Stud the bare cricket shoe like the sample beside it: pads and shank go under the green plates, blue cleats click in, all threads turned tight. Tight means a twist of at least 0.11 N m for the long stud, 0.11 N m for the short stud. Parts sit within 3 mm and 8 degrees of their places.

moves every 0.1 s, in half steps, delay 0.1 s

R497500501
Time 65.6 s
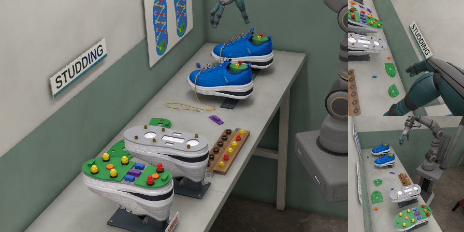C530 R533658663500600500402500483081t513490603i518589604m503590605e618648637

R497494501
R497480501e500482500
R500462500e500464500
R500448500e500452500
R500444500e497450501
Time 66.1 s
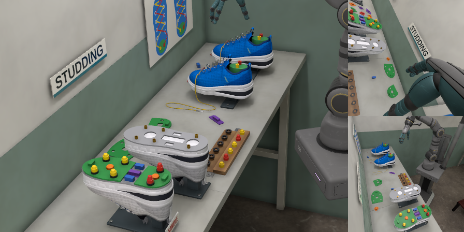C530 R533653663500600500402500483081t513490603i518589604m503590605e618643637

R497446501e497450501
R497454501e500450500
R497468501e505456498
hold
hold
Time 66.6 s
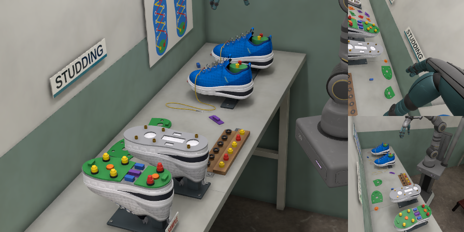C530 R533643663500600500402500483081t513490603i518589604m503590605e618633637

hold
hold
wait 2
B501503499
B502508496
B504514493
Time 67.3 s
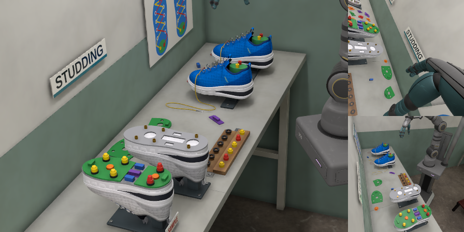C530 R533643663500600500401500483081t513490603i518589604m503590605e618633635

B507520491
B509526489
B511531486
B512536483
B514541480
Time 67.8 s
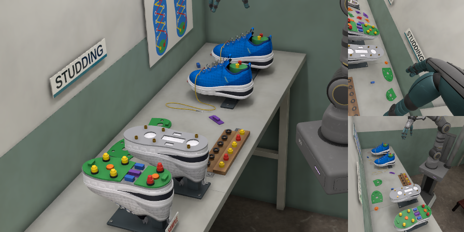C530 R531643653500600500401500487081t513490603i518589604m503590605e615633620

B516546478
B518551476
B519555474
B520558473
B521561472
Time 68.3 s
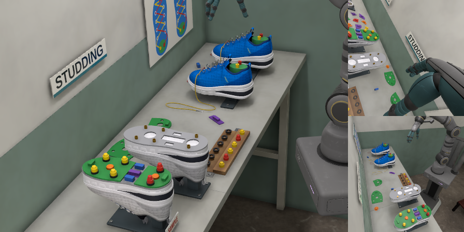C530 R528643634500600500400500496081t513490603i518589604m503590605e608633593

B522564470
B523566469
B524567468
B525568468
B525569467
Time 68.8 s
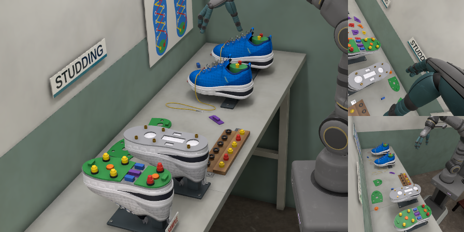C530 R521643609500600500400500508081t513490603i518589604m503590605e595633558

B524569467
B524569468
B524568469
B523566469
B522564470
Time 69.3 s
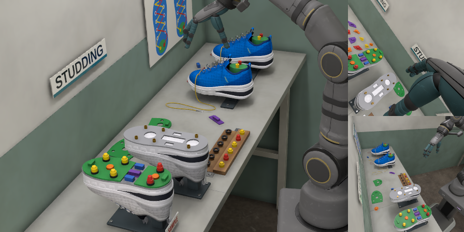C530 R510643583500600500402500520081t513490603i518589604m503590605e578633524

B522561471
B521558472
B519555474
B518552476
B516547478
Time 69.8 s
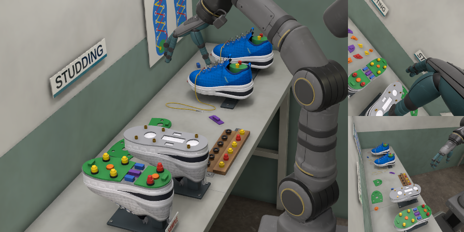C530 R498643563500600500405500530081t513490603i518589604m503590605e560633498

B514542480
B513537482
B511532485
B509527488
B507521490
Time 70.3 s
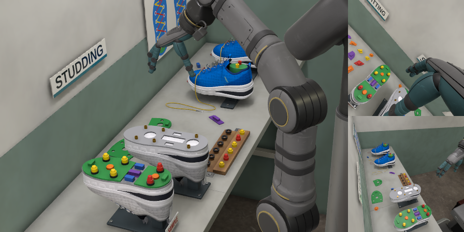C530 R489643551500600501407500537081t513490603i518589604m503590605e547633483

B505515493
B503509496
hold
hold
R498500504
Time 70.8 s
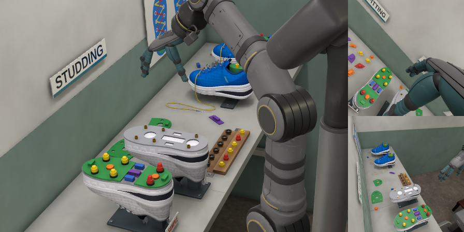C530 R487643547500600501408500538081t513490603i518589604m503590605e545633479

R480502500t500506501i500494501m500494500
R457508498500502500500t500511501i500489501m500488500
R427524496500506500500t500511501i500488501m500488500
R406542495500508500500t500512500i500489500m500488500
R390562492500510500500t500511500i500489500m500488500
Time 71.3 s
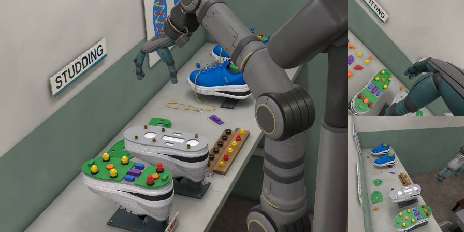C530 R478646547500600500408500540065t513500605i518577606m503578605e542633481

R385576492500510500500t500512500i500489500m500488500
R385588492500512500500t500512500i500489500m500488500
R389594493500512500500t500507500i500497500m500498500
R393600493502514501500t502526494i500484497m500492498
R398604493501514503500t500501500i500497500m500497500
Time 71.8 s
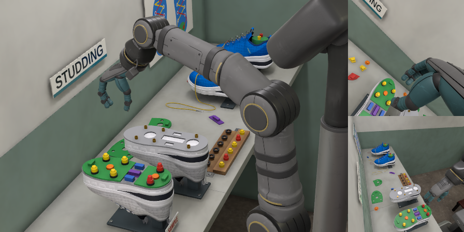C530 R453664545501600500412501548036t513516605i518564606m503564605e535634487

R400606492501514503500t501508498i500492498m500495499
R402608493499516502500t499491502i500505501m500500501
R402610493500516500500
R406612495500516500500
R408612495502514501500
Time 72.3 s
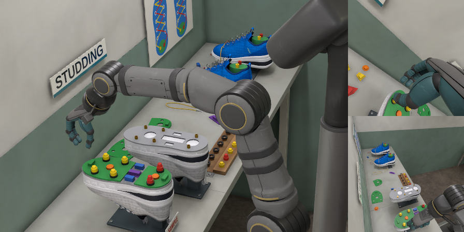C530 R430689544500600500419501558028t513519604i518560605m503561605e521638495

R409614496501514503500
R410616494501514503500
R412618495502516501500
R416618497502516501500
R418620498502514501500
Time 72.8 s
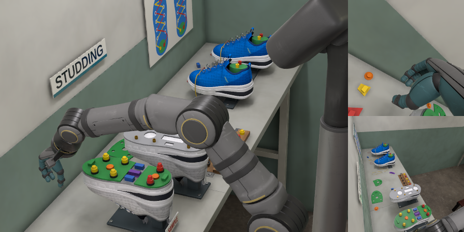C530 R410715542500600500426500567030t512518605i518561605m503561605e500652499

R420622497502512501500
R425620497502512501500
R436612495499510502500
R451598497499508502500
R469576501
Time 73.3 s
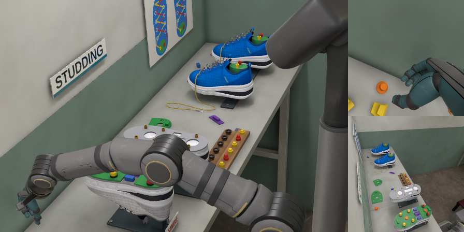C530 R393741541500600499433501574030t512518605i518561605m503561605e484676499

R484552501502502501500
R495528502502502501500
hold
hold
hold
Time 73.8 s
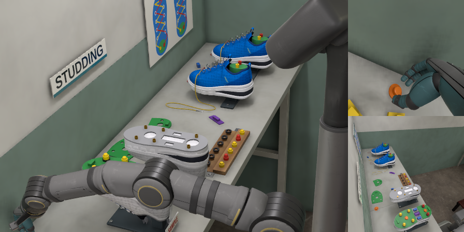C530 R390751541500600500434500575030t512518605i518561605m503561605e481684499

hold
hold
hold
R501498503
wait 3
R500508504500502500500
R499516508
R498522510500504500500
R497520507
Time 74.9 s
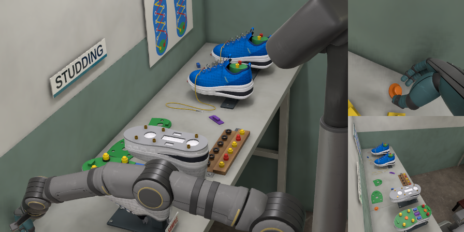C530 R389752542500600500435500576030t512518605i518561605m503561605e481687500

R498518505
R499516502
R501512503
R502508501t500504500i500497500m500497500
R500504500t500506500i500495500m500495500
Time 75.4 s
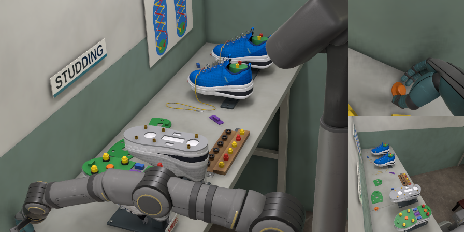C530 R389756543500600500436500576030t512518605i518561605m503561605e481690500

Rt500506500i500495500m500495500
Rt500505500i500494500m500495500
Rt500504500i500494500m500495500
Rt500505500i500494500m500495500
Rt500501500i500494500m500497500
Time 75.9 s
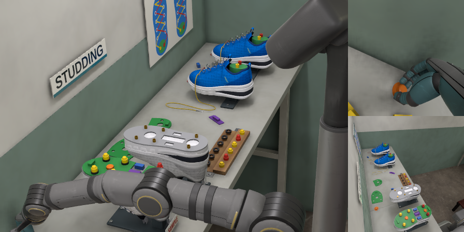C530 R389757542500600500436500576016t513525605i518553606m503554606e480690500

Rt500500499i500494500m500500499
Rt500504499i500498499m500498499
Rt501510498i500497499m500497499
R501498503t501510498
R501484503t501509498i499497499
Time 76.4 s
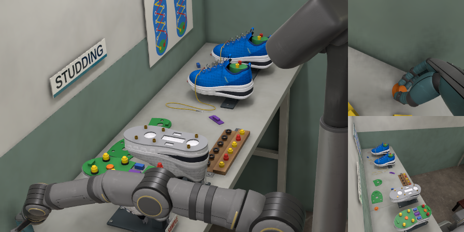C530 R389757542500600500436500576013t513526605i518550606m503553606e480690500

R502466501i499495498m500496499
R505436502m500495498
R511410505
R524386511
R538372517
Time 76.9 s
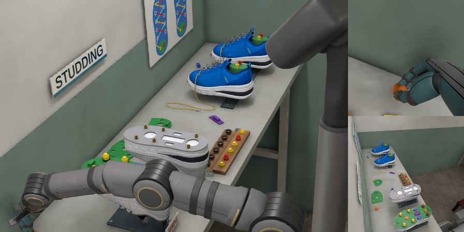C530 R390744543500600500436499576012t513526605i517549605m503552605e483679500

R558370527
R575376534500502500500
R589390541t500510497
R599402547t500511497i500495498
R608414552t500512496i500494498m501495498
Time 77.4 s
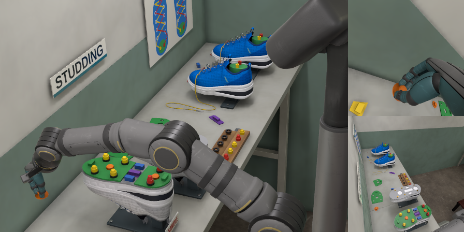C530 R405717550499600501436499577012t513527605i517550605m503552605e497655500

R616424555
R621436557
R625446559498502499500
R628456561
R628464561
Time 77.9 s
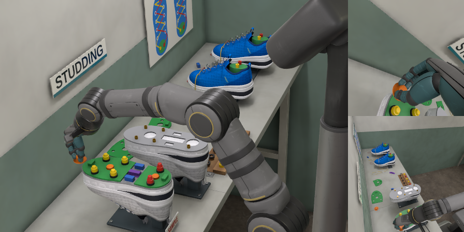C530 R432701562499600500436499577011t513527604i518549605m503553606e517641500

R630472561
R632480562
R632488562
R631496564
R631504564
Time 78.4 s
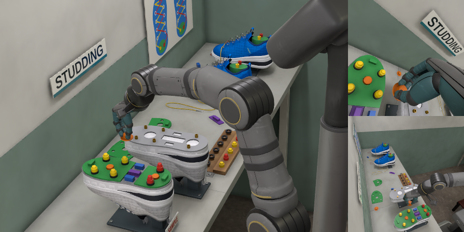C530 R462696576499600500437499577011t513527604i518549605m503553606e531636497

R631514564
R630526561
R623540558501502498500t499511497m500494498
R603556549
R577566537
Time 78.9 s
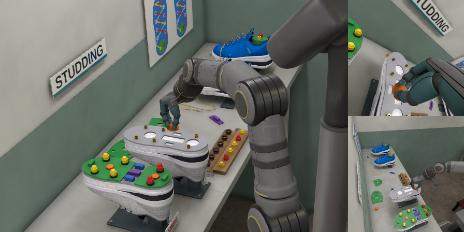C530 R492702590499600500437499578011t513527604i518549605m503553606e536636500

R545560523
R521548512t500509497i499496498
R505528504500500500500t500507498i499498499
hold
R498502499m501495498
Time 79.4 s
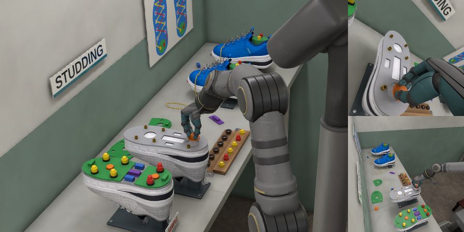C530 R500713594499600500437499578012t512527605i517549605m503553606e537638505

Ri500497499
hold
hold
hold
hold
R498500499
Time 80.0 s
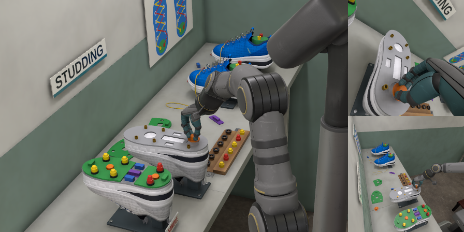C530 R500713594499600500437499578012t512527605i518549605m504553606e537638504

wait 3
R495502502
R495506502
R493510501501500498500
R496510500
R497508501
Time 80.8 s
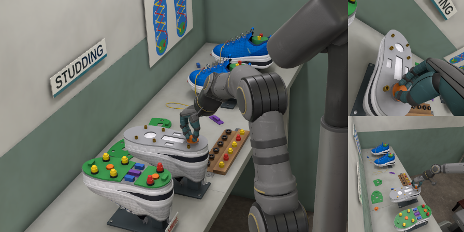C530 R499714594500600501437500578012t512527605i518549605m504553606e536638505

R497506501
R499506502
R498506499
R500506500
hold
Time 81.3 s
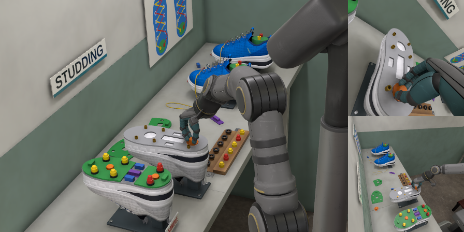C530 R499716594500600501438500578012t512527605i518549605m504553606e536638506

hold
hold
Rt501506499i500498500m500495498
Rt500502500i500499500m500498500
Rt500499500i500501500m500501500
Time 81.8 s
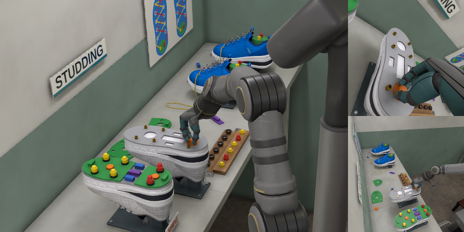C530 R499716594500600501438500578012t513526605i518549605m503553606e536638506

Rt500499500m500502500
Rt500498500i500502500m500502500
Rt500498500i500503500m500503500
Rt500496500i500506500m500504500
Rm500503499
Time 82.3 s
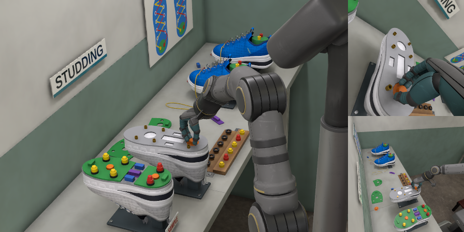C530 R499716594500600501437500578019t512523605i518553605m503557606e536638506

Ri500504500m500501499
hold
R497496501i500501500
R497486501i500501500
R496472498t500498499i500502500m500501500
R484456486t500497499i500504500m500503500
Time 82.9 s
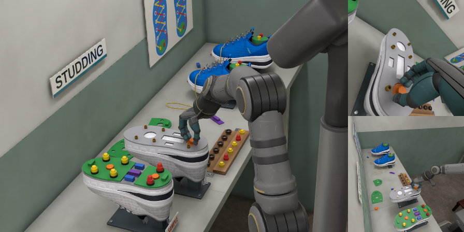C530 R499715594500600501437500578024t512521605i518557605m503558605e536638505

R467448472500502500500
R440454449500506500500
R418466430500508500500m500501500
R404480417500510500500
R400488415500510500500
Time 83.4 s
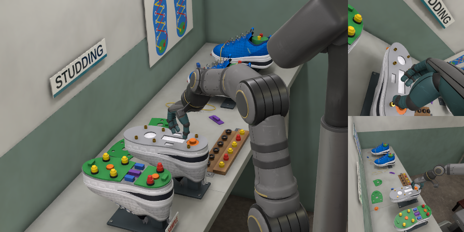C530 R487705584500600501440499580030t512518604i518561605m503561605e535635495

R407496420500508500500
R418498430499508502500
R436500447
R455500464
R476500480500502500500
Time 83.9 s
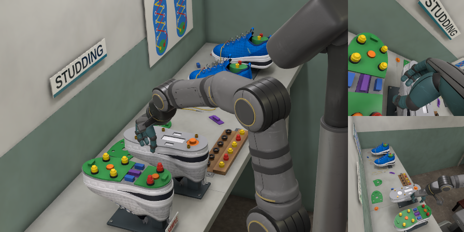C530 R469704568500600501445499583030t512518604i518561605m503561605e534634490

hold
R498500499
hold
hold
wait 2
B500496500
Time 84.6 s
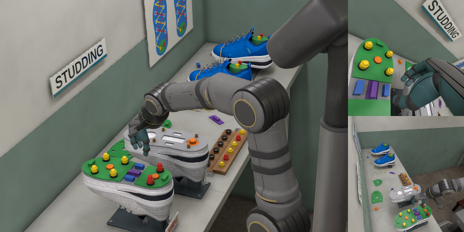C530 R467704566500600501446499584030t512518604i518561605m503561605e534634490

B501488500
B501478500
B501469500
B501461500
B501454501
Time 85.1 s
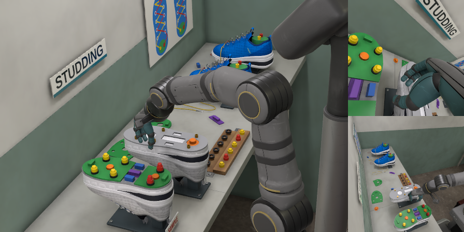C530 R471704578500600501446499584030t512518604i518561605m503561605e538634503

B501448501
B501442501
B501437501
B502434501
B502432501
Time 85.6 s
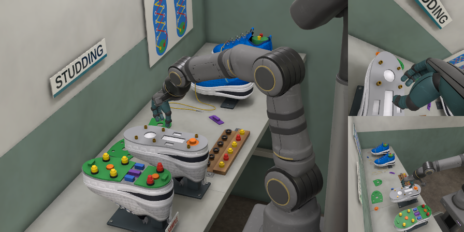C530 R483704608500600501445499584030t512518604i518561605m503561605e550634532

B502430501
B501430501
B501432501
B502435501
R498500499 B502438500
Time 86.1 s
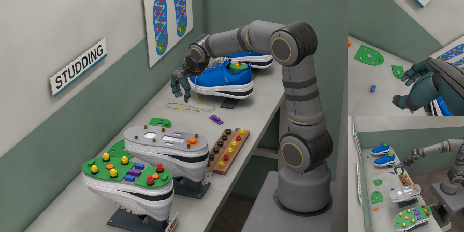C530 R496704643500600501445499583030t512518604i518561605m503561605e563634567

B501443500
B501449501
B501456501
B501463501
B501471500
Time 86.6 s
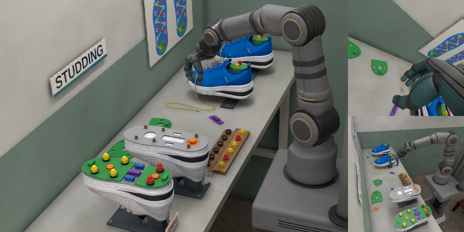C530 R505704667500600501445499583030t512518604i518561605m503561605e573634592

B501480500
B500489500
B503497500
B515500500
B531500500
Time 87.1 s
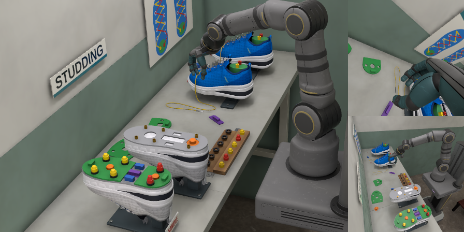C530 R505704673499600501445499583030t512518604i518561605m503561605e572634598

B543500500
B545500500
B538500500
B523500500
hold
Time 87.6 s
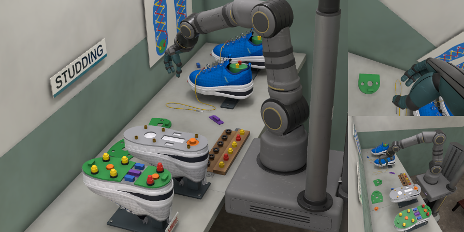C530 R485705681500600501445499583030t512518604i518561605m503561605e554634606

hold
hold
hold
hold
hold
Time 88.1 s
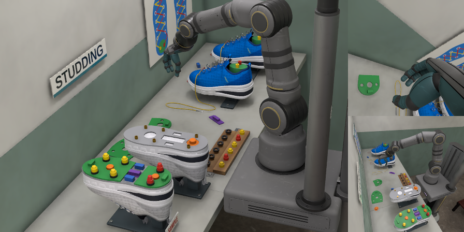C530 R486704681500600501445499583030t512518604i518561605m503561605e554634605

hold
R485502489
R468504474500502500500
R443512452500504500500
R425522437500506500500
R411536424500508500500
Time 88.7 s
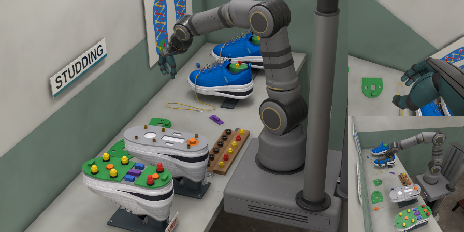C530 R479706675500600501446499584030t512518604i518561605m503561605e551635606

R403546419500508500500
R400554415500510500500
R402560416499510502500
R403564419499512502500
R407568420499512502500
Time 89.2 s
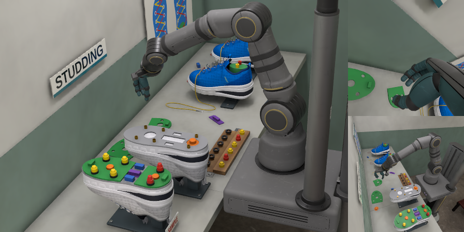C530 R457717656500600501452499588030t512518604i518561605m503561605e537639607

R408574421500512500500
R410578422499510502500
R413584425499510502500
R417586431499508502500
R430584442500508500500
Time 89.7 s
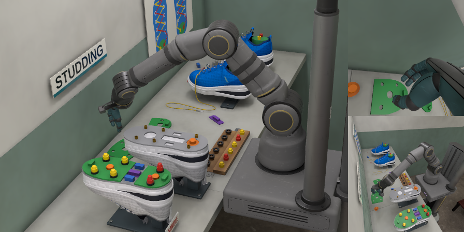C530 R437735639500600500460500592030t512518604i518561605m503561605e516653605

R446578454
R469564473501504503500
R486546487
R496524498
hold
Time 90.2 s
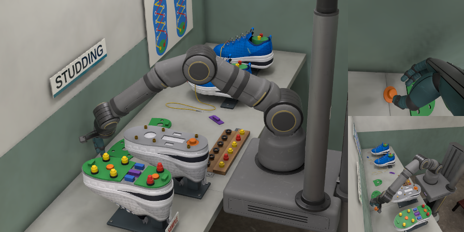C530 R427750631500600501464499593030t512518604i518561605m503561605e507664602

hold
hold
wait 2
R503500503
hold
hold
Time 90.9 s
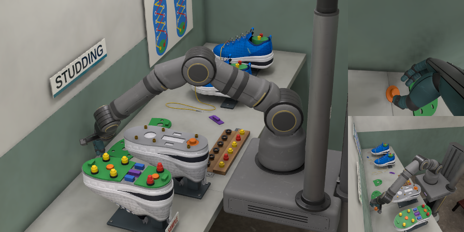C530 R427751631499600501463499593030t512518604i518561605m503561605e507664602

hold
R500498500
hold
R500500500
R500510500
R500520500
R500526500
R500524500498500499500
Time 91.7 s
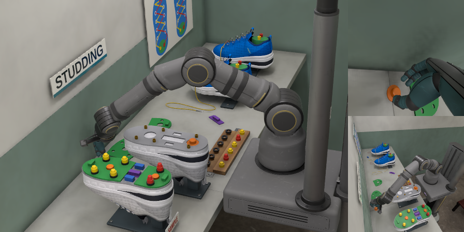C530 R427753631499600501463499593030t512518604i518561605m503561605e506665601

R500518500
R501514503t501502500i500498500m500497500
Rt501504500i500496500m500495500
Ri500496500
Rt500503500i500495500m500495500
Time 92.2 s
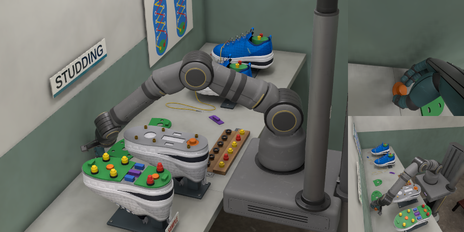C530 R427757631500600500463500593025t513520604i518558605m503558605e505667601

Rt500503500i500496500m500495500
Ri500496500m500495500
Rt500503500i500495500m500495500
Ri500495500m500495500
Rt500498500i500495500m500500499
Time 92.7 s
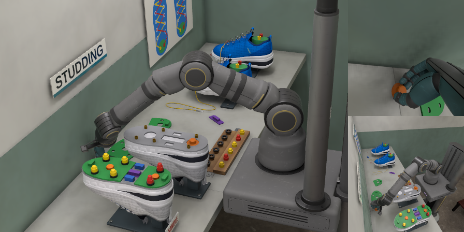C530 R427757631500600500463500593016t513523604i518552605m503552606e505667601

Ri500495500m500501499
Ri500495500
Ri500494500
Ri500494500
Rt500505500i499498499m500499500
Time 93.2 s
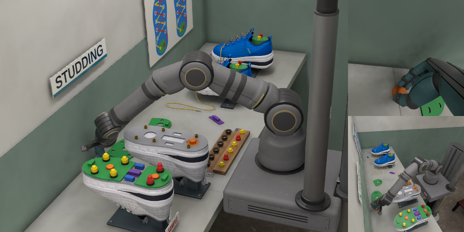C530 R427757631500600500463500593015t513521604i518545606m503552605e505667601

Rt500502500i500498499
Rt500505501i500499500m500496501
Rt500504500m500496500
Rt500503500m500497500
Rt500504499i499498499m500499499
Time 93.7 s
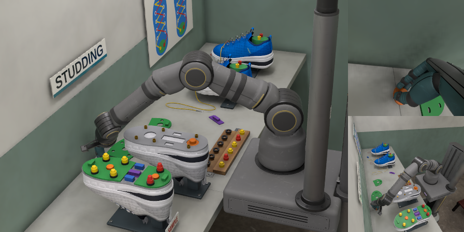C530 R427757631500600500463500593009t513525605i518542606m503550606e505667601

Rt500508498i499495498m500498499
R500498500t500510497i499495498m501497498
R500486500t500510497i500495498m501494498
R502468501t501508498m500496499
R504442500500502500500t501507498i500495498
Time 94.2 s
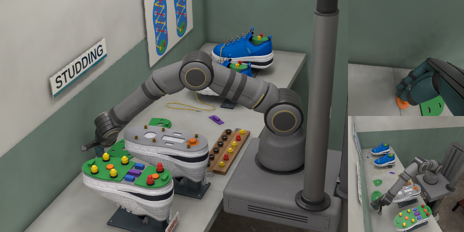C530 R427755631500600500463500593000t513531603i517539604m504547604e506666601

R504438500t500501501i500503501m500498501
R503456499t500501501m500497501
Rt500502501m500497501
Rt500504500
Rt500505500
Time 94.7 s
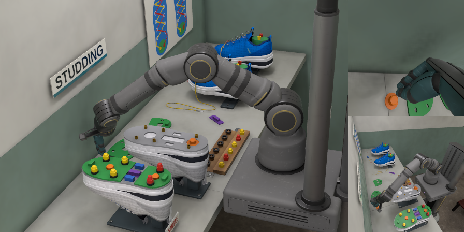C530 R428746630500600500464500593000t513532604i518542605m503543605e509662601

R504502502500504500500t500497500i500506500m500506500
R514508502500518500500t500491500i500512500m500512500
R522516501500528500500t500485500i500516500m500517500
R520522500502526501500t500486500i500514500m500514500
R513522501500518500500
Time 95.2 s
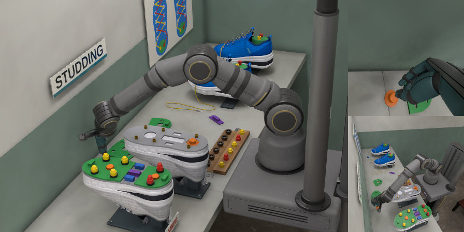C530 R430748630500600500475500597018t512524605i518555606m503555605e508663600

R506514501
R504506502500504500500
hold
hold
hold
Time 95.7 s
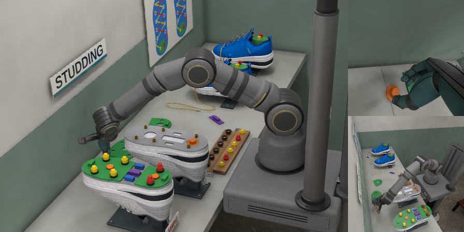C530 R431751630500600500481499598031t512517605i518561605m503561605e507664599

R499510502
R499520502
R499526502
R499524502500498500500
R499518502
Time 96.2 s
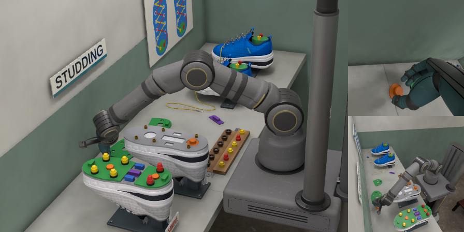C530 R431755630500600501480499598031t512517605i518561605m503561605e506666599

R499514502t500504500i500497500m500497500
Rt500506500i500494500m500495500
hold
Rt500505500i500494500m500495500
Rt500504500i500494500m500495500
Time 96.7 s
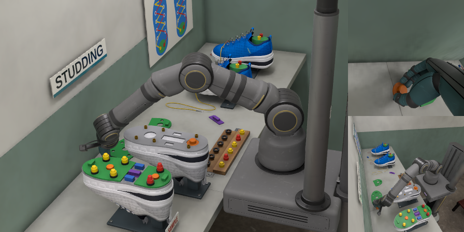C530 R431757630500600501480499598020t513523605i518555606m503556605e505667599

Rt500504500i500494500m500495500
Rt500504500i500494500m500495500
Rt500499500i500494500m500500499
Rt500503499i500498499m500499499
Rt501508498i500497498m500498499
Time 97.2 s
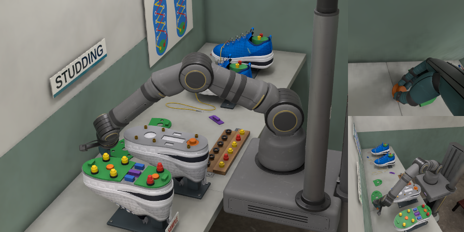C530 R431757630500600501480499598014t513524605i518548606m503553605e505667599

Rt501511497i500497498m500497499
Rt501509498
R502498501m500496499
R502484501t500507498i499496499
R502464501
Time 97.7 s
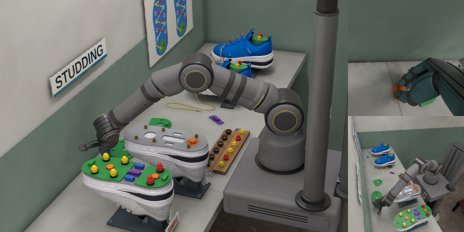C530 R431756630500600501480499598011t513527604i518548605m503553605e505667599

R502432501
R503404499
R511378494
R523364488
R539360476
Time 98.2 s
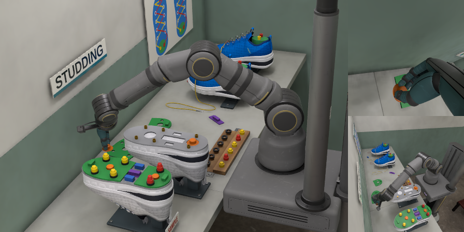C530 R433734629499600501480499598011t513527604i517548605m503553606e513656599

R557366467t500509497i500496498m501495498
R575382455498502499500t500510497i500495498
R593400446
R609428435
R617454430m500494498
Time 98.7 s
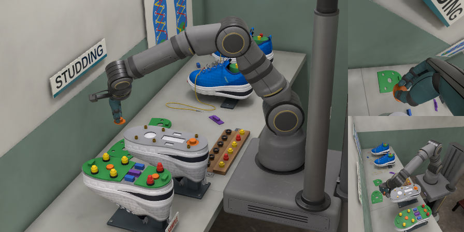C530 R450709618499600500480500598010t513527604i518547605m503553605e534639595

R611488434
R596516445
R560534464
R530538483
R509528495t500508498i499497499m501495498
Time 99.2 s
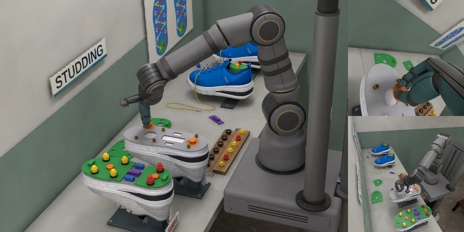C530 R468711607499600500480500598010t513527604i518547605m503553605e548634594

Rt500507498i500498499
hold
hold
hold
hold
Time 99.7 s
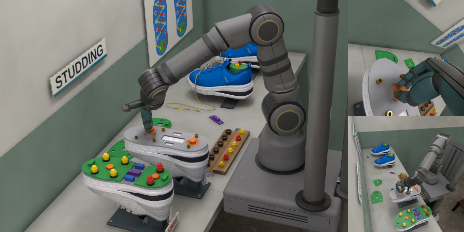C530 R469713607499600500481500598011t513527604i518547605m504553605e548635594

R499500502
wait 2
R497504503501500498500
R494508504503500497500
R494512504
R497510503
R498508504501502498500
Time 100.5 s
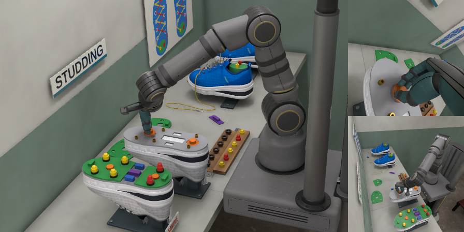C530 R468714607501600502481499598011t513527604i518547605m504553605e546635594

R499506502
R499508502
R499508502
hold
hold
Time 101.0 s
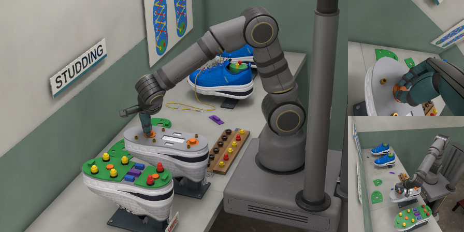C530 R468716607502600502481499598011t513527604i518547605m504553605e544636593

hold
Rt500505499i499499500m500496498
Rt500502500i500499500m500499500
Rt500499500i500501500m500501500
Rt500499500
Rt500498500i500502500m500502500
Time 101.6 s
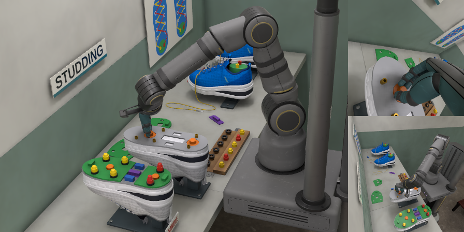C530 R468716607502600502481499598013t513525605i518548605m503554606e544636593

Rt500498500i500503500m500503500
Rt500496500i500507500m500504500
Ri500507501
hold
hold
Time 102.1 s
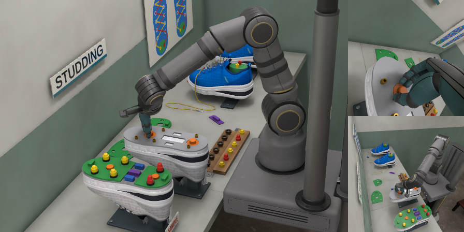C530 R468716607502600502481499598023t513521605i518556606m503558606e544636593

R499498502i500502500
R499486502
R504470506t500501500i499500500m500498500
R516460527499508502500i500499500
R532462554500518500500i500499500
R551480587500528500500
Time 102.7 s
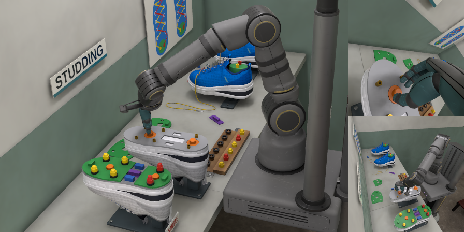C530 R469711610501600502484499599022t513522605i518557606m503557606e548634594

R562502610500534500500
R570522622500540500500
R572532623500544500500
R571540620500548500500
R571544620500550500500
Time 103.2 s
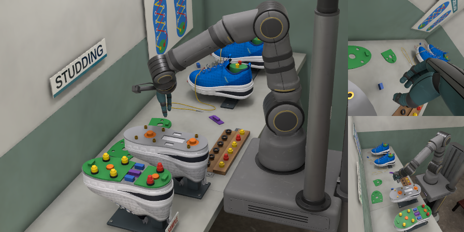C530 R484713635501600501513499599022t513522605i518557606m503556606e553634598

R569548619500550500500
R569552619500552500500
R568554617502552501500
R568556617502550501500
R567558614501548503500
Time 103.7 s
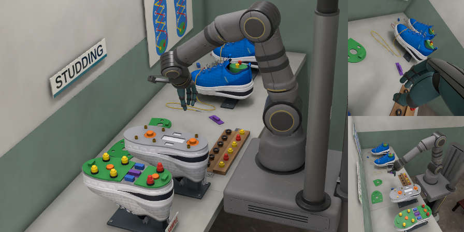C530 R500725661501600500552500586022t513522605i518557606m503556606e543636604

R567562614502548501500
R566566611502546501500
R563570608502542501500e446550574
R554568593502534501500
R543566574502526501500
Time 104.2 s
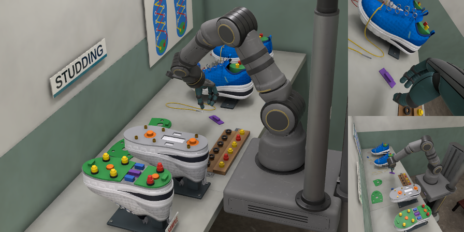C530 R515740687500600500579500562022t513522605i518557606m503556606e530646619

R527556547502516501500
R514542526500510500500
R505524509
hold
hold
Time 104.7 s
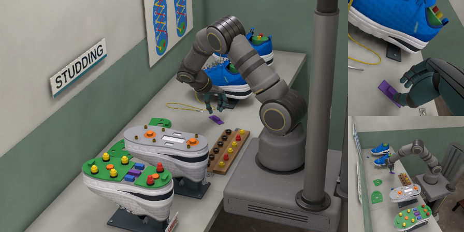C530 R520750695500600500585500553022t513522605i518557606m503556606e526653626

hold
hold
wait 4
R500512500
R502524501
R502528501
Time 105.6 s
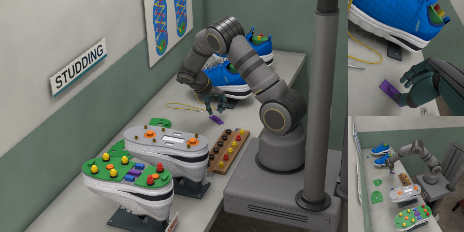C530 R520752695500600500585500553022t513522605i518557606m503556606e525654626

R502526501502500501500
R502520501
R500514500t500503500i500496500m500496500
R500508500t500505500i500494500m500494500
Rt500505500i500494500m500494500
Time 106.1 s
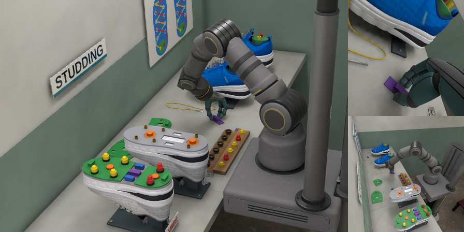C530 R520757695500600501585500553017t513524605i518554606m503553606e524656627

Rt500505500i500494500m500494500
Rt500505500i500494500m500494500
Rt500501500i500493500m500496500
Rt500503499i500497499m500498499
Rt500509497i499495497m500498498
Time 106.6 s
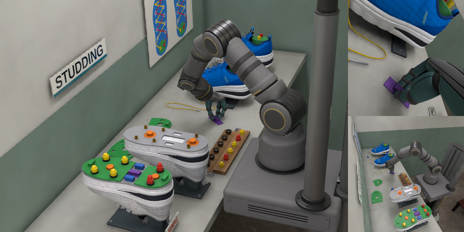C530 R520757695500600501585500553009t513526605i518547607m503548606e524656627

Rt501514496i499494497m500497498
Rt501515495i499493497m500496498
R500496500i499492497
R500484500
R497468497500498500500i500491497m501495498
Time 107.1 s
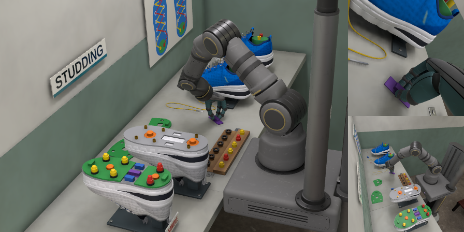C530 R520756695500600501585500553007t513528604i517548606m503548605e524655627

R491448476500494500500
R482434452500490500500
R474424422500486500500
R466420401498484499500
R461422388498480499500
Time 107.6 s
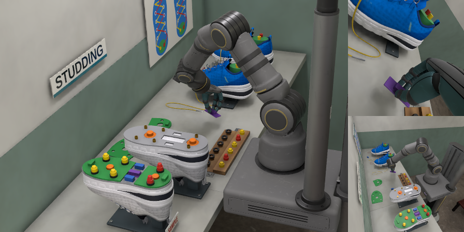C530 R516741683499600501580500560007t513528604i518548606m504548606e531644615

R457426382498478499500
R456430379498476499500
R456432379498476499500
R457436377498476499500
R455438376498474499500
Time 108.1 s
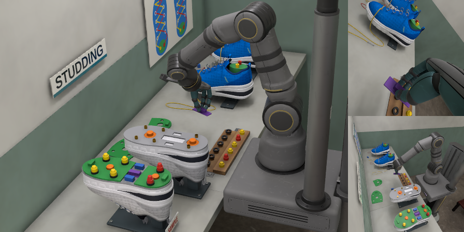C530 R506725655499600501568500574007t513528604i519548606m504548606e547635602

R454442374499474497500
R452444373501474498500
R452446373500476500500
R453450371498476499500
R452456368498478499500
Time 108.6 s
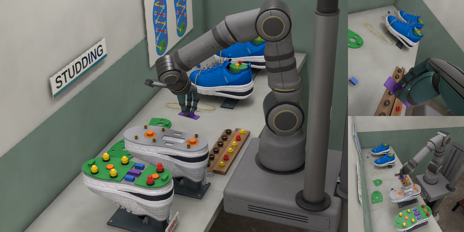C530 R495713627499600502552499586007t513528604i519548606m504548606e555633596

R452466368498478499500
R455484381498482499500
R463504402498486499500
R476522436498492499500
R487530470498494499500
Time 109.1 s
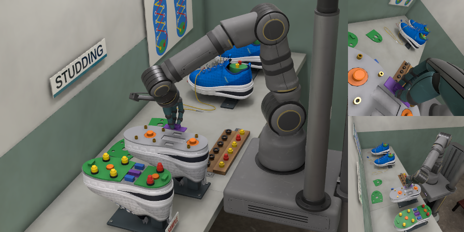C530 R486710602500600501540499592007t513528604i519548606m504548606e549634593

R495522491t502513496
hold
R499502502499500502500
hold
hold
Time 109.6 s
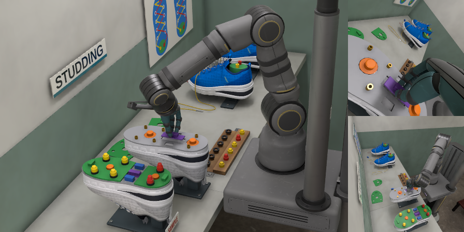C530 R486713600499600501539500592007t513528604i519548606m504548606e548635593

hold
hold
R500500504
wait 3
R498504504503500499500
R498508505507498499500
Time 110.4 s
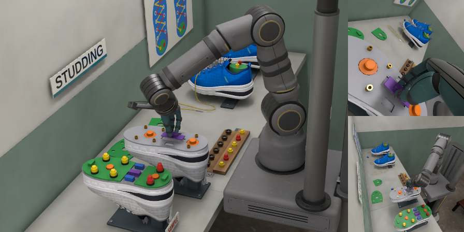C530 R486713601499600501539500592007t513528604i519548606m504548606e548635593

R498510505
R500510504
R501508503
R501508503
hold
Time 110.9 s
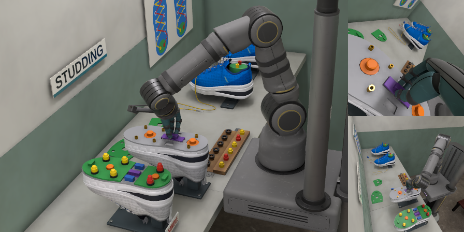C530 R486715601500600504538497592007t513528604i519548606m504548606e546635592

hold
hold
Rt501510497i499493497m500496498
R499500502t500503499i500498499m500499499
Rt500499500i500501500m500501500
Rt500499500i500501500
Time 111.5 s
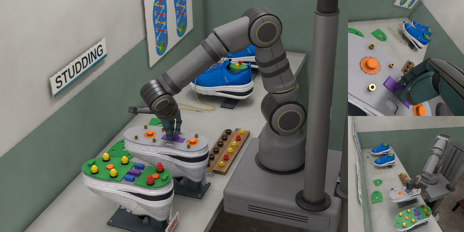C530 R486716601500600504538497592008t513527605i519548606m504549606e546635592

Rt500498500i500502500m500502500
Rt500498500i500503500m500503500
Rt500497500i500504500m500504500
Rt500498500i500504500m500504500
Rt500501500m500502500
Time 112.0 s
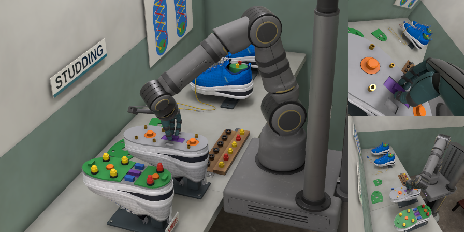C530 R486716601500600504538497592016t513524605i519552606m504552606e546635592

Rt500501500i499501500
R499496502
R499484502
R497468507t500498500i500502500m500502500
R482460534500502500500i500503500m500503500
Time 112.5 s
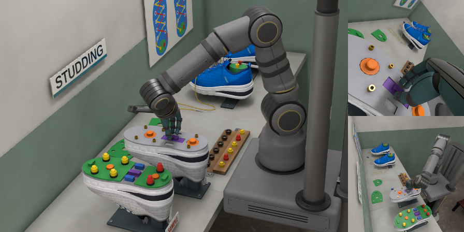C530 R485713601500600504538497592017t513524605i518554606m504554606e547635592

R463464567501502503500t500498500
R443482601502504505500
R432500621501504507500
R427520632503506508500
R427532632502506510500
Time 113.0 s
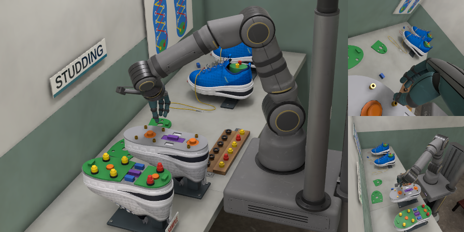C530 R473710623497600504541497591022t513522605i518557606m504557606e540637596

R428544630502506510500
R429554626504504511500
R431566622504504511500
R434578615504504511500
R440594607502506510500
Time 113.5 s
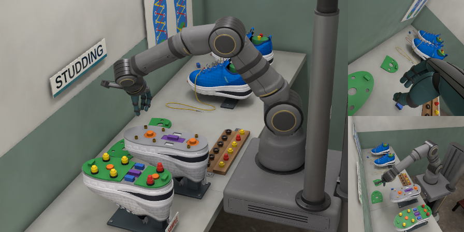C530 R458723651490599507545498589022t513522605i518557606m504557606e522647603

R449606593502506510500e430578547
R461612570502504510500e442576542
R474608547503502508500
R485588524
R493562510
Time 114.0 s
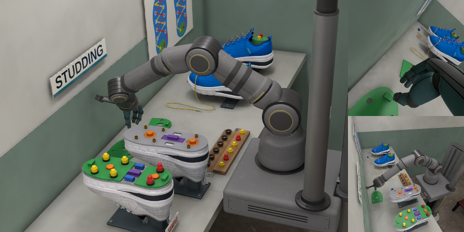C530 R449746666486599509548499588022t513522605i518557606m504557606e510663611

R499532502501500503500
hold
R500502500
hold
hold
hold
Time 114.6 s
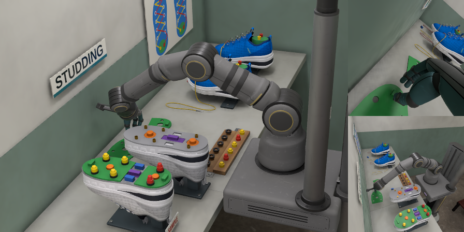C530 R449750666485598509548499588022t513522605i518557606m504557606e508665611

hold
R503500499
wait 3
R500510500
R502522501
R502528501
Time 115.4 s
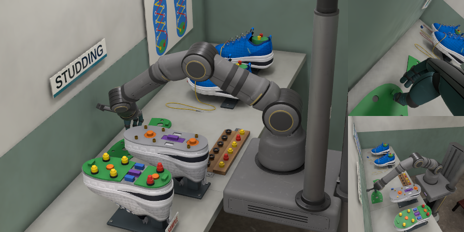C530 R449752666485598509548499588022t513522605i518557606m504557606e508666611

R502526501
R500520500
R499514502t500504500i500496500m500496500
R499508502t500506500i500493500m500494500
Rt500506500
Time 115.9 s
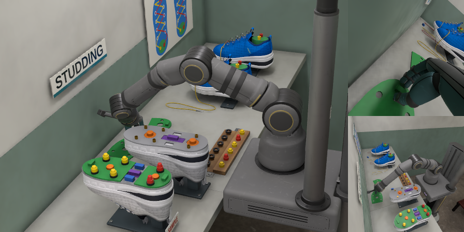C530 R449756666485598509548499588019t513524605i518555606m504555606e507668611

Rt500506500i500493500m500495500
Rt500500499i500493500m500495500
Rm500495500
Rt500506498i500496498m500500499
Rt501514497i500495497m500501499
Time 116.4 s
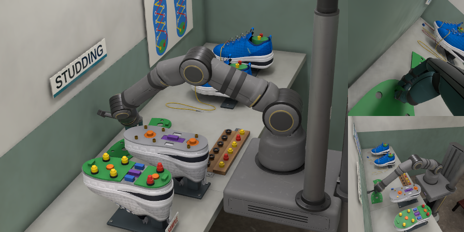C530 R449756666485598509548499588009t513525605i518547606m504547605e507668611

Rt502519494i499493496m500500499
R502502501m500498499
R502500501t501515495i499490496m500496499
R502488501
R502470501500498500500
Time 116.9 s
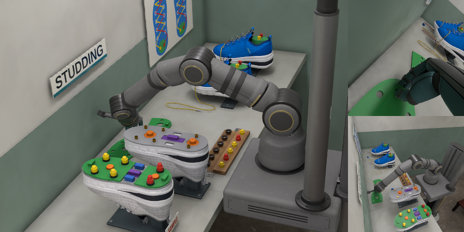C530 R449757666485598509548499588007t513529604i518549606m504549605e507668611

R500440500500486500500
R502414496497472501500
R502388490497454501500
R503372484498442499500
R506368472500432500500
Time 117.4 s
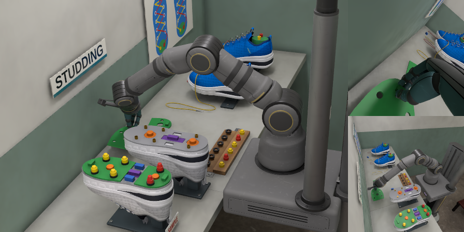C530 R449739665483598505530500596007t512529604i518548606m504549605e517653609

R507372461500426500500
R508382449498424499500
R508392438498424499500
R510406425498426499500
R511420413498426499500
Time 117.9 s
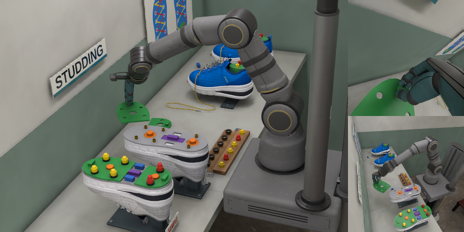C530 R451712653483598495472500596007t512529604i518548605m504549605e539638605

R511438398498424499500
R513456385498424499500
R513480374498426499500
R515502371499430497500t503514496m500495498
R513526385499440497500
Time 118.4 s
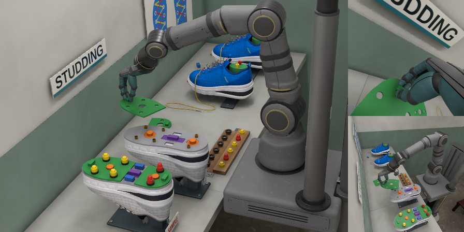C530 R454701628489599487424500565007t512529604i518548605m504549605e554633598

R509542407498452499500
R504546443498468499500
R503540475498482499500
R501526494
hold
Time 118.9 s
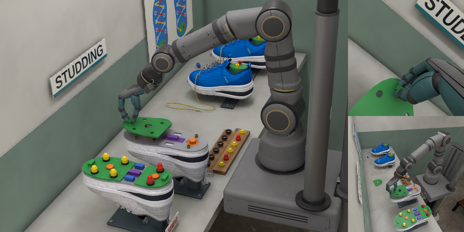C530 R456709612494599484408501540007t513529605i518548605m504549605e555633598

R499502502498500499500
R499500502
hold
hold
hold
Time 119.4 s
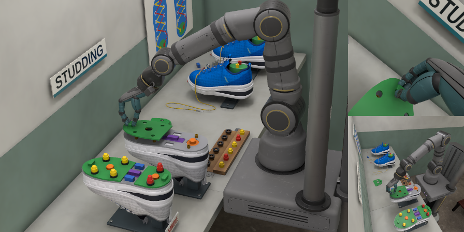C530 R456710612495599484408501539007t513529605i518548605m504549605e554633598

R500504500502498496500
R500508500503498493500
R500510500506498492500
R499510502505498494500
R499508502
R499506502
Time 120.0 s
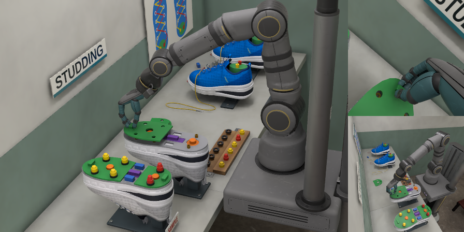C530 R456712612499599487408504538007t513529605i518548605m504549605e552634598

R499510502
R499512502
R501510503
hold
hold
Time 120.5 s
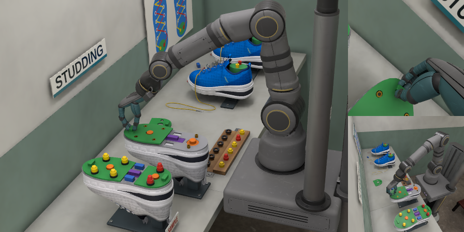C530 R456714612500599487408505538007t513529605i518548605m504549605e551634599

R500500500
hold
hold
R499502502
R499504502t501511496i499493497m500497498
Rt500504499i500498499m500499499
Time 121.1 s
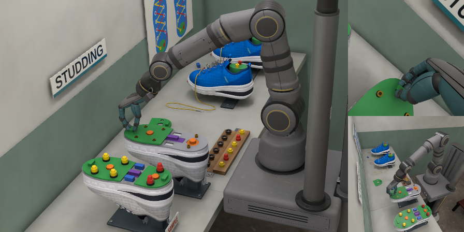C530 R456715612499599487408504538007t513528605i518548605m504549605e551634599

Rt500499500i500501500m500501500
Rt500499500i500501500m500501500
Rt500498500i500502500m500502500
Rt500498500i500502500m500503500
Rt500496500i500504500m500505500
Rm500504500
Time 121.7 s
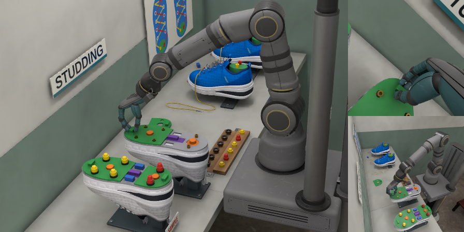C530 R456715612499599487408505538014t513525605i518552605m504552605e551634599

hold
Rm500501501
R499498502
R499484502
R494468499503496499500t500498500i500503500m500503501
R462466492511484500500t500499500i500502500m500502500
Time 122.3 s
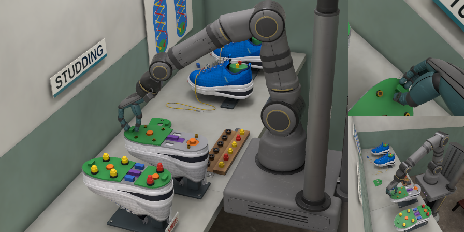C530 R456714612500599487408505538019t513523605i518554606m504555605e552634598

R431474482520474500500m500501500
R421488480521472503500t500501500
R434496481516478503500
R463500490
R485500495504494502500
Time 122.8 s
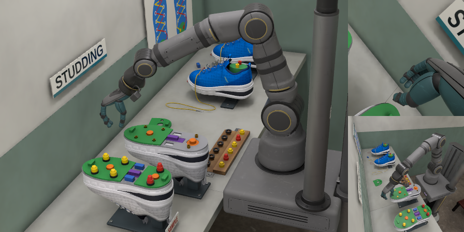C530 R443710608500600499402500522021t513522605i518556606m504556605e542636601

hold
hold
hold
B500498500
B500490500
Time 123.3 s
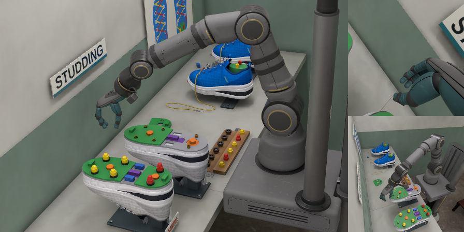C530 R442710608500600500402499521021t513522605i518556606m504556605e542636601

R500500504 B499479500
B499468500
B499459500
B499451500
B498444500
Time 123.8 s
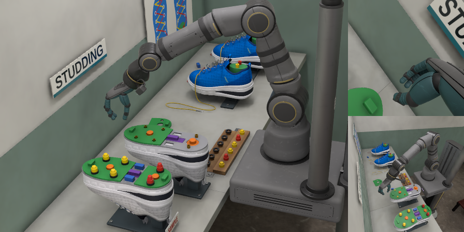C530 R449710625500600500402499521021t513522605i518556606m504556605e549636618

B498439500
B498435500
B498433500
B498433500
B499435500
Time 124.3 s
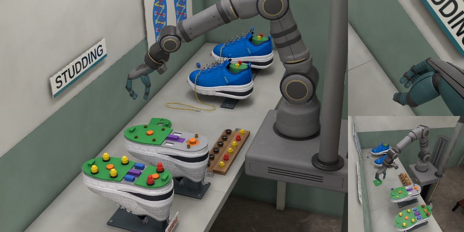C530 R463710658499600500402499521021t513522605i518556606m504556605e563637650

B499438500
B498444499
B498451499
B499460500
B500469500
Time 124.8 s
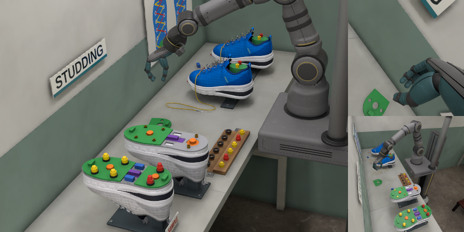C530 R475709685499600500402499521021t513522605i518556606m504556605e575637677

B500479500
B499490500
hold
hold
hold
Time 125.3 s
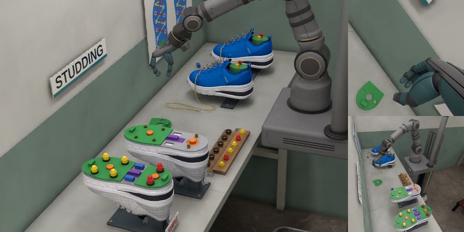C530 R477710689499600500402499521021t513522605i518556606m504556605e577636682

hold
hold
hold
R500518500
R498542499
R498574499
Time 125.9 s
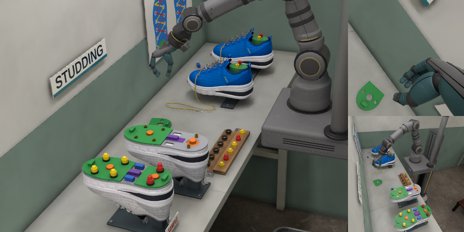C530 R477711689499600500402499521021t513522605i518556606m504556605e576637682

R496598500
R497622501
R498632499
R498624499
R498606499
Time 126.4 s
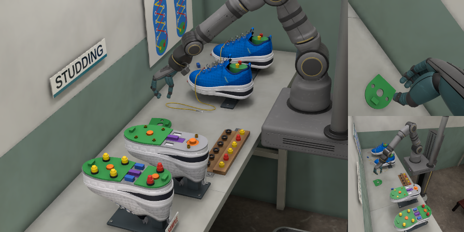C530 R476736689500600500402500521021t513523605i518556606m504556605e563643681

R500578500
R500552500
R499526502
R499510502
hold
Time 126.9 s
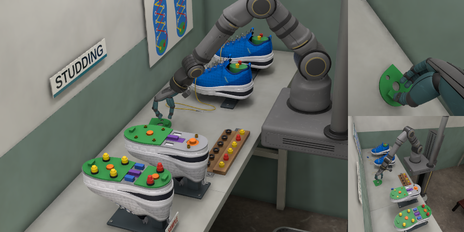C530 R476751689500600500402500521021t513523605i518556606m504556605e556648677

hold
hold
R504510500
R507520499
R507526499
R504524500
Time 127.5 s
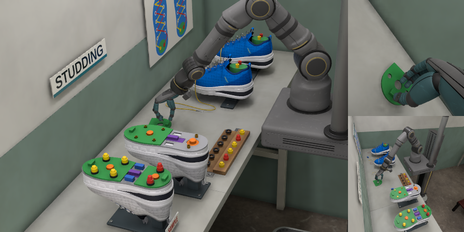C530 R477753688500600500402500521021t513523605i518556606m504556605e555649675

R502518501
R500514500t500505500i500496500m500497500
Rt500507500i500494500m500495500
Ri500494500m500495500
Rt500502500i500494500m500494500
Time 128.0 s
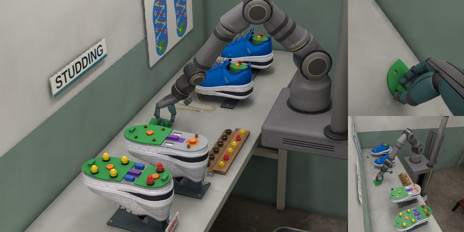C530 R477757688500600500402499521014t513526605i518552606m504553606e553651674

Rt500500499i500494500m500494500
Ri500493499m500494499
Rt500507498i500497499m500499499
Rt501514497i499496498m500500499
Rt502520494i499495497m500499498
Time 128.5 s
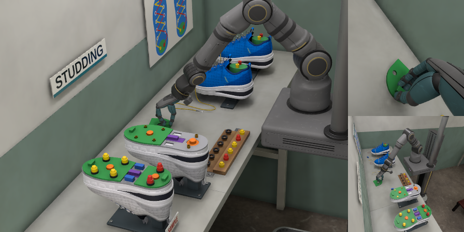C530 R477757688499600500402499521009t512526605i518547606m504548605e553651674

Ri499492496m500497498
R499498502t502516495i499490496m500495498
R501484503t502515495m500494498
R502464501
R505434489500502500500
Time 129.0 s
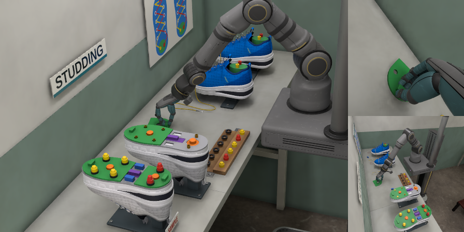C530 R477755688500600500402500521007t512529605i517549606m503549605e555649675

R508408473500504500500
R518392447
R524386423500506500500
R532394400500506500500
R535404389498508499500
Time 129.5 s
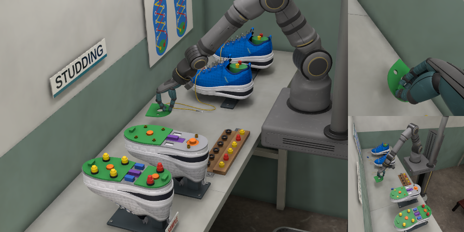C530 R480734677499600500403499524007t513529605i517549606m503549605e571639671

R538416379498508499500
R539424375501508498500
R540432369501508498500
R541438367500508500500
R542446365500508500500
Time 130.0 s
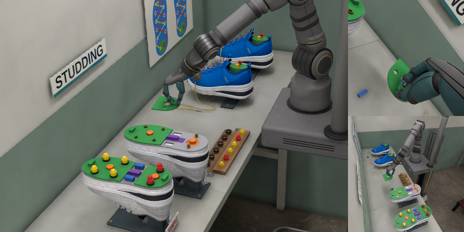C530 R489716649500600500405500530007t513529605i517549606m503549605e582635667

R542450363500508500500
R541458361500508500500
R542464359498506499500
R543474357498506499500
R544484360500506500500t501514495
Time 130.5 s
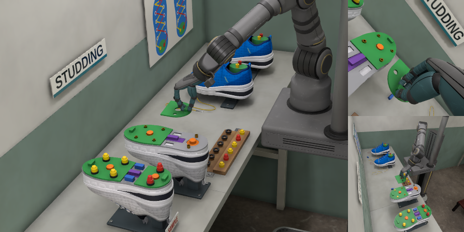C530 R498705617499600500407499536007t513529605i517549606m503549605e581638658

R540504373500506500500
R533522394
R522534433498502499500
R510536467e484518477
R501526492
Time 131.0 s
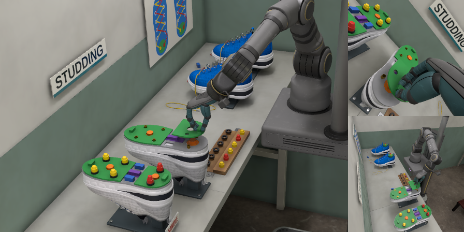C530 R506709592500600500408500539007t513529605i517549605m503549605e577645646

hold
R499502502
hold
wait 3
R498498505
hold
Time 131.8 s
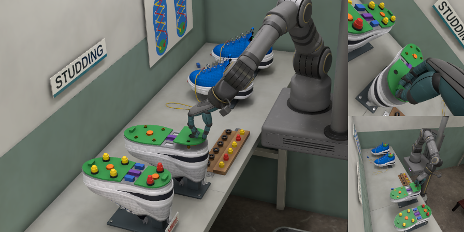C530 R506711591500600500408500539007t513529605i517549605m503549605e576645646

hold
hold
R499504502
R500510500500502500500
R500512500t500514495
R500510500
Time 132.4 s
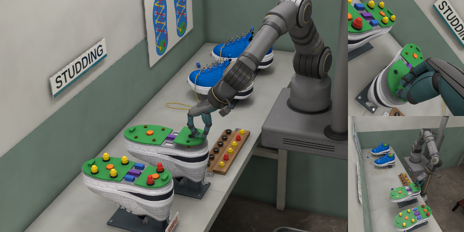C530 R506712591500600500408500540007t512529605i517549605m503549605e576645645

R499510502
R501512503
R500510504
hold
hold
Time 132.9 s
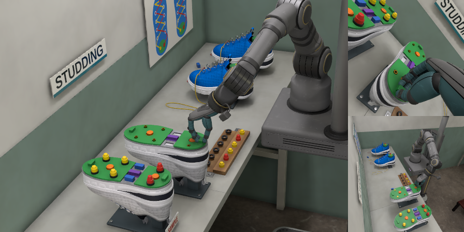C530 R506715591500600500408500540007t512529605i517548605m503549605e575646645

R499498502
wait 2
R499500502
R499502502t501511497i500493498m500496498
Rt500504499i500498499m500499499
Rt500499500i500501500m500501500
Rt500499500i500501500m500501500
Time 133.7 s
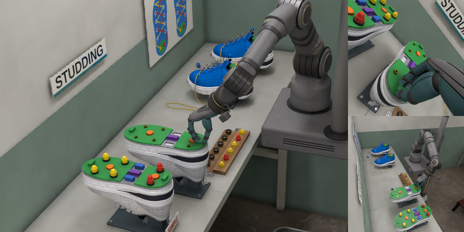C530 R506715591500600500408500540008t512528605i517549606m503550605e575646645

Rt500498500i500502500m500502500
Rt500498500i500502500m500503500
Rt500496500i500504500m500504500
Rt500497500
R498500504
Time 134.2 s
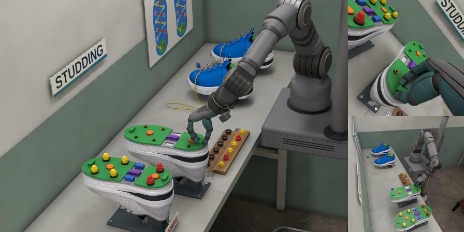C530 R506715591500600500408500540015t511524605i517553606m503553605e575646645

R498500504
R498498504m500502501
R498486504i500502500m500503501
R497472507498498499500t501499500i500503500m500505501
R489462528498486499500t501498500i500503500m501506501
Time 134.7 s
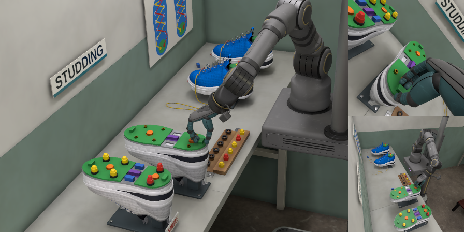C530 R506714591500600500408500540018t511523605i517554606m503554605e576645645

R479462556500472500500m500503500
R466478590500456500500m500500499
R455498614500444500500
R450520624500434500500
R453536623500430500500m500499500
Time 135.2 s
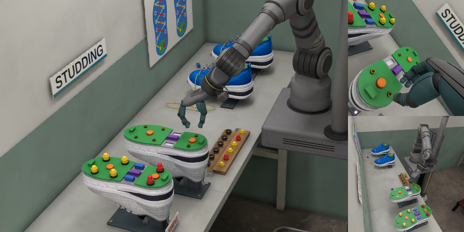C530 R499710608500600500401500511023t512522605i517557606m503557605e580637661

R458546611500432500500
R462548597500436500500
R465552587500438500500
R465560583502438501500
R465570581501438503500e428528581
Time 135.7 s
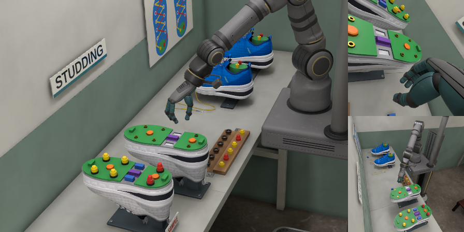C530 R491721631501600500408501461022t512522605i517557606m503557605e575637672

R467584577499438502500
R470596572497438501500
R477598555497444501500
R485592537497454501500
R494574519499470502500
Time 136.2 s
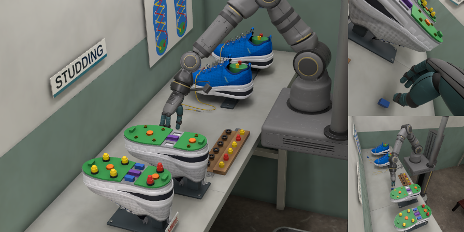C530 R484741646500600500435500424022t512522605i517557606m503556605e557651694

R499552508499484502500
R501528503
R501510503500498500500
hold
hold
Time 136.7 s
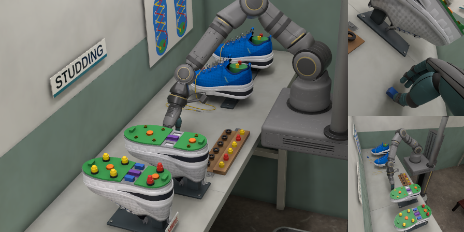C530 R484750647500600500444500417022t512522605i517557606m503556605e553656697

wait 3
R503500499
hold
hold
R500498500
hold
hold
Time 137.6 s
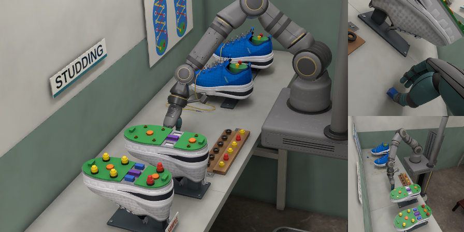C530 R484750647500600500444500417022t512522605i517557606m503556605e553656697

R498510504
R500522504
R500528504
R501524503
R499518502
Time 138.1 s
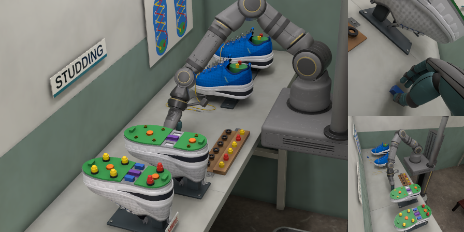C530 R484755647500600500444500417022t512522605i517557606m503556605e551659698

R499514502t500505500i500496500m500497500
Rt500507500i500494500m500495500
R502504501500498500500i500494500m500495500
R502500501t500506500i500494500m500495500
Rt500506500i500494500m500495500
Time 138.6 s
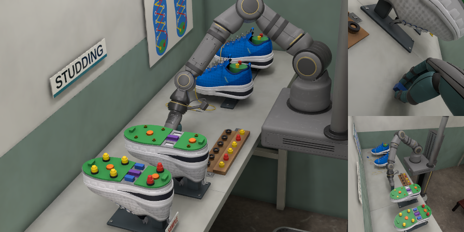C530 R484757647500600500444500417011t512528605i517551606m503551605e550660698

Rt500501500i500498500m500495500
Rt501505498i500496498m500499499
Rt501510496i500494497m500499498
Rt502515495i500492497m500498498
Rt501515495i499491497m500497498
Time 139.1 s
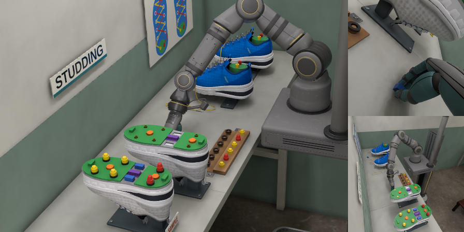C530 R484756647500600500444500417008t512529605i518549605m503550605e550660698

R499496502i499491497m500496499
R499484502t501513496
R500468500
R501442498
R501418494500496500500
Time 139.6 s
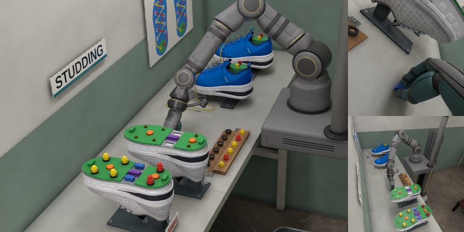C530 R484751647500600500444500417007t512530605i517549606m503550605e552657698

R501392483500494500500
R501376470500492500500
R502372452500492500500
R501378435500490500500
R502390418500490500500
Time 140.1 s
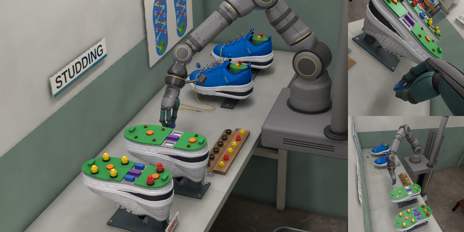C530 R484725639499600500449500414007t512530605i517549606m503550605e561646690

R501402402500488500500
R500418388500490500500
R501434377500490500500
R502456371498490499500
R502474369498490499500
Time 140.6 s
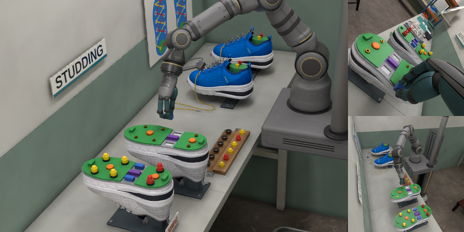C530 R484707613500600501457501410007t512530605i517549606m503550605e558646678

R502500384500492500500
R502518404499494502500
R501532441
R500532471
R500522496m501495498
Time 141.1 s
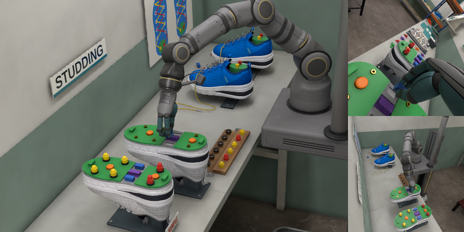C530 R484711593500600500461500408007t512530605i517549606m503550605e552653668

hold
R501502503
hold
hold
R500504504500502500500
R499510506500504500500
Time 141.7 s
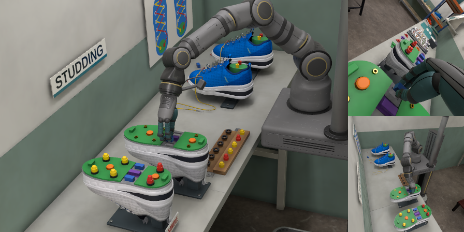C530 R484713593499600500461500408007t512530605i518549606m504550605e552653668

R499514506
R500512504
R501510503502502501500
R501508503
hold
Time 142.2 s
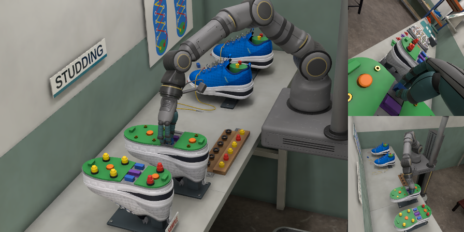C530 R484715594499600501458501409007t512530605i518549606m504550605e552653668

hold
hold
Rt502510497i500493498m500496498
Rt501503499i500498499m500499499
Rt500499500i500501500m500501500
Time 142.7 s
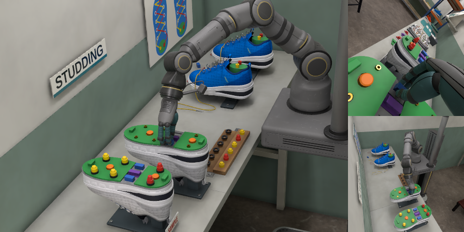C530 R484716594499600501458501409008t512529605i518549606m504550605e552653668

Rt500499500i500501500m500502500
Rt500499500i500502500m500502500
Rt500498500i500503500m500503500
Rt500497500i500504500m500503500
Ri500503500m500501500
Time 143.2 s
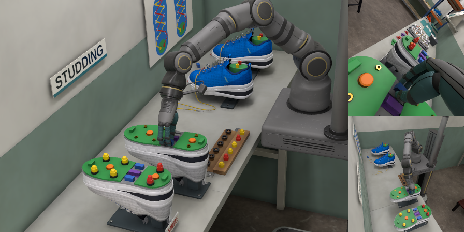C530 R484716594499600501458501409014t512526605i518553606m504554605e552653668

Ri500501500
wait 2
R501490503
R501480503
R501478503498500499500
hold
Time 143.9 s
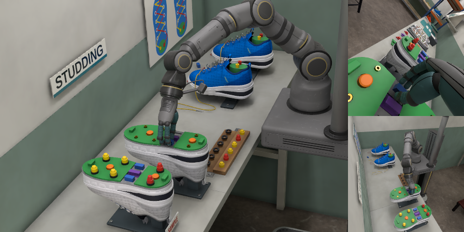C530 R484714594499600501458501409016t512525605i518554606m504554605e552652668

R499494502
hold
Rt501500500
R501498503t501505500i500496500m500497500
Rt500507500i500494500m500495500
Ri500494500
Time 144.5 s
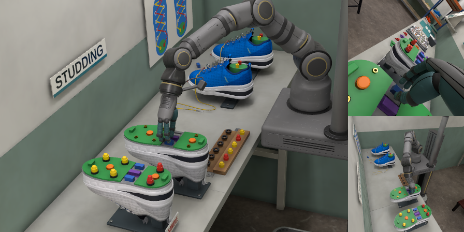C530 R484713594499600501458500409013t513527605i518552606m504552605e552652668

Rt500507499i500493499m500495500
Rt500506499i500493499m500495500
Rt500506500m500495500
R501500503m500495500
R501504503t501503499i500497499m500499499
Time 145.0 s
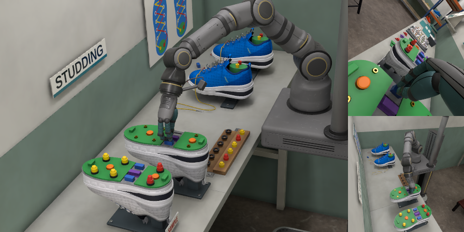C530 R484713594499600501458500409000t512535605i518544605m504545605e552652668

R501510503t501509497i499493498m500497499
R501514503t501505498i499495499m500498499
R501518503t501507498i499495499
R498522504t501508497i499494498
R498524504
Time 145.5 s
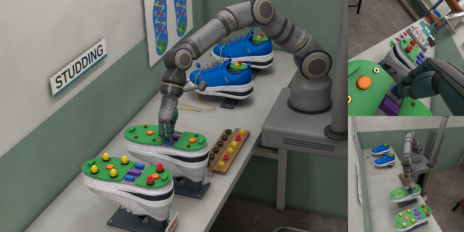C530 R484714594499600500458499409000t512535605i517542605m504542605e552653668

R498524504t501506498i500497499
Rt502510497i500495498m500499500
Rt502511496i500495498m500498500
Rt502513496i499494498
Rt502514495i499493497m500498499
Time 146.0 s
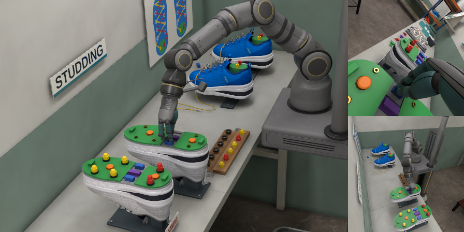C530 R484714593499600499458499409000t512534605i518541605m503541604e552653668

R500520504
R498508504
R498496504
R498490504
R498488504
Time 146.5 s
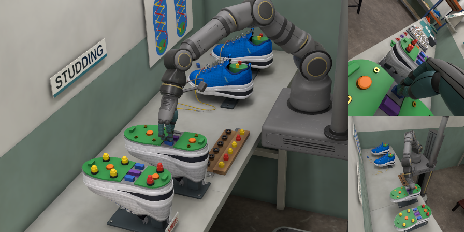C530 R484714594499600501458500409000t511535605i517539604m503541604e552653668

R501488503t503508498i500498500m500499500
R501490503
Rt502507498
Rt502507498
Rt502508497
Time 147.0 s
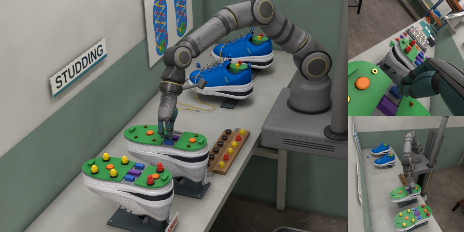C530 R484712594499600501458500409000t512536605i518542605m503542605e553652668

hold
Rt501503499i500498499m500499500
Rt501503499
Rt501504499
hold
Ri499497499
hold
Rt501504499
Rt501503499i500498500
hold
Rm501500500
Rt501502499i500499500
Rt501496501i501509502m501497496
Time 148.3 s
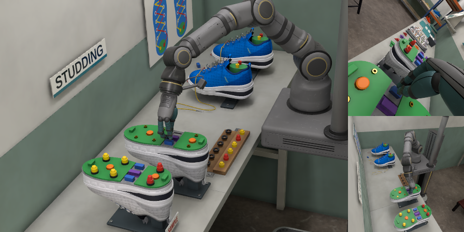C530 R484712594499600501458500409000t512535605i518542605m503542605e553652668

Rt500481502i499525503m501490484
Rt499471502i497537501m501490468
Rt501464499i496534498m501496466
Rt501472497i496522496m501504474
Rt501480496i497513496
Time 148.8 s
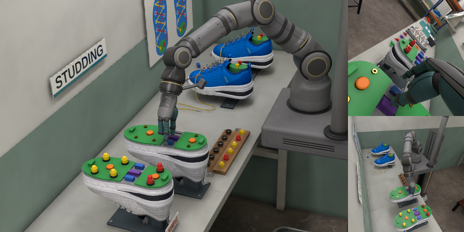C530 R484712594499600501458500409039t512504607i516579607m505532571e553652668

hold
Rm500501498
hold
hold
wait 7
R503492521498504499500t500506501i499498500
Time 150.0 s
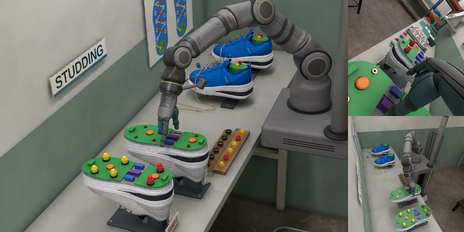C530 R484712594499600501458500409058t513490603i513585605m505536562e553652668

R504486544498510499500t500512501i499493500
R508476578500518500500t500515501i500489500
R510470603500524500500t500513500i500492499
R514470625501530498500t500512500i500492499
R516472639501536498500t500512500i500489500
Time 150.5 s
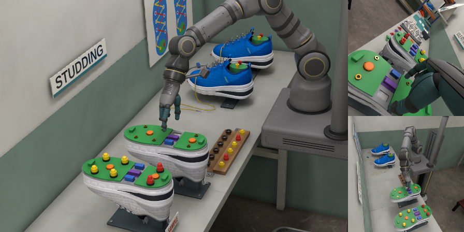C530 R486707611499600500446500416035t513507605i513573605m505536562e563643676

R515478645501540498500t500503500i500497500
R516480648500542500500t500506500i500494500m500500498
R516486648500544500500t500501500m499500500
R516488648501546498500t500503500i500495500m500500501
R516492648501546498500m500500501
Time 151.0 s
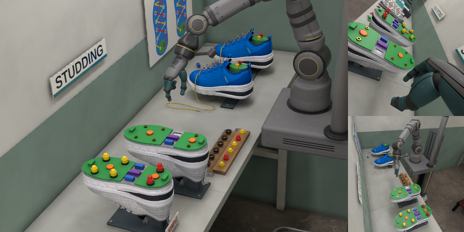C530 R490703644500600500421499439023t513514605i513564605m505536562e582635679

R514496649501548498500t501506499i501493499m500500499
R514500649500550500500t500501500i500498500m500501500
R514502647500550500500i500501500m500500501
R516504648501552498500m500500501
R516508648503552499500
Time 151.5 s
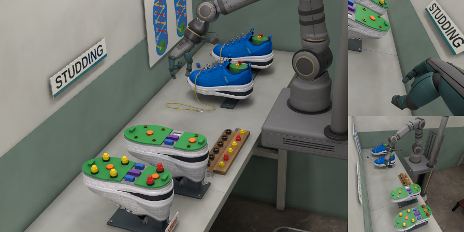C530 R493703677500600499404500473020t513516605i513562605m505537562e592633676

R516510648503554499500
R514514647500554500500
R514516647500554500500
R514518647500554500500
R514520647503554499500
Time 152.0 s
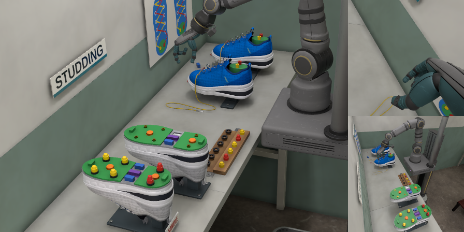C530 R497706711500600499401500516021t513516605i513563605m505537562e591633680

R515522645503554499500
R515526645503552499500
R516528644500552500500
R514532643500552500500
R514534643502552501500
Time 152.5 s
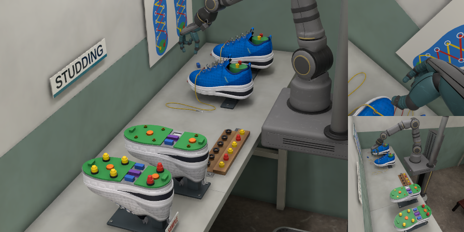C530 R501712744500600499416501554021t513516605i513563605m505537562e584636690

R512538642502550501500
R512540642503548499500
R513546640503548499500
R512550637503546499500
R511558635502544501500
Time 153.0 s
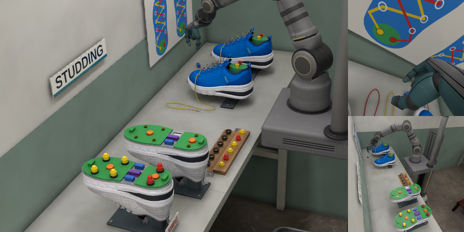C530 R504722776500600499443501582021t513516605i513563605m505537562e571645704

R512564633502542501500
R511576626502540501500
R510584614502538501500
R508590589502532501500
R504590563502526501500
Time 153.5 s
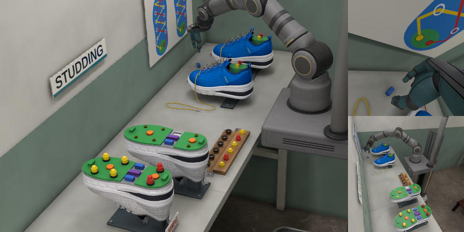C530 R507739803500600499471501596021t513516605i513563605m505537562e560665718

R499574535503518499500
R498554514
R497530503502504501500
R500512500
hold
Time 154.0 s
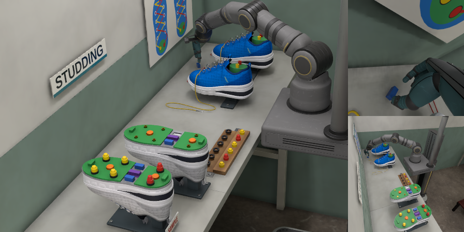C530 R508750808500600500479500598021t513516605i513563605m505537562e556675721

hold
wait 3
R499500497
hold
hold
hold
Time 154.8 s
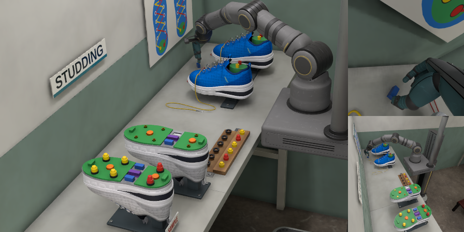C530 R507750807500600500479500598021t513516605i513563605m505537562e556675721

R499510502
R501520503
R501526503
R502524501
R500520500
R500514500t500504500i500498500
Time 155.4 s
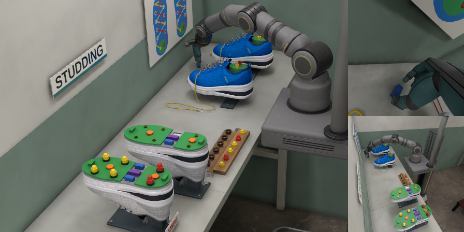C530 R508755808500600500479500598021t513516605i513563605m505537562e555678722

Rt500506500i500495500
R500502500t500506500
Rt500505500i500495500
Rt500505500i500495500
Rt500504500i500495500
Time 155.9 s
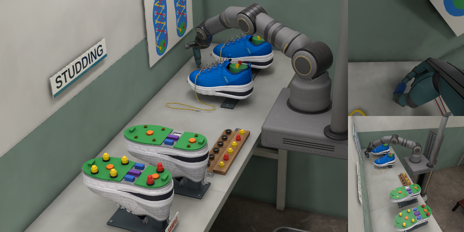C530 R508756808500600500479500598011t513523605i513557606m505536562e555679722

Rt500502499i500498499
Rt500506498i500494498m500500499
Rt501511497i502489497m500500497
Rt501512497i502488497
R500496500m500500497
R500484500t501512497m500500497
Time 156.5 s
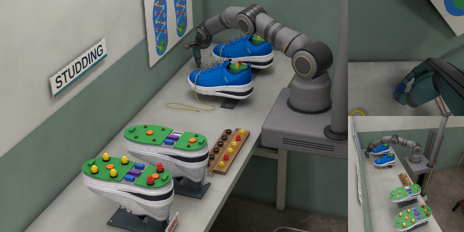C530 R508756808500600500479500598010t513524604i514555605m505537560e555679722

R501466498
R500440489500496500500m500500497
R498416475500492500500
R495400447500490500500
R494394422498488499500m500500498
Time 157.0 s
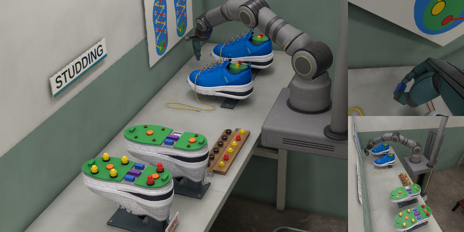C530 R507742804500600501475499597009t513524604i514556605m505537556e558668718

R492402397498486499500
R491412384498484499500
R489426374498484499500m500501498
R489434370498482499500
R489442365498482499500
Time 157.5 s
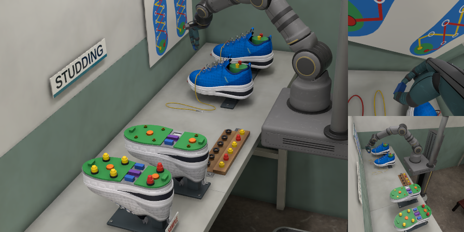C530 R505723778500600500463500593010t513524604i514556605m505537553e565647699

R488446363498482499500
R489452361498482499500
R489456359501480498500
R488460358500480500500
R488464358498480499500
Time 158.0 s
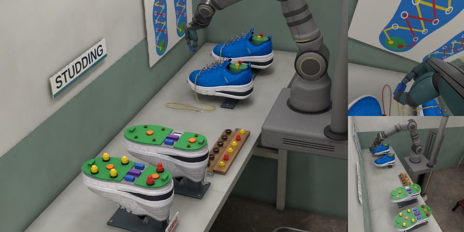C530 R502712746499600501450499586010t513524604i514556605m505538553e579636684

R488468358498480499500
R488470358499478497500
R486472357498478499500
R487474355498478499500
R488476356498480499500
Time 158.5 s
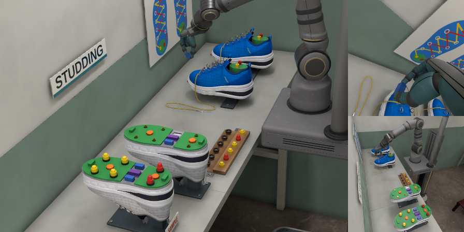C530 R499705713500600500436500577010t513524604i514556605m505538553e591633679

R488478356500480500500
R486480357500480500500
R486484357498478499500
R486486357498478499500
R488490356498480499500
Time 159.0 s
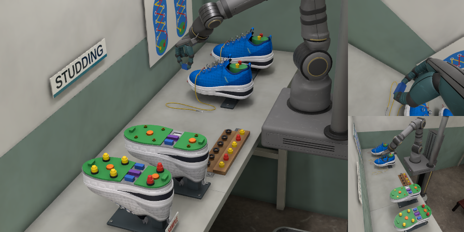C530 R496701680500600500424500565010t513524604i514556605m505538553e593633676

R487492355500480500500
R487494355500480500500
R487496355498480499500
R488500356498482499500
R488504356498482499500
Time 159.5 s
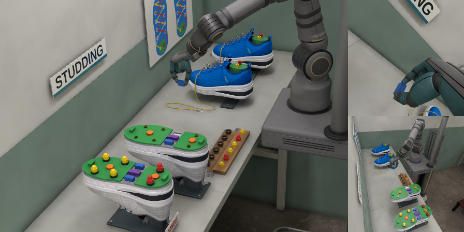C530 R493700646500600500415500553010t513524604i514556605m505538553e584635671

R486508357500484500500
R486516357499484502500t502512497i501489497
R488526363499486502500
R490538381497486501500
R492546406498488499500
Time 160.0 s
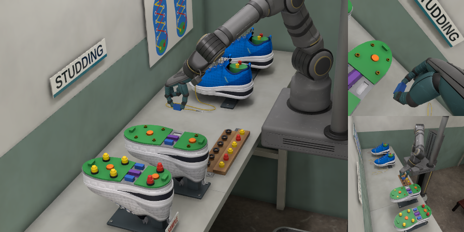C530 R490704615500600501410500543010t514524605i513556605m505538553e571642659

R495546443
R496540474499496502500
R498524495
hold
R501502503
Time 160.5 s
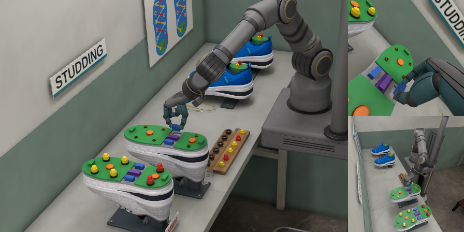C530 R489712607500600500408500539010t514524605i513556605m505538553e567645655

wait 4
R500498504
hold
hold
hold
R499506502501498498500
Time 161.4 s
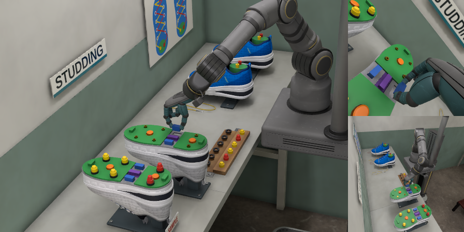C530 R489712607500600500408500539010t514524605i513556605m505538553e567645655

R500512500501496498500
R500514500
R499512502
R499510502
R499508502
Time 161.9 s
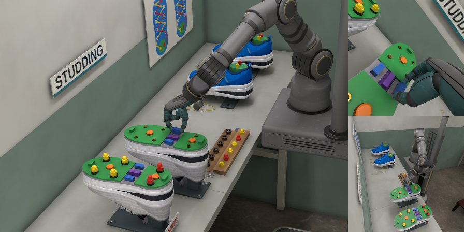C530 R489715607500600501407500538010t514524605i513556605m505538553e566646654

hold
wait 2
Rt500509498i501491498
Rt500503499i500497499
Rt500499500i500501500
Rt500499500i500501500
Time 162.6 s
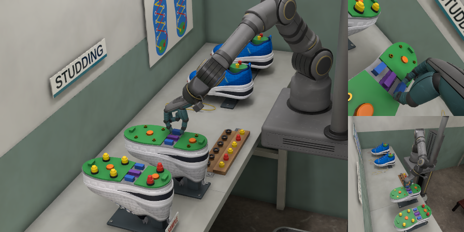C530 R489716607500600501407500538011t513523605i513557605m505538553e566646654

Rt500498500i500502500
Rt500497500i500502500
Rt500496500i500503500
Rt500495500i500504500
hold
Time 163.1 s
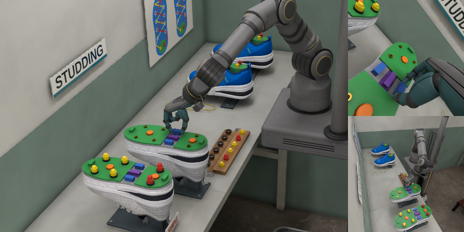C530 R489715607500600501407500538013t513522604i513558605m505538553e566646654

Rt500495500
Ri500504500
R498492504
R498484504t500500501
R498482504t500501500i500500501m500499502
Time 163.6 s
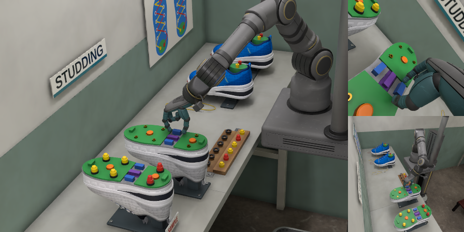C530 R489715607501600501407500538020t513517604i513562605m505538553e566646654

R498486504t500501500i500498500m500500505
R498492504499500502500m500500505
Rm500500505
Rt499500500m500500505
R499498502t499502500i499499500m500499504
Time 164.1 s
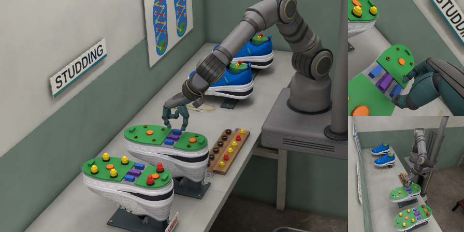C530 R489713607500600500407500538018t513518604i513561605m505537559e567645655

Rt499504500i499496500
Rt500504500
Rt500504500i500496500m500500501
Rt500504500i500496500
Rt500504500i500496500
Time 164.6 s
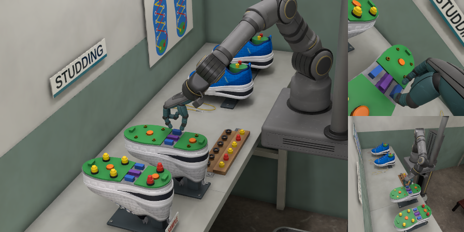C530 R489713607500600500407500538010t513523604i512556605m505536562e567645655

Rt500504500i500496500
Rt500504500i501496500
Rt500504500i501496500
Rt500504500i501496500
Rt500504500i500496500
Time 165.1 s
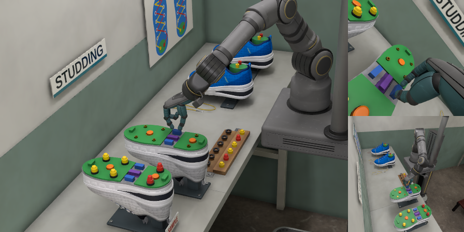C530 R489713607500600500407500538002t513529604i514550605m505536562e567645655

Rt500504500i500496500
Rt500504500i500496500
Rt500504500i501495500
Rt500504500i501495500
Rt500502499i500498499
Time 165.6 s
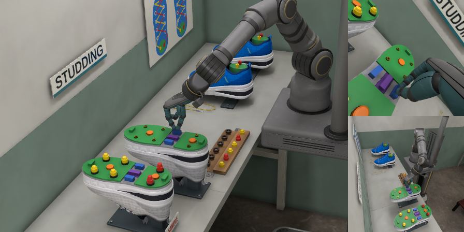C530 R489713607500600500407500538000t513534605i514545606m505536562e567645655

R499500502t500507498i501493498m500500499
R499506502t501512496i502488495m500500497
R501512503t500506499i501496499
R501516503t500505499i500498499m500500497
R500518504t500503499i500501500
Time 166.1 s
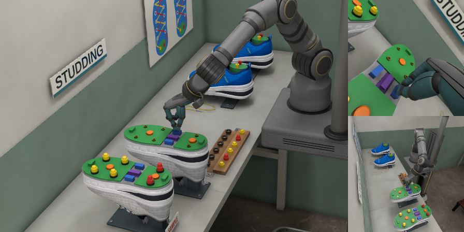C530 R489713607499600500407499538000t513534605i515542605m505536560e566645655

R498522504t500507498i500496498m500501500
R498524504t501509498i501493498
Rt501510497i501492497m500500499
Rt501508498i501494498
hold
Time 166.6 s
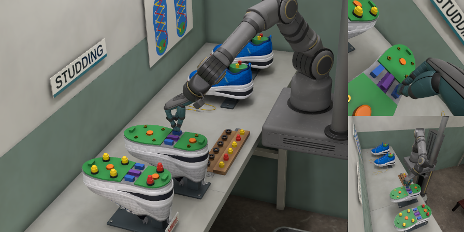C530 R489714606499600499407499538000t512535605i514543606m505537558e566646654

Rt501509497i501491497m500500499
Rm500500499
R498522505t501508497i501492497
R498510505t501507498i501493498
R498498505
R498490504t501506498i501495498m500500501
R501486503m500500502
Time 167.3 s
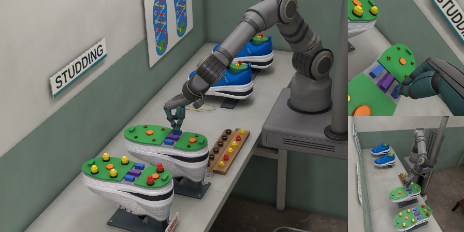C530 R489713607500600500407500538000t512535605i514542605m505537557e566646655

R501484503t501505498i501496499
R501484503t500503499i500500501m500500503
hold
Rt501511497i501491497m500500501
Rt501507498i501495498m500500498
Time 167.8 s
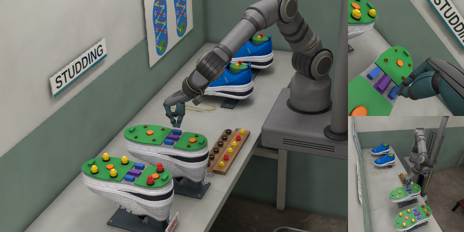C530 R489711607500600500407500538000t512534605i514543605m505537561e567645655

Rt501506499i501496499
Rt501503499i500499500m500500499
Rt501502499i500501500m500500502
Rt501504498i500498499
Rt501505498
Rt501505498
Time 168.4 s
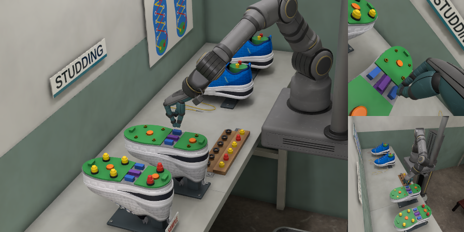C530 R489711607500600500407500538000t512533605i514542605m505537561e567645655

Rt501503499i500501500
hold
Rm500500501
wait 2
Rt500501500i499505502
Rt500488502i499515503
Rt500476502i499532502
Rt500460498i499540499
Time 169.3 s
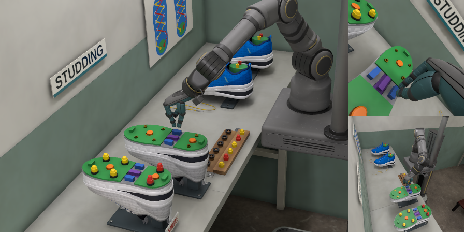C530 R489711607500600500407500538009t512524607i514554608m505537562e567645655

Rt501467497i500536496m500500501
Rt501476496
Ri500510497
Rt500496499
Rt500502501i499498501
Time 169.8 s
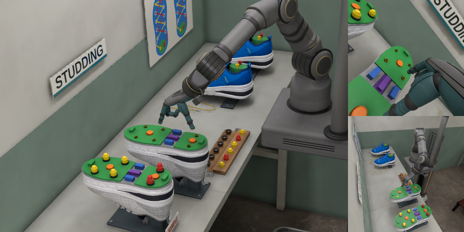C530 R489711607500600500407500538061t513489603i513589604m505537563e567645655

R510502511500496500500t500508501i499492502
R526506525500492500500t500511498i500489497
R547520541500482500500t500512493i500488493
R566540554499474502500t500512487i500488486
R573568557499464502500t500510488i500490489
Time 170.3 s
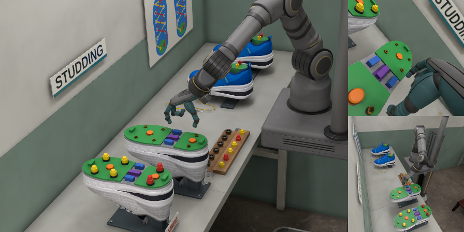C530 R496714613499600500404499528038t513505598i513573598m505537563e574640661

R571592556501456503500t501511492i501490493
R557614548501452503500t500510497i501491498
R546626539501452503500t500503499i500498499
R532622526500458500500t500504499i500497499m500500498
R521610516500466500500t500501500i500497500m500500499
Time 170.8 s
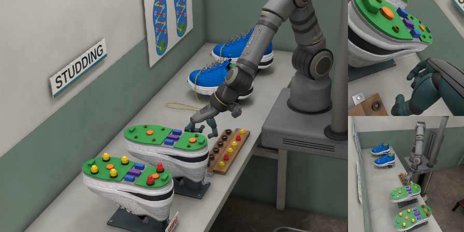C530 R508739622496600500400496494022t513515591i514563591m505537562e578638663

R512584508498478499500t500502500m499500500
R505558502498486499500t500502500i500498501m500500501
R501532503t500501500i500498500
Ri500500501
Rt501501500i500501500
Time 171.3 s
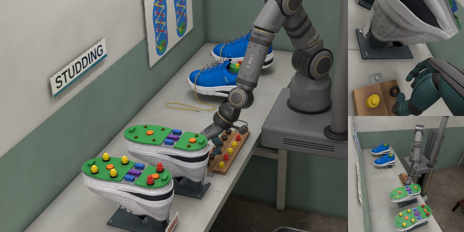C530 R510752623497600499402497483017t513518591i514559592m505537562e571641660

Ri500501500
hold
hold
R499506502
R500516500
R500522500
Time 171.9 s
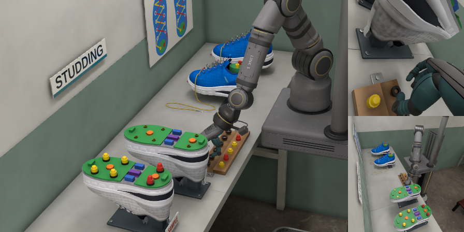C530 R510753623497600499402496483016t514519590i514560592m505537562e570642660

R500522500
R501518503
R501514503499500502500t500501500i500498500
Rt500505500i500495500
hold
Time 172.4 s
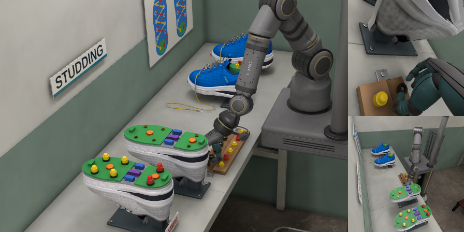C530 R510757623496600499402496483014t514520591i514558592m505537562e566644659

R499500502i500495500
Ri500495500
Rt500501500i500495500
Rt500502500i500495500
Rt500499499i500499499
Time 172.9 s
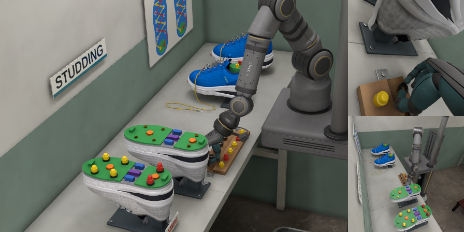C530 R510757623496600499402496483008t514524591i515552592m505537562e566644659

Rt500502499i500497498m500500499
Rt500505497i501495496m500500497
Rt501506498i501494497
R499486502t501507497i501492497m500500497
R500468504500502500500m500500497
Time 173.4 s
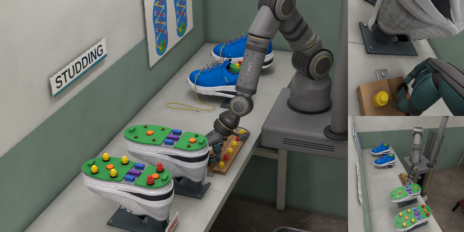C530 R510757623496600499402496483008t515524591i515552592m505537559e566644659

R494446524500506500500
R484428550500512500500m500500497
R470416581500518500500
R462414603500522500500
R457418619500526500500m500500498
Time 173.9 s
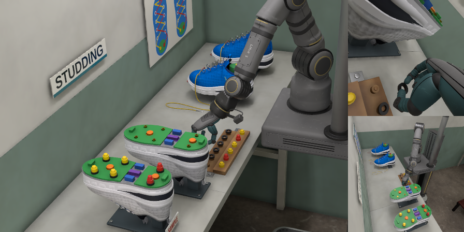C530 R505741635495600500400495493008t515524591i515552592m505537556e578637666

R456422625501530498500
R455428629501532498500
R454432631500532500500m500501498
R453436632500532500500
R449438635500532500500
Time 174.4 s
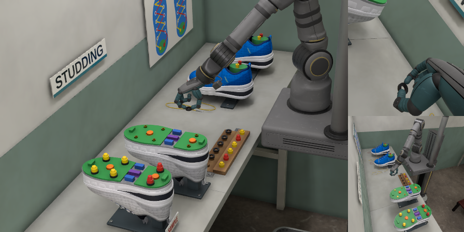C530 R495725664495600500402495517008t515524591i515552592m505538553e586634674

R449440635501532498500
R450446638501532498500
R450450638500532500500
R450454640500530500500
R451462636502526501500
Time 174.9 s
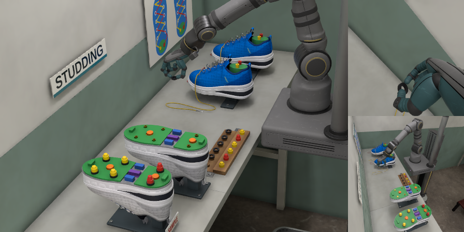C530 R484713695496600501409496541008t515524591i515552592m505538553e582635678

R453472628502522501500
R462482603502516501500
R472490575500512500500
R485496544
hold
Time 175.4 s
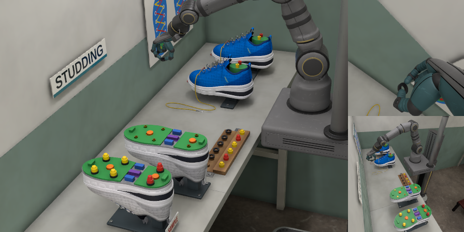C530 R476709717497600502415497552008t515524591i515552592m505538553e572638682

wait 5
R500500500
hold
hold
hold
B500502500
B498508500
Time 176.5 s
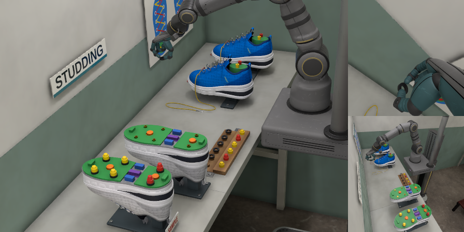C530 R476709717497600502415496552008t515524591i515552592m505538553e572639682

B496517500
B493527500
B491537499
B489546499
B488553499
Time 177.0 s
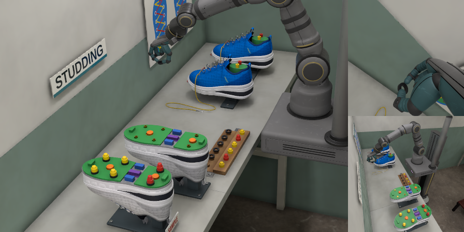C530 R474709704497600502415496553008t515524591i515552592m505538553e570639666

B487559499
B486563499
B485565499
B484565499
B484565499
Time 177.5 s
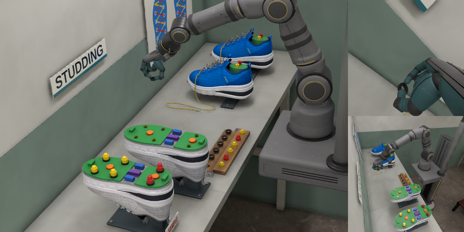C530 R468709670497600502415496553008t515524591i515552592m505538553e564639631

B485563499
B487558499
B488552499
B490545500
B491537500
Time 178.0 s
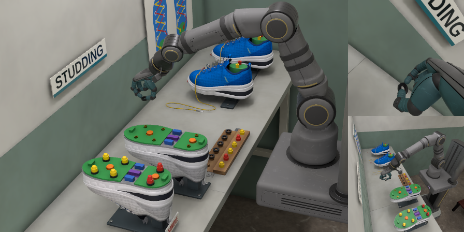C530 R463709638497600502415496553008t515524591i515552592m505538553e559639601

Rt499507497i502492496 B493528500
B496518499
B498509500
B498509500
B494521500
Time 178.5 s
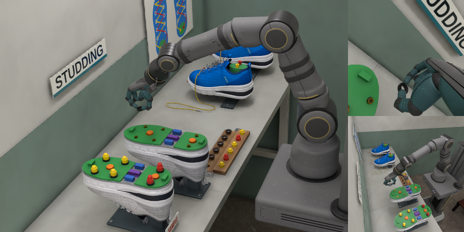C530 R461709627497600502415496553008t514524591i516552592m505538553e558639591

B490536500
B487546500
B487547500
B489541501
B492528501
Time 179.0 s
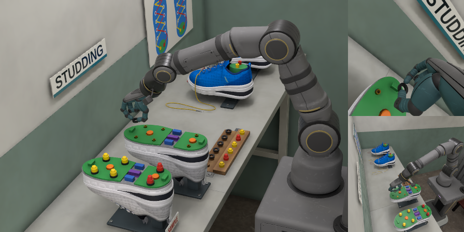C530 R459709605497600502415496553008t514524591i516552592m505538553e555639568

B497512500
hold
hold
hold
hold
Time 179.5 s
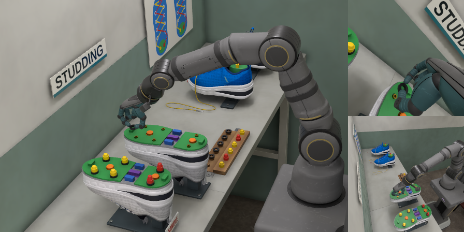C530 R458709601497600502415496553008t514524591i516552592m505538553e554639565

hold
hold
R508504506500502500500
R513510510
R513514510
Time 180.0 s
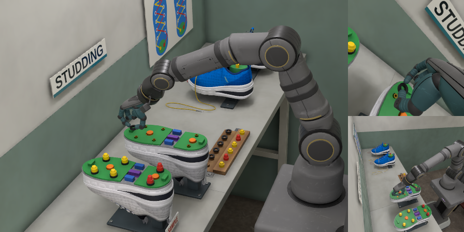C530 R459709601497600502416496554008t514524591i516552592m505538553e555638565

R507516508500502500500
R503512503t502507497
hold
hold
hold
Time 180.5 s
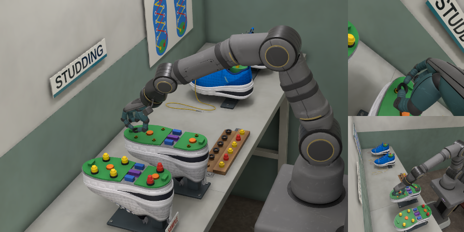C530 R460712602497600502416496555008t515524591i516552592m505538553e555638565

R497502507497500501500
R495502511493500501500
R495502511
R497502507
hold
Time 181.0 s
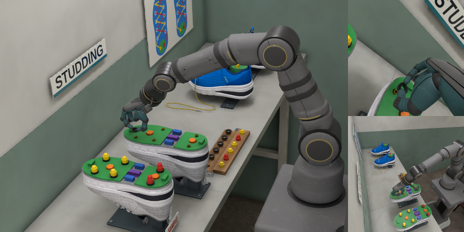C530 R459712603496600499416497555008t515524591i516552592m505538553e554639567

hold
hold
R500506500
R500512500498500499500
R502516501
R501516503
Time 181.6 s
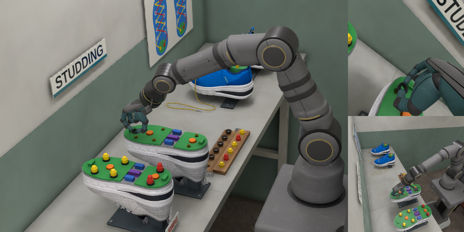C530 R459714603497600498416498555008t515524591i516552592m505538553e553639567

R501514503
R499514502
R500512500
R500510500499498502500
hold
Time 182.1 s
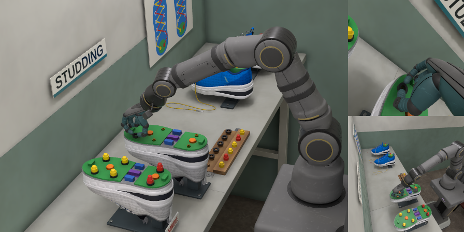C530 R459717603496600498416498554008t515524591i516552592m505538553e552640567

hold
hold
R499502502
Rt500505498i500494497
Rt500502499i500498499
Rt500499500i500501500
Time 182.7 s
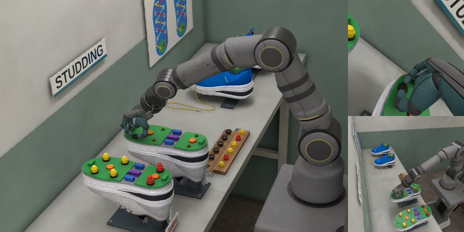C530 R459718603496600498416498554008t515524591i515552592m505538553e552640567

Rt500498500
Rt500497500i500502500
Rt499495500i499507500m500499503
Rt499498500m500500505
Ri499504499m500500505
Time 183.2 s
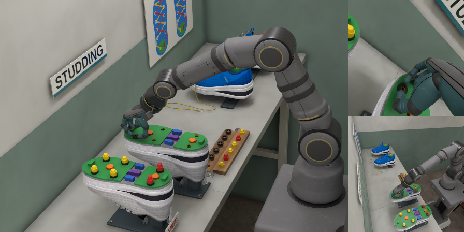C530 R459718603496600498416498554014t515520591i515556592m505537554e552640567

R502498501m500500505
R502486501m500500504
R505470502t500499499i500502500m500499504
R521452512500494500500
R543446526500486500500
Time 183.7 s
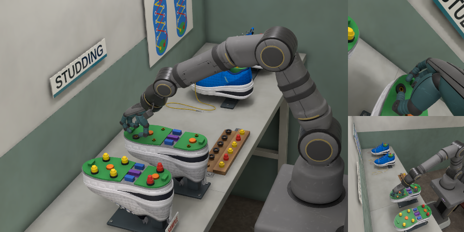C530 R460715603496600498416498554016t514520591i514559592m505537561e555639567

R577462544501476498500
R603486558503470499500
R618514565502464501500
R619536567502462501500
R615552566502458501500
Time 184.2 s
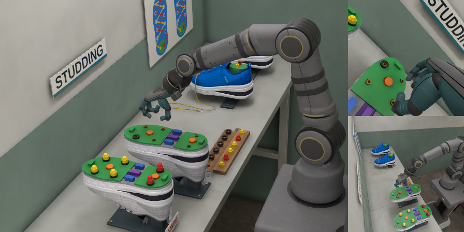C530 R480711614496600498406497535016t514519590i514560592m505536562e568635569

R610564563502458501500
R601578557504458502500
R594590554504458502500
R583604549504460502500
R570612540502462501500
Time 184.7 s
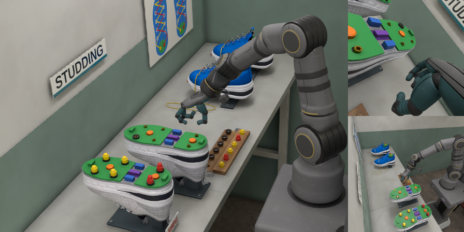C530 R504728627496600499400496504016t514519590i514560592m505536562e568637580

R548610529503468499500
R531600519503476499500
R516578509503484499500
R507554503
R502528501
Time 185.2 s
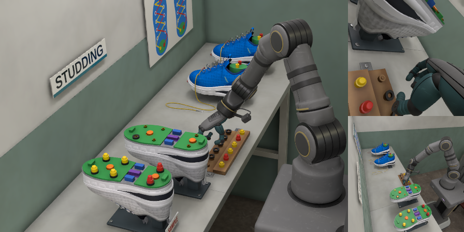C530 R513750633496600499401496484016t514519590i514560592m505536562e565646595

R498510499500498500500
hold
hold
hold
R500510500
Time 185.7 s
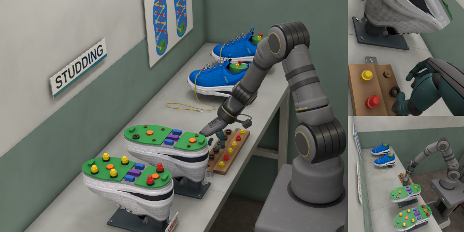C530 R513752633496600499402496482016t514519590i514560592m505536562e564647596

R502520501500502500500
R502524501
R502522501
R500518500
R500512500t500502500i500497500
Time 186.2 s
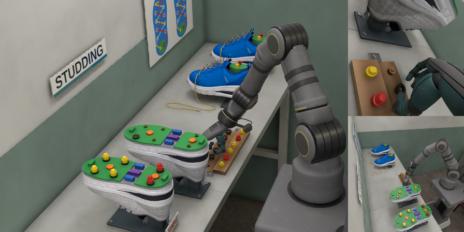C530 R513757633496600499402496483016t514519590i514560592m505536562e564649599

Rt500505500i500495500
R500502500i500495500
Ri500495500
Ri500495500
Rt500501500i500495500
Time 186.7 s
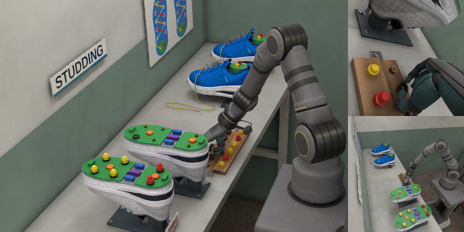C530 R514758632496600499401496483008t514524590i515553592m505536562e564649599

Rt500502500i500495500
Rt500500499i500499499
Rt501503498i501497497m500500499
Rt501506497i501494496m500500497
R499498502
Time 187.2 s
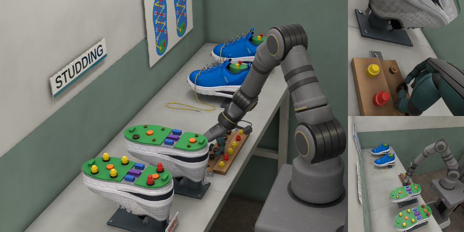C530 R514758632496600499401496483008t515524590i515552591m505536561e564649599

R500486500t500507498i501492497m500500497
R498468499m500500497
R491440496
R480414495t500507497m500500497
R459394488500502500500
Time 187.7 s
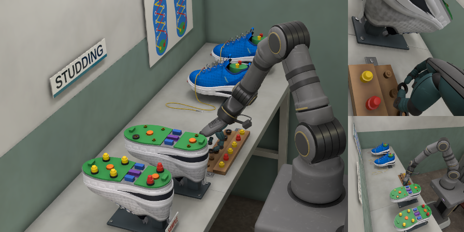C530 R512748632496600500401496483008t515524591i515552592m506536557e565645593

R440386482
R421386475500504500500m500500498
R410392470
R399400467
R393408465500502500500
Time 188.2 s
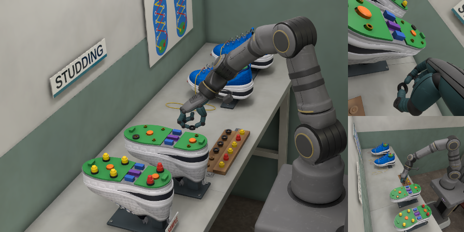C530 R495723627496600500401496485008t515524591i515552592m506536554e565639581

R385418463500504500500m500501499
R383428462
R389450465499504502500
R404474470
R435500479
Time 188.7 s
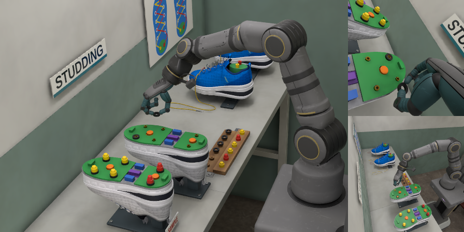C530 R470709618496600500401496488008t515524591i515552592m506537553e557641580

R465518491
R487520499
hold
hold
R502500501
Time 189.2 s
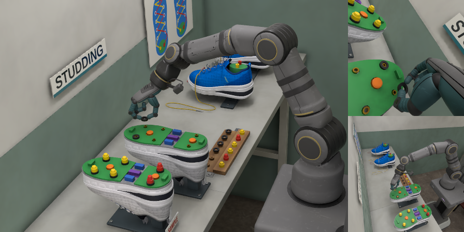C530 R465712617496600500401496488008t515524591i515552592m506537553e554642581

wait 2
R500506500499500497500
R500514500496500494500
R499520502497500492500
R499520502
R500516500499500497500
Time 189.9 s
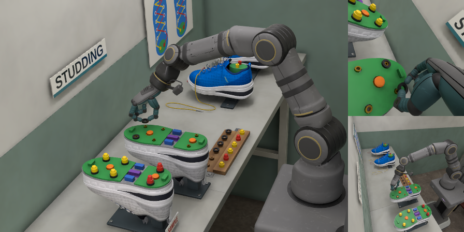C530 R465714617499600498401499488008t515524591i515552592m506537553e552644582

R502514501
R502512501
R501510503
R499506502
hold
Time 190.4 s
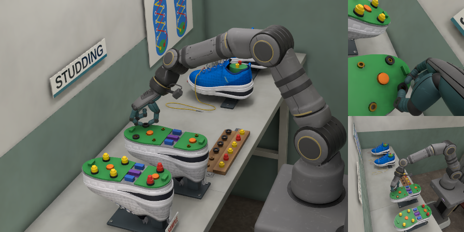C530 R466717617500600498401499488008t515524591i515552592m506537553e552644583

hold
R500500500
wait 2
R500500500
R500502500t500506497i501495498
Rt500502499i500498499
Rt500499500i500501500
Rt500498500
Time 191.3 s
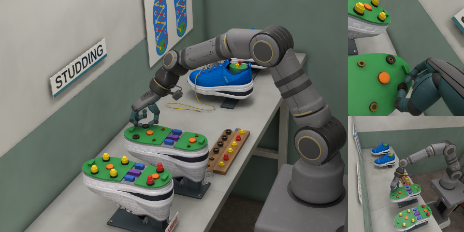C530 R465718617500600498401499488008t515524591i515552592m506537553e552644583

Rt500497500i500502500
Rt499496500i499506500m500499503
Rt499498500m500500505
Rm500500506
R500496500m500500505
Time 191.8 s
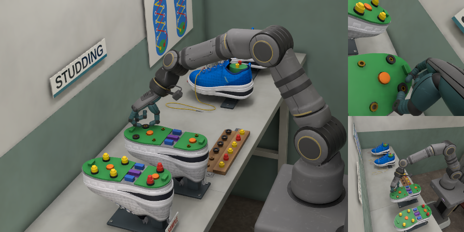C530 R465718617500600498401499488014t514520591i514557592m506537556e552644583

R500484500m500500504
R505470502t500499500i500502500
R526462514500498500500m500500502
R556466527500494500500
R586496543502492501500
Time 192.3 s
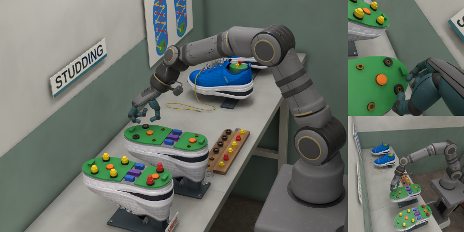C530 R468713618500600498401499487016t514519591i514560592m506537562e555642581

R607530551501488503500
R616558555499486502500
R616572555499486502500
R610582552499486502500
R607588551501486503500
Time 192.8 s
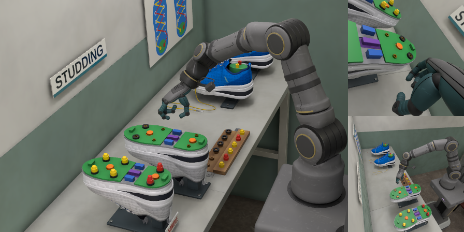C530 R492722630498600498402498478016t514519591i514560592m506537562e563641586

R603592549501486503500
R597596547502486501500
R583594540502488501500
R563586531
R539568520500494500500
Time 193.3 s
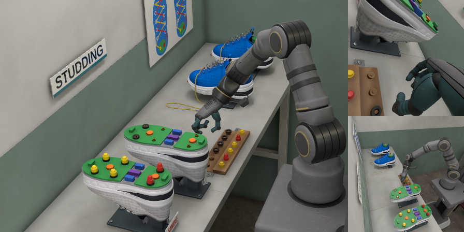C530 R514743640496600499405496468016t514519591i514560592m506537562e566648599

R520550509
R505528502
hold
hold
hold
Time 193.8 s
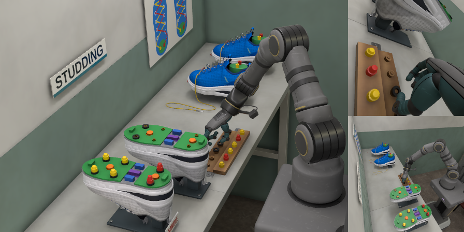C530 R518752641496600499406496466016t514519591i514560592m506537562e566652603

R500510500
R500520500e490508507
R500524500
R497520501
R498516499
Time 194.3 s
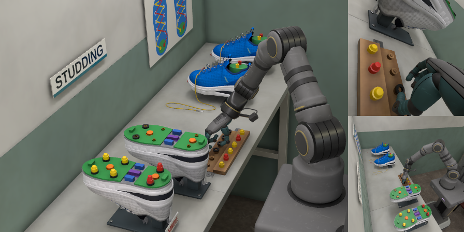C530 R518756642496600499406496466016t514519591i514560592m506537562e564653604

R500512500t500503500i500497500
R500508500t501505500i501494500
hold
Ri501494500
Ri500494500
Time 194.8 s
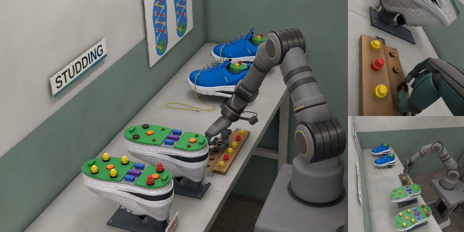C530 R518758642496600499406496466009t514524591i515554592m506537562e564654605

Rt500501500i500494500
Rt500499499i500499499
Rt500502498i501497498m500500499
R500498500t500503498m500500497
R500484500t501505498i501495498
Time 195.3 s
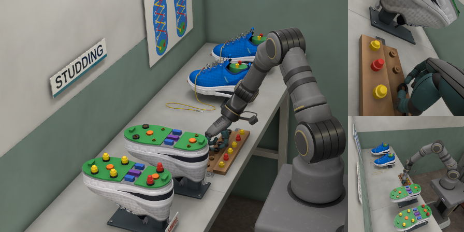C530 R518758641496600499406496466008t514523591i515552592m506537561e564654605

R498466499t501505498i501494498m500500497
R495440496t501506498i501493497m500500497
R489416491500502500500t500506497i501492496
R476394476t500507497m500500497
R459384459500502500500
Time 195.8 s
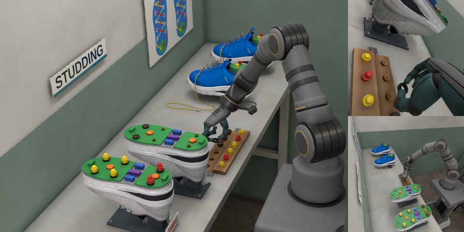C530 R516743640496600499406496467008t515524591i515552592m506537557e566647597

R442384445500502500500
R431392434m500500498
R423404428500502500500
R417416421500502500500
R411426416500504500500m500501499
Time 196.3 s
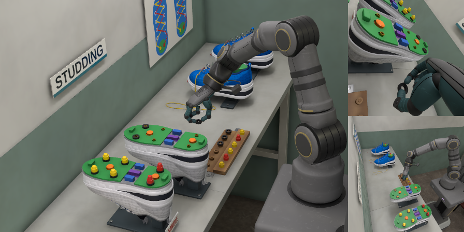C530 R500719625496600500405497469008t515524591i515552592m506537554e567638580

R406434411
R404446408
R404460408497502501500
R411478416
R425498428499502502500
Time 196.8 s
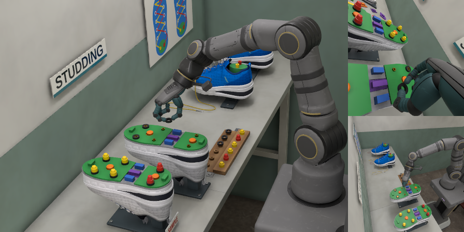C530 R479708604497600499404497471008t515524591i515552592m506538553e565636573

R451516453
R474526475
R493522492
hold
hold
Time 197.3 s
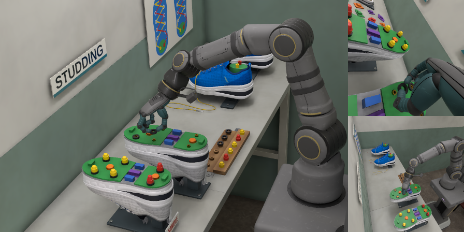C530 R472712598496600499404496471008t515524591i515552592m506538553e562637574

R499500502
hold
R499500502
R499508502499500497500
R499514502495500496500
R499518502495500496500
R499518502
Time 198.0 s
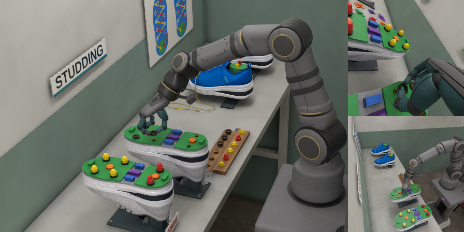C530 R472713598498600498404497471008t515524591i515552592m506538553e561638575

R499516502499500497500
R500516500
R500512500
R500510500
hold
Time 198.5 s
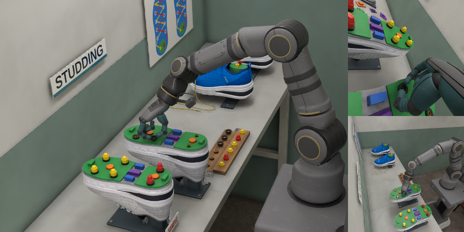C530 R472717598499600497404498471008t515524591i515552592m506538553e560638576

hold
hold
R499502502
Rt499506497i501494497
Rt500502499i501498499
Rt500499500i500501500
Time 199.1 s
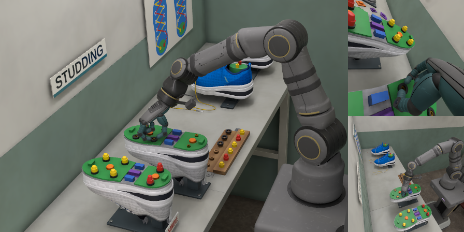C530 R472718598499600497404498471008t515524591i515552592m506538553e559639576

Rt500498500
Rt500497500i499503500
Rt499495500i499507500m500499503
Rt499498500m500499506
Ri500504499m500499506
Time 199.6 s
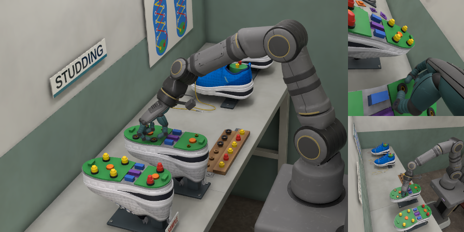C530 R472718598499600497404498471014t514520591i514556592m506537555e559639576

R502498501m500500505
R502484501m500500504
R503468503t500499499i500501500
R516450518
R535444540499498502500t500499500
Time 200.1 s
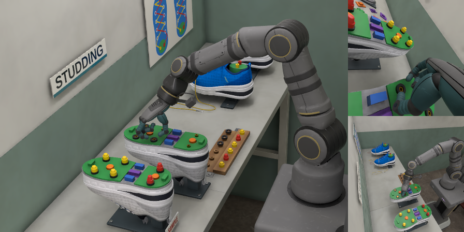C530 R473714598499600497404498471016t514519591i514559591m506536562e561638575

R563468570
R584502591
R592536601502498501500
R592554601502498501500
R590568598502496501500
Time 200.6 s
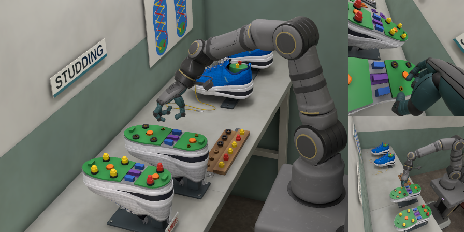C530 R489713615498600497405497470016t514519591i514559591m506537562e566637578

R589576595
R587582594502498501500
R584586591502498501500
R580590589502498501500
R576592583
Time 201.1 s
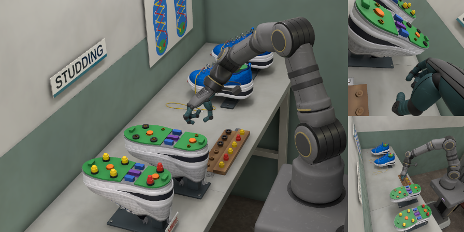C530 R509731637496600498405496468016t514519591i514559591m506537562e565644593

R566590572502498501500
R553584557
R534570537
R518552519
R504528506
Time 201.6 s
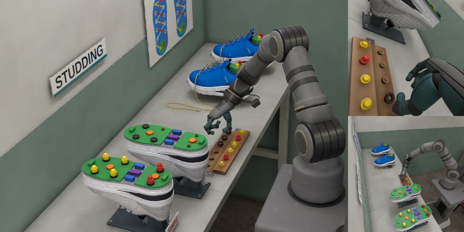C530 R521750651496600498406496466016t514519591i514559591m506537562e566655606

hold
hold
R500500500
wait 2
R500510500
R501518498
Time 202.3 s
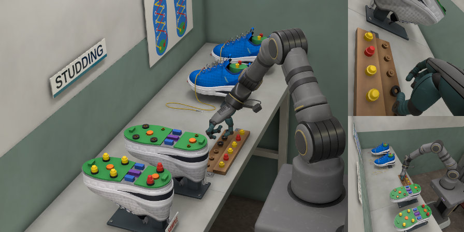C530 R522752651496600499406496467016t514519591i514559591m506537562e566656607

R501524498
R501522498
R498518499
R498512499t500503500i500497500
Rt501505500i500495500
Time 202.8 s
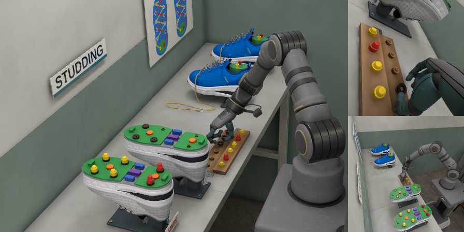C530 R522757651496600499406496467016t514519591i514559591m506537562e566658609

R500502500
Ri501495500
Rt500502500i500495500
Rt500502500i501495500
Rt500501500i500497500
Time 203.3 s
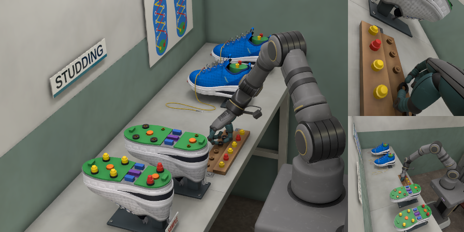C530 R522758651496600499406496467008t515524591i515553592m506537562e566658609

Rt500501499i500498499
Rt500504497i501496497m500500498
Rt500506496i501494496m500500497
R499498502t500506497
R498484499t501507497i502492497m500500497
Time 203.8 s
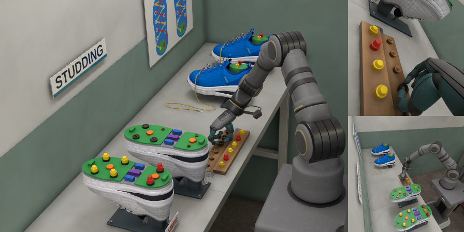C530 R522758651496600499406496467008t515524590i515552592m506537560e566658609

R496466498m500500497
R484442486500498500500
R469422473500496500500
R449406453500494500500i500492496m500500497
R433398439500494500500
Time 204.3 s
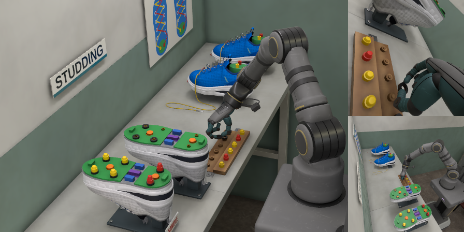C530 R518746648496600499406496465007t515524591i516552592m506537557e566650602

R422398429498492499500
R416402424498492499500
R412406423498492499500m500501499
R411410420500492500500
R409416419500492500500
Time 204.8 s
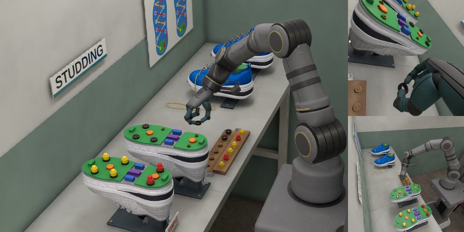C530 R500724631497600499408496460008t515524591i515552592m506537554e564641587

R409422419500492500500
R414438424499494502500
R423458432499494502500
R446490454
R471512476
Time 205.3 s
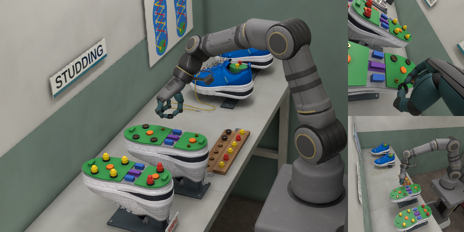C530 R481709614496600499411496455008t515524591i515552592m506538553e561640581

R491518491
hold
hold
R499500502
hold
hold
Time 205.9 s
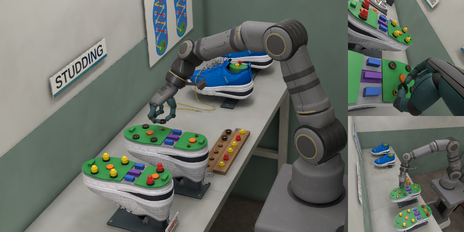C530 R479712612496600498411496455008t515524591i515552592m506538553e560640581

R500508500
R502514501498500499500
R501520503
R499518502498500499500
R499518502
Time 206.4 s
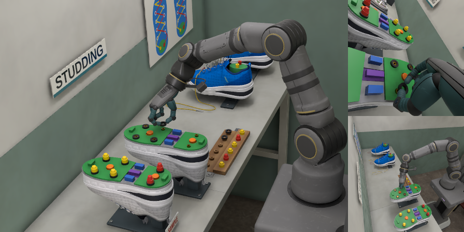C530 R479715612497600497411496455008t515524591i515552592m506538553e559641582

R500514500
R500512500
R500510500
hold
hold
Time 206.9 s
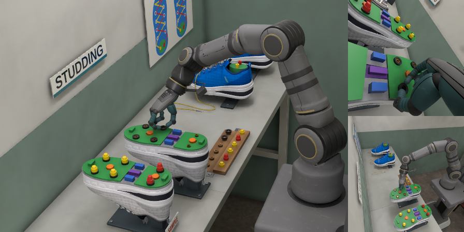C530 R479718612497600497411496455008t515524591i515552592m506538553e558641583

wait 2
R500502500t499505498i501494497
Rt500502499i501498499
Rt500499500i500501500
R499500502t500498500i500502500
Rt500497500i499503500
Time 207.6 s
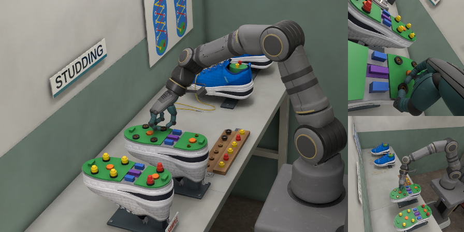C530 R479718612497600497411496455009t515523591i515553592m506538553e558641583

Rt499496500i499506500m500499503
Rt499498500m500499506
Rm500499506
R500496500m500500505
R500484500m500500504
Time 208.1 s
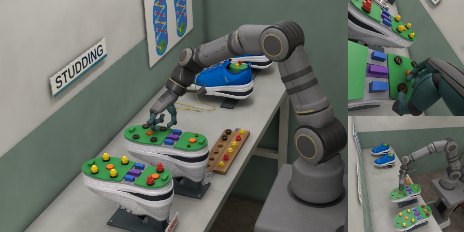C530 R479718612497600497411496455015t514520591i514558592m506536560e558641583

R504470506t500499500i500501500
R528472530
R555488558i500501499
R579516582500498500500
R591538594
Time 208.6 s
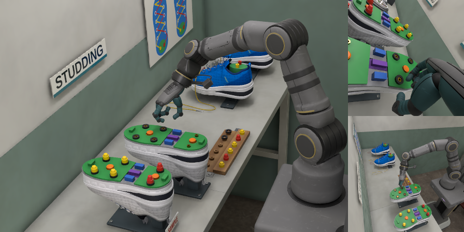C530 R487715620497600497411496455016t514519591i514559591m506536562e561641584

R595556600500496500500
R597566601
R596572599500496500500
R593576595
R590582592503496499500
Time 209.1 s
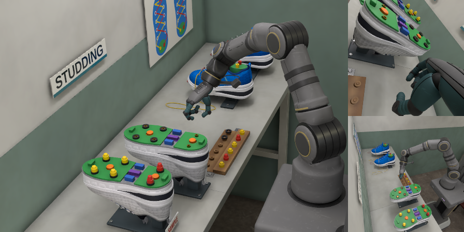C530 R509729643496600497412495452016t514519591i514560591m506536562e564648598

R587586590
R574586578
R561582563
R537568539500498500500
R520550520
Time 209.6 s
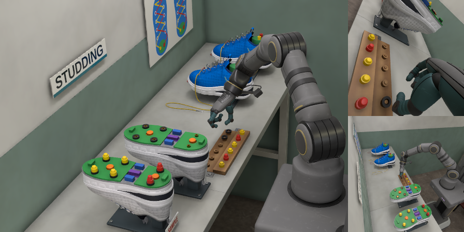C530 R525748659497600498413496451016t514519591i514560591m506536562e567662612

R506530507
hold
hold
hold
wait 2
R501508498
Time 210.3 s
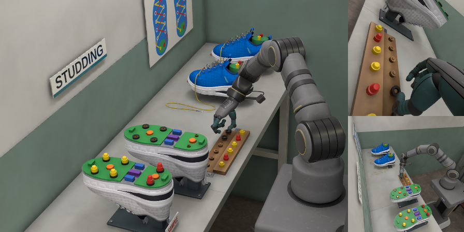C530 R526752660497600498413496450016t514519591i514560591m506536562e567664614

R501518498
R501524498502500501500
R500522500
R500516500
R498512499t500503500i500498501
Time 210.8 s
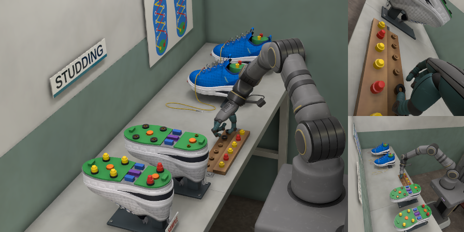C530 R526756660496600499413496450016t514519591i514560591m506536562e567666615

Rt501505500i501495501
hold
R500500500i501495500
Rt500502500i500494500
Ri500494500
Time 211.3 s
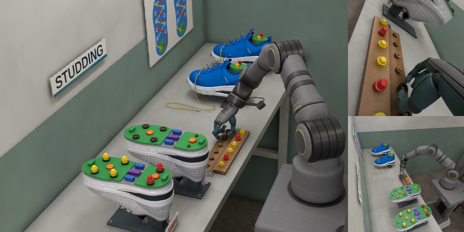C530 R526757660496600499413496450009t515524591i515554592m506536562e567667615

Rt500499499i500499499
Rt500501498i501497498
Rt500505497i501495496m500500497
Rt500506497i501494497
R498498499
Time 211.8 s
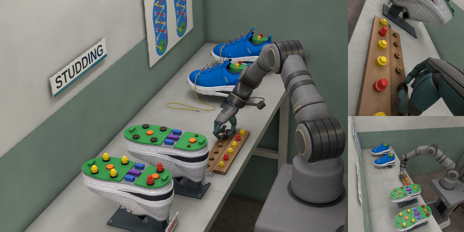C530 R526757660496600499413496450008t514523590i515552592m506536561e567667615

R498484499t501507497i502492496m500500497
R497464497500498500500
R489440475500486500500m500500497
R480420451500472500500
R468408422498456499500m500500497e482442448
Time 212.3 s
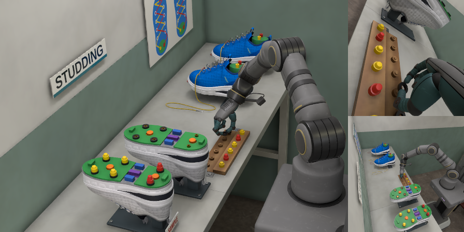C530 R525750657496600499416496446008t515524591i516552592m506537557e566661611

R461402401498446499500
R457404388498438499500
R455408383500432500500m500501498
R454412380500428500500
R453416377499426497500
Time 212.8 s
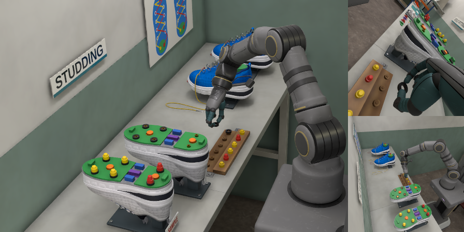C530 R516729634497600498448497415008t515524591i516552592m506537553e562648597

R452420375499426497500
R450424374498428499500
R449430371498432499500
R449440371498436499500
R453462377500444500500
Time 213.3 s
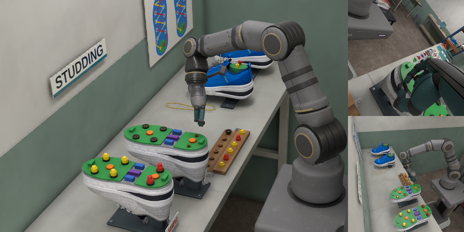C530 R504711605500600497501497400008t515524591i516552592m506538553e558643585

R458486393500456500500
R473510428498472499500
R485526465498484499500
R495524491
R498514499
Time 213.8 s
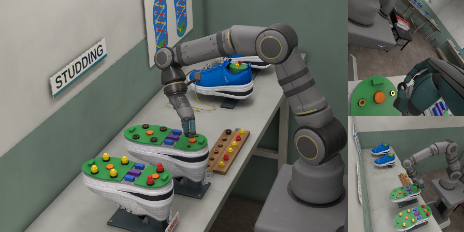C530 R497711587501600497528497404008t515524591i516552592m506538553e554643583

hold
hold
hold
R501506503
R500514504
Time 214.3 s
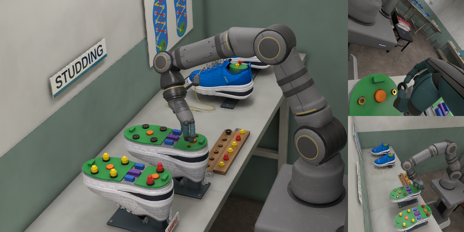C530 R497712587501600497529497404008t515524591i516552592m506538553e554643583

R500518504
R500518504
R501516503
R501514503
R499512502
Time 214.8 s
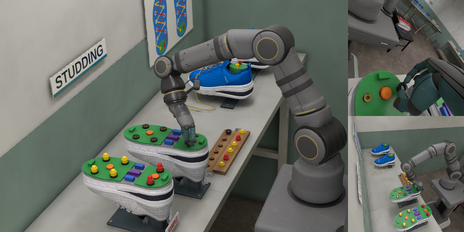C530 R497716588501600497529497404008t515524591i516552592m506538553e553644584

R500510500
R500506500
hold
hold
R499500502
R499502502t501505498i500494498
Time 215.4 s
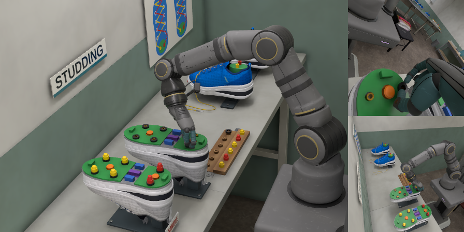C530 R497718588501600497529497404008t515524591i516552592m506538553e553644584

Rt500502499i500498499
Rt500499500i500501500
Ri500502500
Rt499497500i500503500
Rt499496500i499505500m500499503
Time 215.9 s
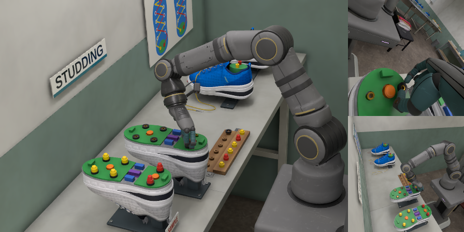C530 R497718588501600497529497404010t515523591i515554592m506538553e553645584

Rt499498500m500499506
Rm500499506
R500496500m500500505
R500484500m500500504
R502470505502502501500t500499500i499502500
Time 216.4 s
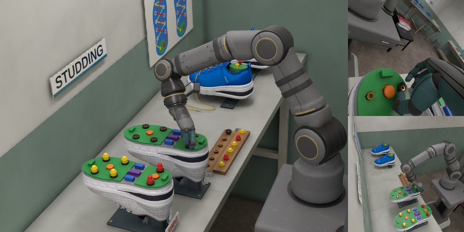C530 R497717588501600497529497404014t514521591i515558592m506536560e553644584

R513458530502512501500
R524458559500526500500
R538478594498540499500t500499500m500500501
R547502618498550499500
R552524631500560500500
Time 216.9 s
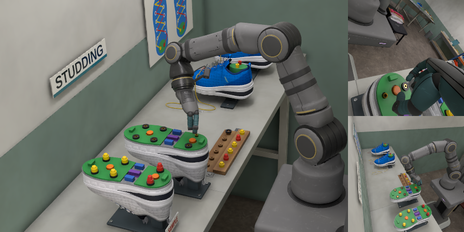C530 R503711602500600497507497400016t514519591i514560592m506536562e558643586

R551536633500566500500
R552544631500570500500
R551550629500570500500
R551556629502572501500
R550560626502572501500
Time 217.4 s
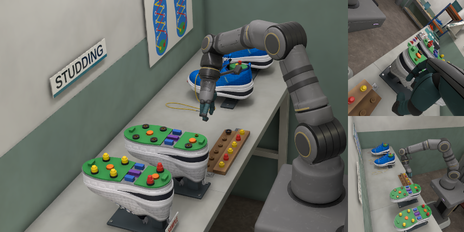C530 R515721632498600496454496411016t514519591i514560592m506536562e563648597

R549564623502572501500
R548570621500570500500
R545576617500566500500
R543582609502562501500
R535584593502552501500
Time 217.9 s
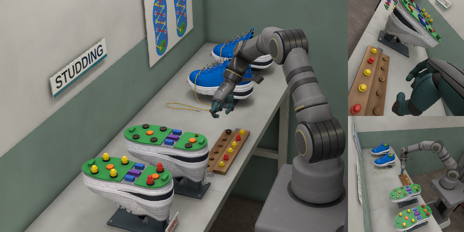C530 R526738660496600497415496447016t514519591i514560592m506536562e568658609

R527582572502540501500
R514568542502526501500
R504550520503516499500
R498528504
hold
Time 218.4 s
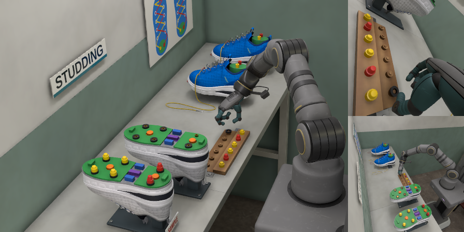C530 R530752669496600499406496466016t514519591i514560592m506536562e569667616

R498502499500500500500
hold
hold
R498510499
R498518499
R498524499
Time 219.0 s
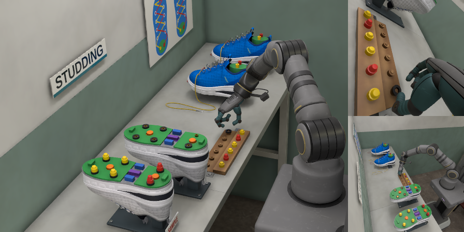C530 R530754669496600499406496467016t514519591i514560592m506536562e569668616

R498522499
R499518497
R500512500t501503500i501496500
R500506500t501505500i501494500
hold
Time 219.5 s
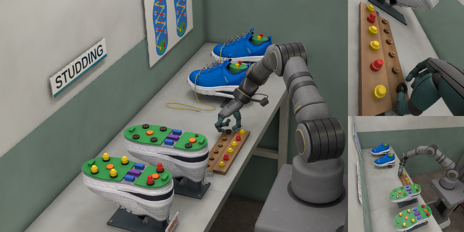C530 R530757669496600499406496466013t514521591i514557592m506536562e569670617

Ri500494500
Rt500502500i501494500
Ri501494500
Rt499499499i500499499
Rt500502498i500497497m500500499
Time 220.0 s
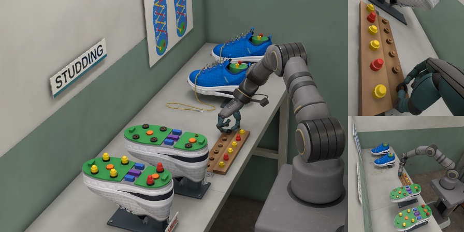C530 R530757669496600499406496466008t514523591i515551593m506536562e569670617

R500498500t500505497i500495496m500500497
R500486500i501495497
R498468495t501507497i502493497m500500497e494480489
R492444479500498500500i502492497m500500497e492456474
R482426457
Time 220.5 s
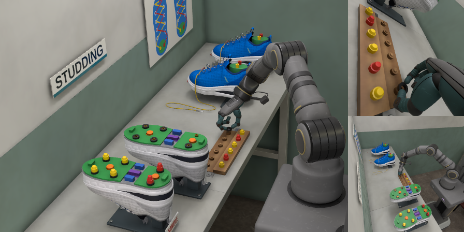C530 R529753668496600499406496466007t515524591i516552592m506536559e568666615

R471414429500496500500m500500497
R463408408500494500500
R458410395500492500500
R457412388m500500498
R456418385498494499500
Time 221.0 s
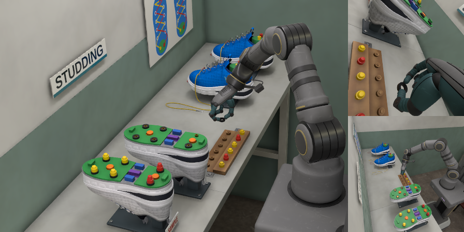C530 R521733648496600500407496463007t515524591i516552592m506536555e568647598

R455420383498492499500
R453424382498492499500m500501498
R451426381497492501500
R452432379497492501500
R452438379
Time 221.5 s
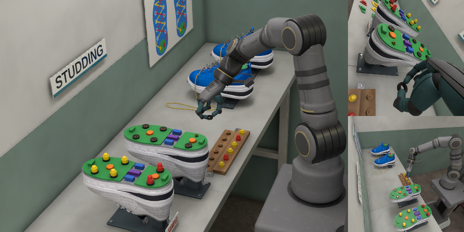C530 R511715621496600499409496458008t515524591i516552592m506537553e572635576

R455454387498494499500
R461472403
R473498435
R485516465500498500500
R494518489
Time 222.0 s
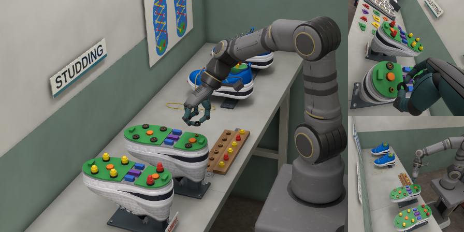C530 R503710602497600499411496455008t515524591i516552592m506537553e575633565

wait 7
R499500502
hold
hold
R498508504497500501500
R498514504
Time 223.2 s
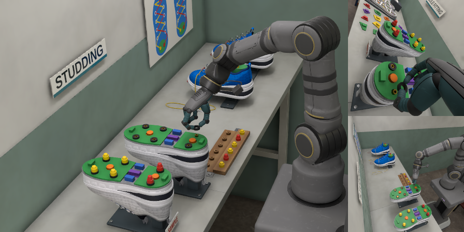C530 R503712601496600499411496455008t515524591i516552592m506537553e574633565

R498520504496500498500
R499518502
R499518502498500499500
R499514502
R499512502
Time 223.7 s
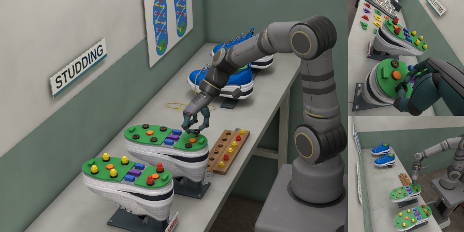C530 R502716602497600497411496455008t515524591i516552592m506537553e573634568

R500510500t502506497
R498508499
hold
hold
hold
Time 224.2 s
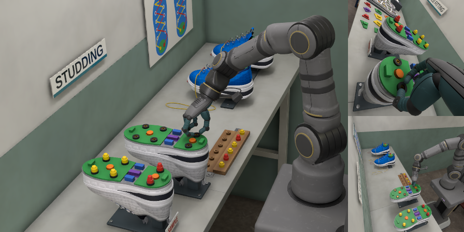C530 R502718602497600497411495455008t516524591i516552592m506537553e572634569

hold
Rt500505498i500494497
R499502502t500502499i500498499
Rt500499500i500501500
Rt500498500
Rt500497500i500503500
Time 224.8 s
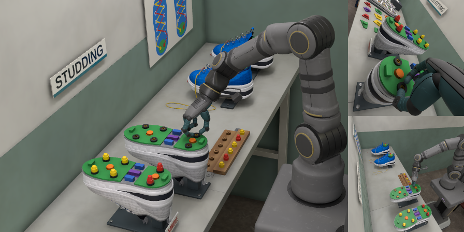C530 R502718602497600497411495455008t516524591i516552592m506537553e572634569

Rt499495500i499507500m500499503
Rt499498500m500499506
Rt498499500i499504499m500499506
R500496500i499501499m500500505
R500488500t499501500m499500504
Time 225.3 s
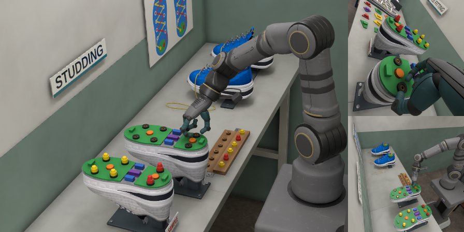C530 R502718602497600497411495455015t515520591i515559592m506536558e572634569

R500478500
R499470502m500500502
R499466502
R499476502
hold
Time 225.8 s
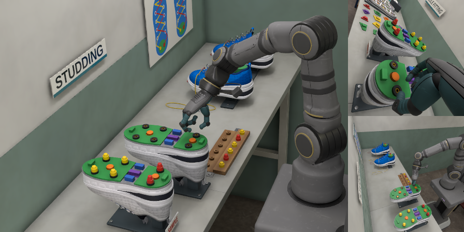C530 R502712602497600497411495455014t514520591i514558591m505536562e574633566

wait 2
Rt500499501i500501502
Rt500495506i499507508
Rt500484513i498518513
Rt501474512i499524511
Rt499476507i500521505
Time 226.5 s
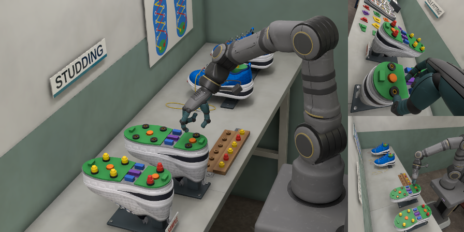C530 R502712602497600497411495455037t515506603i512576605m506536562e574633566

Rt498483500i501513499
hold
hold
hold
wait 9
R512490512t500511501i500494501
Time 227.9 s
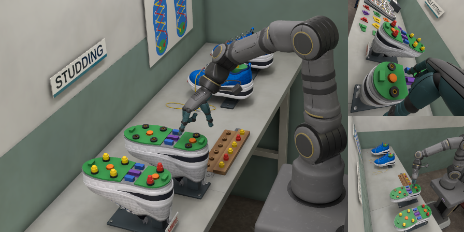C530 R502712602497600497411495455060t513490603i513588604m506536562e574633566

R528486526500498500500t500516501i500489501
R551496547t500516501i500488501
R566518563502496501500t500513500i500492499
R570556567t500513500i500492499
R565590560502496501500t500513500i500490500
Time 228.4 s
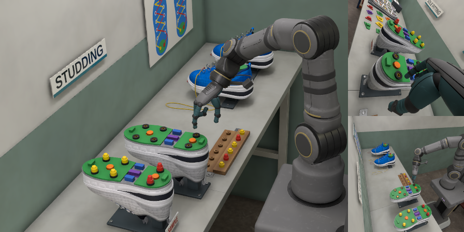C530 R513714612496600497412495453032t513510604i513573605m506536562e574634569

R548616544501496498500t500510500i500488500
R533626528503494499500t500502500i500489500
R517620516t500501500i500495500
R507606508t500498500i500499500
R502578501t500504499i500496499
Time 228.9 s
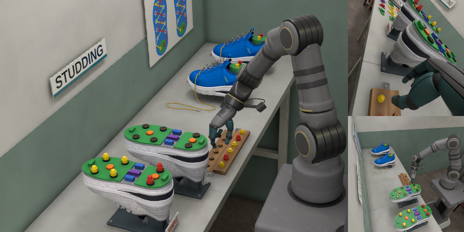C530 R521741618496600498413495450018t513517604i513561606m506536562e568640586

R500554500t500501500i500498500
R500528500t500502500i500497500
Rt500506499i500494499m500500499
Rt500501500i500499500m500500501
Ri500502500
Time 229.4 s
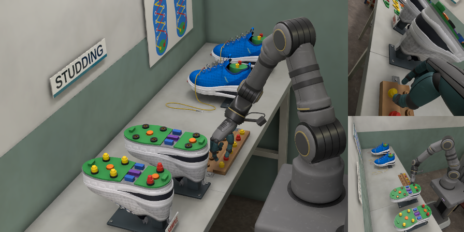C530 R521748618496600498413496451011t513522604i513555605m506536562e567642590

hold
R500502500
R500510500
R498522499
R498526499
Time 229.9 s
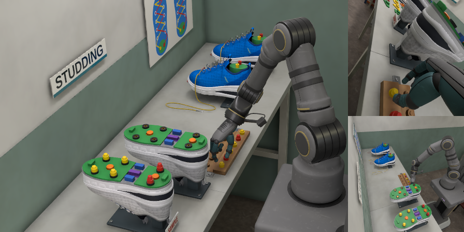C530 R521750618496600498413496451014t513520604i513559605m506536563e567643592

R500524500
R500518500
R499514502t500502500i500498500
Rt500504500i500496500
R500504500
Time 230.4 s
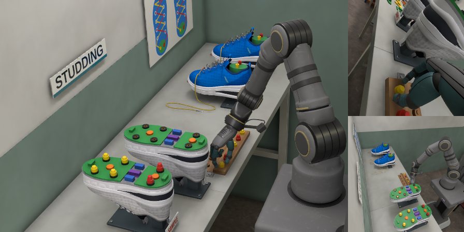C530 R521754618496600498413496451012t513522604i513557605m506536563e566645594

Rt500504500i500496500
Rt500503500i500496500
Rt500503500i500496500
Rt500503500i500496500
Rt500499500i500499500
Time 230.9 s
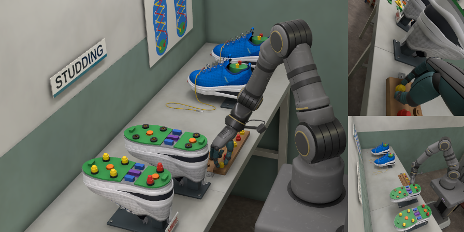C530 R521754618496600498413496451006t513526604i513553606m506536563e566645594

Rt500505498i500494498m500500499
Rt501510497i502490496m500500497
R497498501t501513496i502488496
R497486501m500500497
R498468499500498500500t501513496m500500497
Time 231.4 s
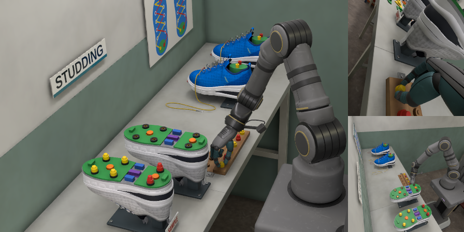C530 R521753618496600498413496451004t513527604i514551605m506536560e566645594

R498442499500496500500
R494418499500494500500m500500497
R482396496500492500500
R468380492498490499500
R450376488498488499500m500500497
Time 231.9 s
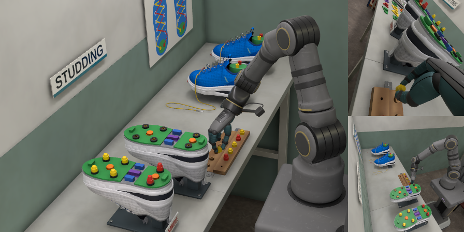C530 R518734618496600498416496446004t512527604i514551605m506536556e569638583

R435380484498488499500
R419390481500486500500
R407398477500486500500
R397412475500486500500t502512497m500501499
R388424471500486500500
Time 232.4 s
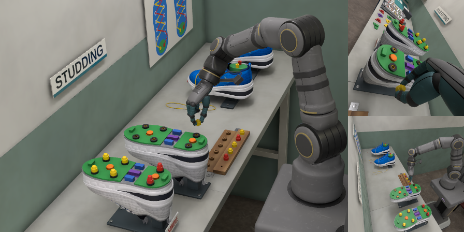C530 R500709613497600498422497438004t512527604i514551605m506537554e567637577

R380438470499486502500
R374450467499486502500
R370470467499486502500
R372490468499488502500
R390516472499490502500
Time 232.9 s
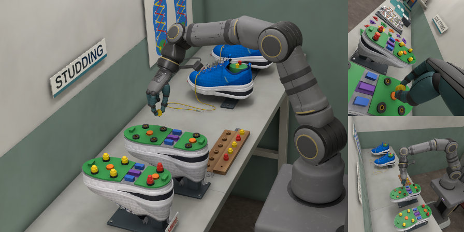C530 R471699606498600497429496429004t513527604i513551605m506537553e553644585

R415538479
R449546488501496503500
R476540496
R494524499
R500510500500500500500
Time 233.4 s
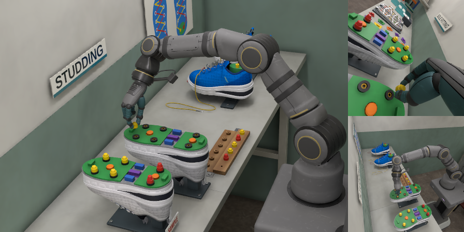C530 R460707603497600497432496427004t513527604i513551605m506537553e544651588

hold
hold
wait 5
R502506501
R502514501
R501518503501500498500
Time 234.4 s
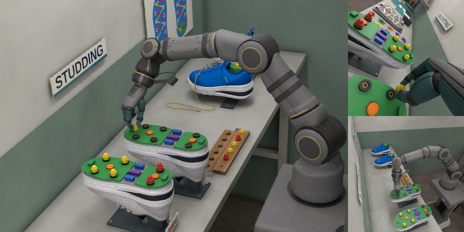C530 R460709603497600497432496427004t513527604i513551605m506537553e544651588

R501520503
R501516503
R500514500
R500510500
R500510500
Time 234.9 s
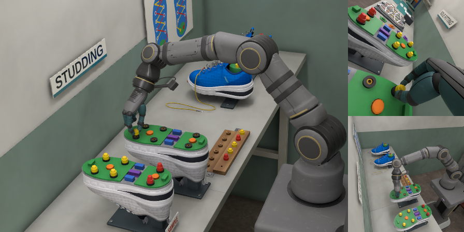C530 R460713603498600498432497427004t513527604i513551605m506537553e544652588

hold
hold
hold
R500500500500524500500
R500500500500552500500
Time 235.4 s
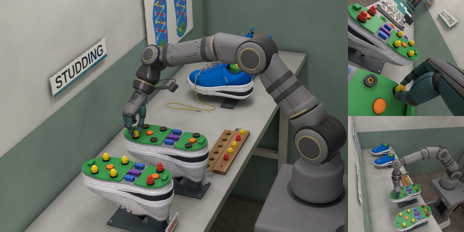C530 R460714603498600498429497430005t513527604i514551605m506537553e544651588

R501498498502588501500t503512496
R502500501502610501500
R502500501500616500500
R502500501500614500500
R502500501500608500500
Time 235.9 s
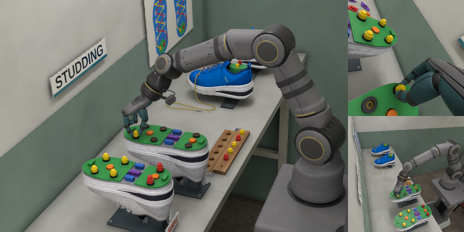C530 R460714603498600500400498501004t513528604i513552605m506537553e553640574

R502500501500602500500
R502500501500598500500
R500500500500604500500
R500500500503612499500
R499498502504620500500
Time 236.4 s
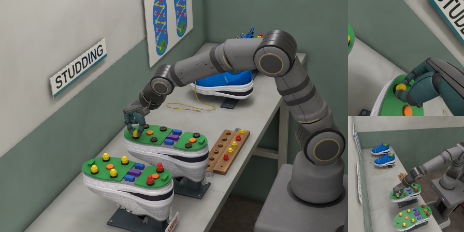C530 R460714603498600500432499573004t513529604i513552605m506537553e549641557

R501498503505626498500
R501496503505630498500
R499498502503630497500
R500498500503616499500
R502500501500594500500t500510496i501489496
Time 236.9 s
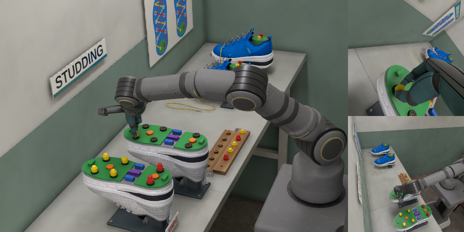C530 R460714603500600503523497597004t514527604i513551605m506537553e529658548

R502500501500544500500t501505499i501495499
R502502501501488498500t501500500i500501500
R502502501503436499500t501499500
R504502502502400501500t501499500i500502500
R504502502500382500500t500498500i500502500
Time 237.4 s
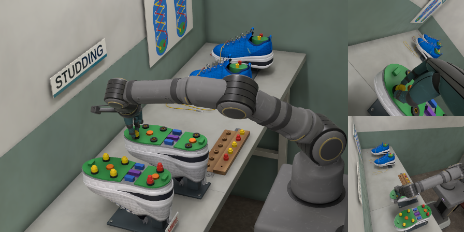C530 R460714603500600504511496599007t515525604i513553605m506537553e532656547

R504502502500374500500t499498500i500503500
R502502501500372500500t499498500i500502500
R501502498498372499500
R500498500499382502500m500499503
R499494502499394502500t499499500m500500505
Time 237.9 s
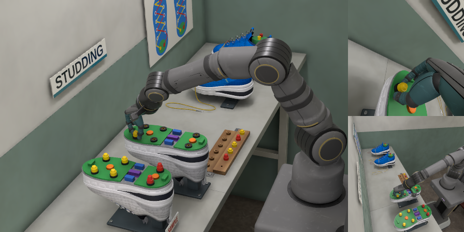C530 R460715602498600502424498564011t514523604i513556605m506537553e550640558

R500494504501402503500m500500505
R498496504499400502500m500500504
R498496504498398504500
R497494501497390503500
R497494501497382503500m500500501
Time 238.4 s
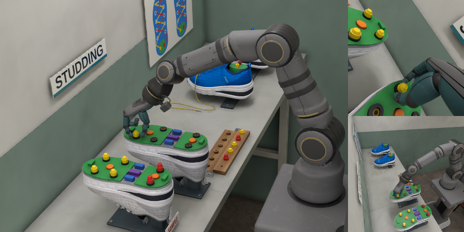C530 R460715603497600501400497490011t513523604i513556605m506537559e554641577

R497496501495374502500i499500500m499500502
R497498503495372502500t499500500m499500503
R500498504496384500500t500504500i500495500
R503500503498406499500t499504500
R504500502498438499500t500499500i501494500m500500501
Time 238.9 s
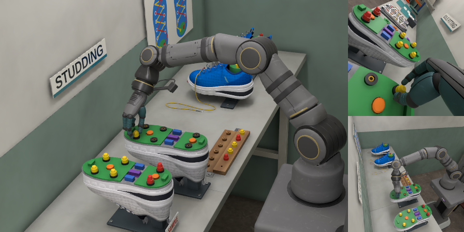C530 R460714603498600497447496415007t513525604i513553606m505536562e541658593

R502500501498468499500i500494500
Rt499500500i500497500
Rt500507499i500494498m500500499
Rt501512497i502489495m500500497
Rt501514496i502486494
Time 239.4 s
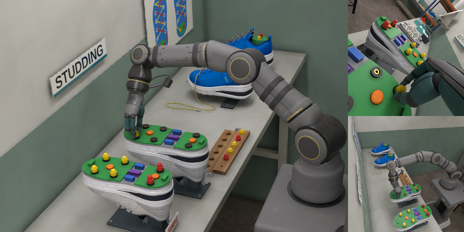C530 R460714603498600496460496409005t513526604i513550606m505537562e538663594

R500500500500516500500m500500497
R500498500500540500500m500500497
R500498500500572500500
R500498500500598500500m500500497e563414448
R502498501500616500500t502513496
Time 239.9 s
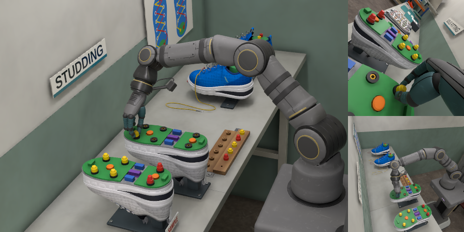C530 R460714603498600497428496430005t512526604i513549605m505537557e546652590

R502500501500624500500
R501500503502622501500m500500498
R503500503502614501500
R503500503502604501500
R504500502500598500500m500500498
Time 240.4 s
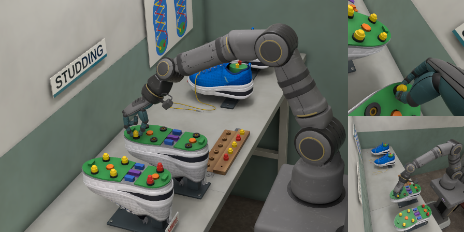C530 R460714603497600500401497515004t512527604i513551605m505537555e554640572

R502500501500596500500
R502500501501600498500
R501500503503610499500
R501498503505620498500
R501496503505626498500
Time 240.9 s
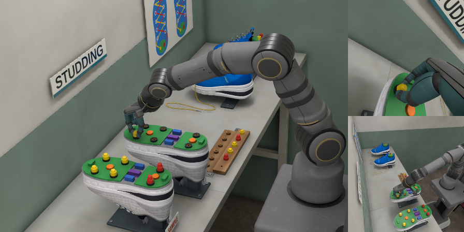C530 R460714603497600501443498582004t513528604i513552605m505537553e547642554

R501496503505628498500
R501498503503628497500
R502498501503618499500
R503498499501598498500
R503498499501558498500t500507498i501492498
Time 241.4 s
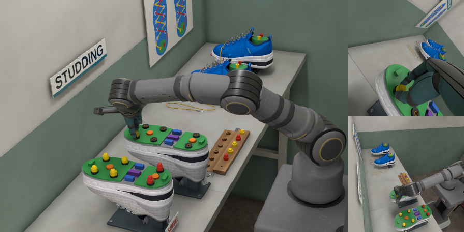C530 R460714603501600504533496594004t513527604i513550605m505537553e527661550

R503498499500504500500t500501500i500499500
R504498500500450500500t501499500i500501500
R504498500500410500500t501498500i500501500
R504498502500386500500t500498500i500502500
R502500501500374500500t500498500i500502500
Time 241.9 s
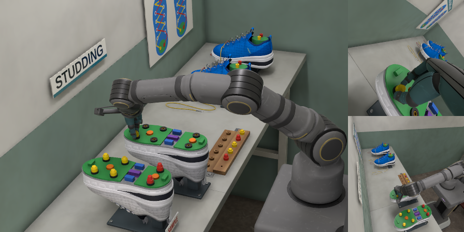C530 R460714603500600504498496600008t514524604i513553606m505537553e535652547

R503502499500372500500t500498500
R501504498498372499500
R501502498499378502500i500502500m500499503
R499498502499390502500t499500500
R501494503501400503500i500501499
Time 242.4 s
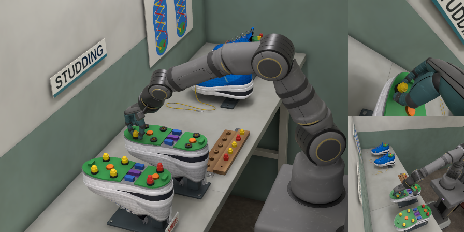C530 R460715603498600502417497555011t514522604i513556606m505536555e552640562

R499494502499402502500m500500502
R499496502499400502500m500500504
R497496501497396503500m500501503
R497496501497388503500m500501503
R497496501495380502500m500500502
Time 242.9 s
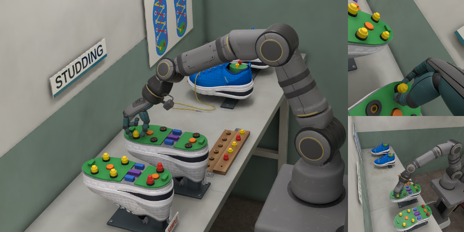C530 R460714603497600501402497479011t513522604i513556605m505536559e553642579

R497496501496374500500m500500502
R499498502496378500500t500504500i500498500m500500503
R501500503497396501500t500505500i500497500
R503502503497422501500
R502500501498456499500t500499500i500497501
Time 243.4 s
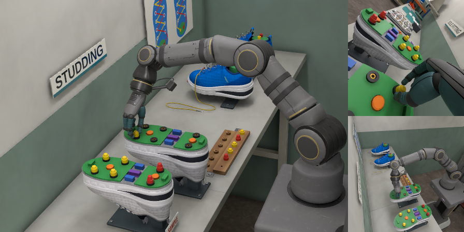C530 R460714603498600497452496412007t513525605i513554605m505536562e540660594

R500500500i500497501
Ri500496500
Ri501493500
Ri501493500
Rt500505499i501495498m500500499
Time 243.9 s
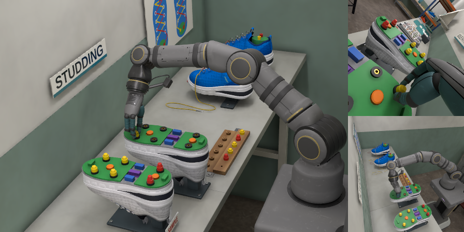C530 R460714603499600496459496409007t513523605i513550607m505536563e538663595

R501500503500508500500t500510498i501491496m500500498
R501500503500530500500t501515496i502487494m500500497
R502498501502556501500t501513496e543436473
R502498501502588501500t501513496i502486495m500500497
R502498501500610500500
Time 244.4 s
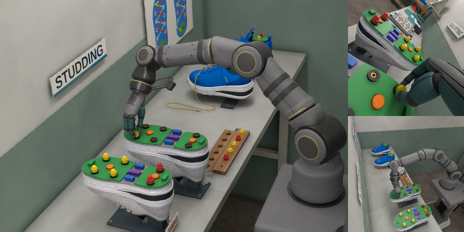C530 R460714603497600497434496425005t512526604i513549605m505536560e544654591

R502498501500624500500m500500497
R501500503500624500500t502513496
R503500503500616500500
R503500503500608500500m500500497
R504500502502602501500
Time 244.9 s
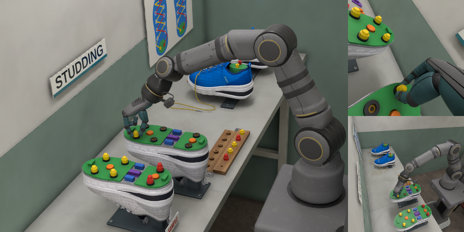C530 R460714603497600500400497508004t512527604i513551606m505537556e554640574

R502500501502598501500
R502500501500596500500t502510497m500501498
R502500501501604498500
R501498503503612499500
R502496501504596500500
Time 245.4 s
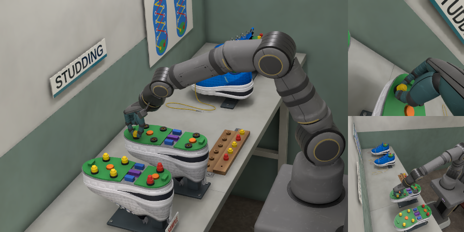C530 R460715603497600501436498577004t513527604i513551606m505538553e548641556

R502496501504570500500
R502498501503552497500
R502498501503544497500
R503498499503542499500
R503498499501548498500
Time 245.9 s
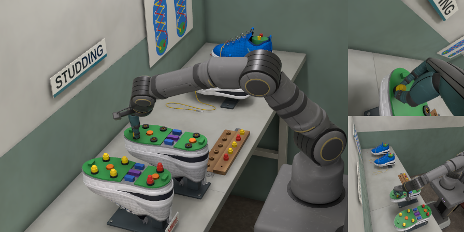C530 R460714603498600503477496597005t514526604i513550606m505538553e540648549

R502498501501572498500
R502498501501596498500
R501498498501598498500
R502498496501578498500t500510497i502489496
R503498497499526497500t500503499i500496499
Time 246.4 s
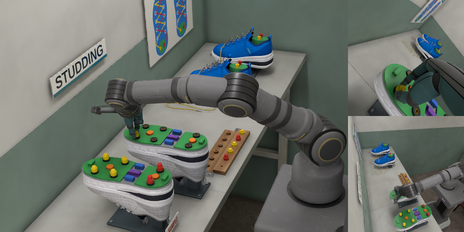C530 R460714603501600504539496592005t513526604i513550606m505538553e526663551

R503498499498472499500t501500500i500501500
R503498499500422500500t501499500i500501500
R503498499500392500500t500498500i500502500
R503500499500376500500t500497500i500502500
R502500501500372500500t499496500i499504500
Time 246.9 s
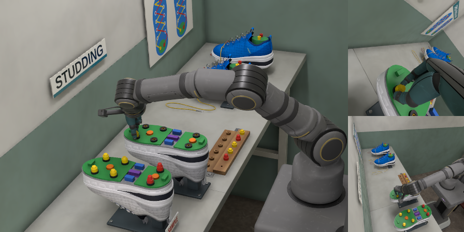C530 R460714603499600503486496599009t514523604i513553606m505538553e538650548

R501502498500372500500t500498500
R501502498500374500500t499500500i500504499m500499503
R500500500499384502500i500502499m500498504
R501496503499396502500m500499506
R500494504499402502500m500500504
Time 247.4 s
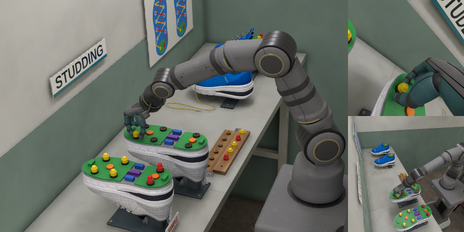C530 R460715603498600502412497547012t513522604i513557605m505536557e553639564

R498496504499402502500
R497496503497400503500i500499500m500500502
R497496501497392503500
R498496499497382503500m500500502
R498496499497374503500m500500502
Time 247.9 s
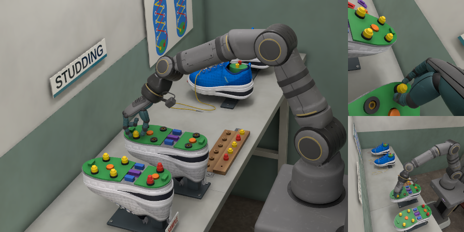C530 R460714603497600501405497468012t513522604i513557605m506536560e552644582

R497498501496374500500t500501500i500499500
R501500503496388500500t499505500i500496500
R503502503498410499500m500501501
R504500502498444499500t500504500i501495500
R502500501498474499500t500499500i501495500
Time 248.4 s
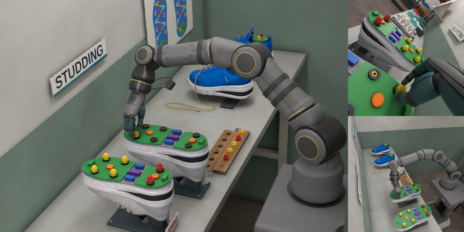C530 R460714603498600497456496410007t513525605i513553605m506537562e539661595

Rt500498500
R500500500500498500500t500504499i500497499
Rt501510497i501493497m500500498
Rt501515496i502488496m500500497
R500498500500502500500i502488496
R500498500500520500500m500500497
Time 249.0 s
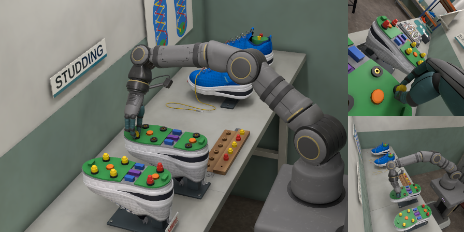C530 R460714603498600496460496409005t513527604i513551605m506537560e538663595

R500498500500546500500m500500497
R500498500500578500500e553422465
R500498500500604500500m500500497
R500500500500620500500
R502500501500624500500
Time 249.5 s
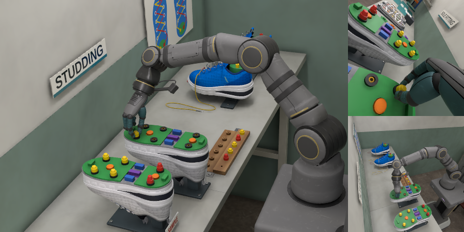C530 R460714603497600498420496440005t512526604i514550605m506537556e549647586

R502500501500620500500t502514496m500500498
R503500503502610501500
R501500503502602501500
R501500503500598500500t503511496m500501498
R501500503500596500500
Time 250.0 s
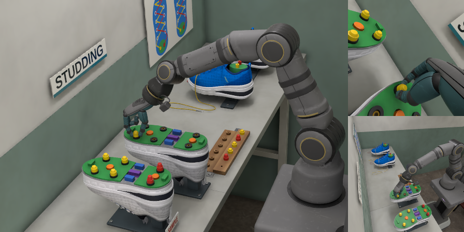C530 R460714603497600500403497525004t512528604i513552605m506537554e554639568

R501502503501602498500
R501500503503612497500
R501498503505622498500
R501496503505626498500
R501496503505628498500
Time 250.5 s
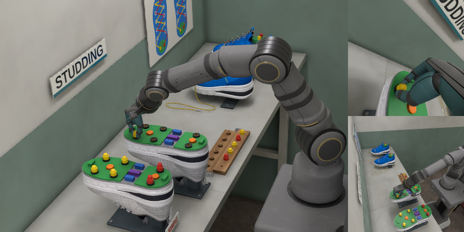C530 R460715603498600501455498589004t513528604i513552605m506538553e543645551

R501498503503628497500
R502498501503614499500
R502498501501594498500
R504498500501548498500t501506499i501494498
R504498500500494500500t501500500i500501500
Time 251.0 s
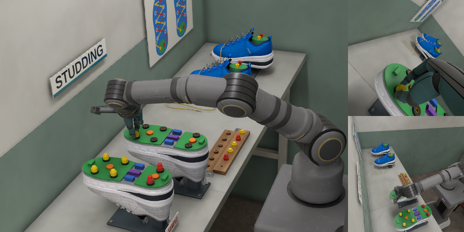C530 R460715603501600503540496591005t513527604i514551605m506538553e525664552

R504498502500440500500t500499500
R502498501500402500500t500499500i500502500
R502500501500382500500t500498500i500502500
R503500499500374500500t500498500i500503500
R503502499500372500500
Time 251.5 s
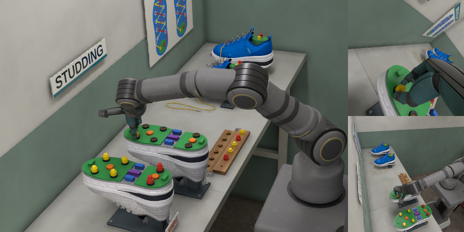C530 R460714603499600504484496599009t514524604i514553605m506538553e540647549

R501502498498372499500i500502500m500500501
R500500500500380500500t499499500m500499504
R501496503499392502500i499501500m500498506
R501496503499400502500m500499506
R499496502499402502500m500500505
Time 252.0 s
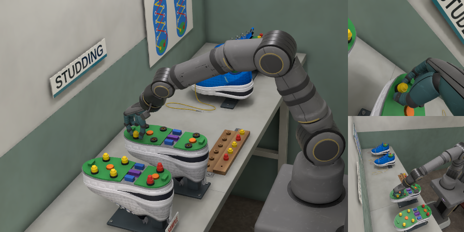C530 R460715603498600502411497546011t513522604i513556605m506536557e553639566

R497496501498400504500
R497496501497394503500
R497496501497386503500m499500502
R497496501497378503500
R497496501495374502500
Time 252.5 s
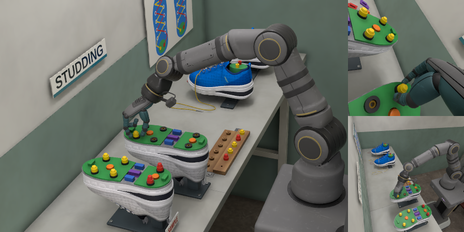C530 R460715603497600500406497466012t513522604i513556605m505537561e551645585

R499498502496380500500t500505500i500495500
R501500503498400499500
R504500502498430499500t500505500i501495500
R502500501500462500500t500499500i501494500
Ri500496500
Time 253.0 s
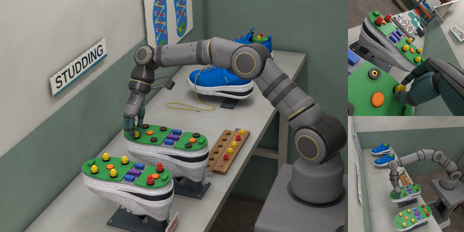C530 R460714603498600497457496410006t513525605i513552606m505537562e539662595

Rt500506498i501495498
Rt500512497i501490496m500500497
Rt501516495i502487494
R500500500498512499500t501514496i502487495
R500498500500534500500m500500497
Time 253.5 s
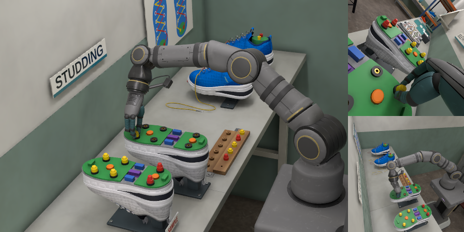C530 R460714603498600497459496409004t513526604i513550605m505537560e539662595

R500498500500564500500
R500498500500594500500m500500497
R500498500500614500500
R502500501500624500500m500500498
R502500501500622500500
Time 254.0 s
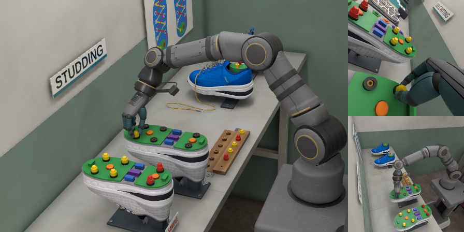C530 R460714603497600498413497450005t512526604i513550605m505537556e551646585

R504500502500614500500i502488496m500500498
R503500503502606501500
R501500503502600501500t503512496m500500498
R502500501502596501500
R502500501500598500500
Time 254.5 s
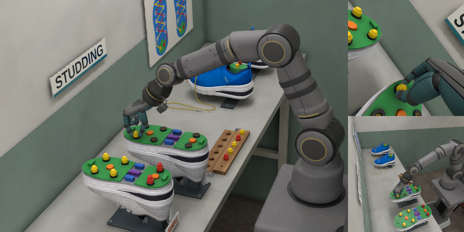C530 R460715603497600500406497534004t513528604i513552606m505537554e554639567

R501500503501606498500e456520409
R501498503503616499500
R501498503505622498500
R501498503505626498500
R501498503503626497500
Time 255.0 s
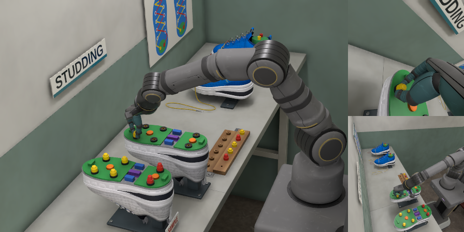C530 R460715603498600502465498594004t514528604i513551606m505537553e541647550

R502498501503622497500
R502498501503604499500
R503498499501574498500t500509498i501491497
R503498499500520500500t500503499i500497499
R502498501498468499500t501500500i500501500
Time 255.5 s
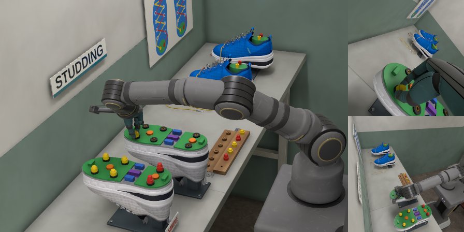C530 R460715603501600504542496591005t514526604i513550605m505537553e525664551

R502498501500420500500t501499500i500502500
R504498502500392500500t500498500i500502500
R504500500500376500500t499498500i500502500
R503502499500372500500t499497500i500503500
R501502498500372500500i500503500m500500501
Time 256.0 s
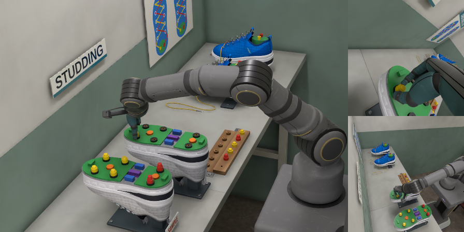C530 R460714603499600503474497597009t514524604i513554606m505537553e542646550

R500502500500376500500t499499500m500499504
R500498500499386502500m500500503
R500496504499398502500m500498504
R500496504499404502500m500499503
R498496504499402502500m500499503
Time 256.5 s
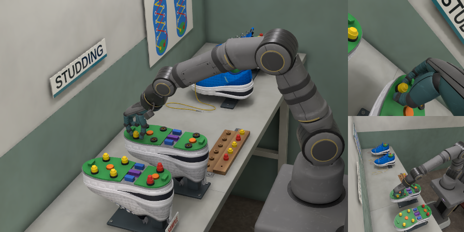C530 R460715603498600502408497539011t513522604i513557606m505536557e554639568

R497494501497398503500
R496494500497390503500
R497496501497380503500m500501501
R497496501495374502500m500501501
R498498504496376500500t500502500i500497500m500501503
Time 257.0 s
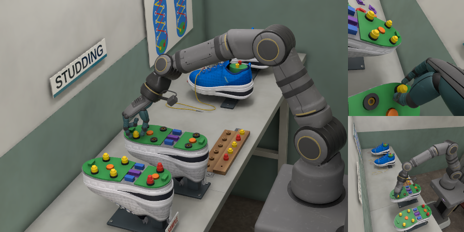C530 R460715602497600500410497457011t513522605i513557606m505535560e550647586

R500500504496392500500t499505500i500494500
R503502503497414501500m500501502
R502500501498446499500t499500500i500494500
Ri501494500
Rt500504499i500496499
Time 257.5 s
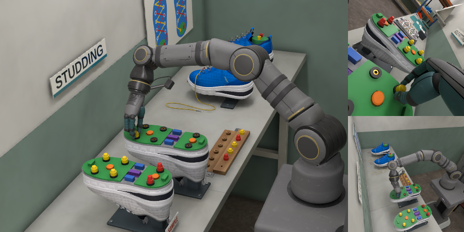C530 R460714603498600497458496409007t513524605i513552606m505537562e538663595

R502500501t501510498i501492497m500500498
Rt501516496i502488495m500500497
R502500501500502500500t501515495i502487494
R500498500500522500500t501515495i502486494m500500497
R500498500500548500500
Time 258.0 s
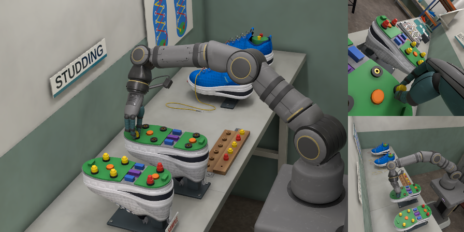C530 R460715603499600497458496409004t513526604i513550605m505537560e539662595

R500498500500580500500m500500497
R500498500500606500500i502486495
R502498501500620500500
R502498501502624501500t502515496m500500498
R502500501502618501500
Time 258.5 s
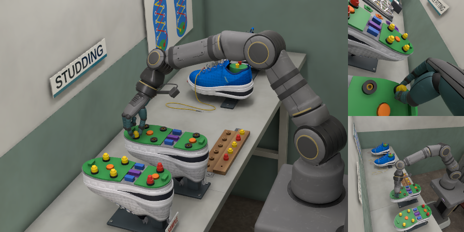C530 R460715603497600498409497459004t511526604i513550605m505537557e552644583

R503500503502610501500
R503500503500604500500t504514496m500500498
R501500503500598500500
R502500501502596501500
R502500501503600499500t502512496m500501498
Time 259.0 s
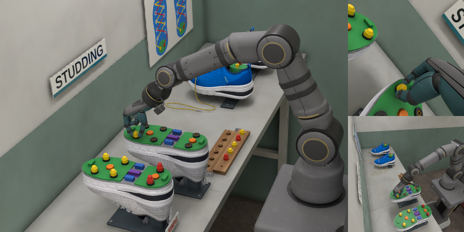C530 R460715603497600500409497541004t513528604i513551606m505537554e553639565

R501500503503610499500
R501498503503620499500e433544415
R501498503505626498500
R501496503505626498500
R502498501503626497500
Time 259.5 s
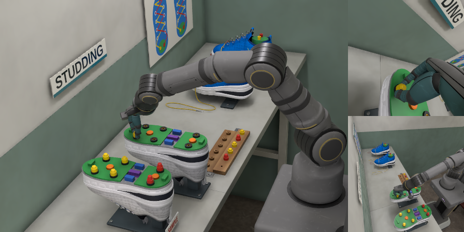C530 R460715603498600502475498597005t514527605i513551606m505538552e538649549

R502498501503614499500
R503498499501594498500
R503498499501548498500t500507498i501493498
R503498499500494500500t501500500i500501500
R503498499500440500500t501499500
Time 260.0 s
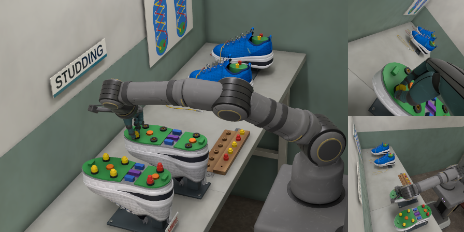C530 R460715603501600504542496591005t513526605i513551606m505538552e526663551

R502498501500402500500t501498500i500502500
R502498501500382500500t500498500
R502500501500374500500t500497500i500503500
R503502499500374500500t499496500i500504500m500500502
R503502499498376499500t499498500m500498504
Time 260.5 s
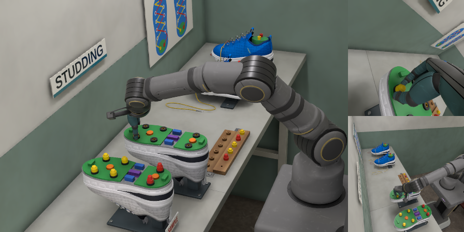C530 R460715603499600503464497593010t514523605i513554606m505538552e544644552

R500500500499384502500m500499505
R499496502499394502500m500499507
R498496504501402503500t499501500m500500505
R498496504499404502500m500500504
R498496504499402502500
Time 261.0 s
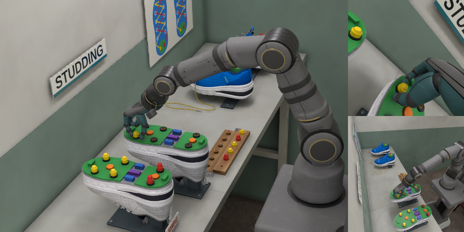C530 R460715603498600502406497533012t513522605i513557606m505536560e554639569

R497496503497396503500m500500502
R497496501495386502500
R497496501495378502500
R497496501495374502500
R498498504496380500500t500505500i500494500
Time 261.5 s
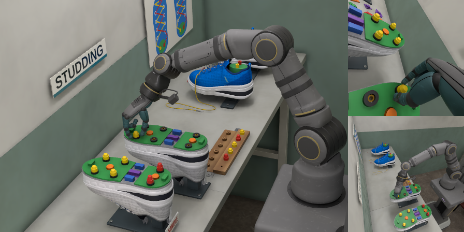C530 R460715602497600500414497450012t513522605i513557606m505536562e549649588

R500500504497398501500t500506500i500493500
R503500503498426499500t500504500i500493500
R502500501498460499500t500500499i501493499
Rt500504499i501495499
Rt500510497i502491497m500500499
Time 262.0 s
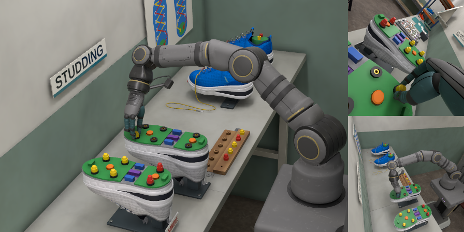C530 R460714603498600497459496409006t513524605i513551606m505536562e538663595

R502500501500500500500t500516496i502487495m500500497
Rt501516495i502486494
Rm500500497
R500498500500508500500t502520493i504481492m500500497
R500498500500528500500t503527488i505475487
R500498500500556500500i505474487m500500497
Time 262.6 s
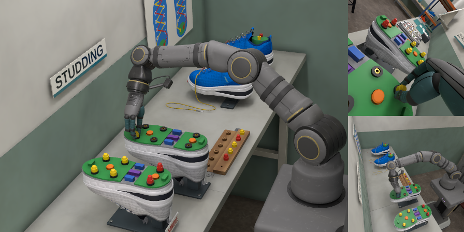C530 R460715603498600497457496410004t513527605i513550605m506537558e540661595

R500498500500584500500
R500498500500604500500m500500497
R500500500500614500500
R502500501502618501500
R500500504502618501500t506522491i503480491m500501498
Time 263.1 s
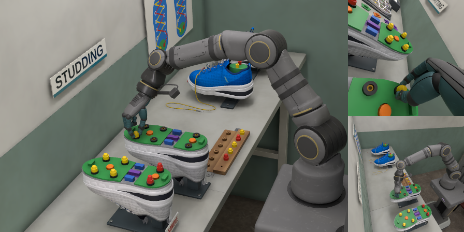C530 R460715602497600498408497461003t510527604i514549605m506537555e553644583

R500500504502616501500t508514496i501488496
R501500507500608500500
R501500507499598502500t509516495i502484494
R501500507501578503500t508518493i503480491
R502500510502558501500t502518493i503478490
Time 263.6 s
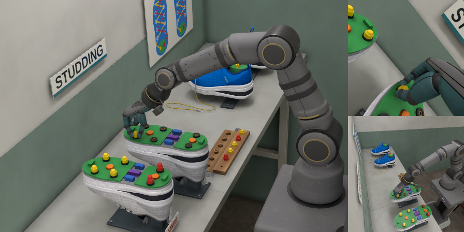C530 R459715602496600500409497542000t516532603i514549605m506538553e553639565

R506498511503542499500t498516493i504478489
R510498511502536496500t497512494i505478488
R511498509502536496500i504478488
R511500509502536496500t497512494i504477488
R513500510503540497500
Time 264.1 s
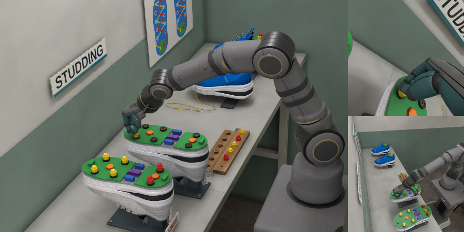C530 R458715602496600501428496569000t519542600i514545604m506538553e550641558

R513500510502562496500
R513500510502590496500t497513493i504477487
R513498510502610496500i504476487e427558447
R515498507503614497500
R517498506502598496500
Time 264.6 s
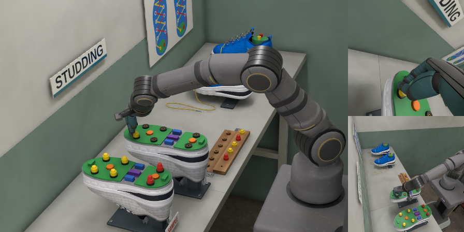C530 R458715603498600503479497598000t520542600i515544604m506538553e537650549

R518498504502572496500t493491504i499502501m500499507
R521498503500542496500t492495504i499499501m500499510
hold
R522500501
R506496501500498500500t496511496i501490496m500500499
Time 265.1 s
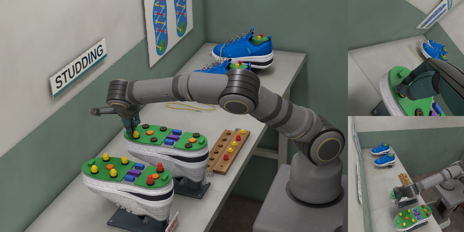C530 R458714603499600504520497598000t517534605i515543606m506537562e530657549

Rt498522490i503479489m500500497
R505496498500498500500t500527486i505473485
Ri504474485m500500497
Rt500523487m500500497
R504498500500500500500
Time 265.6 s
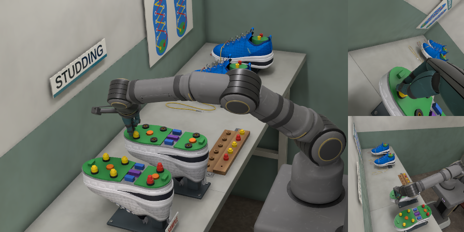C530 R457714603497600504519497598000t519539603i514543606m506537559e530657549

Rt497521488m500500497
hold
Ri505474485m500500497
R502498501500500500500
Rm500500498
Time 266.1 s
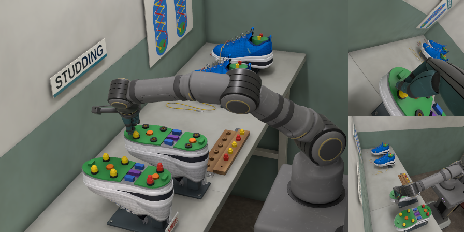C530 R457714603496600504519497598000t521541602i514542605m506537554e530657549

Ri505475486m500501498
Rt496519488i504477486
hold
R502498501500500500500t497518488i504478487
hold
Rt497517488i503480488
hold
Rt499515489i502481489
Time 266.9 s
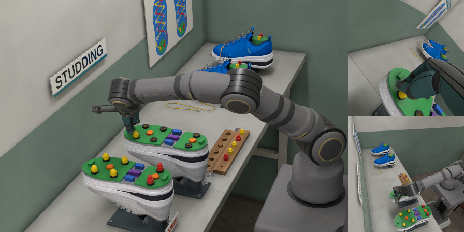C530 R457714604495600504519497598000t523542600i515538604m506538553e530657549

Rt498506495i500490495m500500502
Rt495489501i496509503m500499506
Rt491477504i493523505
Rt491477504i492525505m500500505
R501500503t494482503i494521503m500500505
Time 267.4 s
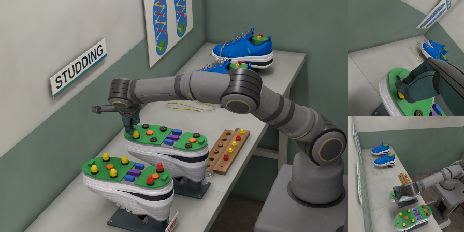C530 R457714603495600504519497598000t520531600i513547606m506537558e530657549

Rt497492501
Rt497498501i497503500
Rt498501501i498500500
Rt498502501
hold
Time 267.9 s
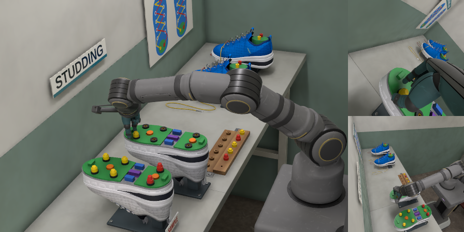C530 R457714604496600504519497598017t515519603i511562608m506537562e530657549

Rt499501501
Rt499501501
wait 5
R502500501501498498500t499501500
R512502499500478491500
R523504497501454487500
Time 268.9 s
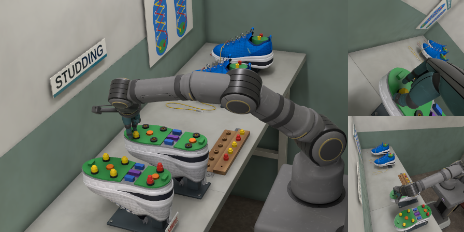C530 R458714603497600504516496599014t513522604i511561608m506537562e531656549

R522504499500422491500
R513502500500398496500
R504502500498384499500
R502502501498382499500
R500500500497388501500
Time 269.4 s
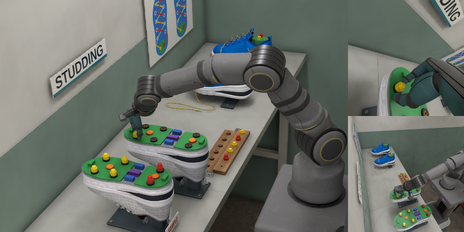C530 R461715603500600503443497582014t513522604i511561608m506537562e547642554

R499498502499398502500
R499498502499404502500i498498499
R500498504499406502500i499498498
R498496504497406501500
R497496503497412501500i499499497
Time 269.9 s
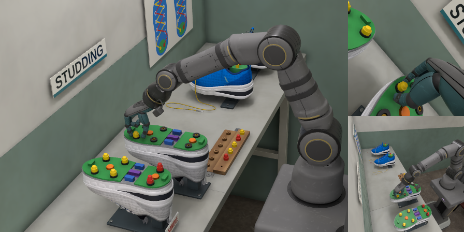C530 R461715603498600502402498519013t513522604i512559607m506537562e555639571

R497496501497422503500i498500499
R497496501497446503500i498501501
R499498502497472501500i497502502
hold
hold
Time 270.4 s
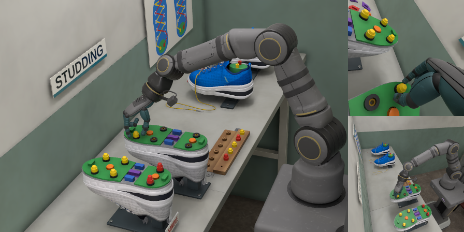C530 R461714603497600500402497481014t513522604i511561608m506537562e554642580

hold
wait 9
R497500501499498502500
R493500501t500502500i499491499
Rt500504500i500485498
hold
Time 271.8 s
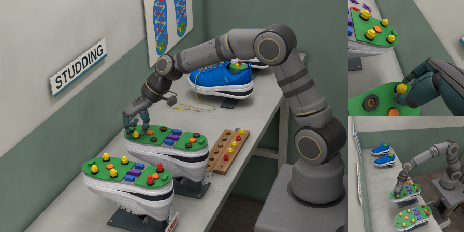C530 R460715603496600499402496481009t513524604i512554607m506537562e553642580

Rt500503500i499491498
Rt500499500i499495499
Rt501509497i501485495m500500499
Rt502519493i504476490m500500497
Rt502525489i505470484
R502500501499502502500i505471485m500500497
R502498501499516502500t502525490i504470485m500500497
R503498499500534500500i504470485
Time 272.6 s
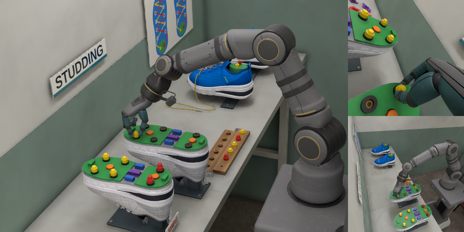C530 R459715603496600499402496482004t513526604i514549607m506537559e554642580

R503500499501556498500m500500497
R503500499501572498500
R504500502500580500500
R503500503500580500500t507524490i505470484m500500498
R503500503500568500500
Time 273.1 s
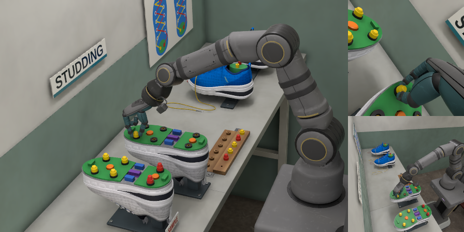C530 R459715603496600501404496529003t507527603i515548607m506537555e554639568

R503498503502550501500t512524490m500500498
R505498504502530501500
R506498507
Rt513525489i505472485m500501499
hold
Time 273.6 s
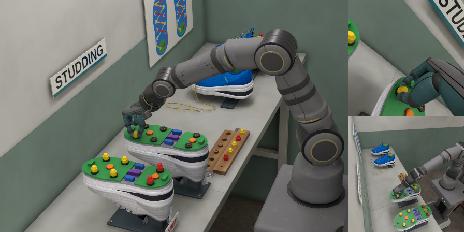C530 R459715602496600502417495555003t508527603i515547606m506537553e552639562

hold
R507500508501512498500
R511500509501524498500t497513494i505474485
R513498506501540498500t495508497
R513498506500548500500t495508496i505475486
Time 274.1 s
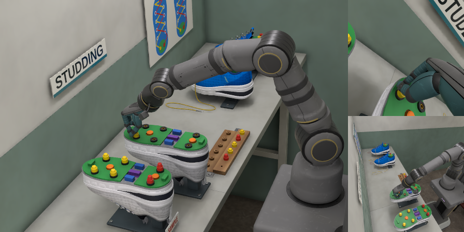C530 R458715602496600502422495562000t520540599i514543605m506538553e550640559

R513498506500544500500
R515496507500534500500
R515496507501520498500
hold
hold
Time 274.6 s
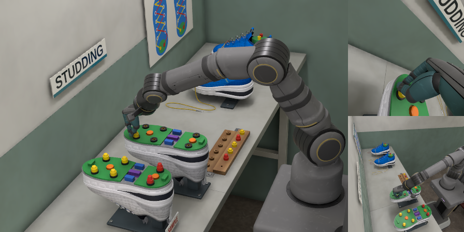C530 R458715602496600503440495580000t520540600i515543605m506538553e547642555

hold
R506496501500500500500
hold
Rt496511495i505474486
Ri505473486
R504498502500500500500i505473485
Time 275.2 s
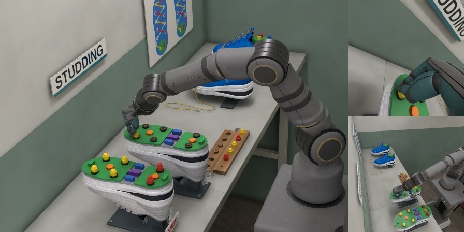C530 R458715602496600503440495580000t520539600i514542605m506538553e547642555

R504498502t497513494i506473484
R504498500t496515493i506473484
Rt496514493i505475485
Rt496513492
R502498501500500500500
Rt496512492i504476486
Rt496512492i504477486
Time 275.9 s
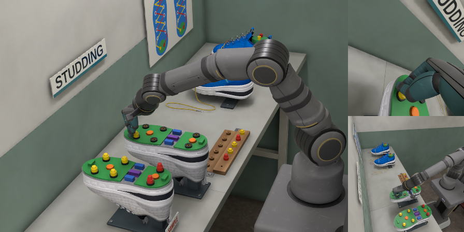C530 R457715602496600503440495580000t522539600i515539604m506538552e546643555

Rt496512492i503480488
Rt498511493
Rt497507495i501488493m500500501
Rt495495500i497505501m500499505
Rt494483503i495521505m500497507
Rt494481503i495524505m500499507
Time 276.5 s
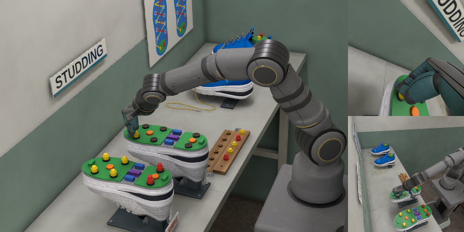C530 R457715602496600503440495580000t523536599i515538603m506537555e546643555

Rt494484503i495521504m499500505
Rt496493501i498508500
Rt497498501i499501499m500500502
Rt498501501m500500501
Ri499502499
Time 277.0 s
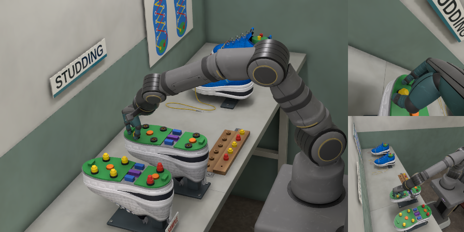C530 R457715602496600503440495580015t515519602i512557608m505536562e546643555

Rt498502501i499502499
Ri500502499
Rt499501501i500502498
Rt500501501
Rt500501501
hold
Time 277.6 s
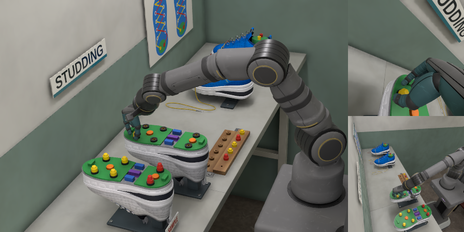C530 R457715602496600503440495580013t513521604i512556606m505536562e546643555

hold
R507488503499502497500
R515472507t500499500i500501500
R536456517501492498500i500502500
R561452530501480498500
R593468547501468498500
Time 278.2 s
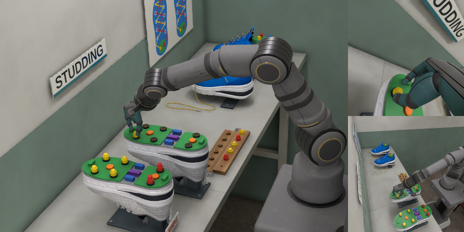C530 R461709604497600503438495579014t513521604i512558606m505536562e553639557

R617492557498458499500
R622516560498454499500
R613528556500454500500
R601534553500456500500
R596540550501456498500
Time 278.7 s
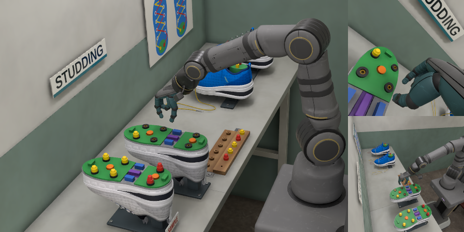C530 R487710616496600502417496555015t513520604i512559606m505536562e573634564

R592542549501456498500
R592548549500452500500
R599558554502448501500
R604572556501444503500
R605584559503444503500
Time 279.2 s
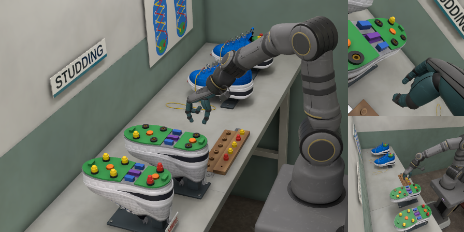C530 R509722627497600500402497522015t513520604i512559606m505536562e569635568

R596594555501448503500
R578600542502454501500
R555596529500464500500
R530578516500476500500e453550560
R513554506
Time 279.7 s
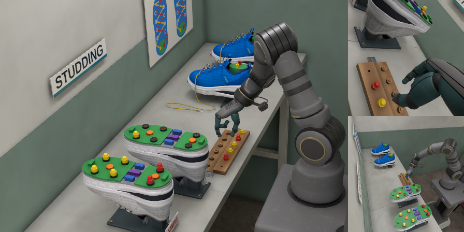C530 R528743637495600499401495486015t513520604i512559606m505536562e552646587

R502528501
R500510500503498499500
hold
hold
R499510497
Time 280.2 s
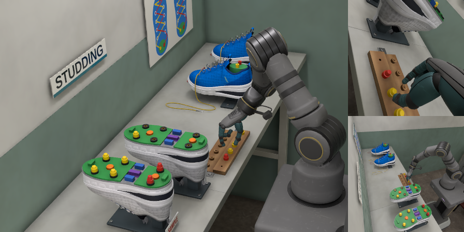C530 R529748637496600500402496482015t513520604i512559606m505536562e550649589

R502520496
R502526496498502499500
R501524498
R500518500
R500514500t500502500i500496500
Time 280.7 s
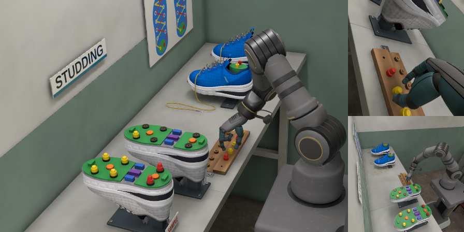C530 R529753636496600499402496483015t513520604i512559606m505536562e548651591

Rt500504500i500494500
Ri500494500
Rt499504500i500494500
Rt499503500i500494500
Rt499503500i500494500
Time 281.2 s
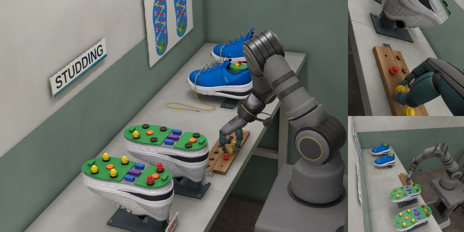C530 R529754636496600499402496483007t513524604i513552606m505536562e548651591

Rt500501500i500497500
Rt501505499i501493498m500500499
Rt501509497i501489496m500500497
Rt501512496i502487494
R499498502t501512496m500500497
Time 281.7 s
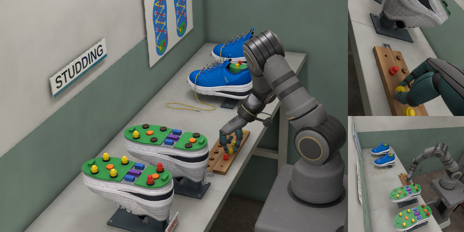C530 R529754636496600499402496483005t513525604i513549606m505536560e548651591

R499486502t501514496i502486495m500500497
R496470500500498500500t501515496
R483448494500494500500m500500497
R464430488500490500500t502515496
R438416481500486500500i503485495m500500497
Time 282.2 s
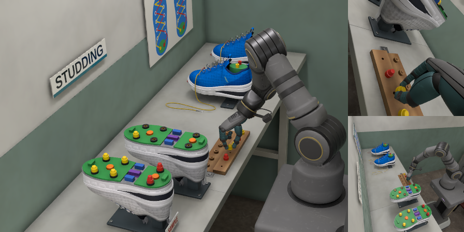C530 R527748636496600499402496481004t512526604i513549606m505537556e551647587

R418410473500482500500i503485494
R402408469500478500500
R397410466500476500500m500501498e498486462
R393414465500474500500
R390418466499474502500
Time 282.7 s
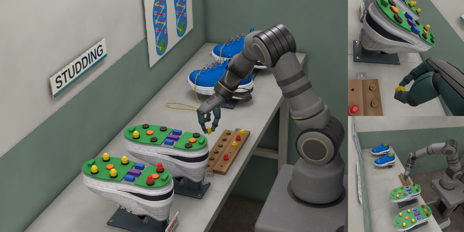C530 R507727630496600499406496466004t513526605i515549606m505537553e552642577

R389422465499474502500
R387426464499474502500
R385430463500474500500
R385436463500476500500
R394452467499482502500
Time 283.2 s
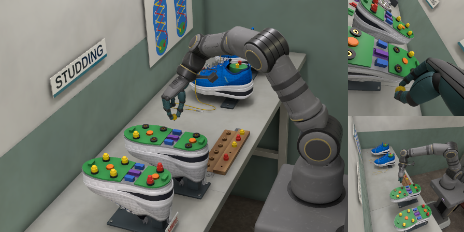C530 R482710622497600498415497447005t513526605i515549606m505538553e545646576

R408470471499486502500t503514496i501486495
R438496481
R467516490499494502500
R490518498
hold
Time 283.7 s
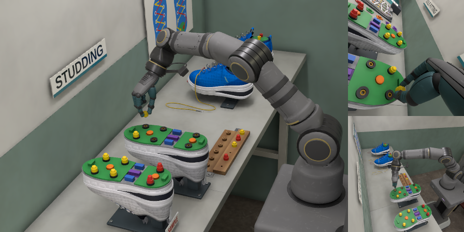C530 R466707616497600498420496440005t514526605i513549606m505538553e538652578

hold
hold
hold
R499506502
R499514502501500498500
R499520502
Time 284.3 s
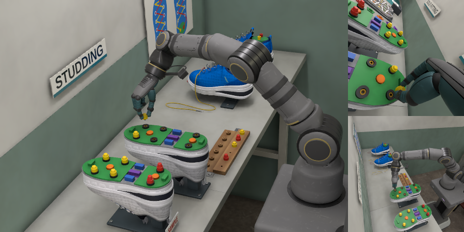C530 R466708617496600498420496440005t514526605i513549606m505538553e538652578

R499520502e492506494
R499516502e494506495
R500514500
R500512500
R500510500
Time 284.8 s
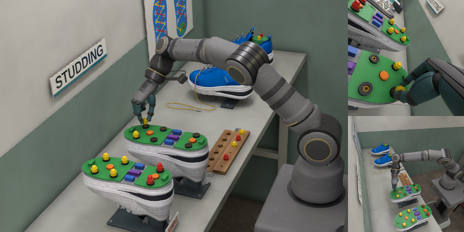C530 R466712617497600498420496440005t514526605i513549606m505538553e537653578

Rt501515495
hold
hold
R499500502500526500500
R499500502500552500500
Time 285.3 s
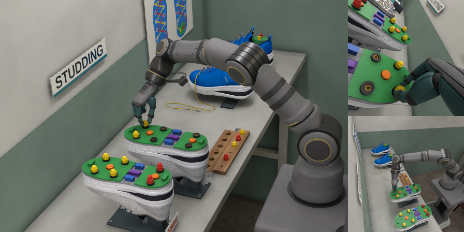C530 R466713617497600498420496440005t515526605i513549606m505538553e537653577

R499500502502586501500
R498500504500606500500
R499500502500620500500e541460420
R500502504501624498500t500514495
R500504504501626498500
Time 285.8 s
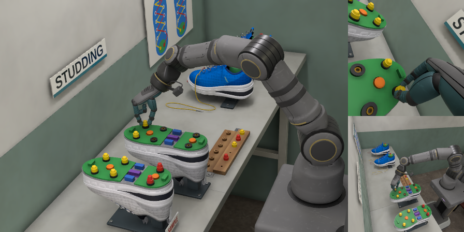C530 R465713617497600500401497510004t514526604i513549606m505538553e545643561

R500502504500626500500e459542374
R499500506502626501500
R500498504504626500500
R500496504504626500500
R501498503503626499500
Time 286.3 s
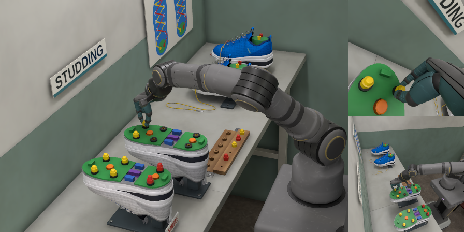C530 R465713617498600502453498588004t514526604i513549606m505538553e531662536

R501498503503628499500
R503500503501624498500
R504500502500608500500
R505500502500580500500t500510497i502488496
R504502500500526500500t500503499i500496499e489518524
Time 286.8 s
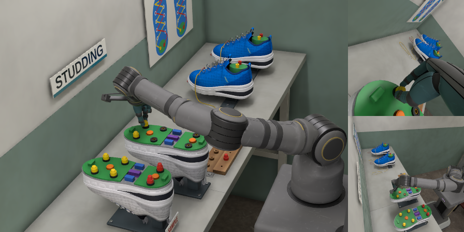C530 R465713618501600503542497591004t513527604i513549606m505538553e519679547

R503504499500472500500t500499500i500501500
R502504496500424500500i500502500
R501502498500394500500t500498500i500502500
R503502499502376501500t500498500i500502500
R504502500502372501500t500495500i500505499m500500501e575388475
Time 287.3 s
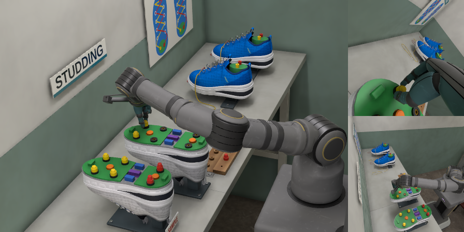C530 R465714617500600503505497600008t514524604i513552606m505538553e526671535

R504504500502372501500i500506499m500500502
R504506502500374500500t499498500i499504499m500499506
R504504502500374500500t499501500m500499504
R502498501502372501500m500498504e571416642
R500490500501372503500i500499500m500499503
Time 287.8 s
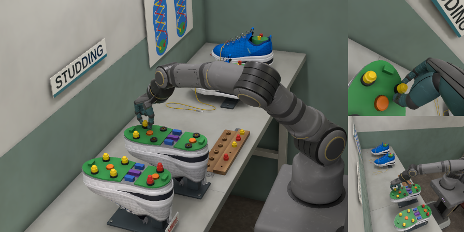C530 R466715617498600501419498559013t513521604i512558605m505536557e544644554

R497490501501372503500m500499503
R497492503500372504500m500500502
R497498501498372504500m500500502
R499500502497372501500e439572586
R502502501496374498500t500502500i500497500m500501502
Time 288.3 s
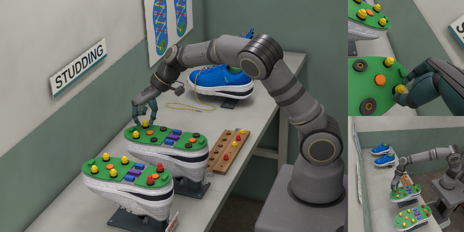C530 R465714617496600500407496464011t513522604i512557605m505535561e540650575

R504504502496390498500t500504500i500495500
R505504502498416499500i500495500
R505502502498450499500t500499500i501494500
R503502499i501494500
Rt500502500i500497499
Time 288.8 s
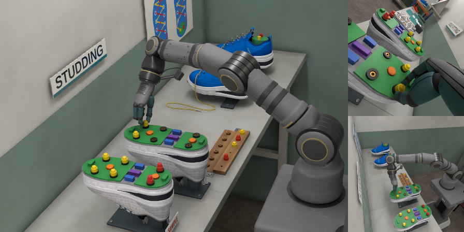C530 R466714617498600497450496413008t513524604i513552606m505536562e532665588

Rt500508498i501493497m500501498
R501500503500500500500t501513497i502489496m500500497
Rt501513496i502487495
Rm500500497
R502498501500504500500i502486495
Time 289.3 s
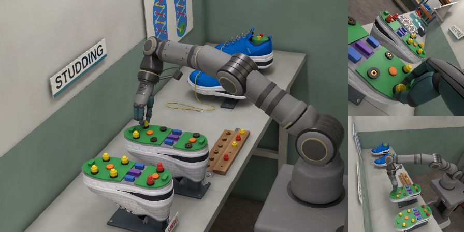C530 R466714617498600497451496413005t513526604i513551605m505536560e532665588

R502498501500524500500t501510497i502489496m500500497
R502498501500550500500t500505499i501493498
R500498500500584500500t500504499i501494498m500500497e534422434
R500498500500608500500
R502498501500622500500
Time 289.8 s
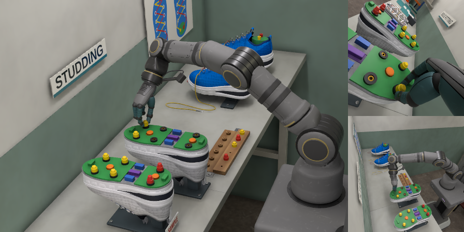C530 R465714617497600498424496436005t512525604i513550605m506537556e537653578

R503500499500624500500t502507499m500501499
R502500501500626500500t503508498i501493498m500501499e550450415
R502502501501626498500t503509498i501492498m500501499
R502502501501626498500t503510497i501490497m500500499
R502502501502626501500t503510497i502488496m500500499e464538372
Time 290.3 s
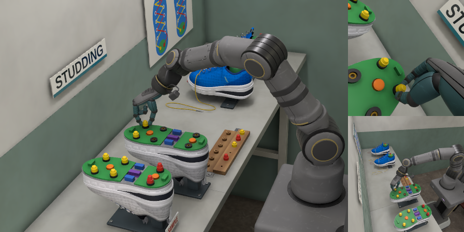C530 R466714617497600500404497528005t512527604i513551605m506538554e546643559

R499500502502626501500t503511497i503486495m500500499
R498496499504626500500t502510497i502486495
R496494498504628500500i502486495
R496496498504628500500
R496498500503628499500
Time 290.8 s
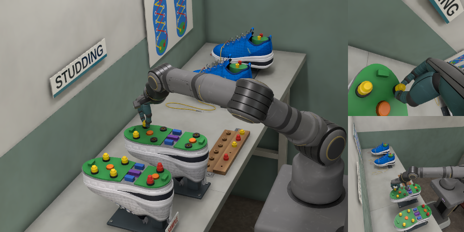C530 R466714617498600502471497596005t512526604i513550605m506538553e529667534

R497498501502624496500
R498498499502608496500
R500500500502580496500t503509498i501491497
R500500500501526498500t501503499i500497499
R500500500499472497500t500499500i500501500e508496473
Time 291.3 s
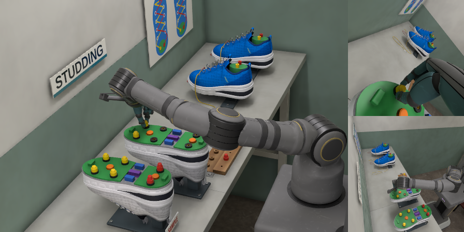C530 R466714617501600504550496587005t511526604i513550605m506538553e519680547

R500498500499424497500t501499500
R500498500500394500500t501498500i500501500
R502500501500378500500t500497500i500502500
R504502500501374498500t500497500e573390480
R504504502501374498500t500499500
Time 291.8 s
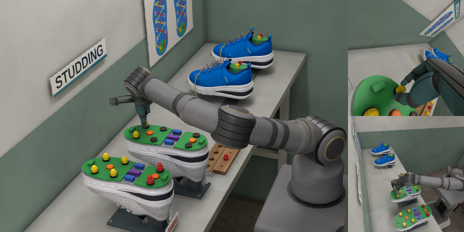C530 R465714617499600503484497599010t511523604i513553605m506538553e529665535

R503506503500374500500i500502500m500500502
R503504503502374501500t501500500i500502500m500500505
R501496503501372503500e573418643
R499492502503372503500m500499503
R497490503501372503500t501499501m500500502
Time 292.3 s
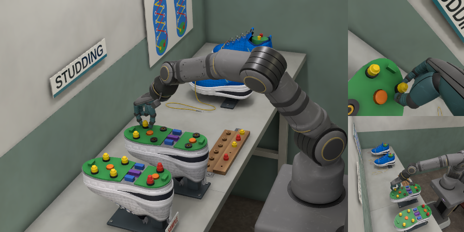C530 R466715617498600501409498541011t512523604i513556606m506538557e546643560

R497492503500372504500
R498496504498372504500t501500500m500500502
R500498504497372501500
R503500503498374499500t500504500i500497500m499499504e437588586
R503502503498392499500t500505500i500494500
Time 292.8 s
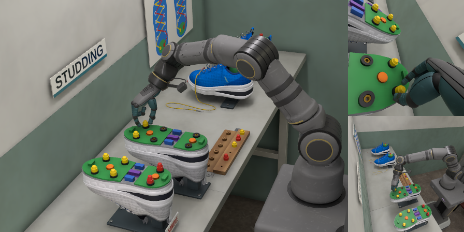C530 R465714617496600499416497446012t513522604i513556606m506537560e537653579

R504504502498416499500t500505500
R504502502498450499500t499500500i500494500
Rt500502500
R502502501498494499500t500507498i501493498m500500499
Rt501512497i502489496m501500497
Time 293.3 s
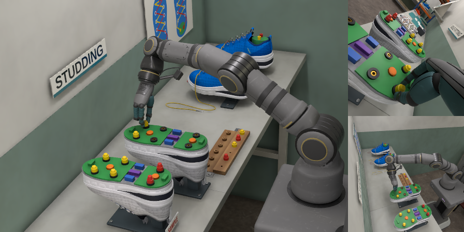C530 R466714617498600497451496413007t513524605i513551606m505536563e532664588

Rt501509498i502492497
R501500503500504500500t501507498i501494498m500500497
R502500501500524500500t501506498m500500497
R500500500500550500500t501507498i501492497
R500498500500584500500t501506499i501493498m500500497
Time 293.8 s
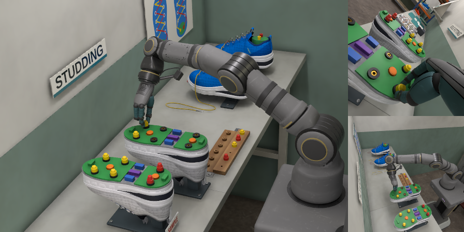C530 R466714617498600497444496417005t513526604i513551606m505537558e534660585

R500498500500608500500
R502500501500622500500t501507498m500500498e555420413
R502500501500626500500t501509498i500493498m500500498
R502500501500626500500t502510497i501491497
R502502501501626498500t502511497i501490497m500501498
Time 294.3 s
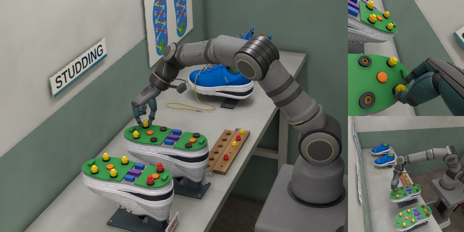C530 R466714617496600499401496489005t512526605i513551606m505537555e545644567

R502504501501626498500t502512497i502488496e498498398
R499504502500626500500t502512496i502486495m500501498
R499500502502626501500
R497496501504626500500
R497496501504628500500
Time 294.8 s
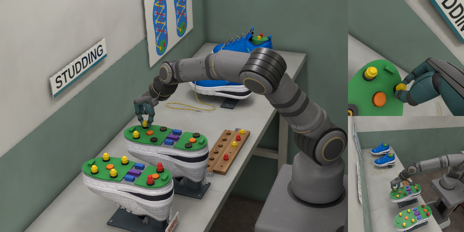C530 R466715617497600501436498577005t514527604i513551606m505538553e537653541

R497496501505628498500
R497498501503628499500e420628507
R498498499501624498500
R500500500501608498500
R500500500502580496500t503510497i502490496
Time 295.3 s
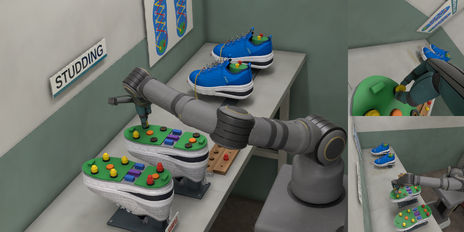C530 R466714617500600503529497596005t511526604i513550605m505538553e520678542

R500498500502526496500t501503499i500496499
R500498500499472497500t501499500i500501500
R500498500498424499500t501499500
R500500500498394499500t501498500i500502500e550446419
R503500499500378500500t500497500i500502500
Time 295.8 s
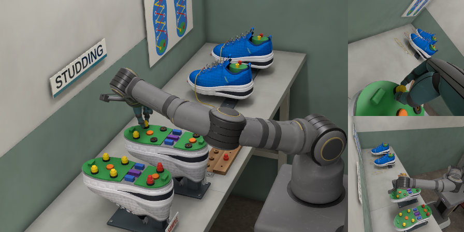C530 R465714617500600503523497597008t512525604i513552606m505538553e523674538

R504500502503374499500t500496500i500503500
R504504502502374501500t500498500
R503506503500374500500i500503500m500500502
R501504503500374500500m500499505
R499496502502372501500m500500506
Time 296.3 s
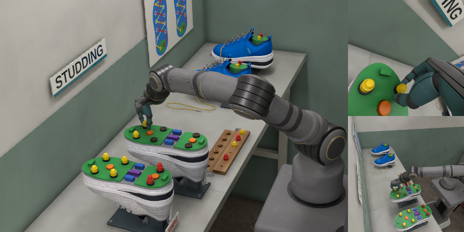C530 R466715617498600501432498573012t512522604i513556606m505538554e541647548

R499492502503372503500m500500503e542464625
R497492501502372505500m500500502e503502600
R497492503500372504500m500500502
R498496504498372504500
R500498504497372501500m500500502
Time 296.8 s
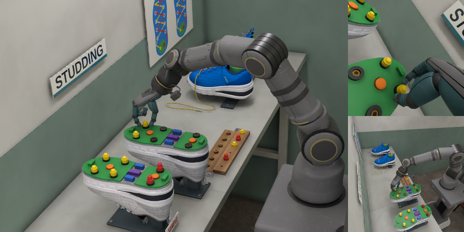C530 R465714617497600501402497483013t512522604i513557606m506537559e543646572

R502500505498374499500t501502500i500496500m500499503
R503502503498392499500t500505500i500494500
R503504503498416499500i500494500
R504502502498450499500t500502500i500493499
Rt500498500i501493500
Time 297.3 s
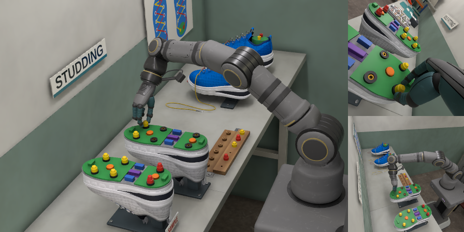C530 R465714617497600498447497415007t513524605i513552606m506536562e533663588

R502500501498494499500t500503499i501495498
Rt501509498i502491497m500500498
Rt501514496i502486494m500500497
hold
R502500501500506500500t501506498i501492497m500500497
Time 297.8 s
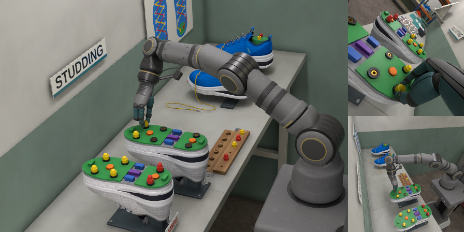C530 R466714617498600497452496412005t512526604i513550606m506536560e532665589

R502500501500526500500t501504499i501493498m500500497
R502498501500550500500e519446458
R502498501500582500500i501493498m500500497
R502498501500608500500t501506499
R502500501500622500500i502492497m500500498
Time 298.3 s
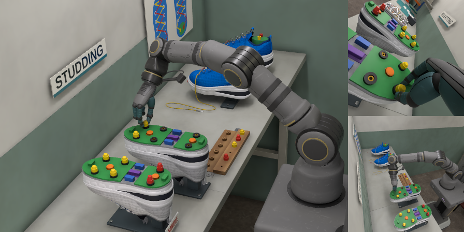C530 R465714617497600498424496435006t512525604i513550606m506536556e538652579

R502500501500626500500t502508498m500501498
R502500501500626500500t503509498i502490497e549452417
R503502499501626498500t504511497i501489496m500501498
R503502499501626498500t504511497i501487496
R502502501500626500500t504511497i502485495e461532373
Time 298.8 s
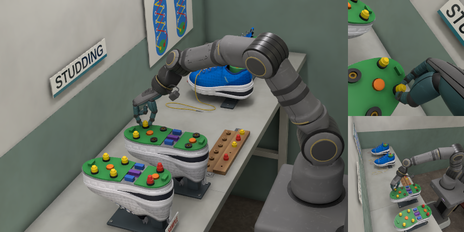C530 R466715617497600500404497528005t512527604i514551606m506538553e547642560

R499500502502626501500i502486495
R497496501504626500500t502510497
R496494498504628500500
R496496498504628500500
R496496498503628499500
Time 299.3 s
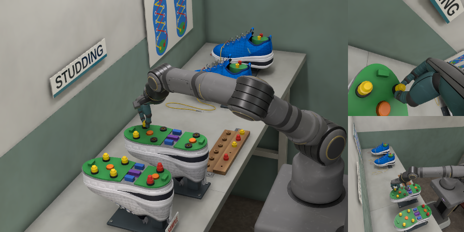C530 R466715617498600502471498596005t513526604i513550605m506538553e529666535

R498498499503624497500
R500498500502608496500
R500500500501580498500t503509498i502490497
R500498500501526498500t501503499i500496499
R500498500499472497500t500499500i500501500e510494474
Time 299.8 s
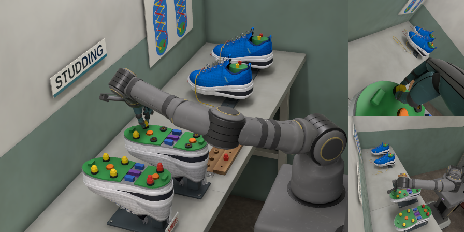C530 R466715617501600504550496587005t511526604i513550606m506538553e519679547

R500498500498424499500t501499500i500501500
R500498500500394500500t501498500i500502500
R502500501500378500500t500497500i500502500
R504502502501374498500t500496500i500503500e575388486
R504504502501374498500t500498500i500504500m500500501
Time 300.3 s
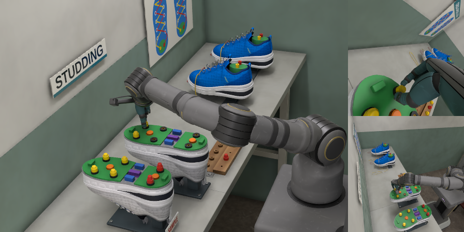C530 R465714617499600503484497599010t512523604i513553606m506538553e530664535

R504506502500374500500t501500500m500500503
R502504501500372500500m500500505
R499496502501372503500m500500505e573424643
R497494501503372503500
R496492500502372505500i500500499
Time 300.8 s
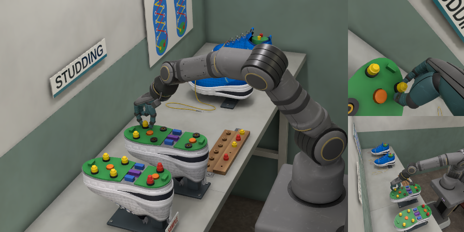C530 R466715617498600501409498541012t513522604i513557606m506537558e547642561

R497492503500372504500m499500502
R498494504498372504500
R500500504497372501500
R501502503498374499500t500502500i500499500m500499503
R503502503498392499500t500504500i500497500e444592575
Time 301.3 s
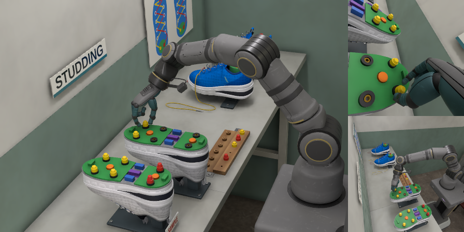C530 R465714617496600499416496446012t513522604i513557605m505537560e538653580

R505502504498416499500t500499500
R504502502498450499500t500499500i500497500
Ri500497500
hold
Ri500497500
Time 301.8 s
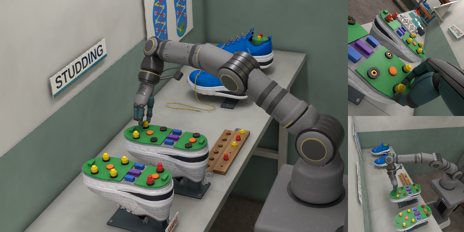C530 R466714617497600497451496413010t513522604i513553605m505536563e533664588

Ri500497500
Ri500498500
Rt500504499i500498499m500500499
Rt501509498i501493498m500500498
Rt501513497i502489496m500500497
Rt501511497i502489496
R502500501500510500500t501511497i502488496m500500497
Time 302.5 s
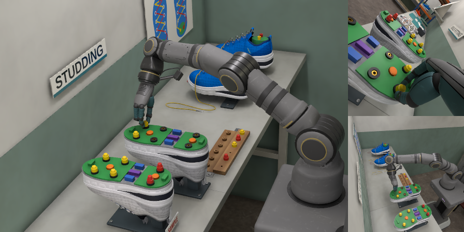C530 R466714617498600497451496413005t513526604i513551605m505537560e533664588

R500500500500532500500
R500498500500564500500m500500497
R500498500500594500500
R502498501500614500500
R502500501500624500500m500500497e554426415
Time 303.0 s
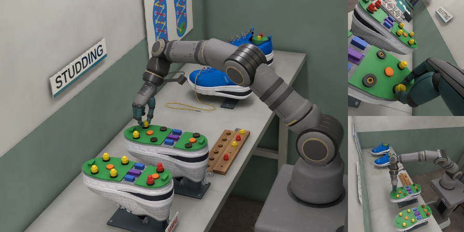C530 R465714617497600498419496442005t513526604i514550605m505537557e540651578

R502500501500626500500
R502500501500626500500
R502502501501626498500m500501498
R502504501501626498500e484508390
R501504503500626500500
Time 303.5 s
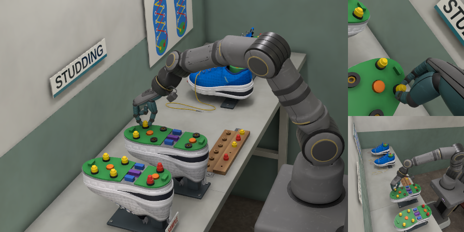C530 R466715617497600500407497536004t512527604i513551605m505537554e546642558

R499498502502626501500
R497496501504628500500
R497496501505628498500
R497498501505628498500
R497498501503628499500
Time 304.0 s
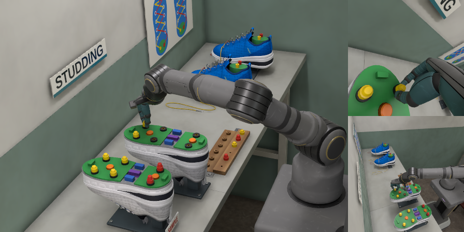C530 R466715617499600502479497598005t512526604i514550605m505538553e528667535

R500500500503618499500e434592562
R500500500501600498500t504511497
R500500500502560496500t503506498i501494498
R500498500499506497500t501500500i500499500
R500498500499452497500t500499500i500501500
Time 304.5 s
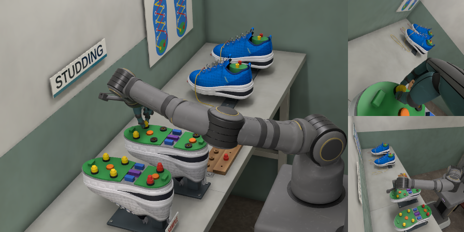C530 R466715617501600504550496587006t511526604i514551605m505538553e519679547

R500498500498408499500t500499500i500501500
R502500501501384498500t500498500i500502500
R504502500501376498500t500498500e570404457
R504504502503374499500t500498500
R503504503500374500500t500499500i500502500m500500501
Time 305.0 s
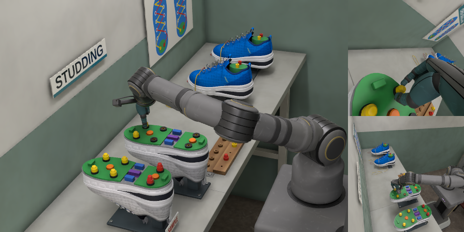C530 R466714617499600503477497597009t511523604i513553605m505538553e531661536

R503506503500374500500m500500502
R502500501500372500500t501500500i500502500m500499505
R500496500501372503500m500499506e562444638
R497492501503372503500t500499501m500499504
R495492502500372504500m500500502
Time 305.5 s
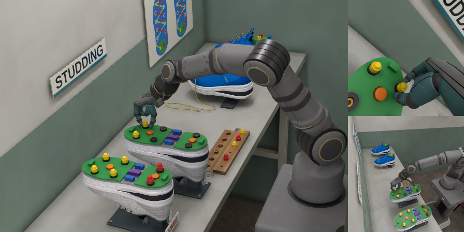C530 R466715617498600501406498534010t512523604i513556605m505536558e547642563

R497494503498372504500i499500500m500500501
R498498504497372503500m500500502
R500500504497372501500
R503502503497380501500t500506500i500495500m500500503
R503502503498400499500t500502500
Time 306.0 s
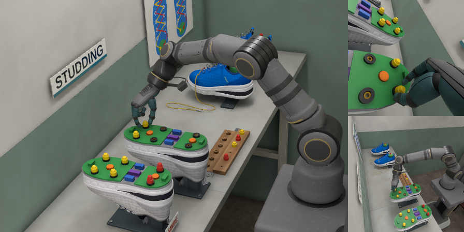C530 R465714617497600499421497439011t512522605i513556605m505536561e537655582

R503502503498430499500i500494500
R504502502498462499500i501494500
Rt500502500i500497500
Rt501507498i501494498m500500499
Rt501512497i502490496m500500497
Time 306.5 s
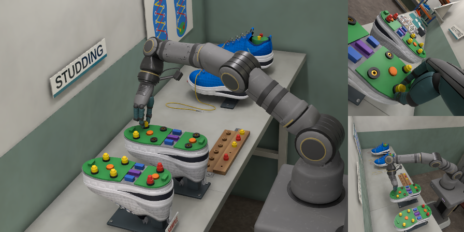C530 R466714617498600497452496413007t512524605i513551606m505536562e533664589

Rt502515495i503486494
R500498500500512500500m500500497
R500498500500534500500i502486495m500500497e511464470
R500498500500564500500t501511497i501488496
R500498500500594500500t501507499i500492498m500500497
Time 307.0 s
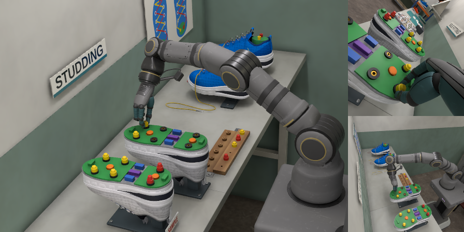C530 R466715617498600497441496419004t512527604i514550605m505536558e535659585

R500498500500614500500t501506499i500494498
R502498501500624500500t501508498m500500497
R502500501500626500500t502510497i501492497
R502500501500626500500t502512497i501491497e541458415
R502502501501626498500t502512496i502489496m500501498
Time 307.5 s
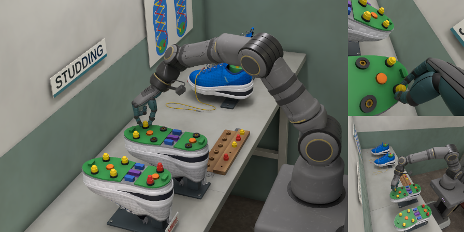C530 R466715617496600499400496497005t512526605i513551605m506537555e547643567

R502504501501626498500t502513496i502487495
R499502502503626499500i502485495
R499498502504626500500i502485495e418590351
R497496501504626500500
R497496501504628500500
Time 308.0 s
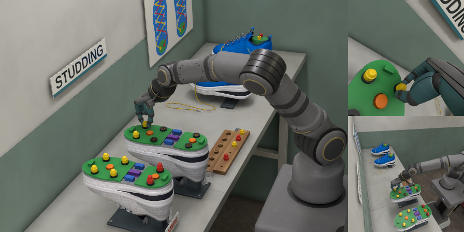C530 R466715617498600501443498582004t513527604i513551605m506538553e536654540

R497496501503628499500
R497498501503628499500
R499498502503618497500
R500500500502600496500
R502498501502560496500t502508498i501492498
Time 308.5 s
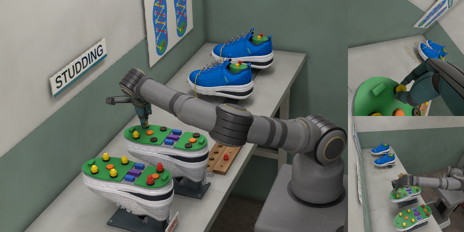C530 R466715617500600504535497594005t511527604i513551605m506537553e520677544

R502498501499504497500t500501500i500499500
R502498501498450499500t500499500i500501500e520480452
R502498501498410499500t501498500i500501500
R502498501500386500500t501498500i500502500
R502500501502376501500t500497500i500502500
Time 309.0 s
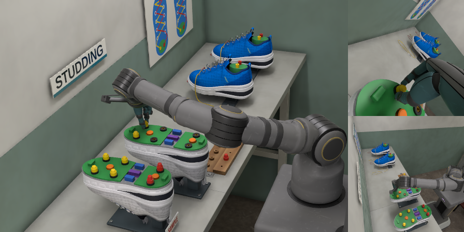C530 R465714617500600503516497599008t511525605i513553606m506538553e525671537

R504502502502374501500t500497500i500503500
R503506503500374500500m500499502
R503506503501374498500t501499500m500498504e589380618
R501500503502374501500m500499507
R499498502501374503500i500501499m500499504
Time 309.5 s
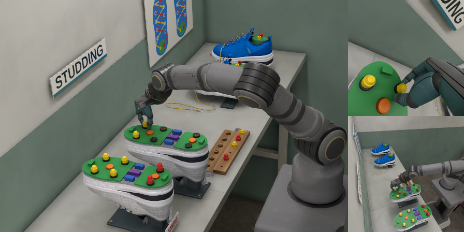C530 R466715617498600501426498568011t513522604i513556606m506536555e544644553

R497494501501372503500
R497494503500372504500m500500502e489516592
R497494503500370504500
R498498504498370504500
R500500504497372501500m500501502
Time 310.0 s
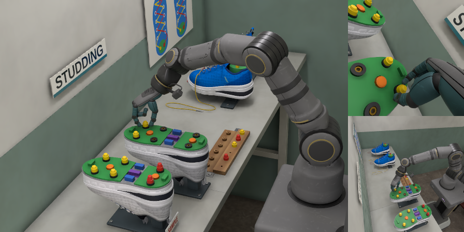C530 R465714617497600501403497475012t513522605i513557605m506536560e543647575

R502502505496382498500t500506500i500497500
R503502503498402499500t500506500
R505502502498430499500t500506500i500496501
R504502500498462499500t500499499i500496500
Ri500495500
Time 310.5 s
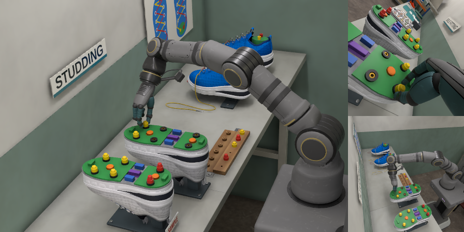C530 R466715617498600497449497414007t513525605i513554606m506536562e534663589

R500500500i501494500
R499500502500500500500t500504499i500497499
R501500503t501509499i501494498m500500499
Rt501508499m500500497
Rt500506499
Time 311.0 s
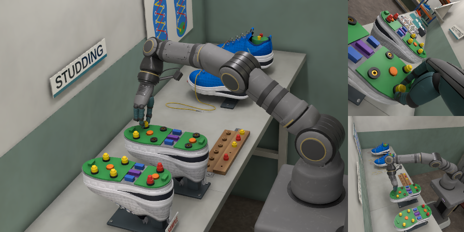C530 R466715617498600497452496413006t513526604i513551605m506537561e533664589

R500500500500508500500i501494498m500500497
R500500500500526500500m500500497
R500498500500550500500
R500498500500574500500e531430446
R500498500499588502500m500500498
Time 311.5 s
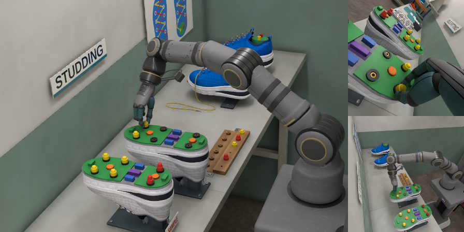C530 R466715617498600497435496424005t512526604i513551605m506537557e537656584

R500500500499596502500
R502500501500590500500t503507498
R502500501500576500500
R502500501500546500500t501504499i500497499
R500500500500504500500t500499500i500499500
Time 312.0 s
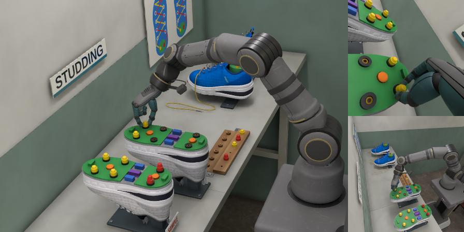C530 R466715617496600499402496481005t511526604i513551605m506537555e545644572

R500500500501462498500t500498500i500501500
R499500502500428500500t500498500
R499498502500410500500t500498500i500502500
R499500502500404500500t500497500i500502500e450570561
R501500503500410500500t501500500i500495500m499500507
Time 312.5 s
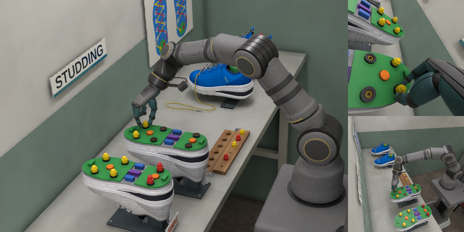C530 R465714617497600498417496444009t511523604i513553605m506537555e538653582

R502502501500424500500i500495500
R502500501499446502500t501501500i500495500
R502500501498470499500t501503500i500497499
Rt501508498i501492497m500500499
R502500501500498500500t501512497i502487495m500500497
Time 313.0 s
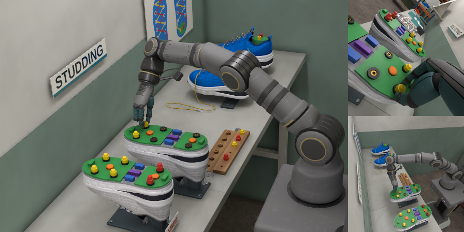C530 R466715617498600497451496413007t512524604i513551606m505537562e533664589

Rt502512497i503486495
R502498501t502512497m500500497
Ri502486495m500500497
R502498501500510500500t503517494i503480492
R502498501500528500500t503523490i504475487m500500497
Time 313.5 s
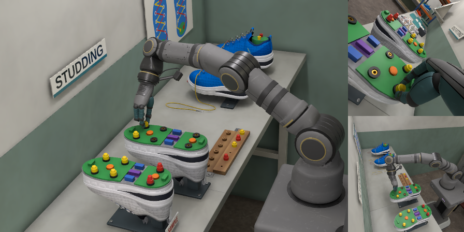C530 R466715617498600497451496413005t512526604i513550605m505537558e533664589

R502498501500552500500t503524490i505475487
R502498501500578500500t503525490i505474487m500500498
R502498501500594500500m500500498e543424434
R502498501500602500500m500500498
R502498501500602500500
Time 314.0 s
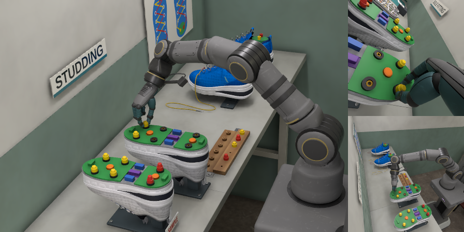C530 R465715617497600498414496448004t511527604i514549605m505537555e541649577

R502498501500604500500
R502500501500604500500t506525489m500501499
R502500501500604500500
R502500501500602500500e502494419
R502502501500602500500t508524490
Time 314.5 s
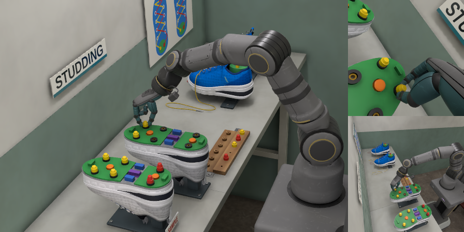C530 R466715617497600500404497527004t510528603i514550606m505538553e548641562

R501502503503604499500
R499500502503604499500
R498496499503594499500
R496496498504574500500
R496496498503548499500
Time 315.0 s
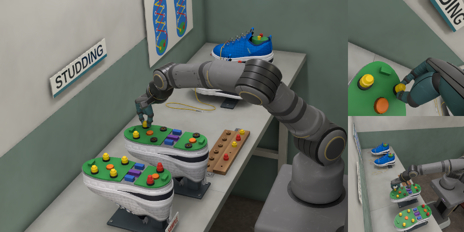C530 R466715618497600502450497587003t509528603i514549605m505538553e536655539

R498498499503524499500t510524490
hold
Rt513524489i504475487
hold
hold
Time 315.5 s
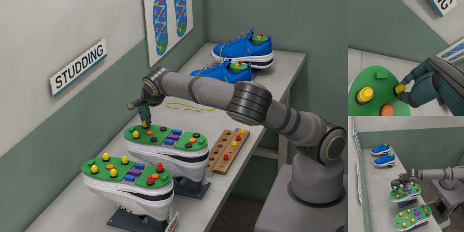C530 R466715617498600504464496593003t508528603i514549605m505538553e533658537

hold
hold
R498496499500512500500t513525489i504476488
R498496499500524500500
R498498499500538500500
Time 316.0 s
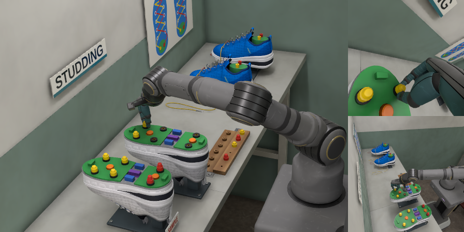C530 R466715618498600504468496595003t509527603i514549605m505538553e532660536

R496498498500546500500
R498498499498544499500
R498498499498534499500
Rt513526489
R500498500501508498500
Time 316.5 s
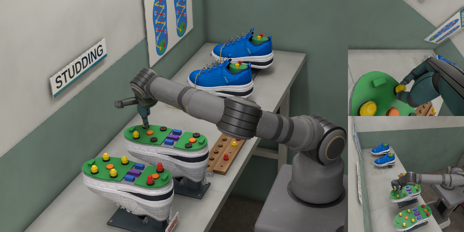C530 R466715617499600504497496600004t510527604i514549605m505538553e527668536

hold
hold
hold
R498498499500512500500
R498498499500524500500e483526508
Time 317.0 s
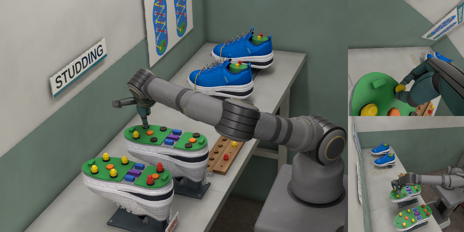C530 R466715617500600504499496600004t511527604i514549606m505538553e527669536

R498498499500538500500
R500498500500546500500
R500498500500544500500t513526488i504475488
R499498502500534500500
hold
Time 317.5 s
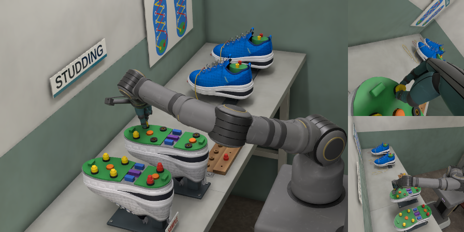C530 R466715617501600504527496596004t512527604i514550606m505538553e522675541

hold
R503498499498504499500t503521490i505475487
Rt493507498i505477488
Rt492502500
Rt493503500
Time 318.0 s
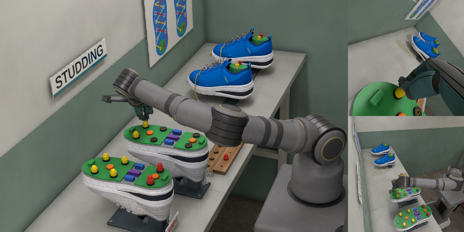C530 R466715619501600504534496594000t522548596i514544604m505538553e521676542

R501498498500500500500t494504498i505476487
Rt494504498
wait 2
Rt494505497i504478488
Rt494500499i503484492m500500501
Rt493487504i500499499m500498503
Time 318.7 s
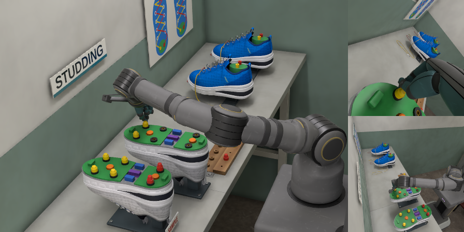C530 R466715619501600504534496594000t522547597i514543604m505538553e521676543

Rt492476506i498512502m500498507
Rt492475506i497515502m500499505
Rt492477506i498514502m500500504
Rt490475506i499507501m500500502
Rt488473506i499502500m500500502
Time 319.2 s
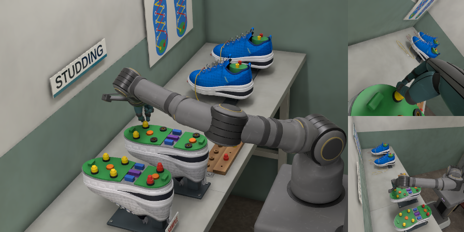C530 R466715620500600505534496594000t521538598i512558607m505536560e521676543

Rt486470506m500500502
Rt484468506m500500502
Rt483467505
Rt481467504
Rt480466502
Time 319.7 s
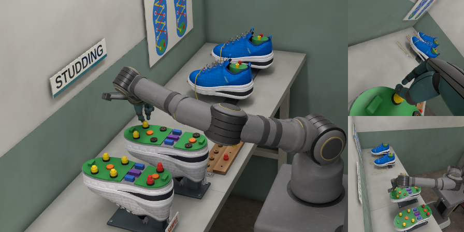C530 R466714621500600505534495594000t519535601i512558607m505536562e521676544

Rt479465502
Rt478464501
Rt478463501
Rt477462500
Rt476461499
Rt475460498
Rt474459497
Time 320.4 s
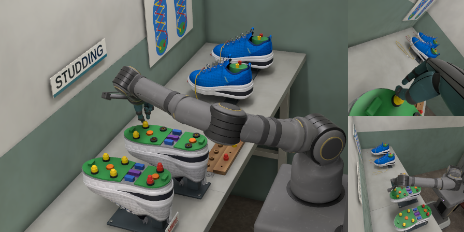C530 R466714621500600505535495594002t518533602i512558607m505536562e521676544

Rt473459496
Rt473459496
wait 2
Rt475459496
hold
Rt476460496
Rt476460497
Rt477461497
hold
Rt478462497
Rt478462498
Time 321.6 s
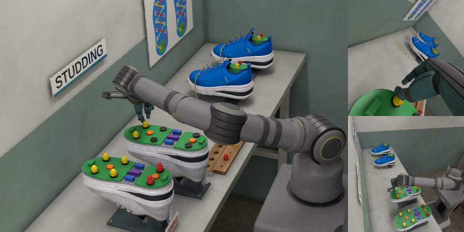C530 R466714621500600505535495594002t518532603i512558607m505536562e521676544

Rt480462498
Rt482462499
Rt483462499
Rt485462500
Rt482463499
Rt482464500
Rt494495499
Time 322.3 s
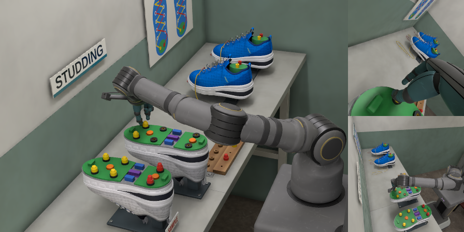C530 R466715618500600504534496594030t507505604i512558607m505536562e521676542

Rt506517501
Rt509521501
Rt507516500
Rt504509500
hold
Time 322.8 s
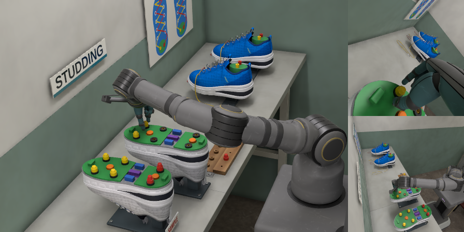C530 R466715618501600504534496594015t511519604i512558607m505536562e521676542

R502500501500498500500
R501500498500480500500
R500498496500456500500
R500498496498426499500
R499498497500402500500
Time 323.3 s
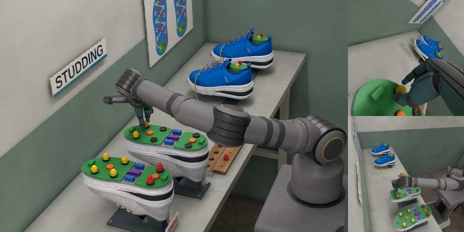C530 R466715617500600504517496598012t513522605i512558607m505536562e525671538

R502500501500388500500
R502502501500382500500
R504504502500380500500
R501502503500380500500e585398627
R502498501502380501500
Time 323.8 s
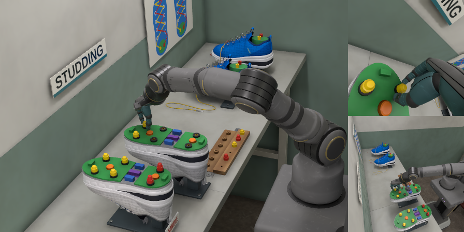C530 R466715617498600501435498576012t514523605i512558607m505536562e543646550

R499496502501382503500i500498500
R496494498500394504500t497498500i500495499
R494494495500412504500i501492498
R497494497500444504500i501495499
R501498503499472502500i499500500
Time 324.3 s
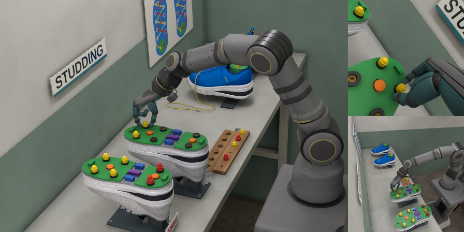C530 R466715617496600501400496505012t512522604i512556606m505536562e548642569

hold
Ri499501501
Rt501500500
R499500502
hold
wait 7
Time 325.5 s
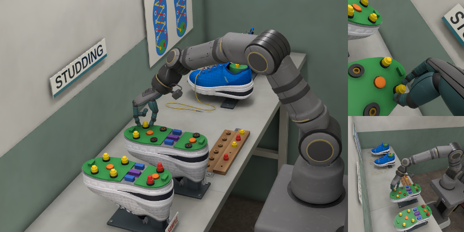C530 R466715617496600500400496498012t513522604i512558607m505536562e548643570

hold
Rt500503500i500491500
Rt500505500i501488499
Ri501487498
Rt500504500i501493499
Rt500504499i501489497
Rt501515495i503479493m500500498
Rt502524490i505470486m500500497
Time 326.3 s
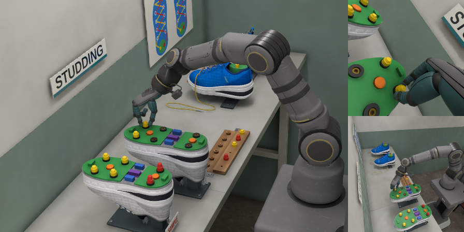C530 R465715617496600500400496498005t513525605i513550607m505536562e548643570

Rt503526489i504467484
R501500503500504500500t503522491i498474486m500500497
R500500509500518500500t505524490i502472484m500500497
R501500512500536500500t507525489
R503500512503556499500i504474485m500500497
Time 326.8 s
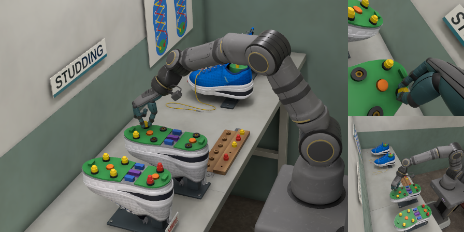C530 R465715615496600499400496504001t508526604i515543606m505536558e549642568

R503500512503574499500e502494448
R504500515501582498500t504525489i505473484m500500497e488502431
R506500516500584500500e473516420
R508500517502570501500
R512498517504552502500t501518492i505474485m500501499
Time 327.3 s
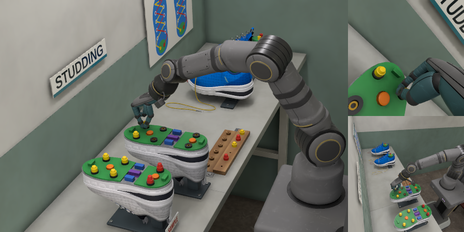C530 R464715615497600501417497556000t515535602i515541605m505536554e545643554

R512498517502530501500t501517492
hold
Rm500501499
hold
hold
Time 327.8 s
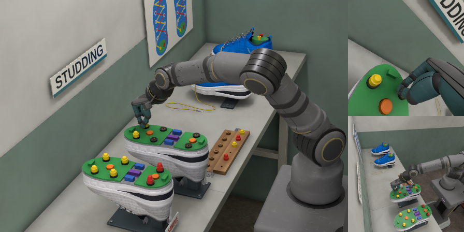C530 R464715615496600502428496569000t515534602i515540605m505538552e543645550

R503498503500500500500
hold
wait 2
R502498501500500500500
hold
Ri505476485
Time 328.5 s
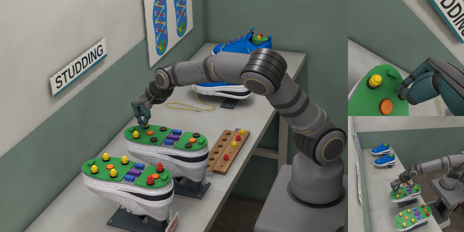C530 R464715615496600502428496569000t514534602i515540605m505538552e543645550

Rt501517491
Rt501516491i505477486
Ri505478486
Rt502515491
R502500501
Rt502514491i505481488
Rt502512492i505484490m500500501
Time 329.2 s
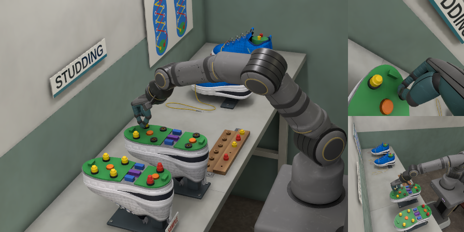C530 R464715615496600502428496569000t513534601i515539604m505538552e543645549

Rt500503497i502496497m500499504
R499498502t499489501i500514503m500500505
Rt499483503i499523504m500499507
Rt499484503m500500505
Rt500491502i498512501m500500504
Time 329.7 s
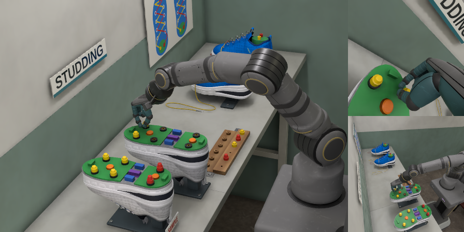C530 R464715615496600502428496569010t512523601i515554607m505537559e543646549

Rt500498502i499503500m500500503
Rt500501501i499499499
R502494505t500502501i499498499
R509482513503502499500t500502501
R525472522503498497500t500500501i499501500
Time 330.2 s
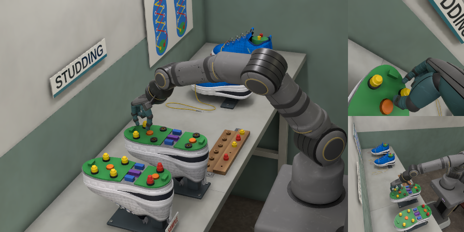C530 R464714615496600502428496569017t512519603i513560606m505537562e544645549

R548472529501490498500i500501500
R576486537500480500500
R602510546498468499500t500501500
R615532552500460500500
R620544555500454500500
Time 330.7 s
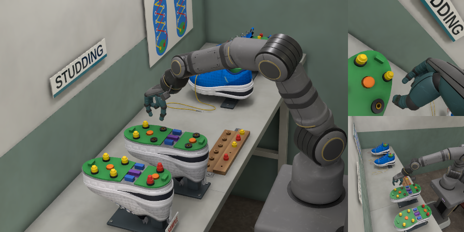C530 R479712623497600502419496558017t512519604i513560606m505537562e558637561

R621550553500450500500
R619556552500448500500
R617560553502446501500
R614564554502448501500
R612570553502448501500e448534566
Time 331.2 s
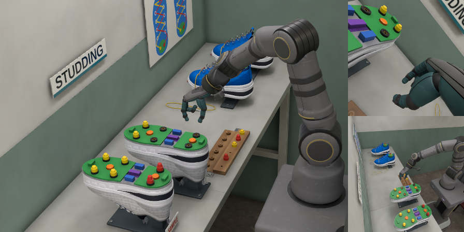C530 R506724634496600500403496523017t512519604i513560606m505537562e561637573

R610574552500452500500
R604576547500456500500
R588576538500464500500
R565568527501472498500
R536556517501482498500
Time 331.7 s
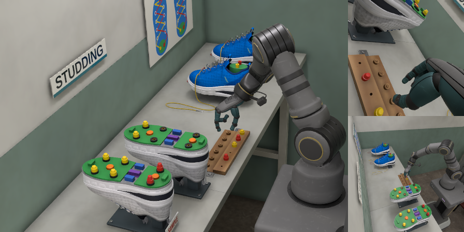C530 R530741644495600499401495489017t512519604i513560606m505537562e553649591

R516538507
R504520502
R500508500
hold
hold
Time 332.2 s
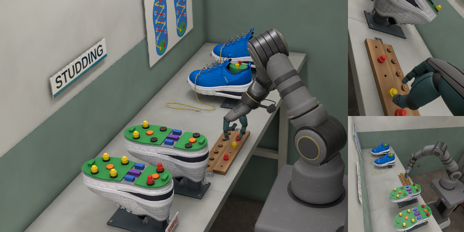C530 R533748646496600499401496483017t512519604i513560606m505537562e551652595

hold
R500510500
R500520500
R500526500
R500524500
R500520500
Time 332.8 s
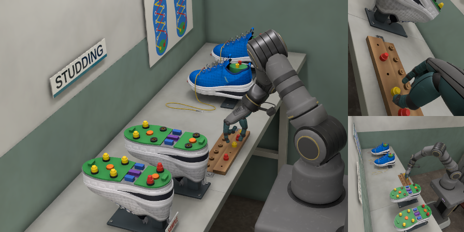C530 R533752646496600499401496483017t512519604i513560606m505537562e551654597

R500514500t501502501i500495500
Rt500504501i500493500
Rt500504500i500493500
Rt500506500i500493500
Rt500505500i501493500
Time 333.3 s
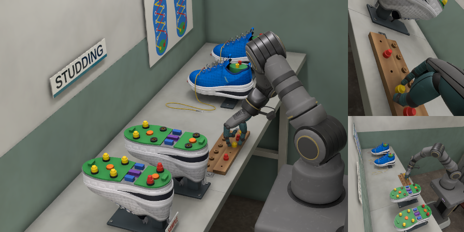C530 R533754646496600499401496484010t513523605i513554606m505537562e550655597

Rt500505500i501493500
Rt500503499i501495499
Rt501508497i502490496m500500499
Rt501513496i502485494m500500497
Rt501515495i502485493
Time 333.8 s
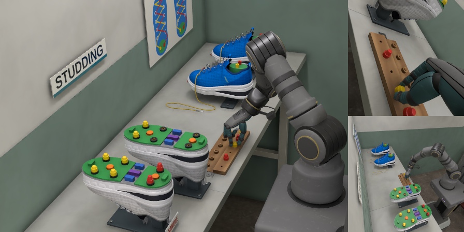C530 R533754646496600499401496483006t513525605i514549607m505537562e550655597

R500498500m500500497
R500486500t502511497i502490497m500500497
R498470499500498500500t501506498i501493498
R488446492500492500500m500500497e503476473
R476426480500484500500
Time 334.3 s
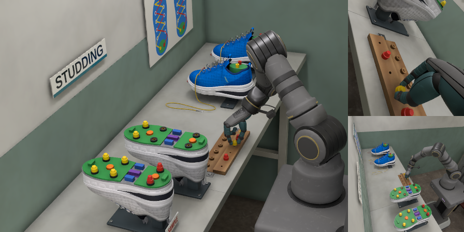C530 R533751646496600499402496483006t513525604i513549606m505537557e551652595

R453412463500474500500m500500498
R437404449500466500500
R424406439500460500500t501508498i501492497m500500499
R416410433500456500500t501510498i501491497m500500499
R411416429499454502500t502511497i502489496m500500498
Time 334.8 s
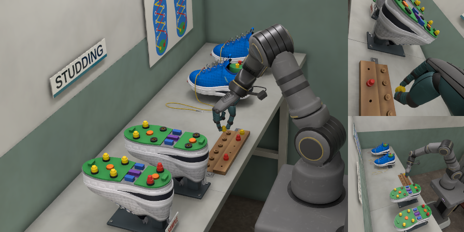C530 R520730636496600499408496460006t513525604i513549606m505537555e554643582

R410420426499452502500t501507498i501493498
R409424425498452499500m500500499
R405428424498452499500
R403432423500452500500t501508498i501492497m500500501e472508480
R401438422499454502500
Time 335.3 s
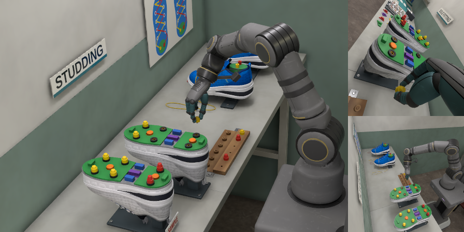C530 R499713619497600498430497429006t513525604i513549606m505537554e552642576

R400446420500456500500
R400458420498460499500i501492498
R410480426500466500500t501509498i501491497m500500499
R424504439499474502500t502511498i502489497
R453522463499484502500t501512497i502488496
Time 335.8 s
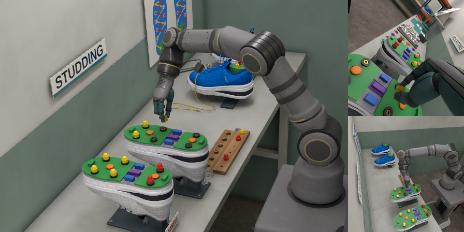C530 R477703601499600497456497410006t513525604i513549606m506537554e542647574

R477528483499492502500t501513496i502487495
R495522498t501512497i502488496m500501499
Rt501507498i501492497
Ri501493498
Rm500499501
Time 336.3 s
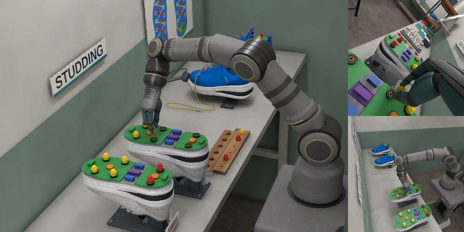C530 R473708598498600497460496408006t513525604i513549606m506538553e540649575

hold
R500500500
R500506500
R501514498
R500518500
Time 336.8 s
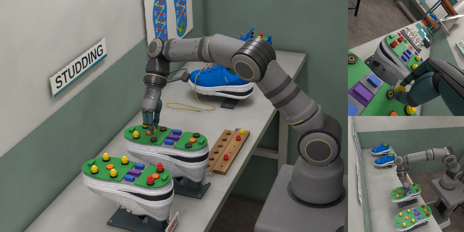C530 R473708598498600497460496408006t513525604i513550606m506537554e540649574

R500518500
R500516500
R500514500
R500510500
R500508500
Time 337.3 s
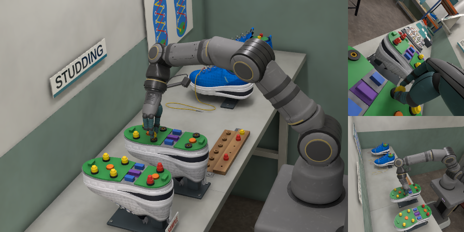C530 R473712597498600497460496408006t513525604i513550606m506537554e539650575

R500506500
hold
hold
Rt501508498m500500501
hold
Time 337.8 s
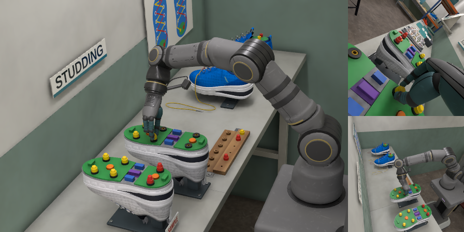C530 R473713597498600497460496408006t513524604i513549606m506537554e539650575

R499498502500504500500
R499498502500524500500
R500500500500552500500e530470472
R497498501502588501500
R497498501501614498500t500509498i501492498
R499500502500628500500i501493498
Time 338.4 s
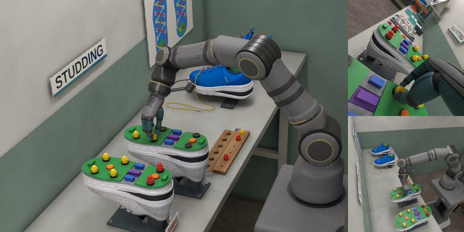C530 R473713597497600499429497429006t513524604i513549606m506537555e548643568

R499500502500630500500t501510497i502491497m500500499
R501500503500616500500t502512497i502490496
R500500504500600500500t503512497i502488496m500501498
R500500504502588501500t503513496i502486494
R500500504502584501500i502484494e509496460
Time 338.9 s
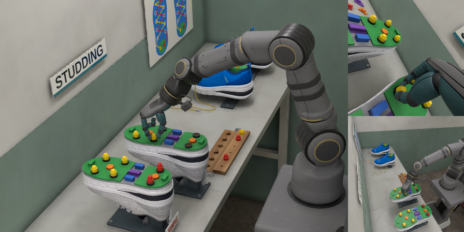C530 R473714597498600500401498513004t513527604i514550606m506538553e563636561

R500502504502582501500
R500500504503584499500
R501500507503596499500
R501496507503614499500
R502496505503626499500
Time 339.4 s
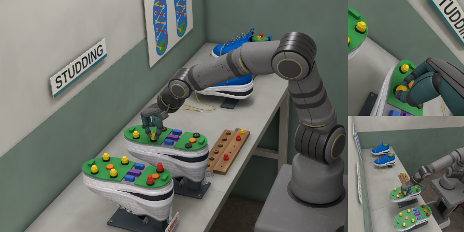C530 R472714598498600501432498573004t514527604i513550606m506538553e555641540

R502496505503632497500
R503498503503634499500
R504498502501636498500
R504498502501622498500
R504500500501600498500t499512496i502486495
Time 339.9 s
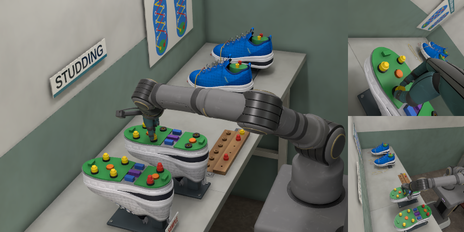C530 R472714598500600503529497596005t515526604i513549606m506538553e532665531

R505500498501550498500t500506499i501493498
R503502497500494500500t501500500i500501500
R503502497500438500500t501499500e545470454
R503502497500400500500t500498500i500501500
R503500499500378500500t500497500i500501500
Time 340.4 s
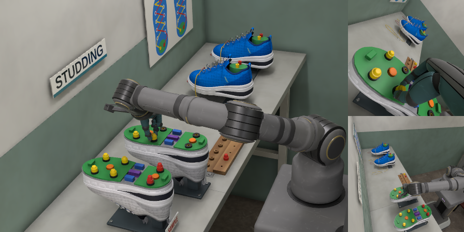C530 R473714598501600503538497593007t515525604i513551606m506538553e533664529

R502500501500368500500t500497500i500502500
R502502501500366500500t499497500i500506499m500500503
R502504501500366500500t498499500m500499506
R502506501500378500500i500503499m500497505
R502504501499394502500m500499505
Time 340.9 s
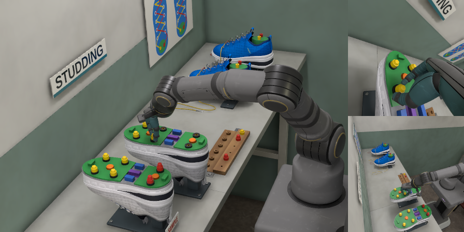C530 R473714598499600502441497581013t514522604i513557606m506537557e556641541

R501500498499408502500m500501503
R500496500501414503500m500501503
R499494502501416503500
R499494502499418502500
R498496499499412502500m500500501
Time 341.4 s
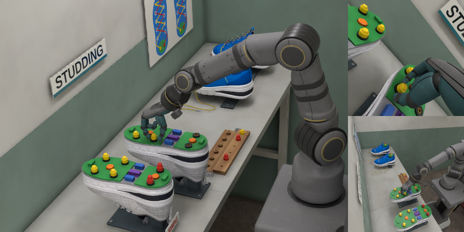C530 R473714598497600501403497523012t513522604i513557605m506537561e563635561

R498498499499394502500
R497500501499378502500
R497500503499370502500
R499502502497368501500
R502502501498368499500
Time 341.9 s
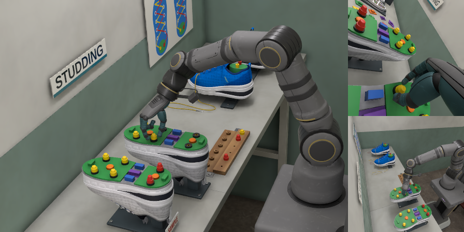C530 R472714598496600499420496440012t513522604i513557605m506537562e547643571

R504502502498376499500t500504500i500496500
R502502501498396499500t500505500
R502502501498424499500i500496500
R502500501500458500500t499502500i500495500
Rt499499500
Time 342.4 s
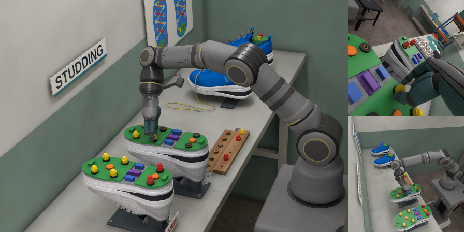C530 R473714598499600496489496401007t514525605i513553605m506537562e534657580

Rt499501500i500498500
Rt500506498i501496498
Rt500510498i501494498m500500497
R500500500500510500500t501507498i501495498e500496491
R500498500500532500500
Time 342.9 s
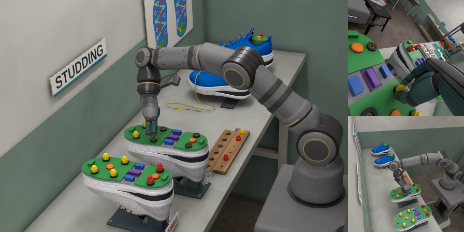C530 R473714598499600496491496400005t513526604i513551605m506537560e534657580

R498498499500562500500t500506498i501494498m500500497
R500498500500594500500t500507498
R500498500500616500500i500496499m500500497
R502498501500628500500
R502498501500630500500t502509498i500495499m500500498
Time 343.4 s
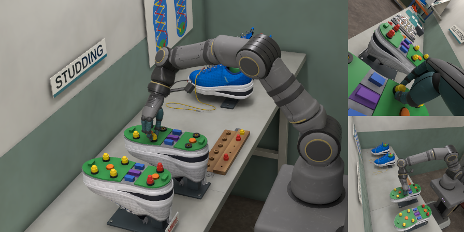C530 R473714598497600498428496431006t512526604i513551605m506537556e547644571

R502500501500630500500t503510498i501493498m500500498
R502500501500624500500t503511497i501492497m500500498
R502500501500606500500t503511497i502490497m500500498
R500500500500590500500t503512496i502487496m500501498e536486468
R500500500502580501500
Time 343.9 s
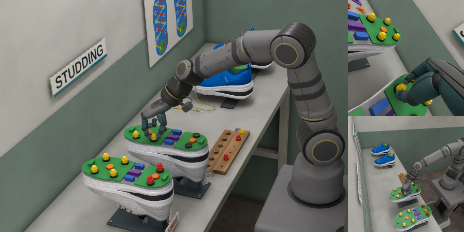C530 R473714598497600500401497514004t512528604i513552605m506537553e563636562

R498500499502576501500i502486495
R497502501502576501500
R497500501503576499500e468516420
R499500502503588499500
R499498502503606497500
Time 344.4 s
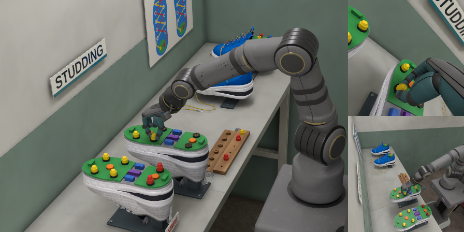C530 R473714598497600501428497569004t513528604i513552605m506538553e559638548

R499496502503622499500
R497496501503628499500
R499496502503630499500t502510497i502489497
R499498502501630498500t502512496i502488496
R500498500501620498500t503513496
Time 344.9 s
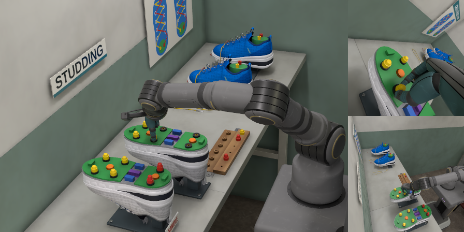C530 R473714598500600503518497598005t513527604i513551605m506538553e538659530

R500500500501600498500
Rt502506498i501494498
R499498502501500498500t500499500i501500500e496508498
R501498503500444500500i500501500e540470465
R501498503500402500500t500498500i500501500
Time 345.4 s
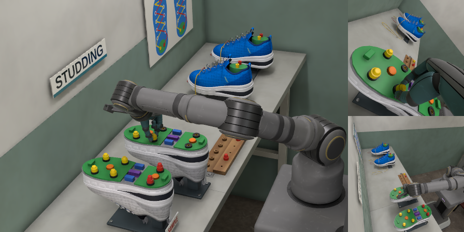C530 R473714598501600504546496589007t513526604i514553605m506538553e531665532

R502498501500380500500t500498500i500502500
R502498501500370500500t500497500i500502500
R502500501500368500500i500502500
R501504503500368500500i500502500m500499503
R501506503500380500500t500499500m500500505
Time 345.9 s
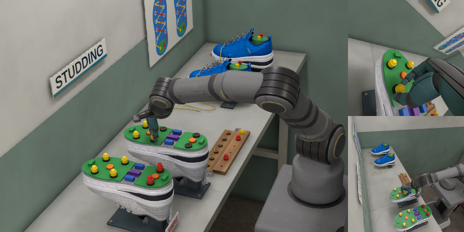C530 R473714598498600503451497587011t513523604i513555605m506538553e553644537

R499502502500398500500m499500505
R500498500501414503500i499501500m499500505
R499494502501420503500
R499494502499422502500m500500502
R498494504500422500500m500500502
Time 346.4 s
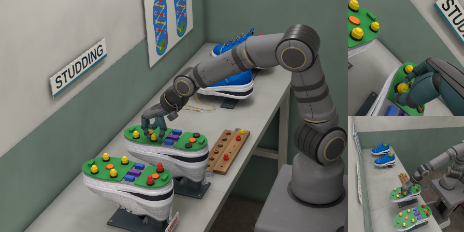C530 R473715598497600501406497534012t513522604i513557605m505537560e564635560

R497496501499422502500
R497498501499408502500e468512536
R497498501499390502500m500500501
R498498504499376502500
R499500502499370502500
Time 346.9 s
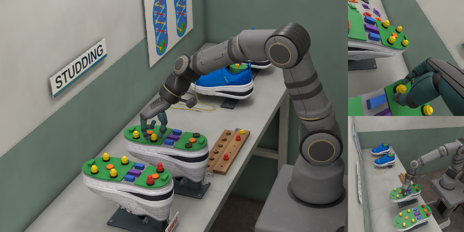C530 R473714598497600499409497460012t513522604i513557605m505537561e555639568

R499502502497368501500m500500501
R502502501498368499500t499501500i500498500
R501502503498382499500t499504500i500495500
R502502501500404500500
R502500501500438500500t500504500i500494500
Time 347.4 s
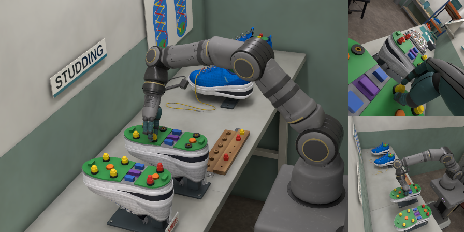C530 R473714598499600496480496402008t512524604i513553606m505537562e537654581

Rt501499500i501494500
Rt500498500
Rt500505499i501495498
Rt501511497i502490496m500500497
Rt501515496i502487495
R502498501500518500500i502487495
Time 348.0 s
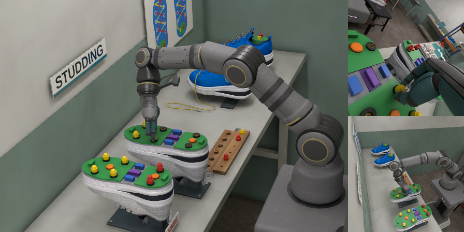C530 R473714598499600496493496400005t513526604i513550605m505537561e535657582

R502498501500542500500i502486495m500500497
R502498501500576500500e544446467
R500498500500604500500t502513496m500500497
R500498500500624500500i502487495
R502498501500630500500
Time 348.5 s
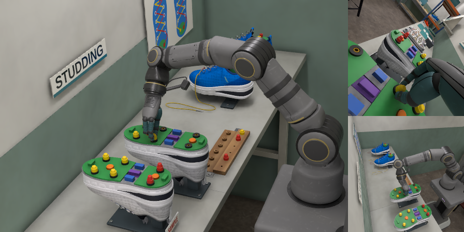C530 R473714598498600497445497416005t512526604i513549605m505537557e546645574

R502500501500630500500t503514496m500500498
R502500501500630500500
R502500501500616500500
R502500501500594500500i502487495m500500498
R502500501500578500500
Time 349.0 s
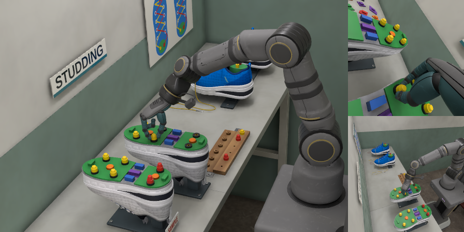C530 R473714598497600500400497499004t511527604i513551605m505537555e562636564

R502500501502572501500
R500500500502570501500t503511497m500500499
R500500500502570501500e490502460
R499500502503570499500
R499500502503578499500
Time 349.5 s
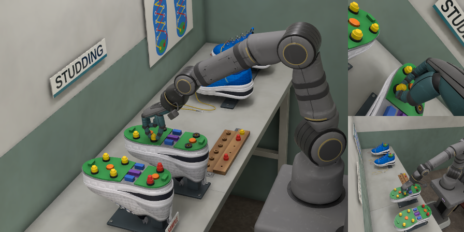C530 R473714598496600501415497553004t512528604i513552606m505537553e563635557

R499500502503598497500
R499498502503618497500
R499496502503628497500
R499496502503632499500
R499498502503632499500
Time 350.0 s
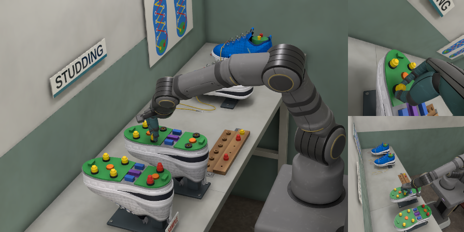C530 R473714598499600503483497598005t513527605i513551605m505537553e546647539

R500500500503622499500
R500500500501602498500
R500500500501566498500t501508498i501492498
R500498500500510500500t500501500i500498500
R500498500500454500500t500499500i500501500
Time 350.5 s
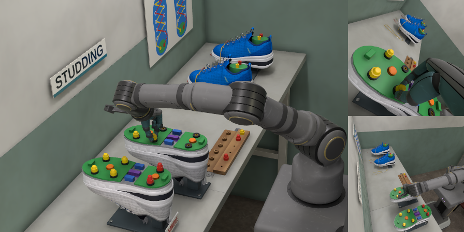C530 R473714598502600504557496582005t512527605i513551606m505537553e530661540

R502498501500410500500t501498500i500501499e572438471
R502498501500384500500t500497500i500501499
R502500501500372500500t500497500i500502500
R502502501500368500500t500496500i500504500
R502504501500368500500t500498500i500503500m500500501
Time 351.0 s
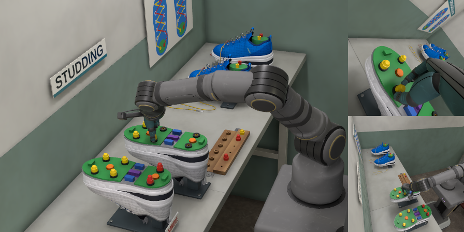C530 R473714598499600504484496599010t513523605i513554605m505537553e550644540

R500504500500376500500m500500503
R500500500500394500500m500500505
R499498502499412502500m500500505
R498496504499422502500m500498504
R498496504499426502500m500499504
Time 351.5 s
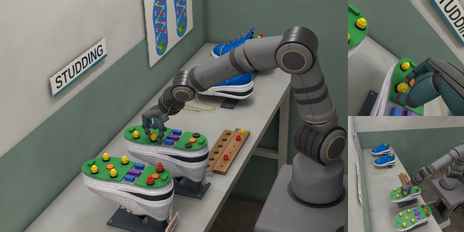C530 R473715597497600502415497552013t512521605i513557605m505537558e564635559

R498496504500426500500t500501500
R497496503499426502500e492504536
R497498501499416502500m500500502
R497498501499398502500m500501502
R497498501499380502500
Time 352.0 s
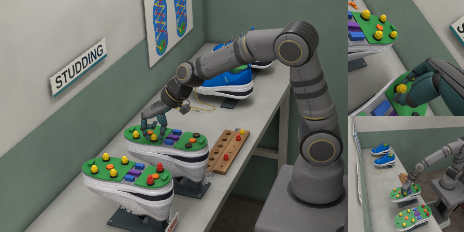C530 R473714598497600500400497495011t513522605i513557605m506536562e561637567

R497498501499370502500
R499500502497368501500
R501502503498368499500
R503502503498376499500t500506500i500496500
R503502503500396500500i500495500
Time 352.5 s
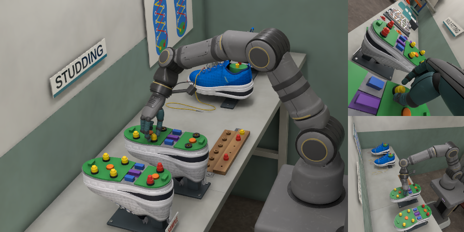C530 R473714598498600497451496413012t513522605i513557605m506537563e543649581

R502500501500424500500t500506500
R500500500500458500500t500500499i500495500
Rt500503499i500499500
Rt500509497i501494498m500500499
Rt501515496i502490496m500500497
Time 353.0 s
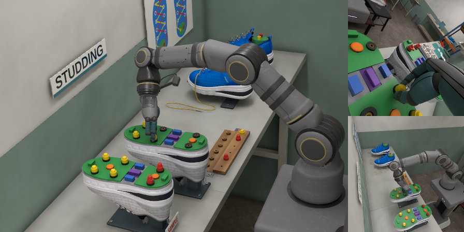C530 R473714598499600496493496400005t513526605i513551605m506537562e537657584

Rt501517495i502488496
R500498500500510500500m500500497
R501498498500532500500t501515495m500500497
R501498498500562500500i502488496
R501498498500594500500m500500497
R501498498500618500500
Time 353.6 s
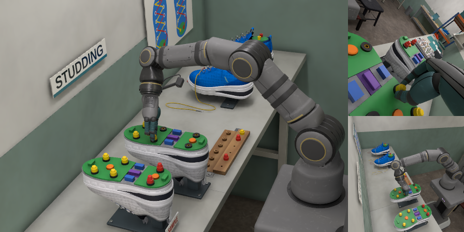C530 R473714598499600497469496405004t512527605i513551605m506537558e543649581

R501498498500628500500
R500498500500632500500m500500498
R500500500500632500500
R502500501500624500500
R502500501499604502500t504515496m500500498
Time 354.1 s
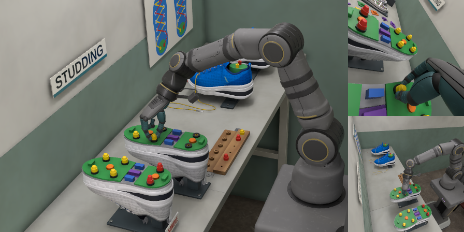C530 R473714598497600499403497475004t511527604i513551605m506537555e561637568

R502500501501584503500
R500500500502572501500
R500500500500568500500
R497500501500568500500
R497500501500568500500e488502468
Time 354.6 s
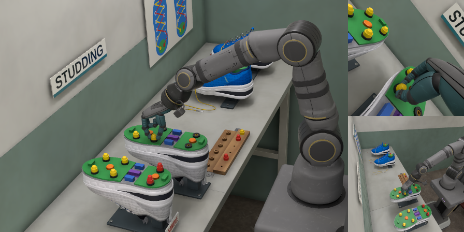C530 R473714598497600501407497538003t512529605i513552606m506537553e565635562

R499500502502568501500
R499500502503582499500
R498500504503604499500
R498498504503622499500
R498498504504630500500
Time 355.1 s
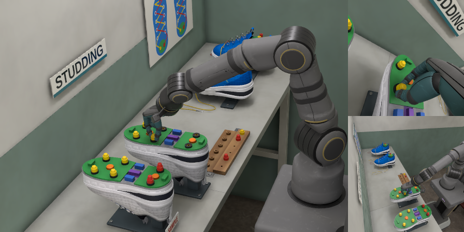C530 R473714598498600502450498586003t513529605i513552606m506537553e556638552

R499498502503632499500
R499498502503632499500
R499500502501620498500
R499500502501598498500t503513495m500501499
R501500503501550498500t502506498i501494498
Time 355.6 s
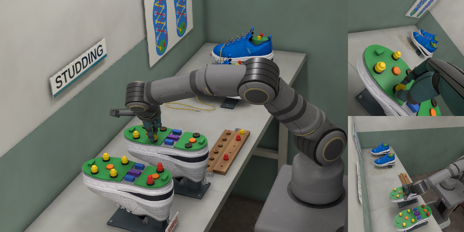C530 R473714598501600503545497589004t513528605i513552605m506537553e534654546

R501498503500494500500t500499500i500500499m500499500
R501498503500438500500i500501500m500499501
R501498503500400500500t500499500i500502500
R502500501500378500500t500498500i500502500
R504500502500370500500t500497500i500503500
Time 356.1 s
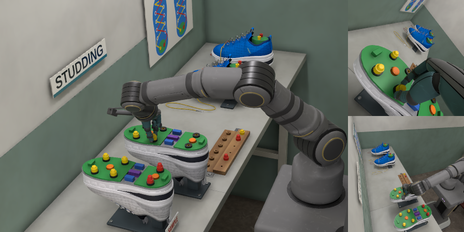C530 R473714598500600504519496598007t513525605i513553605m506537553e544646546

R502500501500368500500t500495499i500503500m500500504
R500502500500368500500t500497499m500500505
R499502497500382500500i499501500m500499506
R500498500499404502500t499500500m499500505
R499496502499422502500
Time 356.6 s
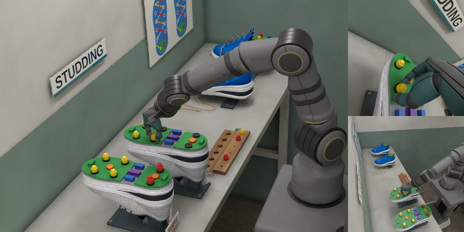C530 R473715597498600503428497570013t513521604i513557605m506536559e563636558

R498496504499430502500
R500498504500432500500t500501500m500500502e508498535
R498498504500430500500
R499498502500428500500
R497500501499422502500e486508540
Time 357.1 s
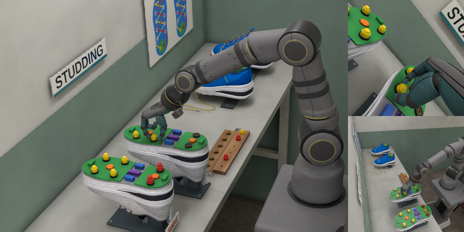C530 R473715598497600501402497522012t513522604i513557605m505536562e565635565

R497498501499404502500
R498498504499386502500
R499498502498372504500
R499498502497368501500
R499500502497368501500
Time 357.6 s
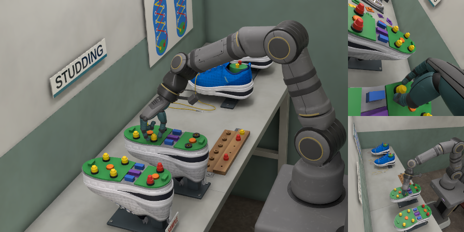C530 R473714597497600498418496443012t513522604i513557605m505536562e554642579

R501502503500374500500t500503500i500497500
R503502503500392500500t500505500i500495500
R504500502500418500500
R502500501500452500500t500499500i501495500
Ri501495500
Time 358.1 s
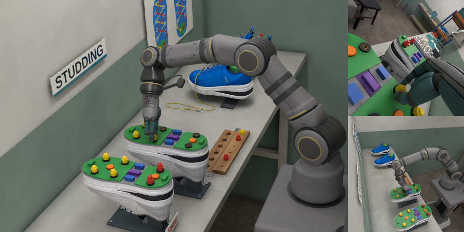C530 R473714598499600496488496401007t513525605i513553605m505536562e541656589

R500500500501494498500i501495500
Rt500506499i500496499
Rt501511498i501492497m500500498
Rt501516496i502487495m500500497
R500498500500506500500t501514496i502487495
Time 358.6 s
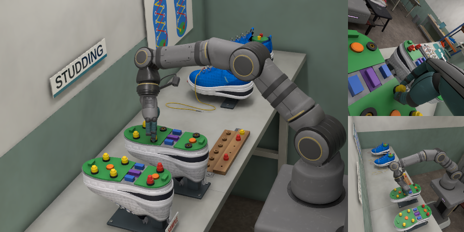C530 R473715598500600496493496400005t513525604i513550605m505536562e540657589

R500498500500528500500t501514496i502486495m500500497
R500498500500556500500m500500497
R500498500500590500500
R500498500499614502500
R502498501499626502500m500500497
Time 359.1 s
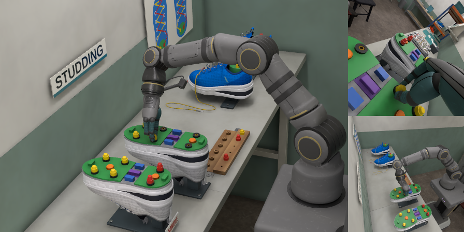C530 R473714598498600497455497411005t512526605i513549605m505537558e549647584

R502498501500630500500
R502500501500630500500
R502500501500626500500t503514496m500500498
R502500501500606500500
R501500503500584500500
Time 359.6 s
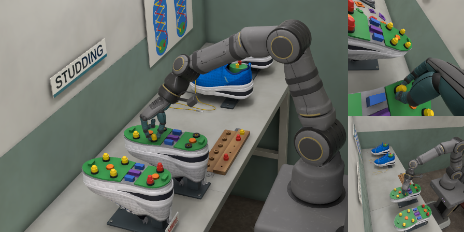C530 R473715598497600499401497490004t511527604i513550606m505537554e564636569

R501500503502572501500m500501499
R502500501503568499500
R500500500500566500500
R500500500500564500500e492500474
R502500501501564498500
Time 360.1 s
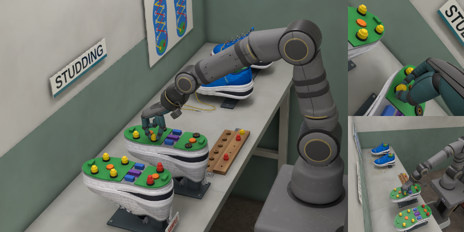C530 R473714598496600500411496545004t512527604i513551606m505538553e565635563

R500500500503572497500
R501500503503594497500
R500498504505614498500
R500498504505628498500
R499498502503632497500
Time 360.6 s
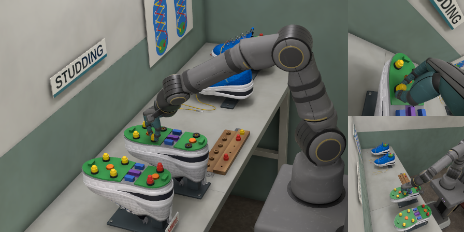C530 R473715598498600502461497592004t513527604i513551606m505538553e555638557

R500498500503632499500
R500498500503624499500
R500498500502604501500
R502500501500572500500t501509498i502490497
R502498501500516500500t500502499i500498499
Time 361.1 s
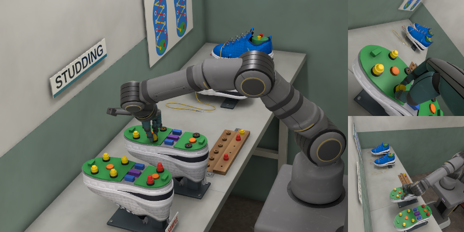C530 R473715598501600504552496586005t513527605i513551606m505538553e534652554

R502498501500460500500t501499500i500501500
R502498501500412500500t501499500i500502500
R502498501500384500500t501498500
R502500501500372500500t500498500i500502500
R502500501500370500500t499495500i499505500m500500502
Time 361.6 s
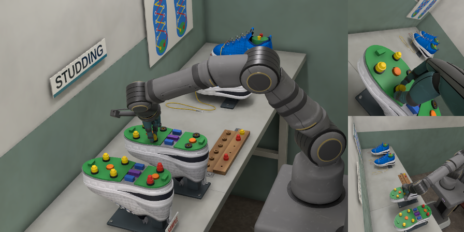C530 R473714598500600504507496600009t514524605i513553606m505538553e549641554

R502500501500370500500t499497500i499504500m500501503
R501500498500376500500t499499500m500500504
R500500500500394500500m500497505
R499498502499416502500m500498504
R498498504499428502500m500499503
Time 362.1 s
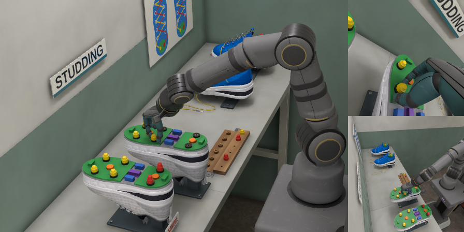C530 R473715597498600502423497564012t513522605i512557606m505536558e564635561

R498498504499432502500m500501503e512500527
R498500504500432500500m500500502
R499498502500432500500m500500502e500504538
R498498499500430500500m500500501
R497498501499418502500
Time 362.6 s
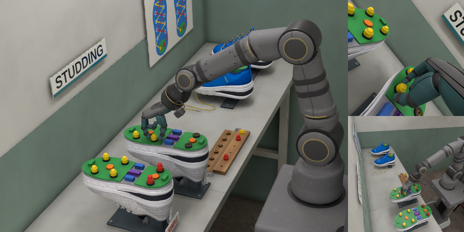C530 R473715598497600501401497517012t513522605i512557606m506536562e565635568

R497498501499396502500
R497498501499378502500
R499498502499370502500
R499500502499368502500
R501500503497370501500
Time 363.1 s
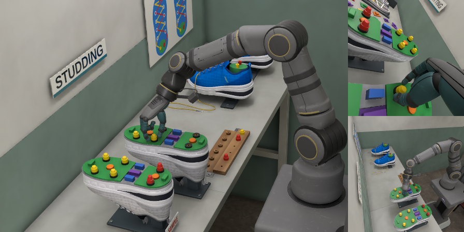C530 R473714597497600498423497436012t513522605i512557606m506536562e555643584

R501502503498380499500t500506500i501492500
R503502503501400498500
R501500503501432498500t500506500i501492500
R502498501500464500500t500500499i501493499
Rt500506498i501492497
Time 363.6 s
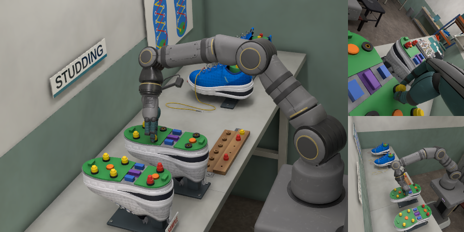C530 R473715598499600496490496401006t513525605i513552607m506536562e542658593

Rt500512496i502488495m500500498
Rt501516495i503485494m500500497
hold
R500498500m500500497
Rm500500497
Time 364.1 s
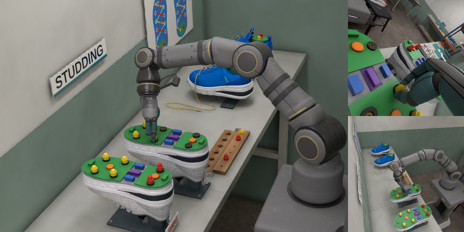C530 R473715598499600496493496400004t513526604i514550606m506536559e542658593

hold
R502498501500504500500t502517494i502483493m500500497
R502498501500524500500t503525490i503475488
R502498501500548500500t504527489i504474487m500500498
R503498499500576500500m500501498
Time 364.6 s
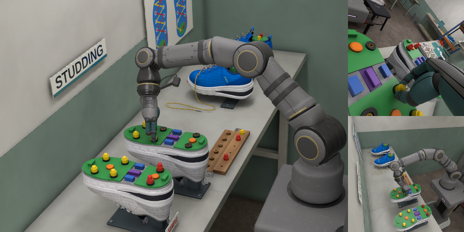C530 R473715598499600496485496401004t512527604i515549606m506536555e545655592

R500498500500600500500
R500498500500614500500
R500498500500618500500
R502498501500618500500
R502498501500616500500
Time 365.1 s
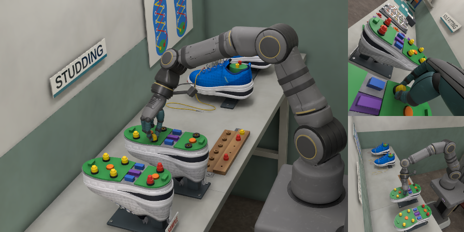C530 R473715598497600498418496443004t512526605i513549605m506537554e559640580

R502498501500608500500
R502500501500600500500
R502500501500590500500
R502500501502578501500
R502500501502570501500e500496461
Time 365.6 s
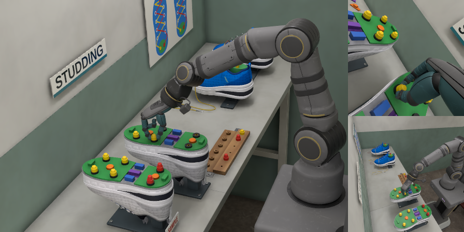C530 R473715598497600500402497520003t511528604i513550606m506537554e566635567

R502500501500568500500
R502500501501574498500t507525489m500501499
R501498503503582499500
R501498503504588500500
R501498503504600500500
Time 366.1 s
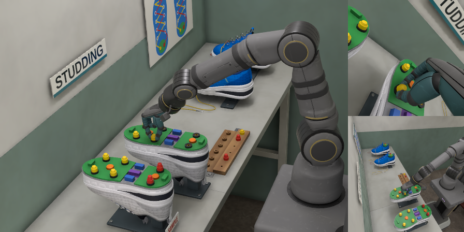C530 R473715598497600501428497570004t511528604i513551606m506538553e563636561

R501498503503604497500
R502498501503586497500
R502498501503562497500e452522476
R504498502503548499500
R505498502501542498500
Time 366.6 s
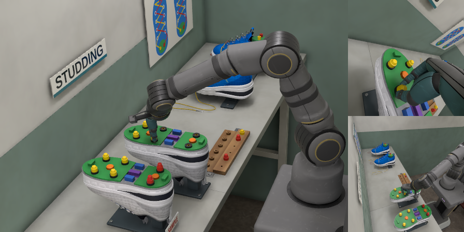C530 R472715598498600503484497599004t511528604i513550606m506538553e551640556

R502498501501540498500
R502498501501540498500
R502498501501544498500
R502498501501542498500t509525489
R502498501501528498500
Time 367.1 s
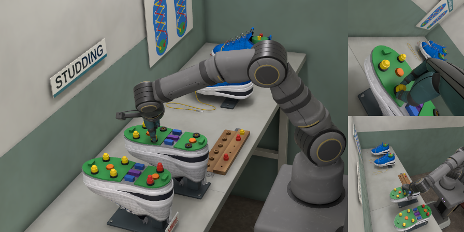C530 R473715598500600503517497598004t509528604i513550606m506538553e543645554

R503498499501514498500
Rt512526489
hold
hold
R503498499501510498500
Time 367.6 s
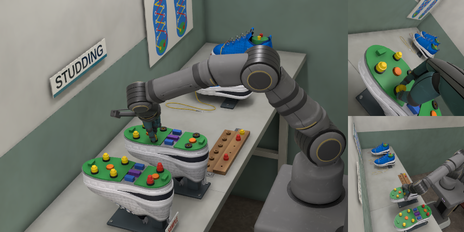C530 R473715598500600504526496596004t509528604i514550606m506538553e542646554

R503498499501522498500
R498498499500538500500
R495498502500546500500
R495498502500542500500
R495498502501532498500t511525488
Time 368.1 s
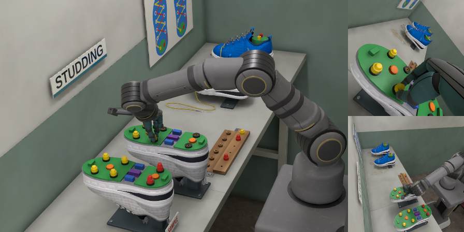C530 R474715598501600503548497588003t511528604i513549606m506538553e536650554

R494498504501518498500
hold
R494498504500502500500
hold
hold
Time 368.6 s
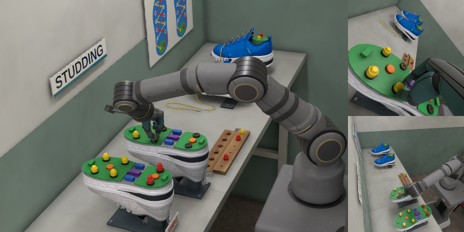C530 R474715597502600503558496582001t511530604i513549606m506538553e534652554

R498500504
hold
hold
hold
hold
Rt508522490i505478489
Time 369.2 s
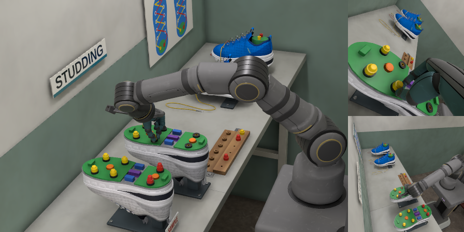C530 R475715597502600503558496581000t515530603i514547605m506538553e535652554

Rt506518492i503482491
Rt502507498i501493498
Rt500499500i500501500
Rt500499500i499501500
Rt501499499i500501499
Rt502499499i500500499
Rt503497500i500504500m500500501
Rt502496501i500506500m500498503
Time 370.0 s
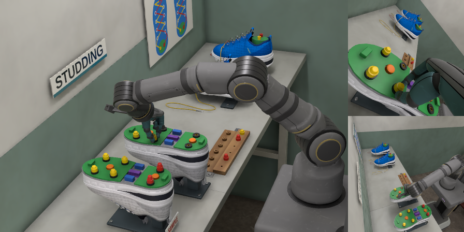C530 R474715598502600503558496582007t513525603i513551605m506538553e534652554

Rt501495501i500507500m500499506
Rt499497501i500504500m500499504
R500500500500498500500t499499500i500501500m500500506
R499498502500478500500t499501500
R496496505500454500500t499501500m500500504
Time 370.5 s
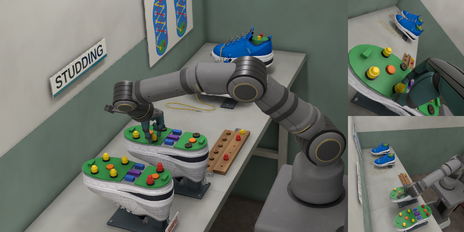C530 R473715598502600503557496582013t514521605i513557605m506537559e535652554

R498496505500422500500
R498498504500396500500
R501500503500382500500
R500500500500378500500
R500500500500376500500
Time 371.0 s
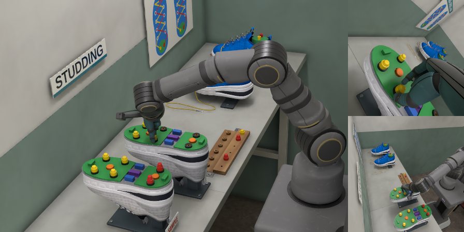C530 R473715598500600504490496599012t513522605i513557605m506537562e552640556

R500500500497378501500
R500500500497394501500
R500498500499414502500
R499498502499426502500
R498498504499430502500e516498527
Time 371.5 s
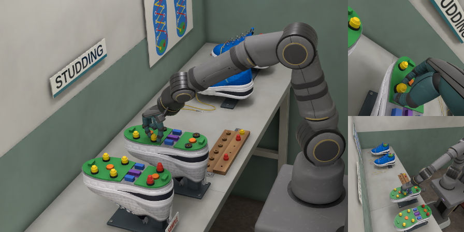C530 R473715598497600502419497559012t513522605i513557605m506537562e565635562

R500498504500432500500
R498498504502432501500e503502537
R497498501500430500500
R497498501499430502500
R497498501498430504500
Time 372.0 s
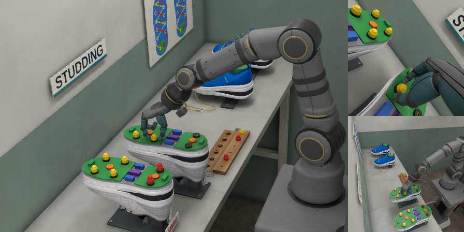C530 R473715598497600501401497510012t513522605i513557605m506537562e565636570

R499498502498448504500
R499498502499470502500
hold
hold
hold
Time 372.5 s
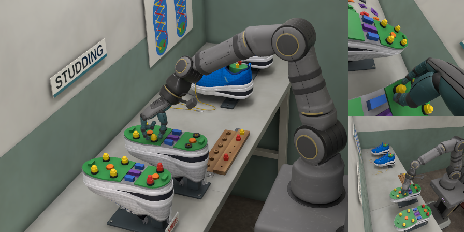C530 R473714598496600499402496480012t513522605i513557605m506537562e564637574

R501502503
R501502503500502500500t500503500i500498500
Rt500505500i500496500
R499500502t500505500i500496500
Rt500505500i500496500
Rt500501500i500496500
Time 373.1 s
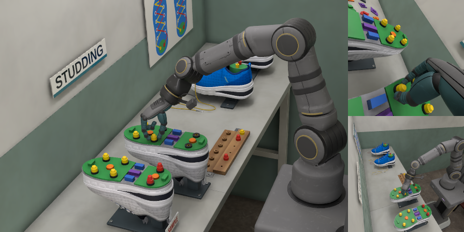C530 R473715598496600499402496481007t513526605i513553605m506537562e564637574

Ri500499500
Rt500511497i501491497m500500499
Rt502521492i503482492m500500497
R499500502500502500500t503528488i505476488
R499500502500516500500t503526488m500500497
R500500500501534498500m500500497
R500500500501556498500
R499500502501570498500m500500497
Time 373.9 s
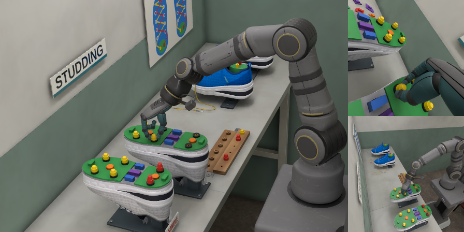C530 R473715598497600500400497495003t512528604i513551605m506537558e565636571

R501500503500576500500
R500500504499574502500
R500498504499564502500t509525489m500500498
R501498507501552503500
R503498508502536501500t513525489i504478490m500500498
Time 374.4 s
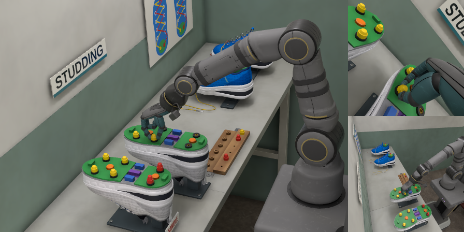C530 R472715597497600501411497546002t505529603i513550604m506537555e565635564

hold
Rt516526489m500501499
hold
hold
R501500503500500500500
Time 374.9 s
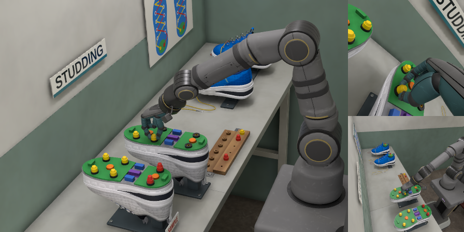C530 R472715598496600503417496555002t505529603i515549604m506538553e565635564

Rt516526488
hold
Rt518527488
R499500502500500500500
hold
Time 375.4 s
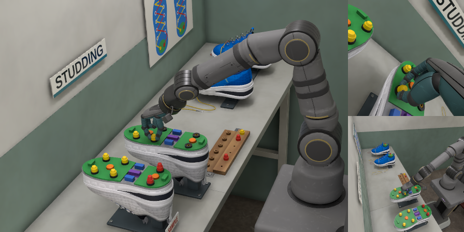C530 R472715597496600503416495555000t517531604i515549604m506538553e565635564

Rt505524489i503479490
R507500503t494509495i503480490
Rt492504499
Rt493503499
hold
Rt494498500i502487494m499500501
Rt492485505i499499500m499500502
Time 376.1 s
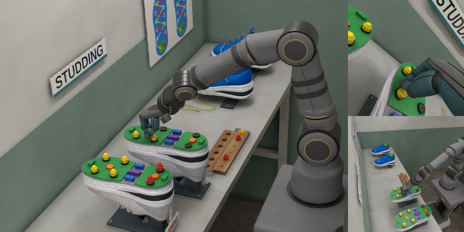C530 R471715597496600503416495555000t522550596i514544603m506538553e565635564

Rt491474507i498511503m500499506
Rt491474506i494513503
Rt492479504i497512502m500500505
Rt491485503i497506501
Rt495494501i499502500
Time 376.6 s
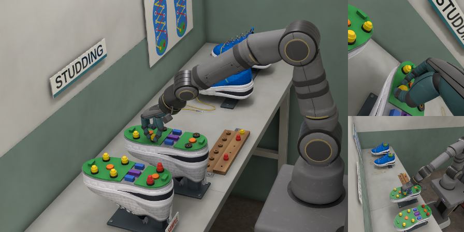C530 R473715598496600503417495555011t516523603i513557607m505537559e565635564

Rt498499501m500500502
R501486503498502499500i500499500
R504470506t501502500
R522456525498498499500t501500500i500501500
R548456548500492500500t500499500m500499501
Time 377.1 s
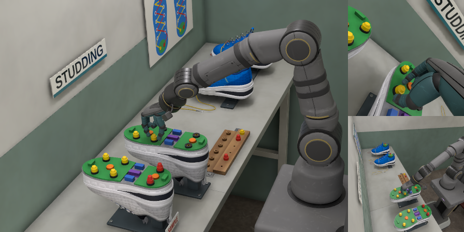C530 R473712598496600502417496555014t513521604i512558607m505537562e568634563

R575472576500486500500
R594496593500480500500
R602518604500476500500
R605532607500474500500
R606542605500474500500
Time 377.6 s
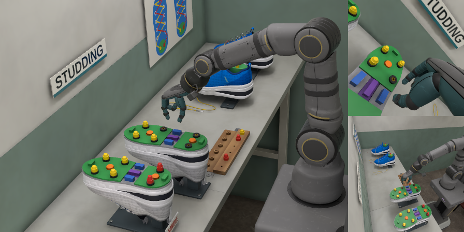C530 R492709616496600501410496544015t513520604i512559607m505536563e576633564

R604546604500472500500
R602552604502470501500
R600554603502470501500
R599560602502472501500
R598566599503472499500
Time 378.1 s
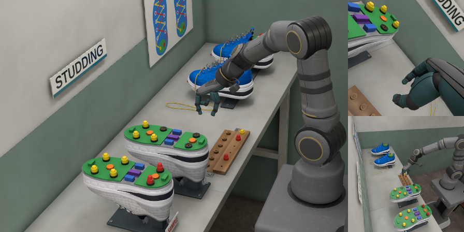C530 R516721640496600500403496524015t513520604i512559607m505536563e568636576

R595574596503474499500
R592580592500476500500
R582582581500480500500
R567584566500482500500
R543572541503488499500
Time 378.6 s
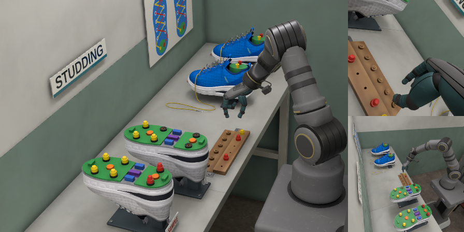C530 R537738660496600499400496505015t513520604i512559607m505536563e562650600

R521558521
R506534507503498499500
Rt500500501
hold
R498500499500500500500
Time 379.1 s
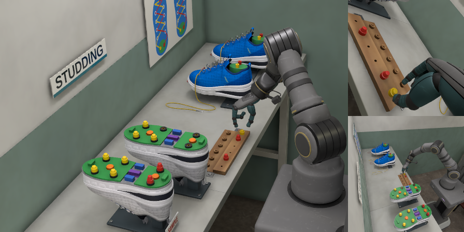C530 R541748664496600500400496501016t513519605i512559607m505536563e562655605

hold
hold
R500498500
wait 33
R498512499
R498522499
R498528499500498500500
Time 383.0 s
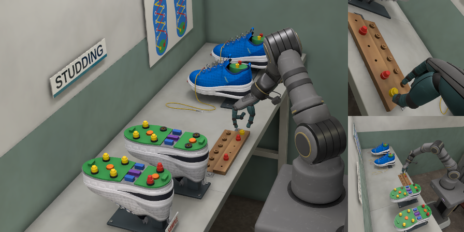C530 R541750664496600500400496501015t513520605i512559607m505536563e562656606

R498524499
R499518502
R500514500t500504500i500491500
R500508500t500506500i501489500
Rt500506500i501488499
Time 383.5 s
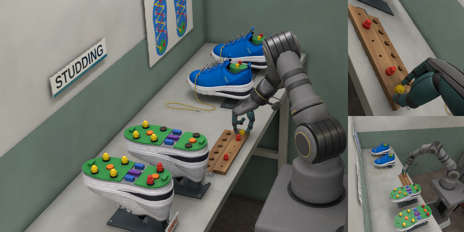C530 R541754664496600500400496500010t513522605i512553607m505536563e562658608

Rt500506500i501490498
Rt500502499
Rt500507498i501488497m500500499
Rt501512496i503484495m500500497
Rt501516495i503480493
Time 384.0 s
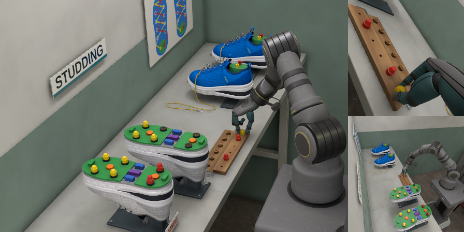C530 R541754664496600500400496500005t513524605i513549607m505536562e562658608

R500498500m500500497
R500486500m500500497
R499470497t507513496i495483492
R484450486500492500500t510508498i493489495m500500497
R469434473500484500500t506504499i494494497
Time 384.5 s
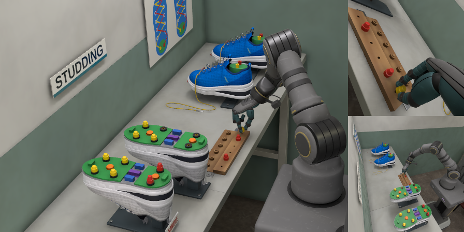C530 R540749664496600500400496499003t508525604i516546606m505536557e562656605

R444422455500474500500t504506499i500491497m500500497
R428416441498466499500t501505499m500501498
R416418429498460499500t500504499i500496499
R414422428500458500500t500499501i499503501m500500508
R440448449500470500500t500502501
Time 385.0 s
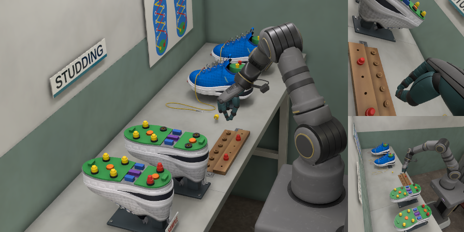C530 R524731650496600500404496473000t513529604i515539604m505537556e560647594

Rt500503501
R494494495t500505500
Rt500506500
Rt500506500
Rt501503499i500499500
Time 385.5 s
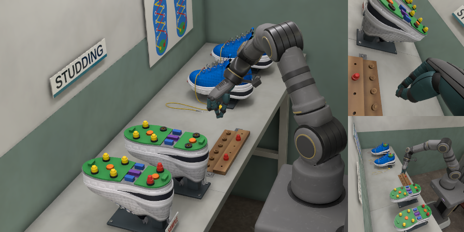C530 R521728647496600499406496467000t512532605i514541605m505537563e560645592

Rt501504498i500498499m500500499
Ri500497499m500500498
R499500506
R502500525504506500500t501498500i500503501m500500499
R503502552508512501500t500490500i499513501m500500501
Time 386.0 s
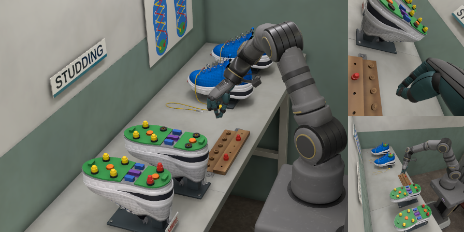C530 R521728649496600500405496468000t513532604i514542605m505537561e560646592

R506508588513522501500t500485500i499518500
R507514615518532504500i499516499
R507520635525540503500i499510499
R507524644528546502500
R507530648531550499500
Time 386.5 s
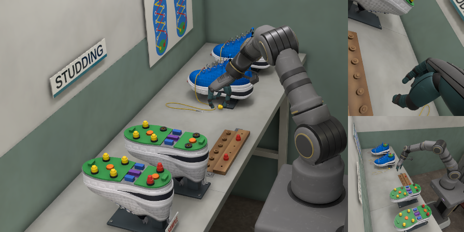C530 R522731675497599515400498492018t513518604i513561605m505537562e559654602

R505538647532552497500
R504546645533550495500
R503552638529546494500
R503560620525540494500
R503562596520532494500
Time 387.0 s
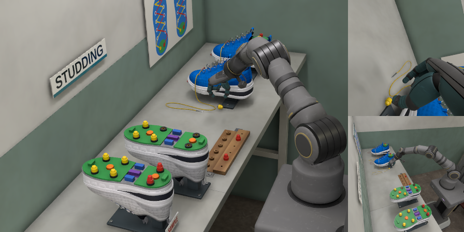C530 R524742707510593535404500528019t513517604i513561605m505537562e555670613

R502556558515522496500
R500544529
R499526508
hold
hold
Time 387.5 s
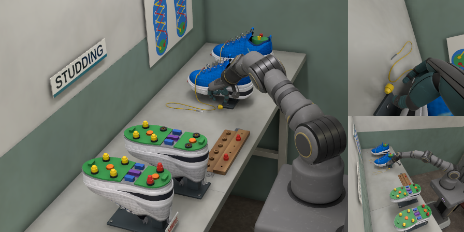C530 R525751715515591539407500537019t513517604i513561605m505537562e554680616

hold
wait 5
R499512497500502500500
R499524497e492512499
R499530497
R498526499
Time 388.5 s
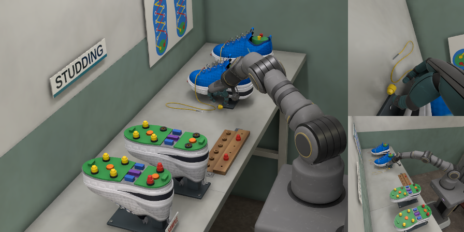C530 R525754714516591539407500538019t513517604i513561605m505537562e553681617

R500520500
R500514500t500503500i500498500
R500508500t500505500i500496500
Rt500505500i500496500
Rt500504500i500496500
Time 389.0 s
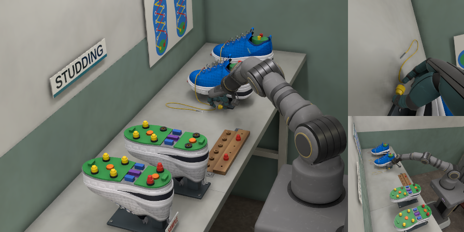C530 R525757714516591539407500538015t513520604i513559605m505537562e554683617

Rt500504500i500496500
Rt500504500i500496500
Ri500495500
Rt500501500i500498500
Rt500506498i501493498m500500499
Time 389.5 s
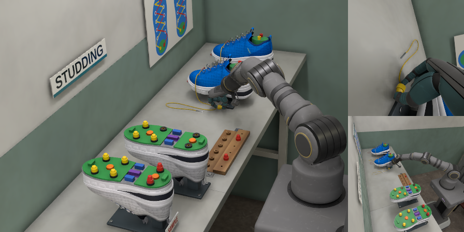C530 R525757714516591539407500538009t513524605i512555606m506537562e554683617

Rt501511497i502488497m500500497
R500498500t501512497i502488497
R499486497m500500497
R498476490500494500500i502489496m500500497
R494472464500478500500
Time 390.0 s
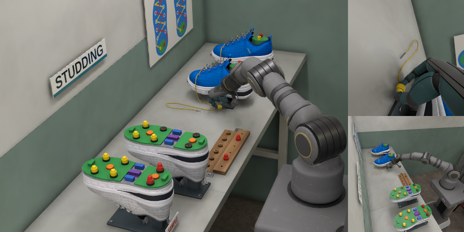C530 R525756714516591539407500538008t513525604i513553606m506537559e554682617

R491478437500462500500t501512497m500500497
R487492417500450500500
R485508416500448500500
R489520438500462500500m500500498
R493526466498478499500
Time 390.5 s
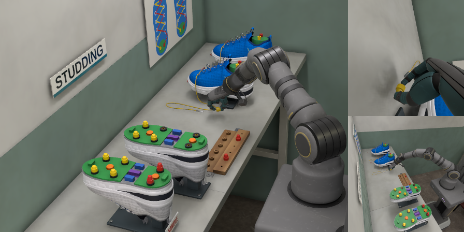C530 R522754700503590543400500508008t513525605i513553605m506537555e558670614

R497520488498490499500
Rm500501498
hold
R501500498
hold
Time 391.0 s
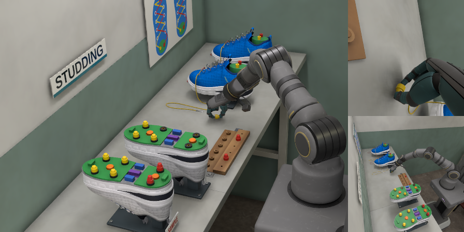C530 R521757697500591542400500501008t513525605i513553605m506538552e558671615

hold
Rt501509498i501491498
Rt500503499i500497499
Rt500499500i500501500
Ri500501500
Rt500498500i500502500
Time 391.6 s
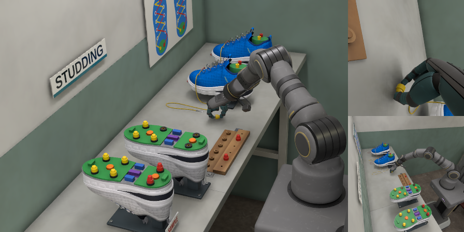C530 R521757697500591542400500501010t513523605i513555605m506538552e558671615

Rt500498500i500502500
Rt500493500i500506500m500500502
Rt500495500i500505500m500499505
Rm500500506
Rm500500505
R498498499m500500505
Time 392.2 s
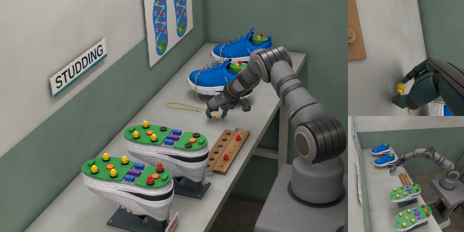C530 R521757697500591542400500501019t512518605i513561605m506537557e558671615

R498488499
R500476500497502501500t500502500i499498500m500499503
R499470502488514501500t501505499i500496499
R498474504478526501500t500502500i500498500
R500480504468534503500
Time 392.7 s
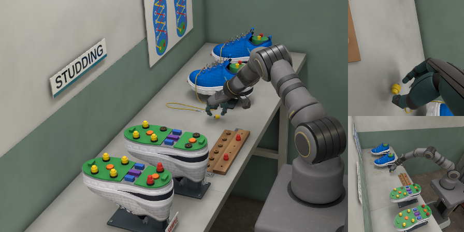C530 R521754697502592538400500506015t513520604i513559605m506536562e557670613

R500484504464538506500
R504484506464538508500
R502486505463540509500
R504488506463540514500
R505488504464540517500
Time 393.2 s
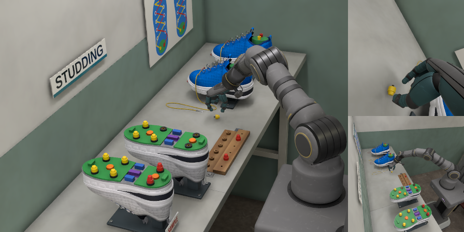C530 R522750697504599510406500535015t513520605i513559605m506536562e555674615

R506488505466540517500
R509488504468540518500
R509490504469540521500
R509492504470538523500
R512494503471538526500
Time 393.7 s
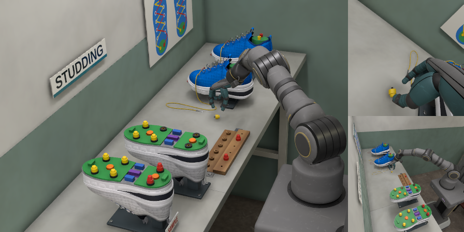C530 R523748697488598485422500562015t513520605i513559605m506536562e558677617

R514496504472540527500
R514498502476540529500e512494503
R514500502478540529500
R515504500479540532500
R515508500481540533500
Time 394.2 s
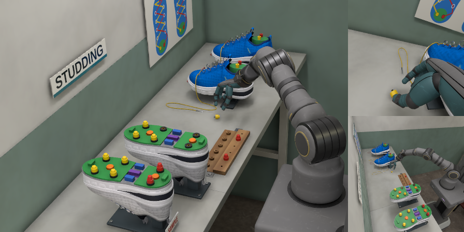C530 R525747697460588474445500583015t513520605i513559605m506536562e562675618

R512512499482538534500
R510514498484538535500
R508514497488538536500
R508514497490540537500
R508516497492540536500
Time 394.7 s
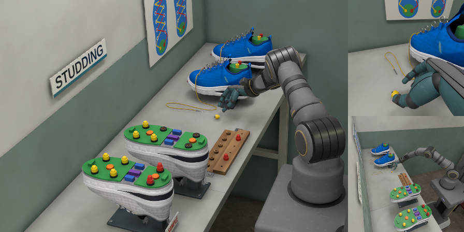C530 R527749697430569481473499596015t513520605i513559605m506536562e567673618

R506518496493538534500
R502522496496530529500
R501522498497522521500
R498516499500512511500
hold
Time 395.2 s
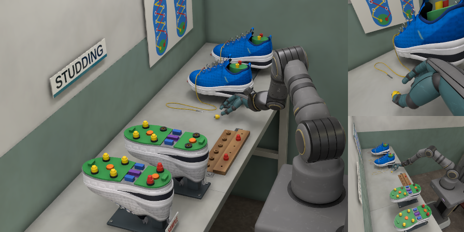C530 R527753697414551498497500600015t513520605i513559605m506536562e570675619

hold
hold
R483506499
R470514498
R468518499
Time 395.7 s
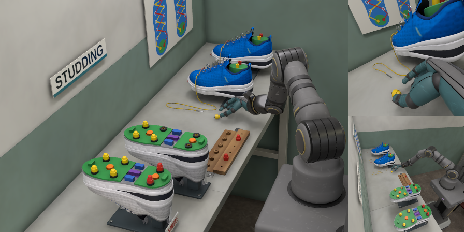C530 R525755697413550499498500600015t513520605i513559605m506536562e569676620

R480518500
R491514500502500501500
R496510500t500503500i500497500
Rt500505500i500495500
Rt500505500i500495500
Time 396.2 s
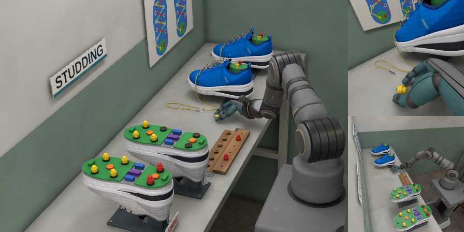C530 R522758697413550499498499600012t513522605i513557605m506536562e569678620

Rt500505500i500495500
Rt500505500i500495500
Rt500505500i500495500
Rt500501499i500498499
Rt500506498i501493498m500500499
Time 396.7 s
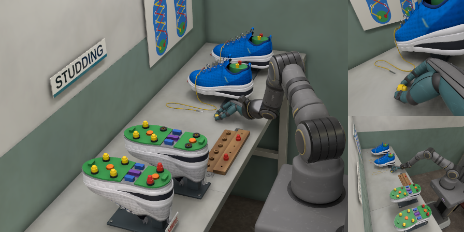C530 R522758697413550499498499600005t513526605i513552606m506536562e569678620

Rt501511496i502489496m500500497
Rt501514495i502487495
R500498500m500500497
R500484500m500500497
R498468495499496497500i502487496
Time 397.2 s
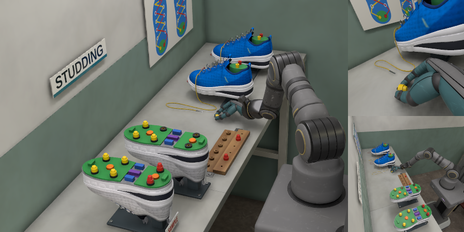C530 R522757697413550499498499600004t513527604i513551605m506537558e569678620

R488446479501486487500m500500497
R476430461502476477500
R467426441503468469500
R461430432506462463500m500500498
R460436429508460462500
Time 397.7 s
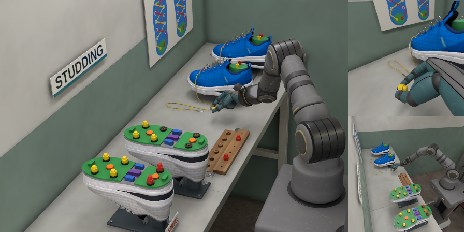C530 R517744688425564485480499598004t513527604i513551605m506537555e565663612

R459442431510458463500
R459448431514458465500m500501498
R461452432516458465500
R463454432518458466500
R462456434519458467500
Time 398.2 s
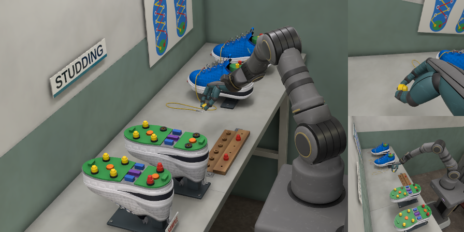C530 R509732672453584474449499586004t513527604i513551605m506538553e560651599

R462458434521460468500
R464458435525460470500
R464460435527460470500
R464462435528458473500
R463464432529458476500
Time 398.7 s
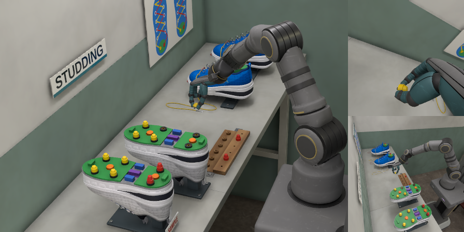C530 R502724657483597482425499566004t513527604i513551605m506538553e559643587

R463464432530458477500
R463464431531460479500
R464464429532460482500
R465466427533460484500
R464466424535460485500
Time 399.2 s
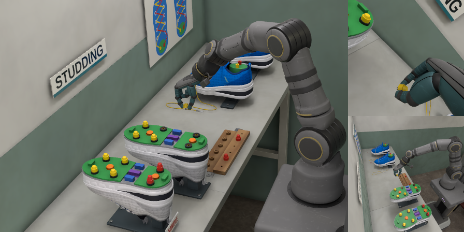C530 R494716642501600505407499538004t513527604i513551605m506538553e562638575

R462466424536460488500
R463466422537458491500
R461468416537458495500
R461470412537460497500
R458478408534462498500
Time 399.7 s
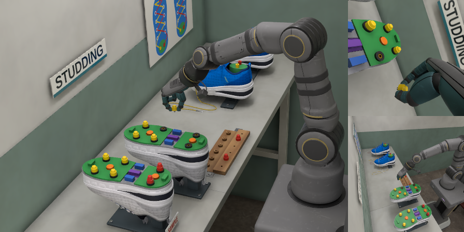C530 R485708624501594535400499506004t513527604i513551605m506538553e570634566

R460486414531466499500
R469504438524476500500
R483518464514484502500
R493518486
hold
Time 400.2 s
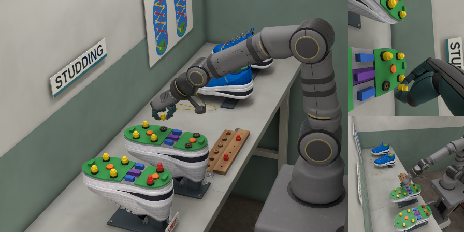C530 R479708611493586550401499488004t513527604i513551605m506538553e572634563

hold
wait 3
R501502503
R500502504
hold
hold
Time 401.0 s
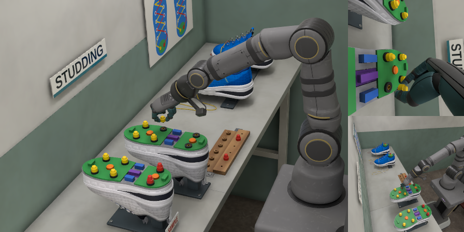C530 R479709611493587550401499488004t513527604i513551605m506538553e572634563

R499500502501500498500
hold
Rt502512497i502486495
R500502500
R500510500
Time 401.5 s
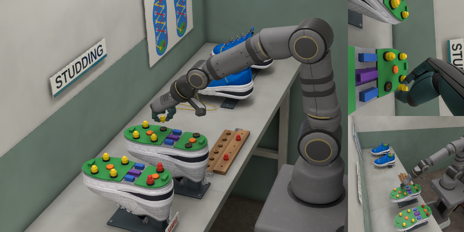C530 R479709612494586550401500488005t513527604i513551605m506538553e572634563

R498516499
R497518501
R497516501499500502500
R499514502
R499512502
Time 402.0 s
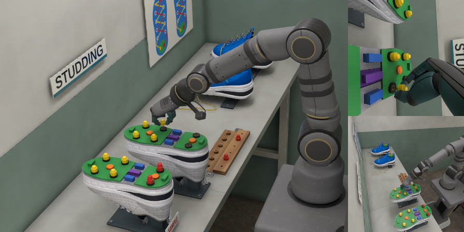C530 R479713611493586550401499488005t513527604i513551605m506538553e570634564

R499512502
hold
R502504501
hold
hold
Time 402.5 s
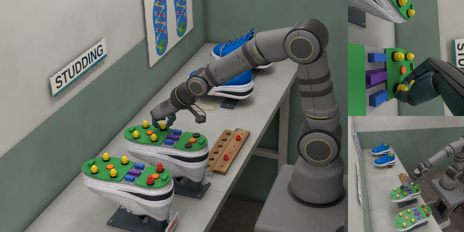C530 R479714611493586550401499488005t513527604i513551605m506538553e569634564

hold
Rt500507498i501493498
Rt500499500i500499500
R499500502i500501500
Rt500498500i500501500
Rt500498500i500502500
Rt500497500i500502500
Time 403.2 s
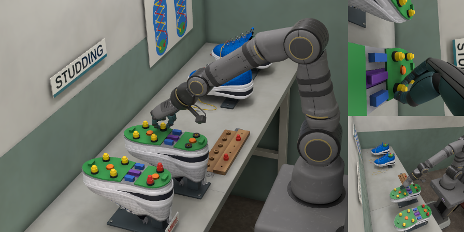C530 R479714611493586550401499488009t513524605i513554606m506538553e569634564

Rt500495500i500506500m500499504
Ri500505500
R500500500m499500505
Rm499500505
Rm500500505
Rm500500502
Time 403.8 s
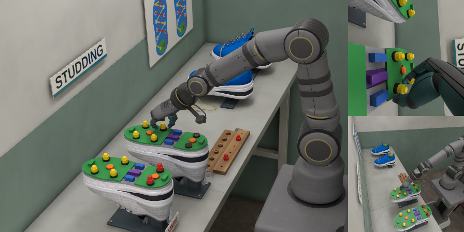C530 R479715611493586550401499488015t513520605i513559606m505537559e569634564

R500500504492500499500m500500502
R499498506479500497500m500500502
R499498506466500498500
R498496505459498499500
R497494507454498499500
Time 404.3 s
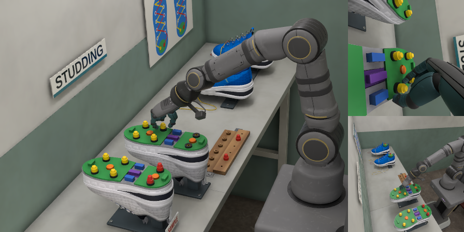C530 R479715612495593537401499489015t513520605i513559606m505536562e568635566

R497494507457498498500
R497496507459498499500
R498496505463498499500
R498498505470500499500
R500498504481500498500
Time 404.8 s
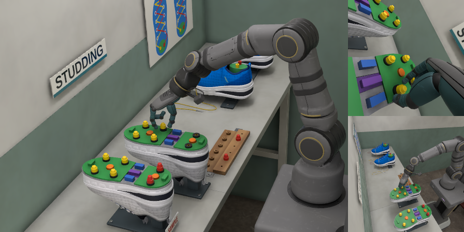C530 R479714612495600506401496488015t513520605i513559606m505536562e563637572

hold
hold
hold
R499500502497476501500t500502499i500496499
R499500502497450501500t501507499i501492498m500500499
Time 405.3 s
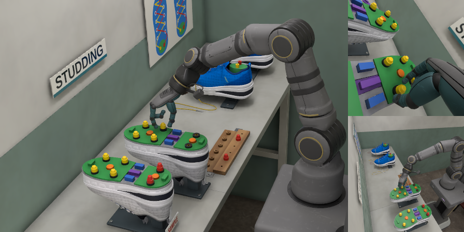C530 R479714612496600500401496487015t513520605i513559606m505536562e562637574

R499502502500418500500t500503499i500496499m499500500
R499502502500396500500t500506499i500494499m500500499
R500500500500382500500t499498501i499503501m500500501
R500500500500380500500
R500500500500396500500t499497501
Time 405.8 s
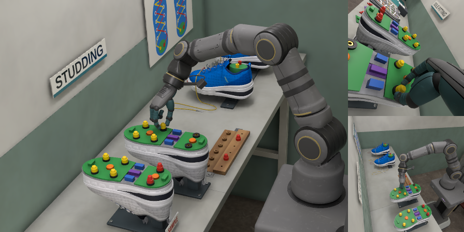C530 R479714612497600498434496425009t513523604i513554605m505536562e550648587

R502500501498420499500
R502500501498452499500
Rt500500499
hold
hold
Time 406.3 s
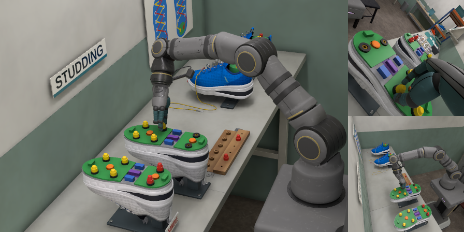C530 R479714612499600496476496403012t512522604i513556605m505536563e543656592

hold
Rt500500501
hold
R500498500
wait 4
Rt500504500i500497500
Rt500506500i500495500
Rt500506500i500495500
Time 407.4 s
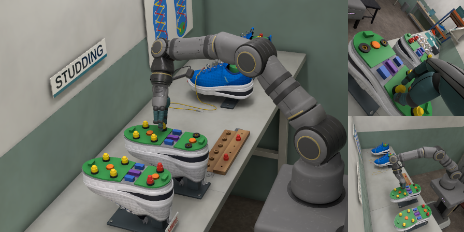C530 R479714612499600496475496403009t513524605i513554605m505536563e543656592

Rt500501499i501494500
Rt500500499i501494500
Rt501507499i501496499m500500499
Rt501513497i501493497m500500498
Rt502518495i502489495m500500497
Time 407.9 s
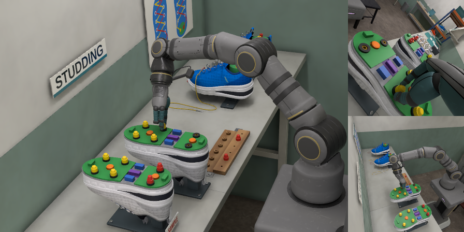C530 R479714612499600496475496403006t513525605i513550606m505537562e543656592

R500500500500504500500t501517494i502488495
R501500498500524500500t501516495i502487495m500500497
R501498498500552500500
R501498498500586500500m500500497
R499498497500610500500
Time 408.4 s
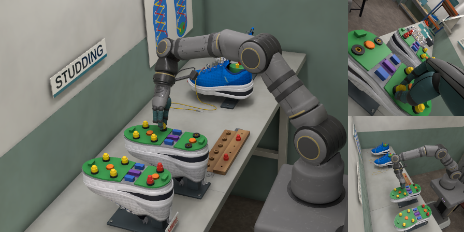C530 R479714612498600497449496414004t511526605i513550605m505537558e549649589

R500500500500624500500
R500500500500630500500t504516495i502488496m500500497
R500500500500632500500
R500500500500628500500
R500500500500608500500m500500498
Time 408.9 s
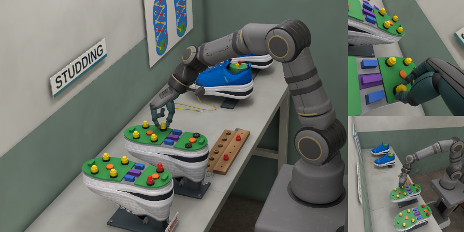C530 R479714612497600500400497496004t511527604i513551605m506537555e563637572

R500500500502586501500
R500500500502572501500
R500500500500566500500
R500500500500566500500
R500500500500566500500t505513496i502486495m500501499
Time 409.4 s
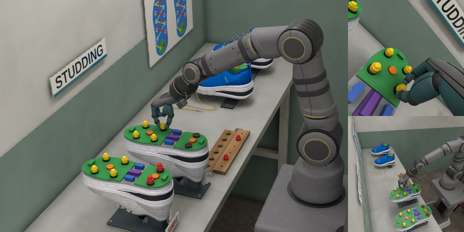C530 R479714612497600501416497554004t511528604i513552606m506537553e566635565

R499500502503568499500
R499500502503574499500
R499500502503592499500e450514471
R499500502503614499500
R499498502503626499500
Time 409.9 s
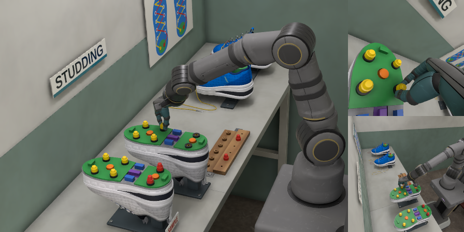C530 R479714612498600502466497594004t513528605i513552606m506538552e558637560

R499498502503632497500
R499498502503632499500
R499500502501628498500
R500500500501608498500
R500500500501578498500t501510497i502490497
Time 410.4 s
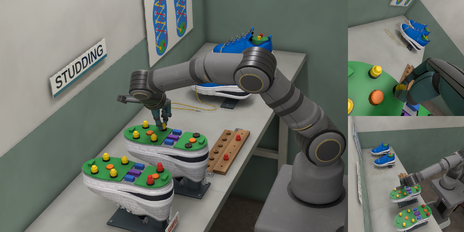C530 R479714612501600503560497580004t514527605i513551605m506538552e535651557

R500498500501520498500t500503499i500497499
R501498503500466500500t500499500i500501500
R501498503500416500500t501499500i500501500
R502498501500388500500t501498500i500502500
R502500501500374500500t500498500i500502500
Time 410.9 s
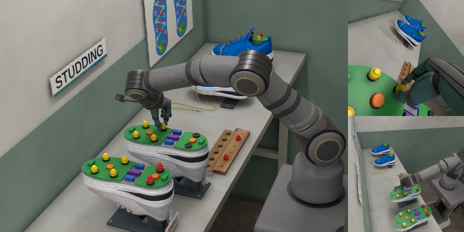C530 R479714612501600504536496593008t514525605i513553606m506538552e541646556

R502500501500370500500t500496500i500504500
R500502500500368500500
R499500497500372500500t500498500m500500502
R499500497500392500500t499500500m500499505
R499498502499412502500m500500506
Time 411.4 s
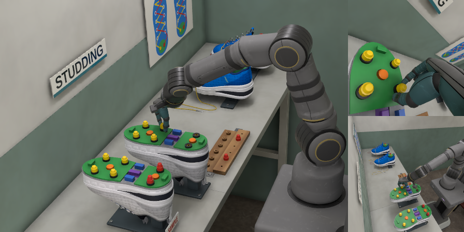C530 R479714612498600503442496581013t514521605i513557606m506537554e562636562

R498498504499426502500m500500505
R498498504500430500500e520498529
R501498503500430500500m500500502
R501500503500430500500m500500502
R497498501499428502500e500504538
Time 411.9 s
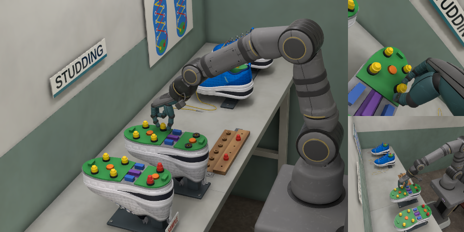C530 R479714612497600501408497538013t513522605i513557606m506537560e567635567

R496500500499416502500m500500502
R497498501499394502500
R497498501499378502500
R499498502499370502500m500500501
R501498503499368502500
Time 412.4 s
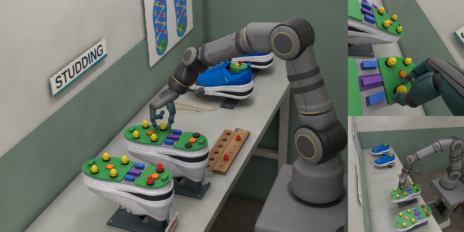C530 R479714611497600499409497459013t513522605i513557606m506537562e561640582

R503500503499368502500t500502500i500499500
R501502503498382499500t500507500i500494500
R502502501499402497500
R502500501501434498500t499502500i500494500
R500500500500466500500t499500499i500493500
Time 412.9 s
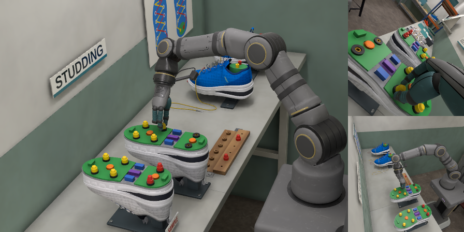C530 R479714612499600497471496404007t514525605i513552606m506537562e548655596

Rt499504499i500497499
Rt500511497i501493497m500499499
Rt501516495i502489495m500500497
Rt501518495i502487495
R501498498500516500500m500500497
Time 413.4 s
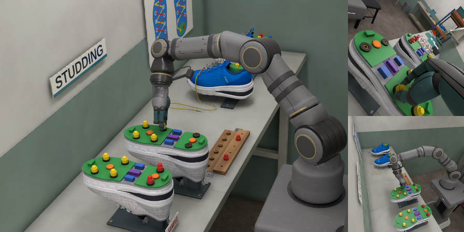C530 R479714612499600496476496403005t514526605i513550605m506537560e547657597

R501498498500540500500m500500497
R501498498500574500500t501516495
R499498497500602500500i502487495m500500497
R499498497500622500500
R499498497500630500500
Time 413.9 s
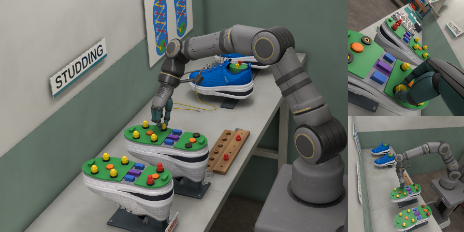C530 R479714612497600498426496433005t512526605i513550605m506537556e557645588

R500500500500632500500m500500498
R500500500500632500500
R502500501500618500500
R502500501501598503500t505516495m500501498
R499500502501580503500
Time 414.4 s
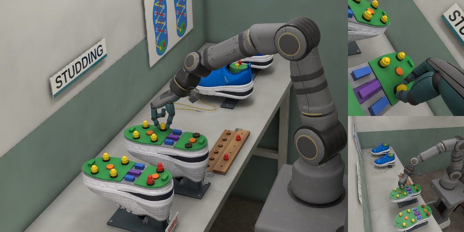C530 R479714612497600501402497521004t511528605i513551605m506537554e566636571

R499500502502570501500
R498500499500568500500e492498465
R498500499500570500500
R500498500500574500500
R499498502503580499500e469506471
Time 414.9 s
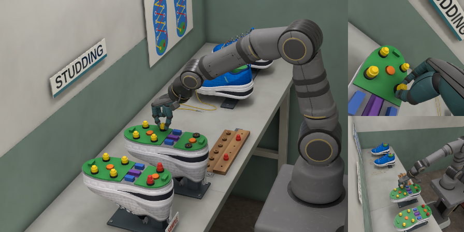C530 R479714612497600501428497569004t512529605i513552605m506538553e565635564

R498498504503596499500
R498498504503614499500t503513496
R498498504504628500500
R499498502503632499500
R499498502503632499500
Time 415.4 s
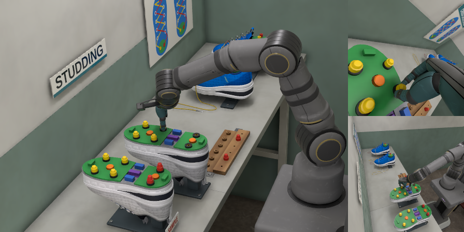C530 R479714612499600503507497600005t514527605i513551605m506538553e549641557

R500498500501626498500
R500498500501608498500
R500498500501576498500t502511497i502490497
R502498501500520500500t500503499i500497499
R502498501500466500500t500499500i500501500
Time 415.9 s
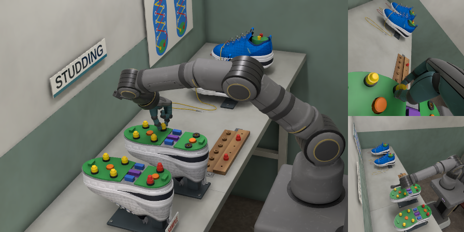C530 R479714612503600503570496571005t514527605i513552605m506538553e532654559

R502498501500416500500t500498500i500501500
R501498503500388500500t500498500i500501500
R502500501500372500500t500498500i500502500
R502500501500368500500t500495500i500505500m500500502
R501502498500368500500t499496499i500503500m500498503
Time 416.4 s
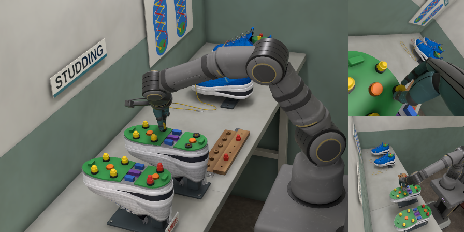C530 R479714612500600504495496600011t514523605i513555606m506538553e551640558

R500500500500374500500t499498499m500500505
R498500499499394502500m499500505
R498498499499412502500t499501500m499500505
R499498502499424502500m500499504
R499498502500428500500m500499503
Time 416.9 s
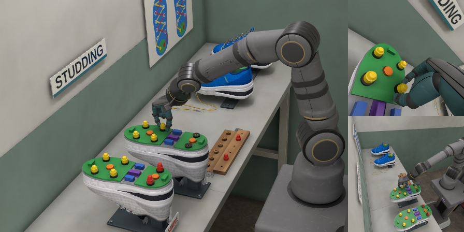C530 R479715612497600502424497565013t513521605i513557606m505537560e565635563

R500498504500430500500m500500502e512500532
R498498504500432500500
R499498502499430502500m500500501e503506541
R497498501499414502500
R497498501499394502500
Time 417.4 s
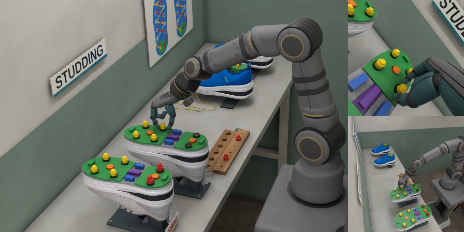C530 R479714612497600501401497515012t513522605i513557606m505536562e566636571

R497498501499378502500
R497498501499370502500
R499500502499368502500
R503500503499368502500t500501500i500499500
R503502503498382499500t500506500i500494500
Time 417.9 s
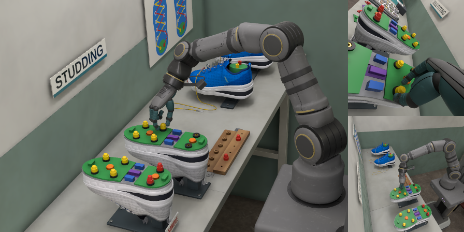C530 R479714612497600498434496425012t513522605i513556606m505536562e556646590

R502502501498402499500
R502502501501434498500t500503500i500494500
Rt500499500i501494500
R501498498500490500500t500503499i500497499
Rt500509497i501493497m500500499
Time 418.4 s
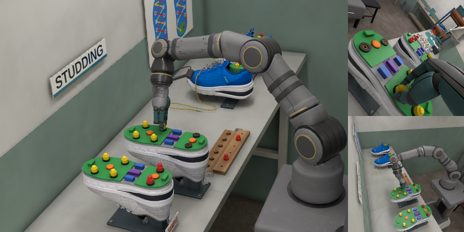C530 R479714612499600497476496403007t513524605i513550606m505536562e547656597

Rt501515496i502489496m500500497
Rt501517495i502487495
R500498500500516500500t501516495m500500497
R500498500500540500500t501515495m500500497
R500498500500572500500
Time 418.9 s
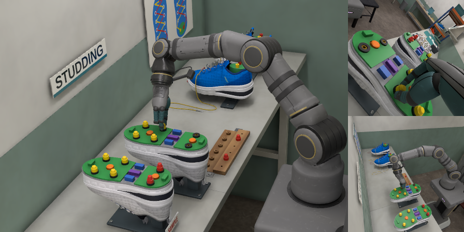C530 R479714612498600496466496406004t513526604i513550605m505537559e549654596

R501498498500602500500m500500497
R500498500500602500500
R500498500500580500500
R500498500500558500500m500500498
R500498500500546500500
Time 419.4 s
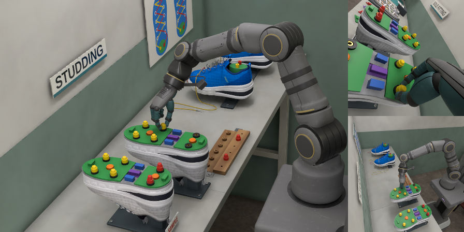C530 R479714612497600498416496447004t511526604i513549605m505537555e560642585

R500498500500544500500
R500498500500544500500t504515496m500501498
R500498500500562500500
R500500500500590500500
R502500501501602498500
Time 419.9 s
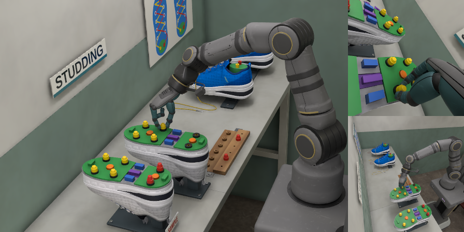C530 R479714612496600500401496490005t512526605i513550605m506538553e564637576

R502500501500594500500
R500500500500578500500
R500500500502570501500e500494462
R500500500500568500500
R500500500500570500500
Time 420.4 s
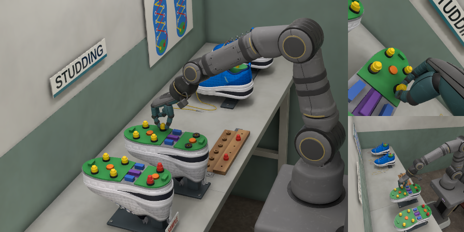C530 R479714612497600501414496552004t512528604i513551606m506538553e566635566

R499500502501572498500e478504470
R499500502503576499500t504512496
R499498502503594497500
R501498503503614499500
R501498503503628497500
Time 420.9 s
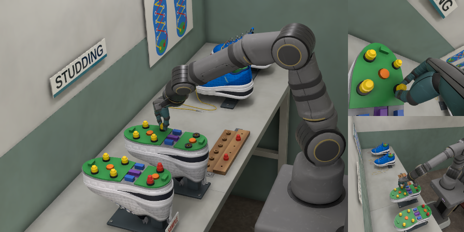C530 R479714612498600502465498594004t513528604i513551606m506538553e558637560

R501498503503632497500
R499498502503632497500
R500498500503626499500
R500498500501608498500
R500500500500578500500t501509497i502490497
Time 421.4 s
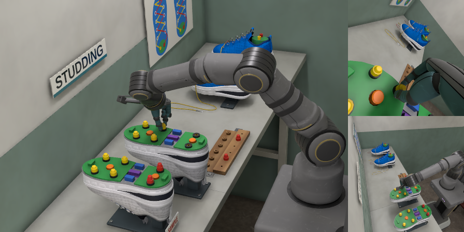C530 R479714612502600503560496580005t514527605i513551605m506538553e535651558

R500498500500520500500t500503499i500497499
R502498501500466500500t500499500i500501500
R502498501500416500500t501499500i500501500
R502498501500388500500t500498500i500501500
R502500501500372500500t500498500i500502500
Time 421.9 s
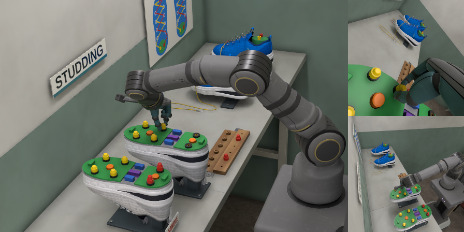C530 R479714612501600504536496593008t514525605i513553606m506538553e541646556

R502500501500368500500t500496500i500504500
R500502500500368500500
R498500499500374500500t500498500m500500502
R499500497500394500500t499500500m500499505
R500498500499412502500m500500505
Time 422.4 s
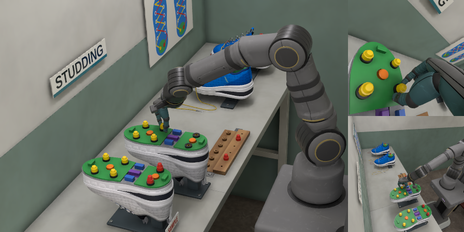C530 R479715612498600503442497581013t514521605i513557606m506537555e562636562

R499498502499424502500
R498498504499430502500m500501503
R498498504500430500500t499500500m500500502e512498532
R499500502500430500500
R499498502500428500500m500500502
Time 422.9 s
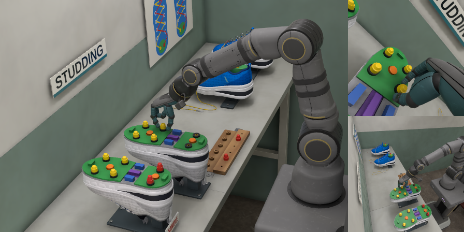C530 R479715612497600501408497538013t513522605i513557606m506537559e566635567

R497498501499414502500e495510550
R497498501499394502500
R498498504498378504500m500500501
R499498502498370504500
R499498502499368502500
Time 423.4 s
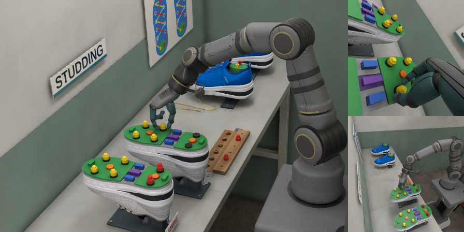C530 R479714612496600499409496458013t513522605i513557606m506537561e561640582

R501500503500368500500t500501500i500498500m500499501
R503502503500382500500t500506500i500493500
R504502502498404499500
R502500501498436499500t500506500i500493500
R500500500501466498500t500500499i501493499
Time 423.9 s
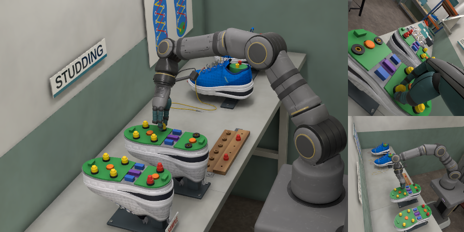C530 R479714612498600496471496404006t513525605i513551606m506536562e548655597

Rt500505498i501494498
Rt500510497i502490496m500500498
Rt500516496i502487495m500500497
Rt501516495i503486494
R500498500500516500500m500500497
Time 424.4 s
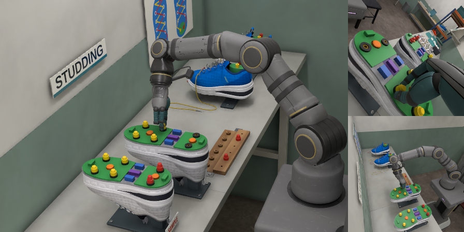C530 R479714612499600497476497403005t513526605i513550606m506537560e547657597

R500498500500542500500m500500497
R501498498500574500500i501486495
R501498498499602502500m500500497
R501498498499620502500
R500498500500628500500
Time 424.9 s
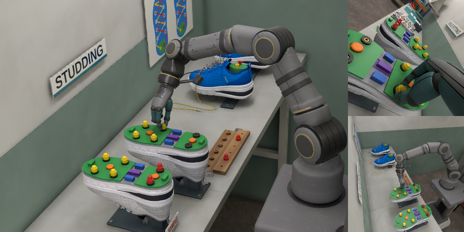C530 R479714612497600498426496433005t512525604i513549605m506537556e558645589

R500500500500632500500m500500498
R502500501500632500500
R502500501500618500500
R502500501500596500500t505515496m500501499
R502500501500578500500
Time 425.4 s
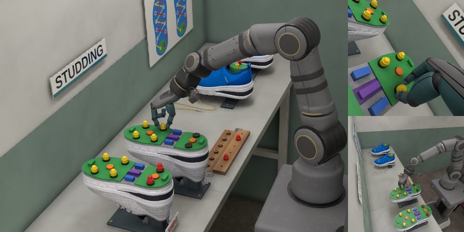C530 R479715612497600500402497522004t511527604i513551606m506537554e566636571

R500500500502570501500e498496462
R500500500500568500500t503512496m500500499
R498500499500570500500
R500500500501570498500e477504470
R500500500503576497500
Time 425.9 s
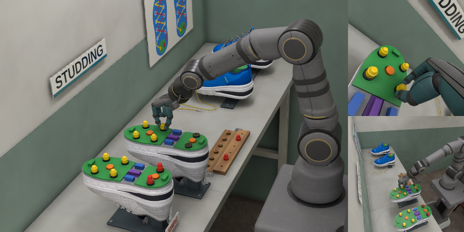C530 R479715612496600501428497569004t513528604i513551606m506538553e565635564

R499498502503594497500
R499498502503614497500
R499498502503628497500
R499498502503632497500
R500498500503632497500
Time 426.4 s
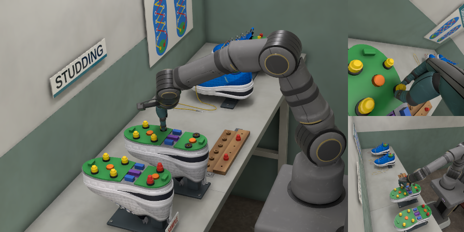C530 R479715612500600503507497600004t514527604i513550606m506537552e549641557

R500498500503626499500
R500498500501608498500
R501498498500576500500t501510497i502489496
R500498500500520500500t500503499i500497499
R500498500500464500500t500499500i500501500
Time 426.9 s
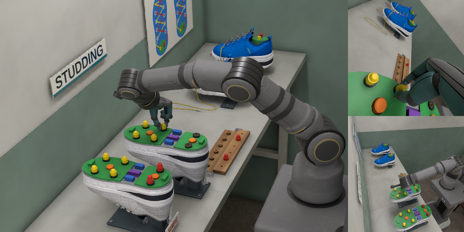C530 R479715612502600503570496571005t513526604i513551606m506537552e532654558

R502498501500416500500t500498500i500501500
R502498501500388500500t500498500i500501500
R502500501500374500500t500497500i500502500
R500500500500368500500t500496500i500506500m500500502
R501500498500368500500i500504499m500499504
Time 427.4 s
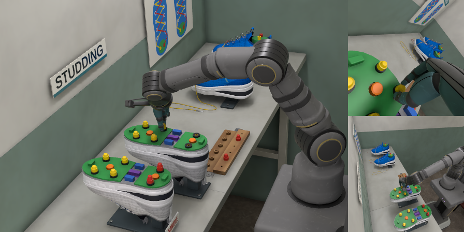C530 R479714612500600504496496600011t514523604i513554606m506537553e551640557

R499500497500374500500t500499500m500499507
R500500500500394500500t499501500m499499506
R499500502499414502500m499500505
R499498502499426502500
R499498502499430502500m500500502
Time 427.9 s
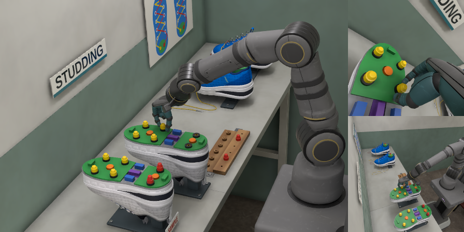C530 R479715612497600502425497566012t513522604i513557605m505536561e565635563

R498498504502430501500m500500502e514500533
R498500504502430501500
R499498502500430500500
R497498501499416502500e493510549
R497498501499396502500
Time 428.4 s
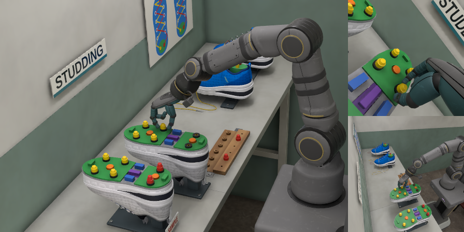C530 R479715612497600501401497516012t513522604i513557605m505536562e566636571

R498498504499378502500
R499498502499370502500
R500498500497368501500
R502500501498368499500
R501502503500380500500t500505500i500496500
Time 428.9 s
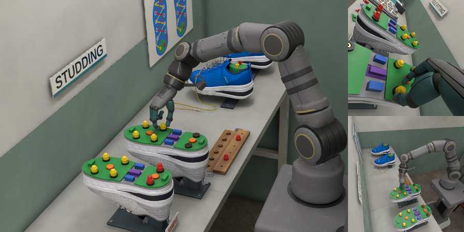C530 R479714612497600498432496426012t513522604i513557605m505536562e556646590

R501502503500400500500t500501500
R502500501500432500500i500496500
R502500501498464499500t500499500i500496500
Ri500496500
Ri500496500
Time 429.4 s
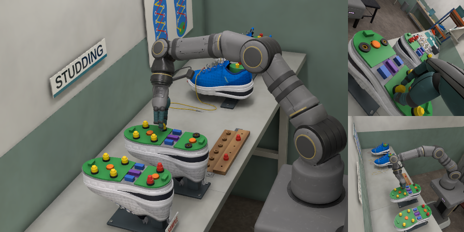C530 R479714612498600496476496403008t513523605i513552605m505536562e547657597

Ri501495500
Rt500504499i500498499
Rt500508498i501494498m500500498
R500500500503514499500t501513497i502489496m500500497
R500500500500538500500t501513496i502487495
R500498500500570500500t501513496i502487495m500500497
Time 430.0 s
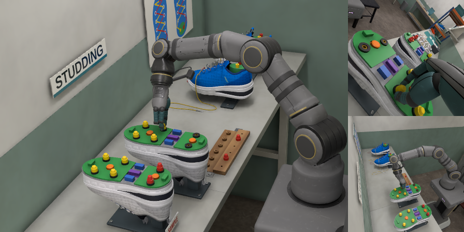C530 R479715612499600497467496406005t512525604i514549605m505536560e549655596

R500498500500600500500m500500497
R500498500500620500500
R500498500500628500500t502514496m500500497
R502500501500630500500
R502500501500630500500
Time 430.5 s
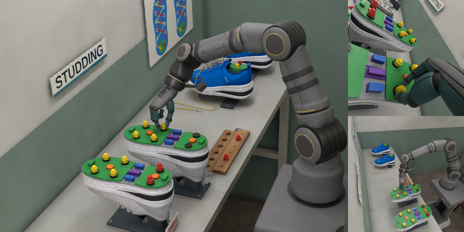C530 R479715612497600499406496466005t511525604i513549605m505537556e562640581

R502500501500620500500t504513496m500500498
R502500501502598501500
R502500501502580501500
R500500500500570500500t503511497m500501498e500494461
R500500500500568500500
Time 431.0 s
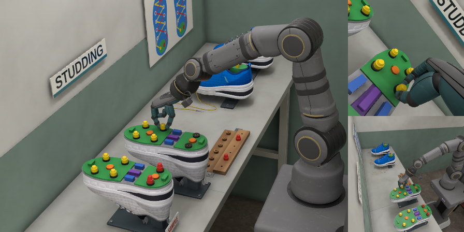C530 R479715612496600501409496542004t513527604i513551605m505537554e567635568

R501500498501570498500
R500500500501570498500e479502473
R500500500503574499500
R499498502503592499500
R501498503503614497500
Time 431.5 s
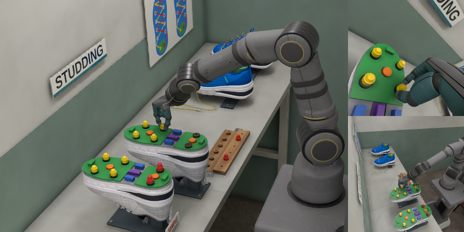C530 R479715612497600501447497585004t513527604i513551605m505538553e562636562

R499498502503628497500
R500498500503632497500
R500498500503630497500
R500498500501626498500
R501498498501610498500
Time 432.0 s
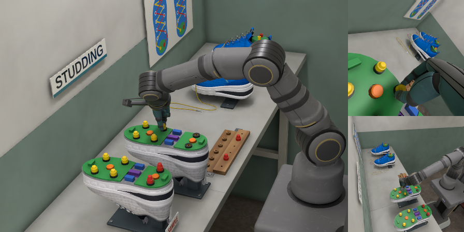C530 R479715612501600503544497590005t513526604i513550605m505538553e539647557

R501498498500582500500t501509497i502489496
R501498498500526500500t501503499i501496499
R500498500500470500500t500499500i500501500
R500498500500420500500t500498500
R502498501501388498500t500498500i500501500
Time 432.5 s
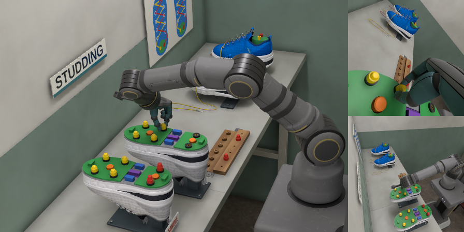C530 R479715612501600503555497584007t513525604i513552606m505538553e537650558

R502500501501374498500t500497500i500501500
R502500501500370500500t500497500i500503500
R500500500500368500500t500498500
R499500497499372502500i500503500m500500502
R499500497499390502500m500498506
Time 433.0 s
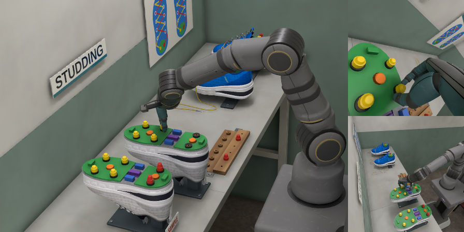C530 R479715612499600503458496591012t513522604i513555606m505538553e559637561

R500500500499412502500m500499507
R498498504500426500500m500500506
R498498504500432500500m500501504e519498526
R498498504500432500500m500500502
R500498504500432500500m500500502
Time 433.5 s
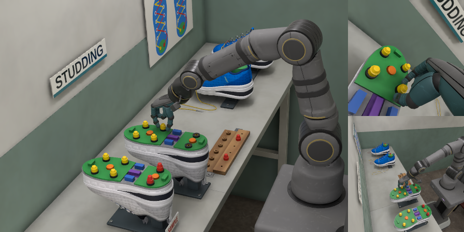C530 R479715612497600502413497550012t513522604i513556606m505537561e566635566

R499500502499432502500e503504537
R497500501499424502500
R499498502499402502500
R497496501499382502500e475528583
R497496501498370504500
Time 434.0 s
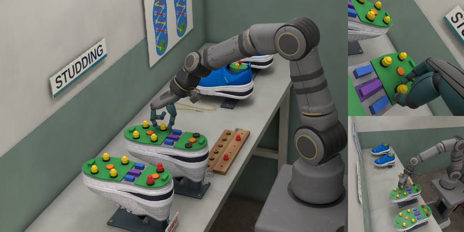C530 R479715612497600500401497484012t513522604i513556606m505536562e564638577

R499498502499368502500
R501500503499368502500
R503502503500378500500t500504500i500495500
R503502503500396500500t499500500i500494500
R502502501501424498500i500494500
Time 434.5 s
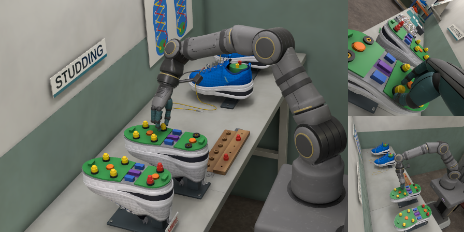C530 R479714612497600497458496409009t513523604i513553606m505536562e552652596

R502500501501458498500i500494500
Rt500499500i500494500
Rt500502500i500496499
Rt501507499i501493497m500500499
Rt501512497i502488495m500500497
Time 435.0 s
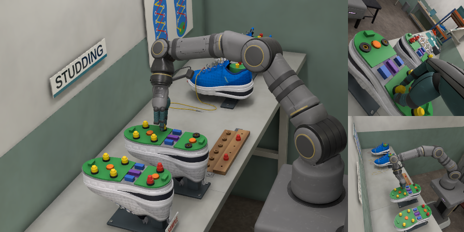C530 R479714612499600497476497403007t513523604i513549606m505537562e548657598

Rt501513496i502486494
R502500501500508500500t502517495i504482492m500500497
R500500500500530500500t502523491i505475487m500500497
R500498500500558500500
R500498500500586500500t503525490i505475487m500500497
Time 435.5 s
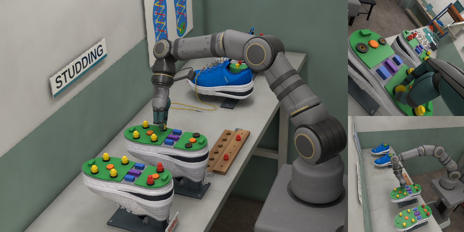C530 R479715612498600497460497408005t512525604i513548605m505537558e551653597

R499498502499606502500
R501498503499616502500t505525490m500500497
R502498501500620500500
R502500501500620500500
R502500501500614500500m500501498
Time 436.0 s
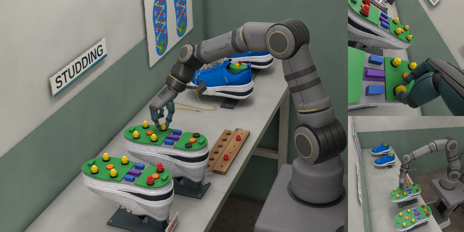C530 R479715612497600499404497473004t510526604i514548605m505537554e564639581

R504500502500602500500
R504500502500590500500
R504500502500580500500e505490450
R502500501500574500500t508523491
R502500501500570500500
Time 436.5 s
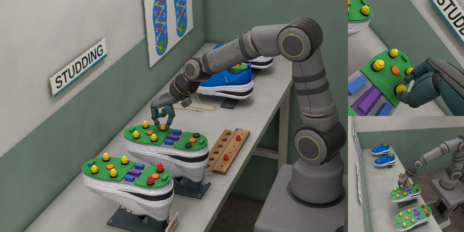C530 R479715612496600501410496543004t509527603i514549606m505538553e567635568

R502500501501570498500e487500470
R503500499501578498500
R502498501503588497500
R503498503505600498500
R505498504505610498500
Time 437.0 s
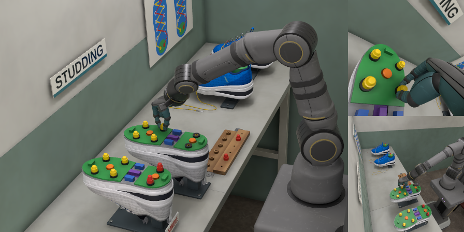C530 R478715612497600502452497588003t510528603i515549606m505538553e561636562

R505498504503606497500t509522491
R505498502503586497500
R506498501502558496500
R511498500502530496500t503518492i504475487
Rt496510495
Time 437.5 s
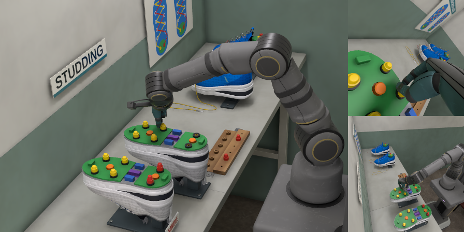C530 R478715613499600503509497600000t521540599i515544604m505538553e548641560

hold
Ri504479488
hold
R505496498500500500500
hold
Rt496510495i505476488
hold
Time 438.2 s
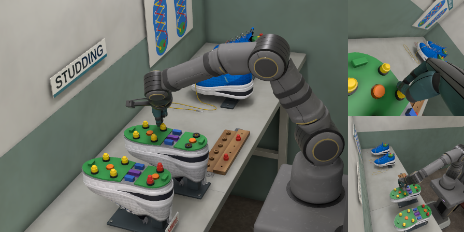C530 R478715614498600504511497599000t520540599i514544604m505538553e548642560

R503498499500500500500t496511495
Rt496512494i505476487
Rt496513494
Rt497513493
Rt496512493i504478488
Rt495505496i502487493m500499502
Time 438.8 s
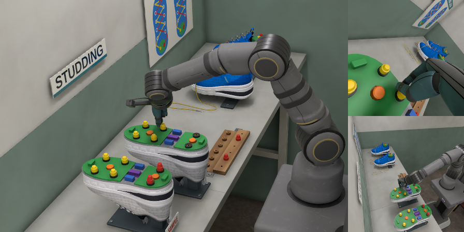C530 R477715614497600503511497599000t520539600i514541605m505538553e548642560

Rt494491501i499504500m500500505
Rt494482503i497516502m500498507
Rt494482503i496517502m500499507
Rt492482503m500500505
Rt493488502m500500502
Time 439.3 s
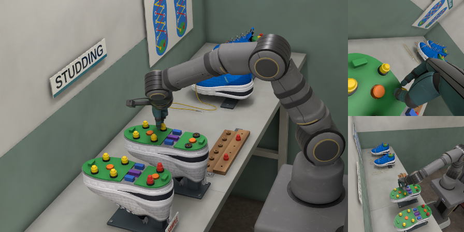C530 R478715613497600503511497599012t515522603i512558607m506536561e548641560

Rt497497501m500500501
Rt500502501
hold
R500500500501496498500t501503500
R503500497500474496500i500499500
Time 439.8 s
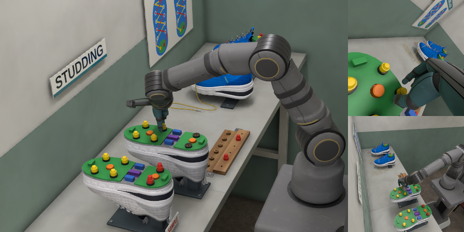C530 R478715613498600504510497599015t513520604i512559607m506536562e548642560

R508498493500448496500
R509498495501414498500t500501500
R505498498500392500500
R503500499500394500500
R500500500500406500500
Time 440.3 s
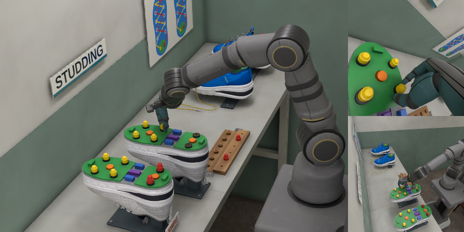C530 R479715612498600503449497586013t513521604i512559607m506536562e561636562

R500500500500418500500
R499500502500424500500
R498498504502428501500e517498530
R498498504502430501500
R499498502499430502500
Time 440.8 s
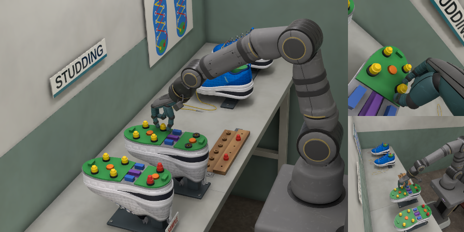C530 R479715612497600502410497543013t513522604i512559607m506536562e567635567

R499498502499428502500e502508543
R497496501499430502500
R499498502499446502500
R499498502499470502500
hold
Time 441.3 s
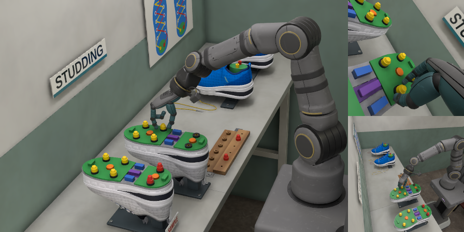C530 R479714612496600500400496499013t513522604i512559607m506536562e566637575

R500500500
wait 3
R499500502
Rt500501501i500492500
Rt500503501i501490500
R501500503t500504500i501489499
Rt500505500i501490499
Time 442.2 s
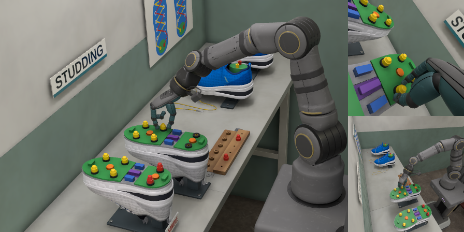C530 R479715612496600500400496499009t513523605i513552607m506536562e566637576

Rt500506500i501494499
Rt500505498i502489497
Rt501515495i504479492m500500498
Rt502524490i505470486m500500497
R501500503500502500500t502526489i506468484
R501500503500516500500t503526489m500500497
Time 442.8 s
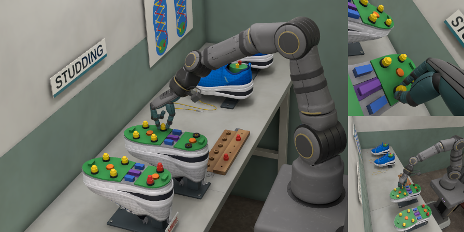C530 R479715612496600500400496499004t513526604i514548607m506536559e566637576

R501500503500534500500i506469484m500500497
R503500503501554498500
R503502503501568498500m500500497
R503500503500574500500
R504500506500574500500
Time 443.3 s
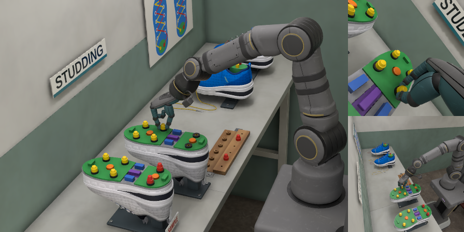C530 R478715612497600502408497538003t508527604i514548607m506536555e567635569

R504500506500566500500t509525489m500501498e489498471
R505500504500554500500
R505500504502538501500t512525489
hold
Rt515526489i505472485m500501499
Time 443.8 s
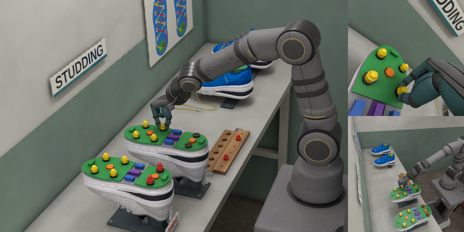C530 R478715612496600503427496568003t507526604i514546606m506537553e565635565

R507500508
hold
Rt504523489
R504498502500500500500
hold
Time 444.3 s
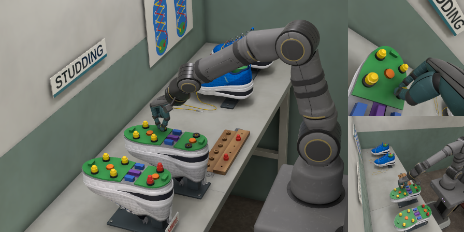C530 R477715611497600503428496569000t517530603i514545606m506538553e565635565

hold
Rt500521490i505474485
R502498501500500500500
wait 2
R503498503
hold
R502500501
hold
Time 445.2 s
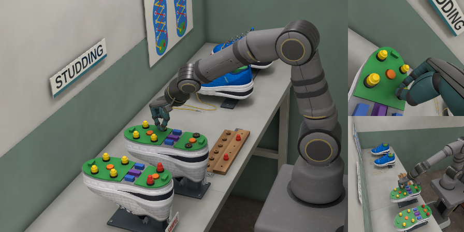C530 R477715611496600503427495568000t515530603i514544605m506538553e564635565

hold
Rt500516492i504478487
Rt500515492i504479487
Rt500514493i504480488
Rt499506496i502490494m500499503
Rt498493500i499507500m500498506
R505498504t497485502i498518502m500497508
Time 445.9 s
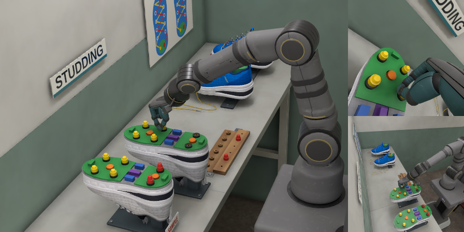C530 R477715611496600503427495568000t515534601i514541604m506538554e564635565

Ri498519503m500499504
Rt498489503i498517502m500500502
R499500502t500496501i500506500m500500502
Rt500500501i500501500
R501496503i500498500m500500502
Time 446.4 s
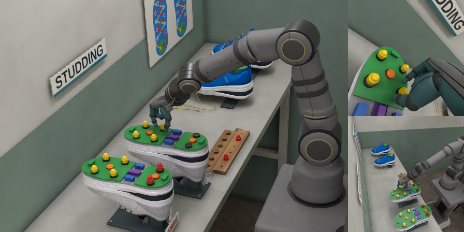C530 R477715611496600503427495569017t513519604i513561606m506536561e564635565

R506484507500502500500i500498500
R517472512499498497500t500499500i500500499m500501501
R542472519499484497500t500499500
R564482525498468499500i500501500
R574502525500456500500
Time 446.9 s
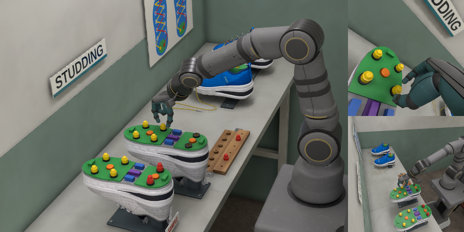C530 R482711613497600502424497565016t513519604i513560605m506536562e571634564

R574518525500452500500i500499500
R572530526500452500500
R573540529500446500500
R573546529500440500500t500501500
R575554528501434503500
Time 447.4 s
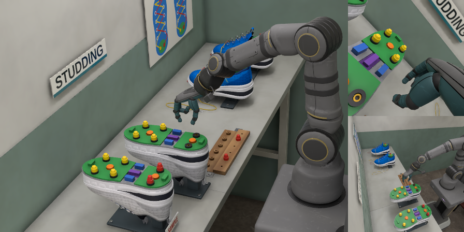C530 R500716619497600501405497532016t513519604i513560606m506536562e575633565

R579560529501428503500
R583570531501424503500i500499500
R583582531502422501500
R573590527500428500500
R558590522500438500500
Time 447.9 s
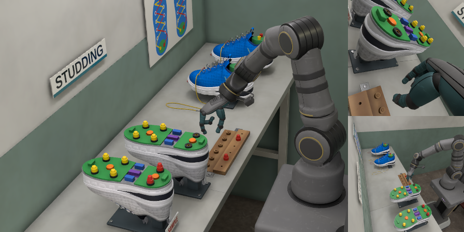C530 R518732625496600499403496476015t513520604i513559606m506536562e563639579

R539580516500456500500
R521562507500472500500
R508540501
hold
hold
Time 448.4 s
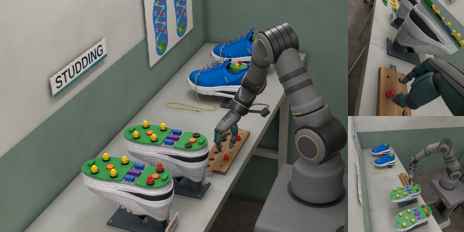C530 R525747628496600498413496451015t513520604i513559606m506536562e556646590

hold
R500512500
R500524500500498500500
R500530500
R500528500
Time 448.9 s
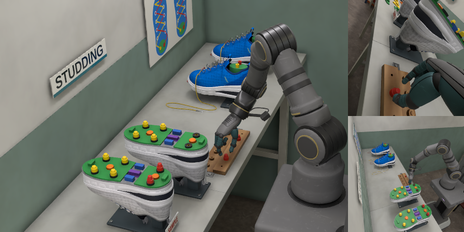C530 R525751628496600498414496450015t513520604i513559606m506536562e555648592

R500522500
R500516500
hold
hold
hold
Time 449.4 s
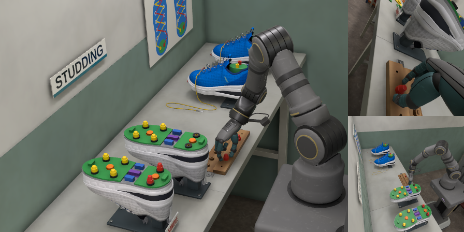C530 R525754627496600498414496450015t513520604i513559606m506536562e554649594

Rt500504500i500494500
hold
Rt500504500i500494499
Rt500503500i501493499
Rt500503500i501494500
Rt500499500i500499500
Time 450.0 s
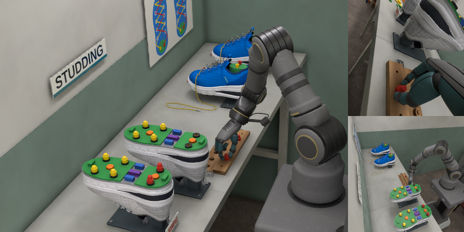C530 R525754627496600498414496450007t513524604i513551606m506536562e554649594

Rt500504499i500497499m500500499
Rt501510497i501492496m500500497
Rt501514496i502489495
Rm500500497
R498492499i502489496m500500497
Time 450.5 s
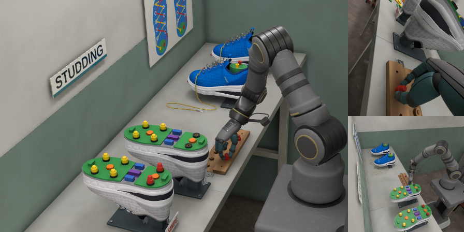C530 R525754627496600498414496450005t513526604i513550604m506537560e554649594

R498476499
R500462500m500500497
R500454500
R500460500
R499476502m500500498
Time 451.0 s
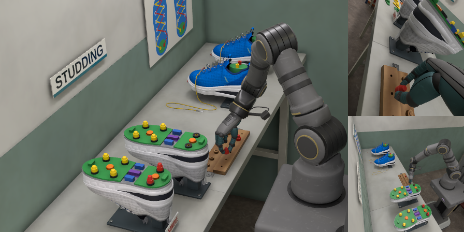C530 R525746627496600498414496450005t513526604i514550604m506537556e557645590

hold
hold
Rt502512496m500501498
hold
B500496500
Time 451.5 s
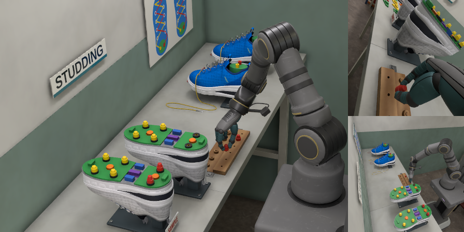C530 R525745628496600498414496450005t513526604i514550605m506538553e557645589

B499484500
B498471500
B498466499
B499474499
R497498497
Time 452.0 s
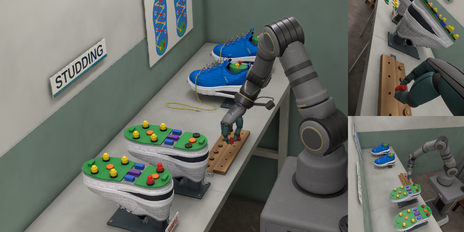C530 R531746640496600498413495450005t513526604i513550605m506538553e563645601

hold
hold
hold
hold
hold
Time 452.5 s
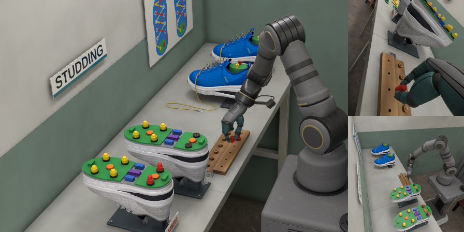C530 R531745639496600498413496450005t513526604i513550605m506538553e563645601

hold
R492484490500492500500
R483464475500480500500
R471436454500462500500
R458416437500446500500
R451406425500432500500
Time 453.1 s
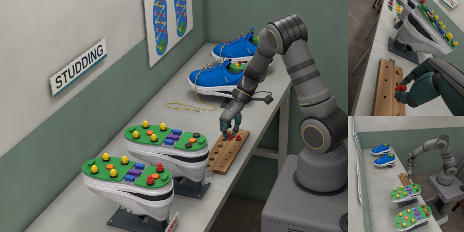C530 R527738634497600498422496437005t513526604i513550605m506538553e565641595

R447404419500424500500
R446410416500420500500
R446414416498418499500
R444418415498418499500
R441422412498418499500
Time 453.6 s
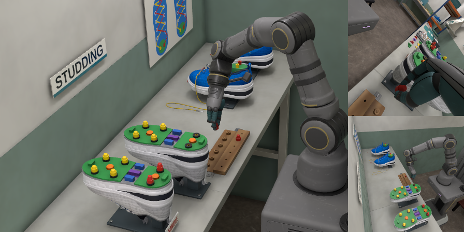C530 R515717615499600497472496404005t513526604i513550605m506538553e564639587

R437426406500418500500
R435436400500420500500
R436462403500430500500
R445492413498444499500
R464520444498462499500
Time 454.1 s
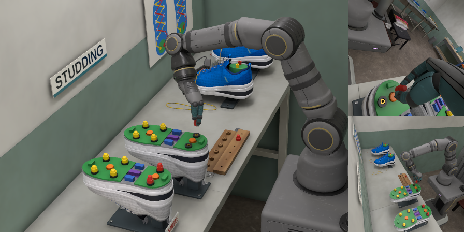C530 R501703593501600497532497405005t513526604i513550605m506538553e556642583

R483532475499478502500
R494526493
hold
hold
hold
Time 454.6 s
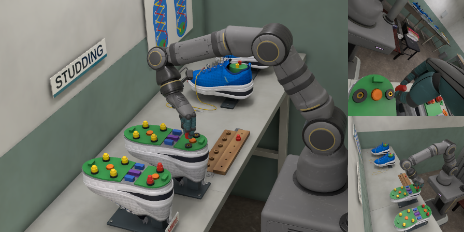C530 R497708588501600497545497411005t513526604i513550605m506538553e552643583

R501506503
R501514503
R501518503
R501518503
R501516503
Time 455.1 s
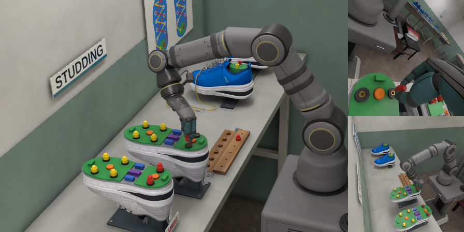C530 R497711588501600497545497411005t513526604i513550605m506538553e552644584

R499514502
R500512500
R500510500
hold
hold
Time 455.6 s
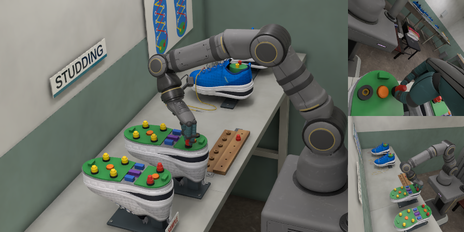C530 R497714588501600497545497411005t513526604i514550605m506538553e551644584

hold
hold
R499498502500526500500
R500498500500554500500
R502498501500588500500
R500500500500612500500
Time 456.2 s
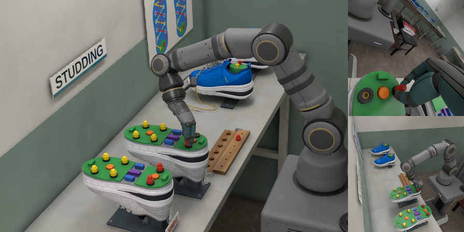C530 R497714588500600497526497403005t513526604i514550605m506538553e556641583

R499500502500628500500t503512497
R499498502500632500500
R501498503500632500500
R501500503500632500500
R502500501500632500500
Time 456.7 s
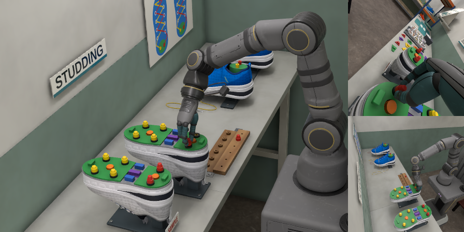C530 R497714588498600498433497426005t513526604i514550605m506538553e578634575

R502500501500630500500
R502500501502616501500
R501500503502602501500
R499498502502592501500
R499498502502590501500
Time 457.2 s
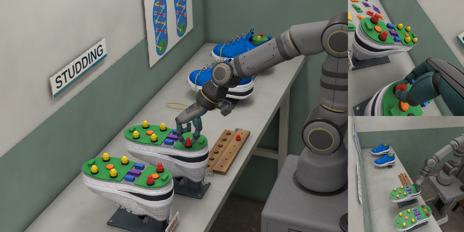C530 R497714588498600500401497510004t514528604i513552605m506538553e592634564

R499498502502592501500
R499498502502598501500e467530384
R499500502501610498500e448538388
R499500502501624498500
R500500504500632500500
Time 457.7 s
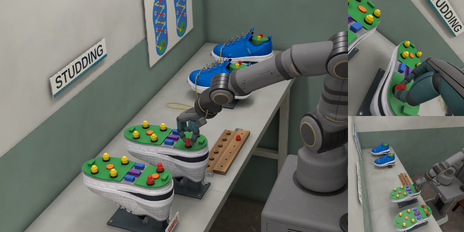C530 R497713588499600502436497577004t515528604i513551605m506538553e584641541

R501500503502634501500
R501500503500632500500
R501500503500632500500
R501500503500632500500
R501500503500626500500
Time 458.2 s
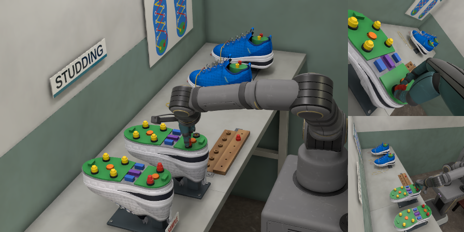C530 R497714588501600503535496594005t515527604i514551605m506538553e558657529

R501500503498608499500t500511496
R501500503498574499500t500507498i501492498
R501498503498514499500t500502500i500498500e489500510
R502498501500456500500t501499500i500501500
R502496501500406500500t501499500i500501500
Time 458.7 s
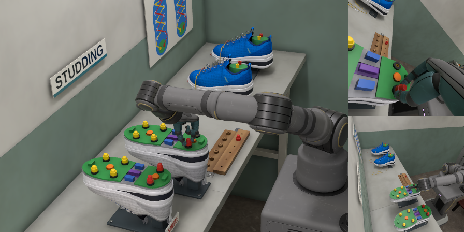C530 R497714588503600502579496561006t514526604i513552605m506538553e547662532

R501498503500378500500t500498500i500502500
R501498503500362500500t500498500i500502500e631426498
R503498503500358500500
R501500503500358500500m500499502
R501502503500362500500t499499500i500502500m500499505
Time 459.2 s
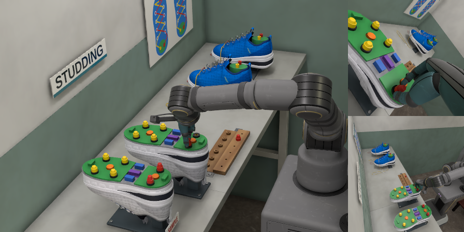C530 R497713588500600504494496600010t515524604i513554605m506538553e575646533

R500502500500370500500m500499506
R500504500500378500500t498499500m499499506
R500504500500390500500m499500505
R499504502500402500500m500500502
R498502504500410500500m500500502
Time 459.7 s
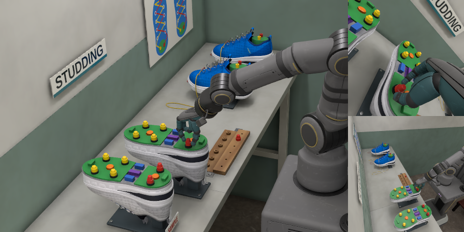C530 R497713588497600501414497551011t513523604i513556605m505536561e592635557

R498502504500412500500m500500501
R498500504502412501500
R498500504501412503500
R499498502499404502500i499500500
R499498502499386502500
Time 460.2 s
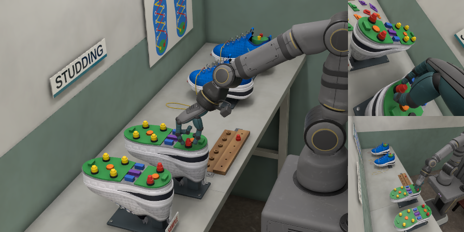C530 R498714588497600499401497485011t513523604i513556605m505536562e589633573

R497496503499370502500
R497498503499362502500
R498498504499360502500
R501500503499358502500
R502502501498368499500t500505500i501495500
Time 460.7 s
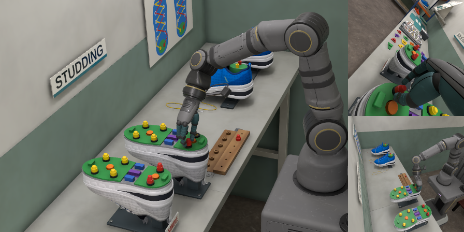C530 R497713588498600497461497408011t513523604i512556605m505536562e563637577

R502504501498390499500
R502504501498422499500i501495500
R502502501498458499500t500499500i500495500
Rt500502499i500497499
Rt500508498i500493498m500501499
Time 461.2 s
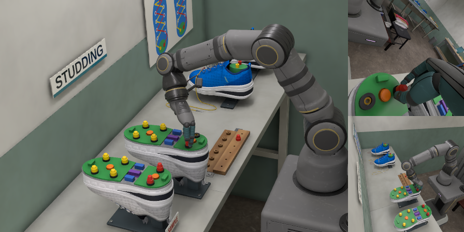C530 R497714588501600496527496404006t513525605i513552606m505536562e552643579

R499500502t500511497i501492497m500500497
Rt500507498i501496498
R500500500500514500500m500500497
R500500500500538500500m500500497
R500500500500570500500t500505499i500495499
R500498500500604500500
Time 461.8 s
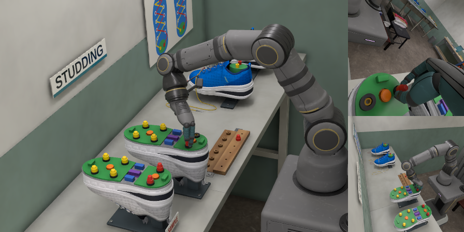C530 R497714588501600496514496401005t513526604i514551605m505537558e555641579

R500498500500626500500t501506499m500500498
R500500500500636500500
R502500501500638500500t502508498i501494498m500500498
R501500503500640500500t502509498i501493498m500501498
R501500503500632500500t502510497i501491497
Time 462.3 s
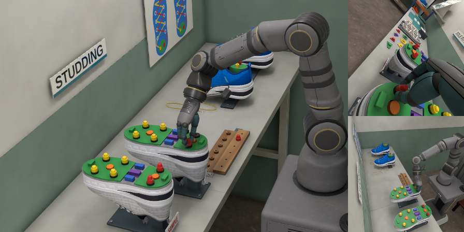C530 R497714588498600498424497435005t512526604i513551605m505537555e581633575

R501500503500614500500t503511497i502489497m500501498
R499500502502596501500t503511496i502487495
R499500502502586501500
R499498502502582501500t502510497i502486495
R499498502502582501500
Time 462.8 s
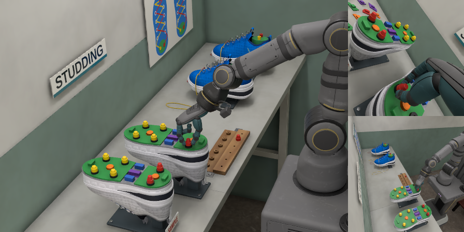C530 R497714588497600500401497513004t513528604i513552605m505538553e593634567

R499498502502582501500e481510410
R499500502503592499500
R498500504501604498500
R500500504501616498500e436534405
R500498504500626500500
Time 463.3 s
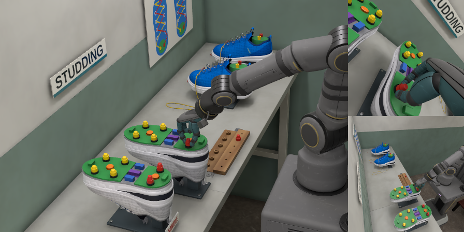C530 R497714588497600502434497575004t513528604i513552605m505538553e585638546

R500498504502634501500
R501498503500638500500
R501500503500640500500t501513496i502488496
R499500502498640499500
R501500503498632499500
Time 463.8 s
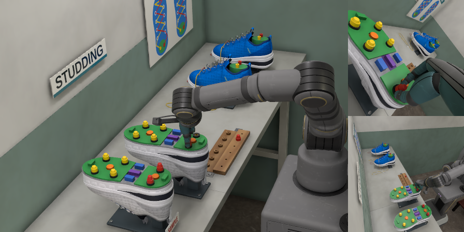C530 R497714588500600504534496594005t513527604i513550605m505538553e559653532

R501500503498610499500
R501498503498572499500t501508498i501493498
R501494503498510499500t500501500i500499500
R501492503500452500500t500499500i500501500
R502492501500402500500t501498500i500501500e588448481
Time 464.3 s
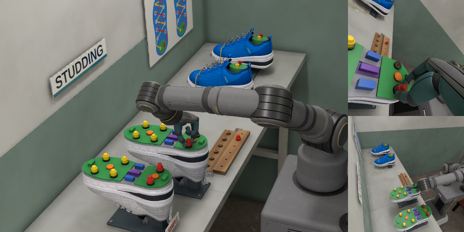C530 R497714588503600502578496562006t512526605i513552605m505538553e549659534

R503494503500376500500t500498500i500502500e616428491
R501496503500364500500t500498500i500502500
R501498503500360500500t500498500i500502500
R499500502500358500500
R502504501500362500500i500502500m500500502
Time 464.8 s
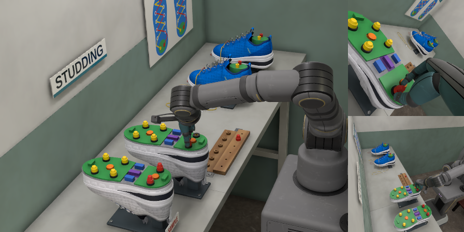C530 R497713588499600504492496600011t513523605i513554605m505538553e576642538

R500506500500370500500m500500505
R498504499500380500500
R498502499500392500500m500498505
R499500502500404500500m500499504
R500500504500412500500m500499503
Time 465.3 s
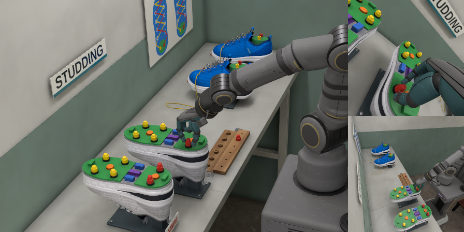C530 R497713588497600502414497550011t513522605i513556605m505536559e592634559

R498500504500414500500
R498502504500414500500m500500502
R498500504500412500500
R498498504499404502500
R498498504499386502500m500501501
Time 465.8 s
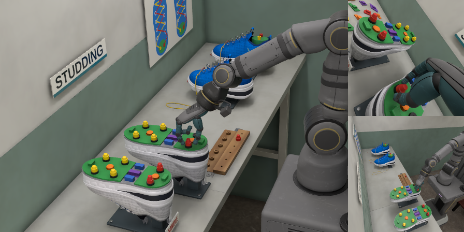C530 R498714588498600499401498485011t513522605i513556605m505536562e589633574

R497496503500370504500
R497496503500362504500
R499498502499360502500
R501500503498360499500
R502502501498370499500t500506500i500495500
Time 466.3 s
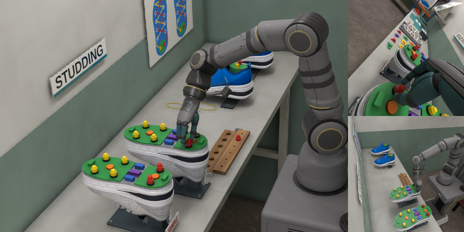C530 R497713588498600498462497408012t513522605i513556605m506537562e562637576

R502506501498390499500
R500506500498422499500i500495500
R500504500498458499500t500500499i500494500
Rt500504499i500496499
Rt500509497i501492497m500500498
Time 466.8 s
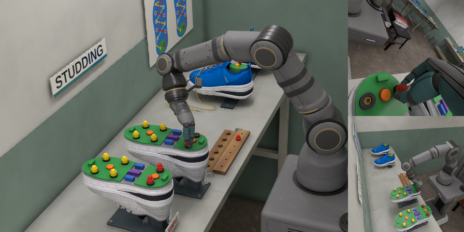C530 R497714588501600496527496404006t513525605i513552606m505537563e551643577

Rt501515495i502488495m500500497
Rt501516495i502488495
R502498501500512500500m500500497
R502498501500538500500t500514496m500500497
R502498501500570500500i502488496
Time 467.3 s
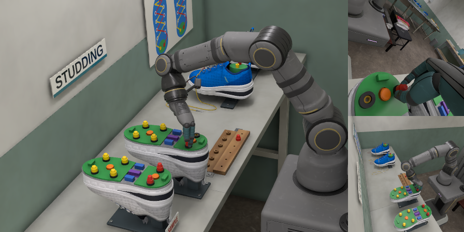C530 R497714588501600496523496403004t513527604i513551605m506537559e552642577

R500498500500604500500m500500497
R500500500500626500500
R500500500500636500500
R500500500500638500500t503514496m500500498
R499500502500640500500
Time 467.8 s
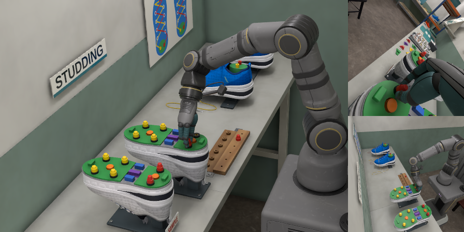C530 R497714588498600497440497420004t511527604i513551605m506537556e574634575

R499500502500632500500
R501500503500612500500m500501498
R499500502502596501500e551504464
R498500504502586501500
R499500502502584501500
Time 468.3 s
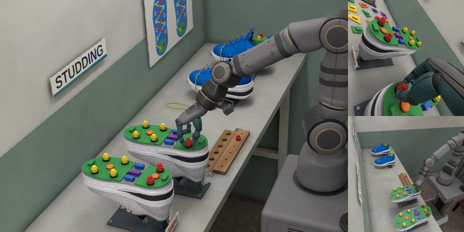C530 R497714588497600500400497500004t512528604i513552605m506538553e592633570

R499498502500582500500
R499498502500584500500e481512410
R498500504500592500500
R500500504502604501500
R498500504502616501500e436536399
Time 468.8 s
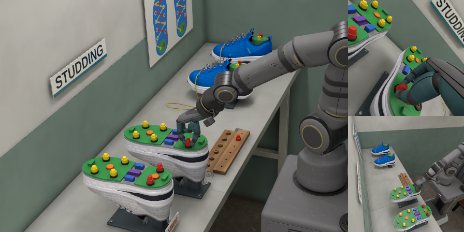C530 R497714588497600502422497562004t513528604i513552605m506538553e588637550

R500498504500628500500
R500500504500636500500e394560414
R501500503500638500500
R499500502500640500500
R499500502497640501500
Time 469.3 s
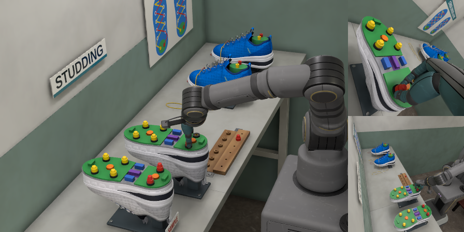C530 R497714588500600505512495599005t513526605i513550605m506538553e565650532

R499500502497632501500
R499500502498612499500e404546533
R502498501498572499500t501509498i501493498
R502494501497510501500t501501500i500499500
R502492501497452501500t501499500i500501500
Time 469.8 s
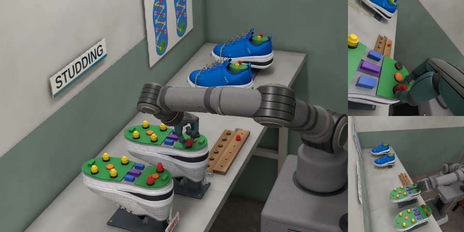C530 R497715588504600503582495558006t512526605i513550605m506538553e546659536

R500492500497402501500t501499500i500502500e586448480
R500494500500376500500t500499500i500502500e615432493
R499496502500362500500t500498500i500503500
R499498502500360500500t500497499i500504500
R499500502500358500500i500503500
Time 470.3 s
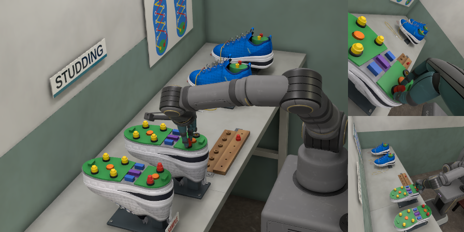C530 R497713588501600504514496599010t513523605i513553605m506538553e571645536

R500502500498362499500m500499502
R500504500498370499500m500499505
R499504497498380499500t500501500m500498506
R498502499499394502500m500499506
R499500502499404502500i500501500m500499503
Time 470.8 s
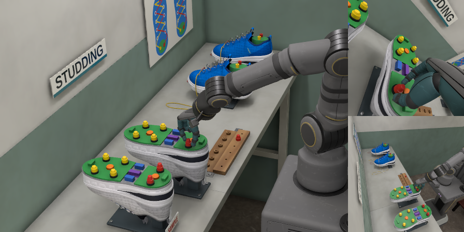C530 R497713588498600502422497563012t513521604i513556605m506536558e591635556

R498500504501412503500m500500502
R498500504502414501500m500500502
R498500504502414501500
R498500504500412500500
R498498504500404500500m499501501
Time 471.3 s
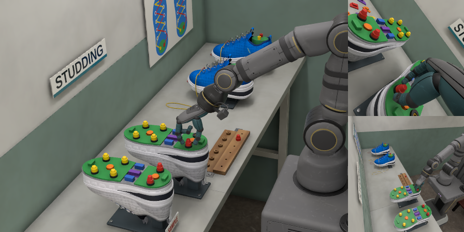C530 R497714588497600500400497499012t513522604i513557605m506536561e592634572

R498498504499386502500
R497498503499370502500
R497498503498362504500
R497498501499360502500
R502498501497360501500
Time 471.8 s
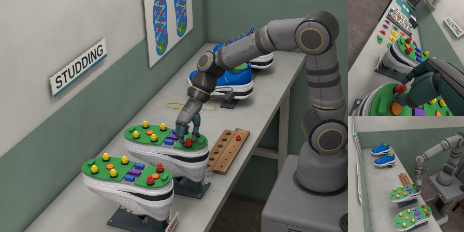C530 R497713588498600498442497418012t513522604i513557605m505537562e568636575

R502502501498370499500t499505500i499495500
R502506501498390499500
R502506501498422499500i500495500
R502504501498458499500i501494500
Rt500499500i501494500
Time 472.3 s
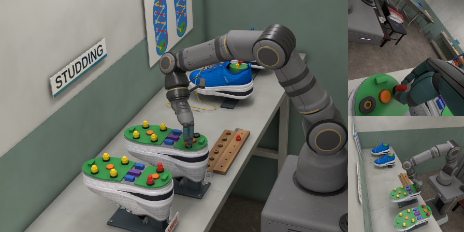C530 R497714588501600496524496403007t513525605i513552606m505537562e551644577

Rt500503499i500497499
Rt501509497i501493497m500500499
Rt502515496i502489495m500500497
Rt501515495i502487495
R499500502500502500500t501514496
R499500502500524500500t500509497i501492497m500500497
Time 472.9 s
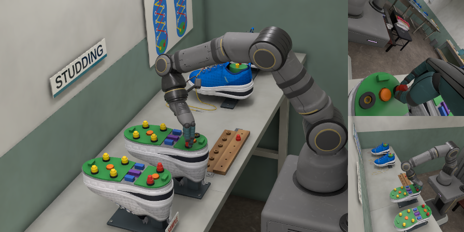C530 R497715588501600496527496404005t513526604i513550605m505537560e551644577

R500500500500552500500t500506499i501495499
R502498501500588500500
R500498500502616501500m500500497
R500500500500634500500t502507498i501494498
R499500502500638500500t502508498i500493498
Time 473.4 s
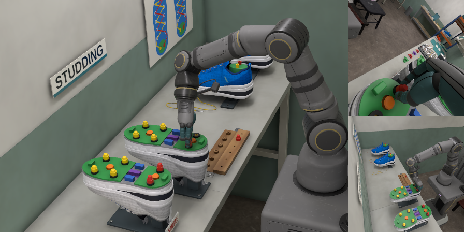C530 R497715588499600497459497409005t512526605i514551605m505537556e566637576

R501500503500640500500t503509497i501492497m500500498
R501500503500638500500t503511497i501491497
R501500503500622500500t503512496i502489496m500501498
R499500502499602502500i502486495e564500474
R499500502501588503500t503511497
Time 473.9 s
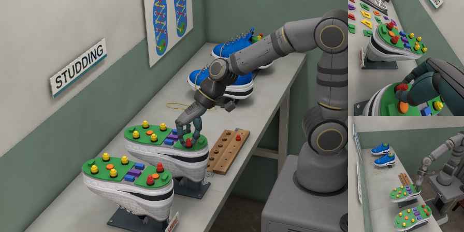C530 R497715588497600499401497485004t512528604i513552605m505538553e591633573

R499500502502582501500
R499498502503582499500
R499498502501582498500e488508415
R499500502500584500500
R500500504503596499500
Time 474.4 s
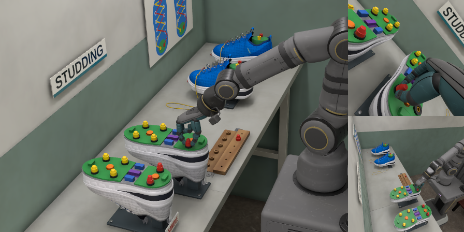C530 R497714588496600501412496548004t513528604i513552605m505538553e591635557

R500500504503608499500e447530399
R500498504503622499500
R500498504500630500500e405550409
R501498503500638500500
R499500502500640500500
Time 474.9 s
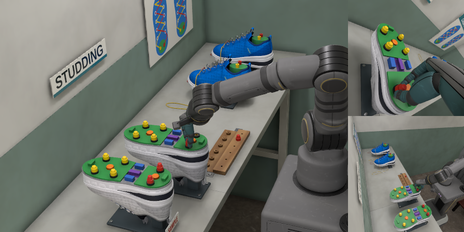C530 R497714588499600504488496599005t514526605i513550605m505538553e574644536

R499500502500640500500t500513495
R499500502498638499500
R501500503498622499500e390558525
R501500503498600499500t501512496i502489496
R502496501498546499500t501505499i501495499e464510525
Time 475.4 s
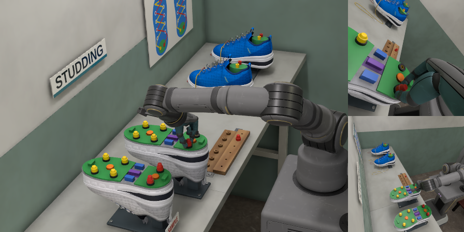C530 R497715588503600503577496563005t512527604i513550605m505538553e548659535

R502492501498488499500t501500500i500501500
R502490501500428500500t501499500
R503492503500390500500t500498500i499501500
R503494503500368500500t500498500i500502500e624426502
R501498503500362500500t500497500i500503500
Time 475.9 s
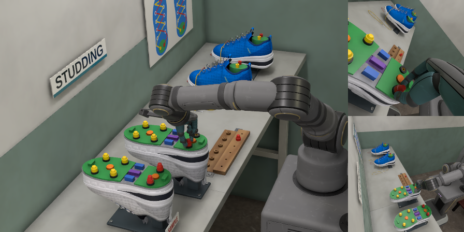C530 R497713588501600504537496593009t513524604i513553606m505538553e561651533

R501500503500360500500m500500501
R499502502500360500500i500502500m500501503
R500504500500366500500m500499504
R500506500500374500500i500501500m500498507
R498504499500384500500
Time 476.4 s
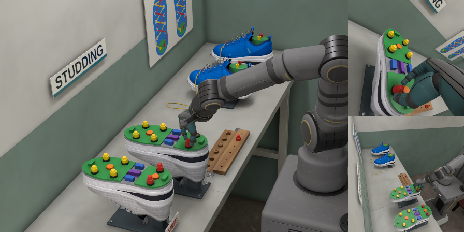C530 R497713588498600503437497577012t513522604i513556606m505537557e587637549

R498500499500396500500m500501503
R499500502500408500500m500500502
R498500504500414500500m500500502
R498500504500414500500
R498500504500412500500
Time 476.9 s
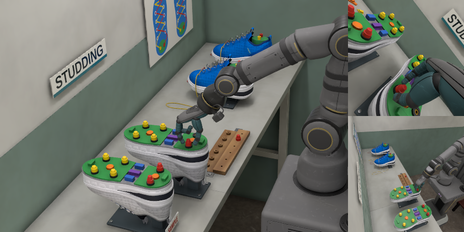C530 R497714588497600500401497514012t513522604i513557606m505536562e593634568

R498500504499410502500
R498500504499396502500
R498498504499380502500
R497496503500366504500
R497496503498360504500
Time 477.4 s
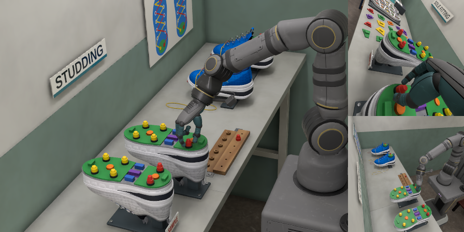C530 R497714588498600498424497435012t513522604i513557606m505536562e578634575

R499498502499360502500
R501500503498362499500t500501500i500497500
R502504501498378499500t500505500i500494500
R502508501498400499500
R502508501498436499500i500494500
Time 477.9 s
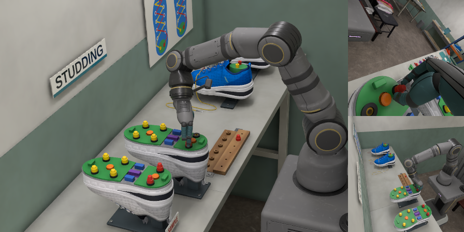C530 R497714588500600497514497401007t513525604i513553606m505536562e553642577

hold
Rt500504499i501494498
Rt500509497i502489496m500500498
Rt501513496i503486494m500500497
R499500502500502500500t501514495i503485494
R499498502500520500500t501520493i503479491m500500497
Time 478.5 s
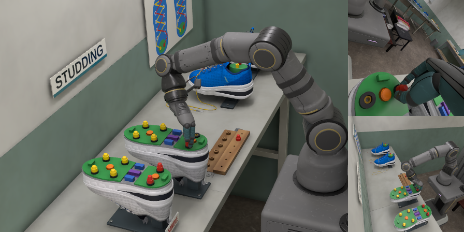C530 R497715588501600496527496404004t513526604i514550605m505537560e550644577

R499498502500544500500t501515495i502484494m500500497
R502498501500576500500t500510497i500489496
R502498501500602500500t502510497m500500497
R500498500500620500500
R499500502500626500500m500500498
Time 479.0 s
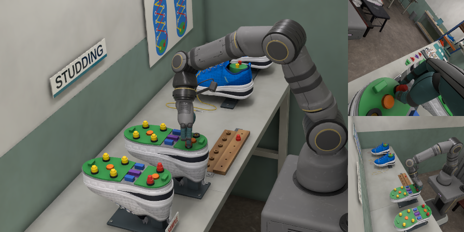C530 R497715588499600497467497406004t512526604i514550605m505537556e563637576

R501500503500626500500t503514496i501486495m500500498
R501500503500626500500t503517494i502484493
R501500503500622500500t504519493i503481492m500501498
R501500503500616500500t504521492i504478490
R501500503502606501500t505522491i504476488e561502468
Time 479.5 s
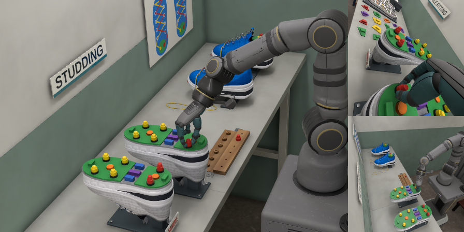C530 R497715588498600498403497474003t511528603i517550606m505537553e588633574

R499498502502594501500t506522490i501474486
R498498504502586501500t507522490
R500498504502584501500i504475487
R500498504502586501500e483512407
R502498505503588499500
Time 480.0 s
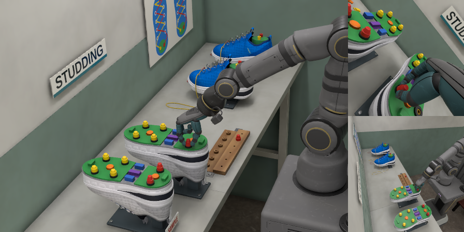C530 R497715588496600501410496543003t512528604i513551605m505538553e592634560

R500498504501598498500
R502498505501612498500e439532406
R502498505501622498500
R501498503501626498500
R502500501501612498500
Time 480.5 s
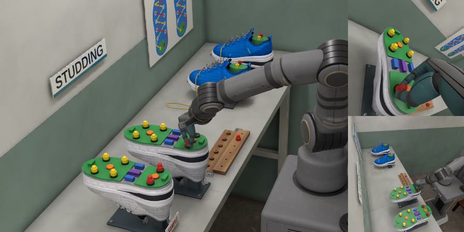C530 R497715588498600504474496596004t512527604i513550605m505538553e578642539

R502500501501586498500t507525489i505477489
R502500501500552500500
R502498501498524499500
hold
hold
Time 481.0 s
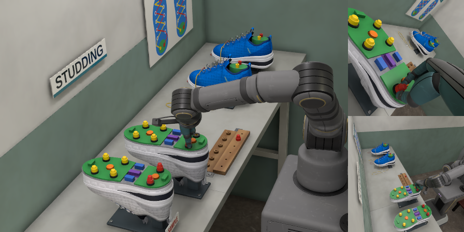C530 R498715588501600504514496599004t511527604i513549605m505538553e567648534

hold
R499498502500512500500
R499498502500524500500
R497498501500538500500
R497498501500546500500t510525489
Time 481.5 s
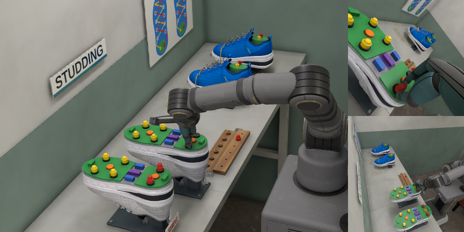C530 R498715588501600504526496596004t511527604i513550605m505538553e564650533

R499498502500542500500
R499498502500532500500
R497500503500518500500
hold
R496498505499502502500
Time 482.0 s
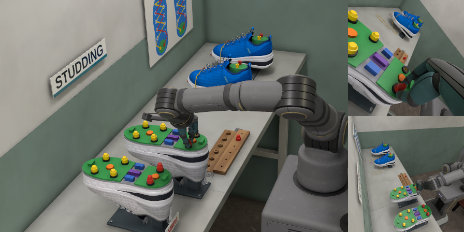C530 R498715588502600504547496588003t511528603i513549605m505538553e558654532

hold
hold
R496498505500510500500t511524489
R496498505500522500500
R496498505500538500500
R496498505500546500500
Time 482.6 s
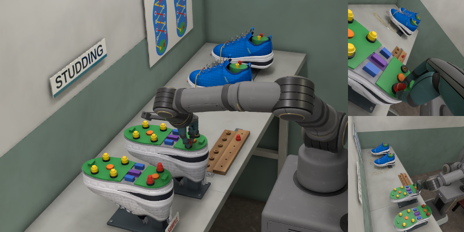C530 R498715588503600503555496584003t511528603i513549605m505538553e555655533

R494498504500542500500
R492498507500532500500
R493498510499518502500
hold
hold
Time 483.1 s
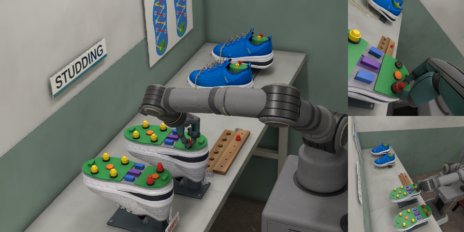C530 R498715587504600502574496567001t511529603i513548605m505538553e549659534

R498500504500500500500
Rt513523489i504479490
hold
hold
Rt509520490i504482491
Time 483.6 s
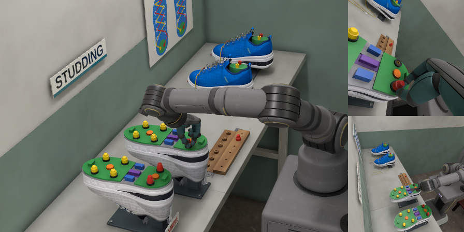C530 R499715586504600502574496567000t515531603i514546604m505538553e549659534

hold
Rt507515494i503486494
Rt502505498i501495498
Rt500499500i499500500
Ri498501500
Rt501499500i499501500
Rt502499499i500501499
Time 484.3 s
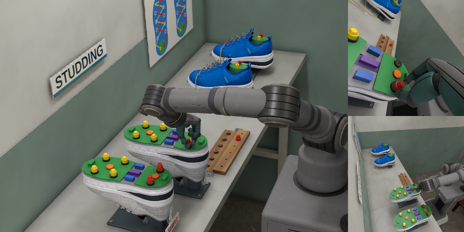C530 R498715587504600502575496566003t512528603i514549605m505538553e549659534

Rt504498500i500502499
Rt504498500i500502499
Rt504499500
hold
R498498504500496500500
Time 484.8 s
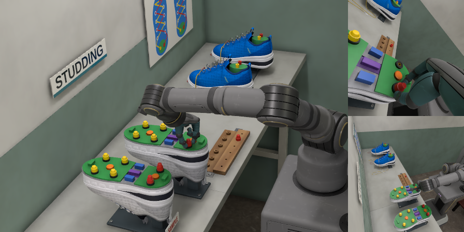C530 R498715587504600502574496567008t515524603i513552604m505538553e549659534

R498494505500476500500t501501499
R497488507499450502500
R498490505499420502500
R500494504500396500500t498504500i500497499m500499509
R501498503500382500500t499513497i502488496m500499507e613432516
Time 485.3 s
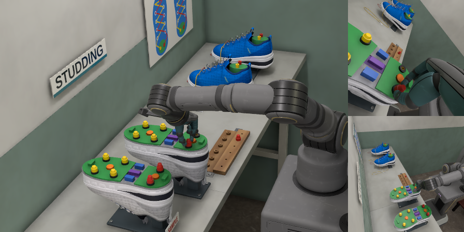C530 R497714588502600503547497588007t516525602i513552604m505538553e560652532

R501498503500376500500t500521493i504480492m500500503
R501500503500376500500t500516494i503486494m500500498
R499502502500376500500t499512496i502489496
R500504500500378500500t496507498i501494498m500500497
R502504501499382502500t495501500i499498500
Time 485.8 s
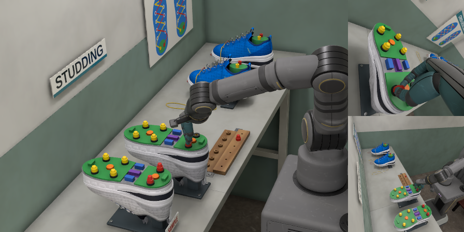C530 R497713588499600503453496588000t518531602i514548603m505536557e584638545

R504502502500392500500t495498501i500500501m500500498
R503504503500402500500t494496501i500501500m500501499
R500504504500410500500t497496501
R498504504499414502500i499500500m500500502
R498502504498416499500t501497501i500500501
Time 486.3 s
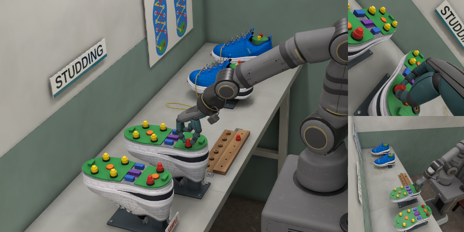C530 R497713588497600502404496527005t513527603i513552604m505537554e593634566

R499502502498416499500t500498501i500501501m500499503
R497502501497422501500t500497501i500502500m500500505
R497502501498434504500t500497500i500503500m500500505
R497502503500458504500
hold
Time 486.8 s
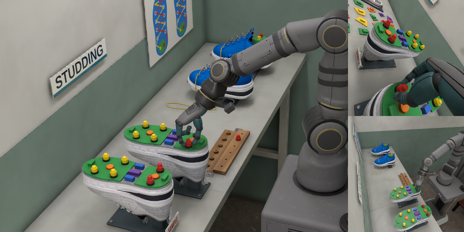C530 R497715588497600499405497469010t513523604i513556605m505536560e587633574

Rt500499500m500500502
hold
Ri500499500
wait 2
R499498502499500497500t500503500i500496500
Rt500504500i500495500
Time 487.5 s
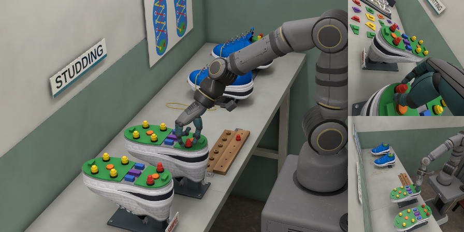C530 R497715588496600499407496465011t513522604i513556605m506536563e587633575

Rt500504500i500495500
Rt500504500i500494500
Rt500504500i500498500
Rt500506498i501492497m500500499
Rt501515495i503483493m500500497
Rt503524490i505475488
R499500502500504500500t503524490i505475488m500500497
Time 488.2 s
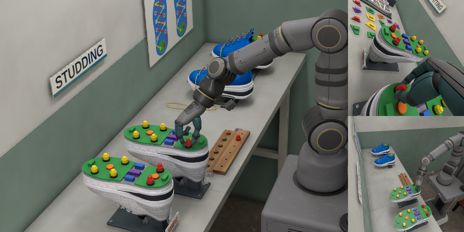C530 R497715588497600498407497465004t513527604i513550605m506537560e586633575

R499500502500520500500t503525489i505475488m500500497
R502500501500538500500
R502500501500560500500m500500497
R501500503500574500500
R498500504502580501500
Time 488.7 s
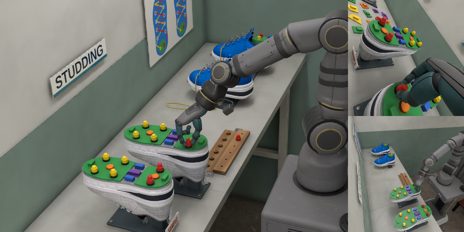C530 R497715588497600499400497497003t509528603i514550605m506537556e592633572

R500500504502578501500t508524490m500500498
R499500506502564501500
R501500507500546500500t512524490m500500498
R500500509500526500500
hold
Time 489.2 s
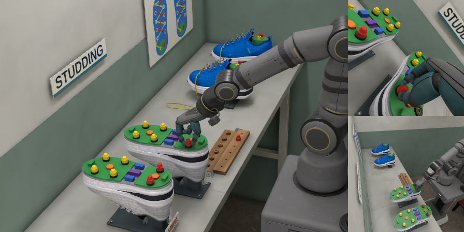C530 R497715588496600501408496539002t507528603i514549605m506537554e592634562

Rt512525489m500501499
hold
hold
R501500503500512500500t513525489
R501500503500524500500
R501500503500540500500
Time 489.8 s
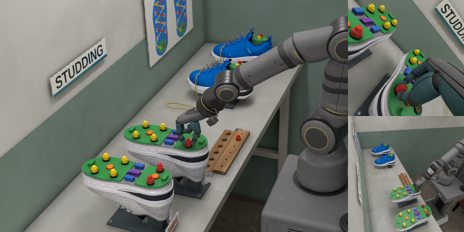C530 R497715588496600502410496544003t508528604i514549605m506538553e591634560

R501500503501548498500e482508457
R501500503501544498500
R498500499500532500500
R499500497500518500500t513524489i504477489m500500499
hold
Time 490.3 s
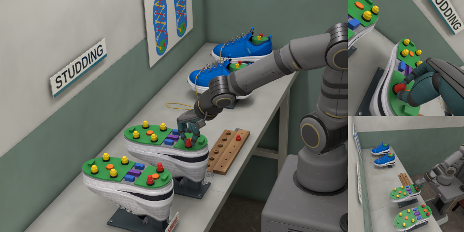C530 R498715589498600503427496569001t510529603i513548605m506538553e588635554

hold
hold
R498500499500500500500
hold
R496500498
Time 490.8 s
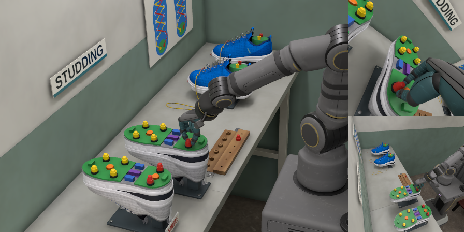C530 R499715590498600503429496570000t514530603i514547604m506538552e588636553

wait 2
Rt505515494i502487494
Rt501503499i500497499
Rt500499500i500501500
Rt500499500i500502500
Rt501499500i500502500
Rt502498500i500501500
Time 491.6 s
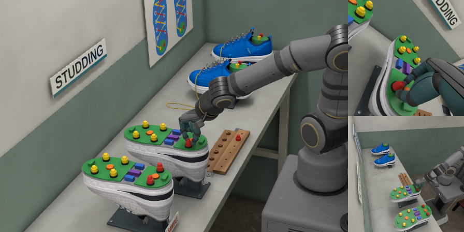C530 R498715589498600503429496570003t512528603i513550605m506538552e588635553

Rt502496500i500504500m500500502
Rt502495500i500506500m500499506
Rt501495501i500507500m500499504
Rt499497501i499504500m500499506
R497494501t499499500i500501500m499500505
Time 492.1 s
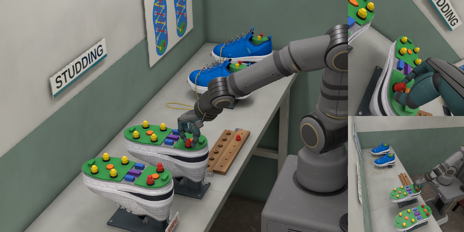C530 R498715589498600503429496570012t514522604i513557605m506537557e588635553

R496480498499498502500t499501500i500499500
R500466504499492502500t499499500i500501500m500500502
R516456527498474499500m500500502
R532458556498456499500
R544478577498442499500
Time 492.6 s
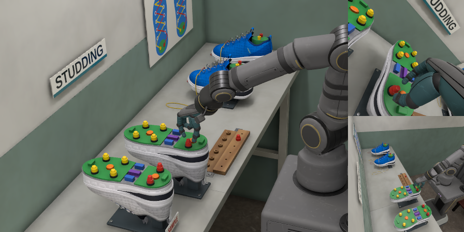C530 R499709591497600502422496563014t513521604i513558605m505536562e594635556

R550502589500436500500
R551520591500432500500
R549528590500430500500
R550534589500426500500
R550538589500422500500
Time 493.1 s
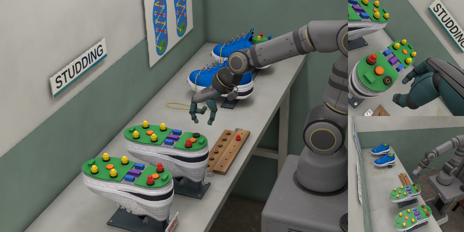C530 R510710610497600499401497517014t513520604i513558605m505536563e600635573

R549540586502422501500
R546536582504424502500
R542534583505426504500e300520510
R542536583503424503500e301550537
R542548581501422503500
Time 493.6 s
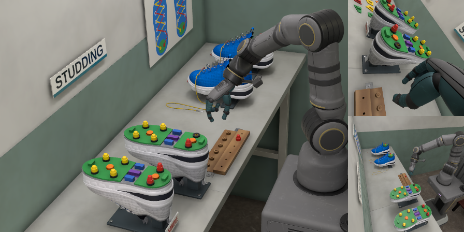C530 R521718628497600499409497458014t513520604i513558605m505536563e566637580

R547558581497420501500
R549564581498420499500
R549572580498420499500
R547578576498424499500e481584605
R540582567500432500500e506572597
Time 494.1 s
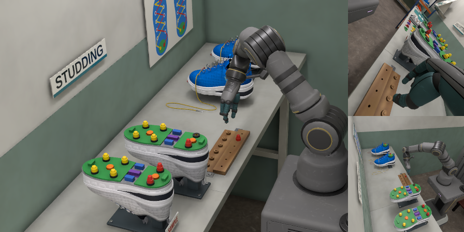C530 R532732646499600496452496413014t513520604i513558605m505536563e548657604

R530576551502446501500e520554577
R517560530502466501500e520536549
R508540512502482501500e512520527
R503520503e506508511
Re503500503
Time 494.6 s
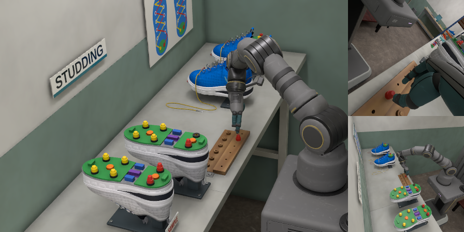C530 R537747655499600496482496402014t513520604i513558605m505536563e551665615

hold
hold
R498512499
R498526499
R500532500
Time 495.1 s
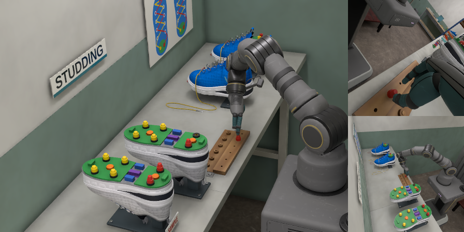C530 R537748655499600496482496402014t513520604i513558605m505536563e551666616

R500530500
R500522500
R500516500t500503500i500498500
R500510500t500505500i500496500
hold
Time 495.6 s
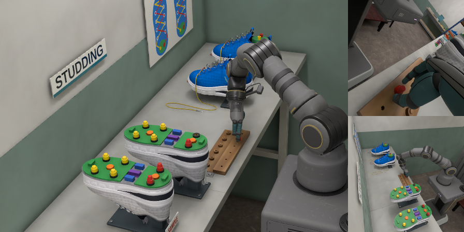C530 R537754655499600496482496402013t513521604i513558605m505536563e551668617

Rt500504500i500496500
Rt500504500i500496500
Rt500504500i500496500
Rt500505500i500496500
Rt500501500i500499500
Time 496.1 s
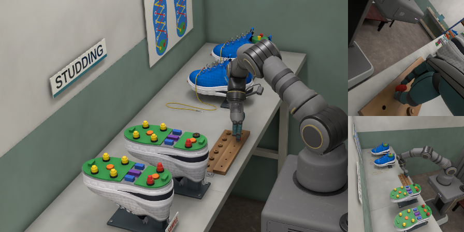C530 R537754655499600496482496402006t513525605i513553605m505536563e551668617

Rt501506498i501495498m500500499
Rt501511496i502490496m500500497
R500498500t501514495i502488495
R500484500m500500497
R497464497500498500500m500500497
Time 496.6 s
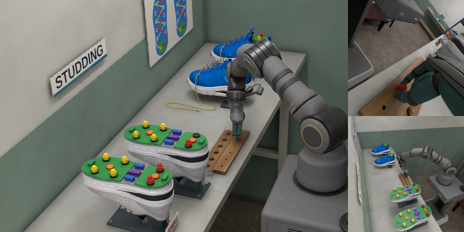C530 R537754655499600496482496402004t513527604i514551605m505536560e551668617

R486438478500494500500
R473418457500488500500m500500497
R456402432500482500500e509428441
R446398416500476500500
R438398404498474499500i502488496m500500498
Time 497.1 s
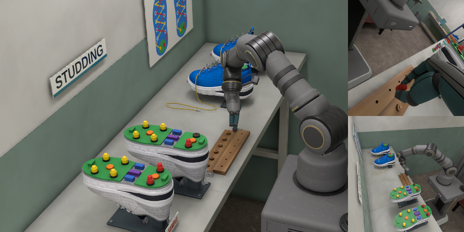C530 R531738646499600497490497401004t513528604i513551604m505537556e552655606

R434402398498472499500
R434408393498470499500
R432412392498470499500m500501498
R432416390498470499500
R430422389498474499500
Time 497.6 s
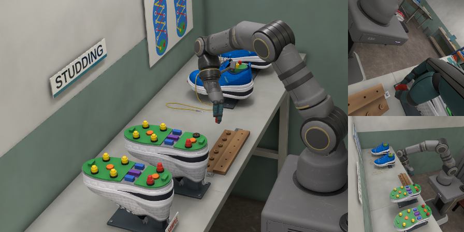C530 R516716623501600497513497401004t513528604i514552605m505537554e555644591

R433438395500478500500
R441458407500482500500
R459488435498488499500
R477512463497492501500
R491518487
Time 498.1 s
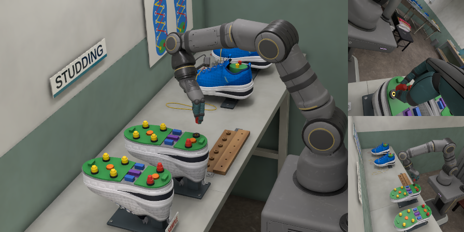C530 R503706602502600497528497404004t513528604i514552605m505538553e555643585

hold
hold
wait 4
R501500503
hold
hold
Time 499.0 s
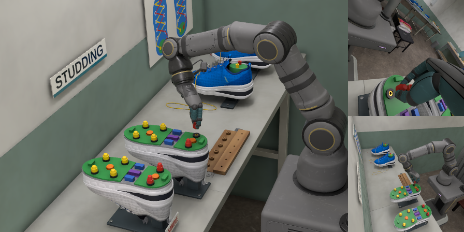C530 R503708601501600496529496404004t513528604i514552605m505538553e554643585

hold
R499508502
R501514503
R501518503
R501516503
R500516500t502512496
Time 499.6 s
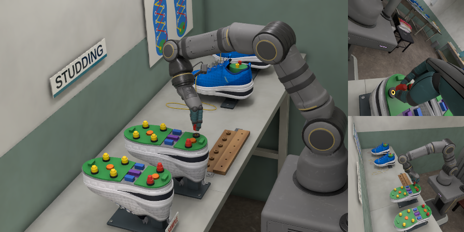C530 R503711602501600496529496404004t513528604i514552605m505538553e554643585

R500514500
R500512500
R499510502
hold
hold
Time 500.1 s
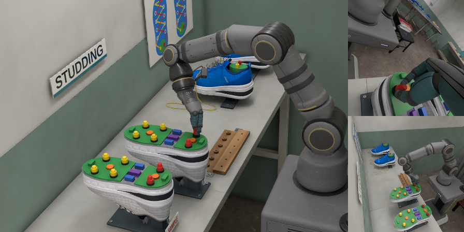C530 R503714602501600496529496404004t513528604i514551605m505538553e553644586

hold
R502500501500528500500
R502500501500558500500
R502500501500596500500
R502500501500620500500
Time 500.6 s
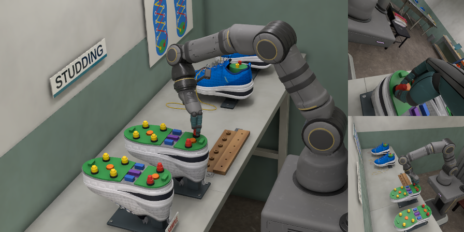C530 R503714602500600496507496400004t513528604i514551605m505538553e558641585

R502500501500634500500
R500500500500638500500
R500500500500640500500
R502500501500638500500
R502500501500628500500
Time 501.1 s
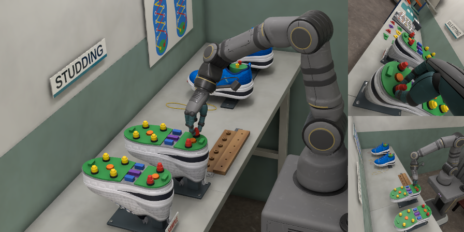C530 R503714601497600498417497445004t513528604i514551605m505538553e582633575

R502502501500616500500
R499502502502604501500
R499500502502598501500
R499498502502592501500
R499498502502592501500
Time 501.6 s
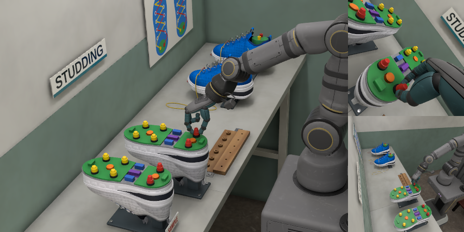C530 R503714601497600501404496529004t513528604i514552605m505538553e594634563

R499500502502592501500
R499500502500596500500
R499500502500602500500
R499500502500618500500
R499500502500632500500e388566412
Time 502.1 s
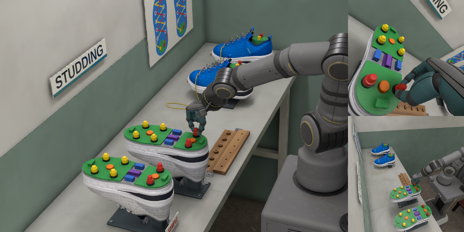C530 R503714601498600504450496586004t514528604i514552605m505538553e581641540

R499500502500640500500
R499502502500640500500
R499502502500640500500
R499500502500632500500
R501500503498612499500
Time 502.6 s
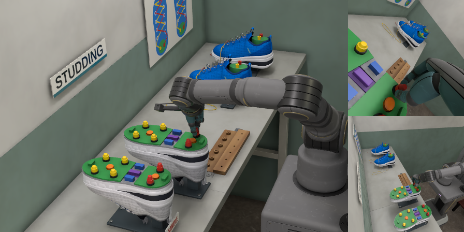C530 R503714601502600504553495585004t513528604i514552605m505538553e551658533

R501500503498572499500t502507498i501493498
R503498503498510499500t500501500i500499500
R503498503499452502500t500499500i500501500
R503496503499404502500t500499500i500502500
R503498503500376500500t500498500i500502500e618432477
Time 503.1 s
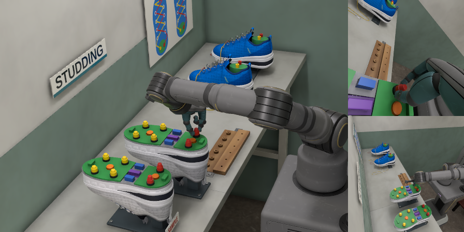C530 R503714601503600503569496572007t513526604i514553605m505538553e551658533

R501498503501362498500
R501500503501358498500
R502502501498360499500i500499500
R502502501498366499500i500499500
R500504500500380500500t500499500i500500499m500500501
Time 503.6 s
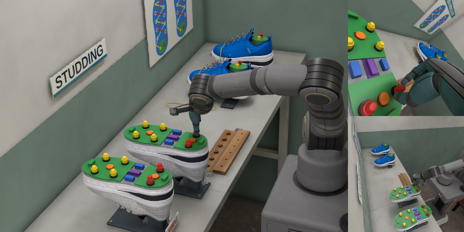C530 R503713601499600503470496595009t513524604i514554605m505538553e581641540

R497504501500392500500i500502500m500499505
R497502501500402500500
R499502502500408500500t500499500
R501502503500412500500i499501500m500500503
R500502504500412500500
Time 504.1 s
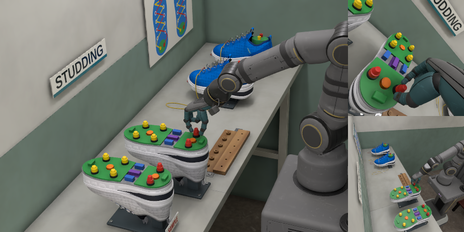C530 R503713601497600501410497544010t513523604i514556605m505537558e594634563

R498500504500406500500t500499500
R498498504501400503500m500500502
R497498503501390503500
R497498503501376503500m500500502
R497498503499366502500m500500502
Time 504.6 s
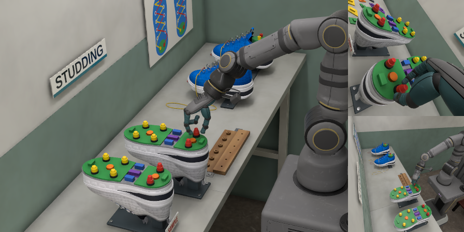C530 R503714601498600499405497468011t513522604i513556605m505536561e584633575

R498498504499360502500
R501500503497360501500
R502500501498360499500
R502502501498372499500t500505500i500497500
R500504500498392499500
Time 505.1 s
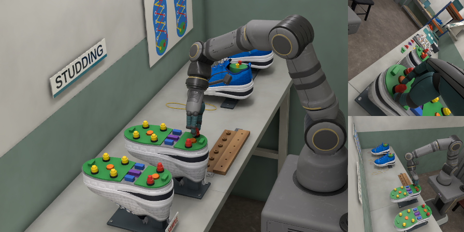C530 R503714601499600497485497401011t513522604i513556605m505536562e557641581

R500504500498426499500i500497500
R502502501498462499500t500499500i500496500
hold
Ri500496500
Rt500503499i500498499
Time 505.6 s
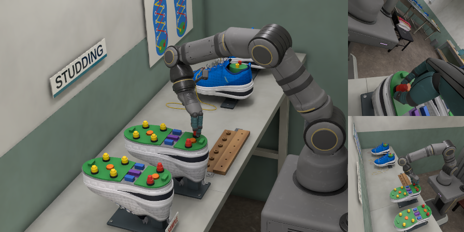C530 R503714601501600496527496404007t513524604i513552605m505536562e551644583

Rt500509498i501494498m500500498
R499500502500514500500t501514496i502489496m500500497
R499500502502540501500i502488496
R500500500502574501500m500500497
R500498500500606500500m500500497
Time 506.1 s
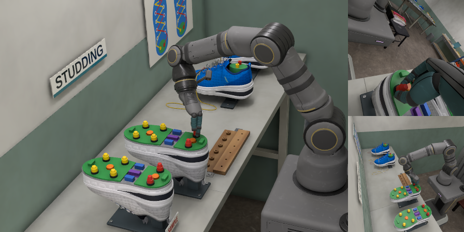C530 R503715601500600497506497400004t513527604i513551605m506536559e555642582

R500498500500628500500
R499498502500638500500t502513496m500500497
R500500500500640500500
R500500500500640500500
R501500503500634500500m500500498
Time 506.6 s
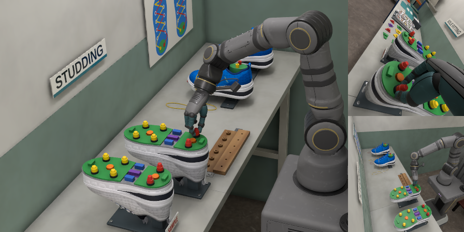C530 R503715601498600498416497446004t512527604i513550605m506537556e579633576

R501500503500622500500
R501500503502612501500e566504455
R499500502502602501500t503511497m500501498
R499498502504594502500
R499498502502588501500
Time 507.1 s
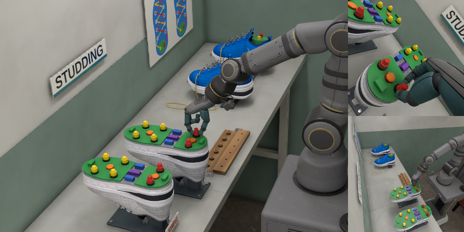C530 R503714601497600501405497530004t512528604i513552605m506537553e594634566

R499498502502590501500
R498500504500592500500e452522399
R498500504501596498500
R498500504501610498500
R500498504501624498500
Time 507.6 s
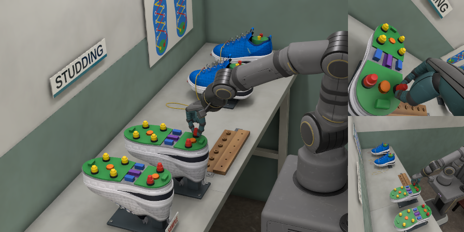C530 R503714601498600503450496587005t513527604i513551605m506538552e583639544

R501500503502636501500e383564425
R501500503502640501500
R499500502500640500500
R499500502500638500500
R499500502498622499500
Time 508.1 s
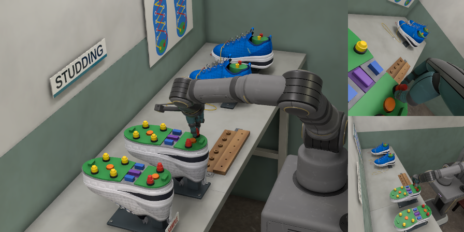C530 R503714601502600504553495584005t513527604i513550605m506538552e555655533

R501500503500596500500t501511497i501491497
R501496503499540502500t501505499i501496499
R501494503499480502500t500499500i500501500
R501492503497424501500i500501500
R501494503498388499500t501498500i500502500e605438477
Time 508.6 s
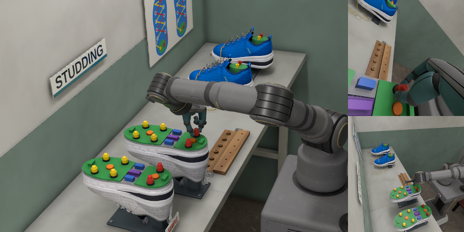C530 R503714602503600503569496572007t513525605i513552605m506538552e549658535

R501494503500368500500t500498500i500502500
R502498501500360500500t500498500i500503500
R502500501500360500500i500502500
R500502500498362499500m500500501
R497504501498372499500i500501500m500499505
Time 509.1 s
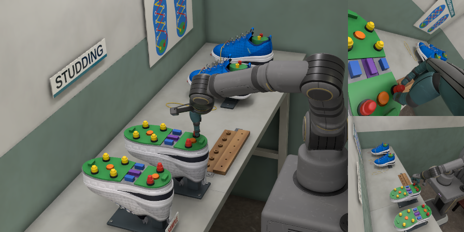C530 R503713602499600504470496595011t513522605i513555605m506538553e579641540

R497504501500386500500m500500506
R497502501500398500500t499500500m500500506
R499500502500406500500i499501500m500500502
R499502502500410500500m500500502
R498502504502412501500i500501500m500500502
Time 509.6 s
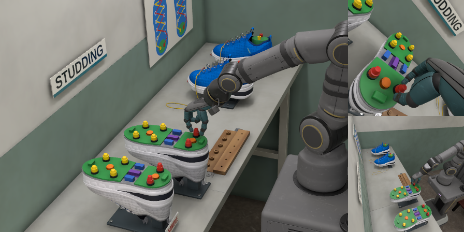C530 R503714601497600501410497544012t513522605i513556605m506537559e593634562

R498500504500408500500
R498498504499402502500m499500502
R499498502499396502500
R498498504501384503500
R498498504501372503500m500500501
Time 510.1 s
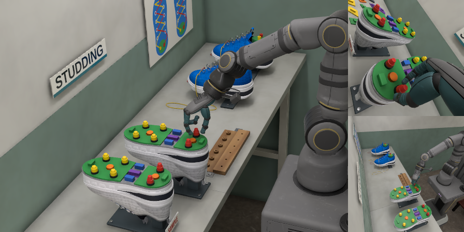C530 R503714601498600499405497468012t513522605i513557605m505537561e587633575

R498498504499362502500
R499500502497360501500
R499500502498360499500
R500500500498364499500t500504500i499498500
R500502500498382499500t500506500i500496500
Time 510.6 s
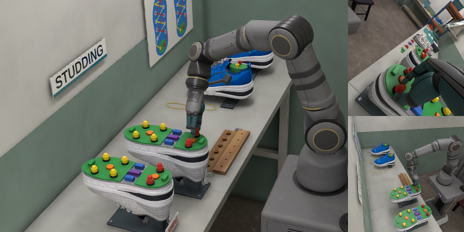C530 R503714601500600497484497401011t513523605i513557605m505537562e558640580

R502506501498408499500t500506500
R502506501498444499500t500506500i500495500
Rt500500499i500496500
Rt500502499i500499500
Rt501508498i501496499
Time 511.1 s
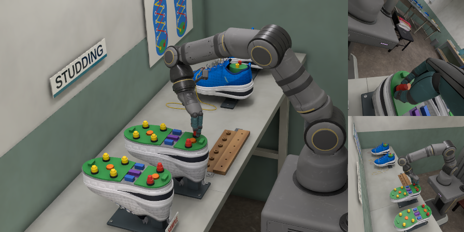C530 R503715601501600496527496404006t513526605i513553606m505537562e551644582

Rt501514496i502491497m500500497
Rt501517495i502488496
hold
Ri501488496m500500497
R501498498500514500500
R501498498500540500500m500500497
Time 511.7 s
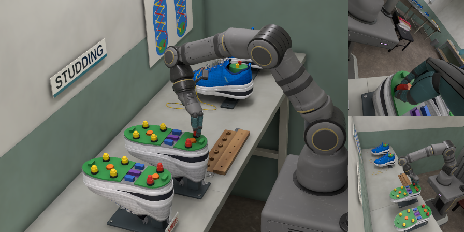C530 R503715602501600497525496403004t513528605i513552605m505537558e551644582

R501500498500574500500
R500500500500606500500
R498500499500628500500m500500498
R498498499500638500500
R498498499500640500500
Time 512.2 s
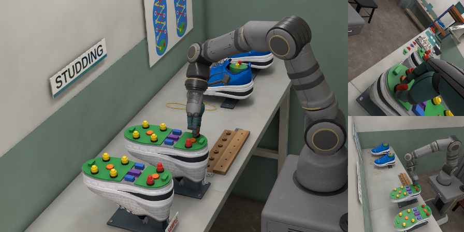C530 R503715601499600497448497415004t512528605i513551605m505537555e567636579

R500500500502640501500t503515495m500500498
R500500500501632503500
R499500502501616503500
R499500502500602500500
R498500504500594500500
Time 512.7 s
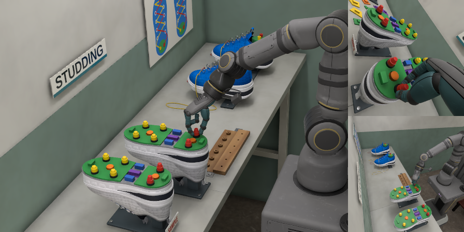C530 R503715601497600500400497496003t512529604i513552605m505537553e592633573

R497500503502588501500
R497498503501586503500
R497498501501586503500t501509497i501492497m500501499
R498500504500590500500t501508498i501493498m500501500
R498500504500596500500t501509498e450518411
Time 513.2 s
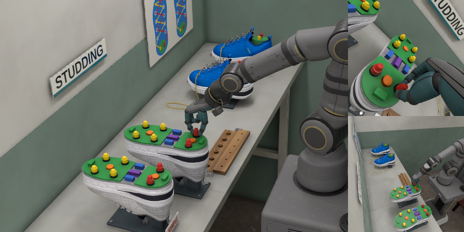C530 R503714601497600502420496560004t513528605i513552605m505538552e591635557

R498500504500604500500t501510497i501492497
R498500504502618501500t501511496i501491497e419530428
R498500504502630501500t502513496i502490497
R498500504502638501500t502515495i502490497e381550444
R499500502499640502500t502517495i502489497
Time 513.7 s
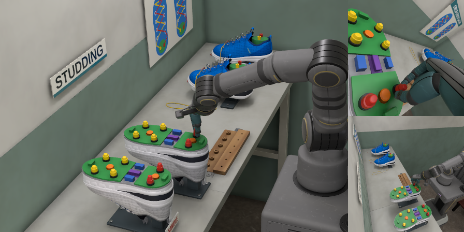C530 R503714601500600505501495600005t512527605i514551605m505538553e572642541

R499500502499640502500t502517495
R499502502497632501500
R501502503498612499500t503516495
R501500503498572499500t502510497i500494498
R501494503498512499500t501502500i500499500
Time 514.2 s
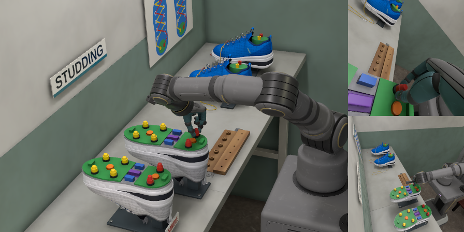C530 R503715601504600503580495559005t511527605i514551605m505538553e546656540

R501492503497452501500t500499500i500501500e545468492
R502492501499404502500t501499500i501502500e594440488
R502494501499376502500t500499500i500502500
R500498500500362500500t500499499i500503500
R499500502498360499500t500496499i499504500m500499503
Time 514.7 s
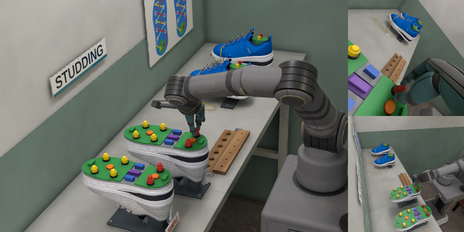C530 R503713602501600504525496597010t512523605i514553605m505538553e566645540

R499504502498360499500t501497499m500500505
R500506500498366499500m500500505
R499504497500380500500t501500500
R498500499500396500500m500500502
R497498501500406500500t500501500m500500502
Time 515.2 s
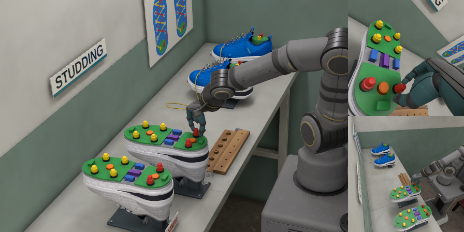C530 R503714601498600503432497573013t512521605i513557605m505538558e589636553

R498500504500412500500
R498500504499414502500m500500502
R498500504499414502500
R498500504500408500500
R498500504502404501500m500500501
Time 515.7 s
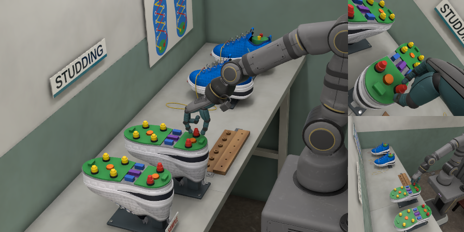C530 R503714601497600500401497513013t512521605i513557605m505537561e595634571

R499500502501396503500
R499498502499384502500
R498496504499370502500m500499501
R496496505499362502500
R497498503499360502500
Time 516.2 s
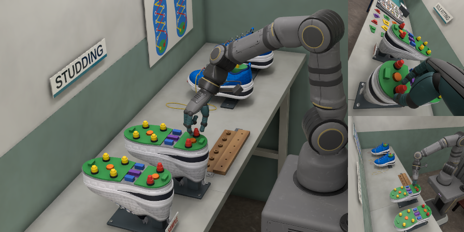C530 R503713601498600498430497428012t512521605i513557605m505537562e573635576

R500500500497360501500
R503502499498366499500t500504500i499497500
R502506501498386499500t500505500i500496500
R502508501498414499500t500505500i500496500
R502506501498452499500t500505500i500495500
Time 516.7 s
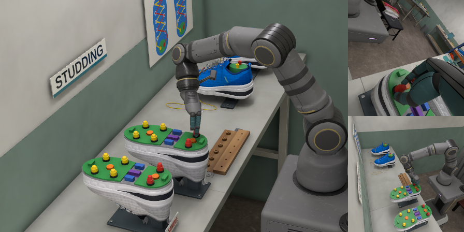C530 R503714601501600497519497402007t513525605i513553605m505536562e551644580

Rt501500500i500495500
Rt500501500i500498500
Rt501506498i501495498
R500500500500500500500t501512496i502491496m500500498
Rt501515495i502488495m500500497
hold
Rm500500497
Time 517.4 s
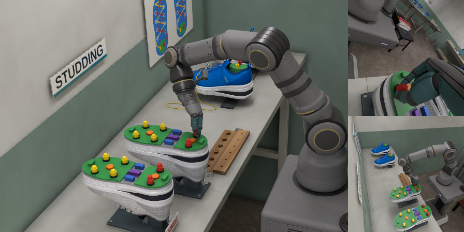C530 R503715601501600496527496404004t513527604i513551605m506536559e549645580

Rm500500497
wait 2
Rm500500497
R501498498500508500500
R501498498500532500500
R501498498500562500500m500501498
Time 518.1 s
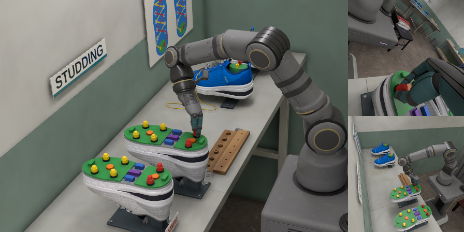C530 R503715601501600496521496402004t513526604i513550605m506537554e550644580

R500498500500598500500
R500498500500622500500
R500498500500636500500
R500498500500640500500
R500500500500640500500
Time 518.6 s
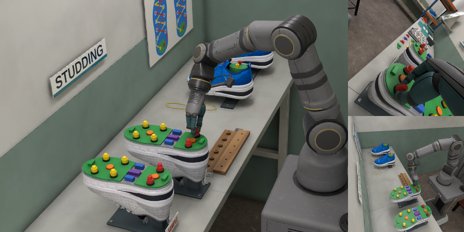C530 R503715601498600498435497424005t512527604i513550605m506538553e570635577

R501500498500636500500
R502500501500624500500
R502500501502610501500t505514496
R499498502504600502500
R499498502504592502500
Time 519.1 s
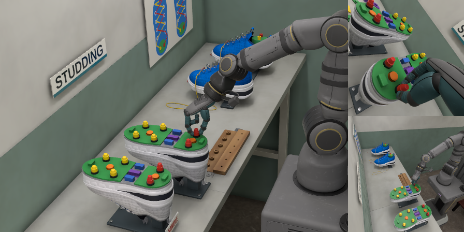C530 R503715601498600500400498509004t511529604i513552605m506538553e594634573

R497498501501588503500
R499500502502586501500
R499500502502590501500
R499500502503594499500
R498500504503598499500e444512439
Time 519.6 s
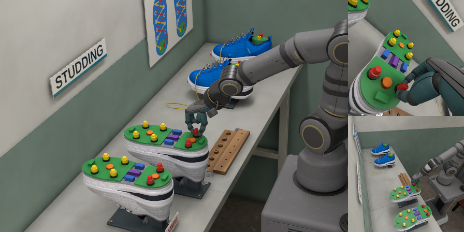C530 R503715601497600502430496571004t512529604i513552605m506538553e590635555

R498500504501602498500
R500500504501608498500
R500496504502610501500e417512493
R500496504502608501500e407528467
R499498502502606501500
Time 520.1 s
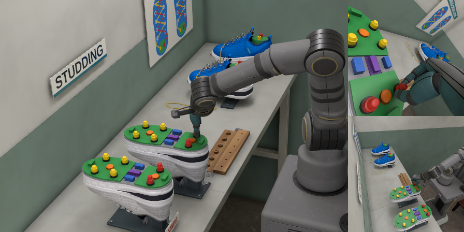C530 R503714601500600505505495600005t514527605i513551605m506538553e573638549

R499500502500616500500
R499500502500624500500
R499500502498614499500e393564498
R499500502497586501500t500510497i501491498
R501494503497528501500t500503499i500497499
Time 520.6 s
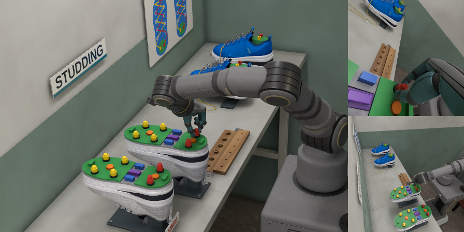C530 R503715601504600503579495561005t514527605i513551605m506538553e549652544

R502490501500470500500t500499500i500501500
R502490501500416500500t501499500e579450494
R502492501500384500500t500499500i500502500e613430512
R501496503500372500500t500498500i500502500e629424539
R499502502498372499500t500498500i500502500e624440546
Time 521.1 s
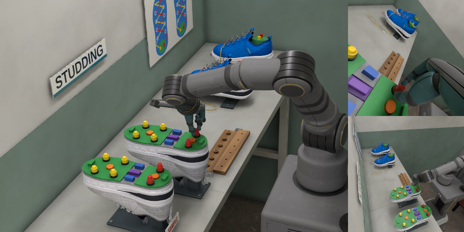C530 R503713601501600504532495595008t514524605i513553605m506538553e565642546

R499506502498372499500i500501500e613466523
R498506499498368499500t500498500i500501500m500499503
R499500497500372500500i500501500m500500505
R498498499499384502500t499499500i500502500m500500505
R497498501499396502500
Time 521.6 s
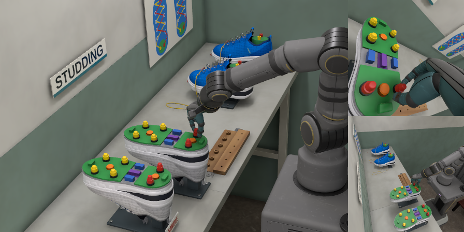C530 R503714601499600503438497579012t514522605i513556605m506537557e588635553

R497498503499404502500
R498500504502408501500m500500502
R500500504502410501500
R500500504500408500500
R499500502500404500500m499500502
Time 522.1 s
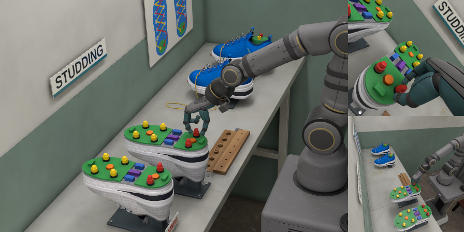C530 R503714601497600501402497517012t513522605i513557605m506537560e595634571

R498498504500400500500
R498498504499388502500
R498498504499374502500m500500501
R497496503498364504500m500500501
R497498501499360502500e347532503
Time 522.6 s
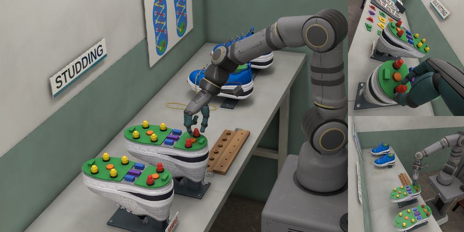C530 R503714601498600498426497433012t513522605i513557605m505537561e575634576

R499500502499358502500
R502502501498362499500t500503500i500499500
R502504501496380498500t500506500i500496501
R500508500496404498500
R502506501498442499500t500501500i500495500
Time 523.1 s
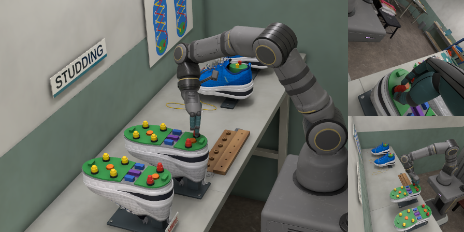C530 R503714601501600496516496401008t513525605i513554606m505537562e551644579

R502504501500472500500i500493499
Ri501493499
R500500500t500504499i500497499
Rt500510498i501494498m500500499
Rt501516496i502489496m500500497
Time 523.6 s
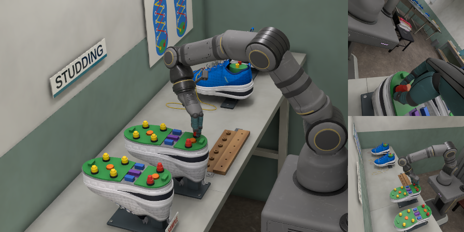C530 R503715601501600497528496404006t513525605i513550605m505537562e549645580

Rt501516495i502487495
Rm500500497
R500500500500512500500t501521492i503481492m500500497
R500500500500534500500t502527488i505476488e514490493
R500500500500564500500i505475488m500500497
R500498500500592500500t503527488
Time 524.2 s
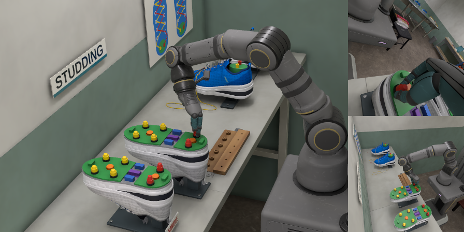C530 R503715601501600497515497401004t512527605i513550605m505537557e551643579

R500498500500612500500m500500498
R500498500500622500500m500500498
R500500500500624500500
R500500500500624500500t505527488m500500498
R500500500500624500500
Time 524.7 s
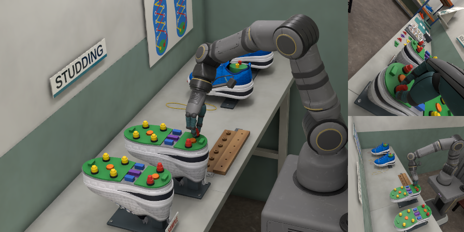C530 R503715601498600498433497426004t510527604i513549605m505537554e574634576

R502502501500624500500
R501502503502618501500t508527488
R500500504502606501500
R498500504502594501500
R500500504502588501500t511526489
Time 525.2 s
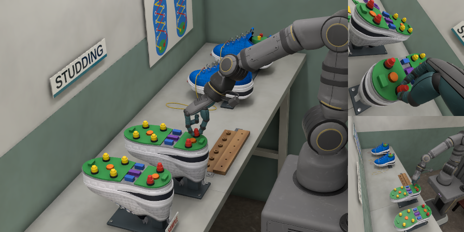C530 R503715601497600500400497508003t508528604i514550605m505537553e595634572

R501500503502584501500
R501500503503584499500
R501500503501590498500
R501500503501602498500
R501500503501602498500
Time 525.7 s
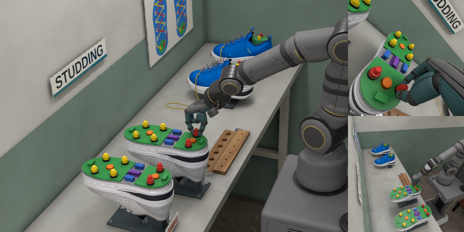C530 R503715601497600502428496569003t511528604i514550606m505537553e589635555

R501500503503586499500
R503500503503558499500
R504500502501530498500
hold
R502500501499504497500t510526488
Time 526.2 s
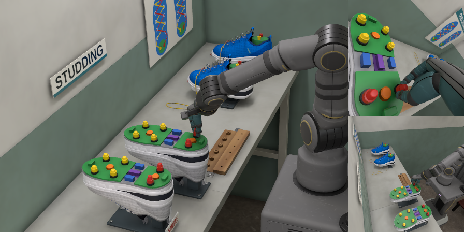C530 R503715601498600504470495595003t511528604i514550606m505537553e582635554

hold
hold
hold
R502500501499518497500e485500504
R502500501498534499500
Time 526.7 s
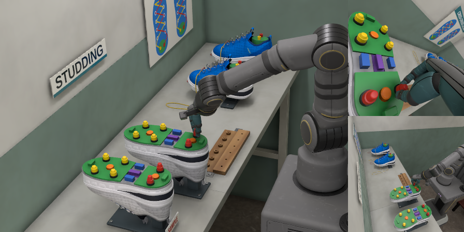C530 R503715601498600504472495596003t511528604i514550606m505537553e581635555

R502500501498542499500
R502500501498538499500
R502500501499524497500
hold
hold
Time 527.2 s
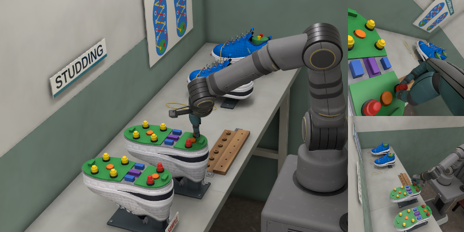C530 R503715601500600504496495600003t511528604i514550606m505537553e576635557

Rt511526488
hold
R502500501498504499500
R502500501498518499500
R502500501498534499500
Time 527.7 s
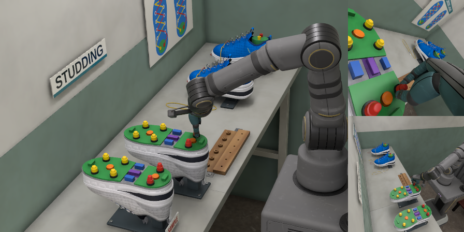C530 R503715601500600504498496600003t512528604i514550606m505537553e575636556

R502500501498542499500
R502500501499538497500
R502500501498524499500
hold
R502500501498504499500
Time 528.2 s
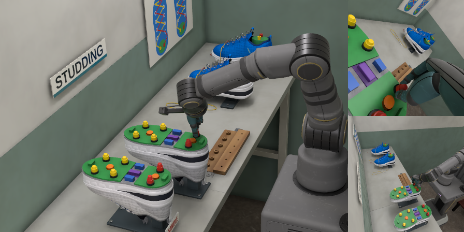C530 R503715601501600504522496597003t512528604i514550605m505537553e568639550

hold
Rt511527488
R502500501498504499500
R502500501498518499500
R500500500498534499500
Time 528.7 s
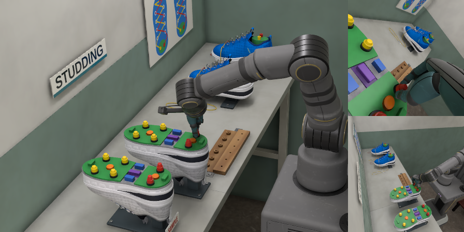C530 R503715601501600504524496597004t512527604i514550605m505537553e567640549

R500500500498540499500
R500500500498536499500t512528487e463520490
R500500500498524499500
hold
hold
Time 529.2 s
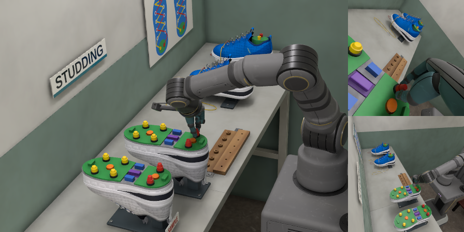C530 R503715601502600504546496589003t512527605i514550605m505537553e561643546

R497500503
hold
R498500504500500500500
hold
R497500503
hold
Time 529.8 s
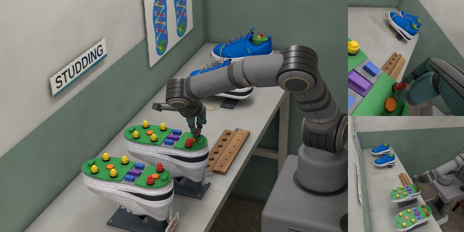C530 R504715601502600504547495588004t514527605i513550605m505537553e561643546

Rt509524490i504480491
Rt504510497i501491497
Rt500499500i501500500
Rt500499500i500501500
Rt501499500i500502500
Rt501498500i500502500
Rt501497500i500504500
Rt501496500
hold
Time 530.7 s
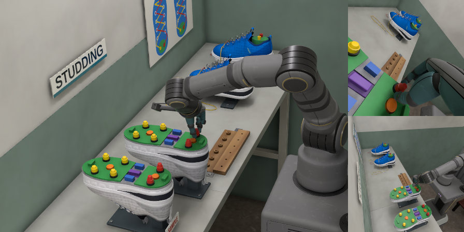C530 R503715601502600504547495588009t513524605i513554605m505537553e561643546

Rt502496500
hold
Ri500499500
hold
Rt500497500
hold
Rt500497500
hold
Rt499497501
R499490502
R498478504t499494501i500503500m500500501
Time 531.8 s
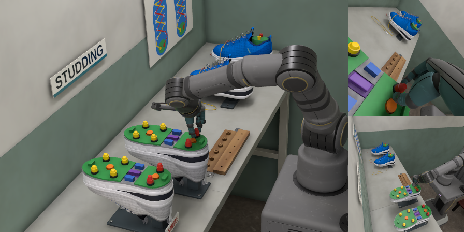C530 R503714601502600504547495588012t515521604i513554605m505537553e561643547

R502460514497494501500t498489500i499508500m500499504
R507446532497486501500t499494500m500500505
R516438562497474501500t499498500i500506500m500500505
R522438587497462501500t499502500i500503500m500500505e567458581
R527452600496460500500m500500504e567462590
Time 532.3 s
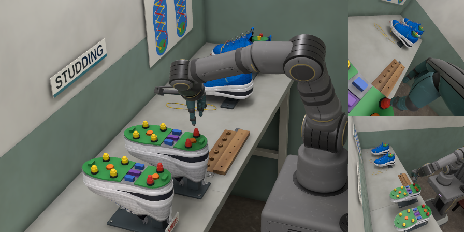C530 R505702610501600503534497594023t513514605i513563606m505537559e569637555

R526468597496462500500m500500503e552478565
R521484580498472499500e528492530
R514490557500482500500m500500501
R508494535500492500500
hold
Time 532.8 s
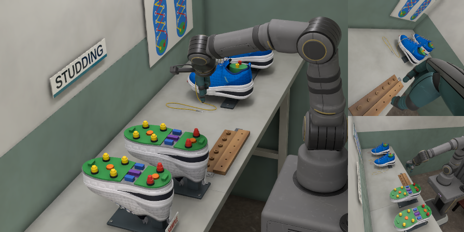C530 R510698627500600500514500599022t513515605i513563606m505537562e577634564

hold
hold
hold
hold
hold
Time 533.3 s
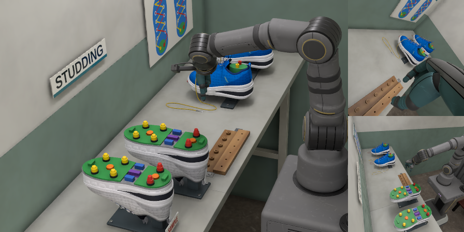C530 R510698627500600500514500599022t513515605i513563606m505537562e577634564

hold
hold
hold
hold
hold
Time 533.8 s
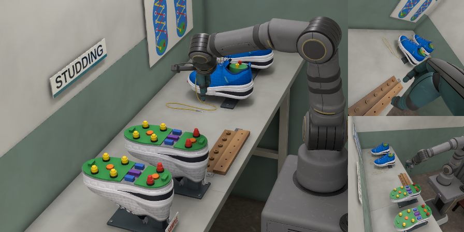C530 R510698627500600500514500599022t513515605i513563606m505537562e577634564

done
